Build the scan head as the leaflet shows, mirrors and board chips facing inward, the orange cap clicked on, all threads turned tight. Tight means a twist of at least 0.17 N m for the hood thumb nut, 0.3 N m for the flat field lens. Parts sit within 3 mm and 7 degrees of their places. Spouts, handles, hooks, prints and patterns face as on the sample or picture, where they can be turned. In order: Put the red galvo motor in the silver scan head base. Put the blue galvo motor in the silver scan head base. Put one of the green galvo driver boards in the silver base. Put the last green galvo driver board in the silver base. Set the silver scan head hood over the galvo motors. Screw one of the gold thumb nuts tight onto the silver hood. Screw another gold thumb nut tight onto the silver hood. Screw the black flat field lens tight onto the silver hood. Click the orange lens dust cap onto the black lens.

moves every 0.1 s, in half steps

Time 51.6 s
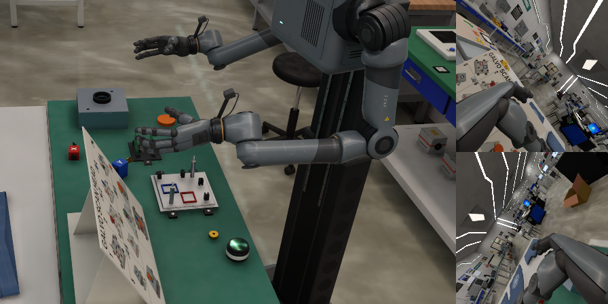C534 R462723723447498416417520552096t517487622i529606624m506607625r482607621e586684734 L478705580414510551549487586096t517513622i529394624m506393625r482393621e618707593

hold
B505500500
B517500500
B529500500
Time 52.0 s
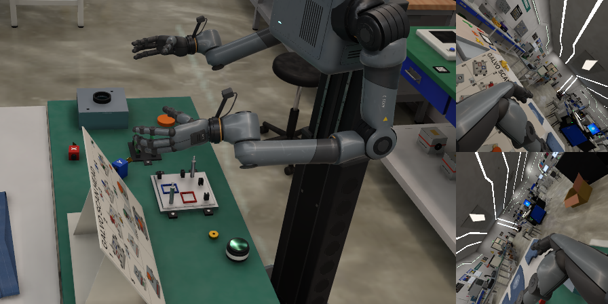C534 R460723722447497416417520552096t517487622i529606624m506607625r482607621e583684732 L476704579414509551549487586096t517513622i529394624m506393625r482393621e615707592

B532500500
B523500500
hold
hold
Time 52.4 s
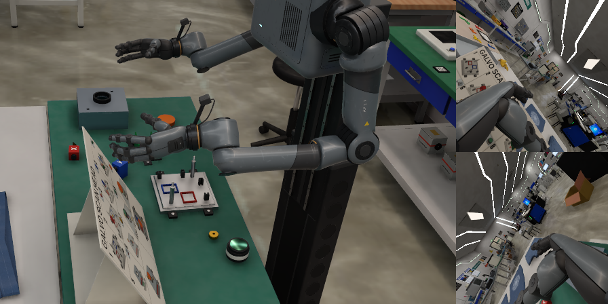C534 R449724715447499415417521552096t517487622i529606624m506607625r482607621e575684727 L465706573414510551549486586096t517513622i529394623m506393625r482393621e607707587

hold
hold
hold
hold
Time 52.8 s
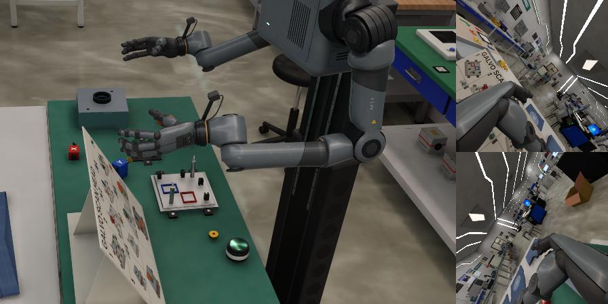C534 R452723717446498416417520552096t517487622i529606624m506607625r482607621e576684728 L468704575414510551549487586096t517513622i529394623m506393625r482393621e607707587

hold
hold
hold
hold
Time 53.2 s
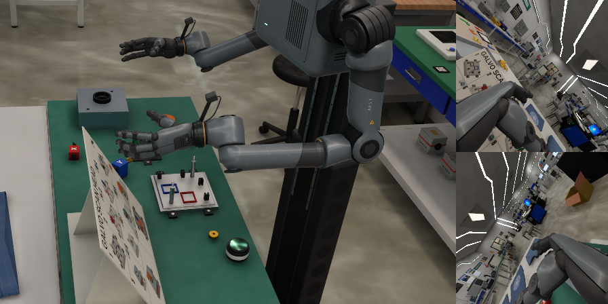C534 R452723717447498416417520552096t517487622i529606624m506607625r482607621e575684728 L468704575414509551549487586096t517513622i529394623m506393625r482393621e607707587

hold
Rr501494501
Rr503467498
Rr505439475
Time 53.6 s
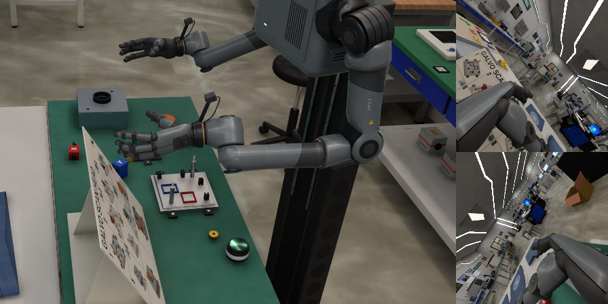C534 R451724717447498416417520552096t517487622i529606624m506607625r484584621e575684728 L467705574414510551549487586096t517513622i529394623m506393625r482393621e607707587

Rr504445454
Rr502470451
Rr500492473
hold
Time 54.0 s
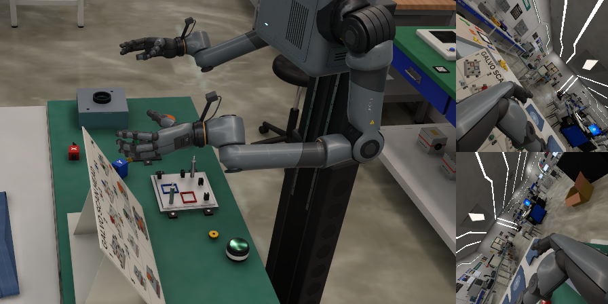C534 R452723717447498416417520552096t517487622i529606624m506607625r487540571e575684728 L468705574414510551549487586096t517513622i529394623m506393625r482393621e607707587

Rr500500495
R494508491500498498500t500505501i500496501m500495500r500501496 L505486503
R482522476499494494500t500510502i499490501m500489500 L516460511
R467540461499486484500t500514502i499489501m500488500 L527434518
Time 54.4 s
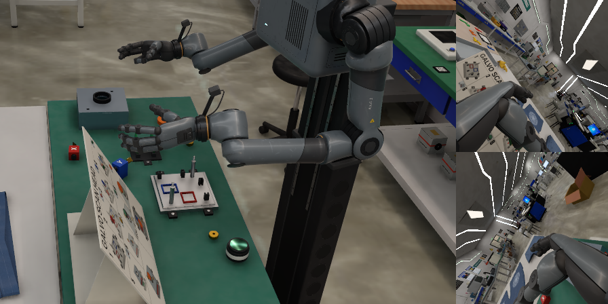C534 R450726714448499414416522550094t517491623i529601625m506602625r487540567e573685729 L469701575414509551549487586096t517513622i529394623m506393625r482393621e608707591

R452556443502476470500t500512501i499488500m500488500 L534416521e511496557
R444564436510470463500i499489500m500488500 L536408524e512494541
R442564433522466462500i499489500m500488500 L534412521e511494525
R444560434531466466500t500503498i500496500m500495500 L531422519e508496510
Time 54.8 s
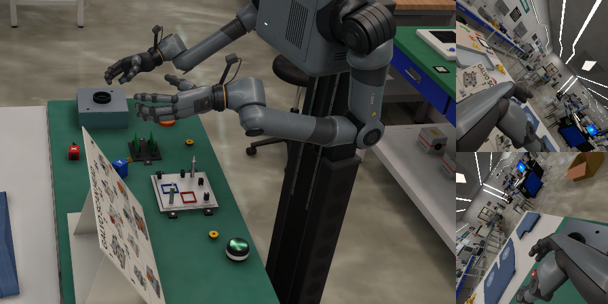C534 R438741699473519406415542533065t517503624i527584625m506584625r487540567e553681742 L478680580414510550549487586096t517513622i529394623m506393625r482393621e610705601

R448556436538466475500t500508499i500496500m500495500e351444551 L526436513
R451552439544464482500t500502500i500498500m500498500e347440530 L518456510
R452550443547464491500t500514500i499490500m500490499r500500498e352446505 L507480504
R454548446547466499500t500503500i500498500m500499500r500499500e369462481
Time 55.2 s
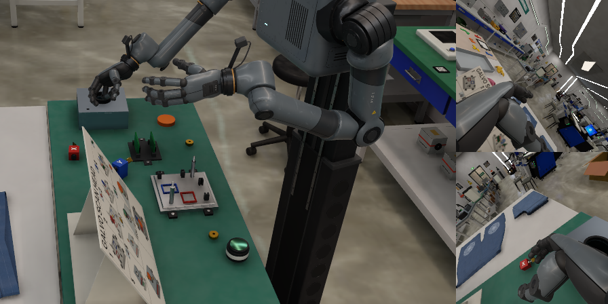C534 R428754685500549413412541523049t517513624i526578625m506578624r487540566e521671748 L481672582414510550549487586096t517513622i529394623m506393625r482393621e610705604

R458546447545466507500t500510499i500495499m500495499r500500499e386476467
R462542447544464513500t500498500i500503500m500503501r500500501e406488458
R464542448541462521500m500502500e424504452
R466540448536464526500e445520448
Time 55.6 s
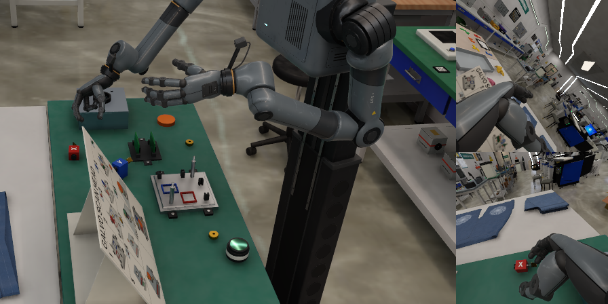C534 R420764675513574434404525509050t517514624i527580625m506580625r487540567e500669740 L481672582414510550549487586096t517513622i529394623m506393625r482393621e610705603

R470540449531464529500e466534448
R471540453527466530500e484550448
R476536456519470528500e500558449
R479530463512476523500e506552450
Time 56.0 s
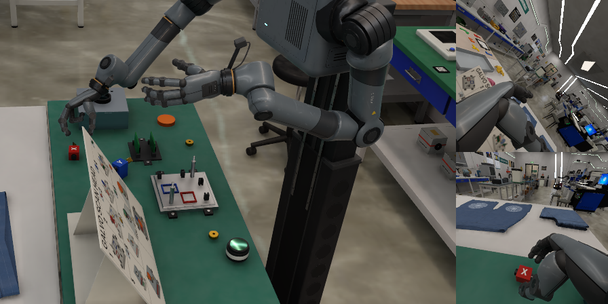C534 R413773665509587451401504488051t517513624i527580625m506580624r487540567e496678728 L481672582414510550549487586096t517513622i529394623m506393625r482393621e610705603

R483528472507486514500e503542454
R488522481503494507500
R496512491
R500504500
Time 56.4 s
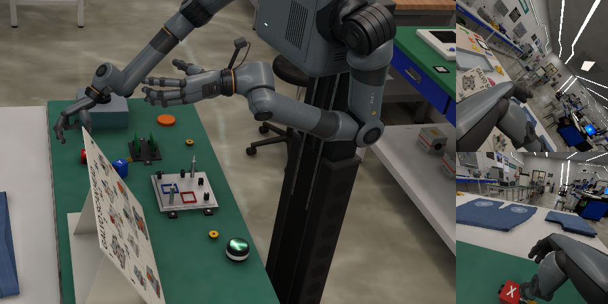C534 R411777662507588453401499483051t517513624i527580625m506580624r487540567e496685721 L481672582414510550549487586096t517513622i529394623m506393625r482393621e610705603

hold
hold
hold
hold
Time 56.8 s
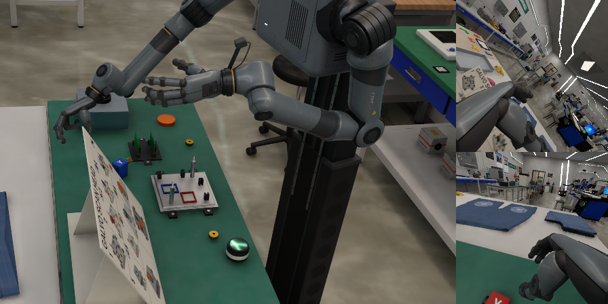C534 R411777662507588453401499483051t517513624i527580625m506580624r487540567e496685721 L481672582414510550549487586096t517513622i529394623m506393625r482393621e610705603

R520502492
R540506484502502500500
R553508478
R553506478 L502498500
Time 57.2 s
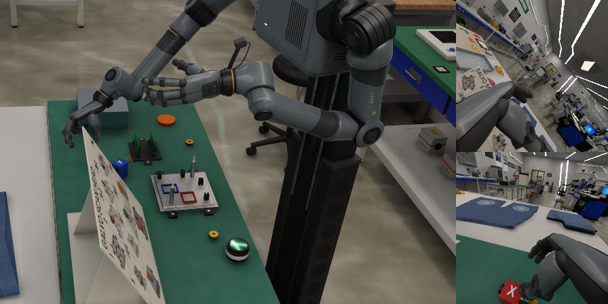C534 R420778659507589454401499484051t517513624i527580625m506580624r487540567e500685724 L481672582414510550549487586096t517513622i529394623m506393625r482393621e610705603

R544506482500500498500
R529508488
R513508495
hold
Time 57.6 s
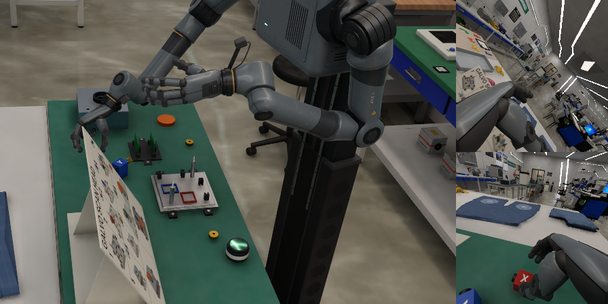C534 R425780657507589454401500485051t517513624i527580625m506580624r487540567e503686726 L481672582414510550549487586096t517513622i529394623m506393625r482393621e610705603

R500502500
hold
hold
hold
R511500496
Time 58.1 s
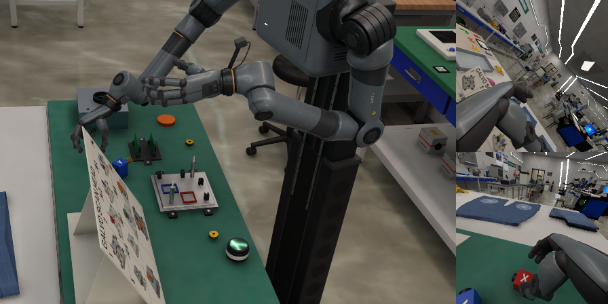C534 R425780657507589454401500485051t517513624i527580625m506580624r487540567e503686726 L481672582414510550549487586096t517513622i529394623m506393625r482393621e610705603

R520500492
R516502493
R505502497
hold
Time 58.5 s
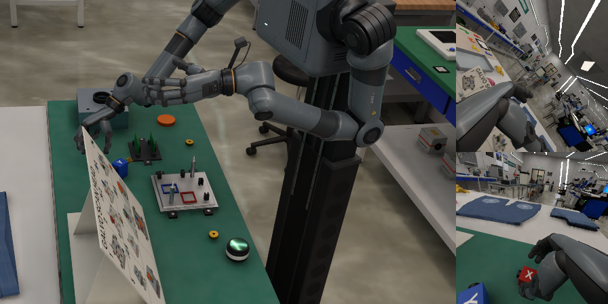C534 R428780656507589454401500485051t517513624i527580625m506580624r487540567e505687726 L481672582414510550549487586096t517513622i529394623m506393625r482393621e610705603

hold
hold
hold
R500508500500498500500t500503500i500497500m500498500
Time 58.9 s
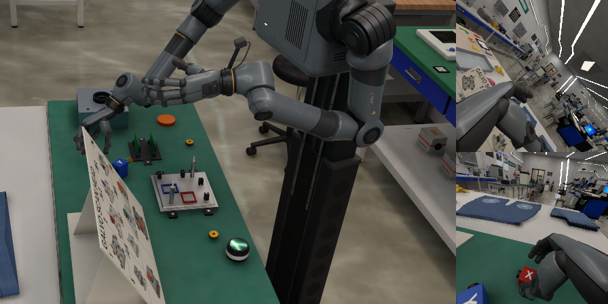C534 R428780655507589454401500485051t517513624i527580625m506580624r487540567e505687726 L481672582414510550549487586096t517513622i529394623m506393625r482393621e610705603

R500518500t500506500i500495500m500495500
R500524500i500495500
R500526500m500498500
R500520500t501516497i499491499m500493499r500500498
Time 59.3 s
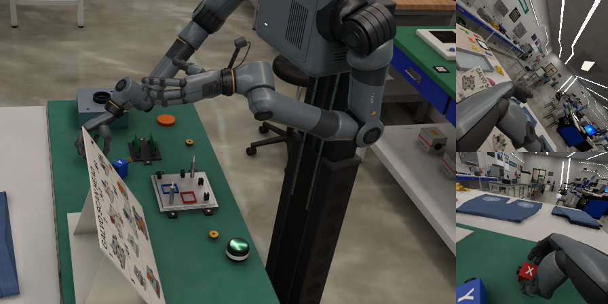C534 R428785656508589454401500484041t517518624i526576625m506576624r487540567e506691722 L481672582414510550549487586096t517513622i529394623m506393625r482393621e610705603

R500510500t500504500i500495500m500496501r500500501
R500504500t500499500i499495500m500496500r500500501
R500502500t499494501i500501500m500496501r500500501
Ri500501500m500495500
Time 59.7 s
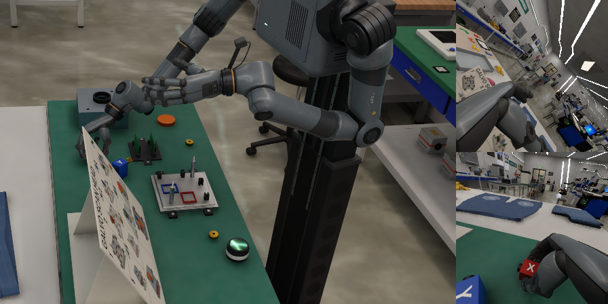C534 R428787656508589454401500484033t517522624i526570625m506571625r487540567e507692720 L481672582414510550549487586096t517513622i529394623m506393625r482393621e610705603

Rt500501500i500498500m500497500
Rt501518496i499490498m500494497r500500498
Rt503533489i499482495m500487494r500500497
Rt505540484i498480493m500482492r500500497
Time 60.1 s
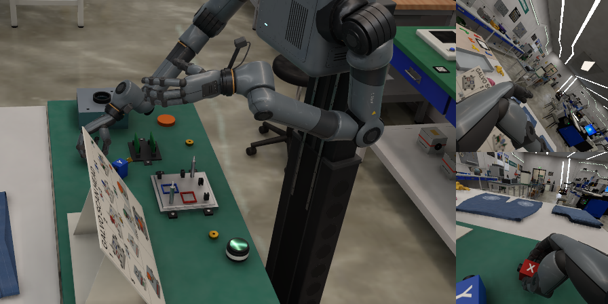C534 R428787655508589454401500484026t516525623i525567624m506568624r487540565e507692720 L481672582414510550549487586096t517513622i529394623m506393625r482393621e610705603

Rt505537485r500500497
Ri498479493m500481492r500500497
Rt505534487i498481494m500482493r500500497
Rt504530489i499483495m500484494r500500497
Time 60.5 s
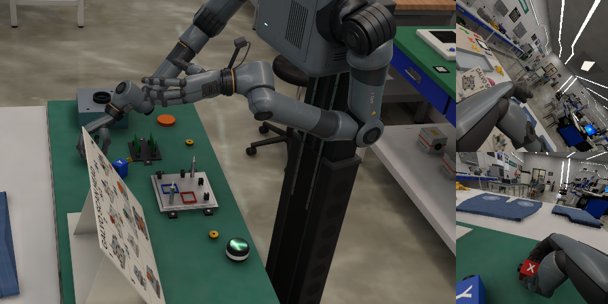C534 R428787655508589454401500484025t516525623i525567624m506567624r487540561e507692720 L481672582414510550549487586096t517513622i529394623m506393625r482393621e610705603

Rt504527491i499486496m500488495r500500497
Rt504523493i499488497m500490496
R500498500t503520495i499489497m500491497r500501498
Rt503517496i499490498
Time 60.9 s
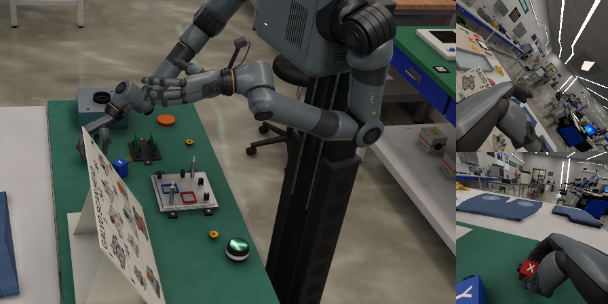C534 R428787655508589454401500484026t517525623i525567625m506568624r487541558e507692720 L481672582414510550549487586096t517513622i529394623m506393625r482393621e610705603

Rt502516496m500492497
Ri499491498r500501499
Rt502516496
R500490500r500501499
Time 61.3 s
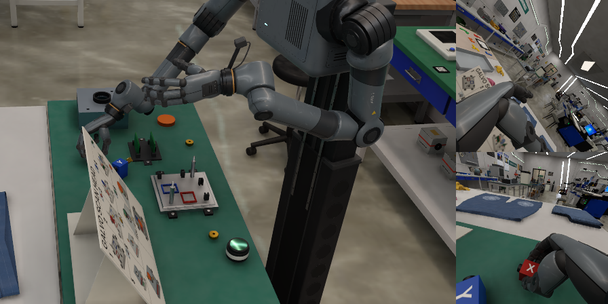C534 R428786655508589454401500484026t517524623i525567625m506567624r487542557e507692721 L481672582414510550549487586096t517513622i529394623m506393625r482393621e610705603

R500472500
R510454500
R533438500498498500500t502517495i499491497
R564438499
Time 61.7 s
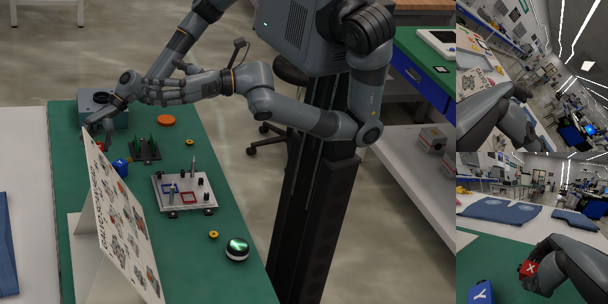C534 R430777655508588454401500483026t517524623i525567625m506567624r486542557e505685729 L480672582414510550549487586096t517513622i529394623m506393625r482393621e610705603

R591450496500496500500e524454562
R606464491t503522494i499489497m500490496e535466550
R609476483500496500500t503526492i499487496m500488495e543482537
R611486476498494498500t504527491i499486496e545494528
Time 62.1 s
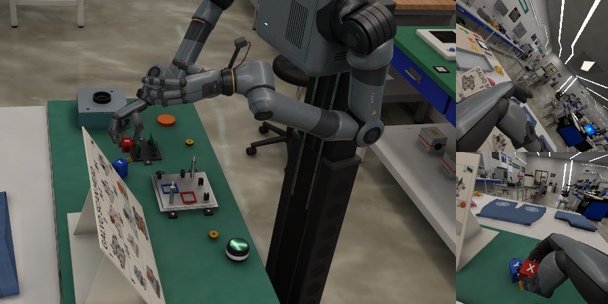C534 R455769653509589455402500481026t516525623i525567624m506567624r486542557e513677741 L481672582414510551549487586096t517513622i529394623m506393625r482393621e610705603

R606492469498494498500e543504517
R604496460500494500500t504526492e540512506
R600500449e534520495
R596504438498496500500t503524493i499487496m500489496e528530483
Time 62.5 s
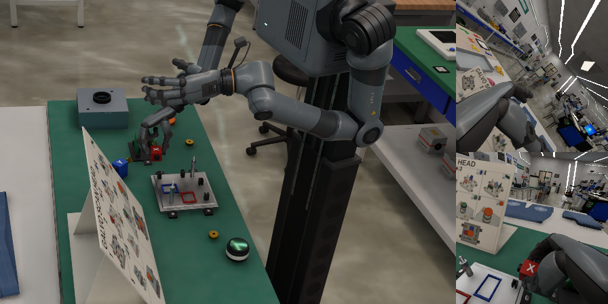C534 R477769643510589455403500478026t517525623i525567625m506567624r486542557e521680742 L481672582414510550549487586096t517513622i529394623m506393625r482393621e610705603

R590508430498494500500t503523493i499488496m500490496e526538473
R583512425t503521494i499489497m500490497e524544464
R573512421500496498500t503520495m500491497
R564516425500496498500
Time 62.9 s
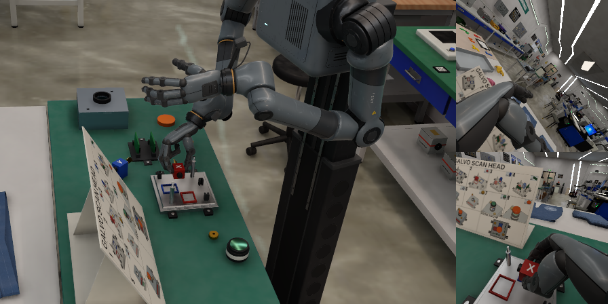C534 R493771629512588455403500475026t517525623i525567625m506567624r486542557e527689735 L481672582414510550549487586096t517513622i529394623m506393625r482393621e610705603

R554518435500496500500t502519495i499490497
R541518451m500492497e514530462
R526520471500498500500
R513518484t503520495i499489497m500491497
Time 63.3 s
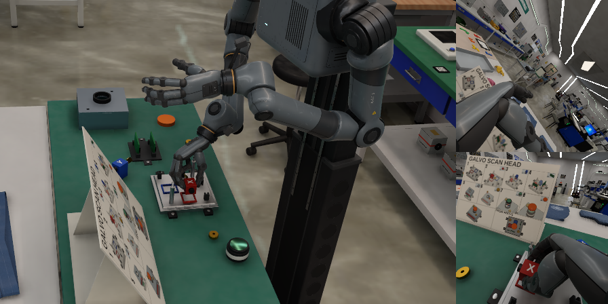C534 R502776618513588455404500473026t517524623i525567624m506567624r486542557e530696726 L481672582414510550549487586096t517513622i529394623m506393625r482393621e610705603

R503512495t503521494
R500506500m500490496
R500504502
hold
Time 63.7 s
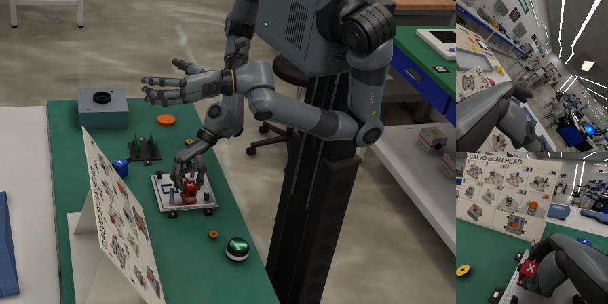C534 R503778617513588455404500473026t517524623i525567624m506567624r486542557e531697725 L481672582414510550549487586096t517513622i529394623m506393625r482393621e610705603

hold
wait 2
R498502502500500502500
R498506502497500504500
R500510502
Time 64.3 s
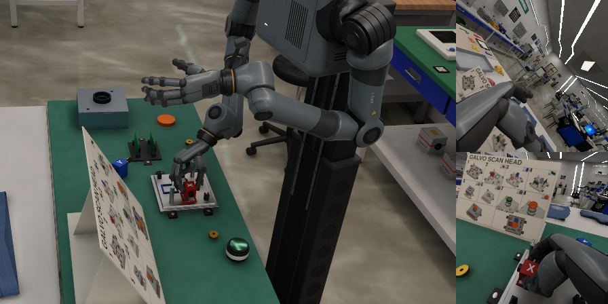C534 R502778617512588454404499473026t517524623i525567624m506567624r486542557e532697725 L481672582414510550549487586096t517513622i529394623m506393625r482393621e610705603

R500510502
R500510500
R500510500
R500506500
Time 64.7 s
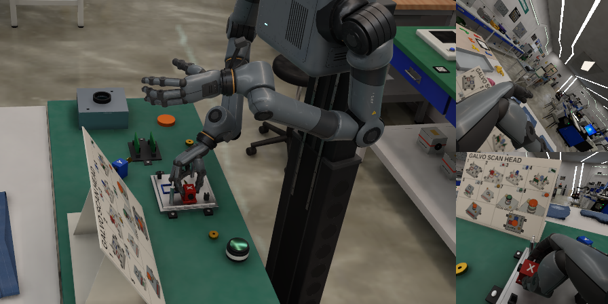C534 R502781618512588454404498473026t517524623i525567624m506567624r486542557e532698724 L481672582414510550549487586096t517513622i529394623m506393625r482393621e610705603

R500504500
hold
Rt503522494i499488497
R500500500
hold
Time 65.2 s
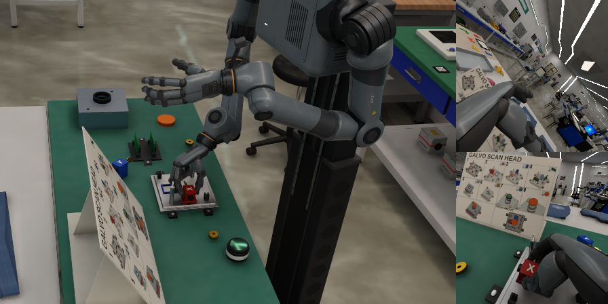C534 R502782618512588454404499473026t517524623i525567625m506567624r486542557e533698724 L481672582414510550549487586096t517513622i529394623m506393625r482393621e610705603

Rt502517496i499491498m500493498
Rt501506499i500497499m500497499
R502498500t500499500i500501500m500501500
Rt500499500i500501500m500501500
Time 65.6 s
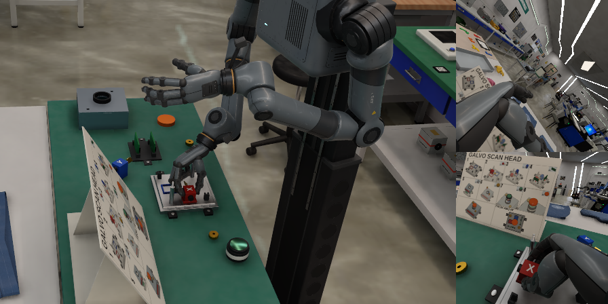C534 R502782618512588454404499473029t516523624i525568625m506568624r486542557e533698724 L481672582414510550549487586096t517513622i529394623m506393625r482393621e610705603

R500498500t500499500i500502500m500502500
Rt500498500i500502500m500502500
Rt500495500i501506500m500505500r500499502
Ri501506500m500506500r500499505
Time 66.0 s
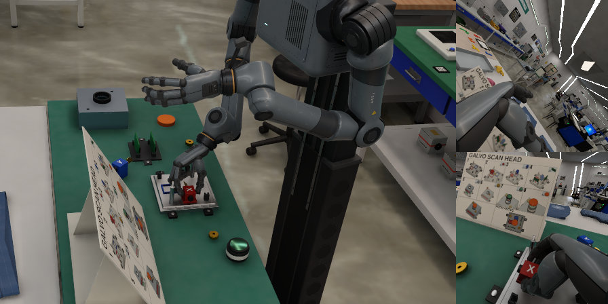C534 R502781618512588454404498473034t516520624i526571625m506571625r487542557e533698724 L481672582414510550549487586096t517513622i529394623m506393625r482393621e610705603

Rr500499505
Rr500499506
R500502502r500499505
Rr500499504
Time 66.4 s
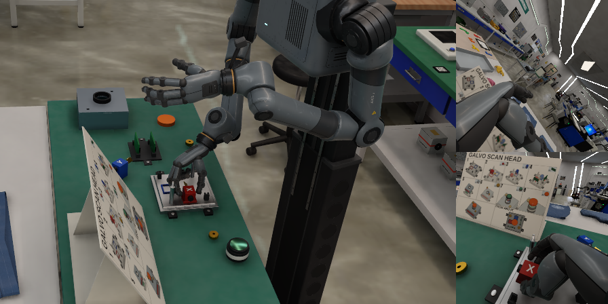C534 R502781618512588454404499473042t516517624i526576625m506576625r487540564e533698724 L481672582414510550549487586096t517513622i529394623m506393625r482393621e610705603

hold
Rr500500501
hold
R502490500500498500500
R500472500
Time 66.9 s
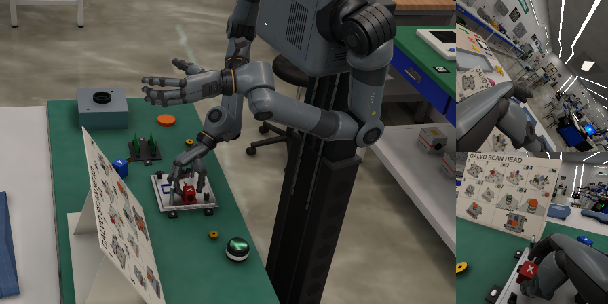C534 R502780618512588454404498472042t516517624i526576625m506576625r487540566e533698724 L481672582414510550549487586096t517513622i529394623m506393625r482393621e610705603

R494462509506490501500t501496500i500505500m500505500
R485460522511474504500e436466534
R478466530515460507500t500496500
R471476533518452510500
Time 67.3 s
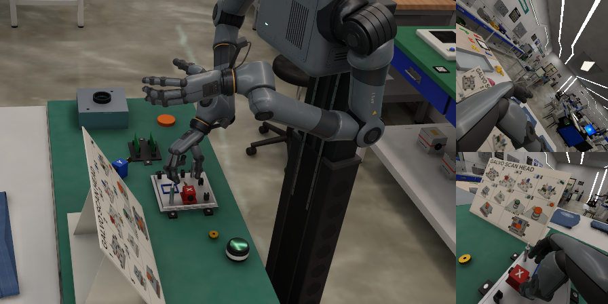C534 R500773622516592463410498456050t517514624i527580625m506580625r487540566e521691731 L481672582414509550549487586096t517513622i529394623m506393625r482393621e610705603

R470482535518450512500
R470486535518450512500
R470488535518448514500
R469490534515448515500e421436498
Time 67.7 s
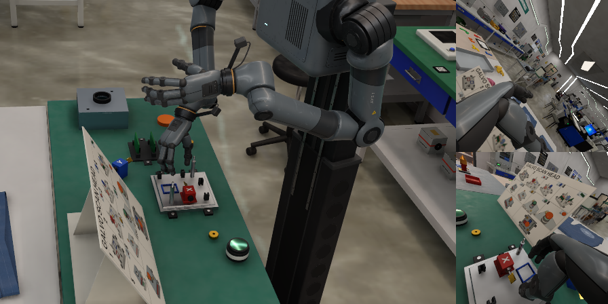C534 R493769631516598485438498422051t517513624i527580625m506580625r487540566e502678734 L481672582414510550549487586096t517513622i529394623m506393625r482393621e610705603

R469492534513450517500e432440494
R465494534511448518500e442442492
R463494529509448518500
R462496527508448520500
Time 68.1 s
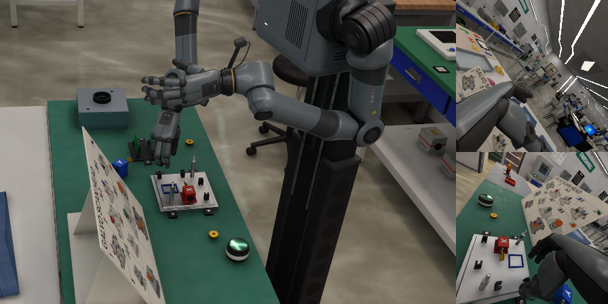C534 R485768638505600497472499404051t517513624i527580625m506581625r487540566e489666732 L481672582414510550549487586096t517513622i529394623m506393625r482393621e610705603

R462498525506450522500
R459498520502450521500
R458500516500450520500
R454502513500450520500
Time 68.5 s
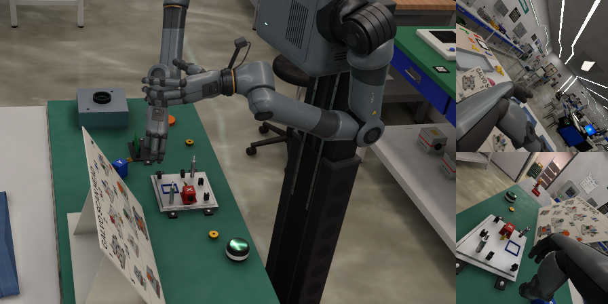C534 R476768642491600498506498400051t517513624i527580625m506581625r487540566e484660730 L481672582414510550549487586096t517513622i529394623m506393625r482393621e610705603

R455504511498450522500
R454504507494448521500 L500500500
R454506505492448519500
R454506503490450518500
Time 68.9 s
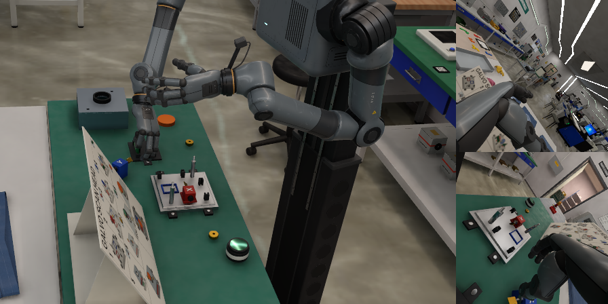C534 R465769644476596486548499412051t517513624i527580625m506581625r487540566e484661729 L481672582414510550549487586096t517513622i529394623m506393625r482393621e610705603

R455506501488450518500
R455508499488452518500
R456510497487456516500
R460510496487462512500
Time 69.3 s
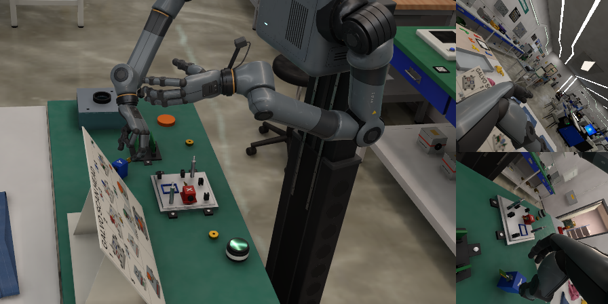C534 R456771643472591470573499431051t517513624i527580625m506581625r487540566e484667725 L481672582414510550549487586096t517513622i529394623m506393625r482393621e610705603

R468514498490470508500
R472520498495480505500
R482518498497492504500
R492510498500498502500
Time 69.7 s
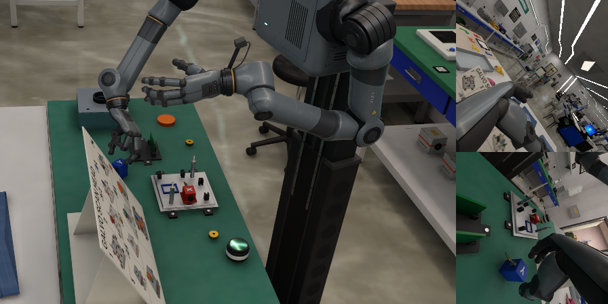C534 R450774642474588461583499444051t517513624i527580625m506581625r487540566e483672719 L481672582414510550549487586096t517513622i529394623m506393625r482393621e610705603

hold
R500502500
hold
hold
hold
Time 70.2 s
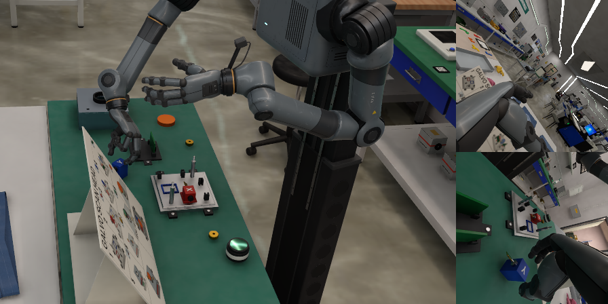C534 R450775642474588461583500444051t517513624i527580625m506581625r487540566e483672719 L481672582414510550549487586096t517513622i529394623m506393625r482393621e610705603

R502508500t500506500i500495500m500495500
R502518498
R502526498t500501500i500499500m500498500
R500530500t501509499i500496499m500496499r500500499
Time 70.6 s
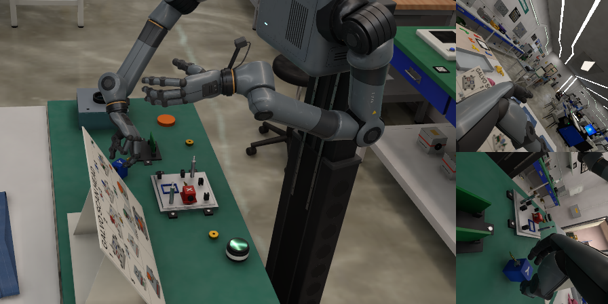C534 R450778642474588461583500444043t517517624i526577625m506576625r487540566e484675717 L481672582414510550549487586096t517513622i529394623m506393625r482393621e610705603

R502524500t500501500i500497500m500498500r500500501
R500514500t500506500i499492500m500492500
Ri500496500m500496500r500500501
Rt500504500i500495500m500495500
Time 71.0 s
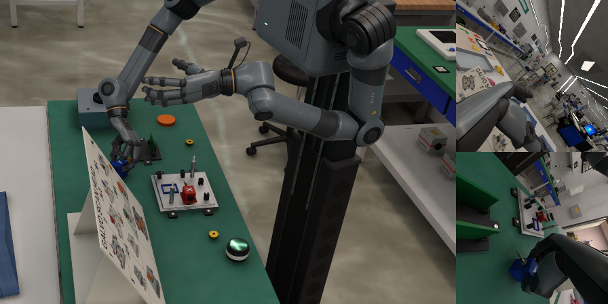C534 R450782642474588461583500444033t517522624i526571625m506571624r487540567e485678714 L481672582414510550549487586096t517513622i529394623m506393625r482393621e610705603

Rt500504500i500495500m500501500
Rt500504500m500501500
Rt501514497i500494498m500494498r500500498
Rt503528490i499487495m500486495r500500497
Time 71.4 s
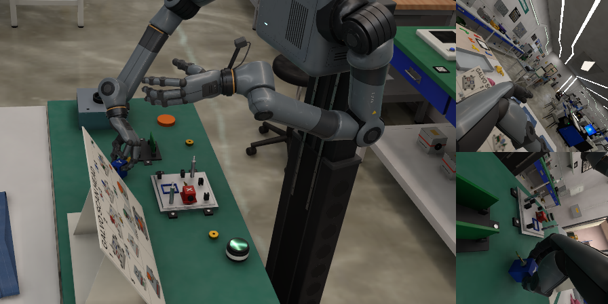C534 R450782642474588461583500444027t517525624i525568625m506569624r487540566e485677715 L481672582414510550549487586096t517513622i529394623m506393625r482393621e610705603

Rt505537484i499482493m500482493r500500497
Rt504534486i499482495m500484494r500500497
R502498498t504534486i498480494m500482493r500500497
Rt504533487i498481494m500483494r500500497
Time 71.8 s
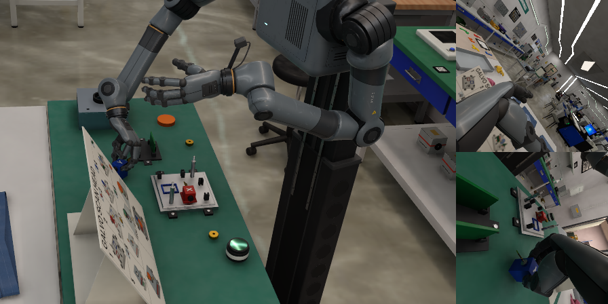C534 R450782642474588461583500444025t517527623i525569624m506569624r487540562e485678714 L481672582414510550549487586096t517513622i529394623m506393625r482393621e610705603

R500496500t503529489i499483495m500485495r500500497
R502482498t503526491i499486496m500487495r500500497
R509464496500506500500t502522493i499487497m500488496
R531450486500520500500t502520494i499488497m500489496r500501498
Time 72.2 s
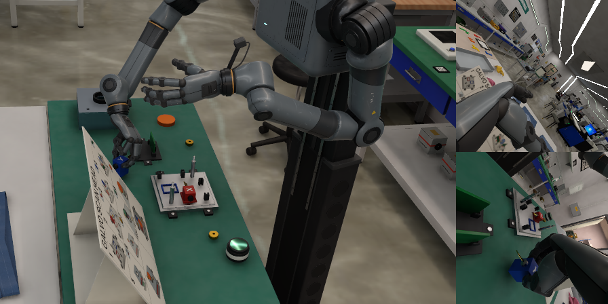C534 R450779642473588462582500442026t517527623i526569625m506569624r487540559e484675717 L480672582414510550549487586096t517513622i529394623m506393625r482393621e610705603

R560442475500534500500t502518495m500490497r500501498
R587450465500544500500t501517495i499490497m500491497
R601462457500550502500r500501499
R610476453498550500500t501518495
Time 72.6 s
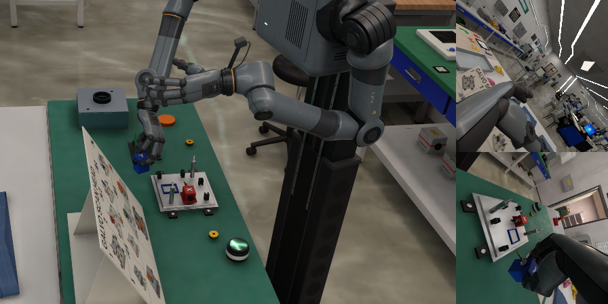C534 R469768634461588474556501417026t517526623i525568624m506568624r487542557e488669729 L481672582414509551549487586096t517513622i529394623m506393625r482393621e610705603

R602486451498548500500t502521494i499488497m500490497r500502499
R590498457500542500500t502523493m500489496
R574506466500536502500
R551516480500522502500
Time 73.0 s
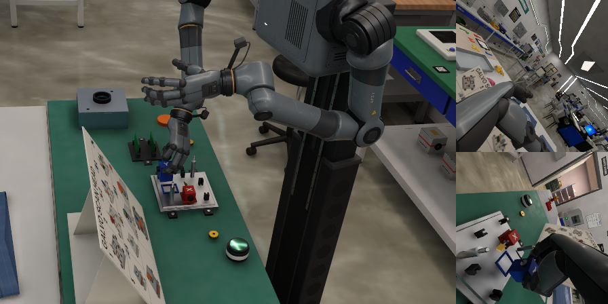C534 R487769626455588486529500404026t517526623i525568625m506568624r486543556e493675729 L481672582414510550549487586096t517513622i529394623m506393625r482393621e610705603

R531522488500510500500t502522493
R511518494500504500500
R505510497
Rt501521494m500490496
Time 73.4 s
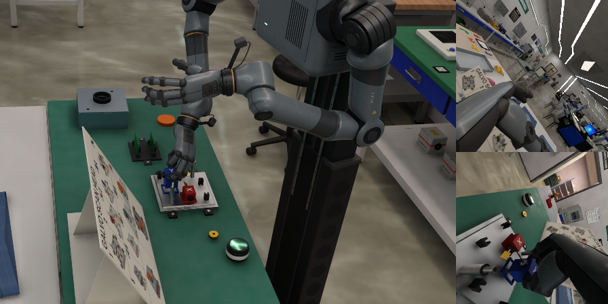C534 R489773625455588488526500404026t517526623i525568625m506568624r486543556e497680727 L481672582414510550549487586096t517513622i529394623m506393625r482393621e610705603

R500498500
hold
R502498500
hold
hold
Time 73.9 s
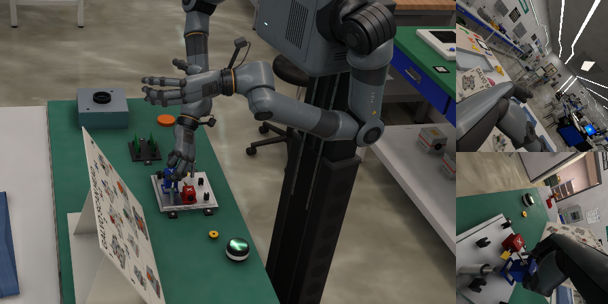C534 R489773625455588488527500404026t517526623i525568625m506568624r486543556e497680727 L481672582414510550549487586096t517513622i529394623m506393625r482393621e610705603

R500498500
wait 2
R500502500
R500506500500502498500
R502508502
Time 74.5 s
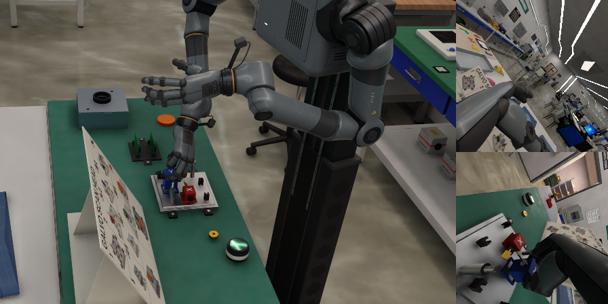C534 R489774625455589488526500403026t517526623i525568625m506568624r486543556e497681727 L481672582414510550549487586096t517513622i529394623m506393625r482393621e610705603

R502508502
R502510500
R502510500
R502506500
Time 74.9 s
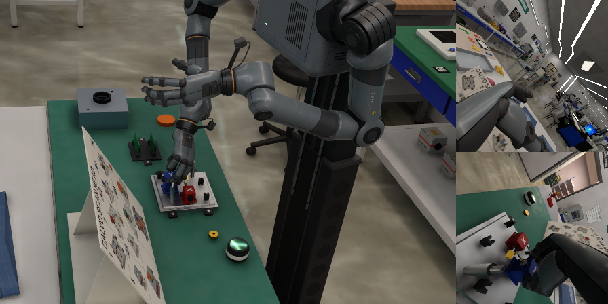C534 R489777625456589488526500403026t517526623i525568625m506568624r486543556e499683726 L481672582414510550549487586096t517513622i529394623m506393625r482393621e610705603

R500504500
hold
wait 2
Rt502516496i499492498m500493498
Rt500506499i500497499m500497499
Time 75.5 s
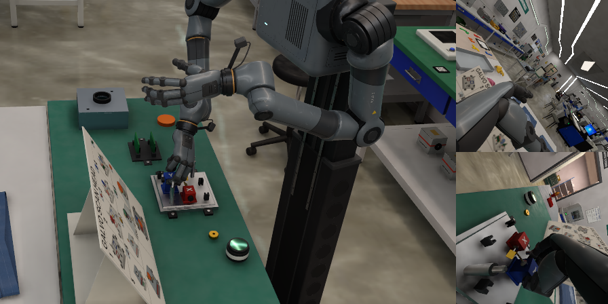C534 R489777625456589488526500403026t517525624i525568625m506568624r486543556e500683726 L481672582414510550549487586096t517513622i529394623m506393625r482393621e610705603

Rt500499500i500501500m500501500
R500500500t500499500i500501500m500501500
Rt500499500i500502500m500502500
Rt500498500i500502500m500502500
Rt500494500i501505500m500506500r500499502
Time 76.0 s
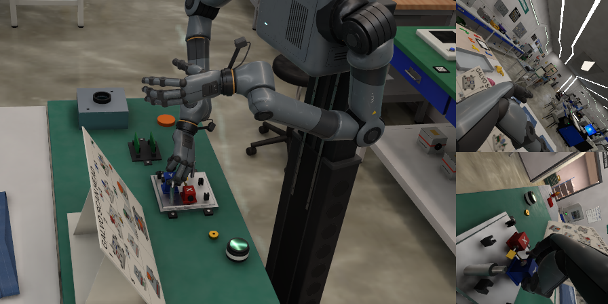C534 R489777625456589488526500403032t516523624i526570625m506571624r486543556e499683726 L481672582414510550549487586096t517513622i529394623m506393625r482393621e610705603

R500496500i501505500r500498505
R500482500r500497506
R497466504502504500500t500506500i500496500m500497500r500498509
R489458516500518500500r500499506
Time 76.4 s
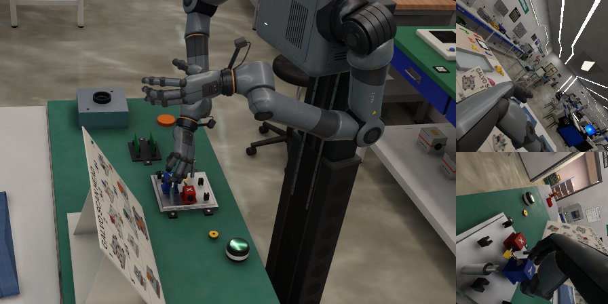C534 R489773626455589489525500403039t516519624i526574625m506575624r487540563e497681727 L481672582414510550549487586096t517513622i529394623m506393625r482393621e610705603

R479460532500534498500t500507500i500495500m500495500e504476529
R470468547501546496500t500504500i500501500m500495500e514480533
R463480554501554496500i500502500m500496500e522488531
R462490558499556496500t501507498i500495499m500498499r500500499
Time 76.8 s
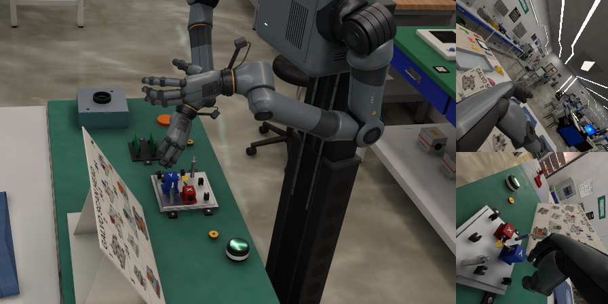C534 R484767634456590501498500400028t517525624i526571625m506569624r487540566e500676734 L481672582414510550549487586096t517513622i529394623m506393625r482393621e610705603

R462494558499554496500t500501500i500497500m500499500r500500501
R462498558498554498500t500504499i500498500m500498500r500501500
R462500556498554498500t501512497i500496499m500494499r500500498
R462504558498554498500t500498500i500499500m500500501r500499500e518502510
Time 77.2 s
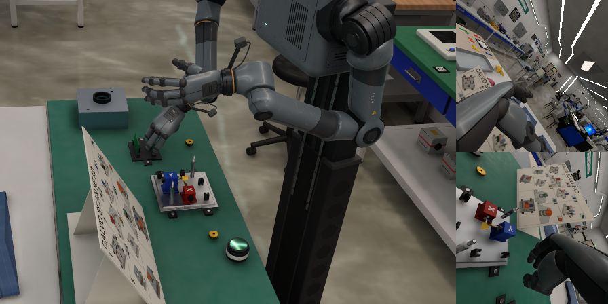C534 R475766647463592517458500409022t517530623i525568624m506567624r487541566e506676739 L481672582414509550549487586096t517513622i529394623m506393625r482393621e610705603

R462506558498554498500r500500501
R460506557498556498500m500503501
R462510558498556498500
R462512556498552498500
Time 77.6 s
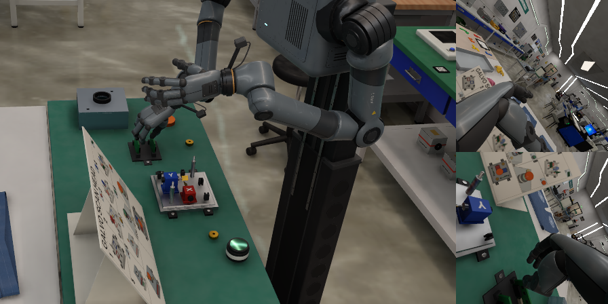C534 R466767662477593529421500438024t517527623i525567624m506567625r487541567e510677740 L481672582414510550549487586096t517513622i529394623m506393625r482393621e610705603

R465514554498550498500
R468514547498546500500e507510495
R474516540498536500500
R478520528498524500500
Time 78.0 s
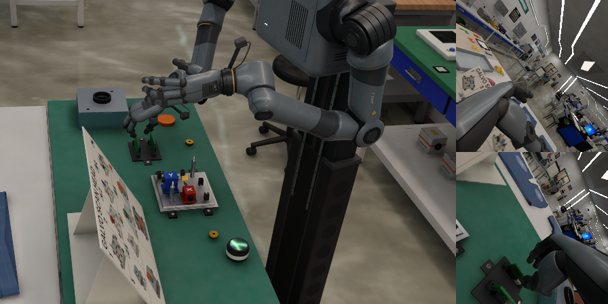C534 R460771672489594532405500467024t517527623i525567624m506567625r487541567e512679739 L481672582414510550549487586096t517513622i529394623m506393625r482393621e610705603

R485524522500514500500
R494516511
R500506502
R500502498
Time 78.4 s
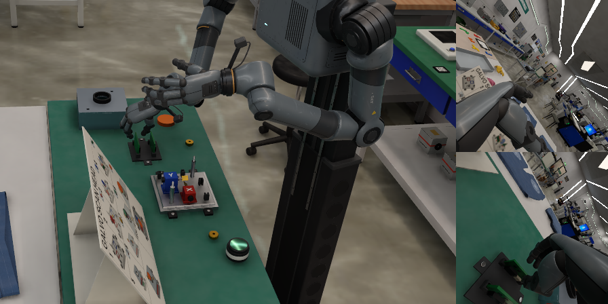C534 R458774675491594533404500474024t517527623i525567624m506567625r487541567e513681738 L481672582414510550549487586096t517513622i529394623m506393625r482393621e610705603

hold
hold
hold
R502508500t500504500i500496500m500495500
R502518500498498502500
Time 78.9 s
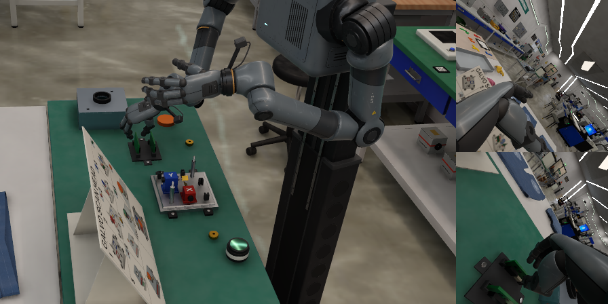C534 R458775675491594533404500473023t517527623i525566625m506566625r487541567e513681738 L481672582414510550549487586096t517513622i529394623m506393625r482393621e610705603

R500522500t500504500i500496500m500495500
R500524500t500503500i500495500m500495500
R500518500t500503500m500495500
R500512500t500503500i500495500m500494500
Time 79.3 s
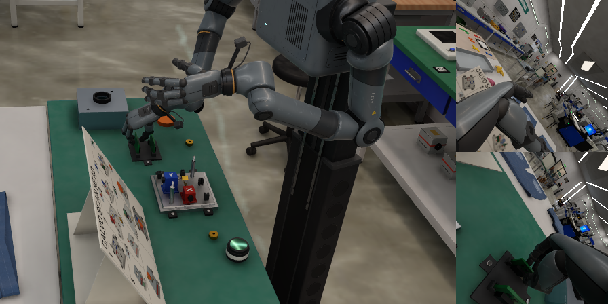C534 R458780675490594532404499473011t517532623i525561625m506559625r487541567e514683736 L481672582414510550549487586096t517513622i529394623m506393625r482393621e610705603

Rt500503500i500495500m500494500
Rt500503500i500495500m500494500
Rt500503501i500495500m500495500
Rt500504500i500495500m500499499
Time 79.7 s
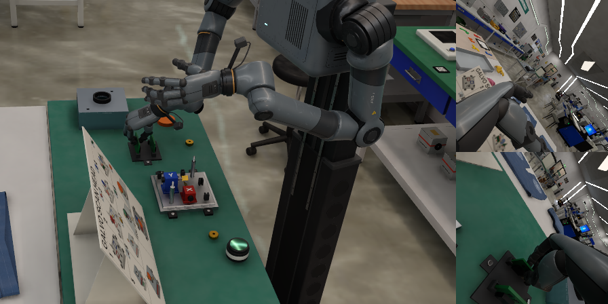C534 R458780675490594532404499472003t517535623i524556625m506554625r487541567e514684736 L481672582414510550549487586096t517513622i529394623m506393625r482393621e610705603

Rt500502499i500498499m500497498
Rt501509497i500496498m500494497r500500498
Rt502515494i499493497m500491496r500500497
Rt502517493i499492496m500490495
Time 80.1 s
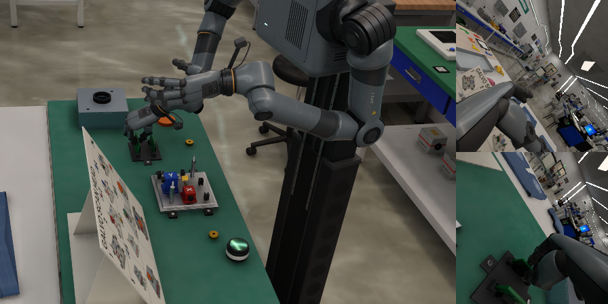C534 R458780675490594532404499472000t517537623i524553624m506553625r487541565e514684736 L481672582414510550549487586096t517513622i529394623m506393625r482393621e610705603

Rt502517494i499492497r500500497
Rr500500497
Rr500500497
Rr500500497
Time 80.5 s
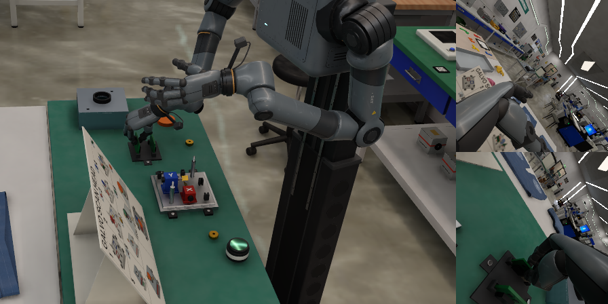C534 R458780675490594532404499472000t517537623i524553624m506552625r487541562e514684736 L481672582414510550549487586096t517513622i529394623m506393625r482393621e610705603

R500490500
R500470500r500501497
R506456489500490500500
R515454468502474500500
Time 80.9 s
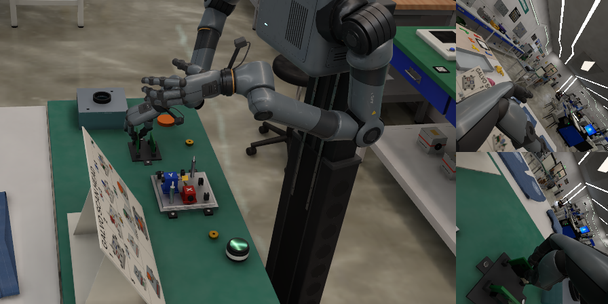C534 R458775674489594531405499469000t517537623i524553625m506552624r487541558e514681738 L481672582414510550549487586096t517513622i529394623m506393625r482393621e610705603

R519462457502460500500m500491496r500501498e477470514
R519472455500448498500
R519480457500444498500
R521482459500444500500
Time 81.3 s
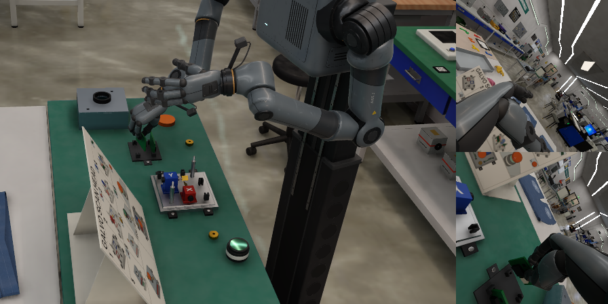C534 R462768665479594527421500438000t517537623i524554625m506552625r486542556e509674741 L481672582414510550549487586096t517513622i529394623m506393625r482393621e610705603

R521482459498442500500
R522484460498442498500
R522484460498442500500
R524484462500442500500e468470498
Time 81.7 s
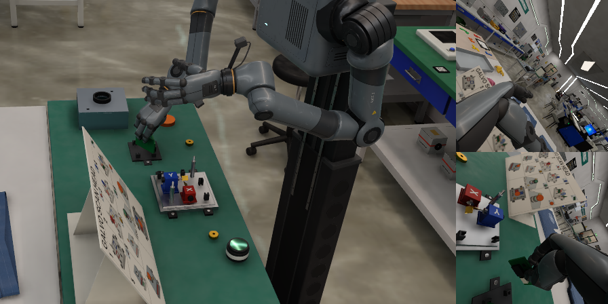C534 R467764655469594515455499411000t517537623i524554625m506552625r486542556e504668742 L481672582414510550549487586096t517513622i529394623m506393625r482393621e610705603

R526484462500442498500e464470495
R526486462498442498500e465474491
R528486463498442500500e462474486
R530486465500444500500
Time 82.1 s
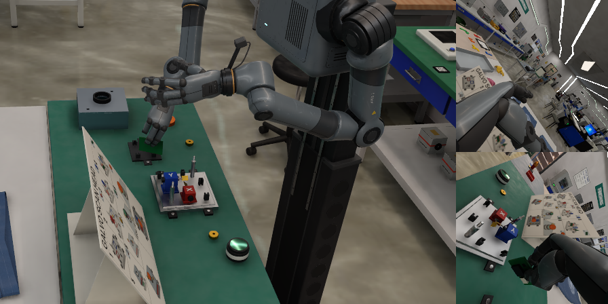C534 R473761647465594501497500400000t517537623i524554625m506552625r486542556e496662740 L481672582414510550549487586096t517513622i529394623m506393625r482393621e610705603

R533488468500444498500
R535488468498442498500
R535488470498442500500
R536490473500444500500
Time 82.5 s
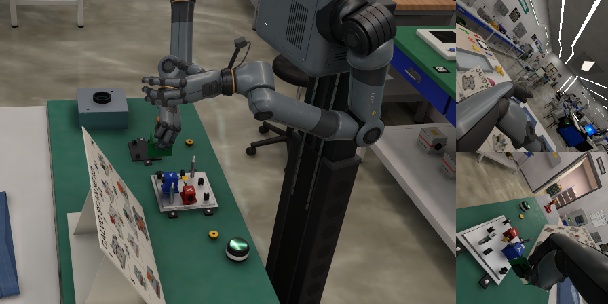C534 R480759640467594487535499406000t517537623i524554625m506552625r486542556e486657734 L481672582414510550549487586096t517513622i529394623m506393625r482393621e610705603

R540492475500444498500
R542492476500442498500
R543494478500442498500
R543496480502442498500
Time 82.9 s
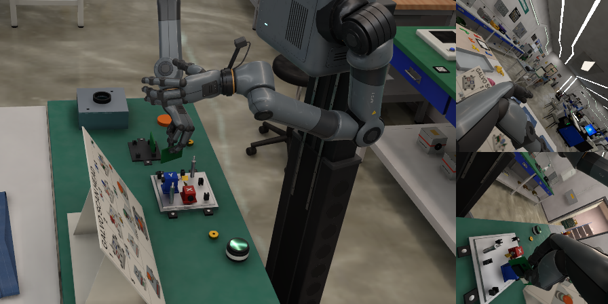C534 R490757634477594473575499433000t517537623i524554625m506552625r486542556e475651723 L481672582414510550549487586096t517513622i529394623m506393625r482393621e610705603

R544498484502442500500
R544498484500442500500
R546502485500442498500
R546506485500444498500
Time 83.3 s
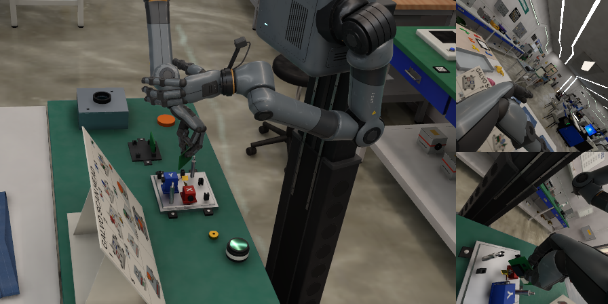C534 R501757630490594466596500471000t517537623i524554625m506552625r486542556e468649709 L481672582414510550549487586096t517513622i529394623m506393625r482393621e610705603

R546510485500444500500
R544514486502444500500
R539522490502448500500
R532532492500456500500
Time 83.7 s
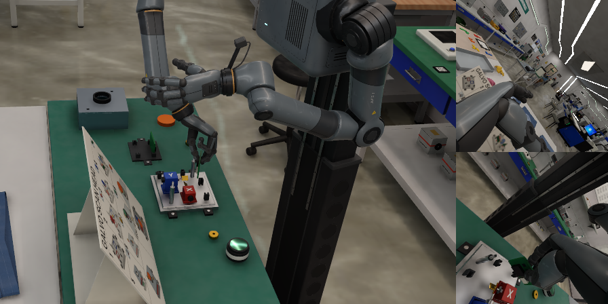C534 R510760627504594465599500513000t517537623i524554625m506552625r486542556e464651693 L481672582414510550549487586096t517513622i529394623m506393625r482393621e610705603

R522538494500470498500
R513540498500484498500
R504532499500494500500
R502518500
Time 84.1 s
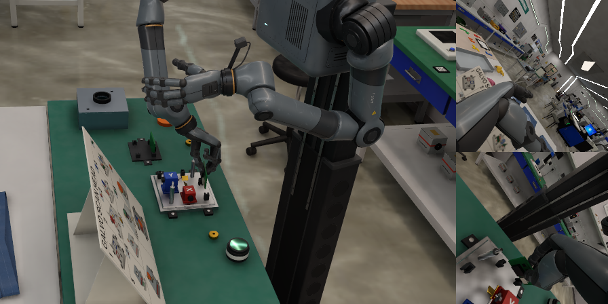C534 R514769627510594466596499528000t517537623i524554625m506552625r486542556e466658686 L481672582414510550549487586096t517513622i529394623m506393625r482393621e610705603

R500508500
hold
R500502500
hold
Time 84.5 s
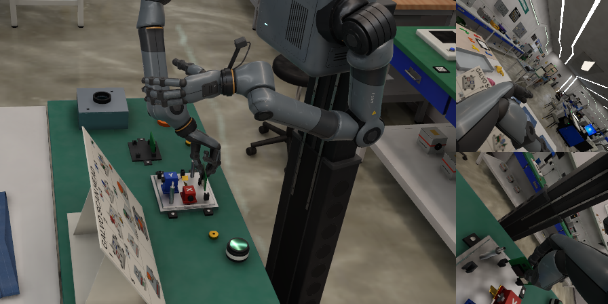C534 R514770627510594467596500527000t517537623i524554625m506552625r486542556e466659686 L481672582414510550549487586096t517513622i529394623m506393625r482393621e610705603

hold
hold
R500502500500494500500
R500502500500486500500
R502504500498484500500
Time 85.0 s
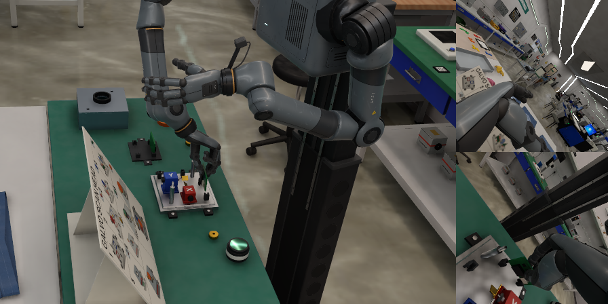C534 R514770627511594467595500530000t517537623i524554625m506552625r486542556e466659684 L481672582414510550549487586096t517513622i529394623m506393625r482393621e610705603

R500506500498486498500
R500510500500492498500
R502514500
R502518500
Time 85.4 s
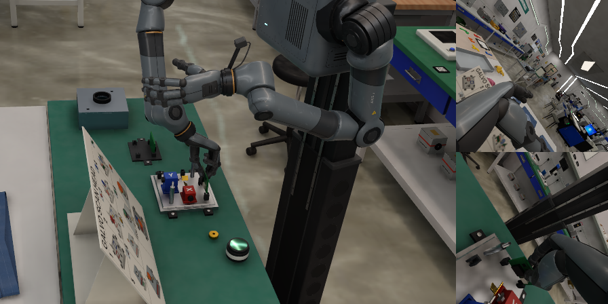C534 R514772627515593467592499538000t517537623i524554625m506552625r486542556e467661682 L481672582414510550549487586096t517513622i529394623m506393625r482393621e610705603

R500520500t501517494i499491496m500492496
R500520500
R500518500
R500512500
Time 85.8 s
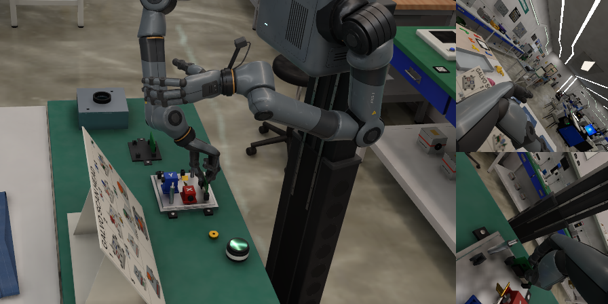C534 R514777627515593468592499538000t517537623i524554624m506552625r486542556e469664682 L481672582414510550549487586096t517513622i529394623m506393625r482393621e610705603

R500506500
R500504500
hold
hold
R500500500t500508497i500495498m500496498
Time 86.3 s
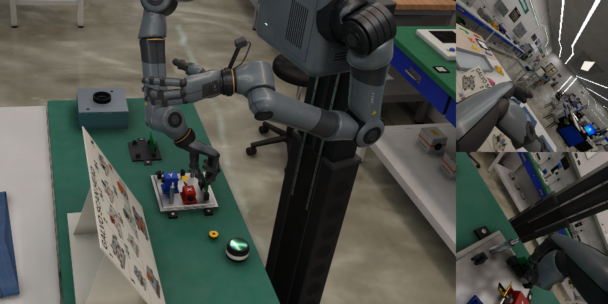C534 R514778627515593467592499538000t517537623i524554624m506552625r486542556e469665682 L481672582414510550549487586096t517513622i529394623m506393625r482393621e610705603

R500498500t501500500i500499500m500499500
Rt500499500i500501500m500501500
Rt500499500i500502500m500502500
Rt500499500i500502500m500503500
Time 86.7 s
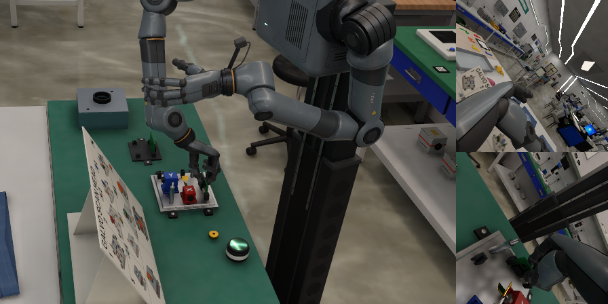C534 R514777627515593467592499538003t517535623i524556625m506554625r486542556e469665682 L481672582414510550549487586096t517513622i529394623m506393625r482393621e610705603

Rt500498500i500503500m500503500
Rt500493500i501507500m500510500r500499504
R500496500t500495500m500508499r500498506
R500478500t500498500r500498507
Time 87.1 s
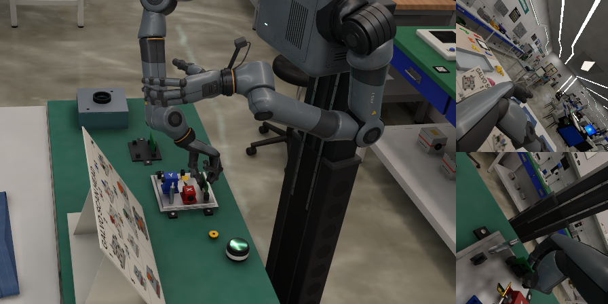C534 R514777627515593467592499538015t517530623i525561625m506561625r487541560e469665682 L481672582414510550549487586096t517513622i529394623m506393625r482393621e610705603

R497458504500500502500t500499500i500503500m500502500r500499506
R486438520502504509500t500497500i500505500m500505500r500500504
R470430539503508517500
R450446563504510521500t500497500m500503500r500500501
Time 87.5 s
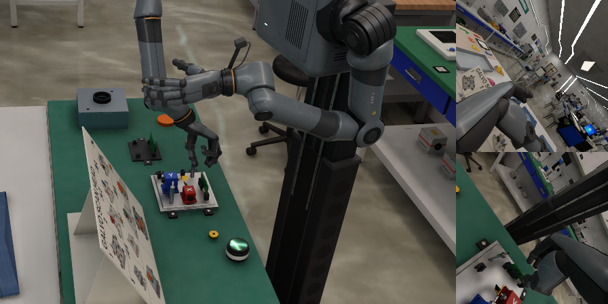C534 R509764633505595468594507534023t517528623i525567625m506567625r487540566e464652686 L481672582414509550549487586096t517513622i529394623m506393625r482393621e610705603

R434470585504510521500r500500501
R428490593503510517500e505458585
R426504595502510511500e517480595
R424516595502506502500e523492586
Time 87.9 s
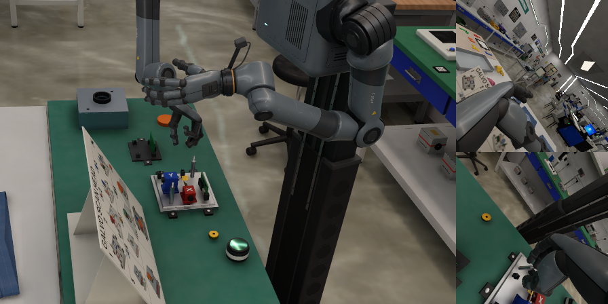C534 R493762653492595470595516528024t517527623i525567625m506567625r487540567e465642703 L481672582414510551549487586096t517513622i529394623m506393625r482393621e610705603

R422520592499504494500e526502573
R424526591499502485500
R428530585498500481500
R436532575496500481500
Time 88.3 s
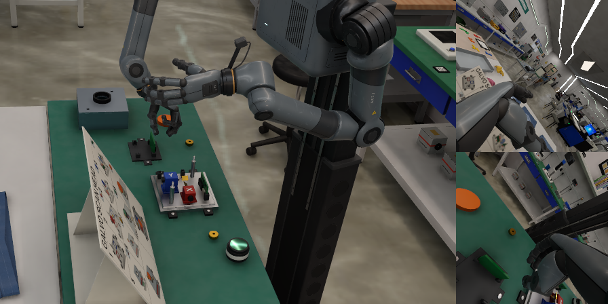C534 R477768672503595469596506526024t517527623i525567625m506567625r487540567e470645716 L481672582414510550549487586096t517513622i529394623m506393625r482393621e610705603

R450532557495500485500
R466530538496498491500
R481528523499498496500
R492518509
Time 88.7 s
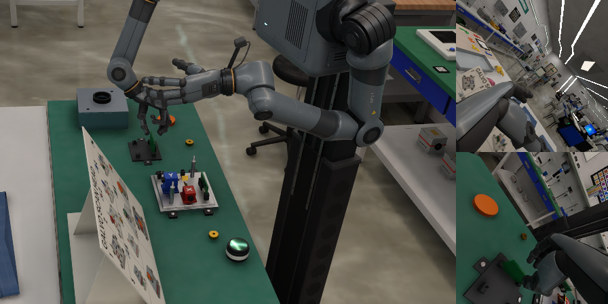C534 R470774680510594466596499527024t517527623i525567625m506567625r487540567e472652716 L481672582414510550549487586096t517513622i529394623m506393625r482393621e610705603

hold
R500502500
hold
hold
Rm500499500
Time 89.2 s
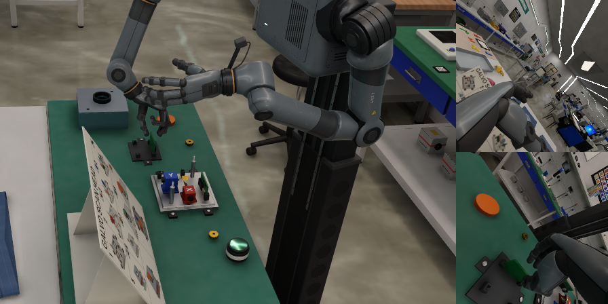C534 R470775680510594467596500527024t517527623i525567625m506567625r487540567e472653715 L481672582414510550549487586096t517513622i529394623m506393625r482393621e610705603

R500508500t500505500i500495500m500495500
R500516498m500495500
R502522498i500495500m500495500
R500524498i500499500m500498500
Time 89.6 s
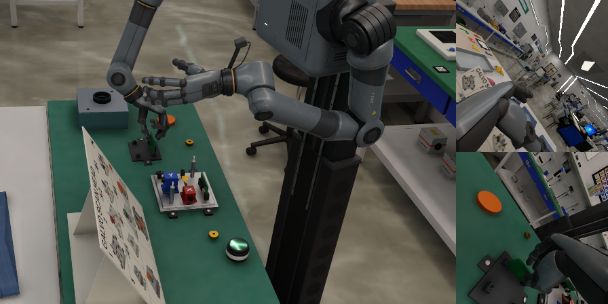C534 R470778680510594467596500527015t517531623i525563625m506562625r487540567e472656714 L481672582414510550549487586096t517513622i529394623m506393625r482393621e610705603

R500518500t500507498i500496499m500496498r500500498
R500512500t500503500i500495500m500495500r500500501
Rt500503500r500500501
Rt500501501i500496500m500496501r500500501
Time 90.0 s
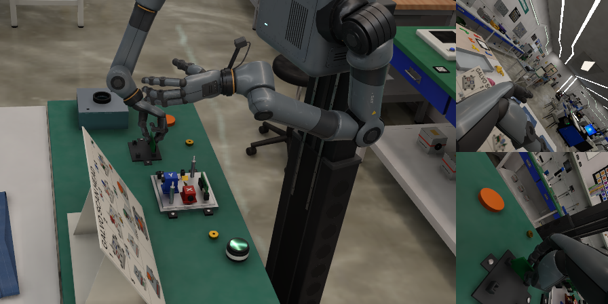C534 R470781680510594467596500527006t517535623i524558625m506557625r487540567e472659713 L481672582414510550549487586096t517513622i529394623m506393625r482393621e610705603

Rt500503501i500495500m500495500
R500500500t500503500i500495500m500495500
Rt500501500m500498500
Rt501507498i500498499m500497498r500500499
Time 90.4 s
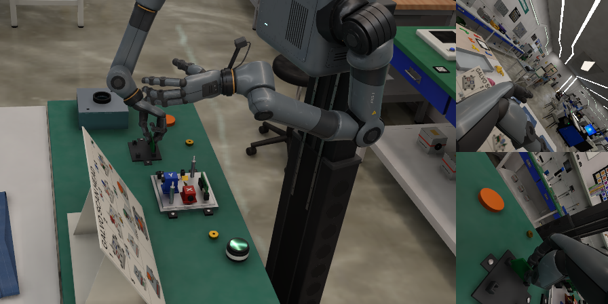C534 R470781680510594467596500527002t517536624i524554625m506554625r487540567e472659713 L481672582414510550549487586096t517513622i529394623m506393625r482393621e610705603

Rt502515495i500495497m500494496r500500497
Rt502519492i499493496m500492495
Rt502517493r500500497
Rt502517494i499492497m500491496r500500497
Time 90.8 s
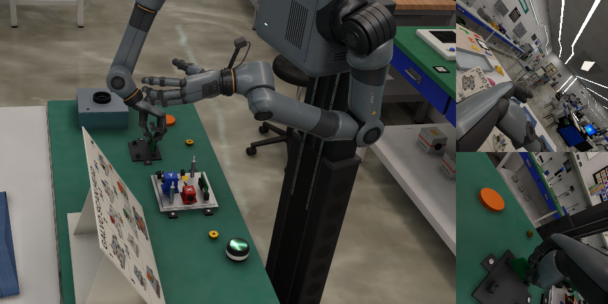C534 R470781680510594467596500527000t517538623i524554624m506553624r487540563e472659713 L481672582414510550549487586096t517513622i529394623m506393625r482393621e610705603

R502496500r500500497
R502480500r500500497
R500464498500504500500
R507458485500518500500r500500497
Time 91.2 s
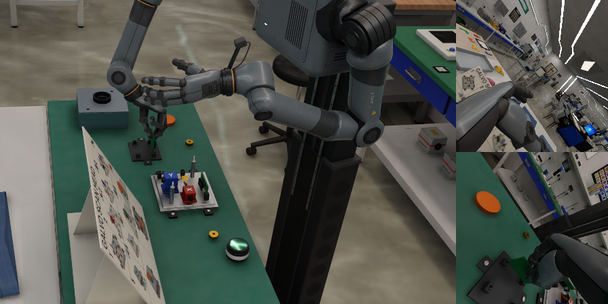C534 R470776679509594466597500525000t517538623i524554624m506553625r487540560e472655715 L481672582414510550549487586096t517513622i529394623m506393625r482393621e610705603

R516460471500532500500
R520468461500544500500e507470528
R521478457500552500500i499491497r500501499
R523484456500556500500
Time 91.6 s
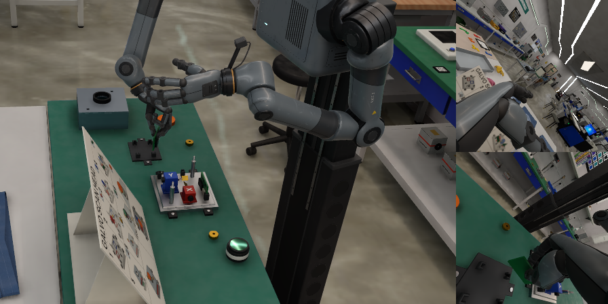C534 R474770670497594466600500490000t517538623i524554625m506553625r487541558e474649721 L481672582414510550549487586096t517513622i529394623m506393625r482393621e610705603

R524486454500556500500
R526488454498554500500i499491496r500501499
R526490452498556500500
R524492452498556500500
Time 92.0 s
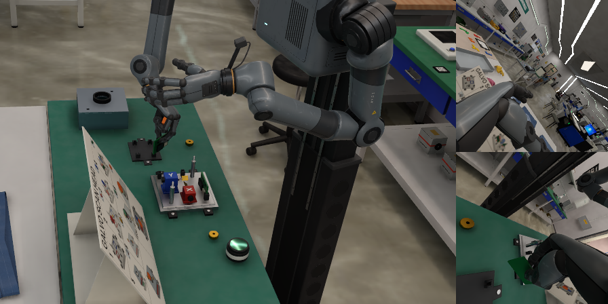C534 R479767660483594470587499450000t517538623i524554624m506553625r487542557e478648728 L481672582414510550549487586096t517513622i529394623m506393625r482393621e610705603

R524492452500556502500
R526492452500554502500
R526494450500554502500
R526498452500554500500
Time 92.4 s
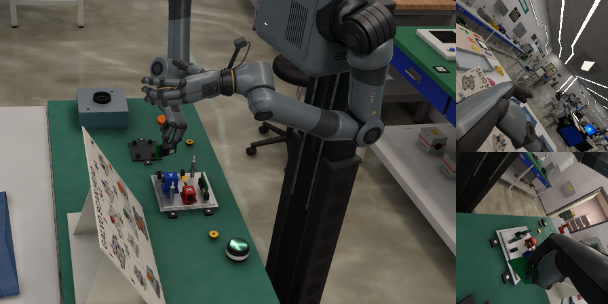C534 R484766650473594480560500420000t517538623i524554624m506553625r487542557e485653735 L481672582414510551549487586096t517513622i529394623m506393625r482393621e610705603

R526500454498552500500
R522502460498546502500
R517506469500538502500
R511512474500528502500
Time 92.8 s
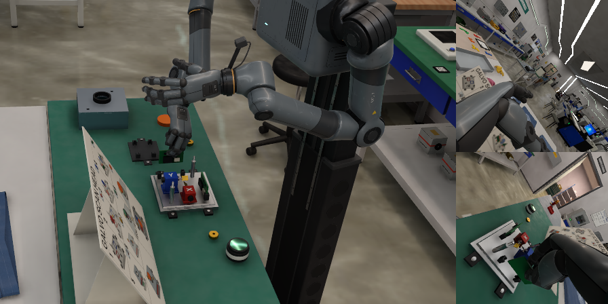C534 R488766643468594488534499406000t517538623i524554624m506553625r487542557e500667740 L481672582414510551549487586096t517513622i529394623m506393625r482393621e610705603

R508518479500516502500
R504518489
R501512496500502502500
R500506500
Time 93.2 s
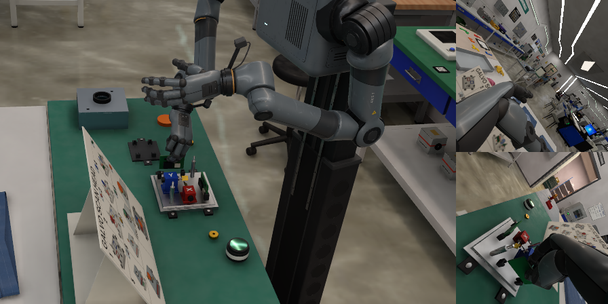C534 R488769640467594490527500404000t517538623i524554624m506553625r487542557e506674740 L481672582414510550549487586096t517513622i529394623m506393625r482393621e610705603

hold
hold
R500500498
hold
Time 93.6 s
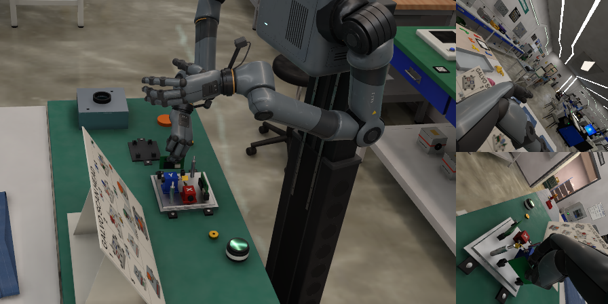C534 R489770640466594490527499404000t517538623i524554624m506553625r487542557e506674740 L481672582414510550549487586096t517513622i529394623m506393625r482393621e610705603

R500500500
hold
hold
R500502500498496500500
R500504502496490497500
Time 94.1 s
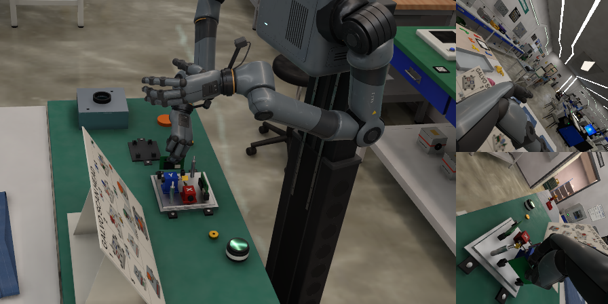C534 R489770640467594488529498404000t517538623i524554624m506553625r487542557e506674740 L481672582414510550549487586096t517513622i529394623m506393625r482393621e610705603

R500504502496488497500
R500506502496490499500
R500512502498494500500
R502516500
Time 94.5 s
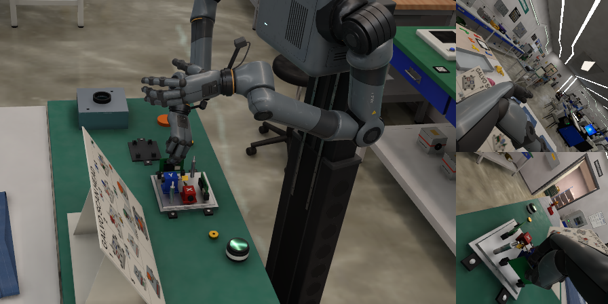C534 R489772640469594485535496406000t517538623i524554624m506553625r487542557e503673739 L481672582414510550549487586096t517513622i529394623m506393625r482393621e610705603

R502516500
R502518500
R500518498
R500518500
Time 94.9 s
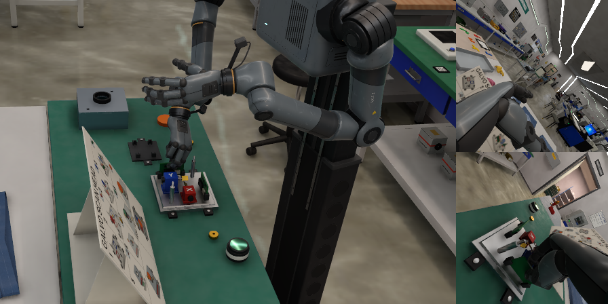C534 R489776640469594485535496406000t517538623i524554624m506553625r487542557e504676737 L481672582414510550549487586096t517513622i529394623m506393625r482393621e610705603

R500512500
R500508500
hold
hold
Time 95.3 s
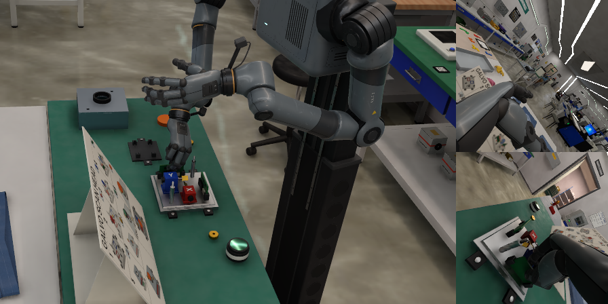C534 R489777640469594485535496406000t517538623i524554624m506553625r487542557e505677737 L481672582414510550549487586096t517513622i529394623m506393625r482393621e610705603

hold
Rt501513496i499493498m500493497
R500500500t500504499i500498499m500498499
Rt500499500i500501500m500501500
Rt500499500
R500500500t500498500i500502500m500502500
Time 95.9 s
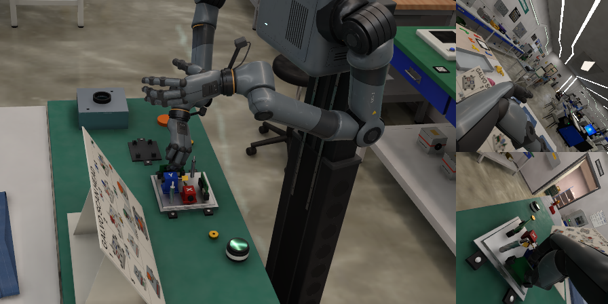C534 R489777640469594485535496406002t517536624i524556625m506554625r487542557e505677737 L481672582414510550549487586096t517513622i529394623m506393625r482393621e610705603

Rt500498500i500502500m500502500
Rt500495500i501506500m500507500r500499502
R500494500t500495500i501506500m500508500r500499505
R500478502r500499505
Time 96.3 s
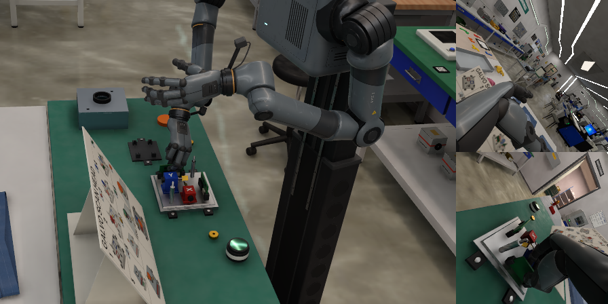C534 R489776640469594485535496406014t517531624i525561625m506562625r487541560e505677737 L481672582414510550549487586096t517513622i529394623m506393625r482393621e610705603

R492464509500502502500t500499500r500499506
R475456532497508505500t500494500i501506500m500506500r500499505
R458458557494516507500t500489500i501511500m500511500
R444466574492522511500t500484500i501516500m500515500r500500502
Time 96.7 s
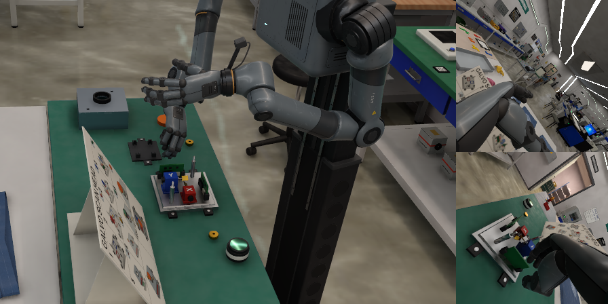C534 R482767649464592485527495404031t517524624i526570625m506571625r487540566e509670744 L481672582414509550549487586096t517513622i529394623m506393625r482393621e610705603

R433476586491526513500t500482500i502517500m500517500
R430484592494530511500t500482500i502518500m500517500r500500501
R431488590496532509500t500483500i502517500m500517500
R429492590497532505500i501511500
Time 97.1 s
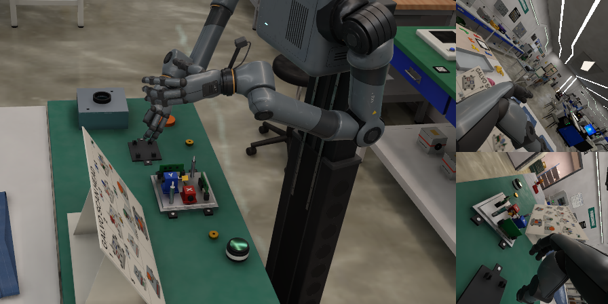C534 R467763668455589490506492401074t517502624i528593625m506592625r487540567e525667751 L481672582414509551549487586096t517513622i529394623m506393625r482393621e610705603

R426494591498532500500
R427494589501532494500
R427496589500532490500
R424498591499534484500
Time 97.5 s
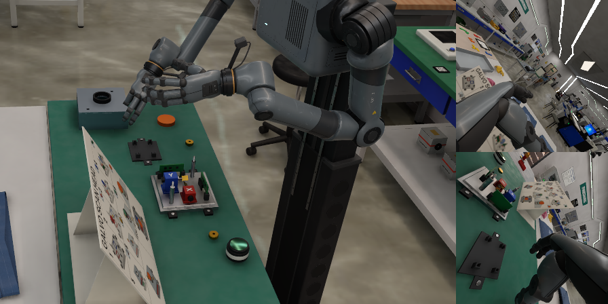C534 R453762686458591498485491402081t517498624i528595625m506596625r487540567e527664753 L481672582414510550549487586096t517513622i529394623m506393625r482393621e610705603

R425498587498534479500
R425498587497534475500
R425502587496534469500
R425504587495532466500
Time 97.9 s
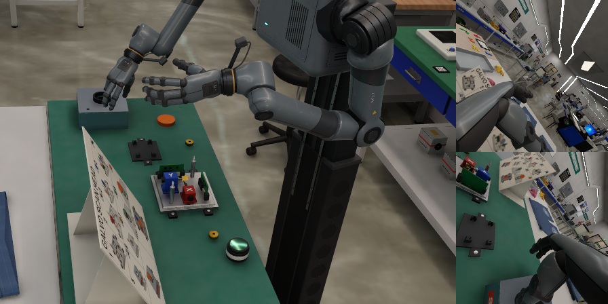C534 R436763707481598504456495410081t517498624i528595625m506596625r487540567e511654752 L481672582414510550549487586096t517513622i529394623m506393625r482393621e610705603

R428502585492530468500
R435504577491524474500
R451508559494518480500
R470514537498510489500
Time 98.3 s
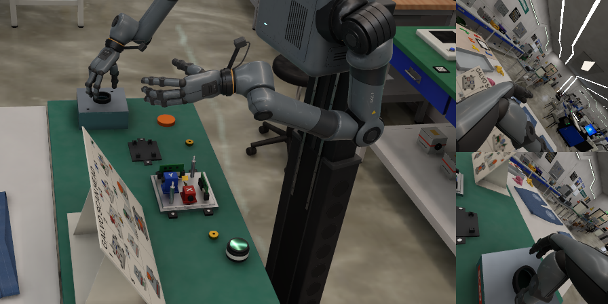C534 R423765722499600500442499419081t517498624i528595625m506596625r487540567e496652744 L480672582414510550549487586096t517513622i529394623m506393625r482393621e610705603

R483516523499504496500
R494512509
R500506502
hold
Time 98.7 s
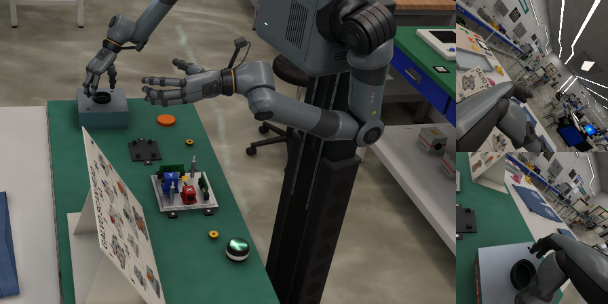C534 R422767724500600499441499419081t517498624i528595625m506596625r487540567e495656742 L481672582414510550549487586096t517513622i529394623m506393625r482393621e610705603

hold
hold
R500508500i500499500
R500518498t500504500i500495500m500496500
R503522496
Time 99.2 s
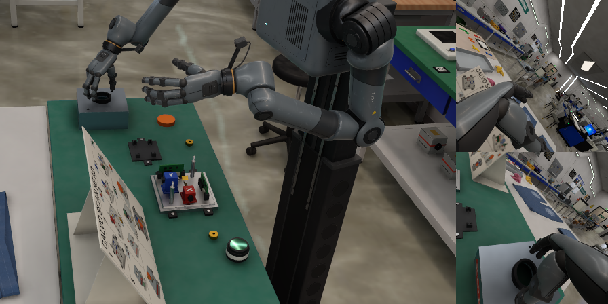C534 R422769724500600499441499419079t517499624i528593625m506595625r487540567e495658741 L481672582414510550549487586096t517513622i529394623m506393625r482393621e610705603

R500520500502500500500t500506500i499494500m500494500
R500514500t500509500i499491500m500490500
R500510500t500510500i499489500m500488500
Rt500510500i499489500m500488500
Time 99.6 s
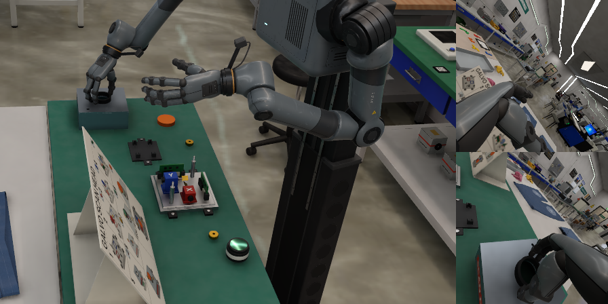C534 R422772724500600500441500419062t517507624i527585625m506586625r487540567e494661739 L481672582414510550549487586096t517513622i529394623m506393625r482393621e610705603

Rt500497500i500495500m500495500
Rt500499500i500499500m500499500
Rt501516499i500493499m500494498r500500498
Rt502534495i499486498m500487497r500500497
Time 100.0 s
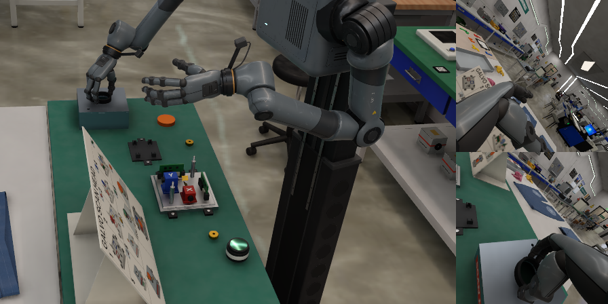C534 R422772724500600500441500419054t517509624i526579625m506580625r487540566e494661739 L481672582414510550549487586096t517513622i529394623m506393625r482393621e610705603

Rt504544489i498481496m500482494
Ri498480496r500500497
Rt504543488i498477495m500478494r500500497
Rr500500497
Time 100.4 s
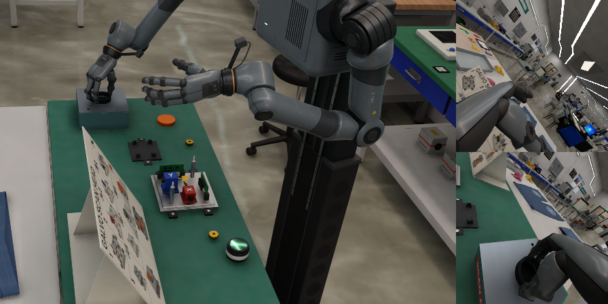C534 R422772724500600500441500419052t516511624i526579625m506580624r487540562e494661739 L481672582414510550549487586096t517513622i529394623m506393625r482393621e610705603

Rt504540489i498478495m500479494r500500497
R500498500t504534492i499482496m500482495r500500497
R502482498t503529495i499485498m500485497
R505462495t503525496i499487498m500487497r500501498
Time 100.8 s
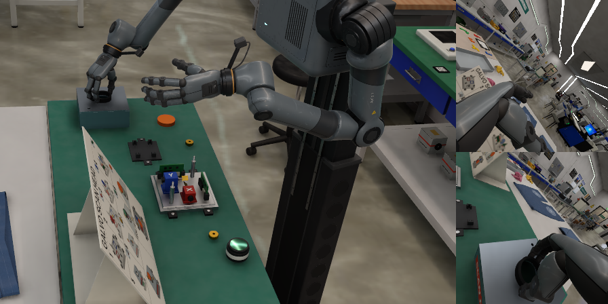C534 R422770724500600500441500419053t516510624i526579625m506580625r487540559e495660740 L480672582414510550549487586096t517513622i529394623m506393625r482393621e610705603

R522448472t503523497i499488499m500488498
R544442444t503521497r500501499
R563448421t503523497r500501499
R571456410t503529495i499484497m500485496r500501499
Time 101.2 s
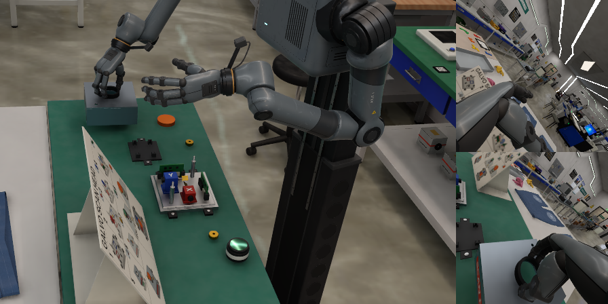C534 R430760714500600501441500419053t517510624i526579625m506580625r487541557e499646748 L481672582414510550549487586096t517513622i529394623m506393625r482393621e610705603

R574464405498498500500t503533494i499483497m500484496r500501499
R574470405t503535493i499482497m500483495
R574472405
R574474405498498500500
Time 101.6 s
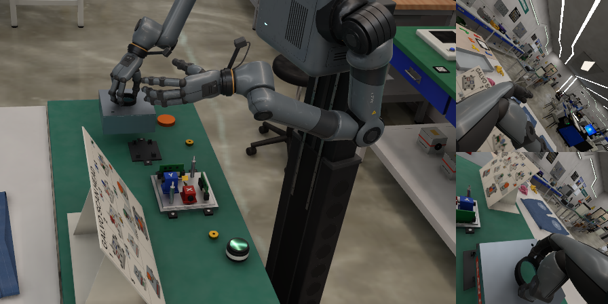C534 R448753691500600500442500419053t517510624i526579625m506579625r486542556e507642753 L481672582414510550549487586096t517513622i529394623m506393625r482393621e610705603

R575474403
R574476405t503534493i499483497
R574478405
R572480406500498500500t503533494i499484497m500485496
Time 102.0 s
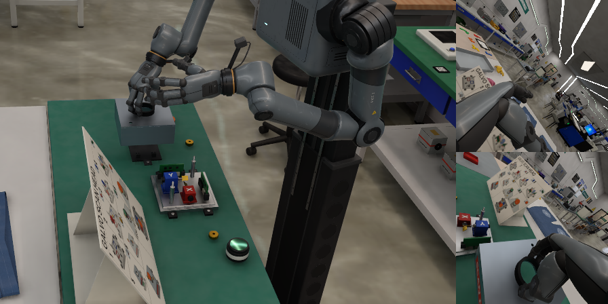C534 R465748670499600500442500419053t517510624i526579625m506579625r486542556e514649755 L481672582414510550549487586096t517513622i529394623m506393625r482393621e610705603

R574482405e510552490
R574484405498498500500t503531494
R574484405
R577484403i499485497
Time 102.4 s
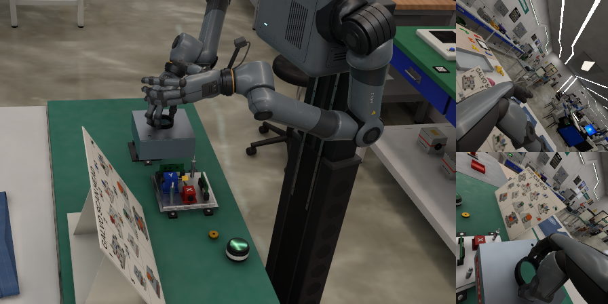C534 R481745650499600500442499418053t517510624i526579625m506579625r486542556e518663752 L481672582414510550549487586096t517513622i529394623m506393625r482393621e610705603

R577488401500498498500m500486496
R574494405t502530495
R566510415498498500500
R555530432e523568446
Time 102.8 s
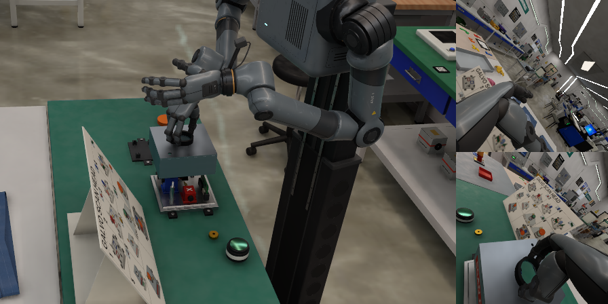C534 R496746631500600500443499418053t516510624i526579625m506579625r486542556e523682741 L481672582414510550549487586096t517513622i529394623m506393625r482393621e610705603

R535554460e519546459
R511570488t503531494m500485496e515526477
R500566502e513514486
R499550504e510510490
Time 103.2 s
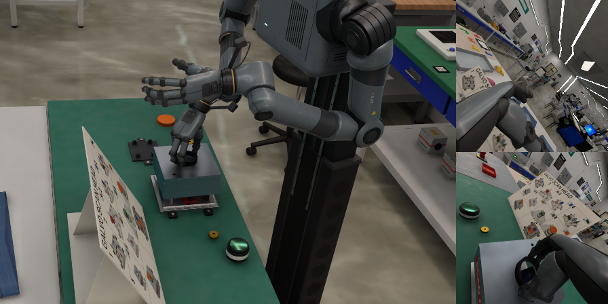C534 R498758627500600500443499418053t516510624i526579625m506579625r486542556e526690734 L481672582414510550549487586096t517513622i529394623m506393625r482393621e610705603

R502528502e506506493
R502512502
R500504500
hold
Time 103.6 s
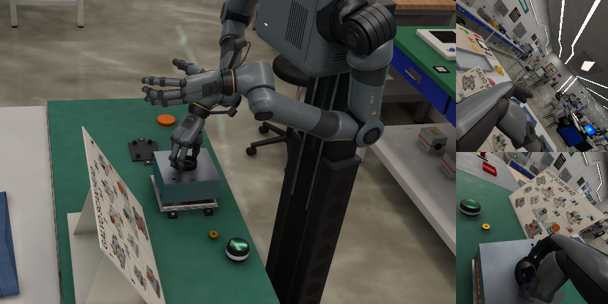C534 R499763628500600499443499418053t516510624i526579625m506579625r486542556e527691733 L481672582414510550549487586096t517513622i529394623m506393625r482393621e610705603

hold
hold
hold
R502498500502500500500
hold
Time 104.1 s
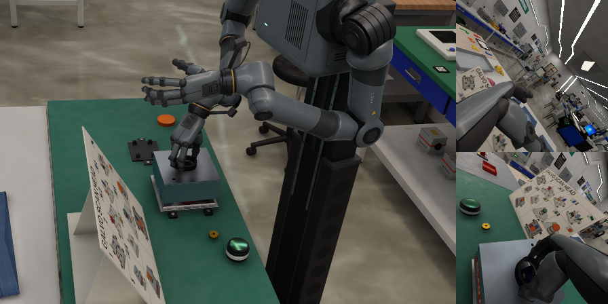C534 R499763628500600500443500418053t516510624i526579625m506579625r486542556e527691733 L481672582414510550549487586096t517513622i529394623m506393625r482393621e610705603

hold
R500502498500502502500
R499508496500504502500
R500512498
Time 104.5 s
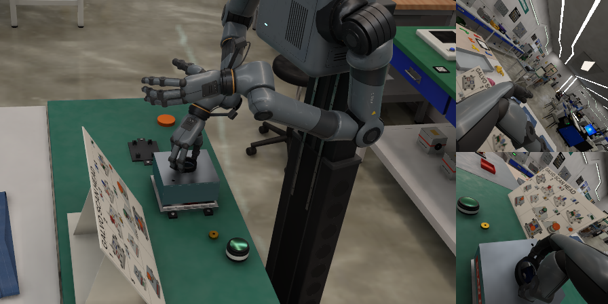C534 R498764627499600500442499419053t516510624i526579625m506579625r486542556e528692732 L481672582414510550549487586096t517513622i529394623m506393625r482393621e610705603

R500516500
R500520500
R500516500
R500512500
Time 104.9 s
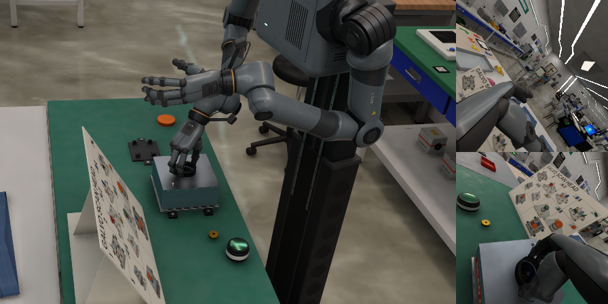C534 R498768627499600500442499419053t516510624i526579625m506579625r486542556e529693731 L481672582414510550549487586096t517513622i529394623m506393625r482393621e610705603

R500508500
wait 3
Rt503524497i499489499m500489498
Rt501508500i500496500m500496500
Rt500499500i500501500m500501500
Rt500499500i500501500m500501500
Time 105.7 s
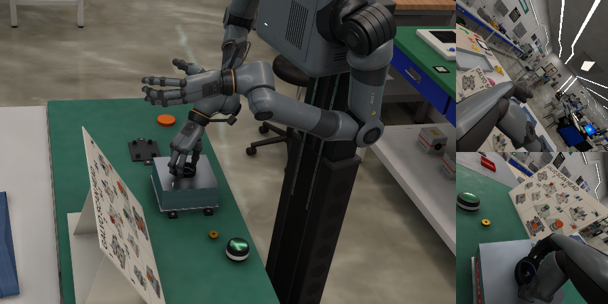C534 R498769627499600500442499419056t516508624i527580625m506580625r486542556e530693731 L481672582414510550549487586096t517513622i529394623m506393625r482393621e610705603

Rt500499500i500502500m500502500
Rt500499500i500502500m500502500
R500500500t500496500i501506500m500506500r500499502
Rt500492500i501512500m500513500r500499505
Rt500495500i501512500m500513500r500499505
Ri501505500m500511500r500499506
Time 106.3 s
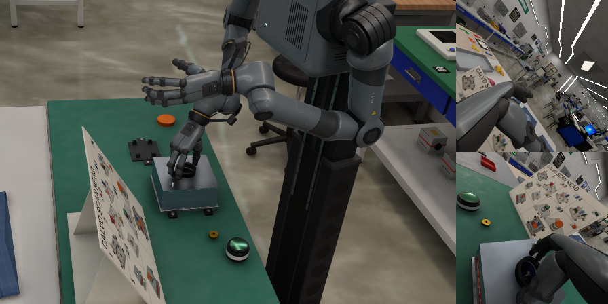C534 R498769627499600500442499419074t516501624i528592625m506592625r487541561e530693731 L481672582414510550549487586096t517513622i529394623m506393625r482393621e610705603

Rt501501500m500506499r500499505
Rm500502499r500499504
R500498500i500499500m500498500
R502482500m500495501r500500501
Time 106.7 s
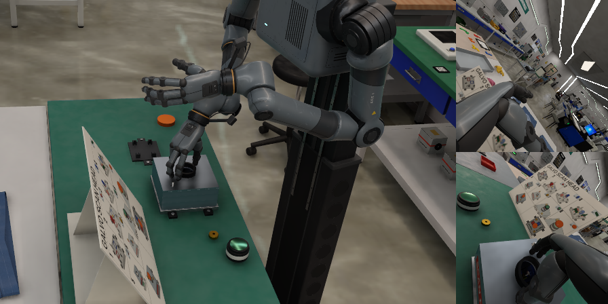C534 R498769627499600500442499419076t517502624i528592625m506596624r487540566e529693731 L481672582414510550549487586096t517513622i529394623m506393625r482393621e610705603

R505466495498498502500t500502500i500498500m500497501r500500501
R515458477490486510500t500508500i499493500m500493500
R527460457480474516500t500512500i499489500m500488500
R537472436474466519500t500511500i499489500m500488500
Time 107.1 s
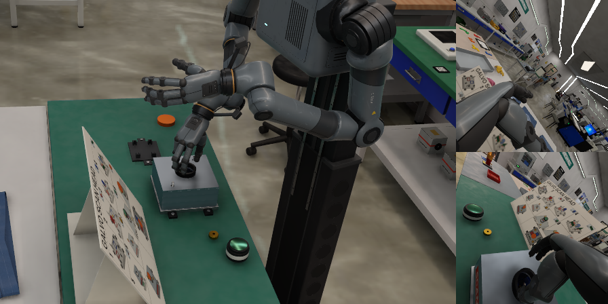C534 R501761622493599492451489414061t517509624i527585625m506588625r487540567e530692732 L481672582414510550549487586096t517513622i529394623m506393625r482393621e610705603

R545488421472460517500t500503500i500496500m500489500
R550506412477454512500t500502500i500495500m500495500e468522459
R552518406485450505500t500502500m500496500e430524441
R549530402498450500500t500503500e389518414
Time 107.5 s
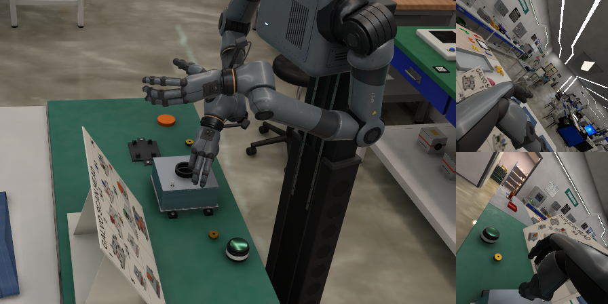C534 R512761603489596473483471406047t517514624i526578625m506578625r487540567e524696724 L481672582414510550549487586096t517513622i529394623m506393625r482393621e610705603

R544542403513452495500i500498500m500498500e360506384
R535554419526456495500t500510499i500494499m500495499r500500498e358488363
R530560435533460497500t500502500i500499500m500499500r500501500e379472351
R519562455533466499500i500502500m500501500
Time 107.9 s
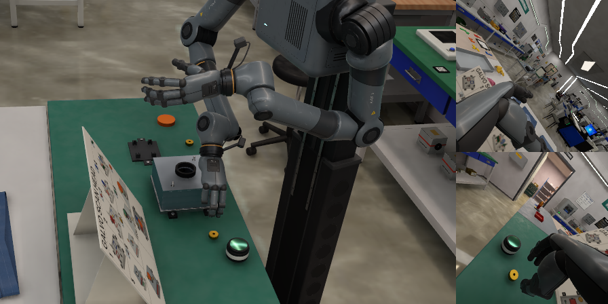C534 R521772585499599486515487402037t517520623i526573624m506574624r487540566e497695696 L480672582414510550549487586096t517513622i529394623m506393625r482393621e610705603

R510558473526474501500r500500501
R502550488516486501500t500498500m500502500
R500538498
R500522502
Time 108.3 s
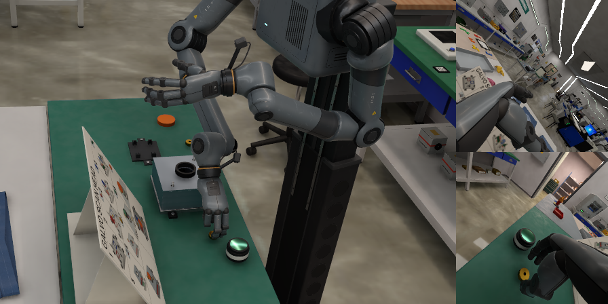C534 R523783582500600499527500404043t517517624i526577625m506577625r487540567e492692679 L481672582414509550549487586096t517513622i529394623m506393625r482393621e610705603

R500508502
hold
hold
hold
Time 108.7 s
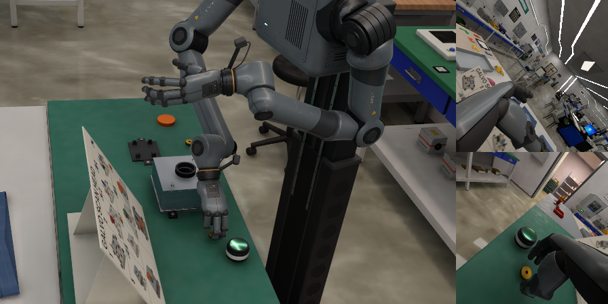C534 R523784582500600499527499404043t517517624i526577625m506577625r487540567e492693679 L481672582414510550549487586096t517513622i529394623m506393625r482393621e610705603

hold
R500508500t500503500i500497500m500497500
R500518500t500505500i500495500m500495500
R500520500m500495500
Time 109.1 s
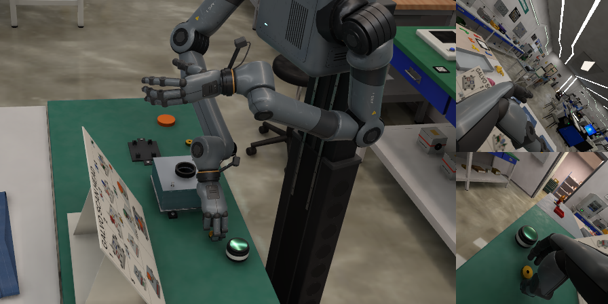C534 R523786582500600499526499404038t517519624i526574625m506574625r487540567e493694679 L481672582414510550549487586096t517513622i529394623m506393625r482393621e610705603

R498516500t500508499i500496499m500497499r500500499
R498512500t500501500i500498500m500498500r500500501
R500510500t500505500i499493500m500496500r500500501
Rt500503500i499491500m500491500
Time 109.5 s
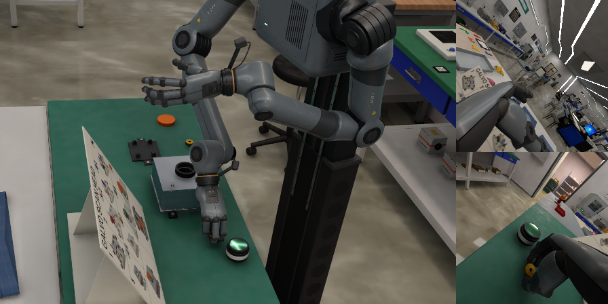C534 R523789582500600499527499404029t517524623i526569625m506570624r487540567e495694678 L481672582414510550549487586096t517513622i529394623m506393625r482393621e610705603

Rt500504500i500495500m500495500
Rt500501500i500501500m500495500r500500499
Rt501510498i500495499m500497499
Rt502525492i499487496m500490496r500500497
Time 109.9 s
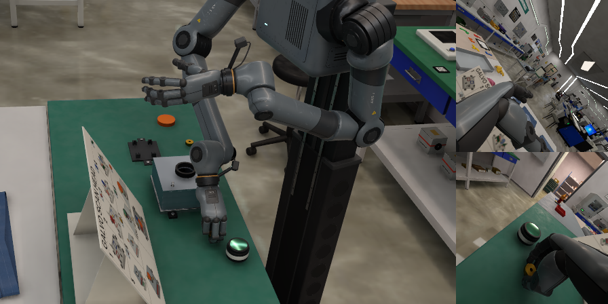C534 R523789582500600499527499404023t517526624i525566625m506564625r487540567e495695678 L481672582414510550549487586096t517513622i529394623m506393625r482393621e610705603

Rt503528489i499485495m500488494r500500497
Rt503526490r500500497
Rt503526491i499484495m500487494r500500497
Rt503525491r500500497
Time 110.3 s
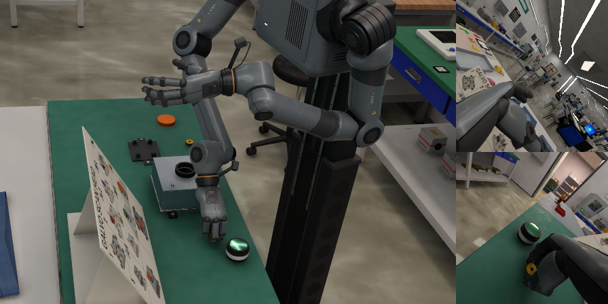C534 R523789582500600499527499404018t517529623i525564624m506564624r487540563e495695678 L481672582414510550549487586096t517513622i529394623m506393625r482393621e610705603

Ri499485495m500487495r500500497
R500496500t503523492i499487496m500489496r500500497
R500482502500498500500t503522493i499488496
R495462505500494500500t503520494m500490496r500501497
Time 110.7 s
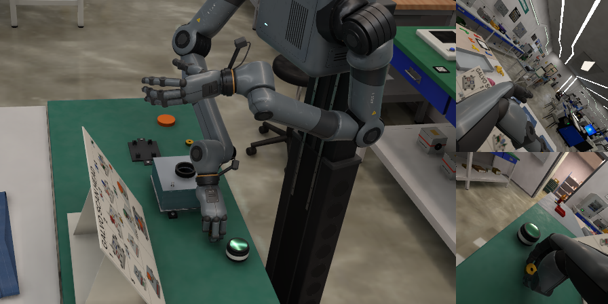C534 R523788582500600499527499404019t517529623i525564625m506564624r487540559e494694678 L481672582414510550549487586096t517513622i529394623m506393625r482393621e610705603

R476442520500486500500t502519494i499489497
R456428538500474500500t502520494
R438426553500466498500t503523492i499488496r500501499
R428432563502464498500t503525491i499486495m500488495
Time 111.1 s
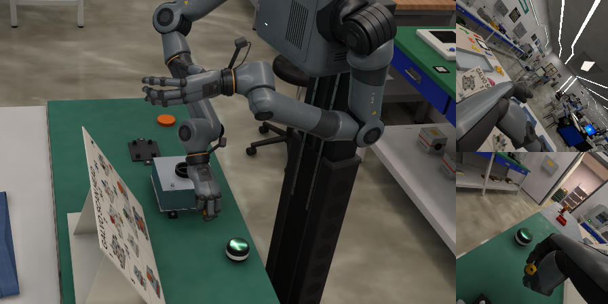C534 R517775587500600499540499409019t517528623i525564625m506563624r487541557e476677680 L481672582414509550549487586096t517513622i529394623m506393625r482393621e610705603

R423442568502462498500r500501499
R423450568500462498500
R424460564500468500500
R432474555502476500500e486394448
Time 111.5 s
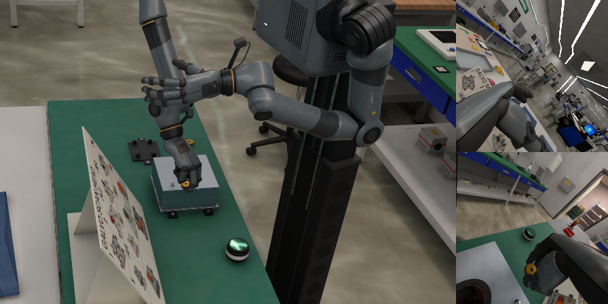C534 R501764602501600498564498423018t517529623i525564624m506563624r486543556e463646673 L481672582414510550549487586096t517513622i529394623m506393625r482393621e610705603

R449492541502484500500e497446463
R468508526502490500500e502482478
R487512514e503500486
R497510504e502508490
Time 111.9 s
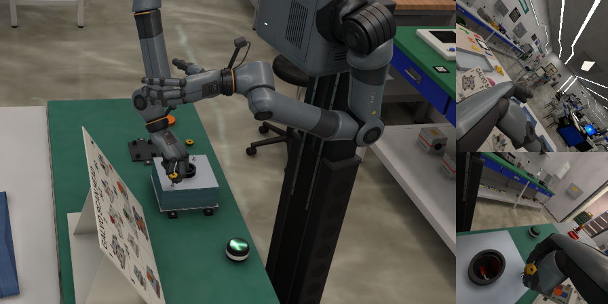C534 R492763610501600499572499430018t517529623i525564624m506563624r486543556e463639668 L481672582414510550549487586096t517513622i529394623m506393625r482393621e610705603

R500506500502500500500e501508494
R500502500e500504498
Re500502500
R500500500
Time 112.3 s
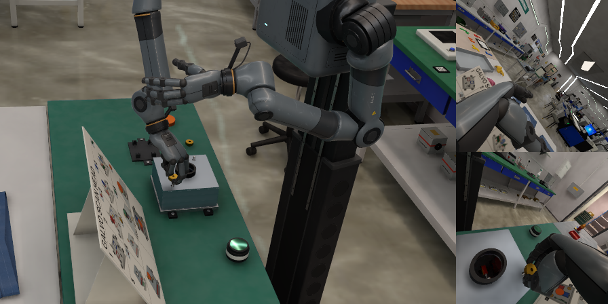C534 R492764610500600500572500430018t517529623i525564624m506563624r486543556e463640668 L481672582414510550549487586096t517513622i529394623m506393625r482393621e610705603

hold
hold
hold
hold
R500504500500500498500
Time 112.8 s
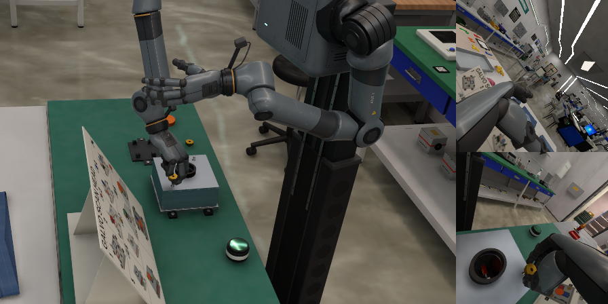C534 R492764610500600500572500430018t517529623i525564624m506563624r486543556e463640668 L481672582414510550549487586096t517513622i529394623m506393625r482393621e610705603

R502508500
R502510500
R500510500
R500510500
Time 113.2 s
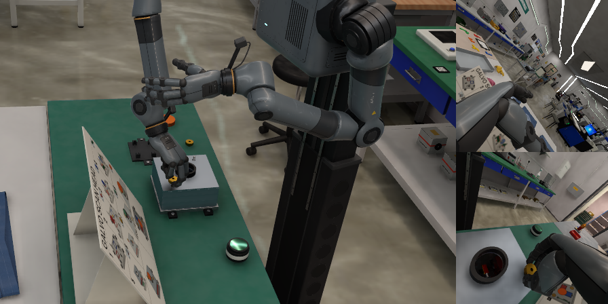C534 R492767610501600500572499430018t517529623i525564624m506563624r486543556e464642667 L481672582414510550549487586096t517513622i529394623m506393625r482393621e610705603

R500510500
R500508500
R500506500
hold
R500502500
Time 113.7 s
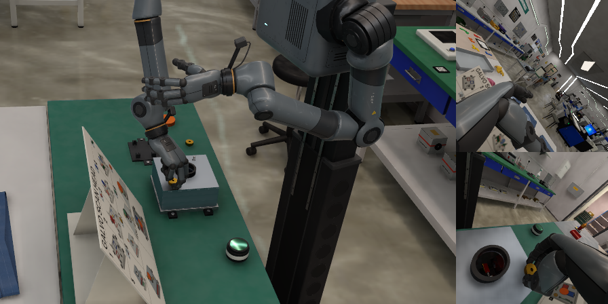C534 R492768610501600500572499430018t517529623i525563624m506563624r486543556e464643667 L481672582414510550549487586096t517513622i529394623m506393625r482393621e610705603

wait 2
R500502498t503519494i499490497m500491496
Rt501506499i500497499m500497499
R501502496498500500500t500499500i500501500m500501500
R503502495496500499500t500499500i500501500m500502500
R506502493493500494500t500500499i500502500m500503500
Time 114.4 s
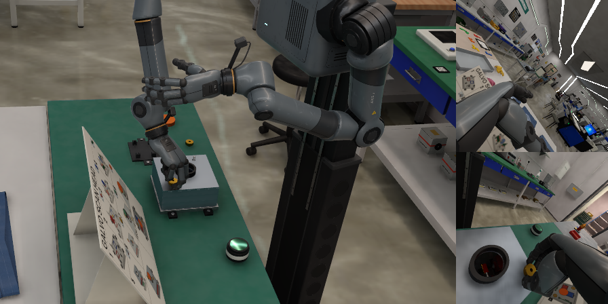C534 R492768609501600499572498430022t517525624i525564624m506563624r486543556e464644668 L481672582414510550549487586096t517513622i529394623m506393625r482393621e610705603

R512502492491500492500t500500499i500503500m500503500
R531500496t500498499i501506500m500506500r500499502
R549500498498500498500t500497500i501508500m500508501r500499505
R552500484t501500500m500507501r500498506
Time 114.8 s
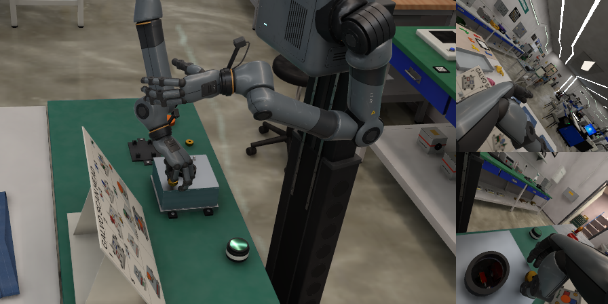C534 R496768609505600495571493430037t515515623i526569624m506569624r487542557e464647671 L480672582414510550549487586096t517513622i529394623m506393625r482393621e610705603

R538500463498498498500t502505500i500504500r500498506
R510500451t501509500m500502500r500499505
R477500451t498509500r500500504
R455500472t496505500
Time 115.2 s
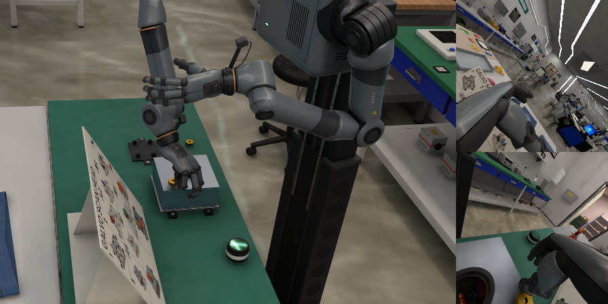C534 R501768601506600495572492431037t520521624i526574624m506574625r487540565e466649665 L481672582414509550549487586096t517513622i529394623m506393625r482393621e610705603

R446502503
R463502533t497498500
R486502550t498496500
R519502547t500495500 L501498506
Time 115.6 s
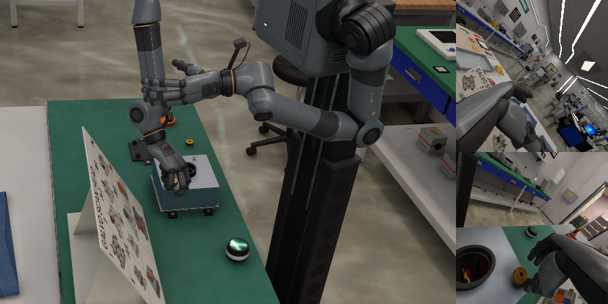C534 R493768603506600495572492431035t514523623i526574624m506575625r487540566e465646666 L480672581414510550549487586096t517513622i529394623m506393625r482393621e610705603

R544500534t504496500
R555500503t506500500
R548500473t507505500 L505500497
R524500454t504509500
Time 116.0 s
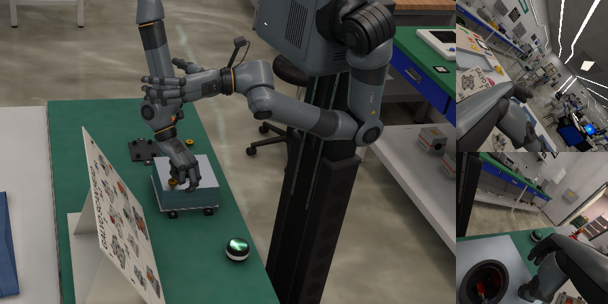C534 R501768607505600495572493430048t518510624i526574624m506575625r487540566e464649670 L481672583414510551549487586096t517513622i529394623m506393625r482393621e610705603

R494500448t501511500e511494447
R465500462t497508500e509484455 L499500494
R448502485t495503500e506484471
R453504521t495498500
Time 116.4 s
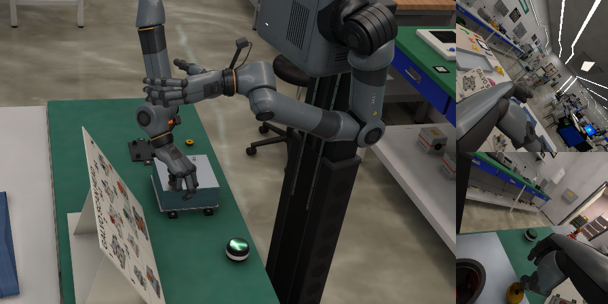C534 R496768599506600495572492431032t520526623i526574624m506575625r487540566e466647662 L481672581414509550549487586096t517513622i529394623m506393625r482393621e610705603

R472502545t496495500
R504502552t498493501 L498498508
R532502545t501493501 L501498506
R551500519t505497501
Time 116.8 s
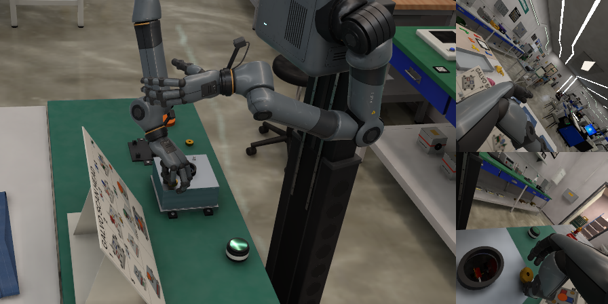C534 R494768608505600494572492431043t511515623i526574624m506575625r487540566e464646669 L480672582414510550549487586096t517513622i529394623m506393625r482393621e610705603

R556500487t507502500
R537500460t507507500
R509502447t503511499
R475502454t499510499 L500502492
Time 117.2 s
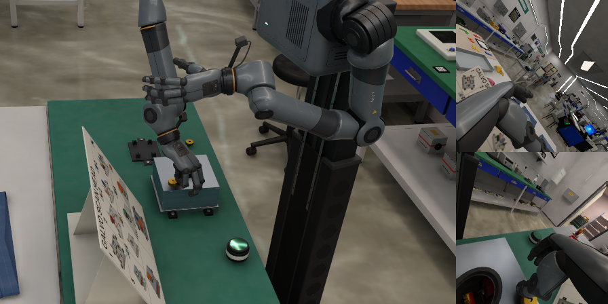C534 R502768603506600495571492430042t523516624i526574624m506575625r487540566e465649666 L481672583414510551549487586096t517513622i529394623m506393625r482393621e610705603

R453500472t496507499
R450502506t495501500
R462502535t496497501 L495500505
R488502551t497494501 L498498508
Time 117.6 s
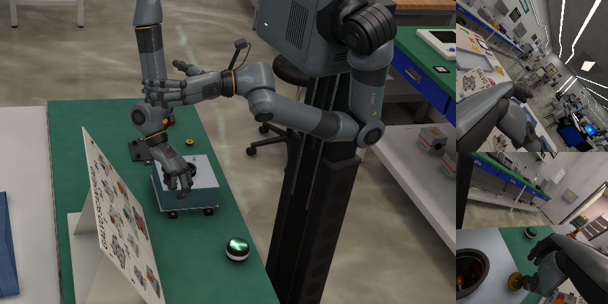C534 R494768601506600495572492431031t517527622i526574624m506575625r487540566e465646663 L481672581414509550549487586096t517513622i529394623m506393625r482393621e610705603

R518500551t500492501
R545500532t503495501 L503498505
R557500501t505500501
R545500470t505505501 L505500497
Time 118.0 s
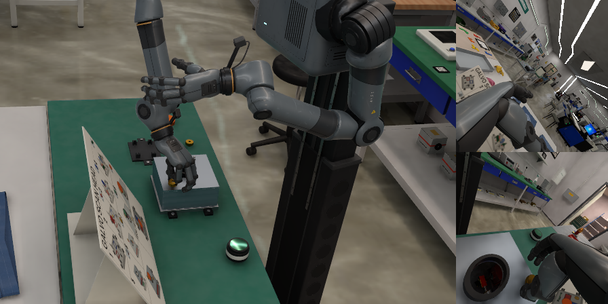C534 R498768608505600495572493431048t515510624i526574624m506575625r487540566e464647671 L480672583414510551549487586096t517513622i529394623m506393625r482393621e610705603

R524502450t504509500
R491502441t501512499
R462502445t496511499e515486438 L497502493
R443502480t494505499
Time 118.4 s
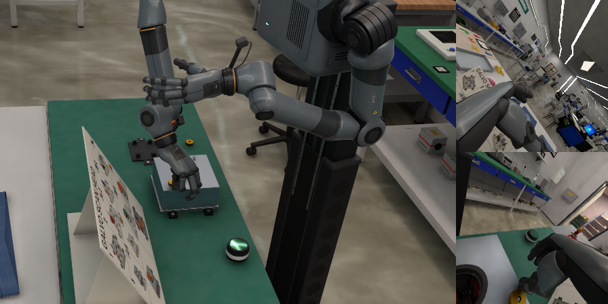C534 R498768598506600495571493430037t520521623i526574624m506575625r487540566e467647661 L481672582414509550549487586096t517513622i529394623m506393625r482393621e610705603

R444500523500500500500t497500500
R470500557505500505500t499497500
R498502571508500510500t499495501
R507502546507500507500t500495500
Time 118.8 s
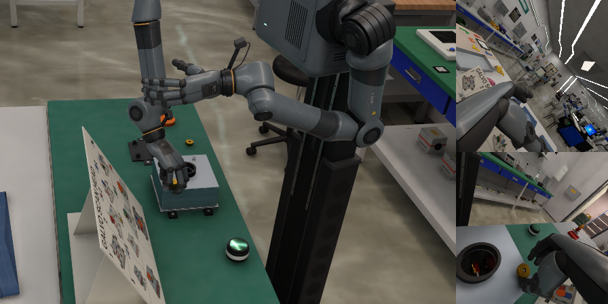C534 R491769606503600497572496431037t517521623i526574624m506575625r487540566e465644665 L481672581414510550549487586096t517513622i529394623m506393625r482393621e610705603

Rt500497500
R501500496
Rt500501500
Rt500501500
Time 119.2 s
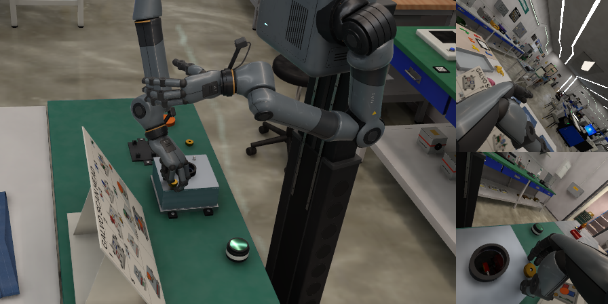C534 R492769609501600500572499430040t517518623i526574624m506575625r487540566e464644666 L481672581414509550549487586096t517513622i529394623m506393625r482393621e610705603

hold
R501500504496500499500t500505500i500495500m500494500 L501498504
R500500502493500494500t500511500i499490500m500489500
R498500502493500493500t500511500i499489500m500488500
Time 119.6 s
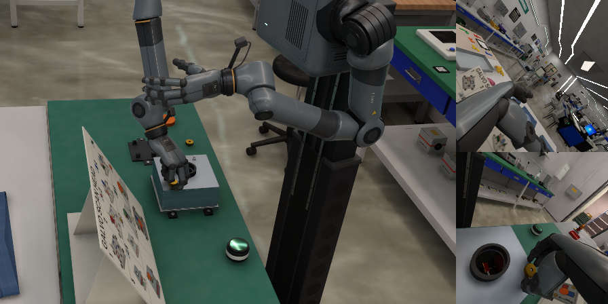C534 R492769610503600497572496430030t517523624i526570625m506569625r487540566e464644668 L481672582414510550549487586096t517513622i529394623m506393625r482393621e610705603

Rt500511500m500494500
Rt500499500i500499500m500499500
Rt501513496i499493498m500493497r500500499
Rt503527489i499485495m500485493r500500497
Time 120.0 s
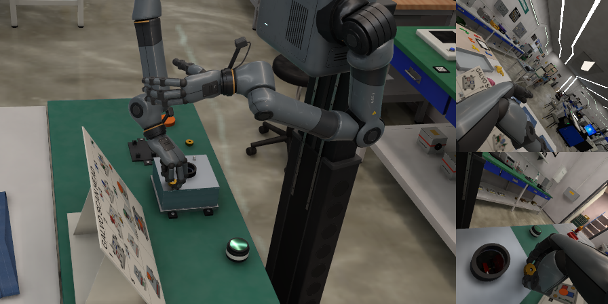C534 R492769610504600496572494431020t517528623i525565625m506564625r487540566e464645668 L481672582414509550549487586096t517513622i529394623m506393625r482393621e610705603

Rt505538482i498480492m500480490
Rt505536483r500500497
Rt505536483i498479492m500479490r500500497
hold
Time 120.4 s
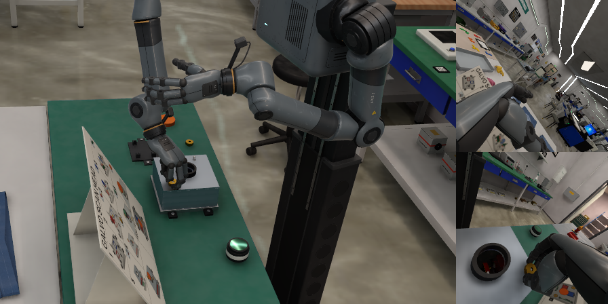C534 R492769610504600496572494431017t517530623i525564624m506564624r487540562e464645668 L481672582414510550549487586096t517513622i529394623m506393625r482393621e610705603

Rr500500497
hold
R500502498500508500500m500480490r500501497
R503502496500524500500
R502502498500534500500
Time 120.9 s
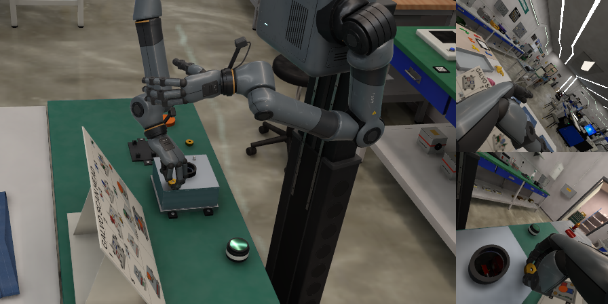C534 R492769610504600496566494425018t517529623i525563624m506563624r487541558e463647673 L481672582414509550549487586096t517513622i529394623m506393625r482393621e610705603

R502502498500536500500t505537483m500481491r500501499
R502502498498536500500
R500502498498538500500
R500502498500538500500
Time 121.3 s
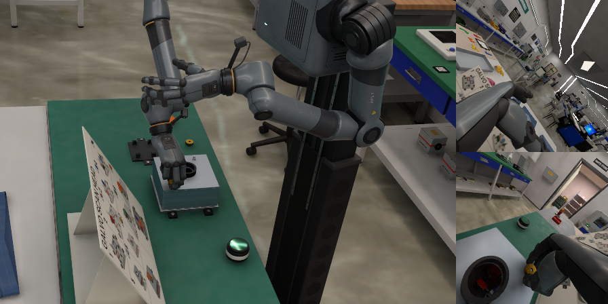C534 R492769610503600495543494410018t516529623i525563624m506563624r487542557e468660696 L481672582414510551549487586096t517513622i529394623m506393625r482393621e610705603

R500500498500538500500
R500500498498538500500
R498502498498538500500
R498500498500538502500
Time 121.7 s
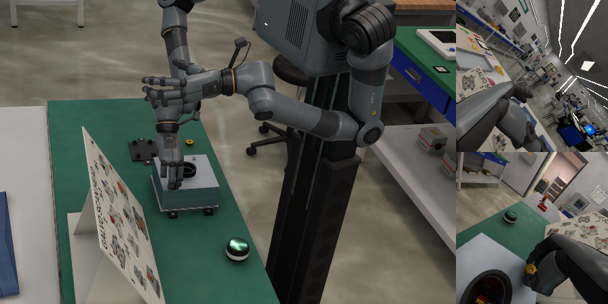C534 R491769610501600494516494402018t516529623i525563624m506563624r487542557e481676711 L481672582414510551549487586096t517513622i529394623m506393625r482393621e610705603

R500500498500538502500
R498502498500538502500
R498502500500536500500
R498500500498536500500
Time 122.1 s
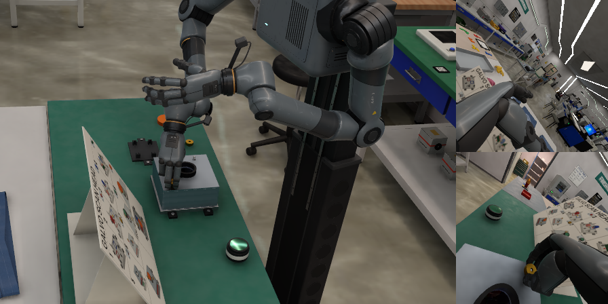C534 R491768610499600495488495401018t516529623i525563624m506563624r487542557e497687718 L481672582414509550549487586096t517513622i529394623m506393625r482393621e610705603

R498502500500538502500
R498502500500538502500
R498502500500536500500
R498502500500536500500
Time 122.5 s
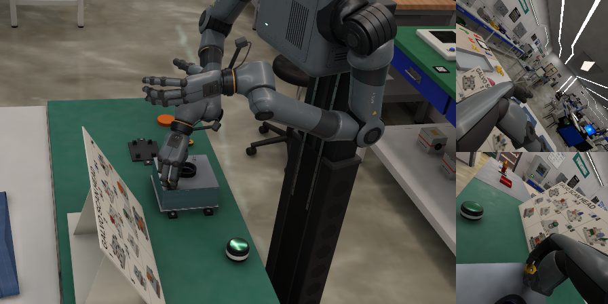C534 R491769610498600495461494408018t516529623i525563624m506563624r487542557e513695719 L481672582414509550549487586096t517513622i529394623m506393625r482393621e610705603

R498502500500536500500
R498502500500536502500e560524486
R498502500500538502500
R498502500500538500500
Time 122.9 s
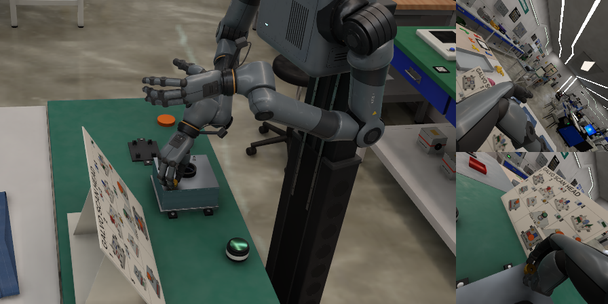C534 R491769610496600495437494423018t516529623i525563624m506563624r487542557e526701716 L481672582414509550549487586096t517513622i529394623m506393625r482393621e610705603

R498502500500536500500
R498502500502536500500
R498502500502536500500
R498502500500536502500
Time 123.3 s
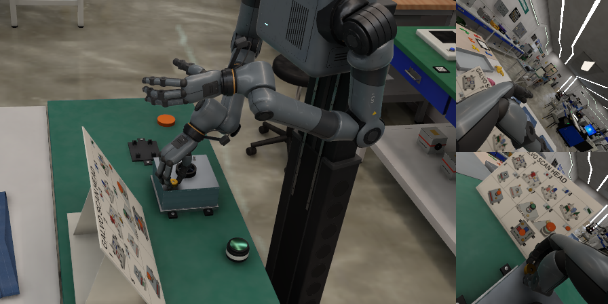C534 R491769610496600497420495440018t516529623i525563624m506563624r487542557e538704710 L481672582414509550549487586096t517513622i529394623m506393625r482393621e610705603

R500502500500536502500
R498502502500536500500e529506467
R498502502500538500500e517506469
R500502502500538500500e502506472
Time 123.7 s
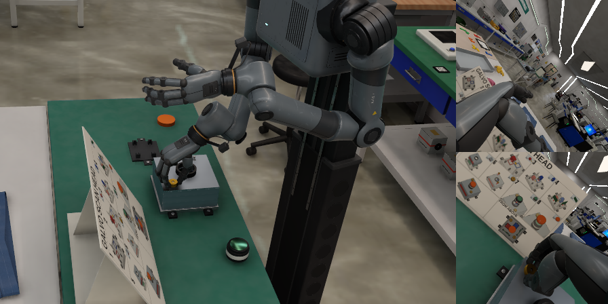C534 R491769610495600498406494468018t515529623i525563624m506563625r487542557e545706703 L481672582414509550549487586096t517513622i529394623m506393625r482393621e610705603

R500502502500536500500e491506474
R500502502500536500500e487506473
R500502502500538500500t509538483m500480490r500501499e486506471
R500502500502538500500e484506468
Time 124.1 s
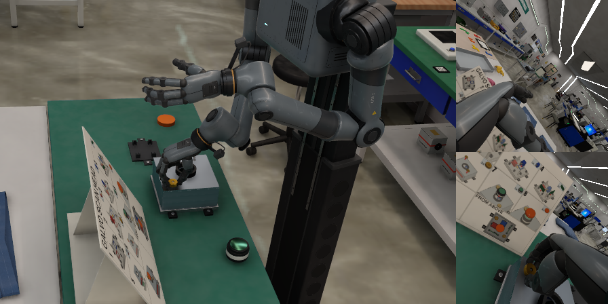C534 R491769610494600499400494495017t513530623i525563624m506562625r486542557e543707697 L481672582414510550549487586096t517513622i529394623m506393625r482393621e610705603

R500502500502536500500e484504466
R500502500500536500500t512537482e484502466
R500502500500538498500e484502466
R500502502500530498500
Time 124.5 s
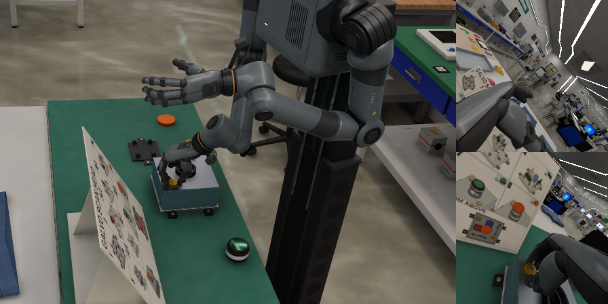C534 R491769610495600501403494523017t512530623i525563624m506562624r486543556e539708690 L481672582414509550549487586096t517513622i529394623m506393625r482393621e610705603

R500502502500514500500
hold
Rt513538482
hold
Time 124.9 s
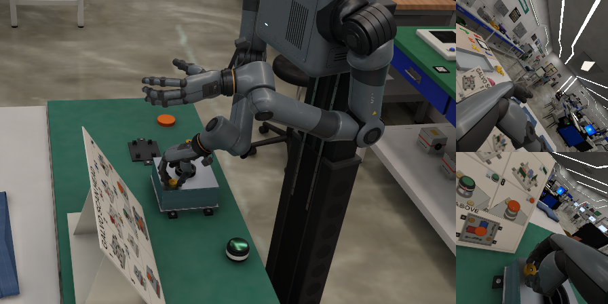C534 R491769610495600501404494528017t512530623i525563624m506562624r486543556e540708689 L481672582414509550549487586096t517513622i529394623m506393625r482393621e610705603

Rt507520494i499490497m500490496
R500500500t499500500i500499500m500500501
R500498500t499499500i500501500m500501500
Rt500499500i500501500m500502500
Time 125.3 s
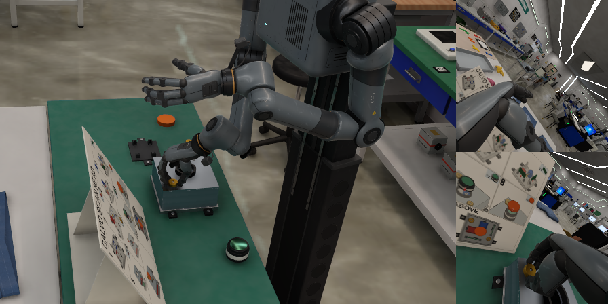C534 R491769610495600502404494528021t512527623i525565625m506563625r486543556e540708688 L481672582414510550549487586096t517513622i529394623m506393625r482393621e610705603

R500500500t501499499i500502499m500502499
Rt501498500i500502500m500503500
Rt502492500i501509500m500508500r500498504
Rt504491500i501509500m500509500r500497506
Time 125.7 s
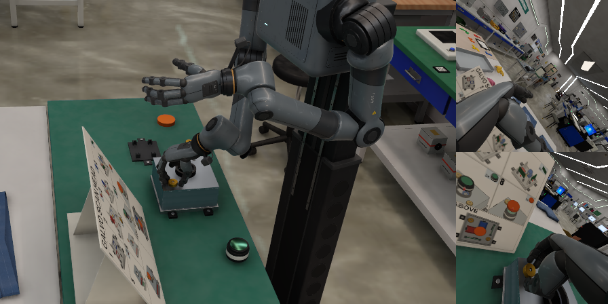C534 R491769610495600502404495529028t513524623i526569625m506568625r486542557e540708688 L481672582414510550549487586096t517513622i529394623m506393625r482393621e610705603

Rt504492501i501506500r500498507
Rt504496501r500499506
Rt503498501r500500504
hold
Rr500500501
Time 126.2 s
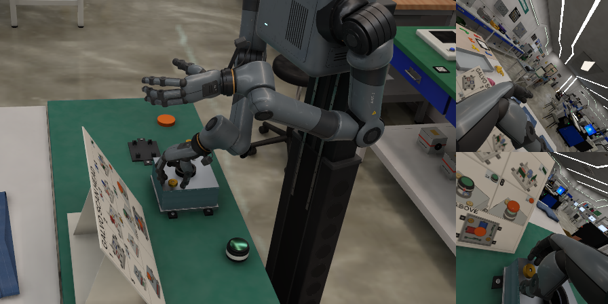C534 R491768610495600501404495528041t518517624i526575625m506574625r487540566e540708688 L481672582414510550549487586096t517513622i529394623m506393625r482393621e610705603

R500500500500490500500t501500500r500500501e487500512
R500500500500470500500t500501500
R500500500500458500500
R502502502500456500500t499502500
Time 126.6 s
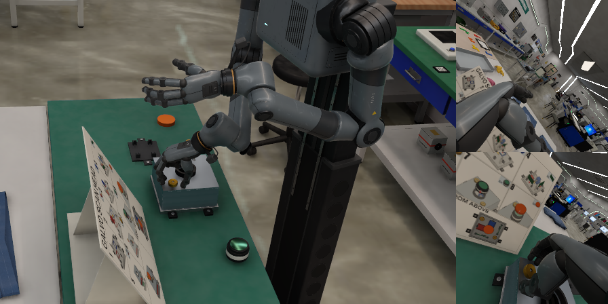C534 R490768610495600501401495510041t518517624i526575625m506574625r487540567e536707694 L481672582414509550549487586096t517513622i529394623m506393625r482393621e610705603

R502502500500466500500
R502502500500484500500t499501500
Rt498501500
R500502500
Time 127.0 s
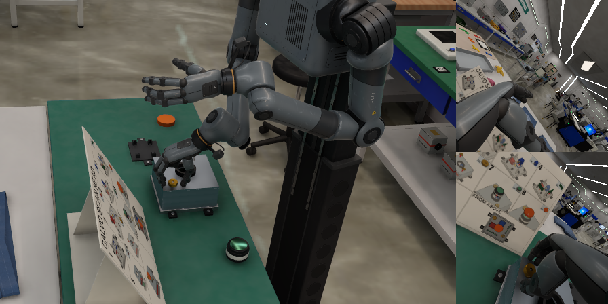C534 R491768610495600500400495495039t518519624i526575625m506574625r487540567e534707699 L481672582414510550549487586096t517513622i529394623m506393625r482393621e610705603

hold
Rt499505500i499495500m500494500
R500504502t500511500i499489500m500489500
Rt500512500i499488500m500488500
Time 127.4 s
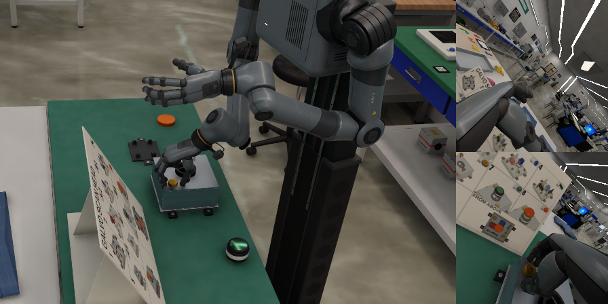C534 R491768610495600500400495495034t517521624i526572625m506571625r487540567e534707699 L481672582414509550549487586096t517513622i529394623m506393625r482393621e610705603

Rt500504500i500497500m500499500
R498504500t501509498i500496499m500496498r500500499
R500504500500500500500t503523491i499490496m500489494r500500497
Rt505536483i499482493m500482491
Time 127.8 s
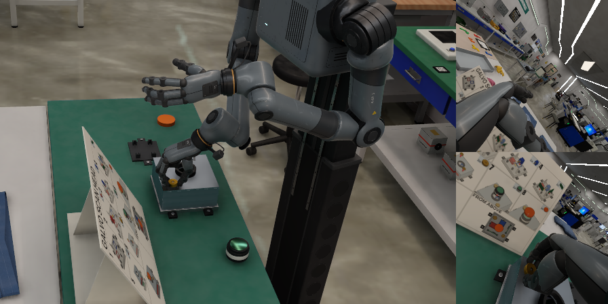C534 R491769610495600500400495495019t517530623i525565624m506565624r487540565e534707699 L481672582414509550549487586096t517513622i529394623m506393625r482393621e610705603

Rt505536483i499482493r500500497
Rt505536483i498481493m500481492r500500497
Rr500500497
Rr500500497
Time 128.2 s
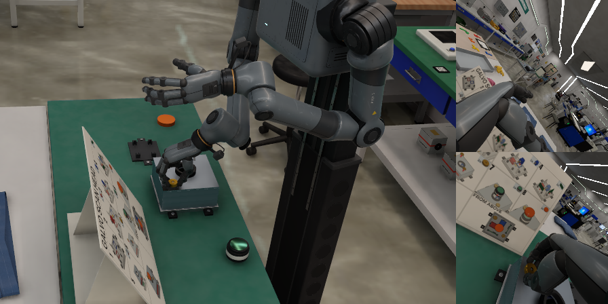C534 R491769610495600500400495495018t517531623i525565624m506564624r487540561e534707699 L481672582414509550549487586096t517513622i529394623m506393625r482393621e610705603

Rr500500497
hold
R498502502500508500500r500501498
R498502502500524500500
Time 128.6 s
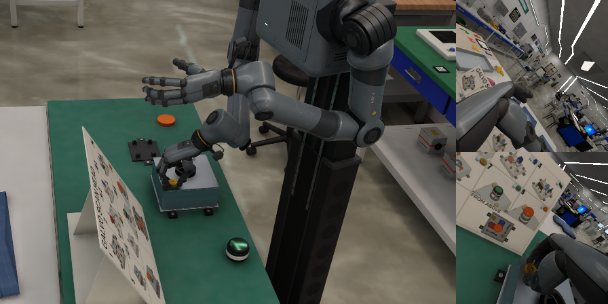C534 R491769610495600500400495499018t516530623i525565624m506564624r487541558e534707698 L481672582414509550549487586096t517513622i529394623m506393625r482393621e610705603

R498502500500534500500
R498502502500538500500r500501499
R498502502500538500500e514502460
R498502502500538500500
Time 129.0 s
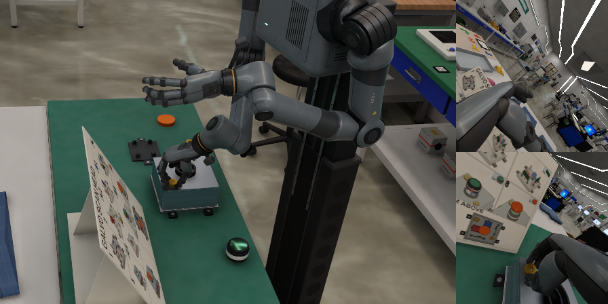C534 R491769610495600501403495523018t514530623i525564624m506565624r487542557e538708690 L481672582414509550549487586096t517513622i529394623m506393625r482393621e610705603

R498502502500538500500
R498502500502538500500
R498502500502536500500e504498458
R498502502500538500500t511535483r500501499e491498463
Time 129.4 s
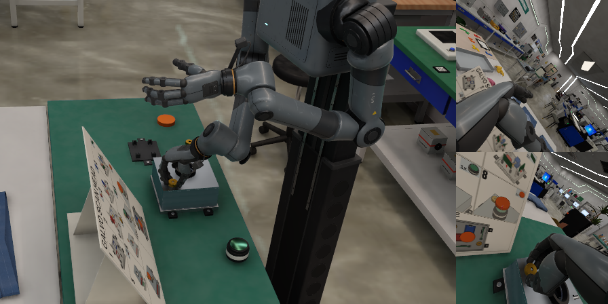C534 R491769610495600503413495549017t512531622i525564624m506564624r487542557e541707681 L481672582414509550549487586096t517513622i529394623m506393625r482393621e610705603

R498502502500538500500e484498466
R498502502500538500500e482496466
R498502502500530500500
Rt512536483
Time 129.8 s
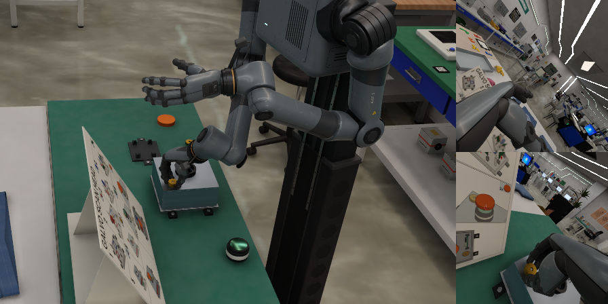C534 R491769610496600503429495570017t512531622i525564624m506564624r486543556e538707674 L481672582414509550549487586096t517513622i529394623m506393625r482393621e610705603

Re492500498
hold
Rt514536483
hold
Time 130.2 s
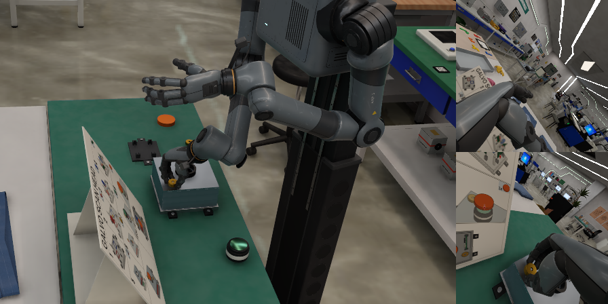C534 R491769610496600503429495570017t513530622i525564624m506564624r486543556e537707674 L481672582414509550549487586096t517513622i529394623m506393625r482393621e610705603

R498500502t507520494i499490497m500490496
Rt499500500i500499500m500500501e492500500
R498498502t498499500i500501500m500501500
Ri500502500m500502500
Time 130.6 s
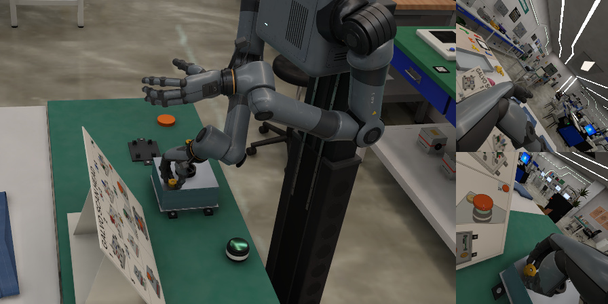C534 R491769610496600504429495570022t512527623i525566624m506565625r486543556e536707675 L481672582414510550549487586096t517513622i529394623m506393625r482393621e610705603

R500500500t500500499i500502500m500503499
Rt501499499i500503500m500503500
Rt503492500i501509500m500508500r500498504
Rt505490500m500508500r500497506
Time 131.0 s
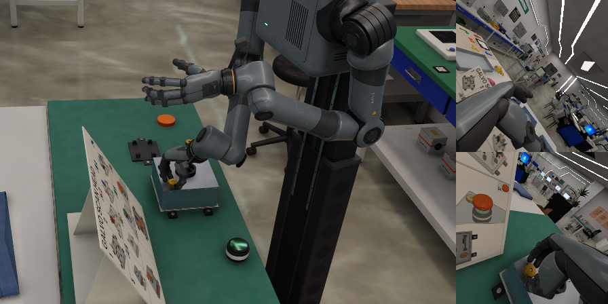C534 R491769610496600504429495570032t513523623i526572624m506571624r487542558e536707675 L481672582414510550549487586096t517513622i529394623m506393625r482393621e610705603

Rt504493501i500505500m500506500r500498507
Rt502498501r500499506
Rr500500504
Rr500500503
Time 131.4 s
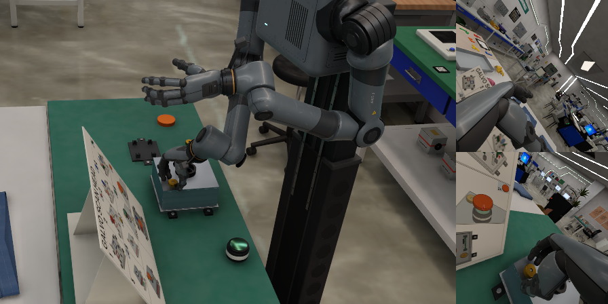C534 R491769610496600504429495570040t516518624i526575624m506574624r487540565e536707675 L481672582414510550549487586096t517513622i529394623m506393625r482393621e610705603

hold
R500490502e491502506
R499470506e481502514
R492462529493500507500t500498500i500502500m500502500e486506548
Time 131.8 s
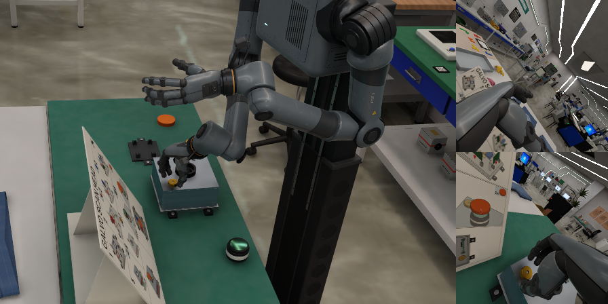C534 R490766610496600504429495570040t516519624i526575624m506575624r487540566e535707676 L481672582414509550549487586096t517513622i529394623m506393625r482393621e610705603

R480468567482500519500e500506598
R475482605474502525500e512498639
R475494623469500530500e519480659
R480506629472500529500e521462655
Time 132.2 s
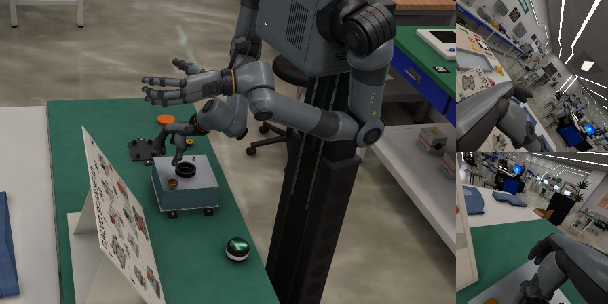C534 R484761633476596483430495571043t516517624i526576624m506576624r487540566e536706703 L481672582414509551549487586096t517513622i529394623m506393625r482393621e610705603

R488514628477500522500e520448641
R497520624485500513500e518440622
R508524622e515436605
R520528620503500496500e513438586
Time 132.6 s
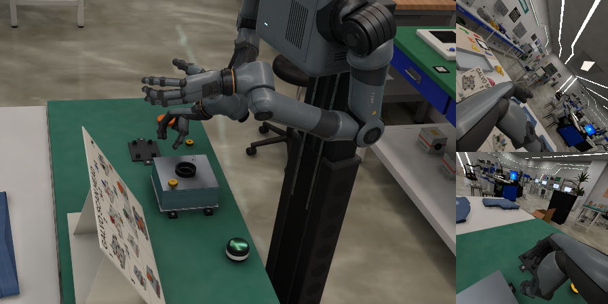C534 R484765656469592475430496572043t516517624i526577624m506576624r487540566e540693731 L481672582414509551549487586096t517513622i529394623m506393625r482393621e610705603

R532530615511500488500e513442568
R539534608518500479500e510450551
R545538601524500472500e507462536
R543542588527498469500e503476523
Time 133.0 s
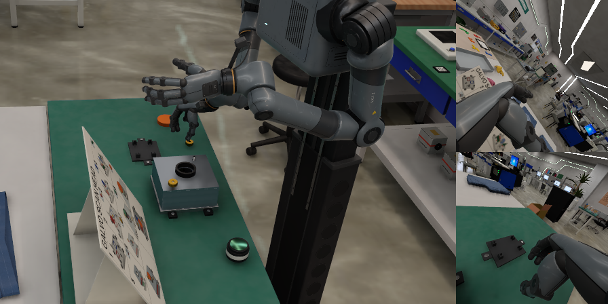C534 R492772680483597485430498571043t516517624i526577624m506576624r487540566e542682743 L481672582414510550549487586096t517513622i529394623m506393625r482393621e610705603

R539544571526498471500e500490510
R528544553521500478500e498500500
R516540530511502488500e498508491
R509530514
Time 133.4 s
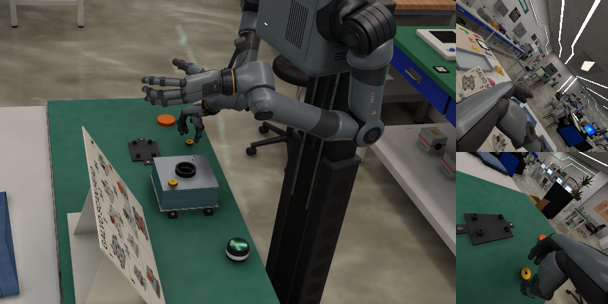C534 R499783693499600499429500571043t516517624i526577624m506576624r487540566e542682743 L481672582414510550549487586096t517513622i529394623m506393625r482393621e610705603

R504514503
R500504500
hold
R500500500
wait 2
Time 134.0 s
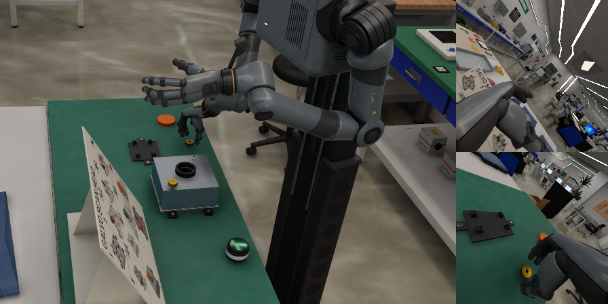C534 R500784693499600499429500571043t516517624i526577624m506576624r487540566e542682743 L481672582414510550549487586096t517513622i529394623m506393625r482393621e610705603

R500510502500498498500t501506500i500496500m500495500
R497518504
R497520504
R500518502t500504499
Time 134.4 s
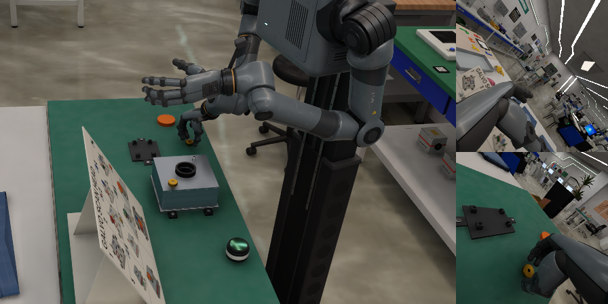C534 R499788694500600500429500570034t517522624i526573624m506572624r487540566e542683742 L481672582414510550549487586096t517513622i529394623m506393625r482393621e610705603

R500514498t501516496i499493499m500493498r500500498
R500508498t500503500i500497500m500496500r500500501
R500504500t500501501i499493501m500496501r500500501
Rt500502500i500499500m500498500r500500501
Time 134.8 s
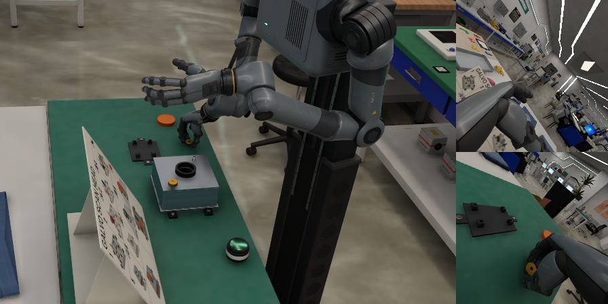C534 R499789694500600500429500570024t517528623i526569624m506568624r487540567e542685741 L481672582414510550549487586096t517513622i529394623m506393625r482393621e610705603

Rt502520493i499491497m500491496r500500497
Rt504533486i499485495m500485493
Rt504533485i499484495m500485493r500500497
Rt504533485i498481494m500482492r500500497
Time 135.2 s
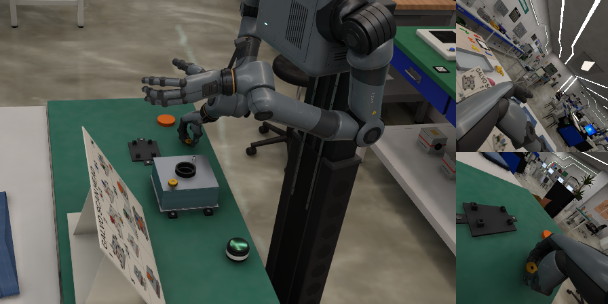C534 R499789694500600500429500570018t518532622i525567624m506566623r487540564e542685741 L481672582414510550549487586096t517513622i529394623m506393625r482393621e610705603

Rr500500497
Rr500500497
Rr500500497
hold
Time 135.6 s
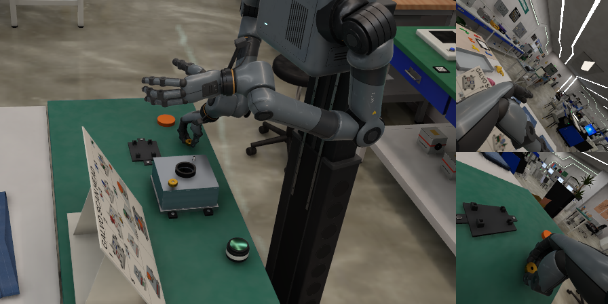C534 R499789694500600500429500570018t517532622i525566624m506565623r487540560e542685741 L481672582414510550549487586096t517513622i529394623m506393625r482393621e610705603

R500496500r500501497
R501484496
R500470488500496500500
R503456464500484500500t504534484r500501499
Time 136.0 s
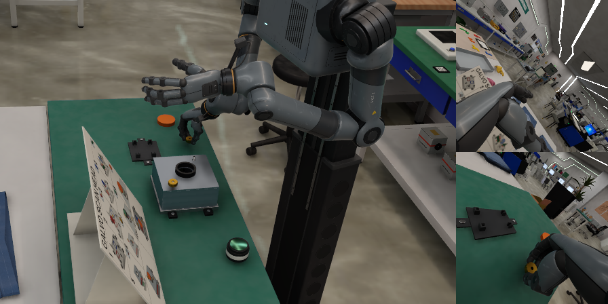C534 R499785692500600500427500568018t517532622i525566624m506565623r487541557e542683742 L481672582414510550549487586096t517513622i529394623m506393625r482393621e610705603

R506448440500470500500e484494507
R508444420500460500500e475500501
R507444407500456500500e475508495
R508446402500454500500e474514487
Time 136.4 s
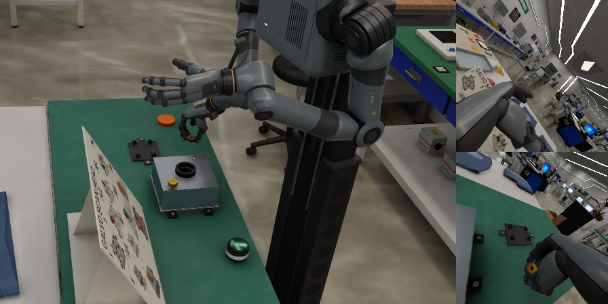C534 R501773674500600500410500543018t517532622i525566624m506565623r487542557e538683742 L481672582414510550549487586096t517513622i529394623m506393625r482393621e610705603

R510450402500454500500e473516482
R510454402498456500500e472520478
R509460408498458500500e471522474
R507468416498462500500e473522472
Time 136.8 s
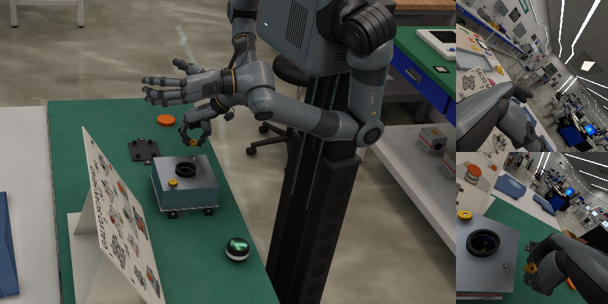C534 R503763653500600500401500512018t517532622i525566624m506565623r487542557e532688737 L481672582414510550549487586096t517513622i529394623m506393625r482393621e610705603

R506478430498470500500e479520473
R504494450498482500500
R504508470500492500500
R503510486
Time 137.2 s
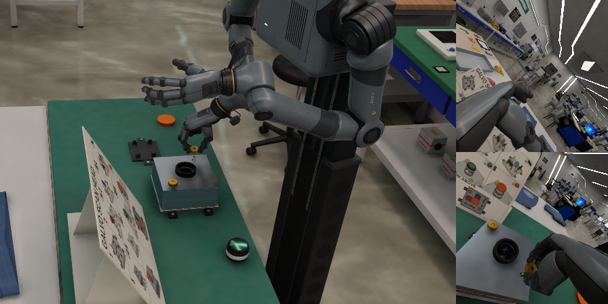C534 R504763644500600500400500500018t517532622i525566624m506565623r487542557e529692732 L481672582414510550549487586096t517513622i529394623m506393625r482393621e610705603

R501508496
R500506500498500500500
hold
hold
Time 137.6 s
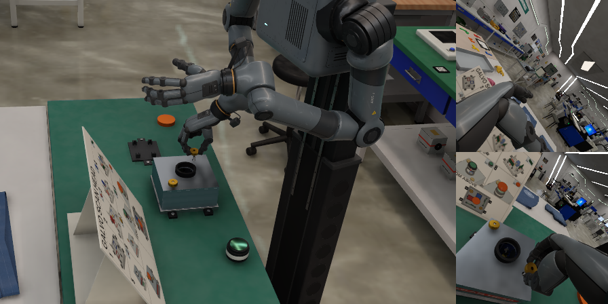C534 R504764644500600499400500500018t517532622i525566624m506565623r487542557e529693731 L481672582414510550549487586096t517513622i529394623m506393625r482393621e610705603

R500500500
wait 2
R502504500
R502508502498498502500
R502510502
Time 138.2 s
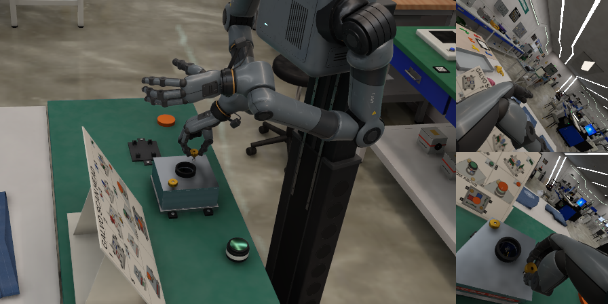C534 R504765644499600499400499499018t517532622i525566624m506565623r487542557e529692731 L481672582414510550549487586096t517513622i529394623m506393625r482393621e610705603

R502512500500500500500
R502512500
R500512500
R500510500
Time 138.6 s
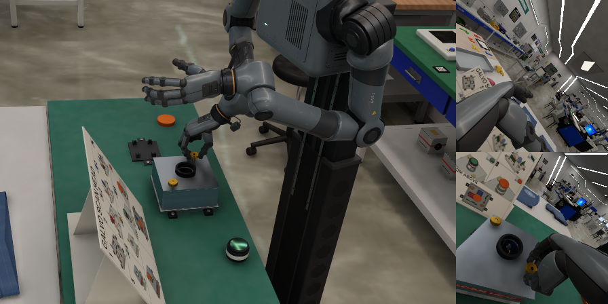C534 R505768644499600499400499499018t517532622i525566624m506565623r487542557e530693731 L481672582414510550549487586096t517513622i529394623m506393625r482393621e610705603

R500508500
hold
Rt506533485i499483494m500483493r500501500
hold
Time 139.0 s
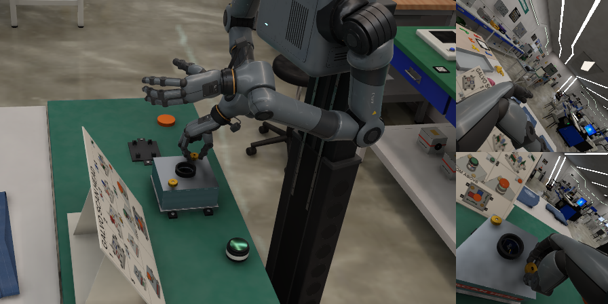C534 R505768644499600499400499499018t517531622i525566624m506565623r486542557e530693730 L481672582414509550549487586096t517513622i529394623m506393625r482393621e610705603

hold
R496502499t502518494i499491498m500491497
R494500499502500498500t499500500i500499500m500501500r500499500
R494500501502502500500t499499500i500501500
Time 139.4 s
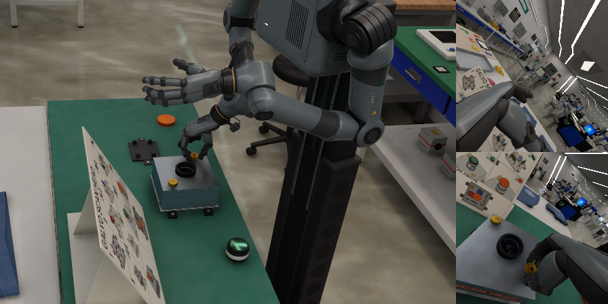C534 R504768644500600499400500500021t517529623i525566624m506566624r486542557e529693730 L481672582414509550549487586096t517513622i529394623m506393625r482393621e610705603

R492502500501500504500i500502500m500502500
R490502500500500508500t500500499i500503500m500502500
R484500497500500512500t500500499i500503500m500503500
R473500482t501494499i501508500m500508500r500499504e486510481
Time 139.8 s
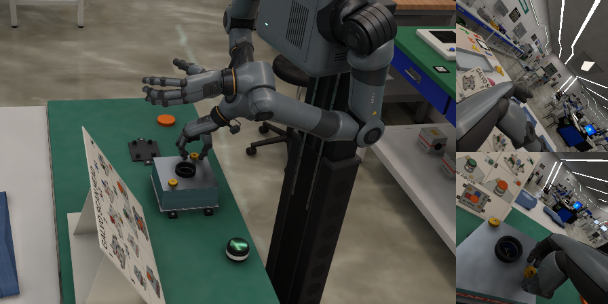C534 R502768643494600500400494500032t516521623i526569624m506568624r487542557e530694729 L481672582414509550549487586096t517513622i529394623m506393625r482393621e610705603

R463502470501500504500t501495500i501506501m500506501r500499505e479516471
R451500480t502499500i500503500r500499505
R449500502r500499506
R463500529t499504500i500499500m500501500
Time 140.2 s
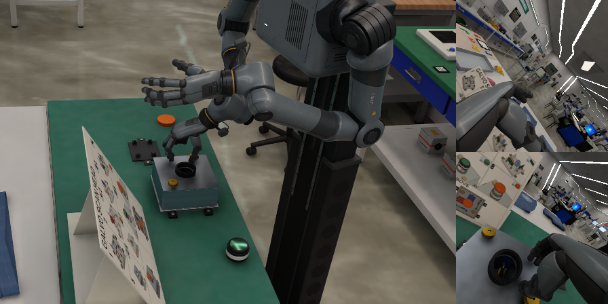C534 R493768640493600500400493500042t520516623i526574624m506574624r487540564e525695726 L481672581414509550549487586096t517513622i529394623m506393625r482393621e610705603

R486500548t498504500i500501500r500500504
R516500550
R542502535t495498501
R552502505t496493501e516500503
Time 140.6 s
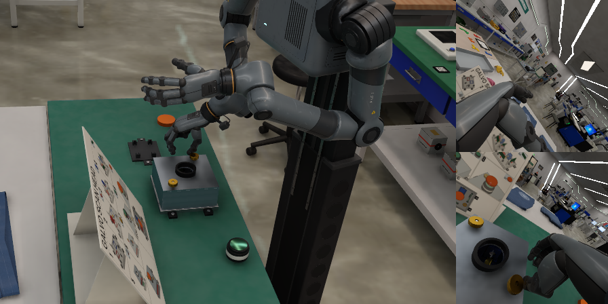C534 R496768649493600500400493500034t516524623i526575624m506575624r487540567e527691733 L480672582414510550549487586096t517513622i529394623m506393625r482393621e610705603

R546500475t498491501
R520500453t501493501
R492500447
R466500465t505501500
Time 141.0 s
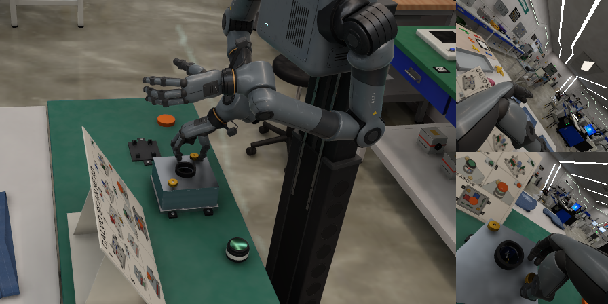C534 R499768640493600500400493500046t514512624i526575624m506575624r487540567e529695727 L481672582414509550549487586096t517513622i529394623m506393625r482393621e610705603

R451500490t505505500
R455500519t503508500
R473500541t500508499e483476531
R502502551t497506499
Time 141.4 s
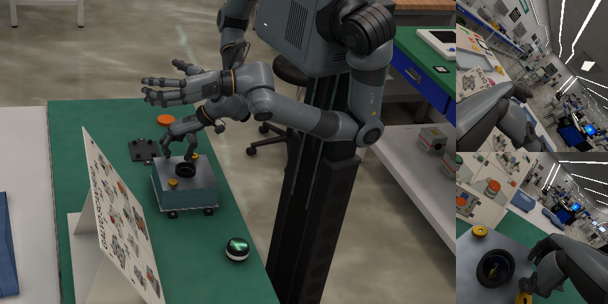C534 R491768644492600500400492500036t521522623i526575624m506575624r487540567e525694729 L480672581414510550549487586096t517513622i529394623m506393625r482393621e610705603

R530502545t495501499
R547502518
R551502488t497493501
R535500460t499492501
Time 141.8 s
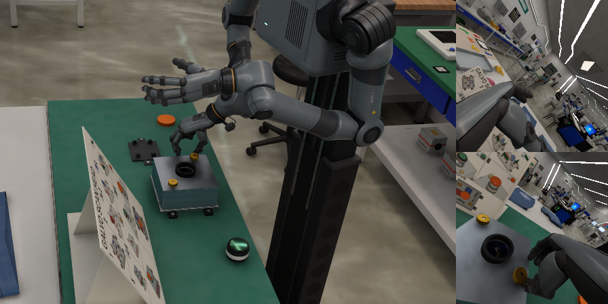C534 R500768647493600500400493500037t512521623i526575624m506575624r487540567e528692732 L481672583414510551549487586096t517513622i529394623m506393625r482393621e610705603

R509498445t502493501
R477498454t505498501e486520467
R454500474t505503501
R452500507
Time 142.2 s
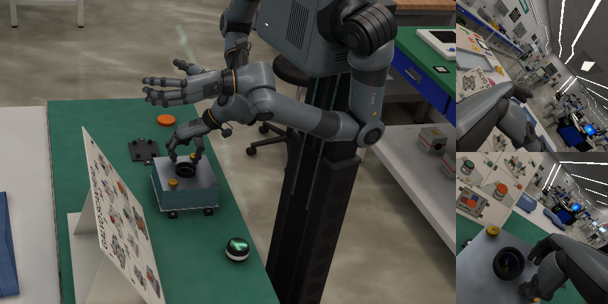C534 R495768639492600500400492500045t518513624i526575624m506575624r487540567e527696726 L481672581414509550549487586096t517513622i529394623m506393625r482393621e610705603

R462500535t501507500
R490500549t499506499
R519502549t496503499
R543502527t496499500
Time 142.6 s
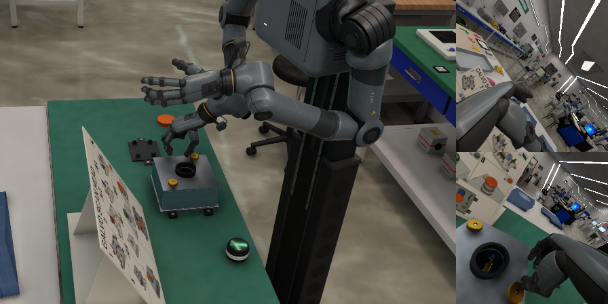C534 R493768647492600500400492500033t519525623i526575624m506575624r487540567e526692732 L480672582414510550549487586096t517513622i529394623m506393625r482393621e610705603

R553502503t496495501e516500503
R542500472t499492501e510516482
R520500451t501492501
R490498449t505495500
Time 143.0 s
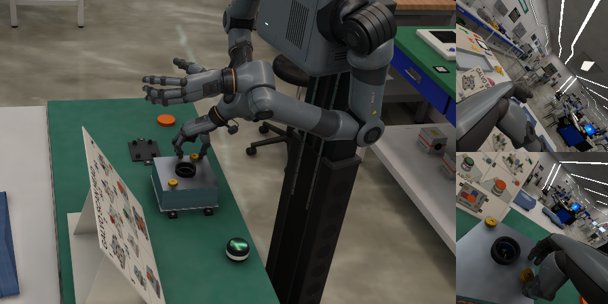C534 R501768643493600500400493500044t512514624i526575624m506575624r487540567e529694729 L481672582414510551549487586096t517513622i529394623m506393625r482393621e610705603

R465500462t506501500
R451500492t505505500
R453500521t503508500
R472500547t500507500
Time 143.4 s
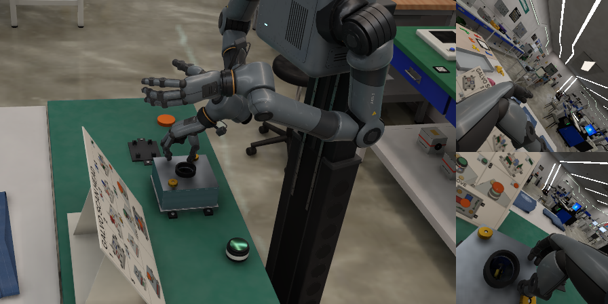C534 R492768642492600500400492500041t521517624i526575624m506575624r487540567e526695727 L481672581414509550549487586096t517513622i529394623m506393625r482393621e610705603

R495500562t497505500e493466545
R531500547
R557500520500500500500t497499500
R561502482500500492500
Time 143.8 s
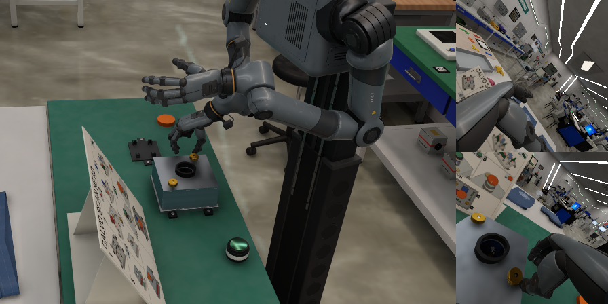C534 R499768650494600500400494500038t517520624i526575624m506575624r487540567e528690734 L481672582414510550549487586096t517513622i529394623m506393625r482393621e610705603

R548502455501500486500t499499500
R526502462t500499500
R507502487501500496500
hold
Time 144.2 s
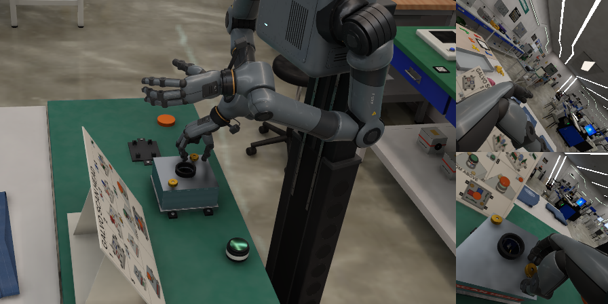C534 R504769643499600500400499500039t517519624i526575624m506575624r487540567e531694730 L481672581414509550549487586096t517513622i529394623m506393625r482393621e610705603

hold
R492498500498500508500
R482496496499500514500
R479498482500500510500e487508485
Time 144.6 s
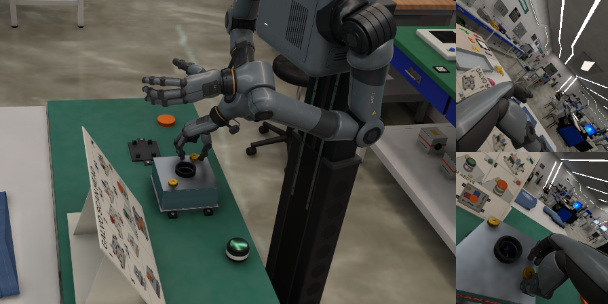C534 R502768644494600500400494500039t517519624i526575624m506575624r487540567e531694729 L481672582414510550549487586096t517513622i529394623m506393625r482393621e610705603

R475500471
R464500476
R457500491
R461500512t500504499
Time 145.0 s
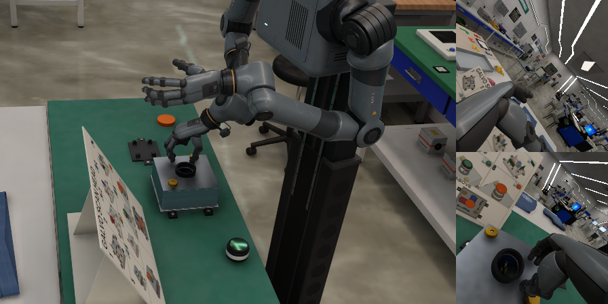C534 R494768639493600500400493500040t518518624i526575624m506575624r487540567e528696725 L481672582414510550549487586096t517513622i529394623m506393625r482393621e610705603

R471500531t499503499
R489500543
R510500543t498500500
R533500537e509480528
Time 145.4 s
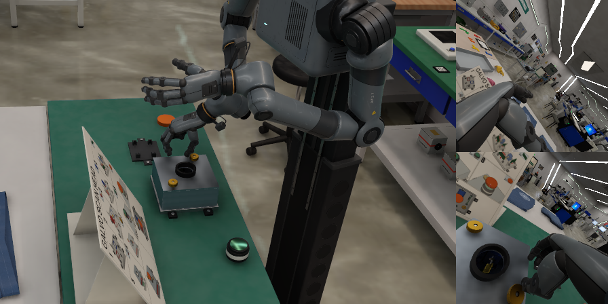C534 R492768646493600500400493500036t517523623i526575624m506575624r487540567e527692731 L481672582414510550549487586096t517513622i529394623m506393625r482393621e610705603

R552502525t498497501e516486522
R555502489499500494500t499495501e519508496
R547502459501500486500t500497500e516524473
R526502462t501499500
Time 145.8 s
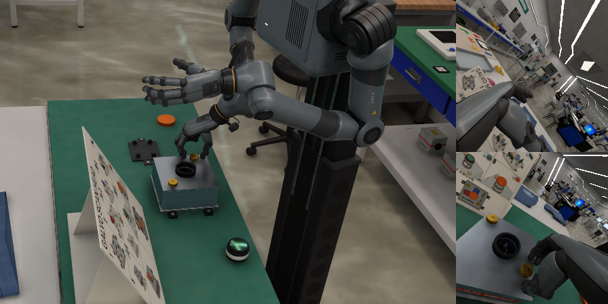C534 R504768644499600500400499500040t516519623i526575624m506575624r487540567e530693731 L481672582414509550549487586096t517513622i529394623m506393625r482393621e610705603

R507500485501500496500
R500500498
hold
R500500502
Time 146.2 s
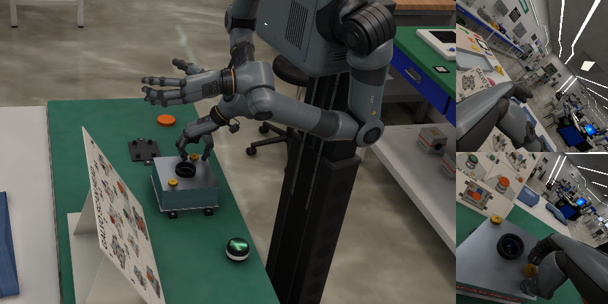C534 R504769643499600500400499500039t517519623i526575624m506575624r487540567e531694730 L481672582414510550549487586096t517513622i529394623m506393625r482393621e610705603

R491498502500500508500
R482498498499500514500
R479498483500500510500
R477500471
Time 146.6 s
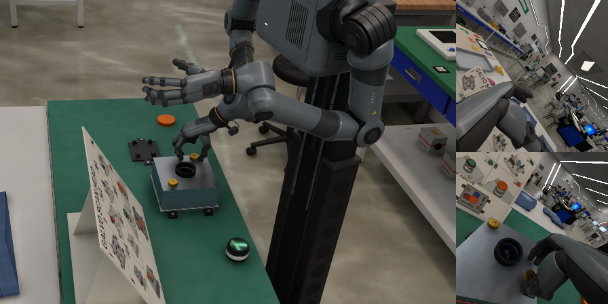C534 R501768642493600500400493500043t516516624i526575624m506575624r487540567e530695728 L481672582414510550549487586096t517513622i529394623m506393625r482393621e610705603

R468500475
R460500488t501504500
R460500508t500505499
R466500528
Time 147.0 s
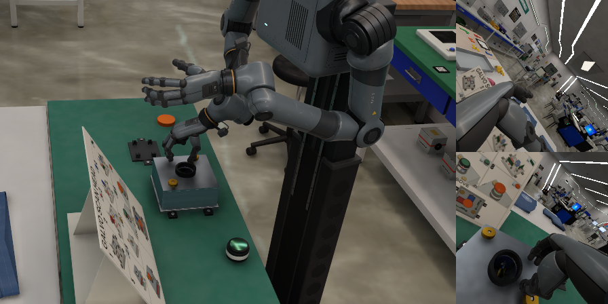C534 R493768640493600500400493500039t518519623i526575624m506575624r487540567e528696726 L481672581414509550549487586096t517513622i529394623m506393625r482393621e610705603

R480500547e487472536
R501500557t498501500e493466544
R532500543t498499500e511476535
R556500517t499498500e525492517
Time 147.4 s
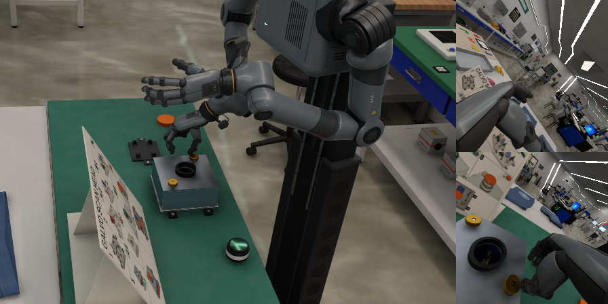C534 R496768650493600500400493500037t516521623i526575624m506575624r487540567e527690734 L481672582414510550549487586096t517513622i529394623m506393625r482393621e610705603

R557500479499500494500e522514490
R548502455501500486500e516526471
R526502464
R507502485501500496500
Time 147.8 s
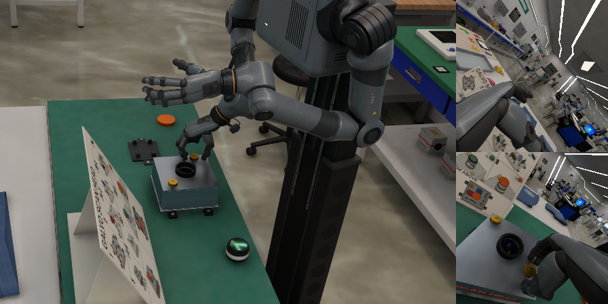C534 R504768644499600500400499500039t516519623i526575624m506575624r487540567e531694730 L481672582414509550549487586096t517513622i529394623m506393625r482393621e610705603

hold
hold
R491498502498500508500
R484496499499500514500
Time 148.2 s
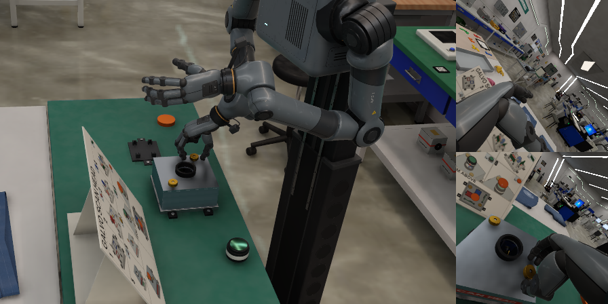C534 R503768644495600500400495500039t516519623i526575624m506575624r487540567e531694730 L481672582414510550549487586096t517513622i529394623m506393625r482393621e610705603

R482498486500500510500
R483500474t501500500
R475500474t501502500
R471500482t501503500
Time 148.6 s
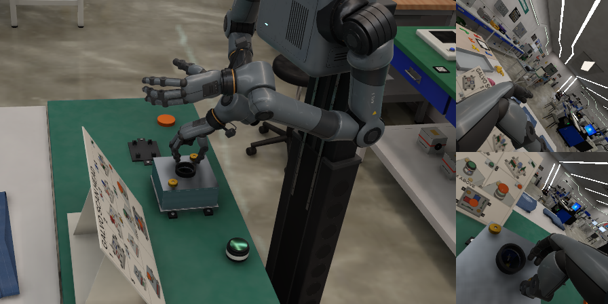C534 R498768639492600500400492500041t517517623i526575624m506575624r487540567e530696726 L481672582414509550549487586096t517513622i529394623m506393625r482393621e610705603

R477500485t500503501
R489500485t500503501
R515498495t500501500
R541500510
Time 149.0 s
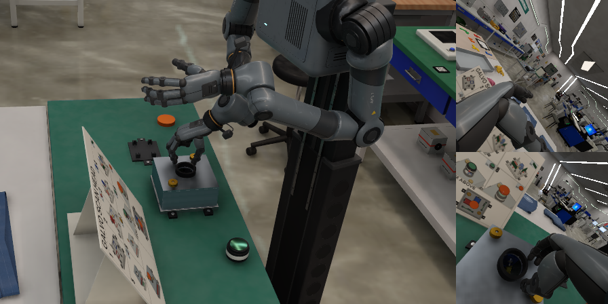C534 R497768637493600500400493500038t517520624i526575624m506575624r487540567e530697724 L481672582414510550549487586096t517513622i529394623m506393625r482393621e610705603

R543502529500500492500t500499500e511486527
R530502541501500486500e501476537
R514502529500500490500
hold
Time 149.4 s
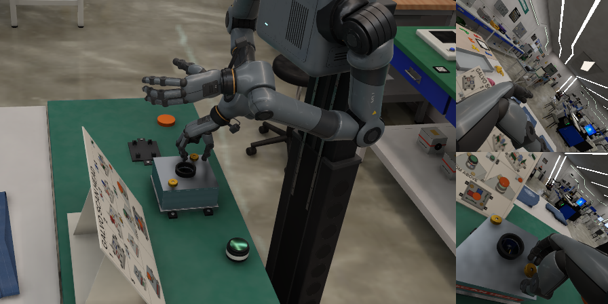C534 R504769644499600500400499500039t517519624i526575624m506575624r487540567e531694730 L481672582414510550549487586096t517513622i529394623m506393625r482393621e610705603

hold
hold
hold
hold
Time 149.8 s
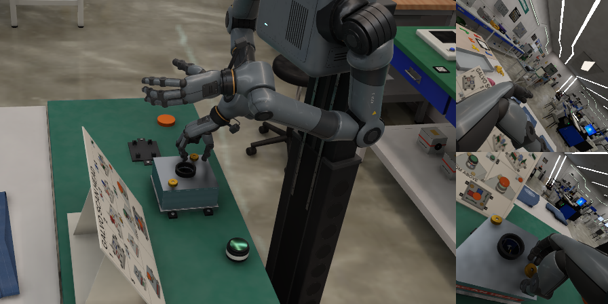C534 R504769643499600500400499500039t517519624i526575624m506575624r487540567e531694730 L481672582414509550549487586096t517513622i529394623m506393625r482393621e610705603

R500500502501500506500t500506500i500496500m500495500
R500500502500500510500t500512500i499490500m500489500
R502500500t500512500i499489500m500488500
Rt500505500i499490500m500493500
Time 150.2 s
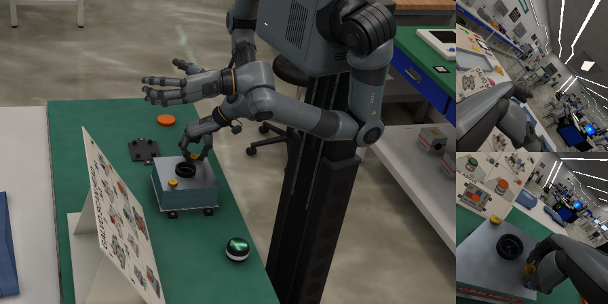C534 R504768644495600500400495500022t517527624i525567624m506566625r487540567e532694730 L481672582414510550549487586096t517513622i529394623m506393625r482393621e610705603

R500502500500500502500t500499499i500499500m500500499
Rt502515495i500495498m500493497r500500499
Rt504531488i499488495m500486494r500500497
Rt505540481i499481493m500481491
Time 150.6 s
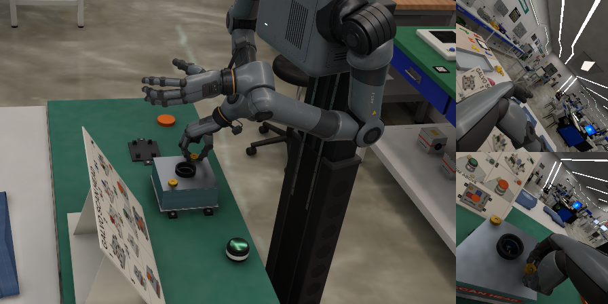C534 R504769644494600499400494500018t517530623i525565624m506564624r487540565e532694730 L481672582414510550549487586096t517513622i529394623m506393625r482393621e610705603

Rt505538482r500500497
Rr500500497
Rm500481491r500500497
Rr500500497
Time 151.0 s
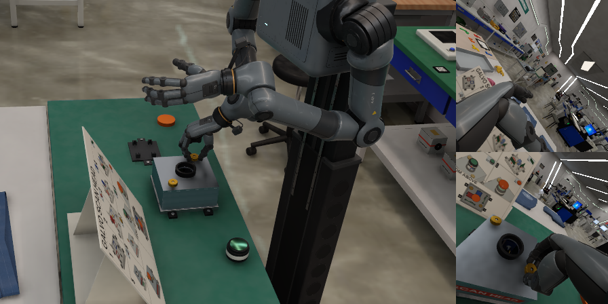C534 R504769644494600499400494500017t517531623i525564624m506564624r487540562e532694729 L481672582414509550549487586096t517513622i529394623m506393625r482393621e610705603

R498500500500502500500
R498500500500516500500r500501497
R498500500500530500500
R498500500502536500500
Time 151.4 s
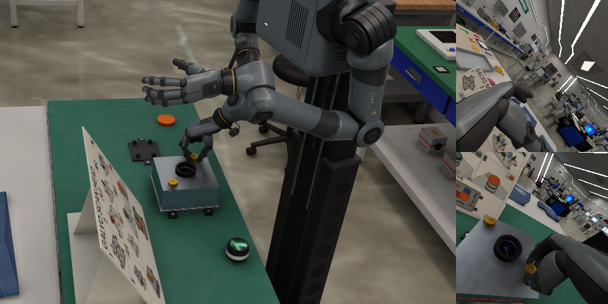C534 R504769644494600500401494515018t517530623i525564624m506564624r487541558e535696727 L481672582414510550549487586096t517513622i529394623m506393625r482393621e610705603

R498500500502538500500r500501498
R498500500500536500500
R500500500500536500500e523518466
R500500500500538500500
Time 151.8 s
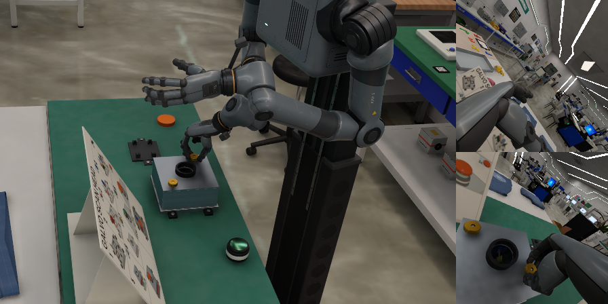C534 R504769644495600502409494541017t517531623i525564624m506565624r486542556e542700720 L481672582414510550549487586096t517513622i529394623m506393625r482393621e610705603

R500500500500538500500
R500500500500536500500
R500500500502536500500
R500500500502536500500
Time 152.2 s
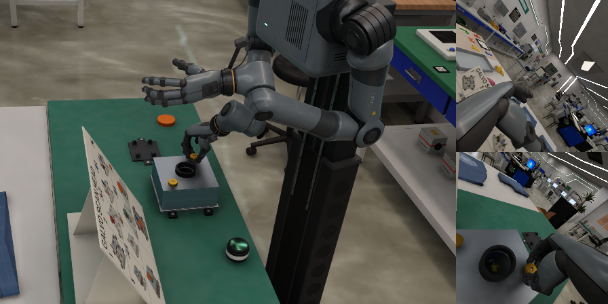C534 R504769644496600504424494565017t517531623i525565624m506565624r486542556e548703711 L481672582414509550549487586096t517513622i529394623m506393625r482393621e610705603

R500500502500538500500
R500500502500536500500e513506464
R500500500500536500500
R500500500500536500500
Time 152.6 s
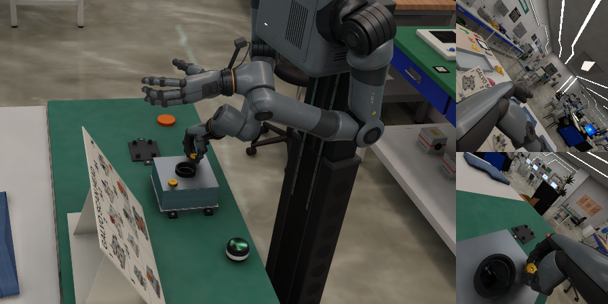C534 R504769644497600504445495583017t517531623i525565624m506565624r486542556e552705703 L481672582414510550549487586096t517513622i529394623m506393625r482393621e610705603

R500500502500536500500
R500500502500538500500
R502500500500538500500
R502500500502536500500
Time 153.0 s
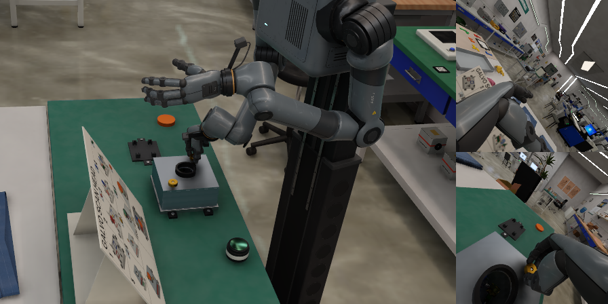C534 R504769644498600505470495595017t517531623i525565624m506565624r486542556e555705694 L481672582414510550549487586096t517513622i529394623m506393625r482393621e610705603

R502500500502536500500
R500500502500536500500e503502466
R502500502500534500500t505536483r500501500
R502500502500526500500e515496468
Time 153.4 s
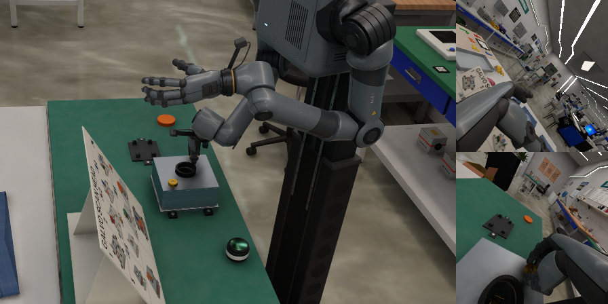C534 R504769644500600506496494600017t517531623i525565624m506565624r486543556e556706686 L481672582414510550549487586096t517513622i529394623m506393625r482393621e610705603

R502500500500514500500
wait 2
Rt503528489i499486495m500485494
Rt501510497i500495498m500495498
Rt500499500i500501500m500501500
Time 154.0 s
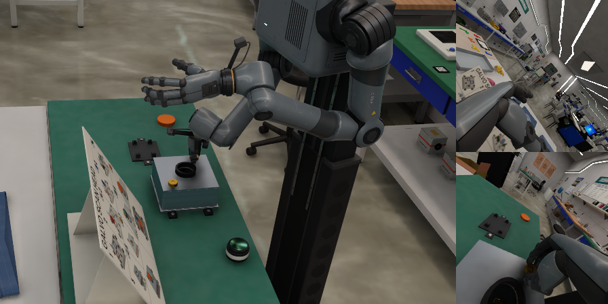C534 R504769644500600506500494600018t517530623i525565624m506565624r486543556e558705683 L481672582414510550549487586096t517513622i529394623m506393625r482393621e610705603

Rt500499500i500501500m500501500
Rt500499500i500501500m500502500
Rt500498500i500502500m500502500
Rt499493500i500505500m500505500r500499502
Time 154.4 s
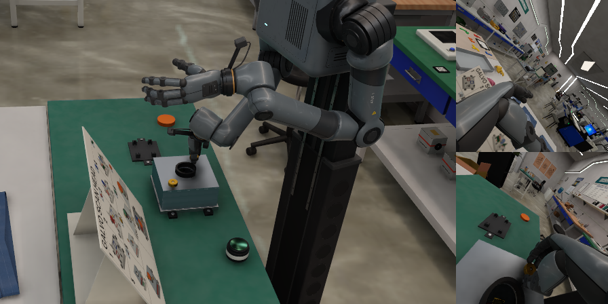C534 R504769644500600506500494600023t518528623i525568624m506567624r486543556e558705684 L481672582414510550549487586096t517513622i529394623m506393625r482393621e610705603

R500500500t499489500i501510500m500508500r500499505
Rt499488500i501507500m500506500r500499505
Rt500490500i500502500r500499505
Rr500499505
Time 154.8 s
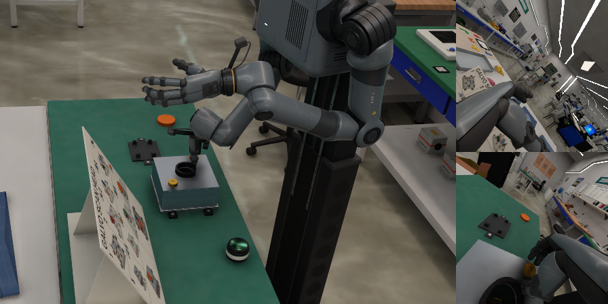C534 R504769644500600506500494600041t516517623i526575624m506574625r487541563e558705684 L481672582414510550549487586096t517513622i529394623m506393625r482393621e610705603

Rr500499504
R498500500500496500500t500497501r500499503
R500498498500478500500e486504528
R500496498500460500500t500498501
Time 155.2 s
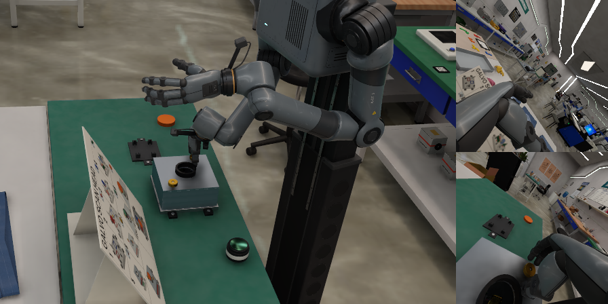C534 R504768644499600505488495599043t516515624i526574624m506574625r487540566e557705686 L481672582414509550549487586096t517513622i529394623m506393625r482393621e610705603

R500496502500448500500t501500500
R501496504500442500500t500504500
R502496502500442500500
R502496500500442500500t500503500
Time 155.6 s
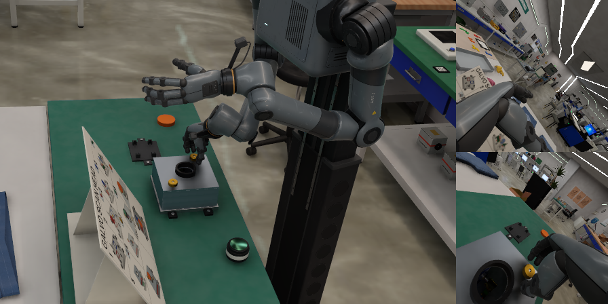C534 R504767644497600505448494585040t516518624i526574624m506575625r487540566e554705699 L481672582414510550549487586096t517513622i529394623m506393625r482393621e610705603

R502498502500442500500
R502498502500442498500
R500500502500442500500
R500500502500442500500e459482563
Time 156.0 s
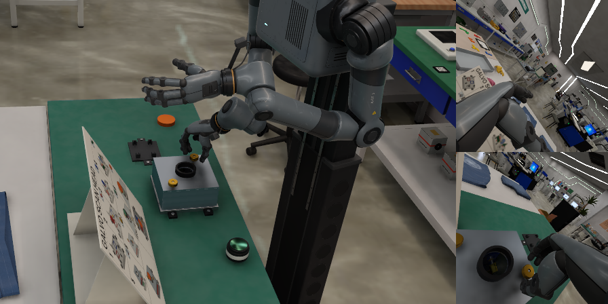C534 R504767644495600504419494559040t517518624i526574624m506575625r487540566e549703713 L481672582414509550549487586096t517513622i529394623m506393625r482393621e610705603

R502502502498444500500
R500502502498442500500
R500502500500442500500
R500504500500442500500e445468552
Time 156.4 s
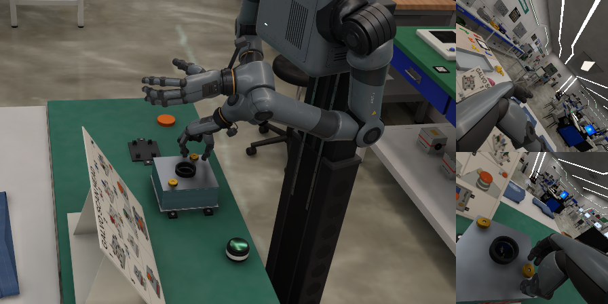C534 R504768644494600501401494513040t517518624i526574624m506575625r487540566e539697725 L481672582414510550549487586096t517513622i529394623m506393625r482393621e610705603

R500504502498444498500
R499506504498444498500
R500506502500448500500
R500504502500456500500
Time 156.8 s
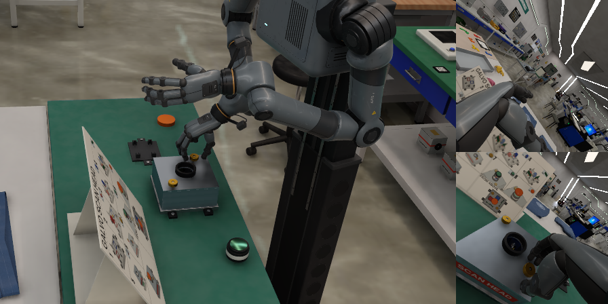C534 R504768644494600499404494473040t517519624i526574624m506575625r487540566e528690734 L481672582414510550549487586096t517513622i529394623m506393625r482393621e610705603

R500504502500474500500
hold
Rt499500500
hold
Rt499502500i500498500m500497500
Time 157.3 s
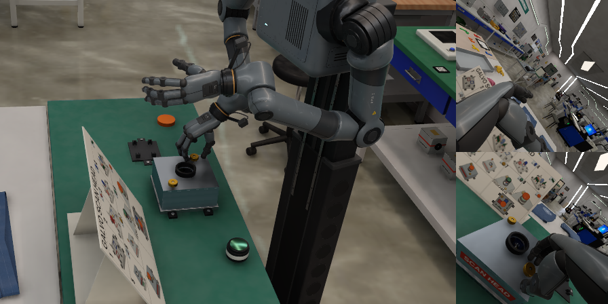C534 R504768644495600499406494465039t517519624i526574624m506575625r487540566e525687736 L481672582414509550549487586096t517513622i529394623m506393625r482393621e610705603

R498502498498502500500t500508500i499492500m500492500
R497502495t500511500i499489500m500488500
Rt500512500i499489500m500489500
Rt500504500i500496500m500495500
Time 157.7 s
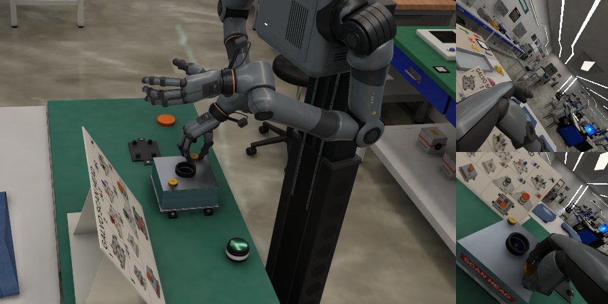C534 R504768644495600498406495466023t517526624i525566625m506565625r487540566e525687736 L481672582414510550549487586096t517513622i529394623m506393625r482393621e610705603

Rt501506498i500498499m500497498
Rt502521492i499491496m500491495r500500498
Rt504535485i499483494m500484492r500500497
Rt505538483i498481493m500482491
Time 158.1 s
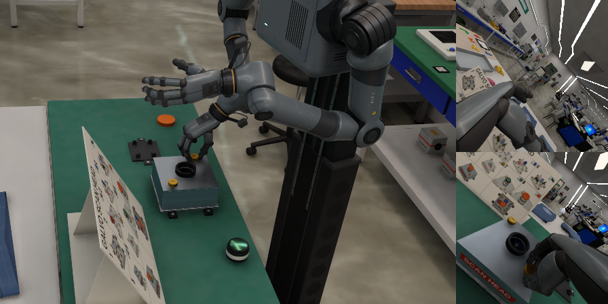C534 R504769644495600498406495466018t517529623i525564624m506563624r487540565e525687736 L481672582414510550549487586096t517513622i529394623m506393625r482393621e610705603

Ri498480493m500481491r500500497
R498500498r500500497
Rt505537483
Rr500500497
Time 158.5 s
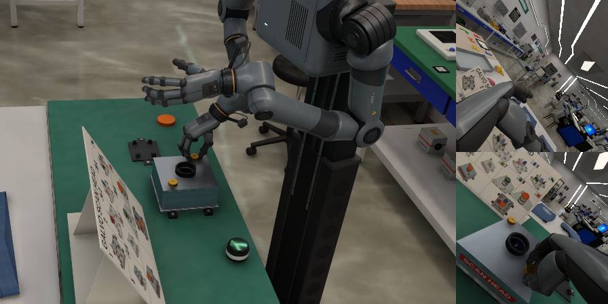C534 R504769644495600498406494466018t517529623i525564624m506563624r487540561e525687736 L481672582414510550549487586096t517513622i529394623m506393625r482393621e610705603

R500500498500502500500
R498500498500514500500e508510489
R498500498500530500500r500501498
R498500498500536502500
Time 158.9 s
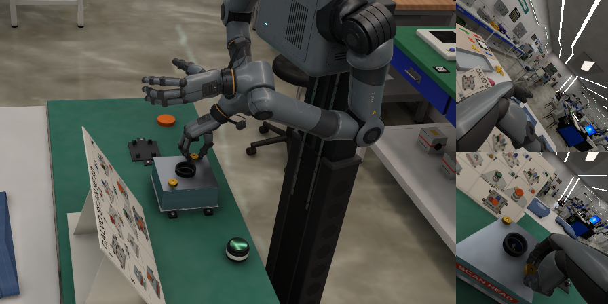C534 R504769644495600498402495480017t514529623i525563624m506563624r487541558e527690734 L481672582414510550549487586096t517513622i529394623m506393625r482393621e610705603

R498500498500538502500
R498500500500538500500t509538482r500501499e530526471
R498500500502538500500
R498500500502538500500
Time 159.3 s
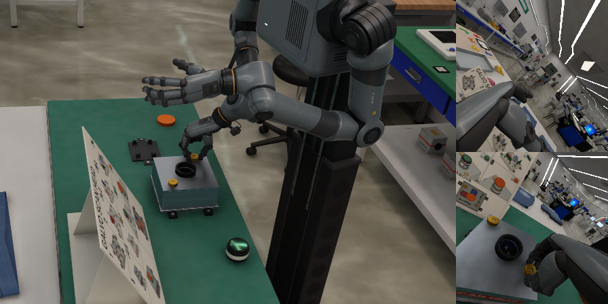C534 R504769644494600500400494504017t514529623i525563624m506563624r487542557e534695728 L481672582414510550549487586096t517513622i529394623m506393625r482393621e610705603

R498500500500538500500
R498500500500538500500
R498500498500538500500
R498500500502538500500e524518462
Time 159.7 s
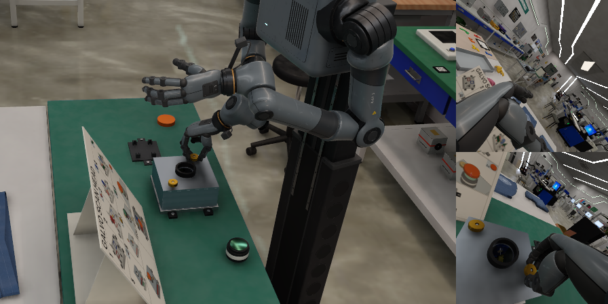C534 R504769644495600501405495532017t513529623i525563624m506563624r487542557e542699721 L481672582414509550549487586096t517513622i529394623m506393625r482393621e610705603

R498500500502538500500t511538482r500501499
R500500500500538500500
R500500500500538500500
R500500500500538500500
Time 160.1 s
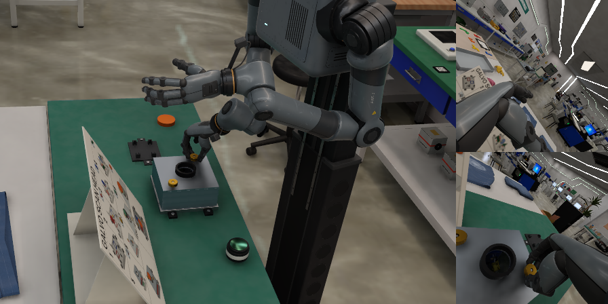C534 R504769644496600503417495556017t512529623i525563624m506563624r486543556e547702713 L481672582414510550549487586096t517513622i529394623m506393625r482393621e610705603

R500500500502538500500t513538482
R500500500502540500500
R500500500500538500500
R500500500500528500500
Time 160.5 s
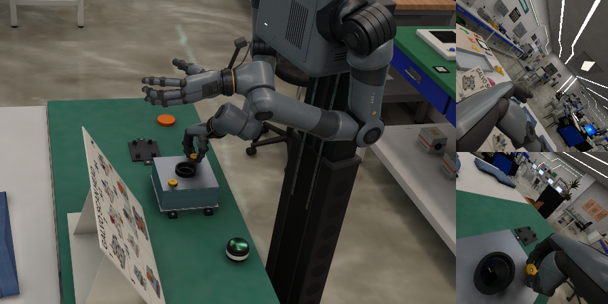C534 R504769644496600504438495578017t514529623i525562624m506564625r486543556e552704705 L481672582414510550549487586096t517513622i529394623m506393625r482393621e610705603

R500500500500518500500t515538482e502504482
R502502500500514500500
R504502503500514500500
R508500502500514500500t498529486m500478489
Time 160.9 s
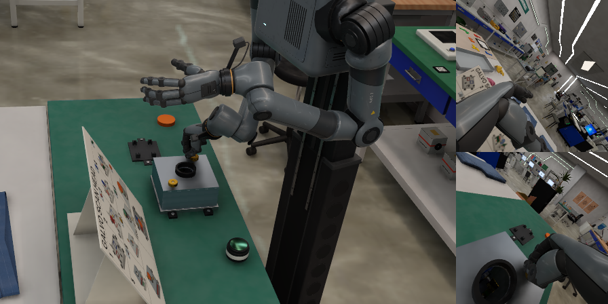C534 R502769644496600505446494584000t530551615i524556622m506561623r486543556e553705701 L480672582414510550549487586096t517513622i529394623m506393625r482393621e610705603

R507498495498494500500t493515492i499486494m500480491
hold
R510498492500494500500t494516492i499485495
Rt494516491i499483494m500482491
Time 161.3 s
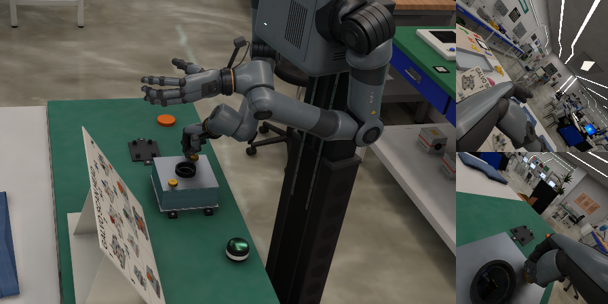C534 R502769645496600505444494583000t529552616i524557624m506558624r486543556e552705702 L480672582414510551549487586096t517513622i529394623m506393625r482393621e610705603

Rt494516491m500481491
Rt494517490i498481491m500480490 L505500497
R510498490t493513494i499483493m500484492r500500501
R510496490t491495502i500496498m500497497r500498504
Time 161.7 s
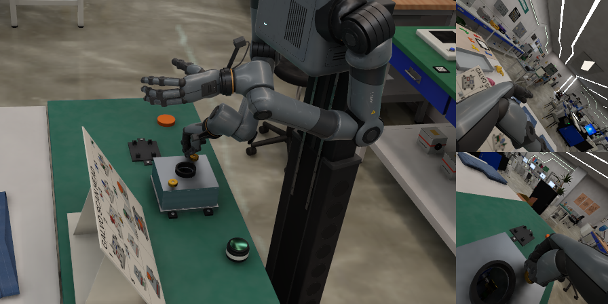C534 R502769645496600505444494583000t529552617i525558624m506557624r486543557e552705702 L480672582414510550549487586096t517513622i529394623m506393625r482393621e610705603

R510496490t489474507i501511500m500512500r500496507
Rt488467507i501515500m500516500r500499507
R512496492t489461507i501513500m500517501r500500506 L505498497
Rt487459505m500509500r500500504
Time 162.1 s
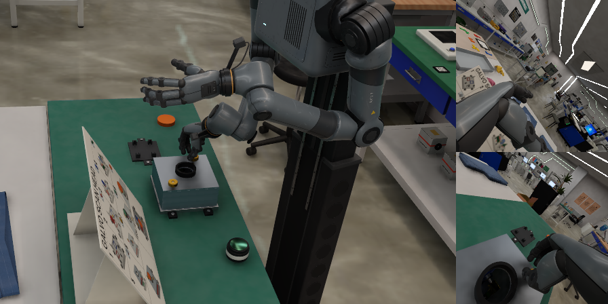C534 R502768643496600504444495583030t521527623i526573624m506574624r487541565e552705701 L480672582414510550549487586096t517513622i529394623m506393625r482393621e610705603

Rt486463502m500503500
Rt496492500m500499500
Rt502507500
Rt504512501
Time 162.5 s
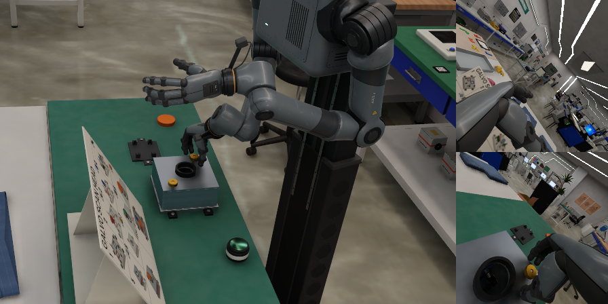C534 R503768644496600504444494583046t515512623i526574624m506575624r487540566e553705702 L481672582414510550549487586096t517513622i529394623m506393625r482393621e610705603

Rt503509500
hold
hold
Rt500501500
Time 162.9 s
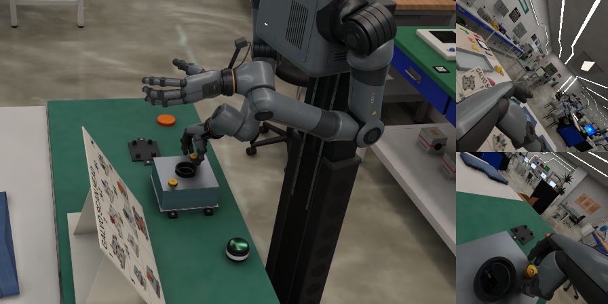C534 R503768644496600504444494583039t517519623i526574624m506575624r487540566e553705702 L481672582414509550549487586096t517513622i529394623m506393625r482393621e610705603

R500500500500498500500
R500498502500486500500
R502498502500474500500
R505500503500466500500
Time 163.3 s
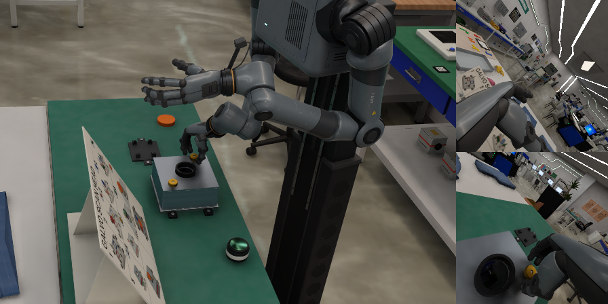C534 R503768644496600504433494574039t517519623i526574624m506575624r487540566e552704705 L481672582414510550549487586096t517513622i529394623m506393625r482393621e610705603

R505500503500464500500
R504502503500466500500
R502504500500470498500e477492532
R500502500500482498500
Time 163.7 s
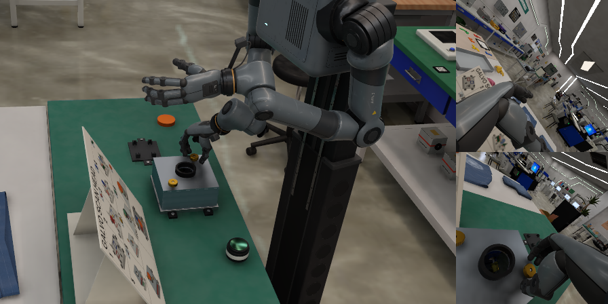C534 R504769644495600503418494556039t517519623i526574624m506575624r487540566e548703713 L481672582414510550549487586096t517513622i529394623m506393625r482393621e610705603

R500500500
hold
hold
Rt500502500i500498500m500498500
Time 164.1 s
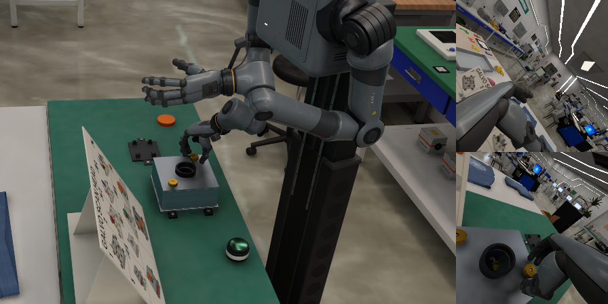C534 R504768644496600503417495556039t517519623i526574624m506574624r487540566e547702714 L481672582414510550549487586096t517513622i529394623m506393625r482393621e610705603

R498502500t500508500i499492500m500492500
Rt500511500i499489500m500489500
Rt500511500i499489500m500488500
R500500500t500509500i500495500m500495500
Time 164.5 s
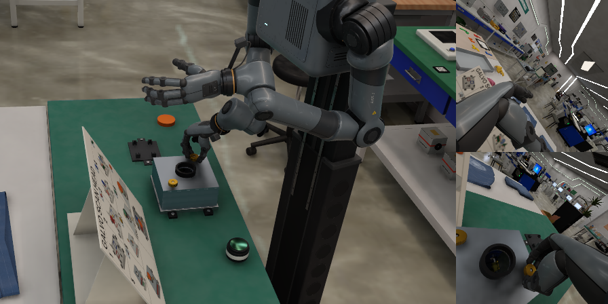C534 R504768644496600503417495556021t516527624i525564625m506564625r487540566e547702713 L481672582414510550549487586096t517513622i529394623m506393625r482393621e610705603

Rt501505499i500498499m500498499
Rt503520493i499490496m500491495r500501498
Rt504534485i499483493m500484492r500500497
Rt505537482i498481492m500482491
Rt505537482i498479492m500481491r500500497
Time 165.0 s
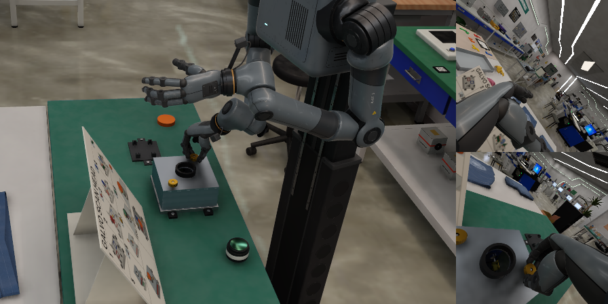C534 R504769644496600503417495556018t516529623i525564624m506564624r487540564e547702713 L481672582414510550549487586096t517513622i529394623m506393625r482393621e610705603

Rr500500497
Rr500500497
R498500500500504502500t506537483r500500497
R498500500500516502500
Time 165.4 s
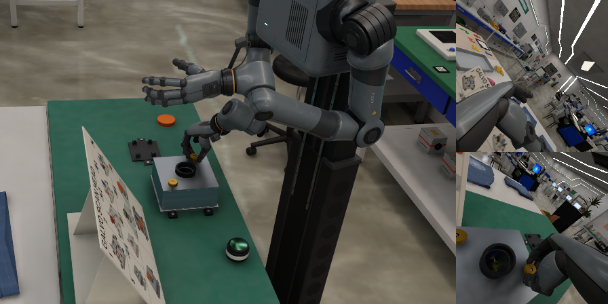C534 R504769644495600503418495556018t516530623i525564624m506563624r487540561e547703713 L481672582414510550549487586096t517513622i529394623m506393625r482393621e610705603

R500500500500530500500r500501497
R500500500500536500500
R500500500500538500500
R500500502500538500500t510537483r500501499
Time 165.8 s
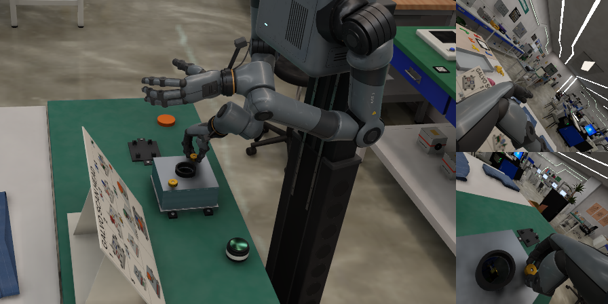C534 R504769644496600503434495575017t513530623i525563624m506564624r487541557e552704706 L481672582414510550549487586096t517513622i529394623m506393625r482393621e610705603

R502500502500538498500
R504500503500538498500e510506461
R504500503502536500500t512537482i499483493m500479490r500501499
R505500503502528500500
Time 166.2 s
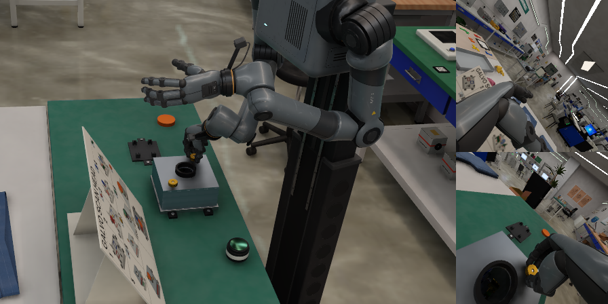C534 R503769644497600504454495588017t511530622i525561624m506565625r487542557e554705697 L480672582414510550549487586096t517513622i529394623m506393625r482393621e610705603

R505500503500520500500
R504500503500516500500
R502500500500514500500t514537483i498481493
R500500500500514500500
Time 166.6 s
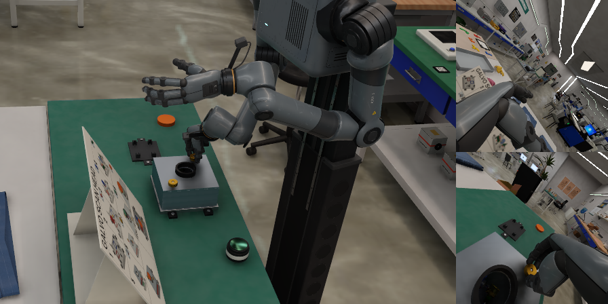C534 R504769644497600505467494594017t511530622i525563624m506564624r486543556e556705694 L481672582414509550549487586096t517513622i529394623m506393625r482393621e610705603

R500500500500514500500
R502500500500514500500t515538482
R500500500500514500500
R496500499500514500500i498478491m500484492
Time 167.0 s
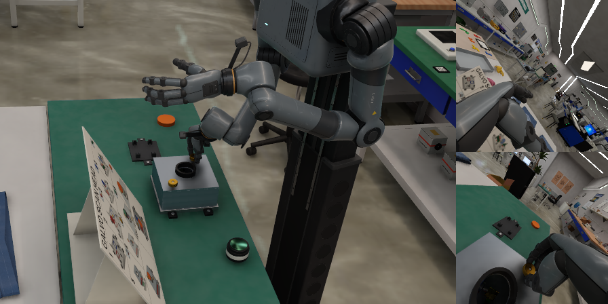C534 R505769645498600505476494597016t514530623i525564625m506560623r486543556e557705691 L481672582414509550549487586096t517513622i529394623m506393625r482393621e610705603

R493500496500514500500
R493500496500514500500e491502492
R492500498500512500500e489502496
R494500499500508502500t514538482e493502494
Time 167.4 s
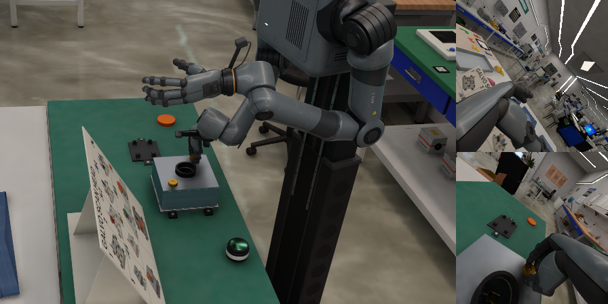C534 R505769645499600506485494599016t513530623i525564625m506560623r486543556e556706689 L481672582414509550549487586096t517513622i529394623m506393625r482393621e610705603

hold
hold
R498500500500500500500t514537482i498476490m500489495
hold
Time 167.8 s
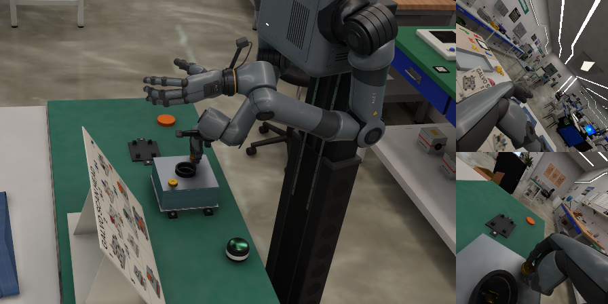C534 R506769644499600506486494599012t517531623i525566625m506553620r486543556e557706689 L482672582414509550549487586096t517513622i529394623m506393625r482393621e610705603

Rt511536482i498473489m500497499
Rm500502501
hold
hold
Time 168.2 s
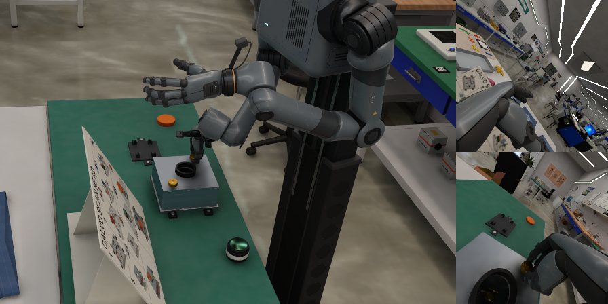C534 R506769644500600506486494599010t518532622i525567625m506551619r486543556e557705689 L481672582414509550549487586096t517513622i529394623m506393625r482393621e610705603

R489500502t509533485i498475490m500502501
R489498502t504515495i499488497m500501501
Rt500499500i500500501m500501500
Ri500501500
Rt501499499i500501499m500502500
Rt501499500i500502499m500504501
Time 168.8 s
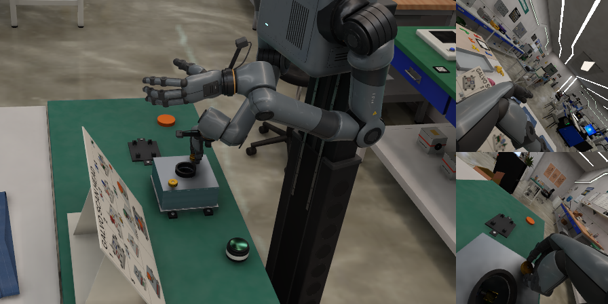C534 R506769644500600506486494599014t517529623i525569625m506550618r486543556e557705689 L481672582414509550549487586096t517513622i529394623m506393625r482393621e610705603

Rt501498500i500504500m500506502
Rt500491501i501508500m500520505r500498504
Rt500489501m500525506r500497506
Rt499492501i500503500m500531506r500498507
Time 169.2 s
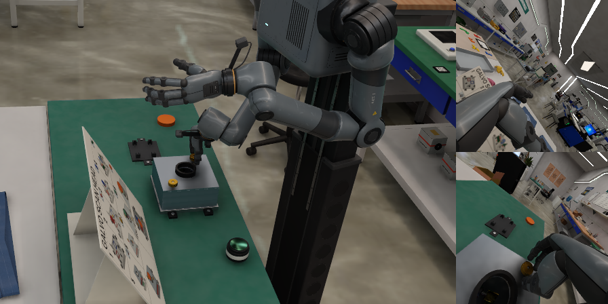C534 R506769644499600506486494599027t517524623i526575625m506559620r487541558e556706689 L481672582414509550549487586096t517513622i529394623m506393625r482393621e610705603

Rt500497500i500499499m500514502r500499506
Rt500499500i500498500m500501501r500500505
R502496498m500495500
R503480496500498500500e516496491
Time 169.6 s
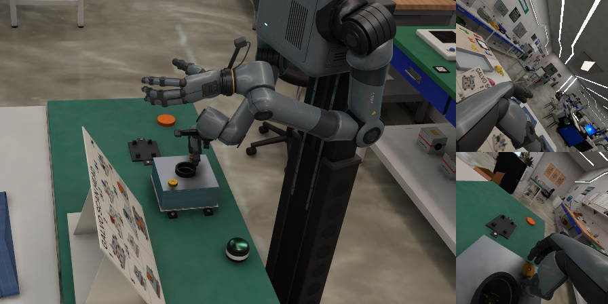C534 R505768644499600506486494599041t517518623i526575625m506577625r487540566e556706689 L481672582414510550549487586096t517513622i529394623m506393625r482393621e610705603

R502466490500494500500t500497500i500503500m500501500e530492484
R509466475500478500500t500492500i501509500m500508500
R519472457500460500500t500486500i501514500m500514500
R521484449500448500500t500483500i502516500m500516500
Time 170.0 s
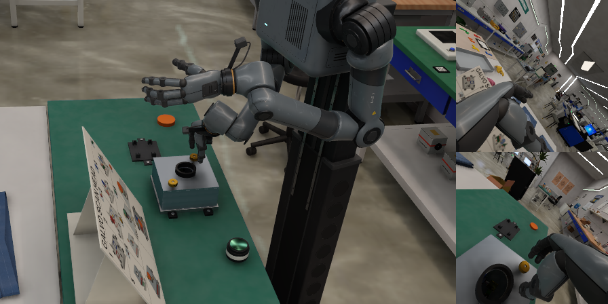C534 R507762639499600505470494595056t517511624i527583625m506583625r487540567e560705688 L481672582414510550549487586096t517513622i529394623m506393625r482393621e610705603

R521492449498444500500t500488500
R522498451498444500500m500506500
R521500449498442500500e469506520
R521502449498442500500
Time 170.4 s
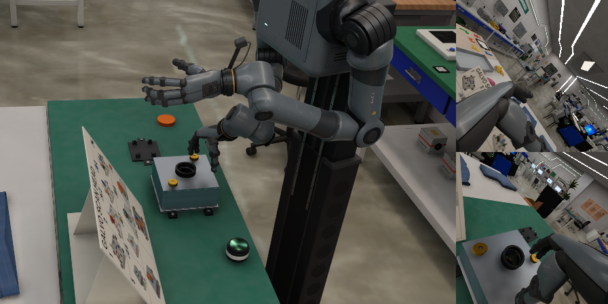C534 R511761628497600504433495574079t517499624i528594625m506594625r487540567e555706692 L481672582414509550549487586096t517513622i529394623m506393625r482393621e610705603

R521504449498442500500
R520506451500444498500
R520506451500442498500
R523506449498442498500e449504510
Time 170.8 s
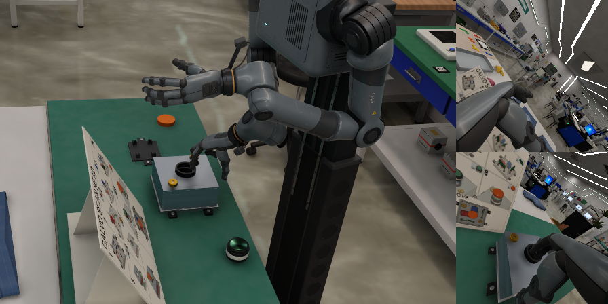C534 R516762617496600503408495539079t517499624i528594625m506594625r487540567e548707695 L481672582414510550549487586096t517513622i529394623m506393625r482393621e610705603

R523508449498442498500e443504509
R518508451498444498500e450502504
R518508451498444498500e457502501
R520508451498442498500e461500500 L500500500
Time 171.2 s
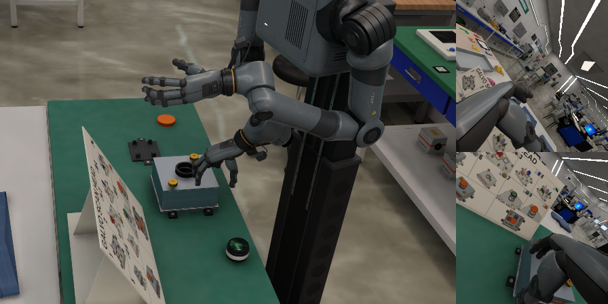C534 R520763605496600501400496496079t517499624i528594625m506594625r487540567e537707695 L481672582414510550549487586096t517513622i529394623m506393625r482393621e610705603

R522510451498442498500e469498500
R523510449498442498500
R520510451498444498500
R518510451498442498500
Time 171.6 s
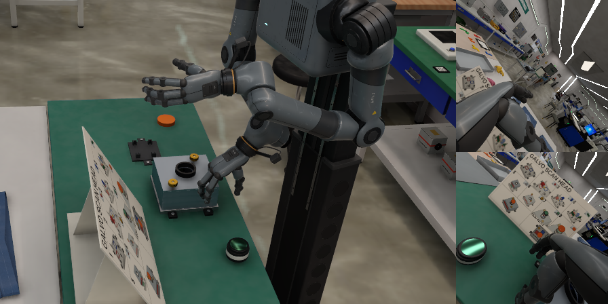C534 R525766594497600499411497454079t517499624i528594625m506594625r487540567e529707694 L481672582414510550549487586096t517513622i529394623m506393625r482393621e610705603

R518512451500444498500
R519512449500442498500e450494476
R519512449498442498500e446490473
R518512451498442498500e447488469
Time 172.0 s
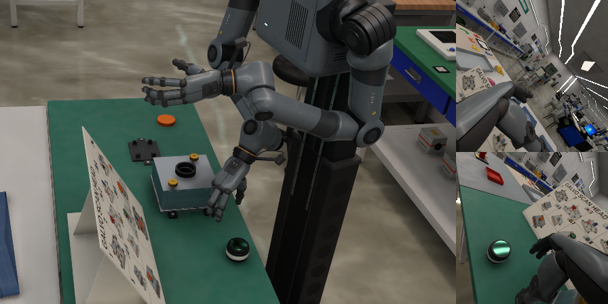C534 R530768584498600499439498420079t517499624i528594625m506594625r487540567e519706689 L481672582414510550549487586096t517513622i529394623m506393625r482393621e610705603

R520512451500444498500e451486461
R518514451500444498500e452482456
R518516453500446498500e455480450
R517516455500452498500e454476444
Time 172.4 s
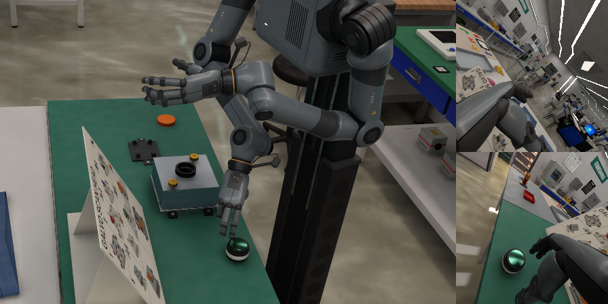C534 R534772573499600499478499403079t517499624i528594625m506594625r487540567e509702679 L481672582414510550549487586096t517513622i529394623m506393625r482393621e610705603

R514516460500460498500e461474443
R511518466498472498500e481482453
R509522475498486498500e501492465
R507516487500494498500e508498481
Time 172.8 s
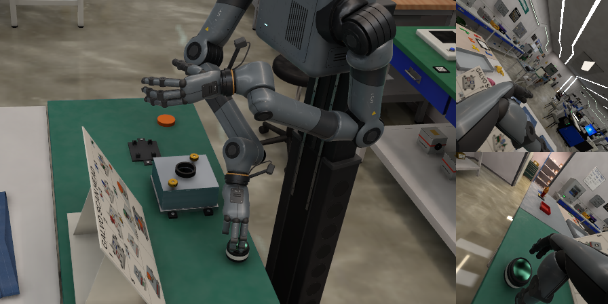C534 R536776566499600499499499400079t517499624i528594625m506594625r487540567e504698669 L481672582414510550549487586096t517513622i529394623m506393625r482393621e610705603

R503506496e506500493
Re502502500
R500500500
hold
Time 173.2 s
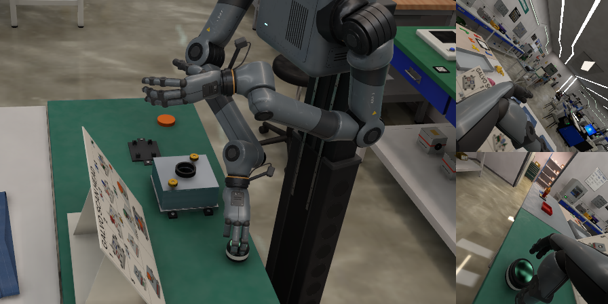C534 R537777566500600500501500400079t517499624i528594625m506594625r487540567e505698668 L481672582414510550549487586096t517513622i529394623m506393625r482393621e610705603

hold
R506508499t500503500i500499500m500497500
R513518498t500505500i500496500m500495500
R508522500t500505500m500495500
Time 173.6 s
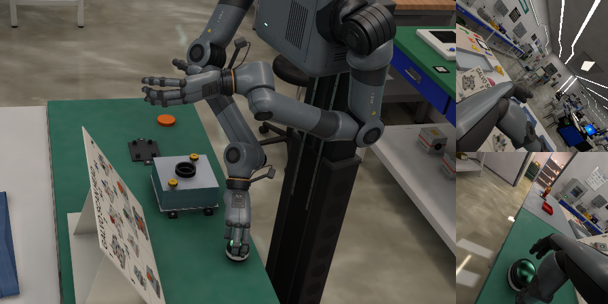C534 R538779565500600500500500400074t517501624i528593625m506592625r487540567e507699668 L481672582414510550549487586096t517513622i529394623m506393625r482393621e610705603

R504520499i500496500
R500522500t500504500i500499500m500498500
R500522502t500512500i500496500m500494499r500500498
R500516500t500504500m500495500r500500501
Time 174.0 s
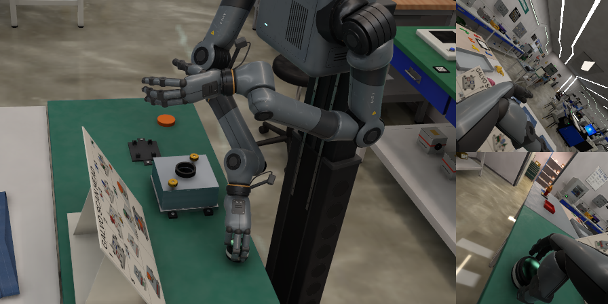C534 R539784565500600500500500400064t517508624i527589625m506587624r487540566e510700667 L481672582414510550549487586096t517513622i529394623m506393625r482393621e610705603

R500510500t500504500i499492500m500495500r500500501
Rt500498500i499490500m500495501r500500501
Ri500496500m500495500
Ri500502500m500495500
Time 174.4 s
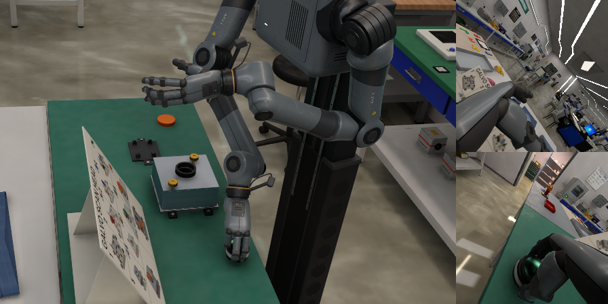C534 R539785565500600500501500400056t517508624i527581625m506581625r487540567e511700666 L481672582414509550549487586096t517513622i529394623m506393625r482393621e610705603

Rt501513499i500496499m500496499r500500499
Rt502529495i499487498m500489497r500500497
R500500500t503543489i498479496m500482494
Rm500481494r500500497
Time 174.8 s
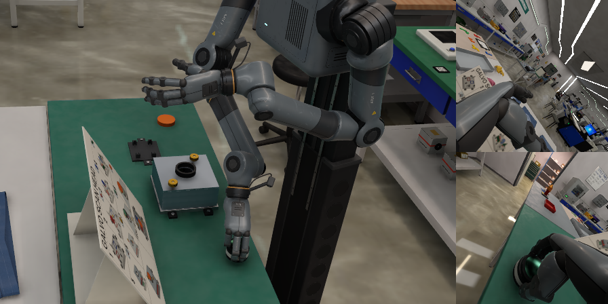C534 R539785565500600500500500400052t516512623i527581625m506580624r487540564e511700667 L481672582414510550549487586096t517513622i529394623m506393625r482393621e610705603

Rt504541489i498478496m500479494r500500497
Rt504538490i498479497m500480495r500500497
Rt504534492i499482497m500483496r500500497
R500496502t504527495i499485498m500486497r500500497
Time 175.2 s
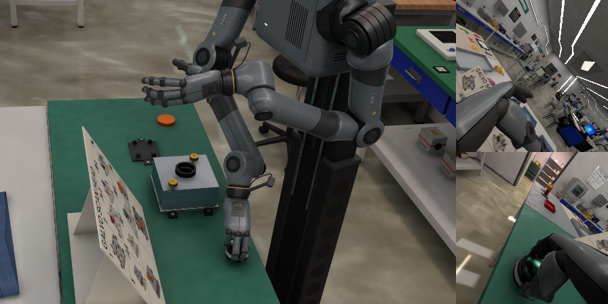C534 R539785565500600500500500400052t516512623i527580625m506580624r487540560e511700666 L481672582414510550549487586096t517513622i529394623m506393625r482393621e610705603

R497480504t503521497i499488499m500489498
R494462511t503518498i499490499m500490498r500501498
R479446532t502517498i499491499m500491498r500501498e447486540
R461438559t501517498e430478563
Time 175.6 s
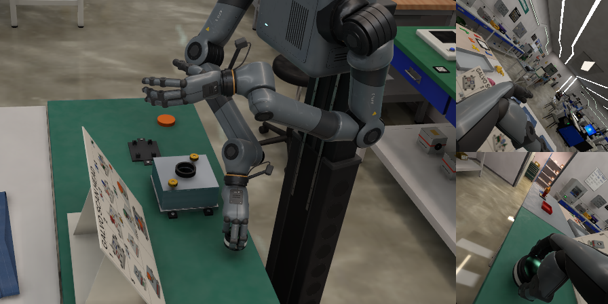C534 R535776570500600499500499400053t517511624i527581625m506580625r487541558e504699671 L481672581414509550549487586096t517513622i529394623m506393625r482393621e610705603

R449440581t501523497i499488499m500489498r500501499e428470581
R440446592t502530495i499485498m500486497e434462593
R437452597t503532493i499483497m500484496r500502499e441456598
R439458598e449448598
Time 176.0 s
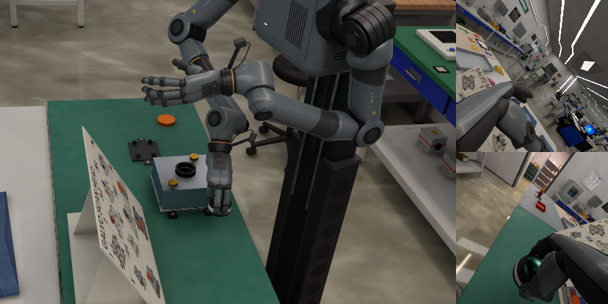C534 R523765590500600499500499400052t516512624i527580625m506580625r486543557e490691691 L481672582414510551549487586096t517513622i529394623m506393625r482393621e610705603

R437462601e455440599
R437466601t503530494i499484498m500485496e466432597
R435470601e475426595
R437474597t503527495i499486498m500487497e486424589
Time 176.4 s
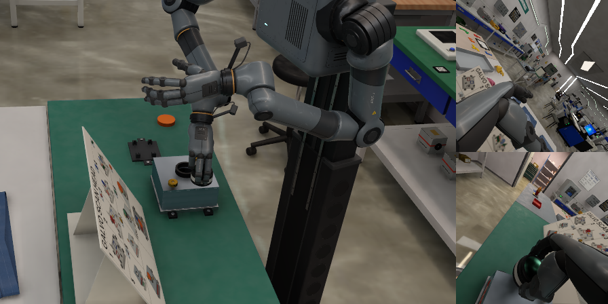C534 R509758612500600499501499400052t516512624i527580625m506580625r486543556e483677712 L481672582414509551549487586096t517513622i529394623m506393625r482393621e610705603

R445482589t502525496i499487498m500488497e495430576
R454490574t502523497i499488499e500440559
R467502552t502522497m500489498
R479512532i499489499
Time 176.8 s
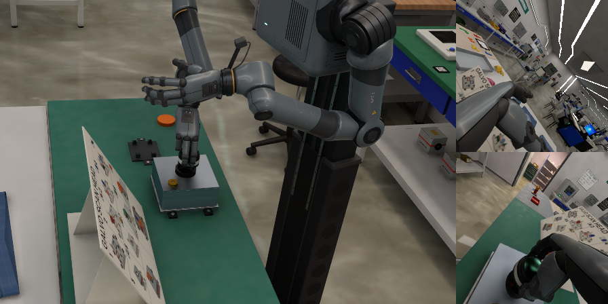C534 R500757626500600499501499400053t516511624i527580625m506580625r486543556e483665726 L481672582414510550549487586096t517513622i529394623m506393625r482393621e610705603

R491514514
R497510504t503526496i499487498m500488497
R500504500t503527495i499486498m500487497
Rt503528495m500486497
hold
R502500500
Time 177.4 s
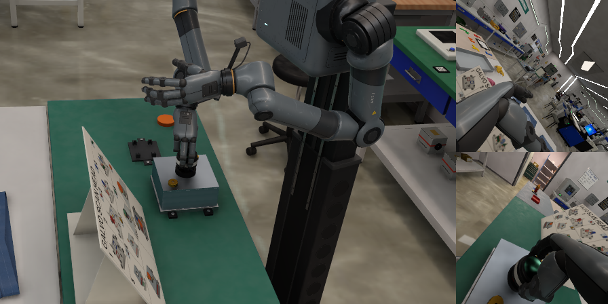C534 R499759627500600499501499400052t517511624i527580625m506580625r486543556e484665727 L481672582414510550549487586096t517513622i529394623m506393625r482393621e610705603

hold
hold
hold
R498502500
R498506498498500502500
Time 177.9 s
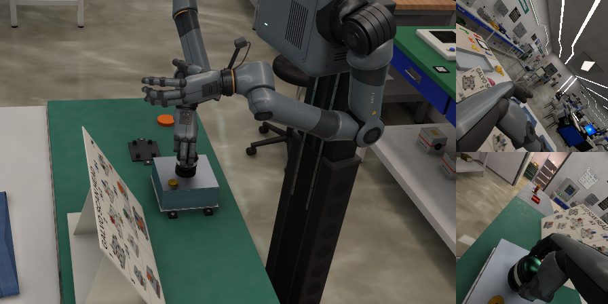C534 R499759627500600499501499400052t517511624i527580625m506580625r486543556e484665727 L481672582414510550549487586096t517513622i529394623m506393625r482393621e610705603

R500510498
R500512500t503527496m500487497
R500510500
R500506500
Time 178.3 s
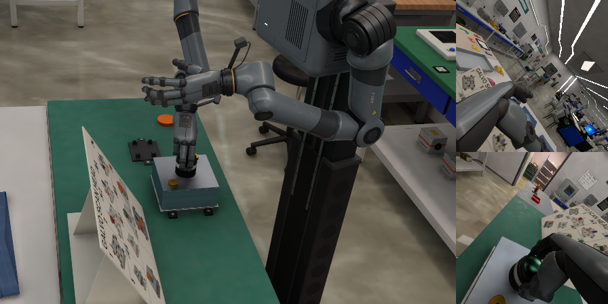C534 R499762627499600498501498400052t517511624i527580625m506579625r486543556e485667727 L481672582414510550549487586096t517513622i529394623m506393625r482393621e610705603

R500504500
hold
hold
R500498500
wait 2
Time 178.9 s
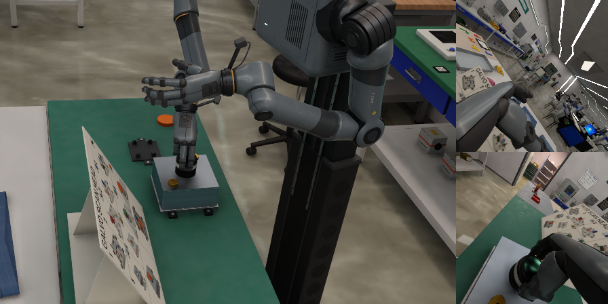C534 R499762627499600499501499400052t517511624i527580625m506579625r486543556e485667727 L481672582414510550549487586096t517513622i529394623m506393625r482393621e610705603

hold
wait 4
R500504500500500498500t501519498i499491499m500491498
R500506500t500506500i500497500m500497500
R500506498t500499500i500501500m500501500
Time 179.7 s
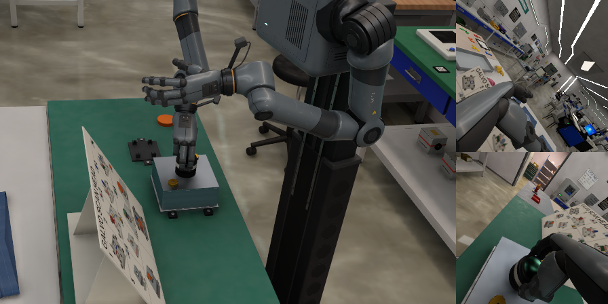C534 R499762627500600499501499400053t517510624i527580625m506580625r486543556e485667726 L481672582414509550549487586096t517513622i529394623m506393625r482393621e610705603

R501506496t500499500i500502500m500502500
R499504494t500499500i500502500m500502500
R500502492t500499500i500503500m500503500
R500500490t501497500i501506500m500507500r500499502
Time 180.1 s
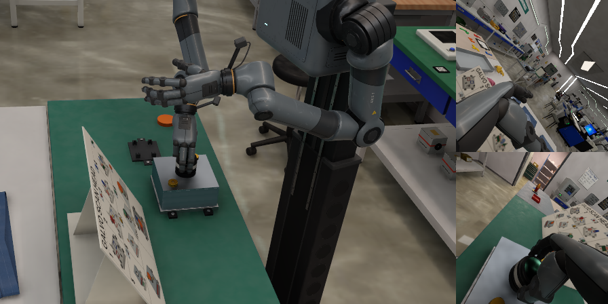C534 R499763626500600499501499400060t516505624i527582625m506582625r486543556e485668725 L481672582414510550549487586096t517513622i529394623m506393625r482393621e610705603

R505500487t501494500i501509500m500510500r500498506
R529498475r500497506
R551498461r500498506
R543498441r500499505
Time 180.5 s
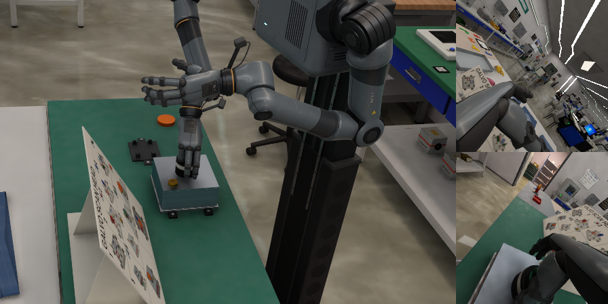C534 R504763622500600499501499400080t518495623i528591625m506591625r487540563e485672722 L481672582414510550549487586096t517513622i529394623m506393625r482393621e610705603

R513498427t500506501
R473498433t498508501
R441500451t495508501
R421502488t493504500r500500501
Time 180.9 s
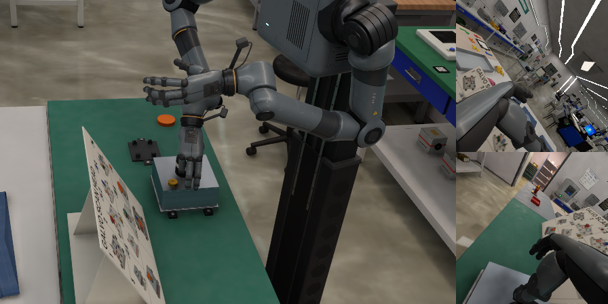C534 R504762609500600499500499400072t523503624i528591625m506592625r487540566e482676711 L482672582414509550549487586096t517513622i529394623m506393625r482393621e610705603

R423504525t492500499
R449504561t495496499
R482504578t497494499
R524502572t500493499e521482555
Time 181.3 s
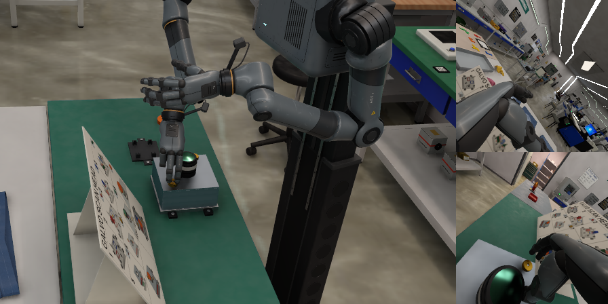C534 R491762617500600499501499400069t512506624i528591625m506592625r487540567e480669718 L480672582414510550549487586096t517513622i529394623m506393625r482393621e610705603

R555500552t503494499
R572500517t505496500
R571500482t506500501
R551498447t505502501
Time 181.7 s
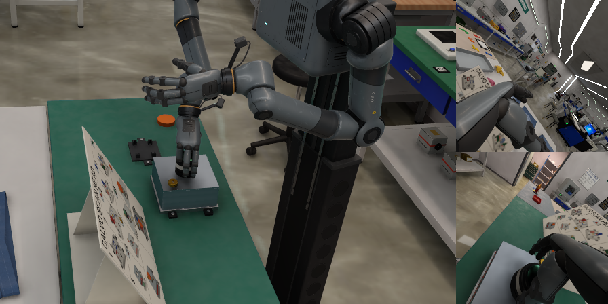C534 R504763623500600499501499400079t515496623i528591625m506592625r487540567e486672723 L481672582414510551549487586096t517513622i529394623m506393625r482393621e610705603

R523498427t503505501
R484498427t501507501
R448500443t498508501
R425500477t495505500
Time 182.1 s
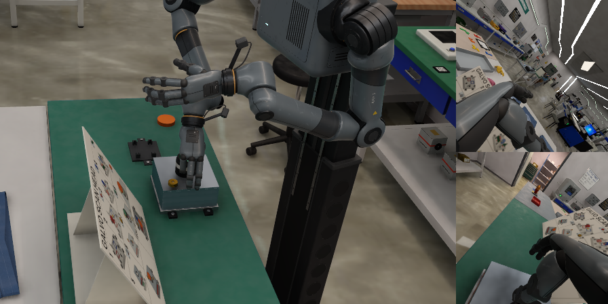C534 R503762608500600499500499400072t523503624i528591625m506592625r487540567e483677712 L481672581414509550549487586096t517513622i529394623m506393625r482393621e610705603

R421502515t493501500
R440504553t493497499
R470504576t496494499
R513504576t499492499
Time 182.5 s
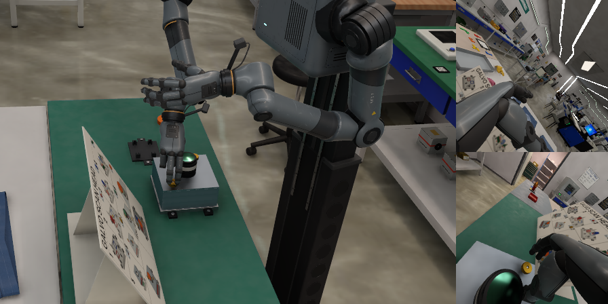C534 R491762616500600499501499400068t513507624i528591625m506592625r487540567e480669717 L480673581414510550549487586096t517513622i529394623m506393625r482393621e610705603

R545502560t502492499
R570500527t504495500e529514528
R575500491t505499500e522530502
R558498455t505502501e509540473
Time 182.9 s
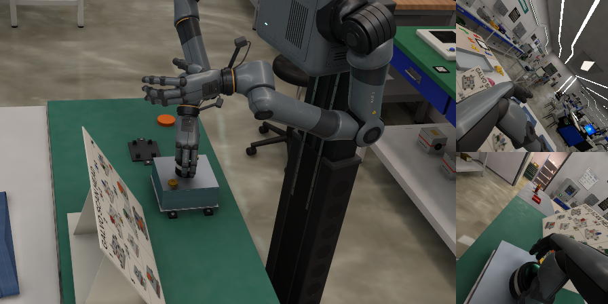C534 R501763624500600499501499400078t514497623i528591625m506592625r487540567e486672724 L481672583414510551549487586096t517513622i529394623m506393625r482393621e610705603

R530498433t504504501e498538451
R492498427t501505501e482524439 L499502496
R458500434t498507501e471504443
R431500455t495506500e466486456
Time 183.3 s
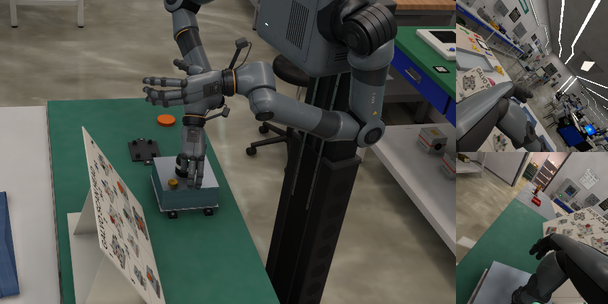C534 R506762611500600499500499400076t523499624i528591625m506592625r487540567e483677712 L481672582414509550549487586096t517513622i529394623m506393625r482393621e611705603

R417502485t493502500 L496500501
R426502524t495500500
R446500556t498499500
R482498576t500498500
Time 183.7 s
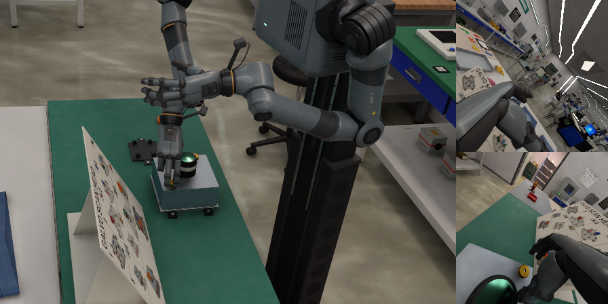C534 R490763610500600499501499400071t516504624i528591625m506592625r487540567e478670714 L480673581414510550549487586096t517513622i529394623m506393625r482393621e610705603

R514498580
R542500564
R555502540
R543502521
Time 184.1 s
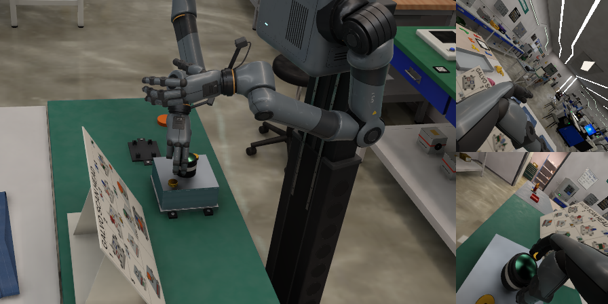C534 R495762625500600499501499400073t516502624i528591625m506592625r487540567e485668726 L481672582414509551549487586096t517513622i529394623m506393625r482393621e610705603

R522500511
R507500504
hold
hold
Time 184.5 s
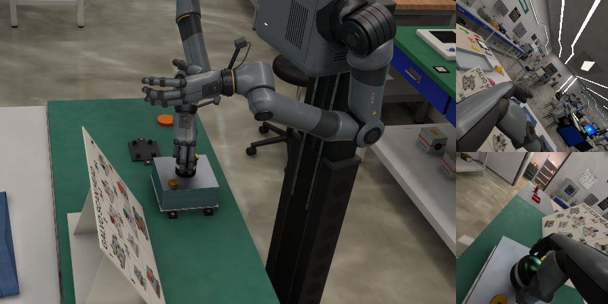C534 R499762627500600499501499400073t517502624i528591625m506592625r487540567e487669728 L481672582414510550549487586096t517513622i529394623m506393625r482393621e610705603

hold
R500500490
R505500476
R527500467
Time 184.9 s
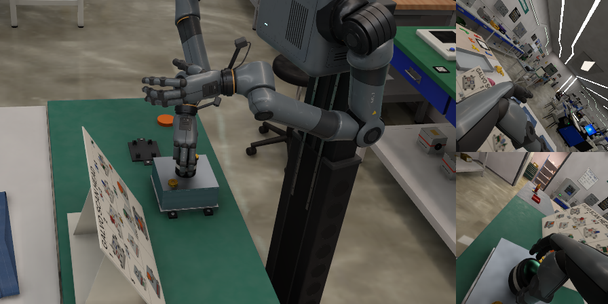C534 R500763624499600499501499400076t516499624i528591625m506592625r487540567e487670726 L481672582414510550549487586096t517513622i529394623m506393625r482393621e610705603

R550500457
R543496439t501506501
R517496426t500509501e484530440
R503498435t498510501e481518445
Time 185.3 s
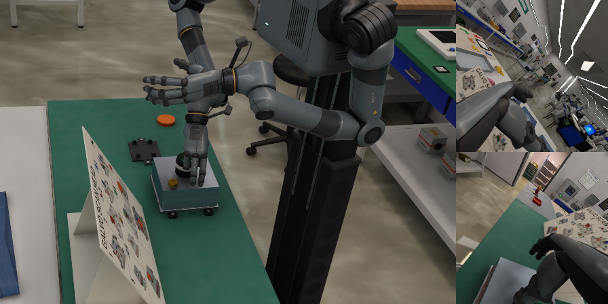C534 R507762612500600499500499400074t519501624i528591625m506592625r487540567e487678718 L481672582414509550549487586096t517513622i529394623m506393625r482393621e610705603

R502500462t497508500e490512467
R514500511t498502500e508502510
R519500557t500498500e521490547
R505498575
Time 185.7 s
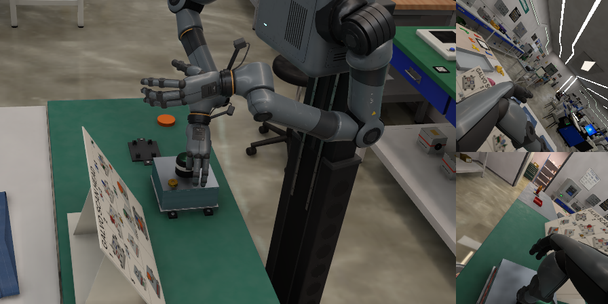C534 R509762614500600499501499400071t517505624i528591625m506592625r487540567e487678718 L480673581414510550549486586096t517513622i529394623m506393625r482393621e610705603

R481500572
R457500550
R445502530
R456502514
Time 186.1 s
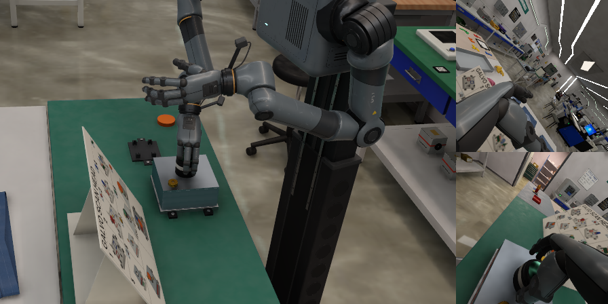C534 R500762627500600499501499400072t517503624i528591625m506592625r487540567e488670727 L481672582414510550549487586096t517513622i529394623m506393625r482393621e610705603

R480500508
R495500505
hold
hold
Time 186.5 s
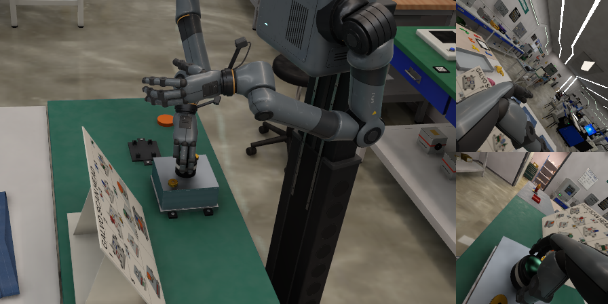C534 R499762628500600499501499400072t517503624i528591625m506592625r487540567e487669727 L481672582414509550549487586096t517513622i529394623m506393625r482393621e610705603

hold
hold
hold
Rt500504500i500495500m500495500
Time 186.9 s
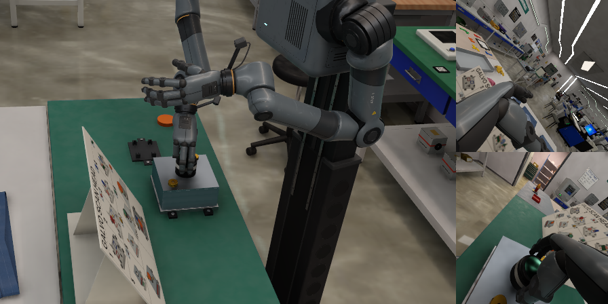C534 R499763627500600499501499400072t517503624i528591625m506592625r487540567e487669727 L481672582414510550549487586096t517513622i529394623m506393625r482393621e610705603

Rt500510500i499490500m500489500
Rt500511500i499489500m500488500
Rt500510500i499489500m500489500
Rt500497500i500500499m500500499
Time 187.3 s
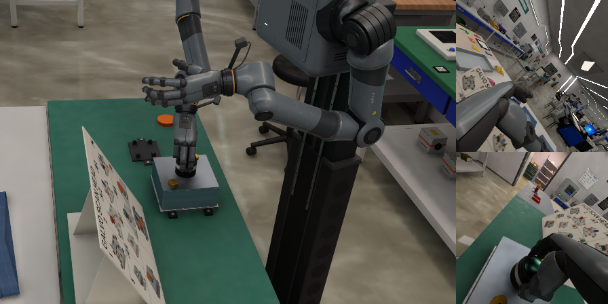C534 R499762627500600499501499400055t517510624i527581625m506581625r487540567e487669727 L481672582414510550549487586096t517513622i529394623m506393625r482393621e610705603

Rt501513499i500494499m500493498r500500498
Rt502530494i499487498m500486496r500500497
Rt503543489i498480497m500480495
Rt503540489r500500497
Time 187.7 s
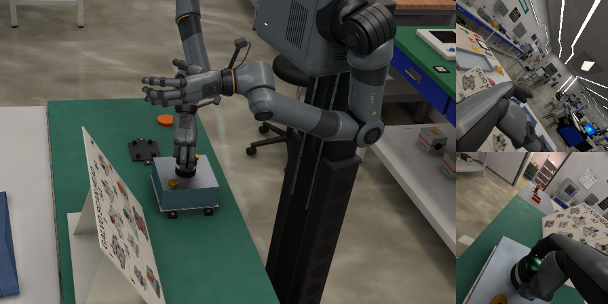C534 R499763627500600499501499400052t517513624i527581624m506581624r487540564e487669727 L481672582414510550549487586096t517513622i529394623m506393625r482393621e610705603

Rt503542488i498477496m500477494r500500497 L500500500
Rr500500497
Rr500500497
Rt504540489i498479496m500479494r500500497
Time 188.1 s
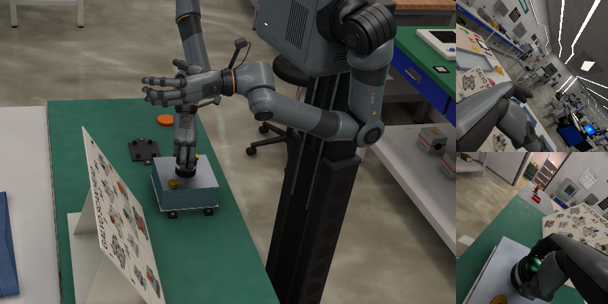C534 R499763627500600499501499400052t516512624i527580624m506581625r487540560e487669727 L481672582414510550549487586096t517513622i529394623m506393625r482393621e610705603

Rt504537491i499481497m500480495
Rt503534492i499482498m500482496r500501498
Rt503532493i499483498m500483496
Rt503531493i499484498r500501499
Rt503530494m500484496r500501499
Rt503529494i499485498r500501499
R498500500502508500500t503530494i499484498r500501499
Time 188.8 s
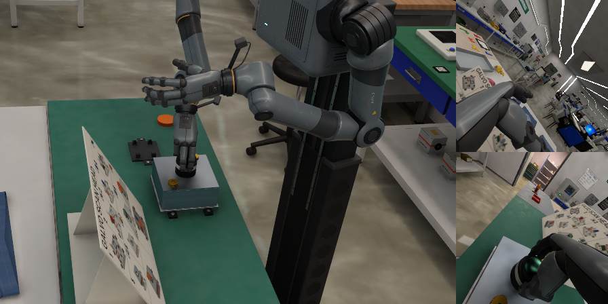C534 R499763627500600499501499400052t517512624i527580625m506581625r487542557e487669727 L481672582414510550549487586096t517513622i529394623m506393625r482393621e610705603

R498500500502522500500
R500500500500534500500t503533493i499483497m500483496
R500500500500538500500
R500500500500538500500
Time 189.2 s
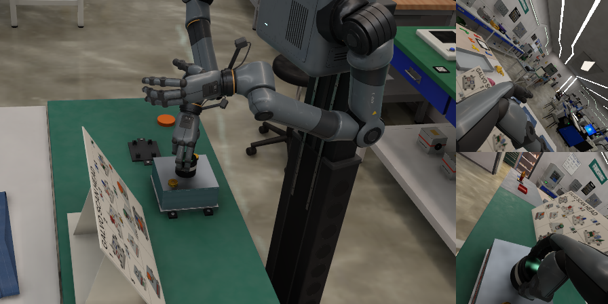C534 R499762627500600499475499403052t517512624i527580625m506581625r486542557e495675731 L481672582414509550549487586096t517513622i529394623m506393625r482393621e610705603

R500500500500536500500e539528508
R500500500502536500500
R500500500502536500500
R500500500500536500500
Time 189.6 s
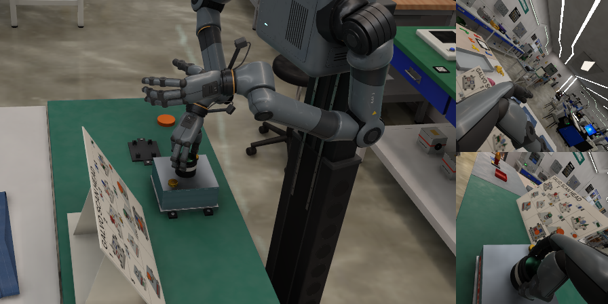C534 R499763627500600499450499413052t517512624i527580625m506581625r486542557e504681732 L481672582414510550549487586096t517513622i529394623m506393625r482393621e610705603

R500500502500538500500
R500500502502536500500
R500500500502536500500
R500500500500536500500
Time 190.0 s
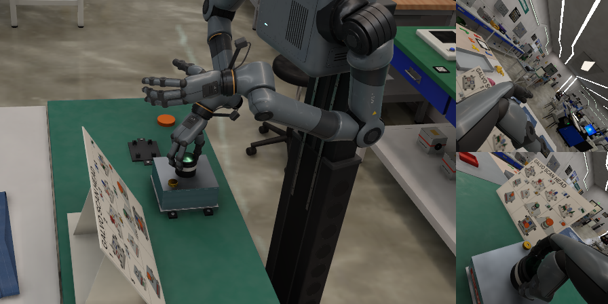C534 R499763627500600499428499431052t517512624i527580625m506580625r486542557e513687731 L481672582414509550549487586096t517513622i529394623m506393625r482393621e610705603

R500500502500538500500e533526486
R500500500502538500500
R500500500502536500500
R500500500500536500500
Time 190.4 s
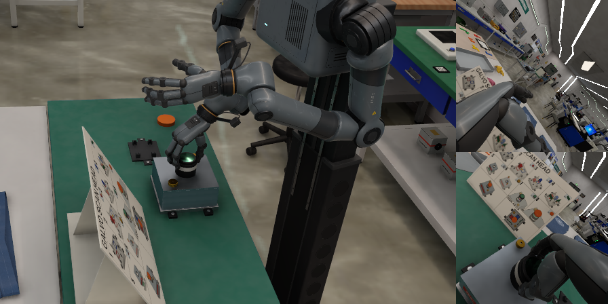C534 R499763627499600499412499453052t517512624i527580625m506580625r486542557e521693728 L481672582414510550549487586096t517513622i529394623m506393625r482393621e610705603

R500500500500536500500
R500500502500538500500
R500500502500536500500e530520471
R500500502502536498500
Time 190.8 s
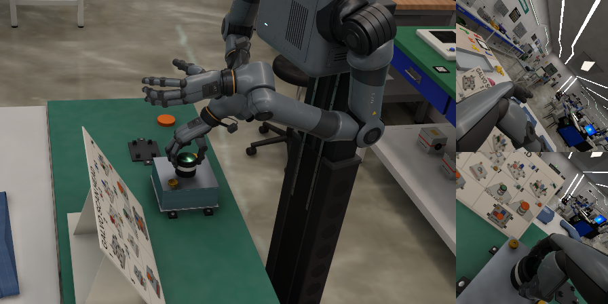C534 R499763627499600499402499479052t516512624i527580625m506581625r486542557e529698723 L481672582414509550549487586096t517513622i529394623m506393625r482393621e610705603

R500500502502536498500
R502500502500538500500
R502500502500538500500
R502500502500538500500
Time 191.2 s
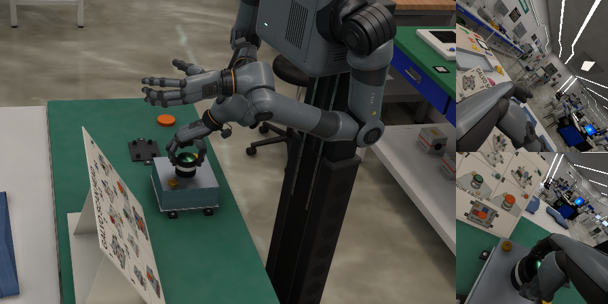C534 R498763627499600499400499507052t515512624i527580625m506581625r486542557e536702716 L481672582414510550549487586096t517513622i529394623m506393625r482393621e610705603

R502500502500538500500e524514464
R502500502500538498500t508532493
R501498504500540498500
R502500502500488500500t513531494i499484498
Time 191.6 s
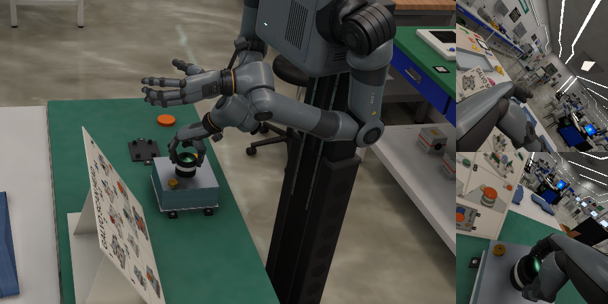C534 R498763628499600500404499530051t511512623i527580625m506580625r486542557e541705708 L481672582414510550549487586096t517513622i529394623m506393625r482393621e610705603

hold
hold
Ri498482497m500486496
R500500490
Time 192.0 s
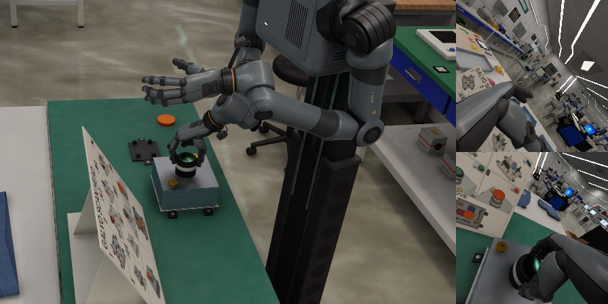C534 R499763629499600500402499519052t517512624i527581625m506579625r486542557e539703712 L481672582414510551549487586096t517513622i529394623m506393625r482393621e610705603

R500498490t503518498i499490499m500492498
Rt501502500i500499500m500499500
Rt501499500i500501500m500501500 L500500498
R500496490t501498500i500501500m500501500
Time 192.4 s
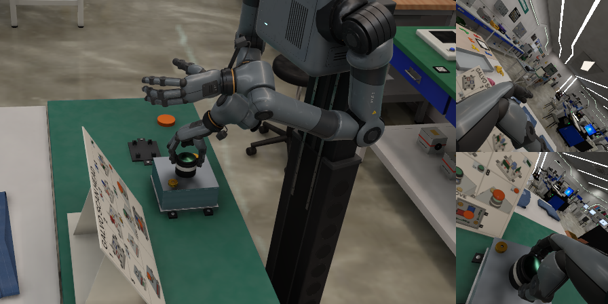C534 R499763629499600500402499519056t516510624i527583625m506581625r486542557e539704712 L481672582414510550549487586096t517513622i529394623m506393625r482393621e610705603

Ri500502500m500501500
R499498494t501498500i500502500m500502500 L500500498
Rt500493500i501507500m500507500r500499503
Rt500491500i501510500m500511499r500498506 L500500502
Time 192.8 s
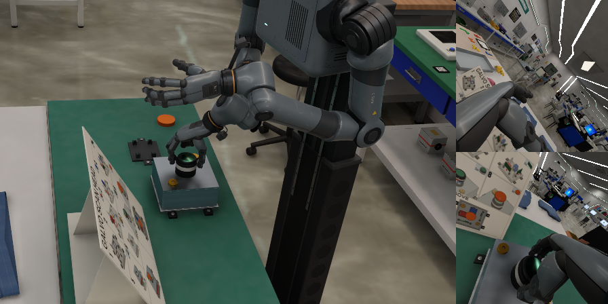C534 R498762627499600499402499518065t517505624i527588625m506586625r487542558e539704712 L481672582414510550549487586096t517513622i529394623m506393625r482393621e610705603

Rt500494500i501506500m500509499r500498507
Rt500498500i500501500m500503500r500499506
Ri500499500r500500504
Rm500499500
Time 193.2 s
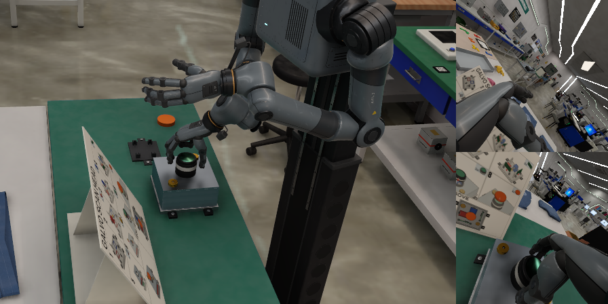C534 R498762627499600499402499518074t517501624i528591625m506592625r487540565e539704712 L481672582414510550549487586096t517513622i529394623m506393625r482393621e610705603

Rt500501500
R502492500r500500501
R502474500
R497462514499500504500t500497500i500503500m500503500
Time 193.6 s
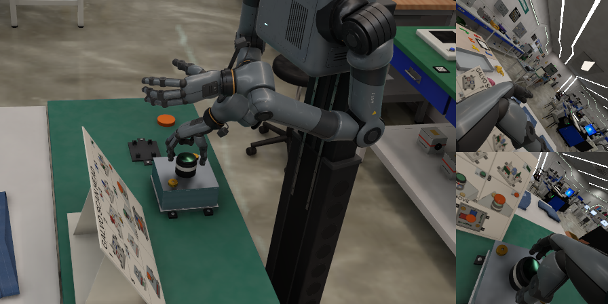C534 R499759628499600499402499518073t517502624i528592625m506592624r487540567e540704712 L481672582414510550549487586096t517513622i529394623m506393625r482393621e610705603

R491460543498502512500e498480549
R489474575496502520500e499464577
R486496599492504531500e503448595
R483512613491506535500e501438594
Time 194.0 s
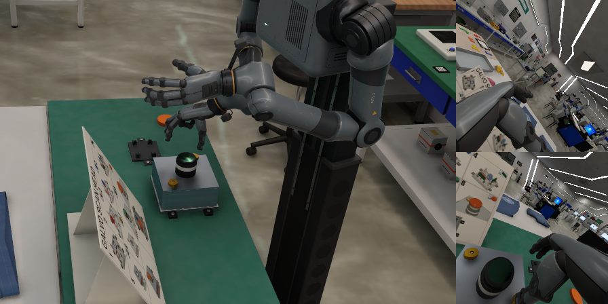C534 R495755645481598495404482521079t517499624i528594625m506594624r487540567e540696727 L481672582414510551549487586096t517513622i529394623m506393625r482393621e610705603

R483520615491506533500e497436583
R482526611494506529500e494440568
R480530608495506524500
R480532608497504516500
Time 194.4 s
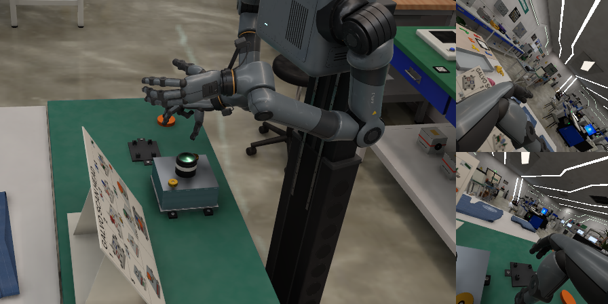C534 R490760669462592491410465526079t517499624i528594625m506594624r487540567e539683742 L481672582414509551549487586096t517513622i529394623m506393625r482393621e610705603

R478532608498504508500
R478534610502502500500e478448536
R476534607504502491500e471446533
R474534607504502482500e469442530
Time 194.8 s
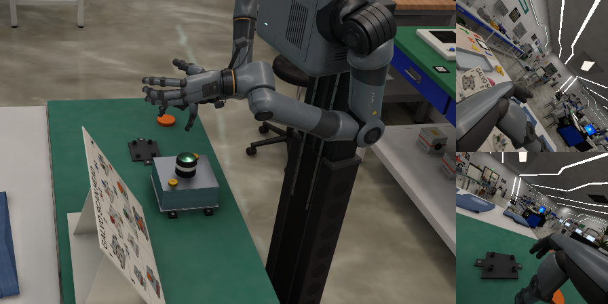C534 R486767689462592492410466526079t517499624i528594625m506594624r487540567e535671750 L481672582414510550549487586096t517513622i529394623m506393625r482393621e610705603

R473536605505500476500e466442526
R473538605508500471500e461444521
R471538600507500467500
R476536589507500467500
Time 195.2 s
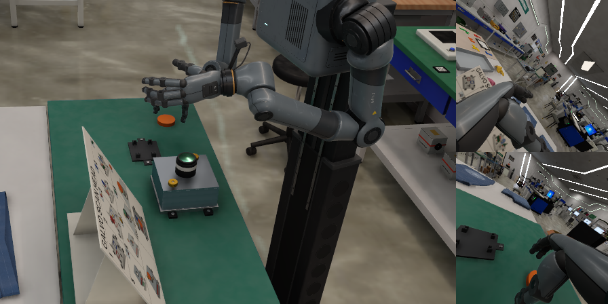C534 R480776714486599497404487525079t517499624i528594625m506594624r487540567e527659755 L481672582414510550549487586096t517513622i529394623m506393625r482393621e610705603

R478534577506500471500
R484532558504500478500
R490528539
R498522520501500496500
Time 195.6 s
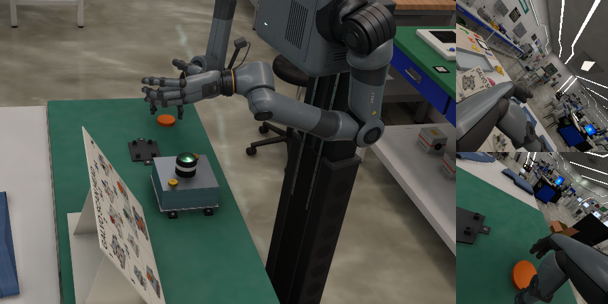C534 R477783726499600499403499525079t517499624i528594625m506594624r487540567e523657755 L481672582414510550549487586096t517513622i529394623m506393625r482393621e610705603

R500512508
R500504500
hold
R500500500
hold
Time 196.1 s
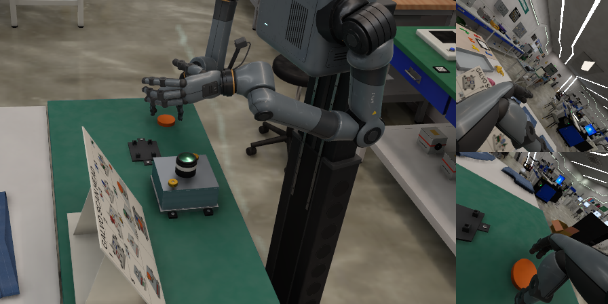C534 R477784726499600499403500525079t517499624i528594625m506594624r487540567e523658755 L481672582414510550549487586096t517513622i529394623m506393625r482393621e610705603

hold
R500508500t500504500i500496500m500495500
R500518500
R498520498t500504500i500496500
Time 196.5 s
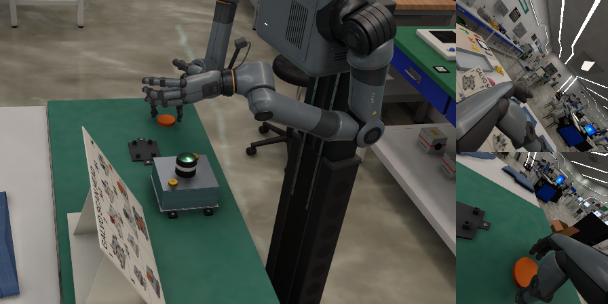C534 R477786726499600499403500525073t517502624i528591625m506591624r487540567e524660754 L481672582414510550549487586096t517513622i529394623m506393625r482393621e610705603

R498516500502502500500t500508500i500497500m500496500r500500499e497516493
R500512500t500501500i500499500m500498500r500500501e495512495
R500510502500500500500t500505500i499494500m500493500r500500501
R500506500t500508500i499489500m500489500
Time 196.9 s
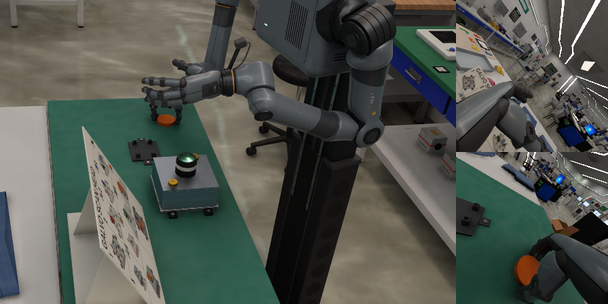C534 R477789726499600500403499525062t517507624i527586625m506585624r487540567e524663753 L481672582414510550549487586096t517513622i529394623m506393625r482393621e610705603

Rt500510500i499489500m500489500
Rt499500500i500495500m500499500r500500499
Rt501517498i500495499m500494498r500500498
Rt502533494i499488498m500487496r500500497
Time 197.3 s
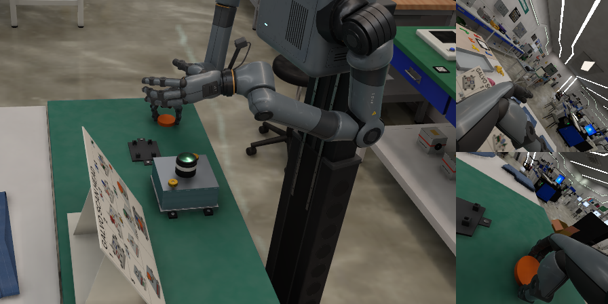C534 R477790726499600500403499525056t517510624i527582625m506581624r487540566e524663753 L481672582414509550549487586096t517513622i529394623m506393625r482393621e610705603

Rt504543489i499482497m500481495r500500497
Rt504540490i499481497r500500497
Rt504542488i498477496m500477494r500500497
Rr500500497
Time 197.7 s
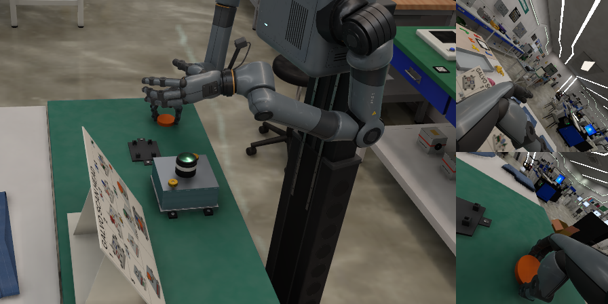C534 R477790726499600499403499525054t516512624i527582625m506581624r487540562e524663753 L481672582414510550549487586096t517513622i529394623m506393625r482393621e610705603

Rr500500497
R500498498
R502482492r500501497
R504466480500496500500t505541489m500478494
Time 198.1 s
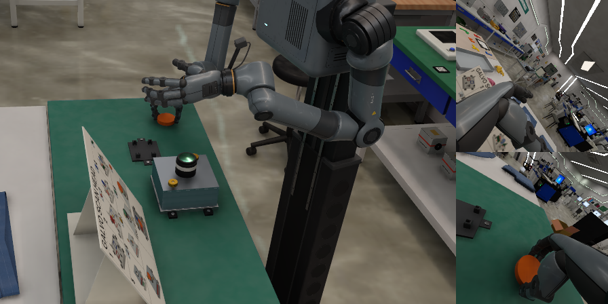C534 R477787725499600500403499525054t516512624i527582625m506581624r487541559e523662754 L481672582414510550549487586096t517513622i529394623m506393625r482393621e610705603

R510454451500484500500t505540489i498478496r500501498
R518448420500470500500t505539490i498479497r500501498
R522446400500462500500t505538491m500479495r500501499e479474502
R524446393500456500500t505537491r500501499e472476498
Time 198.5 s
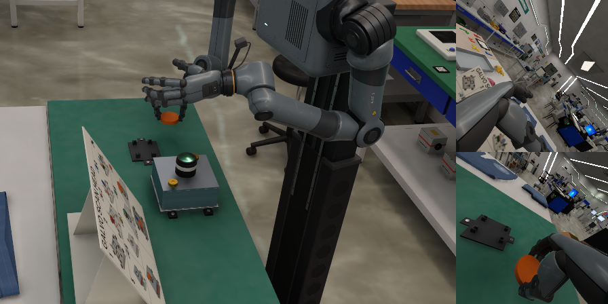C534 R481776707499600500400499502054t517512624i527582625m506581624r487542557e520655755 L481672582414509550549487586096t517513622i529394623m506393625r482393621e610705603

R523446388500454500500t504537491i498480497m500480495
R525450389500454500500
R525452387498454500500
R524452384498452500500
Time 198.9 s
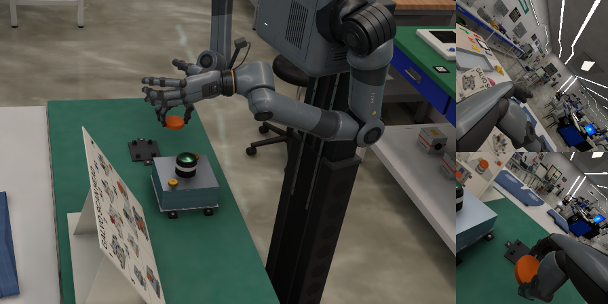C534 R486766686499600500404499472054t517512624i527582625m506581624r486543556e516653754 L481672582414510550549487586096t517513622i529394623m506393625r482393621e610705603

R525454385500454500500e472514486
R525456385500454500500e469522481
R524458384498454498500e470530476
R524462384498454498500e465536470
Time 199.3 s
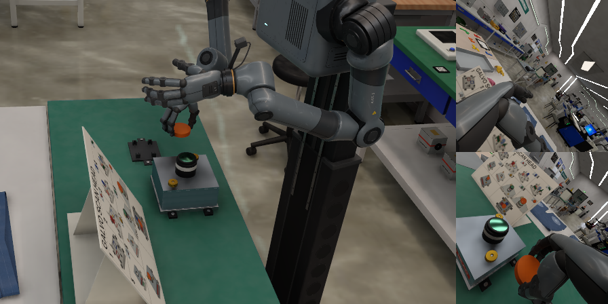C534 R492756661499600500420499440054t517512624i527582625m506581624r486543556e510658750 L481672582414510550549487586096t517513622i529394623m506393625r482393621e610705603

R524464384500454500500e459544461
R525470387500456500500e457548452
R523478395498460500500e458548447
R518492412498470500500e464544448
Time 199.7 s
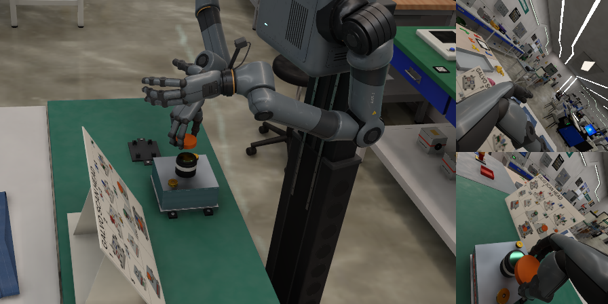C534 R497750634499600499445499416054t517512624i527582625m506581624r486543556e501669740 L481672582414510550549487586096t517513622i529394623m506393625r482393621e610705603

R512508439500482500500e480538457
R509520467500492500500e495530473
R504520489
R501512496
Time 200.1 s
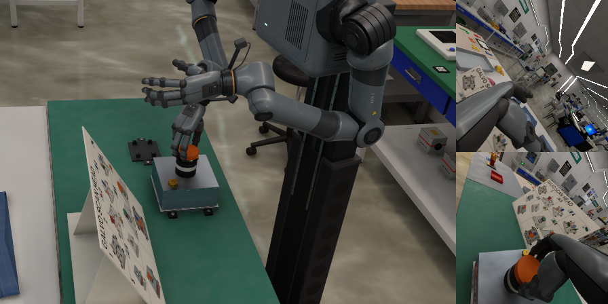C534 R499753627499600499450499413054t517512624i527582625m506581624r486543556e498675733 L481672582414510550549487586096t517513622i529394623m506393625r482393621e610705603

hold
R500502500
hold
hold
hold
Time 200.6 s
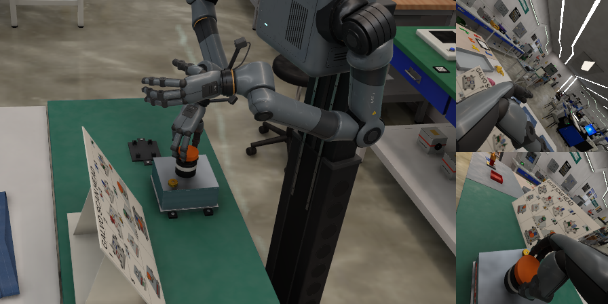C534 R499754627499600499450499413054t517512624i527582625m506581624r486543556e498676733 L481672582414510550549487586096t517513622i529394623m506393625r482393621e610705603

R500504502498498500500
R497508504496498499500
R498510502
R500510500
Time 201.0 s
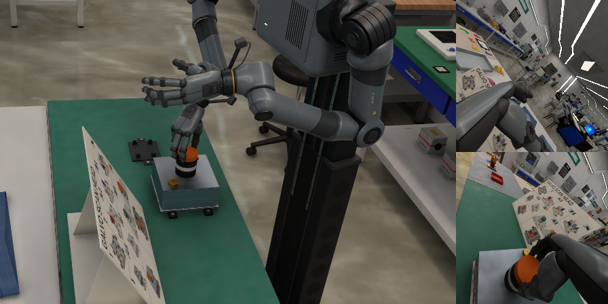C534 R499755628500600497451498413054t517512624i527582625m506581624r486543556e499676734 L481672582414510550549487586096t517513622i529394623m506393625r482393621e610705603

R500510500
R500512500
R500512500
R500510500
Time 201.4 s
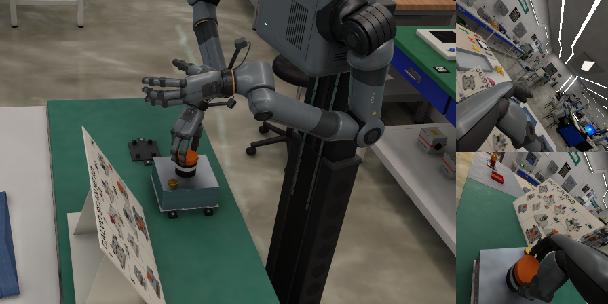C534 R499758628500600498451498413054t517512624i527582625m506581624r486543556e500677733 L481672582414510550549487586096t517513622i529394623m506393625r482393621e610705603

R500510500
R500512500
R500516500
R500518500
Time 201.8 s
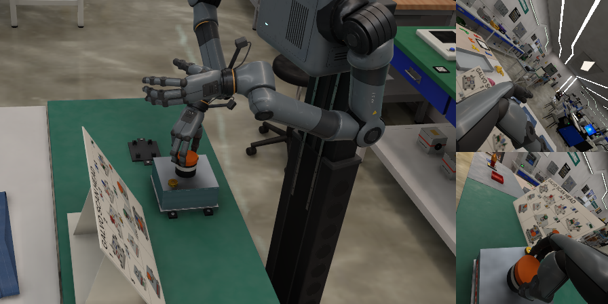C534 R499759627499600497451497413054t517511624i527582624m506581624r486543556e500678733 L481672582414509550549487586096t517513622i529394623m506393625r482393621e610705603

R500520500
R500522502t503539490
hold
hold
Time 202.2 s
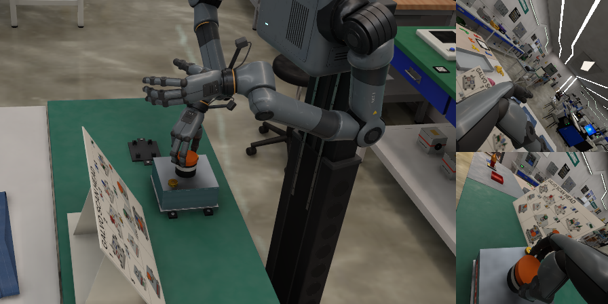C534 R499759627499600496451496413054t516510623i527581624m506580624r486543556e501678733 L481672582414509550549487586096t517513622i529394623m506393625r482393621e610705603

R500508502t504541490i498480497m500480495
R500498502
R500496502
R500496502
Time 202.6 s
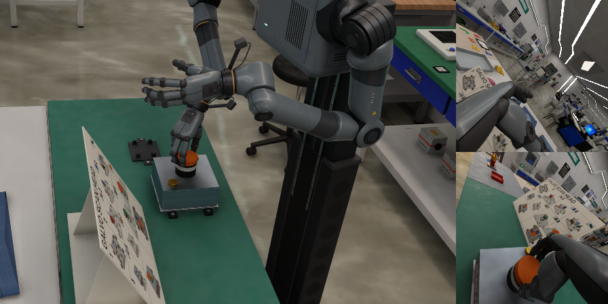C534 R499759627500600497451497413054t516510623i527581624m506580624r486543556e501678733 L481673582414510550549487586096t517513622i529394623m506393625r482393621e610705603

hold
Rt504539490i498481497m500481495
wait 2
R500498500t502529495i499486499m500485497
R500500500t501510500i500495500m500495500
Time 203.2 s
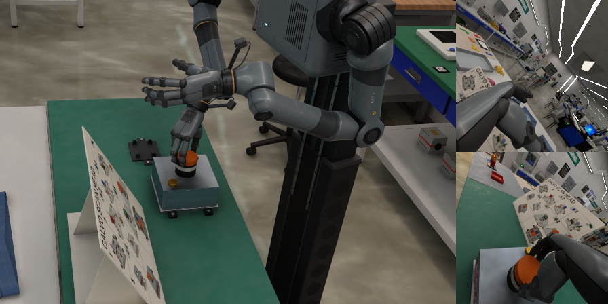C534 R499758627499600497451497413054t516511623i527581624m506580624r486543556e501678733 L481672582414510550549487586096t517513622i529394623m506393625r482393621e610705603

Rt500499500i500501500m500501500
Rt500499500i500501500m500501500
Rt500499500i500502500m500502500
Rt500499500i500502500m500502500
Rt500495500i501505500m500505500r500499502
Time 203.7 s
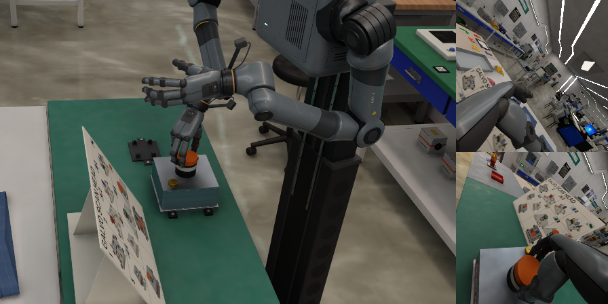C534 R499758627500600497451497413060t516507624i527584625m506583625r486543556e501678733 L481672582414510550549487586096t517513622i529394623m506393625r482393621e610705603

Rt501491500i501510500m500510500r500499505
Rt501494500i501507500m500507500r500498506
R500500500t501498500i500502500r500498506
Rt500501500i500499500r500499505
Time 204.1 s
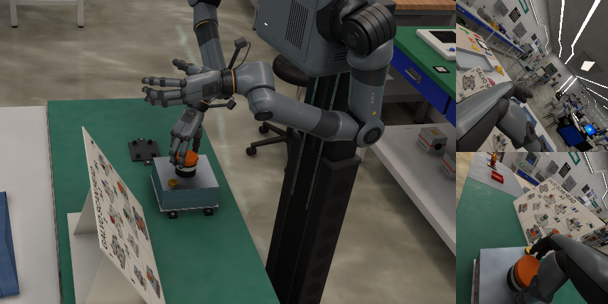C534 R499758628500600497451498413075t517501624i528592625m506591625r487540562e500678733 L481672582414510550549487586096t517513622i529394623m506393625r482393621e610705603

Rr500500504
R500498500
R502488502498500502500
R502474502493500505500
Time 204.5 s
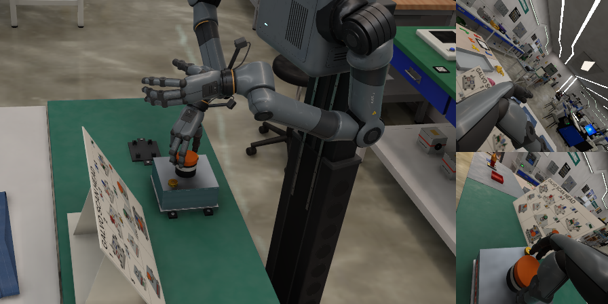C534 R499757628499600497451497413073t517502624i528591625m506591625r487540566e501677734 L481672582414510550549487586096t517513622i529394623m506393625r482393621e610705603

R505470507481502512500e529488530
R510468512471502521500
R516462522469500524500
R522454531471498523500
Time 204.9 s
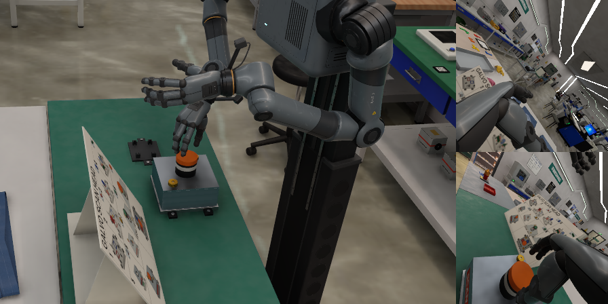C534 R500750630486597479452475416073t517502624i528591625m506591625r487540566e511674742 L481672582414510551549487586096t517513622i529394623m506393625r482393621e610705603

R524452531488498510500
R521454529507500497500
R512464519514500491500
R508478512512500490500
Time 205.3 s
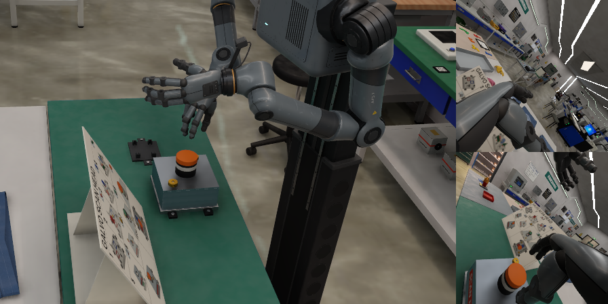C534 R504740636485596478453474416073t517502624i528591625m506591625r487540566e513665748 L481672582414509550549487586096t517513622i529394623m506393625r482393621e610705603

R505490507507500495500
R503496505
hold
hold
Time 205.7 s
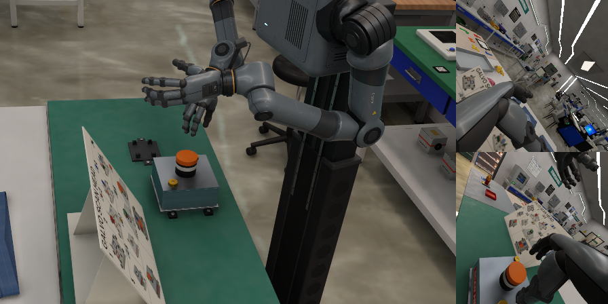C534 R505738637487597481453477415073t517502624i528591625m506591625r487540566e511664749 L481672582414510550549487586096t517513622i529394623m506393625r482393621e610705603

hold
hold
hold
hold
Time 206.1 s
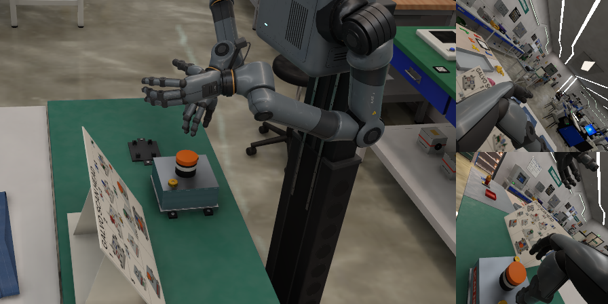C534 R505739637487597481453477415073t517502624i528591625m506591625r487540566e512664749 L481672582414510550549487586096t517513622i529394623m506393625r482393621e610705603

hold
hold
hold
hold
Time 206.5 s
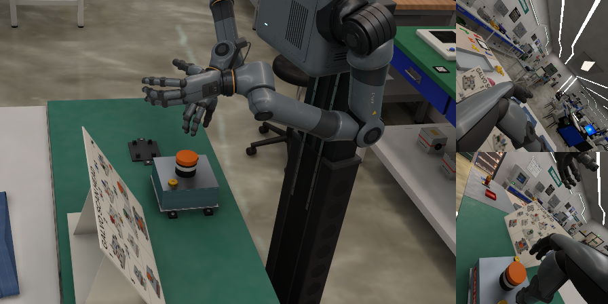C534 R505739637487597481453477415073t517502624i528591625m506591625r487540566e512664749 L481672582414510550549487586096t517513622i529394623m506393625r482393621e610705603

hold
hold
hold
hold
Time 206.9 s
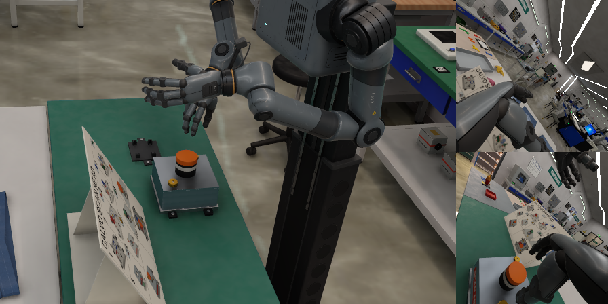C534 R505739637487597481453477415073t517502624i528591625m506591625r487540566e512664749 L481672582414510550549487586096t517513622i529394623m506393625r482393621e610705603

done
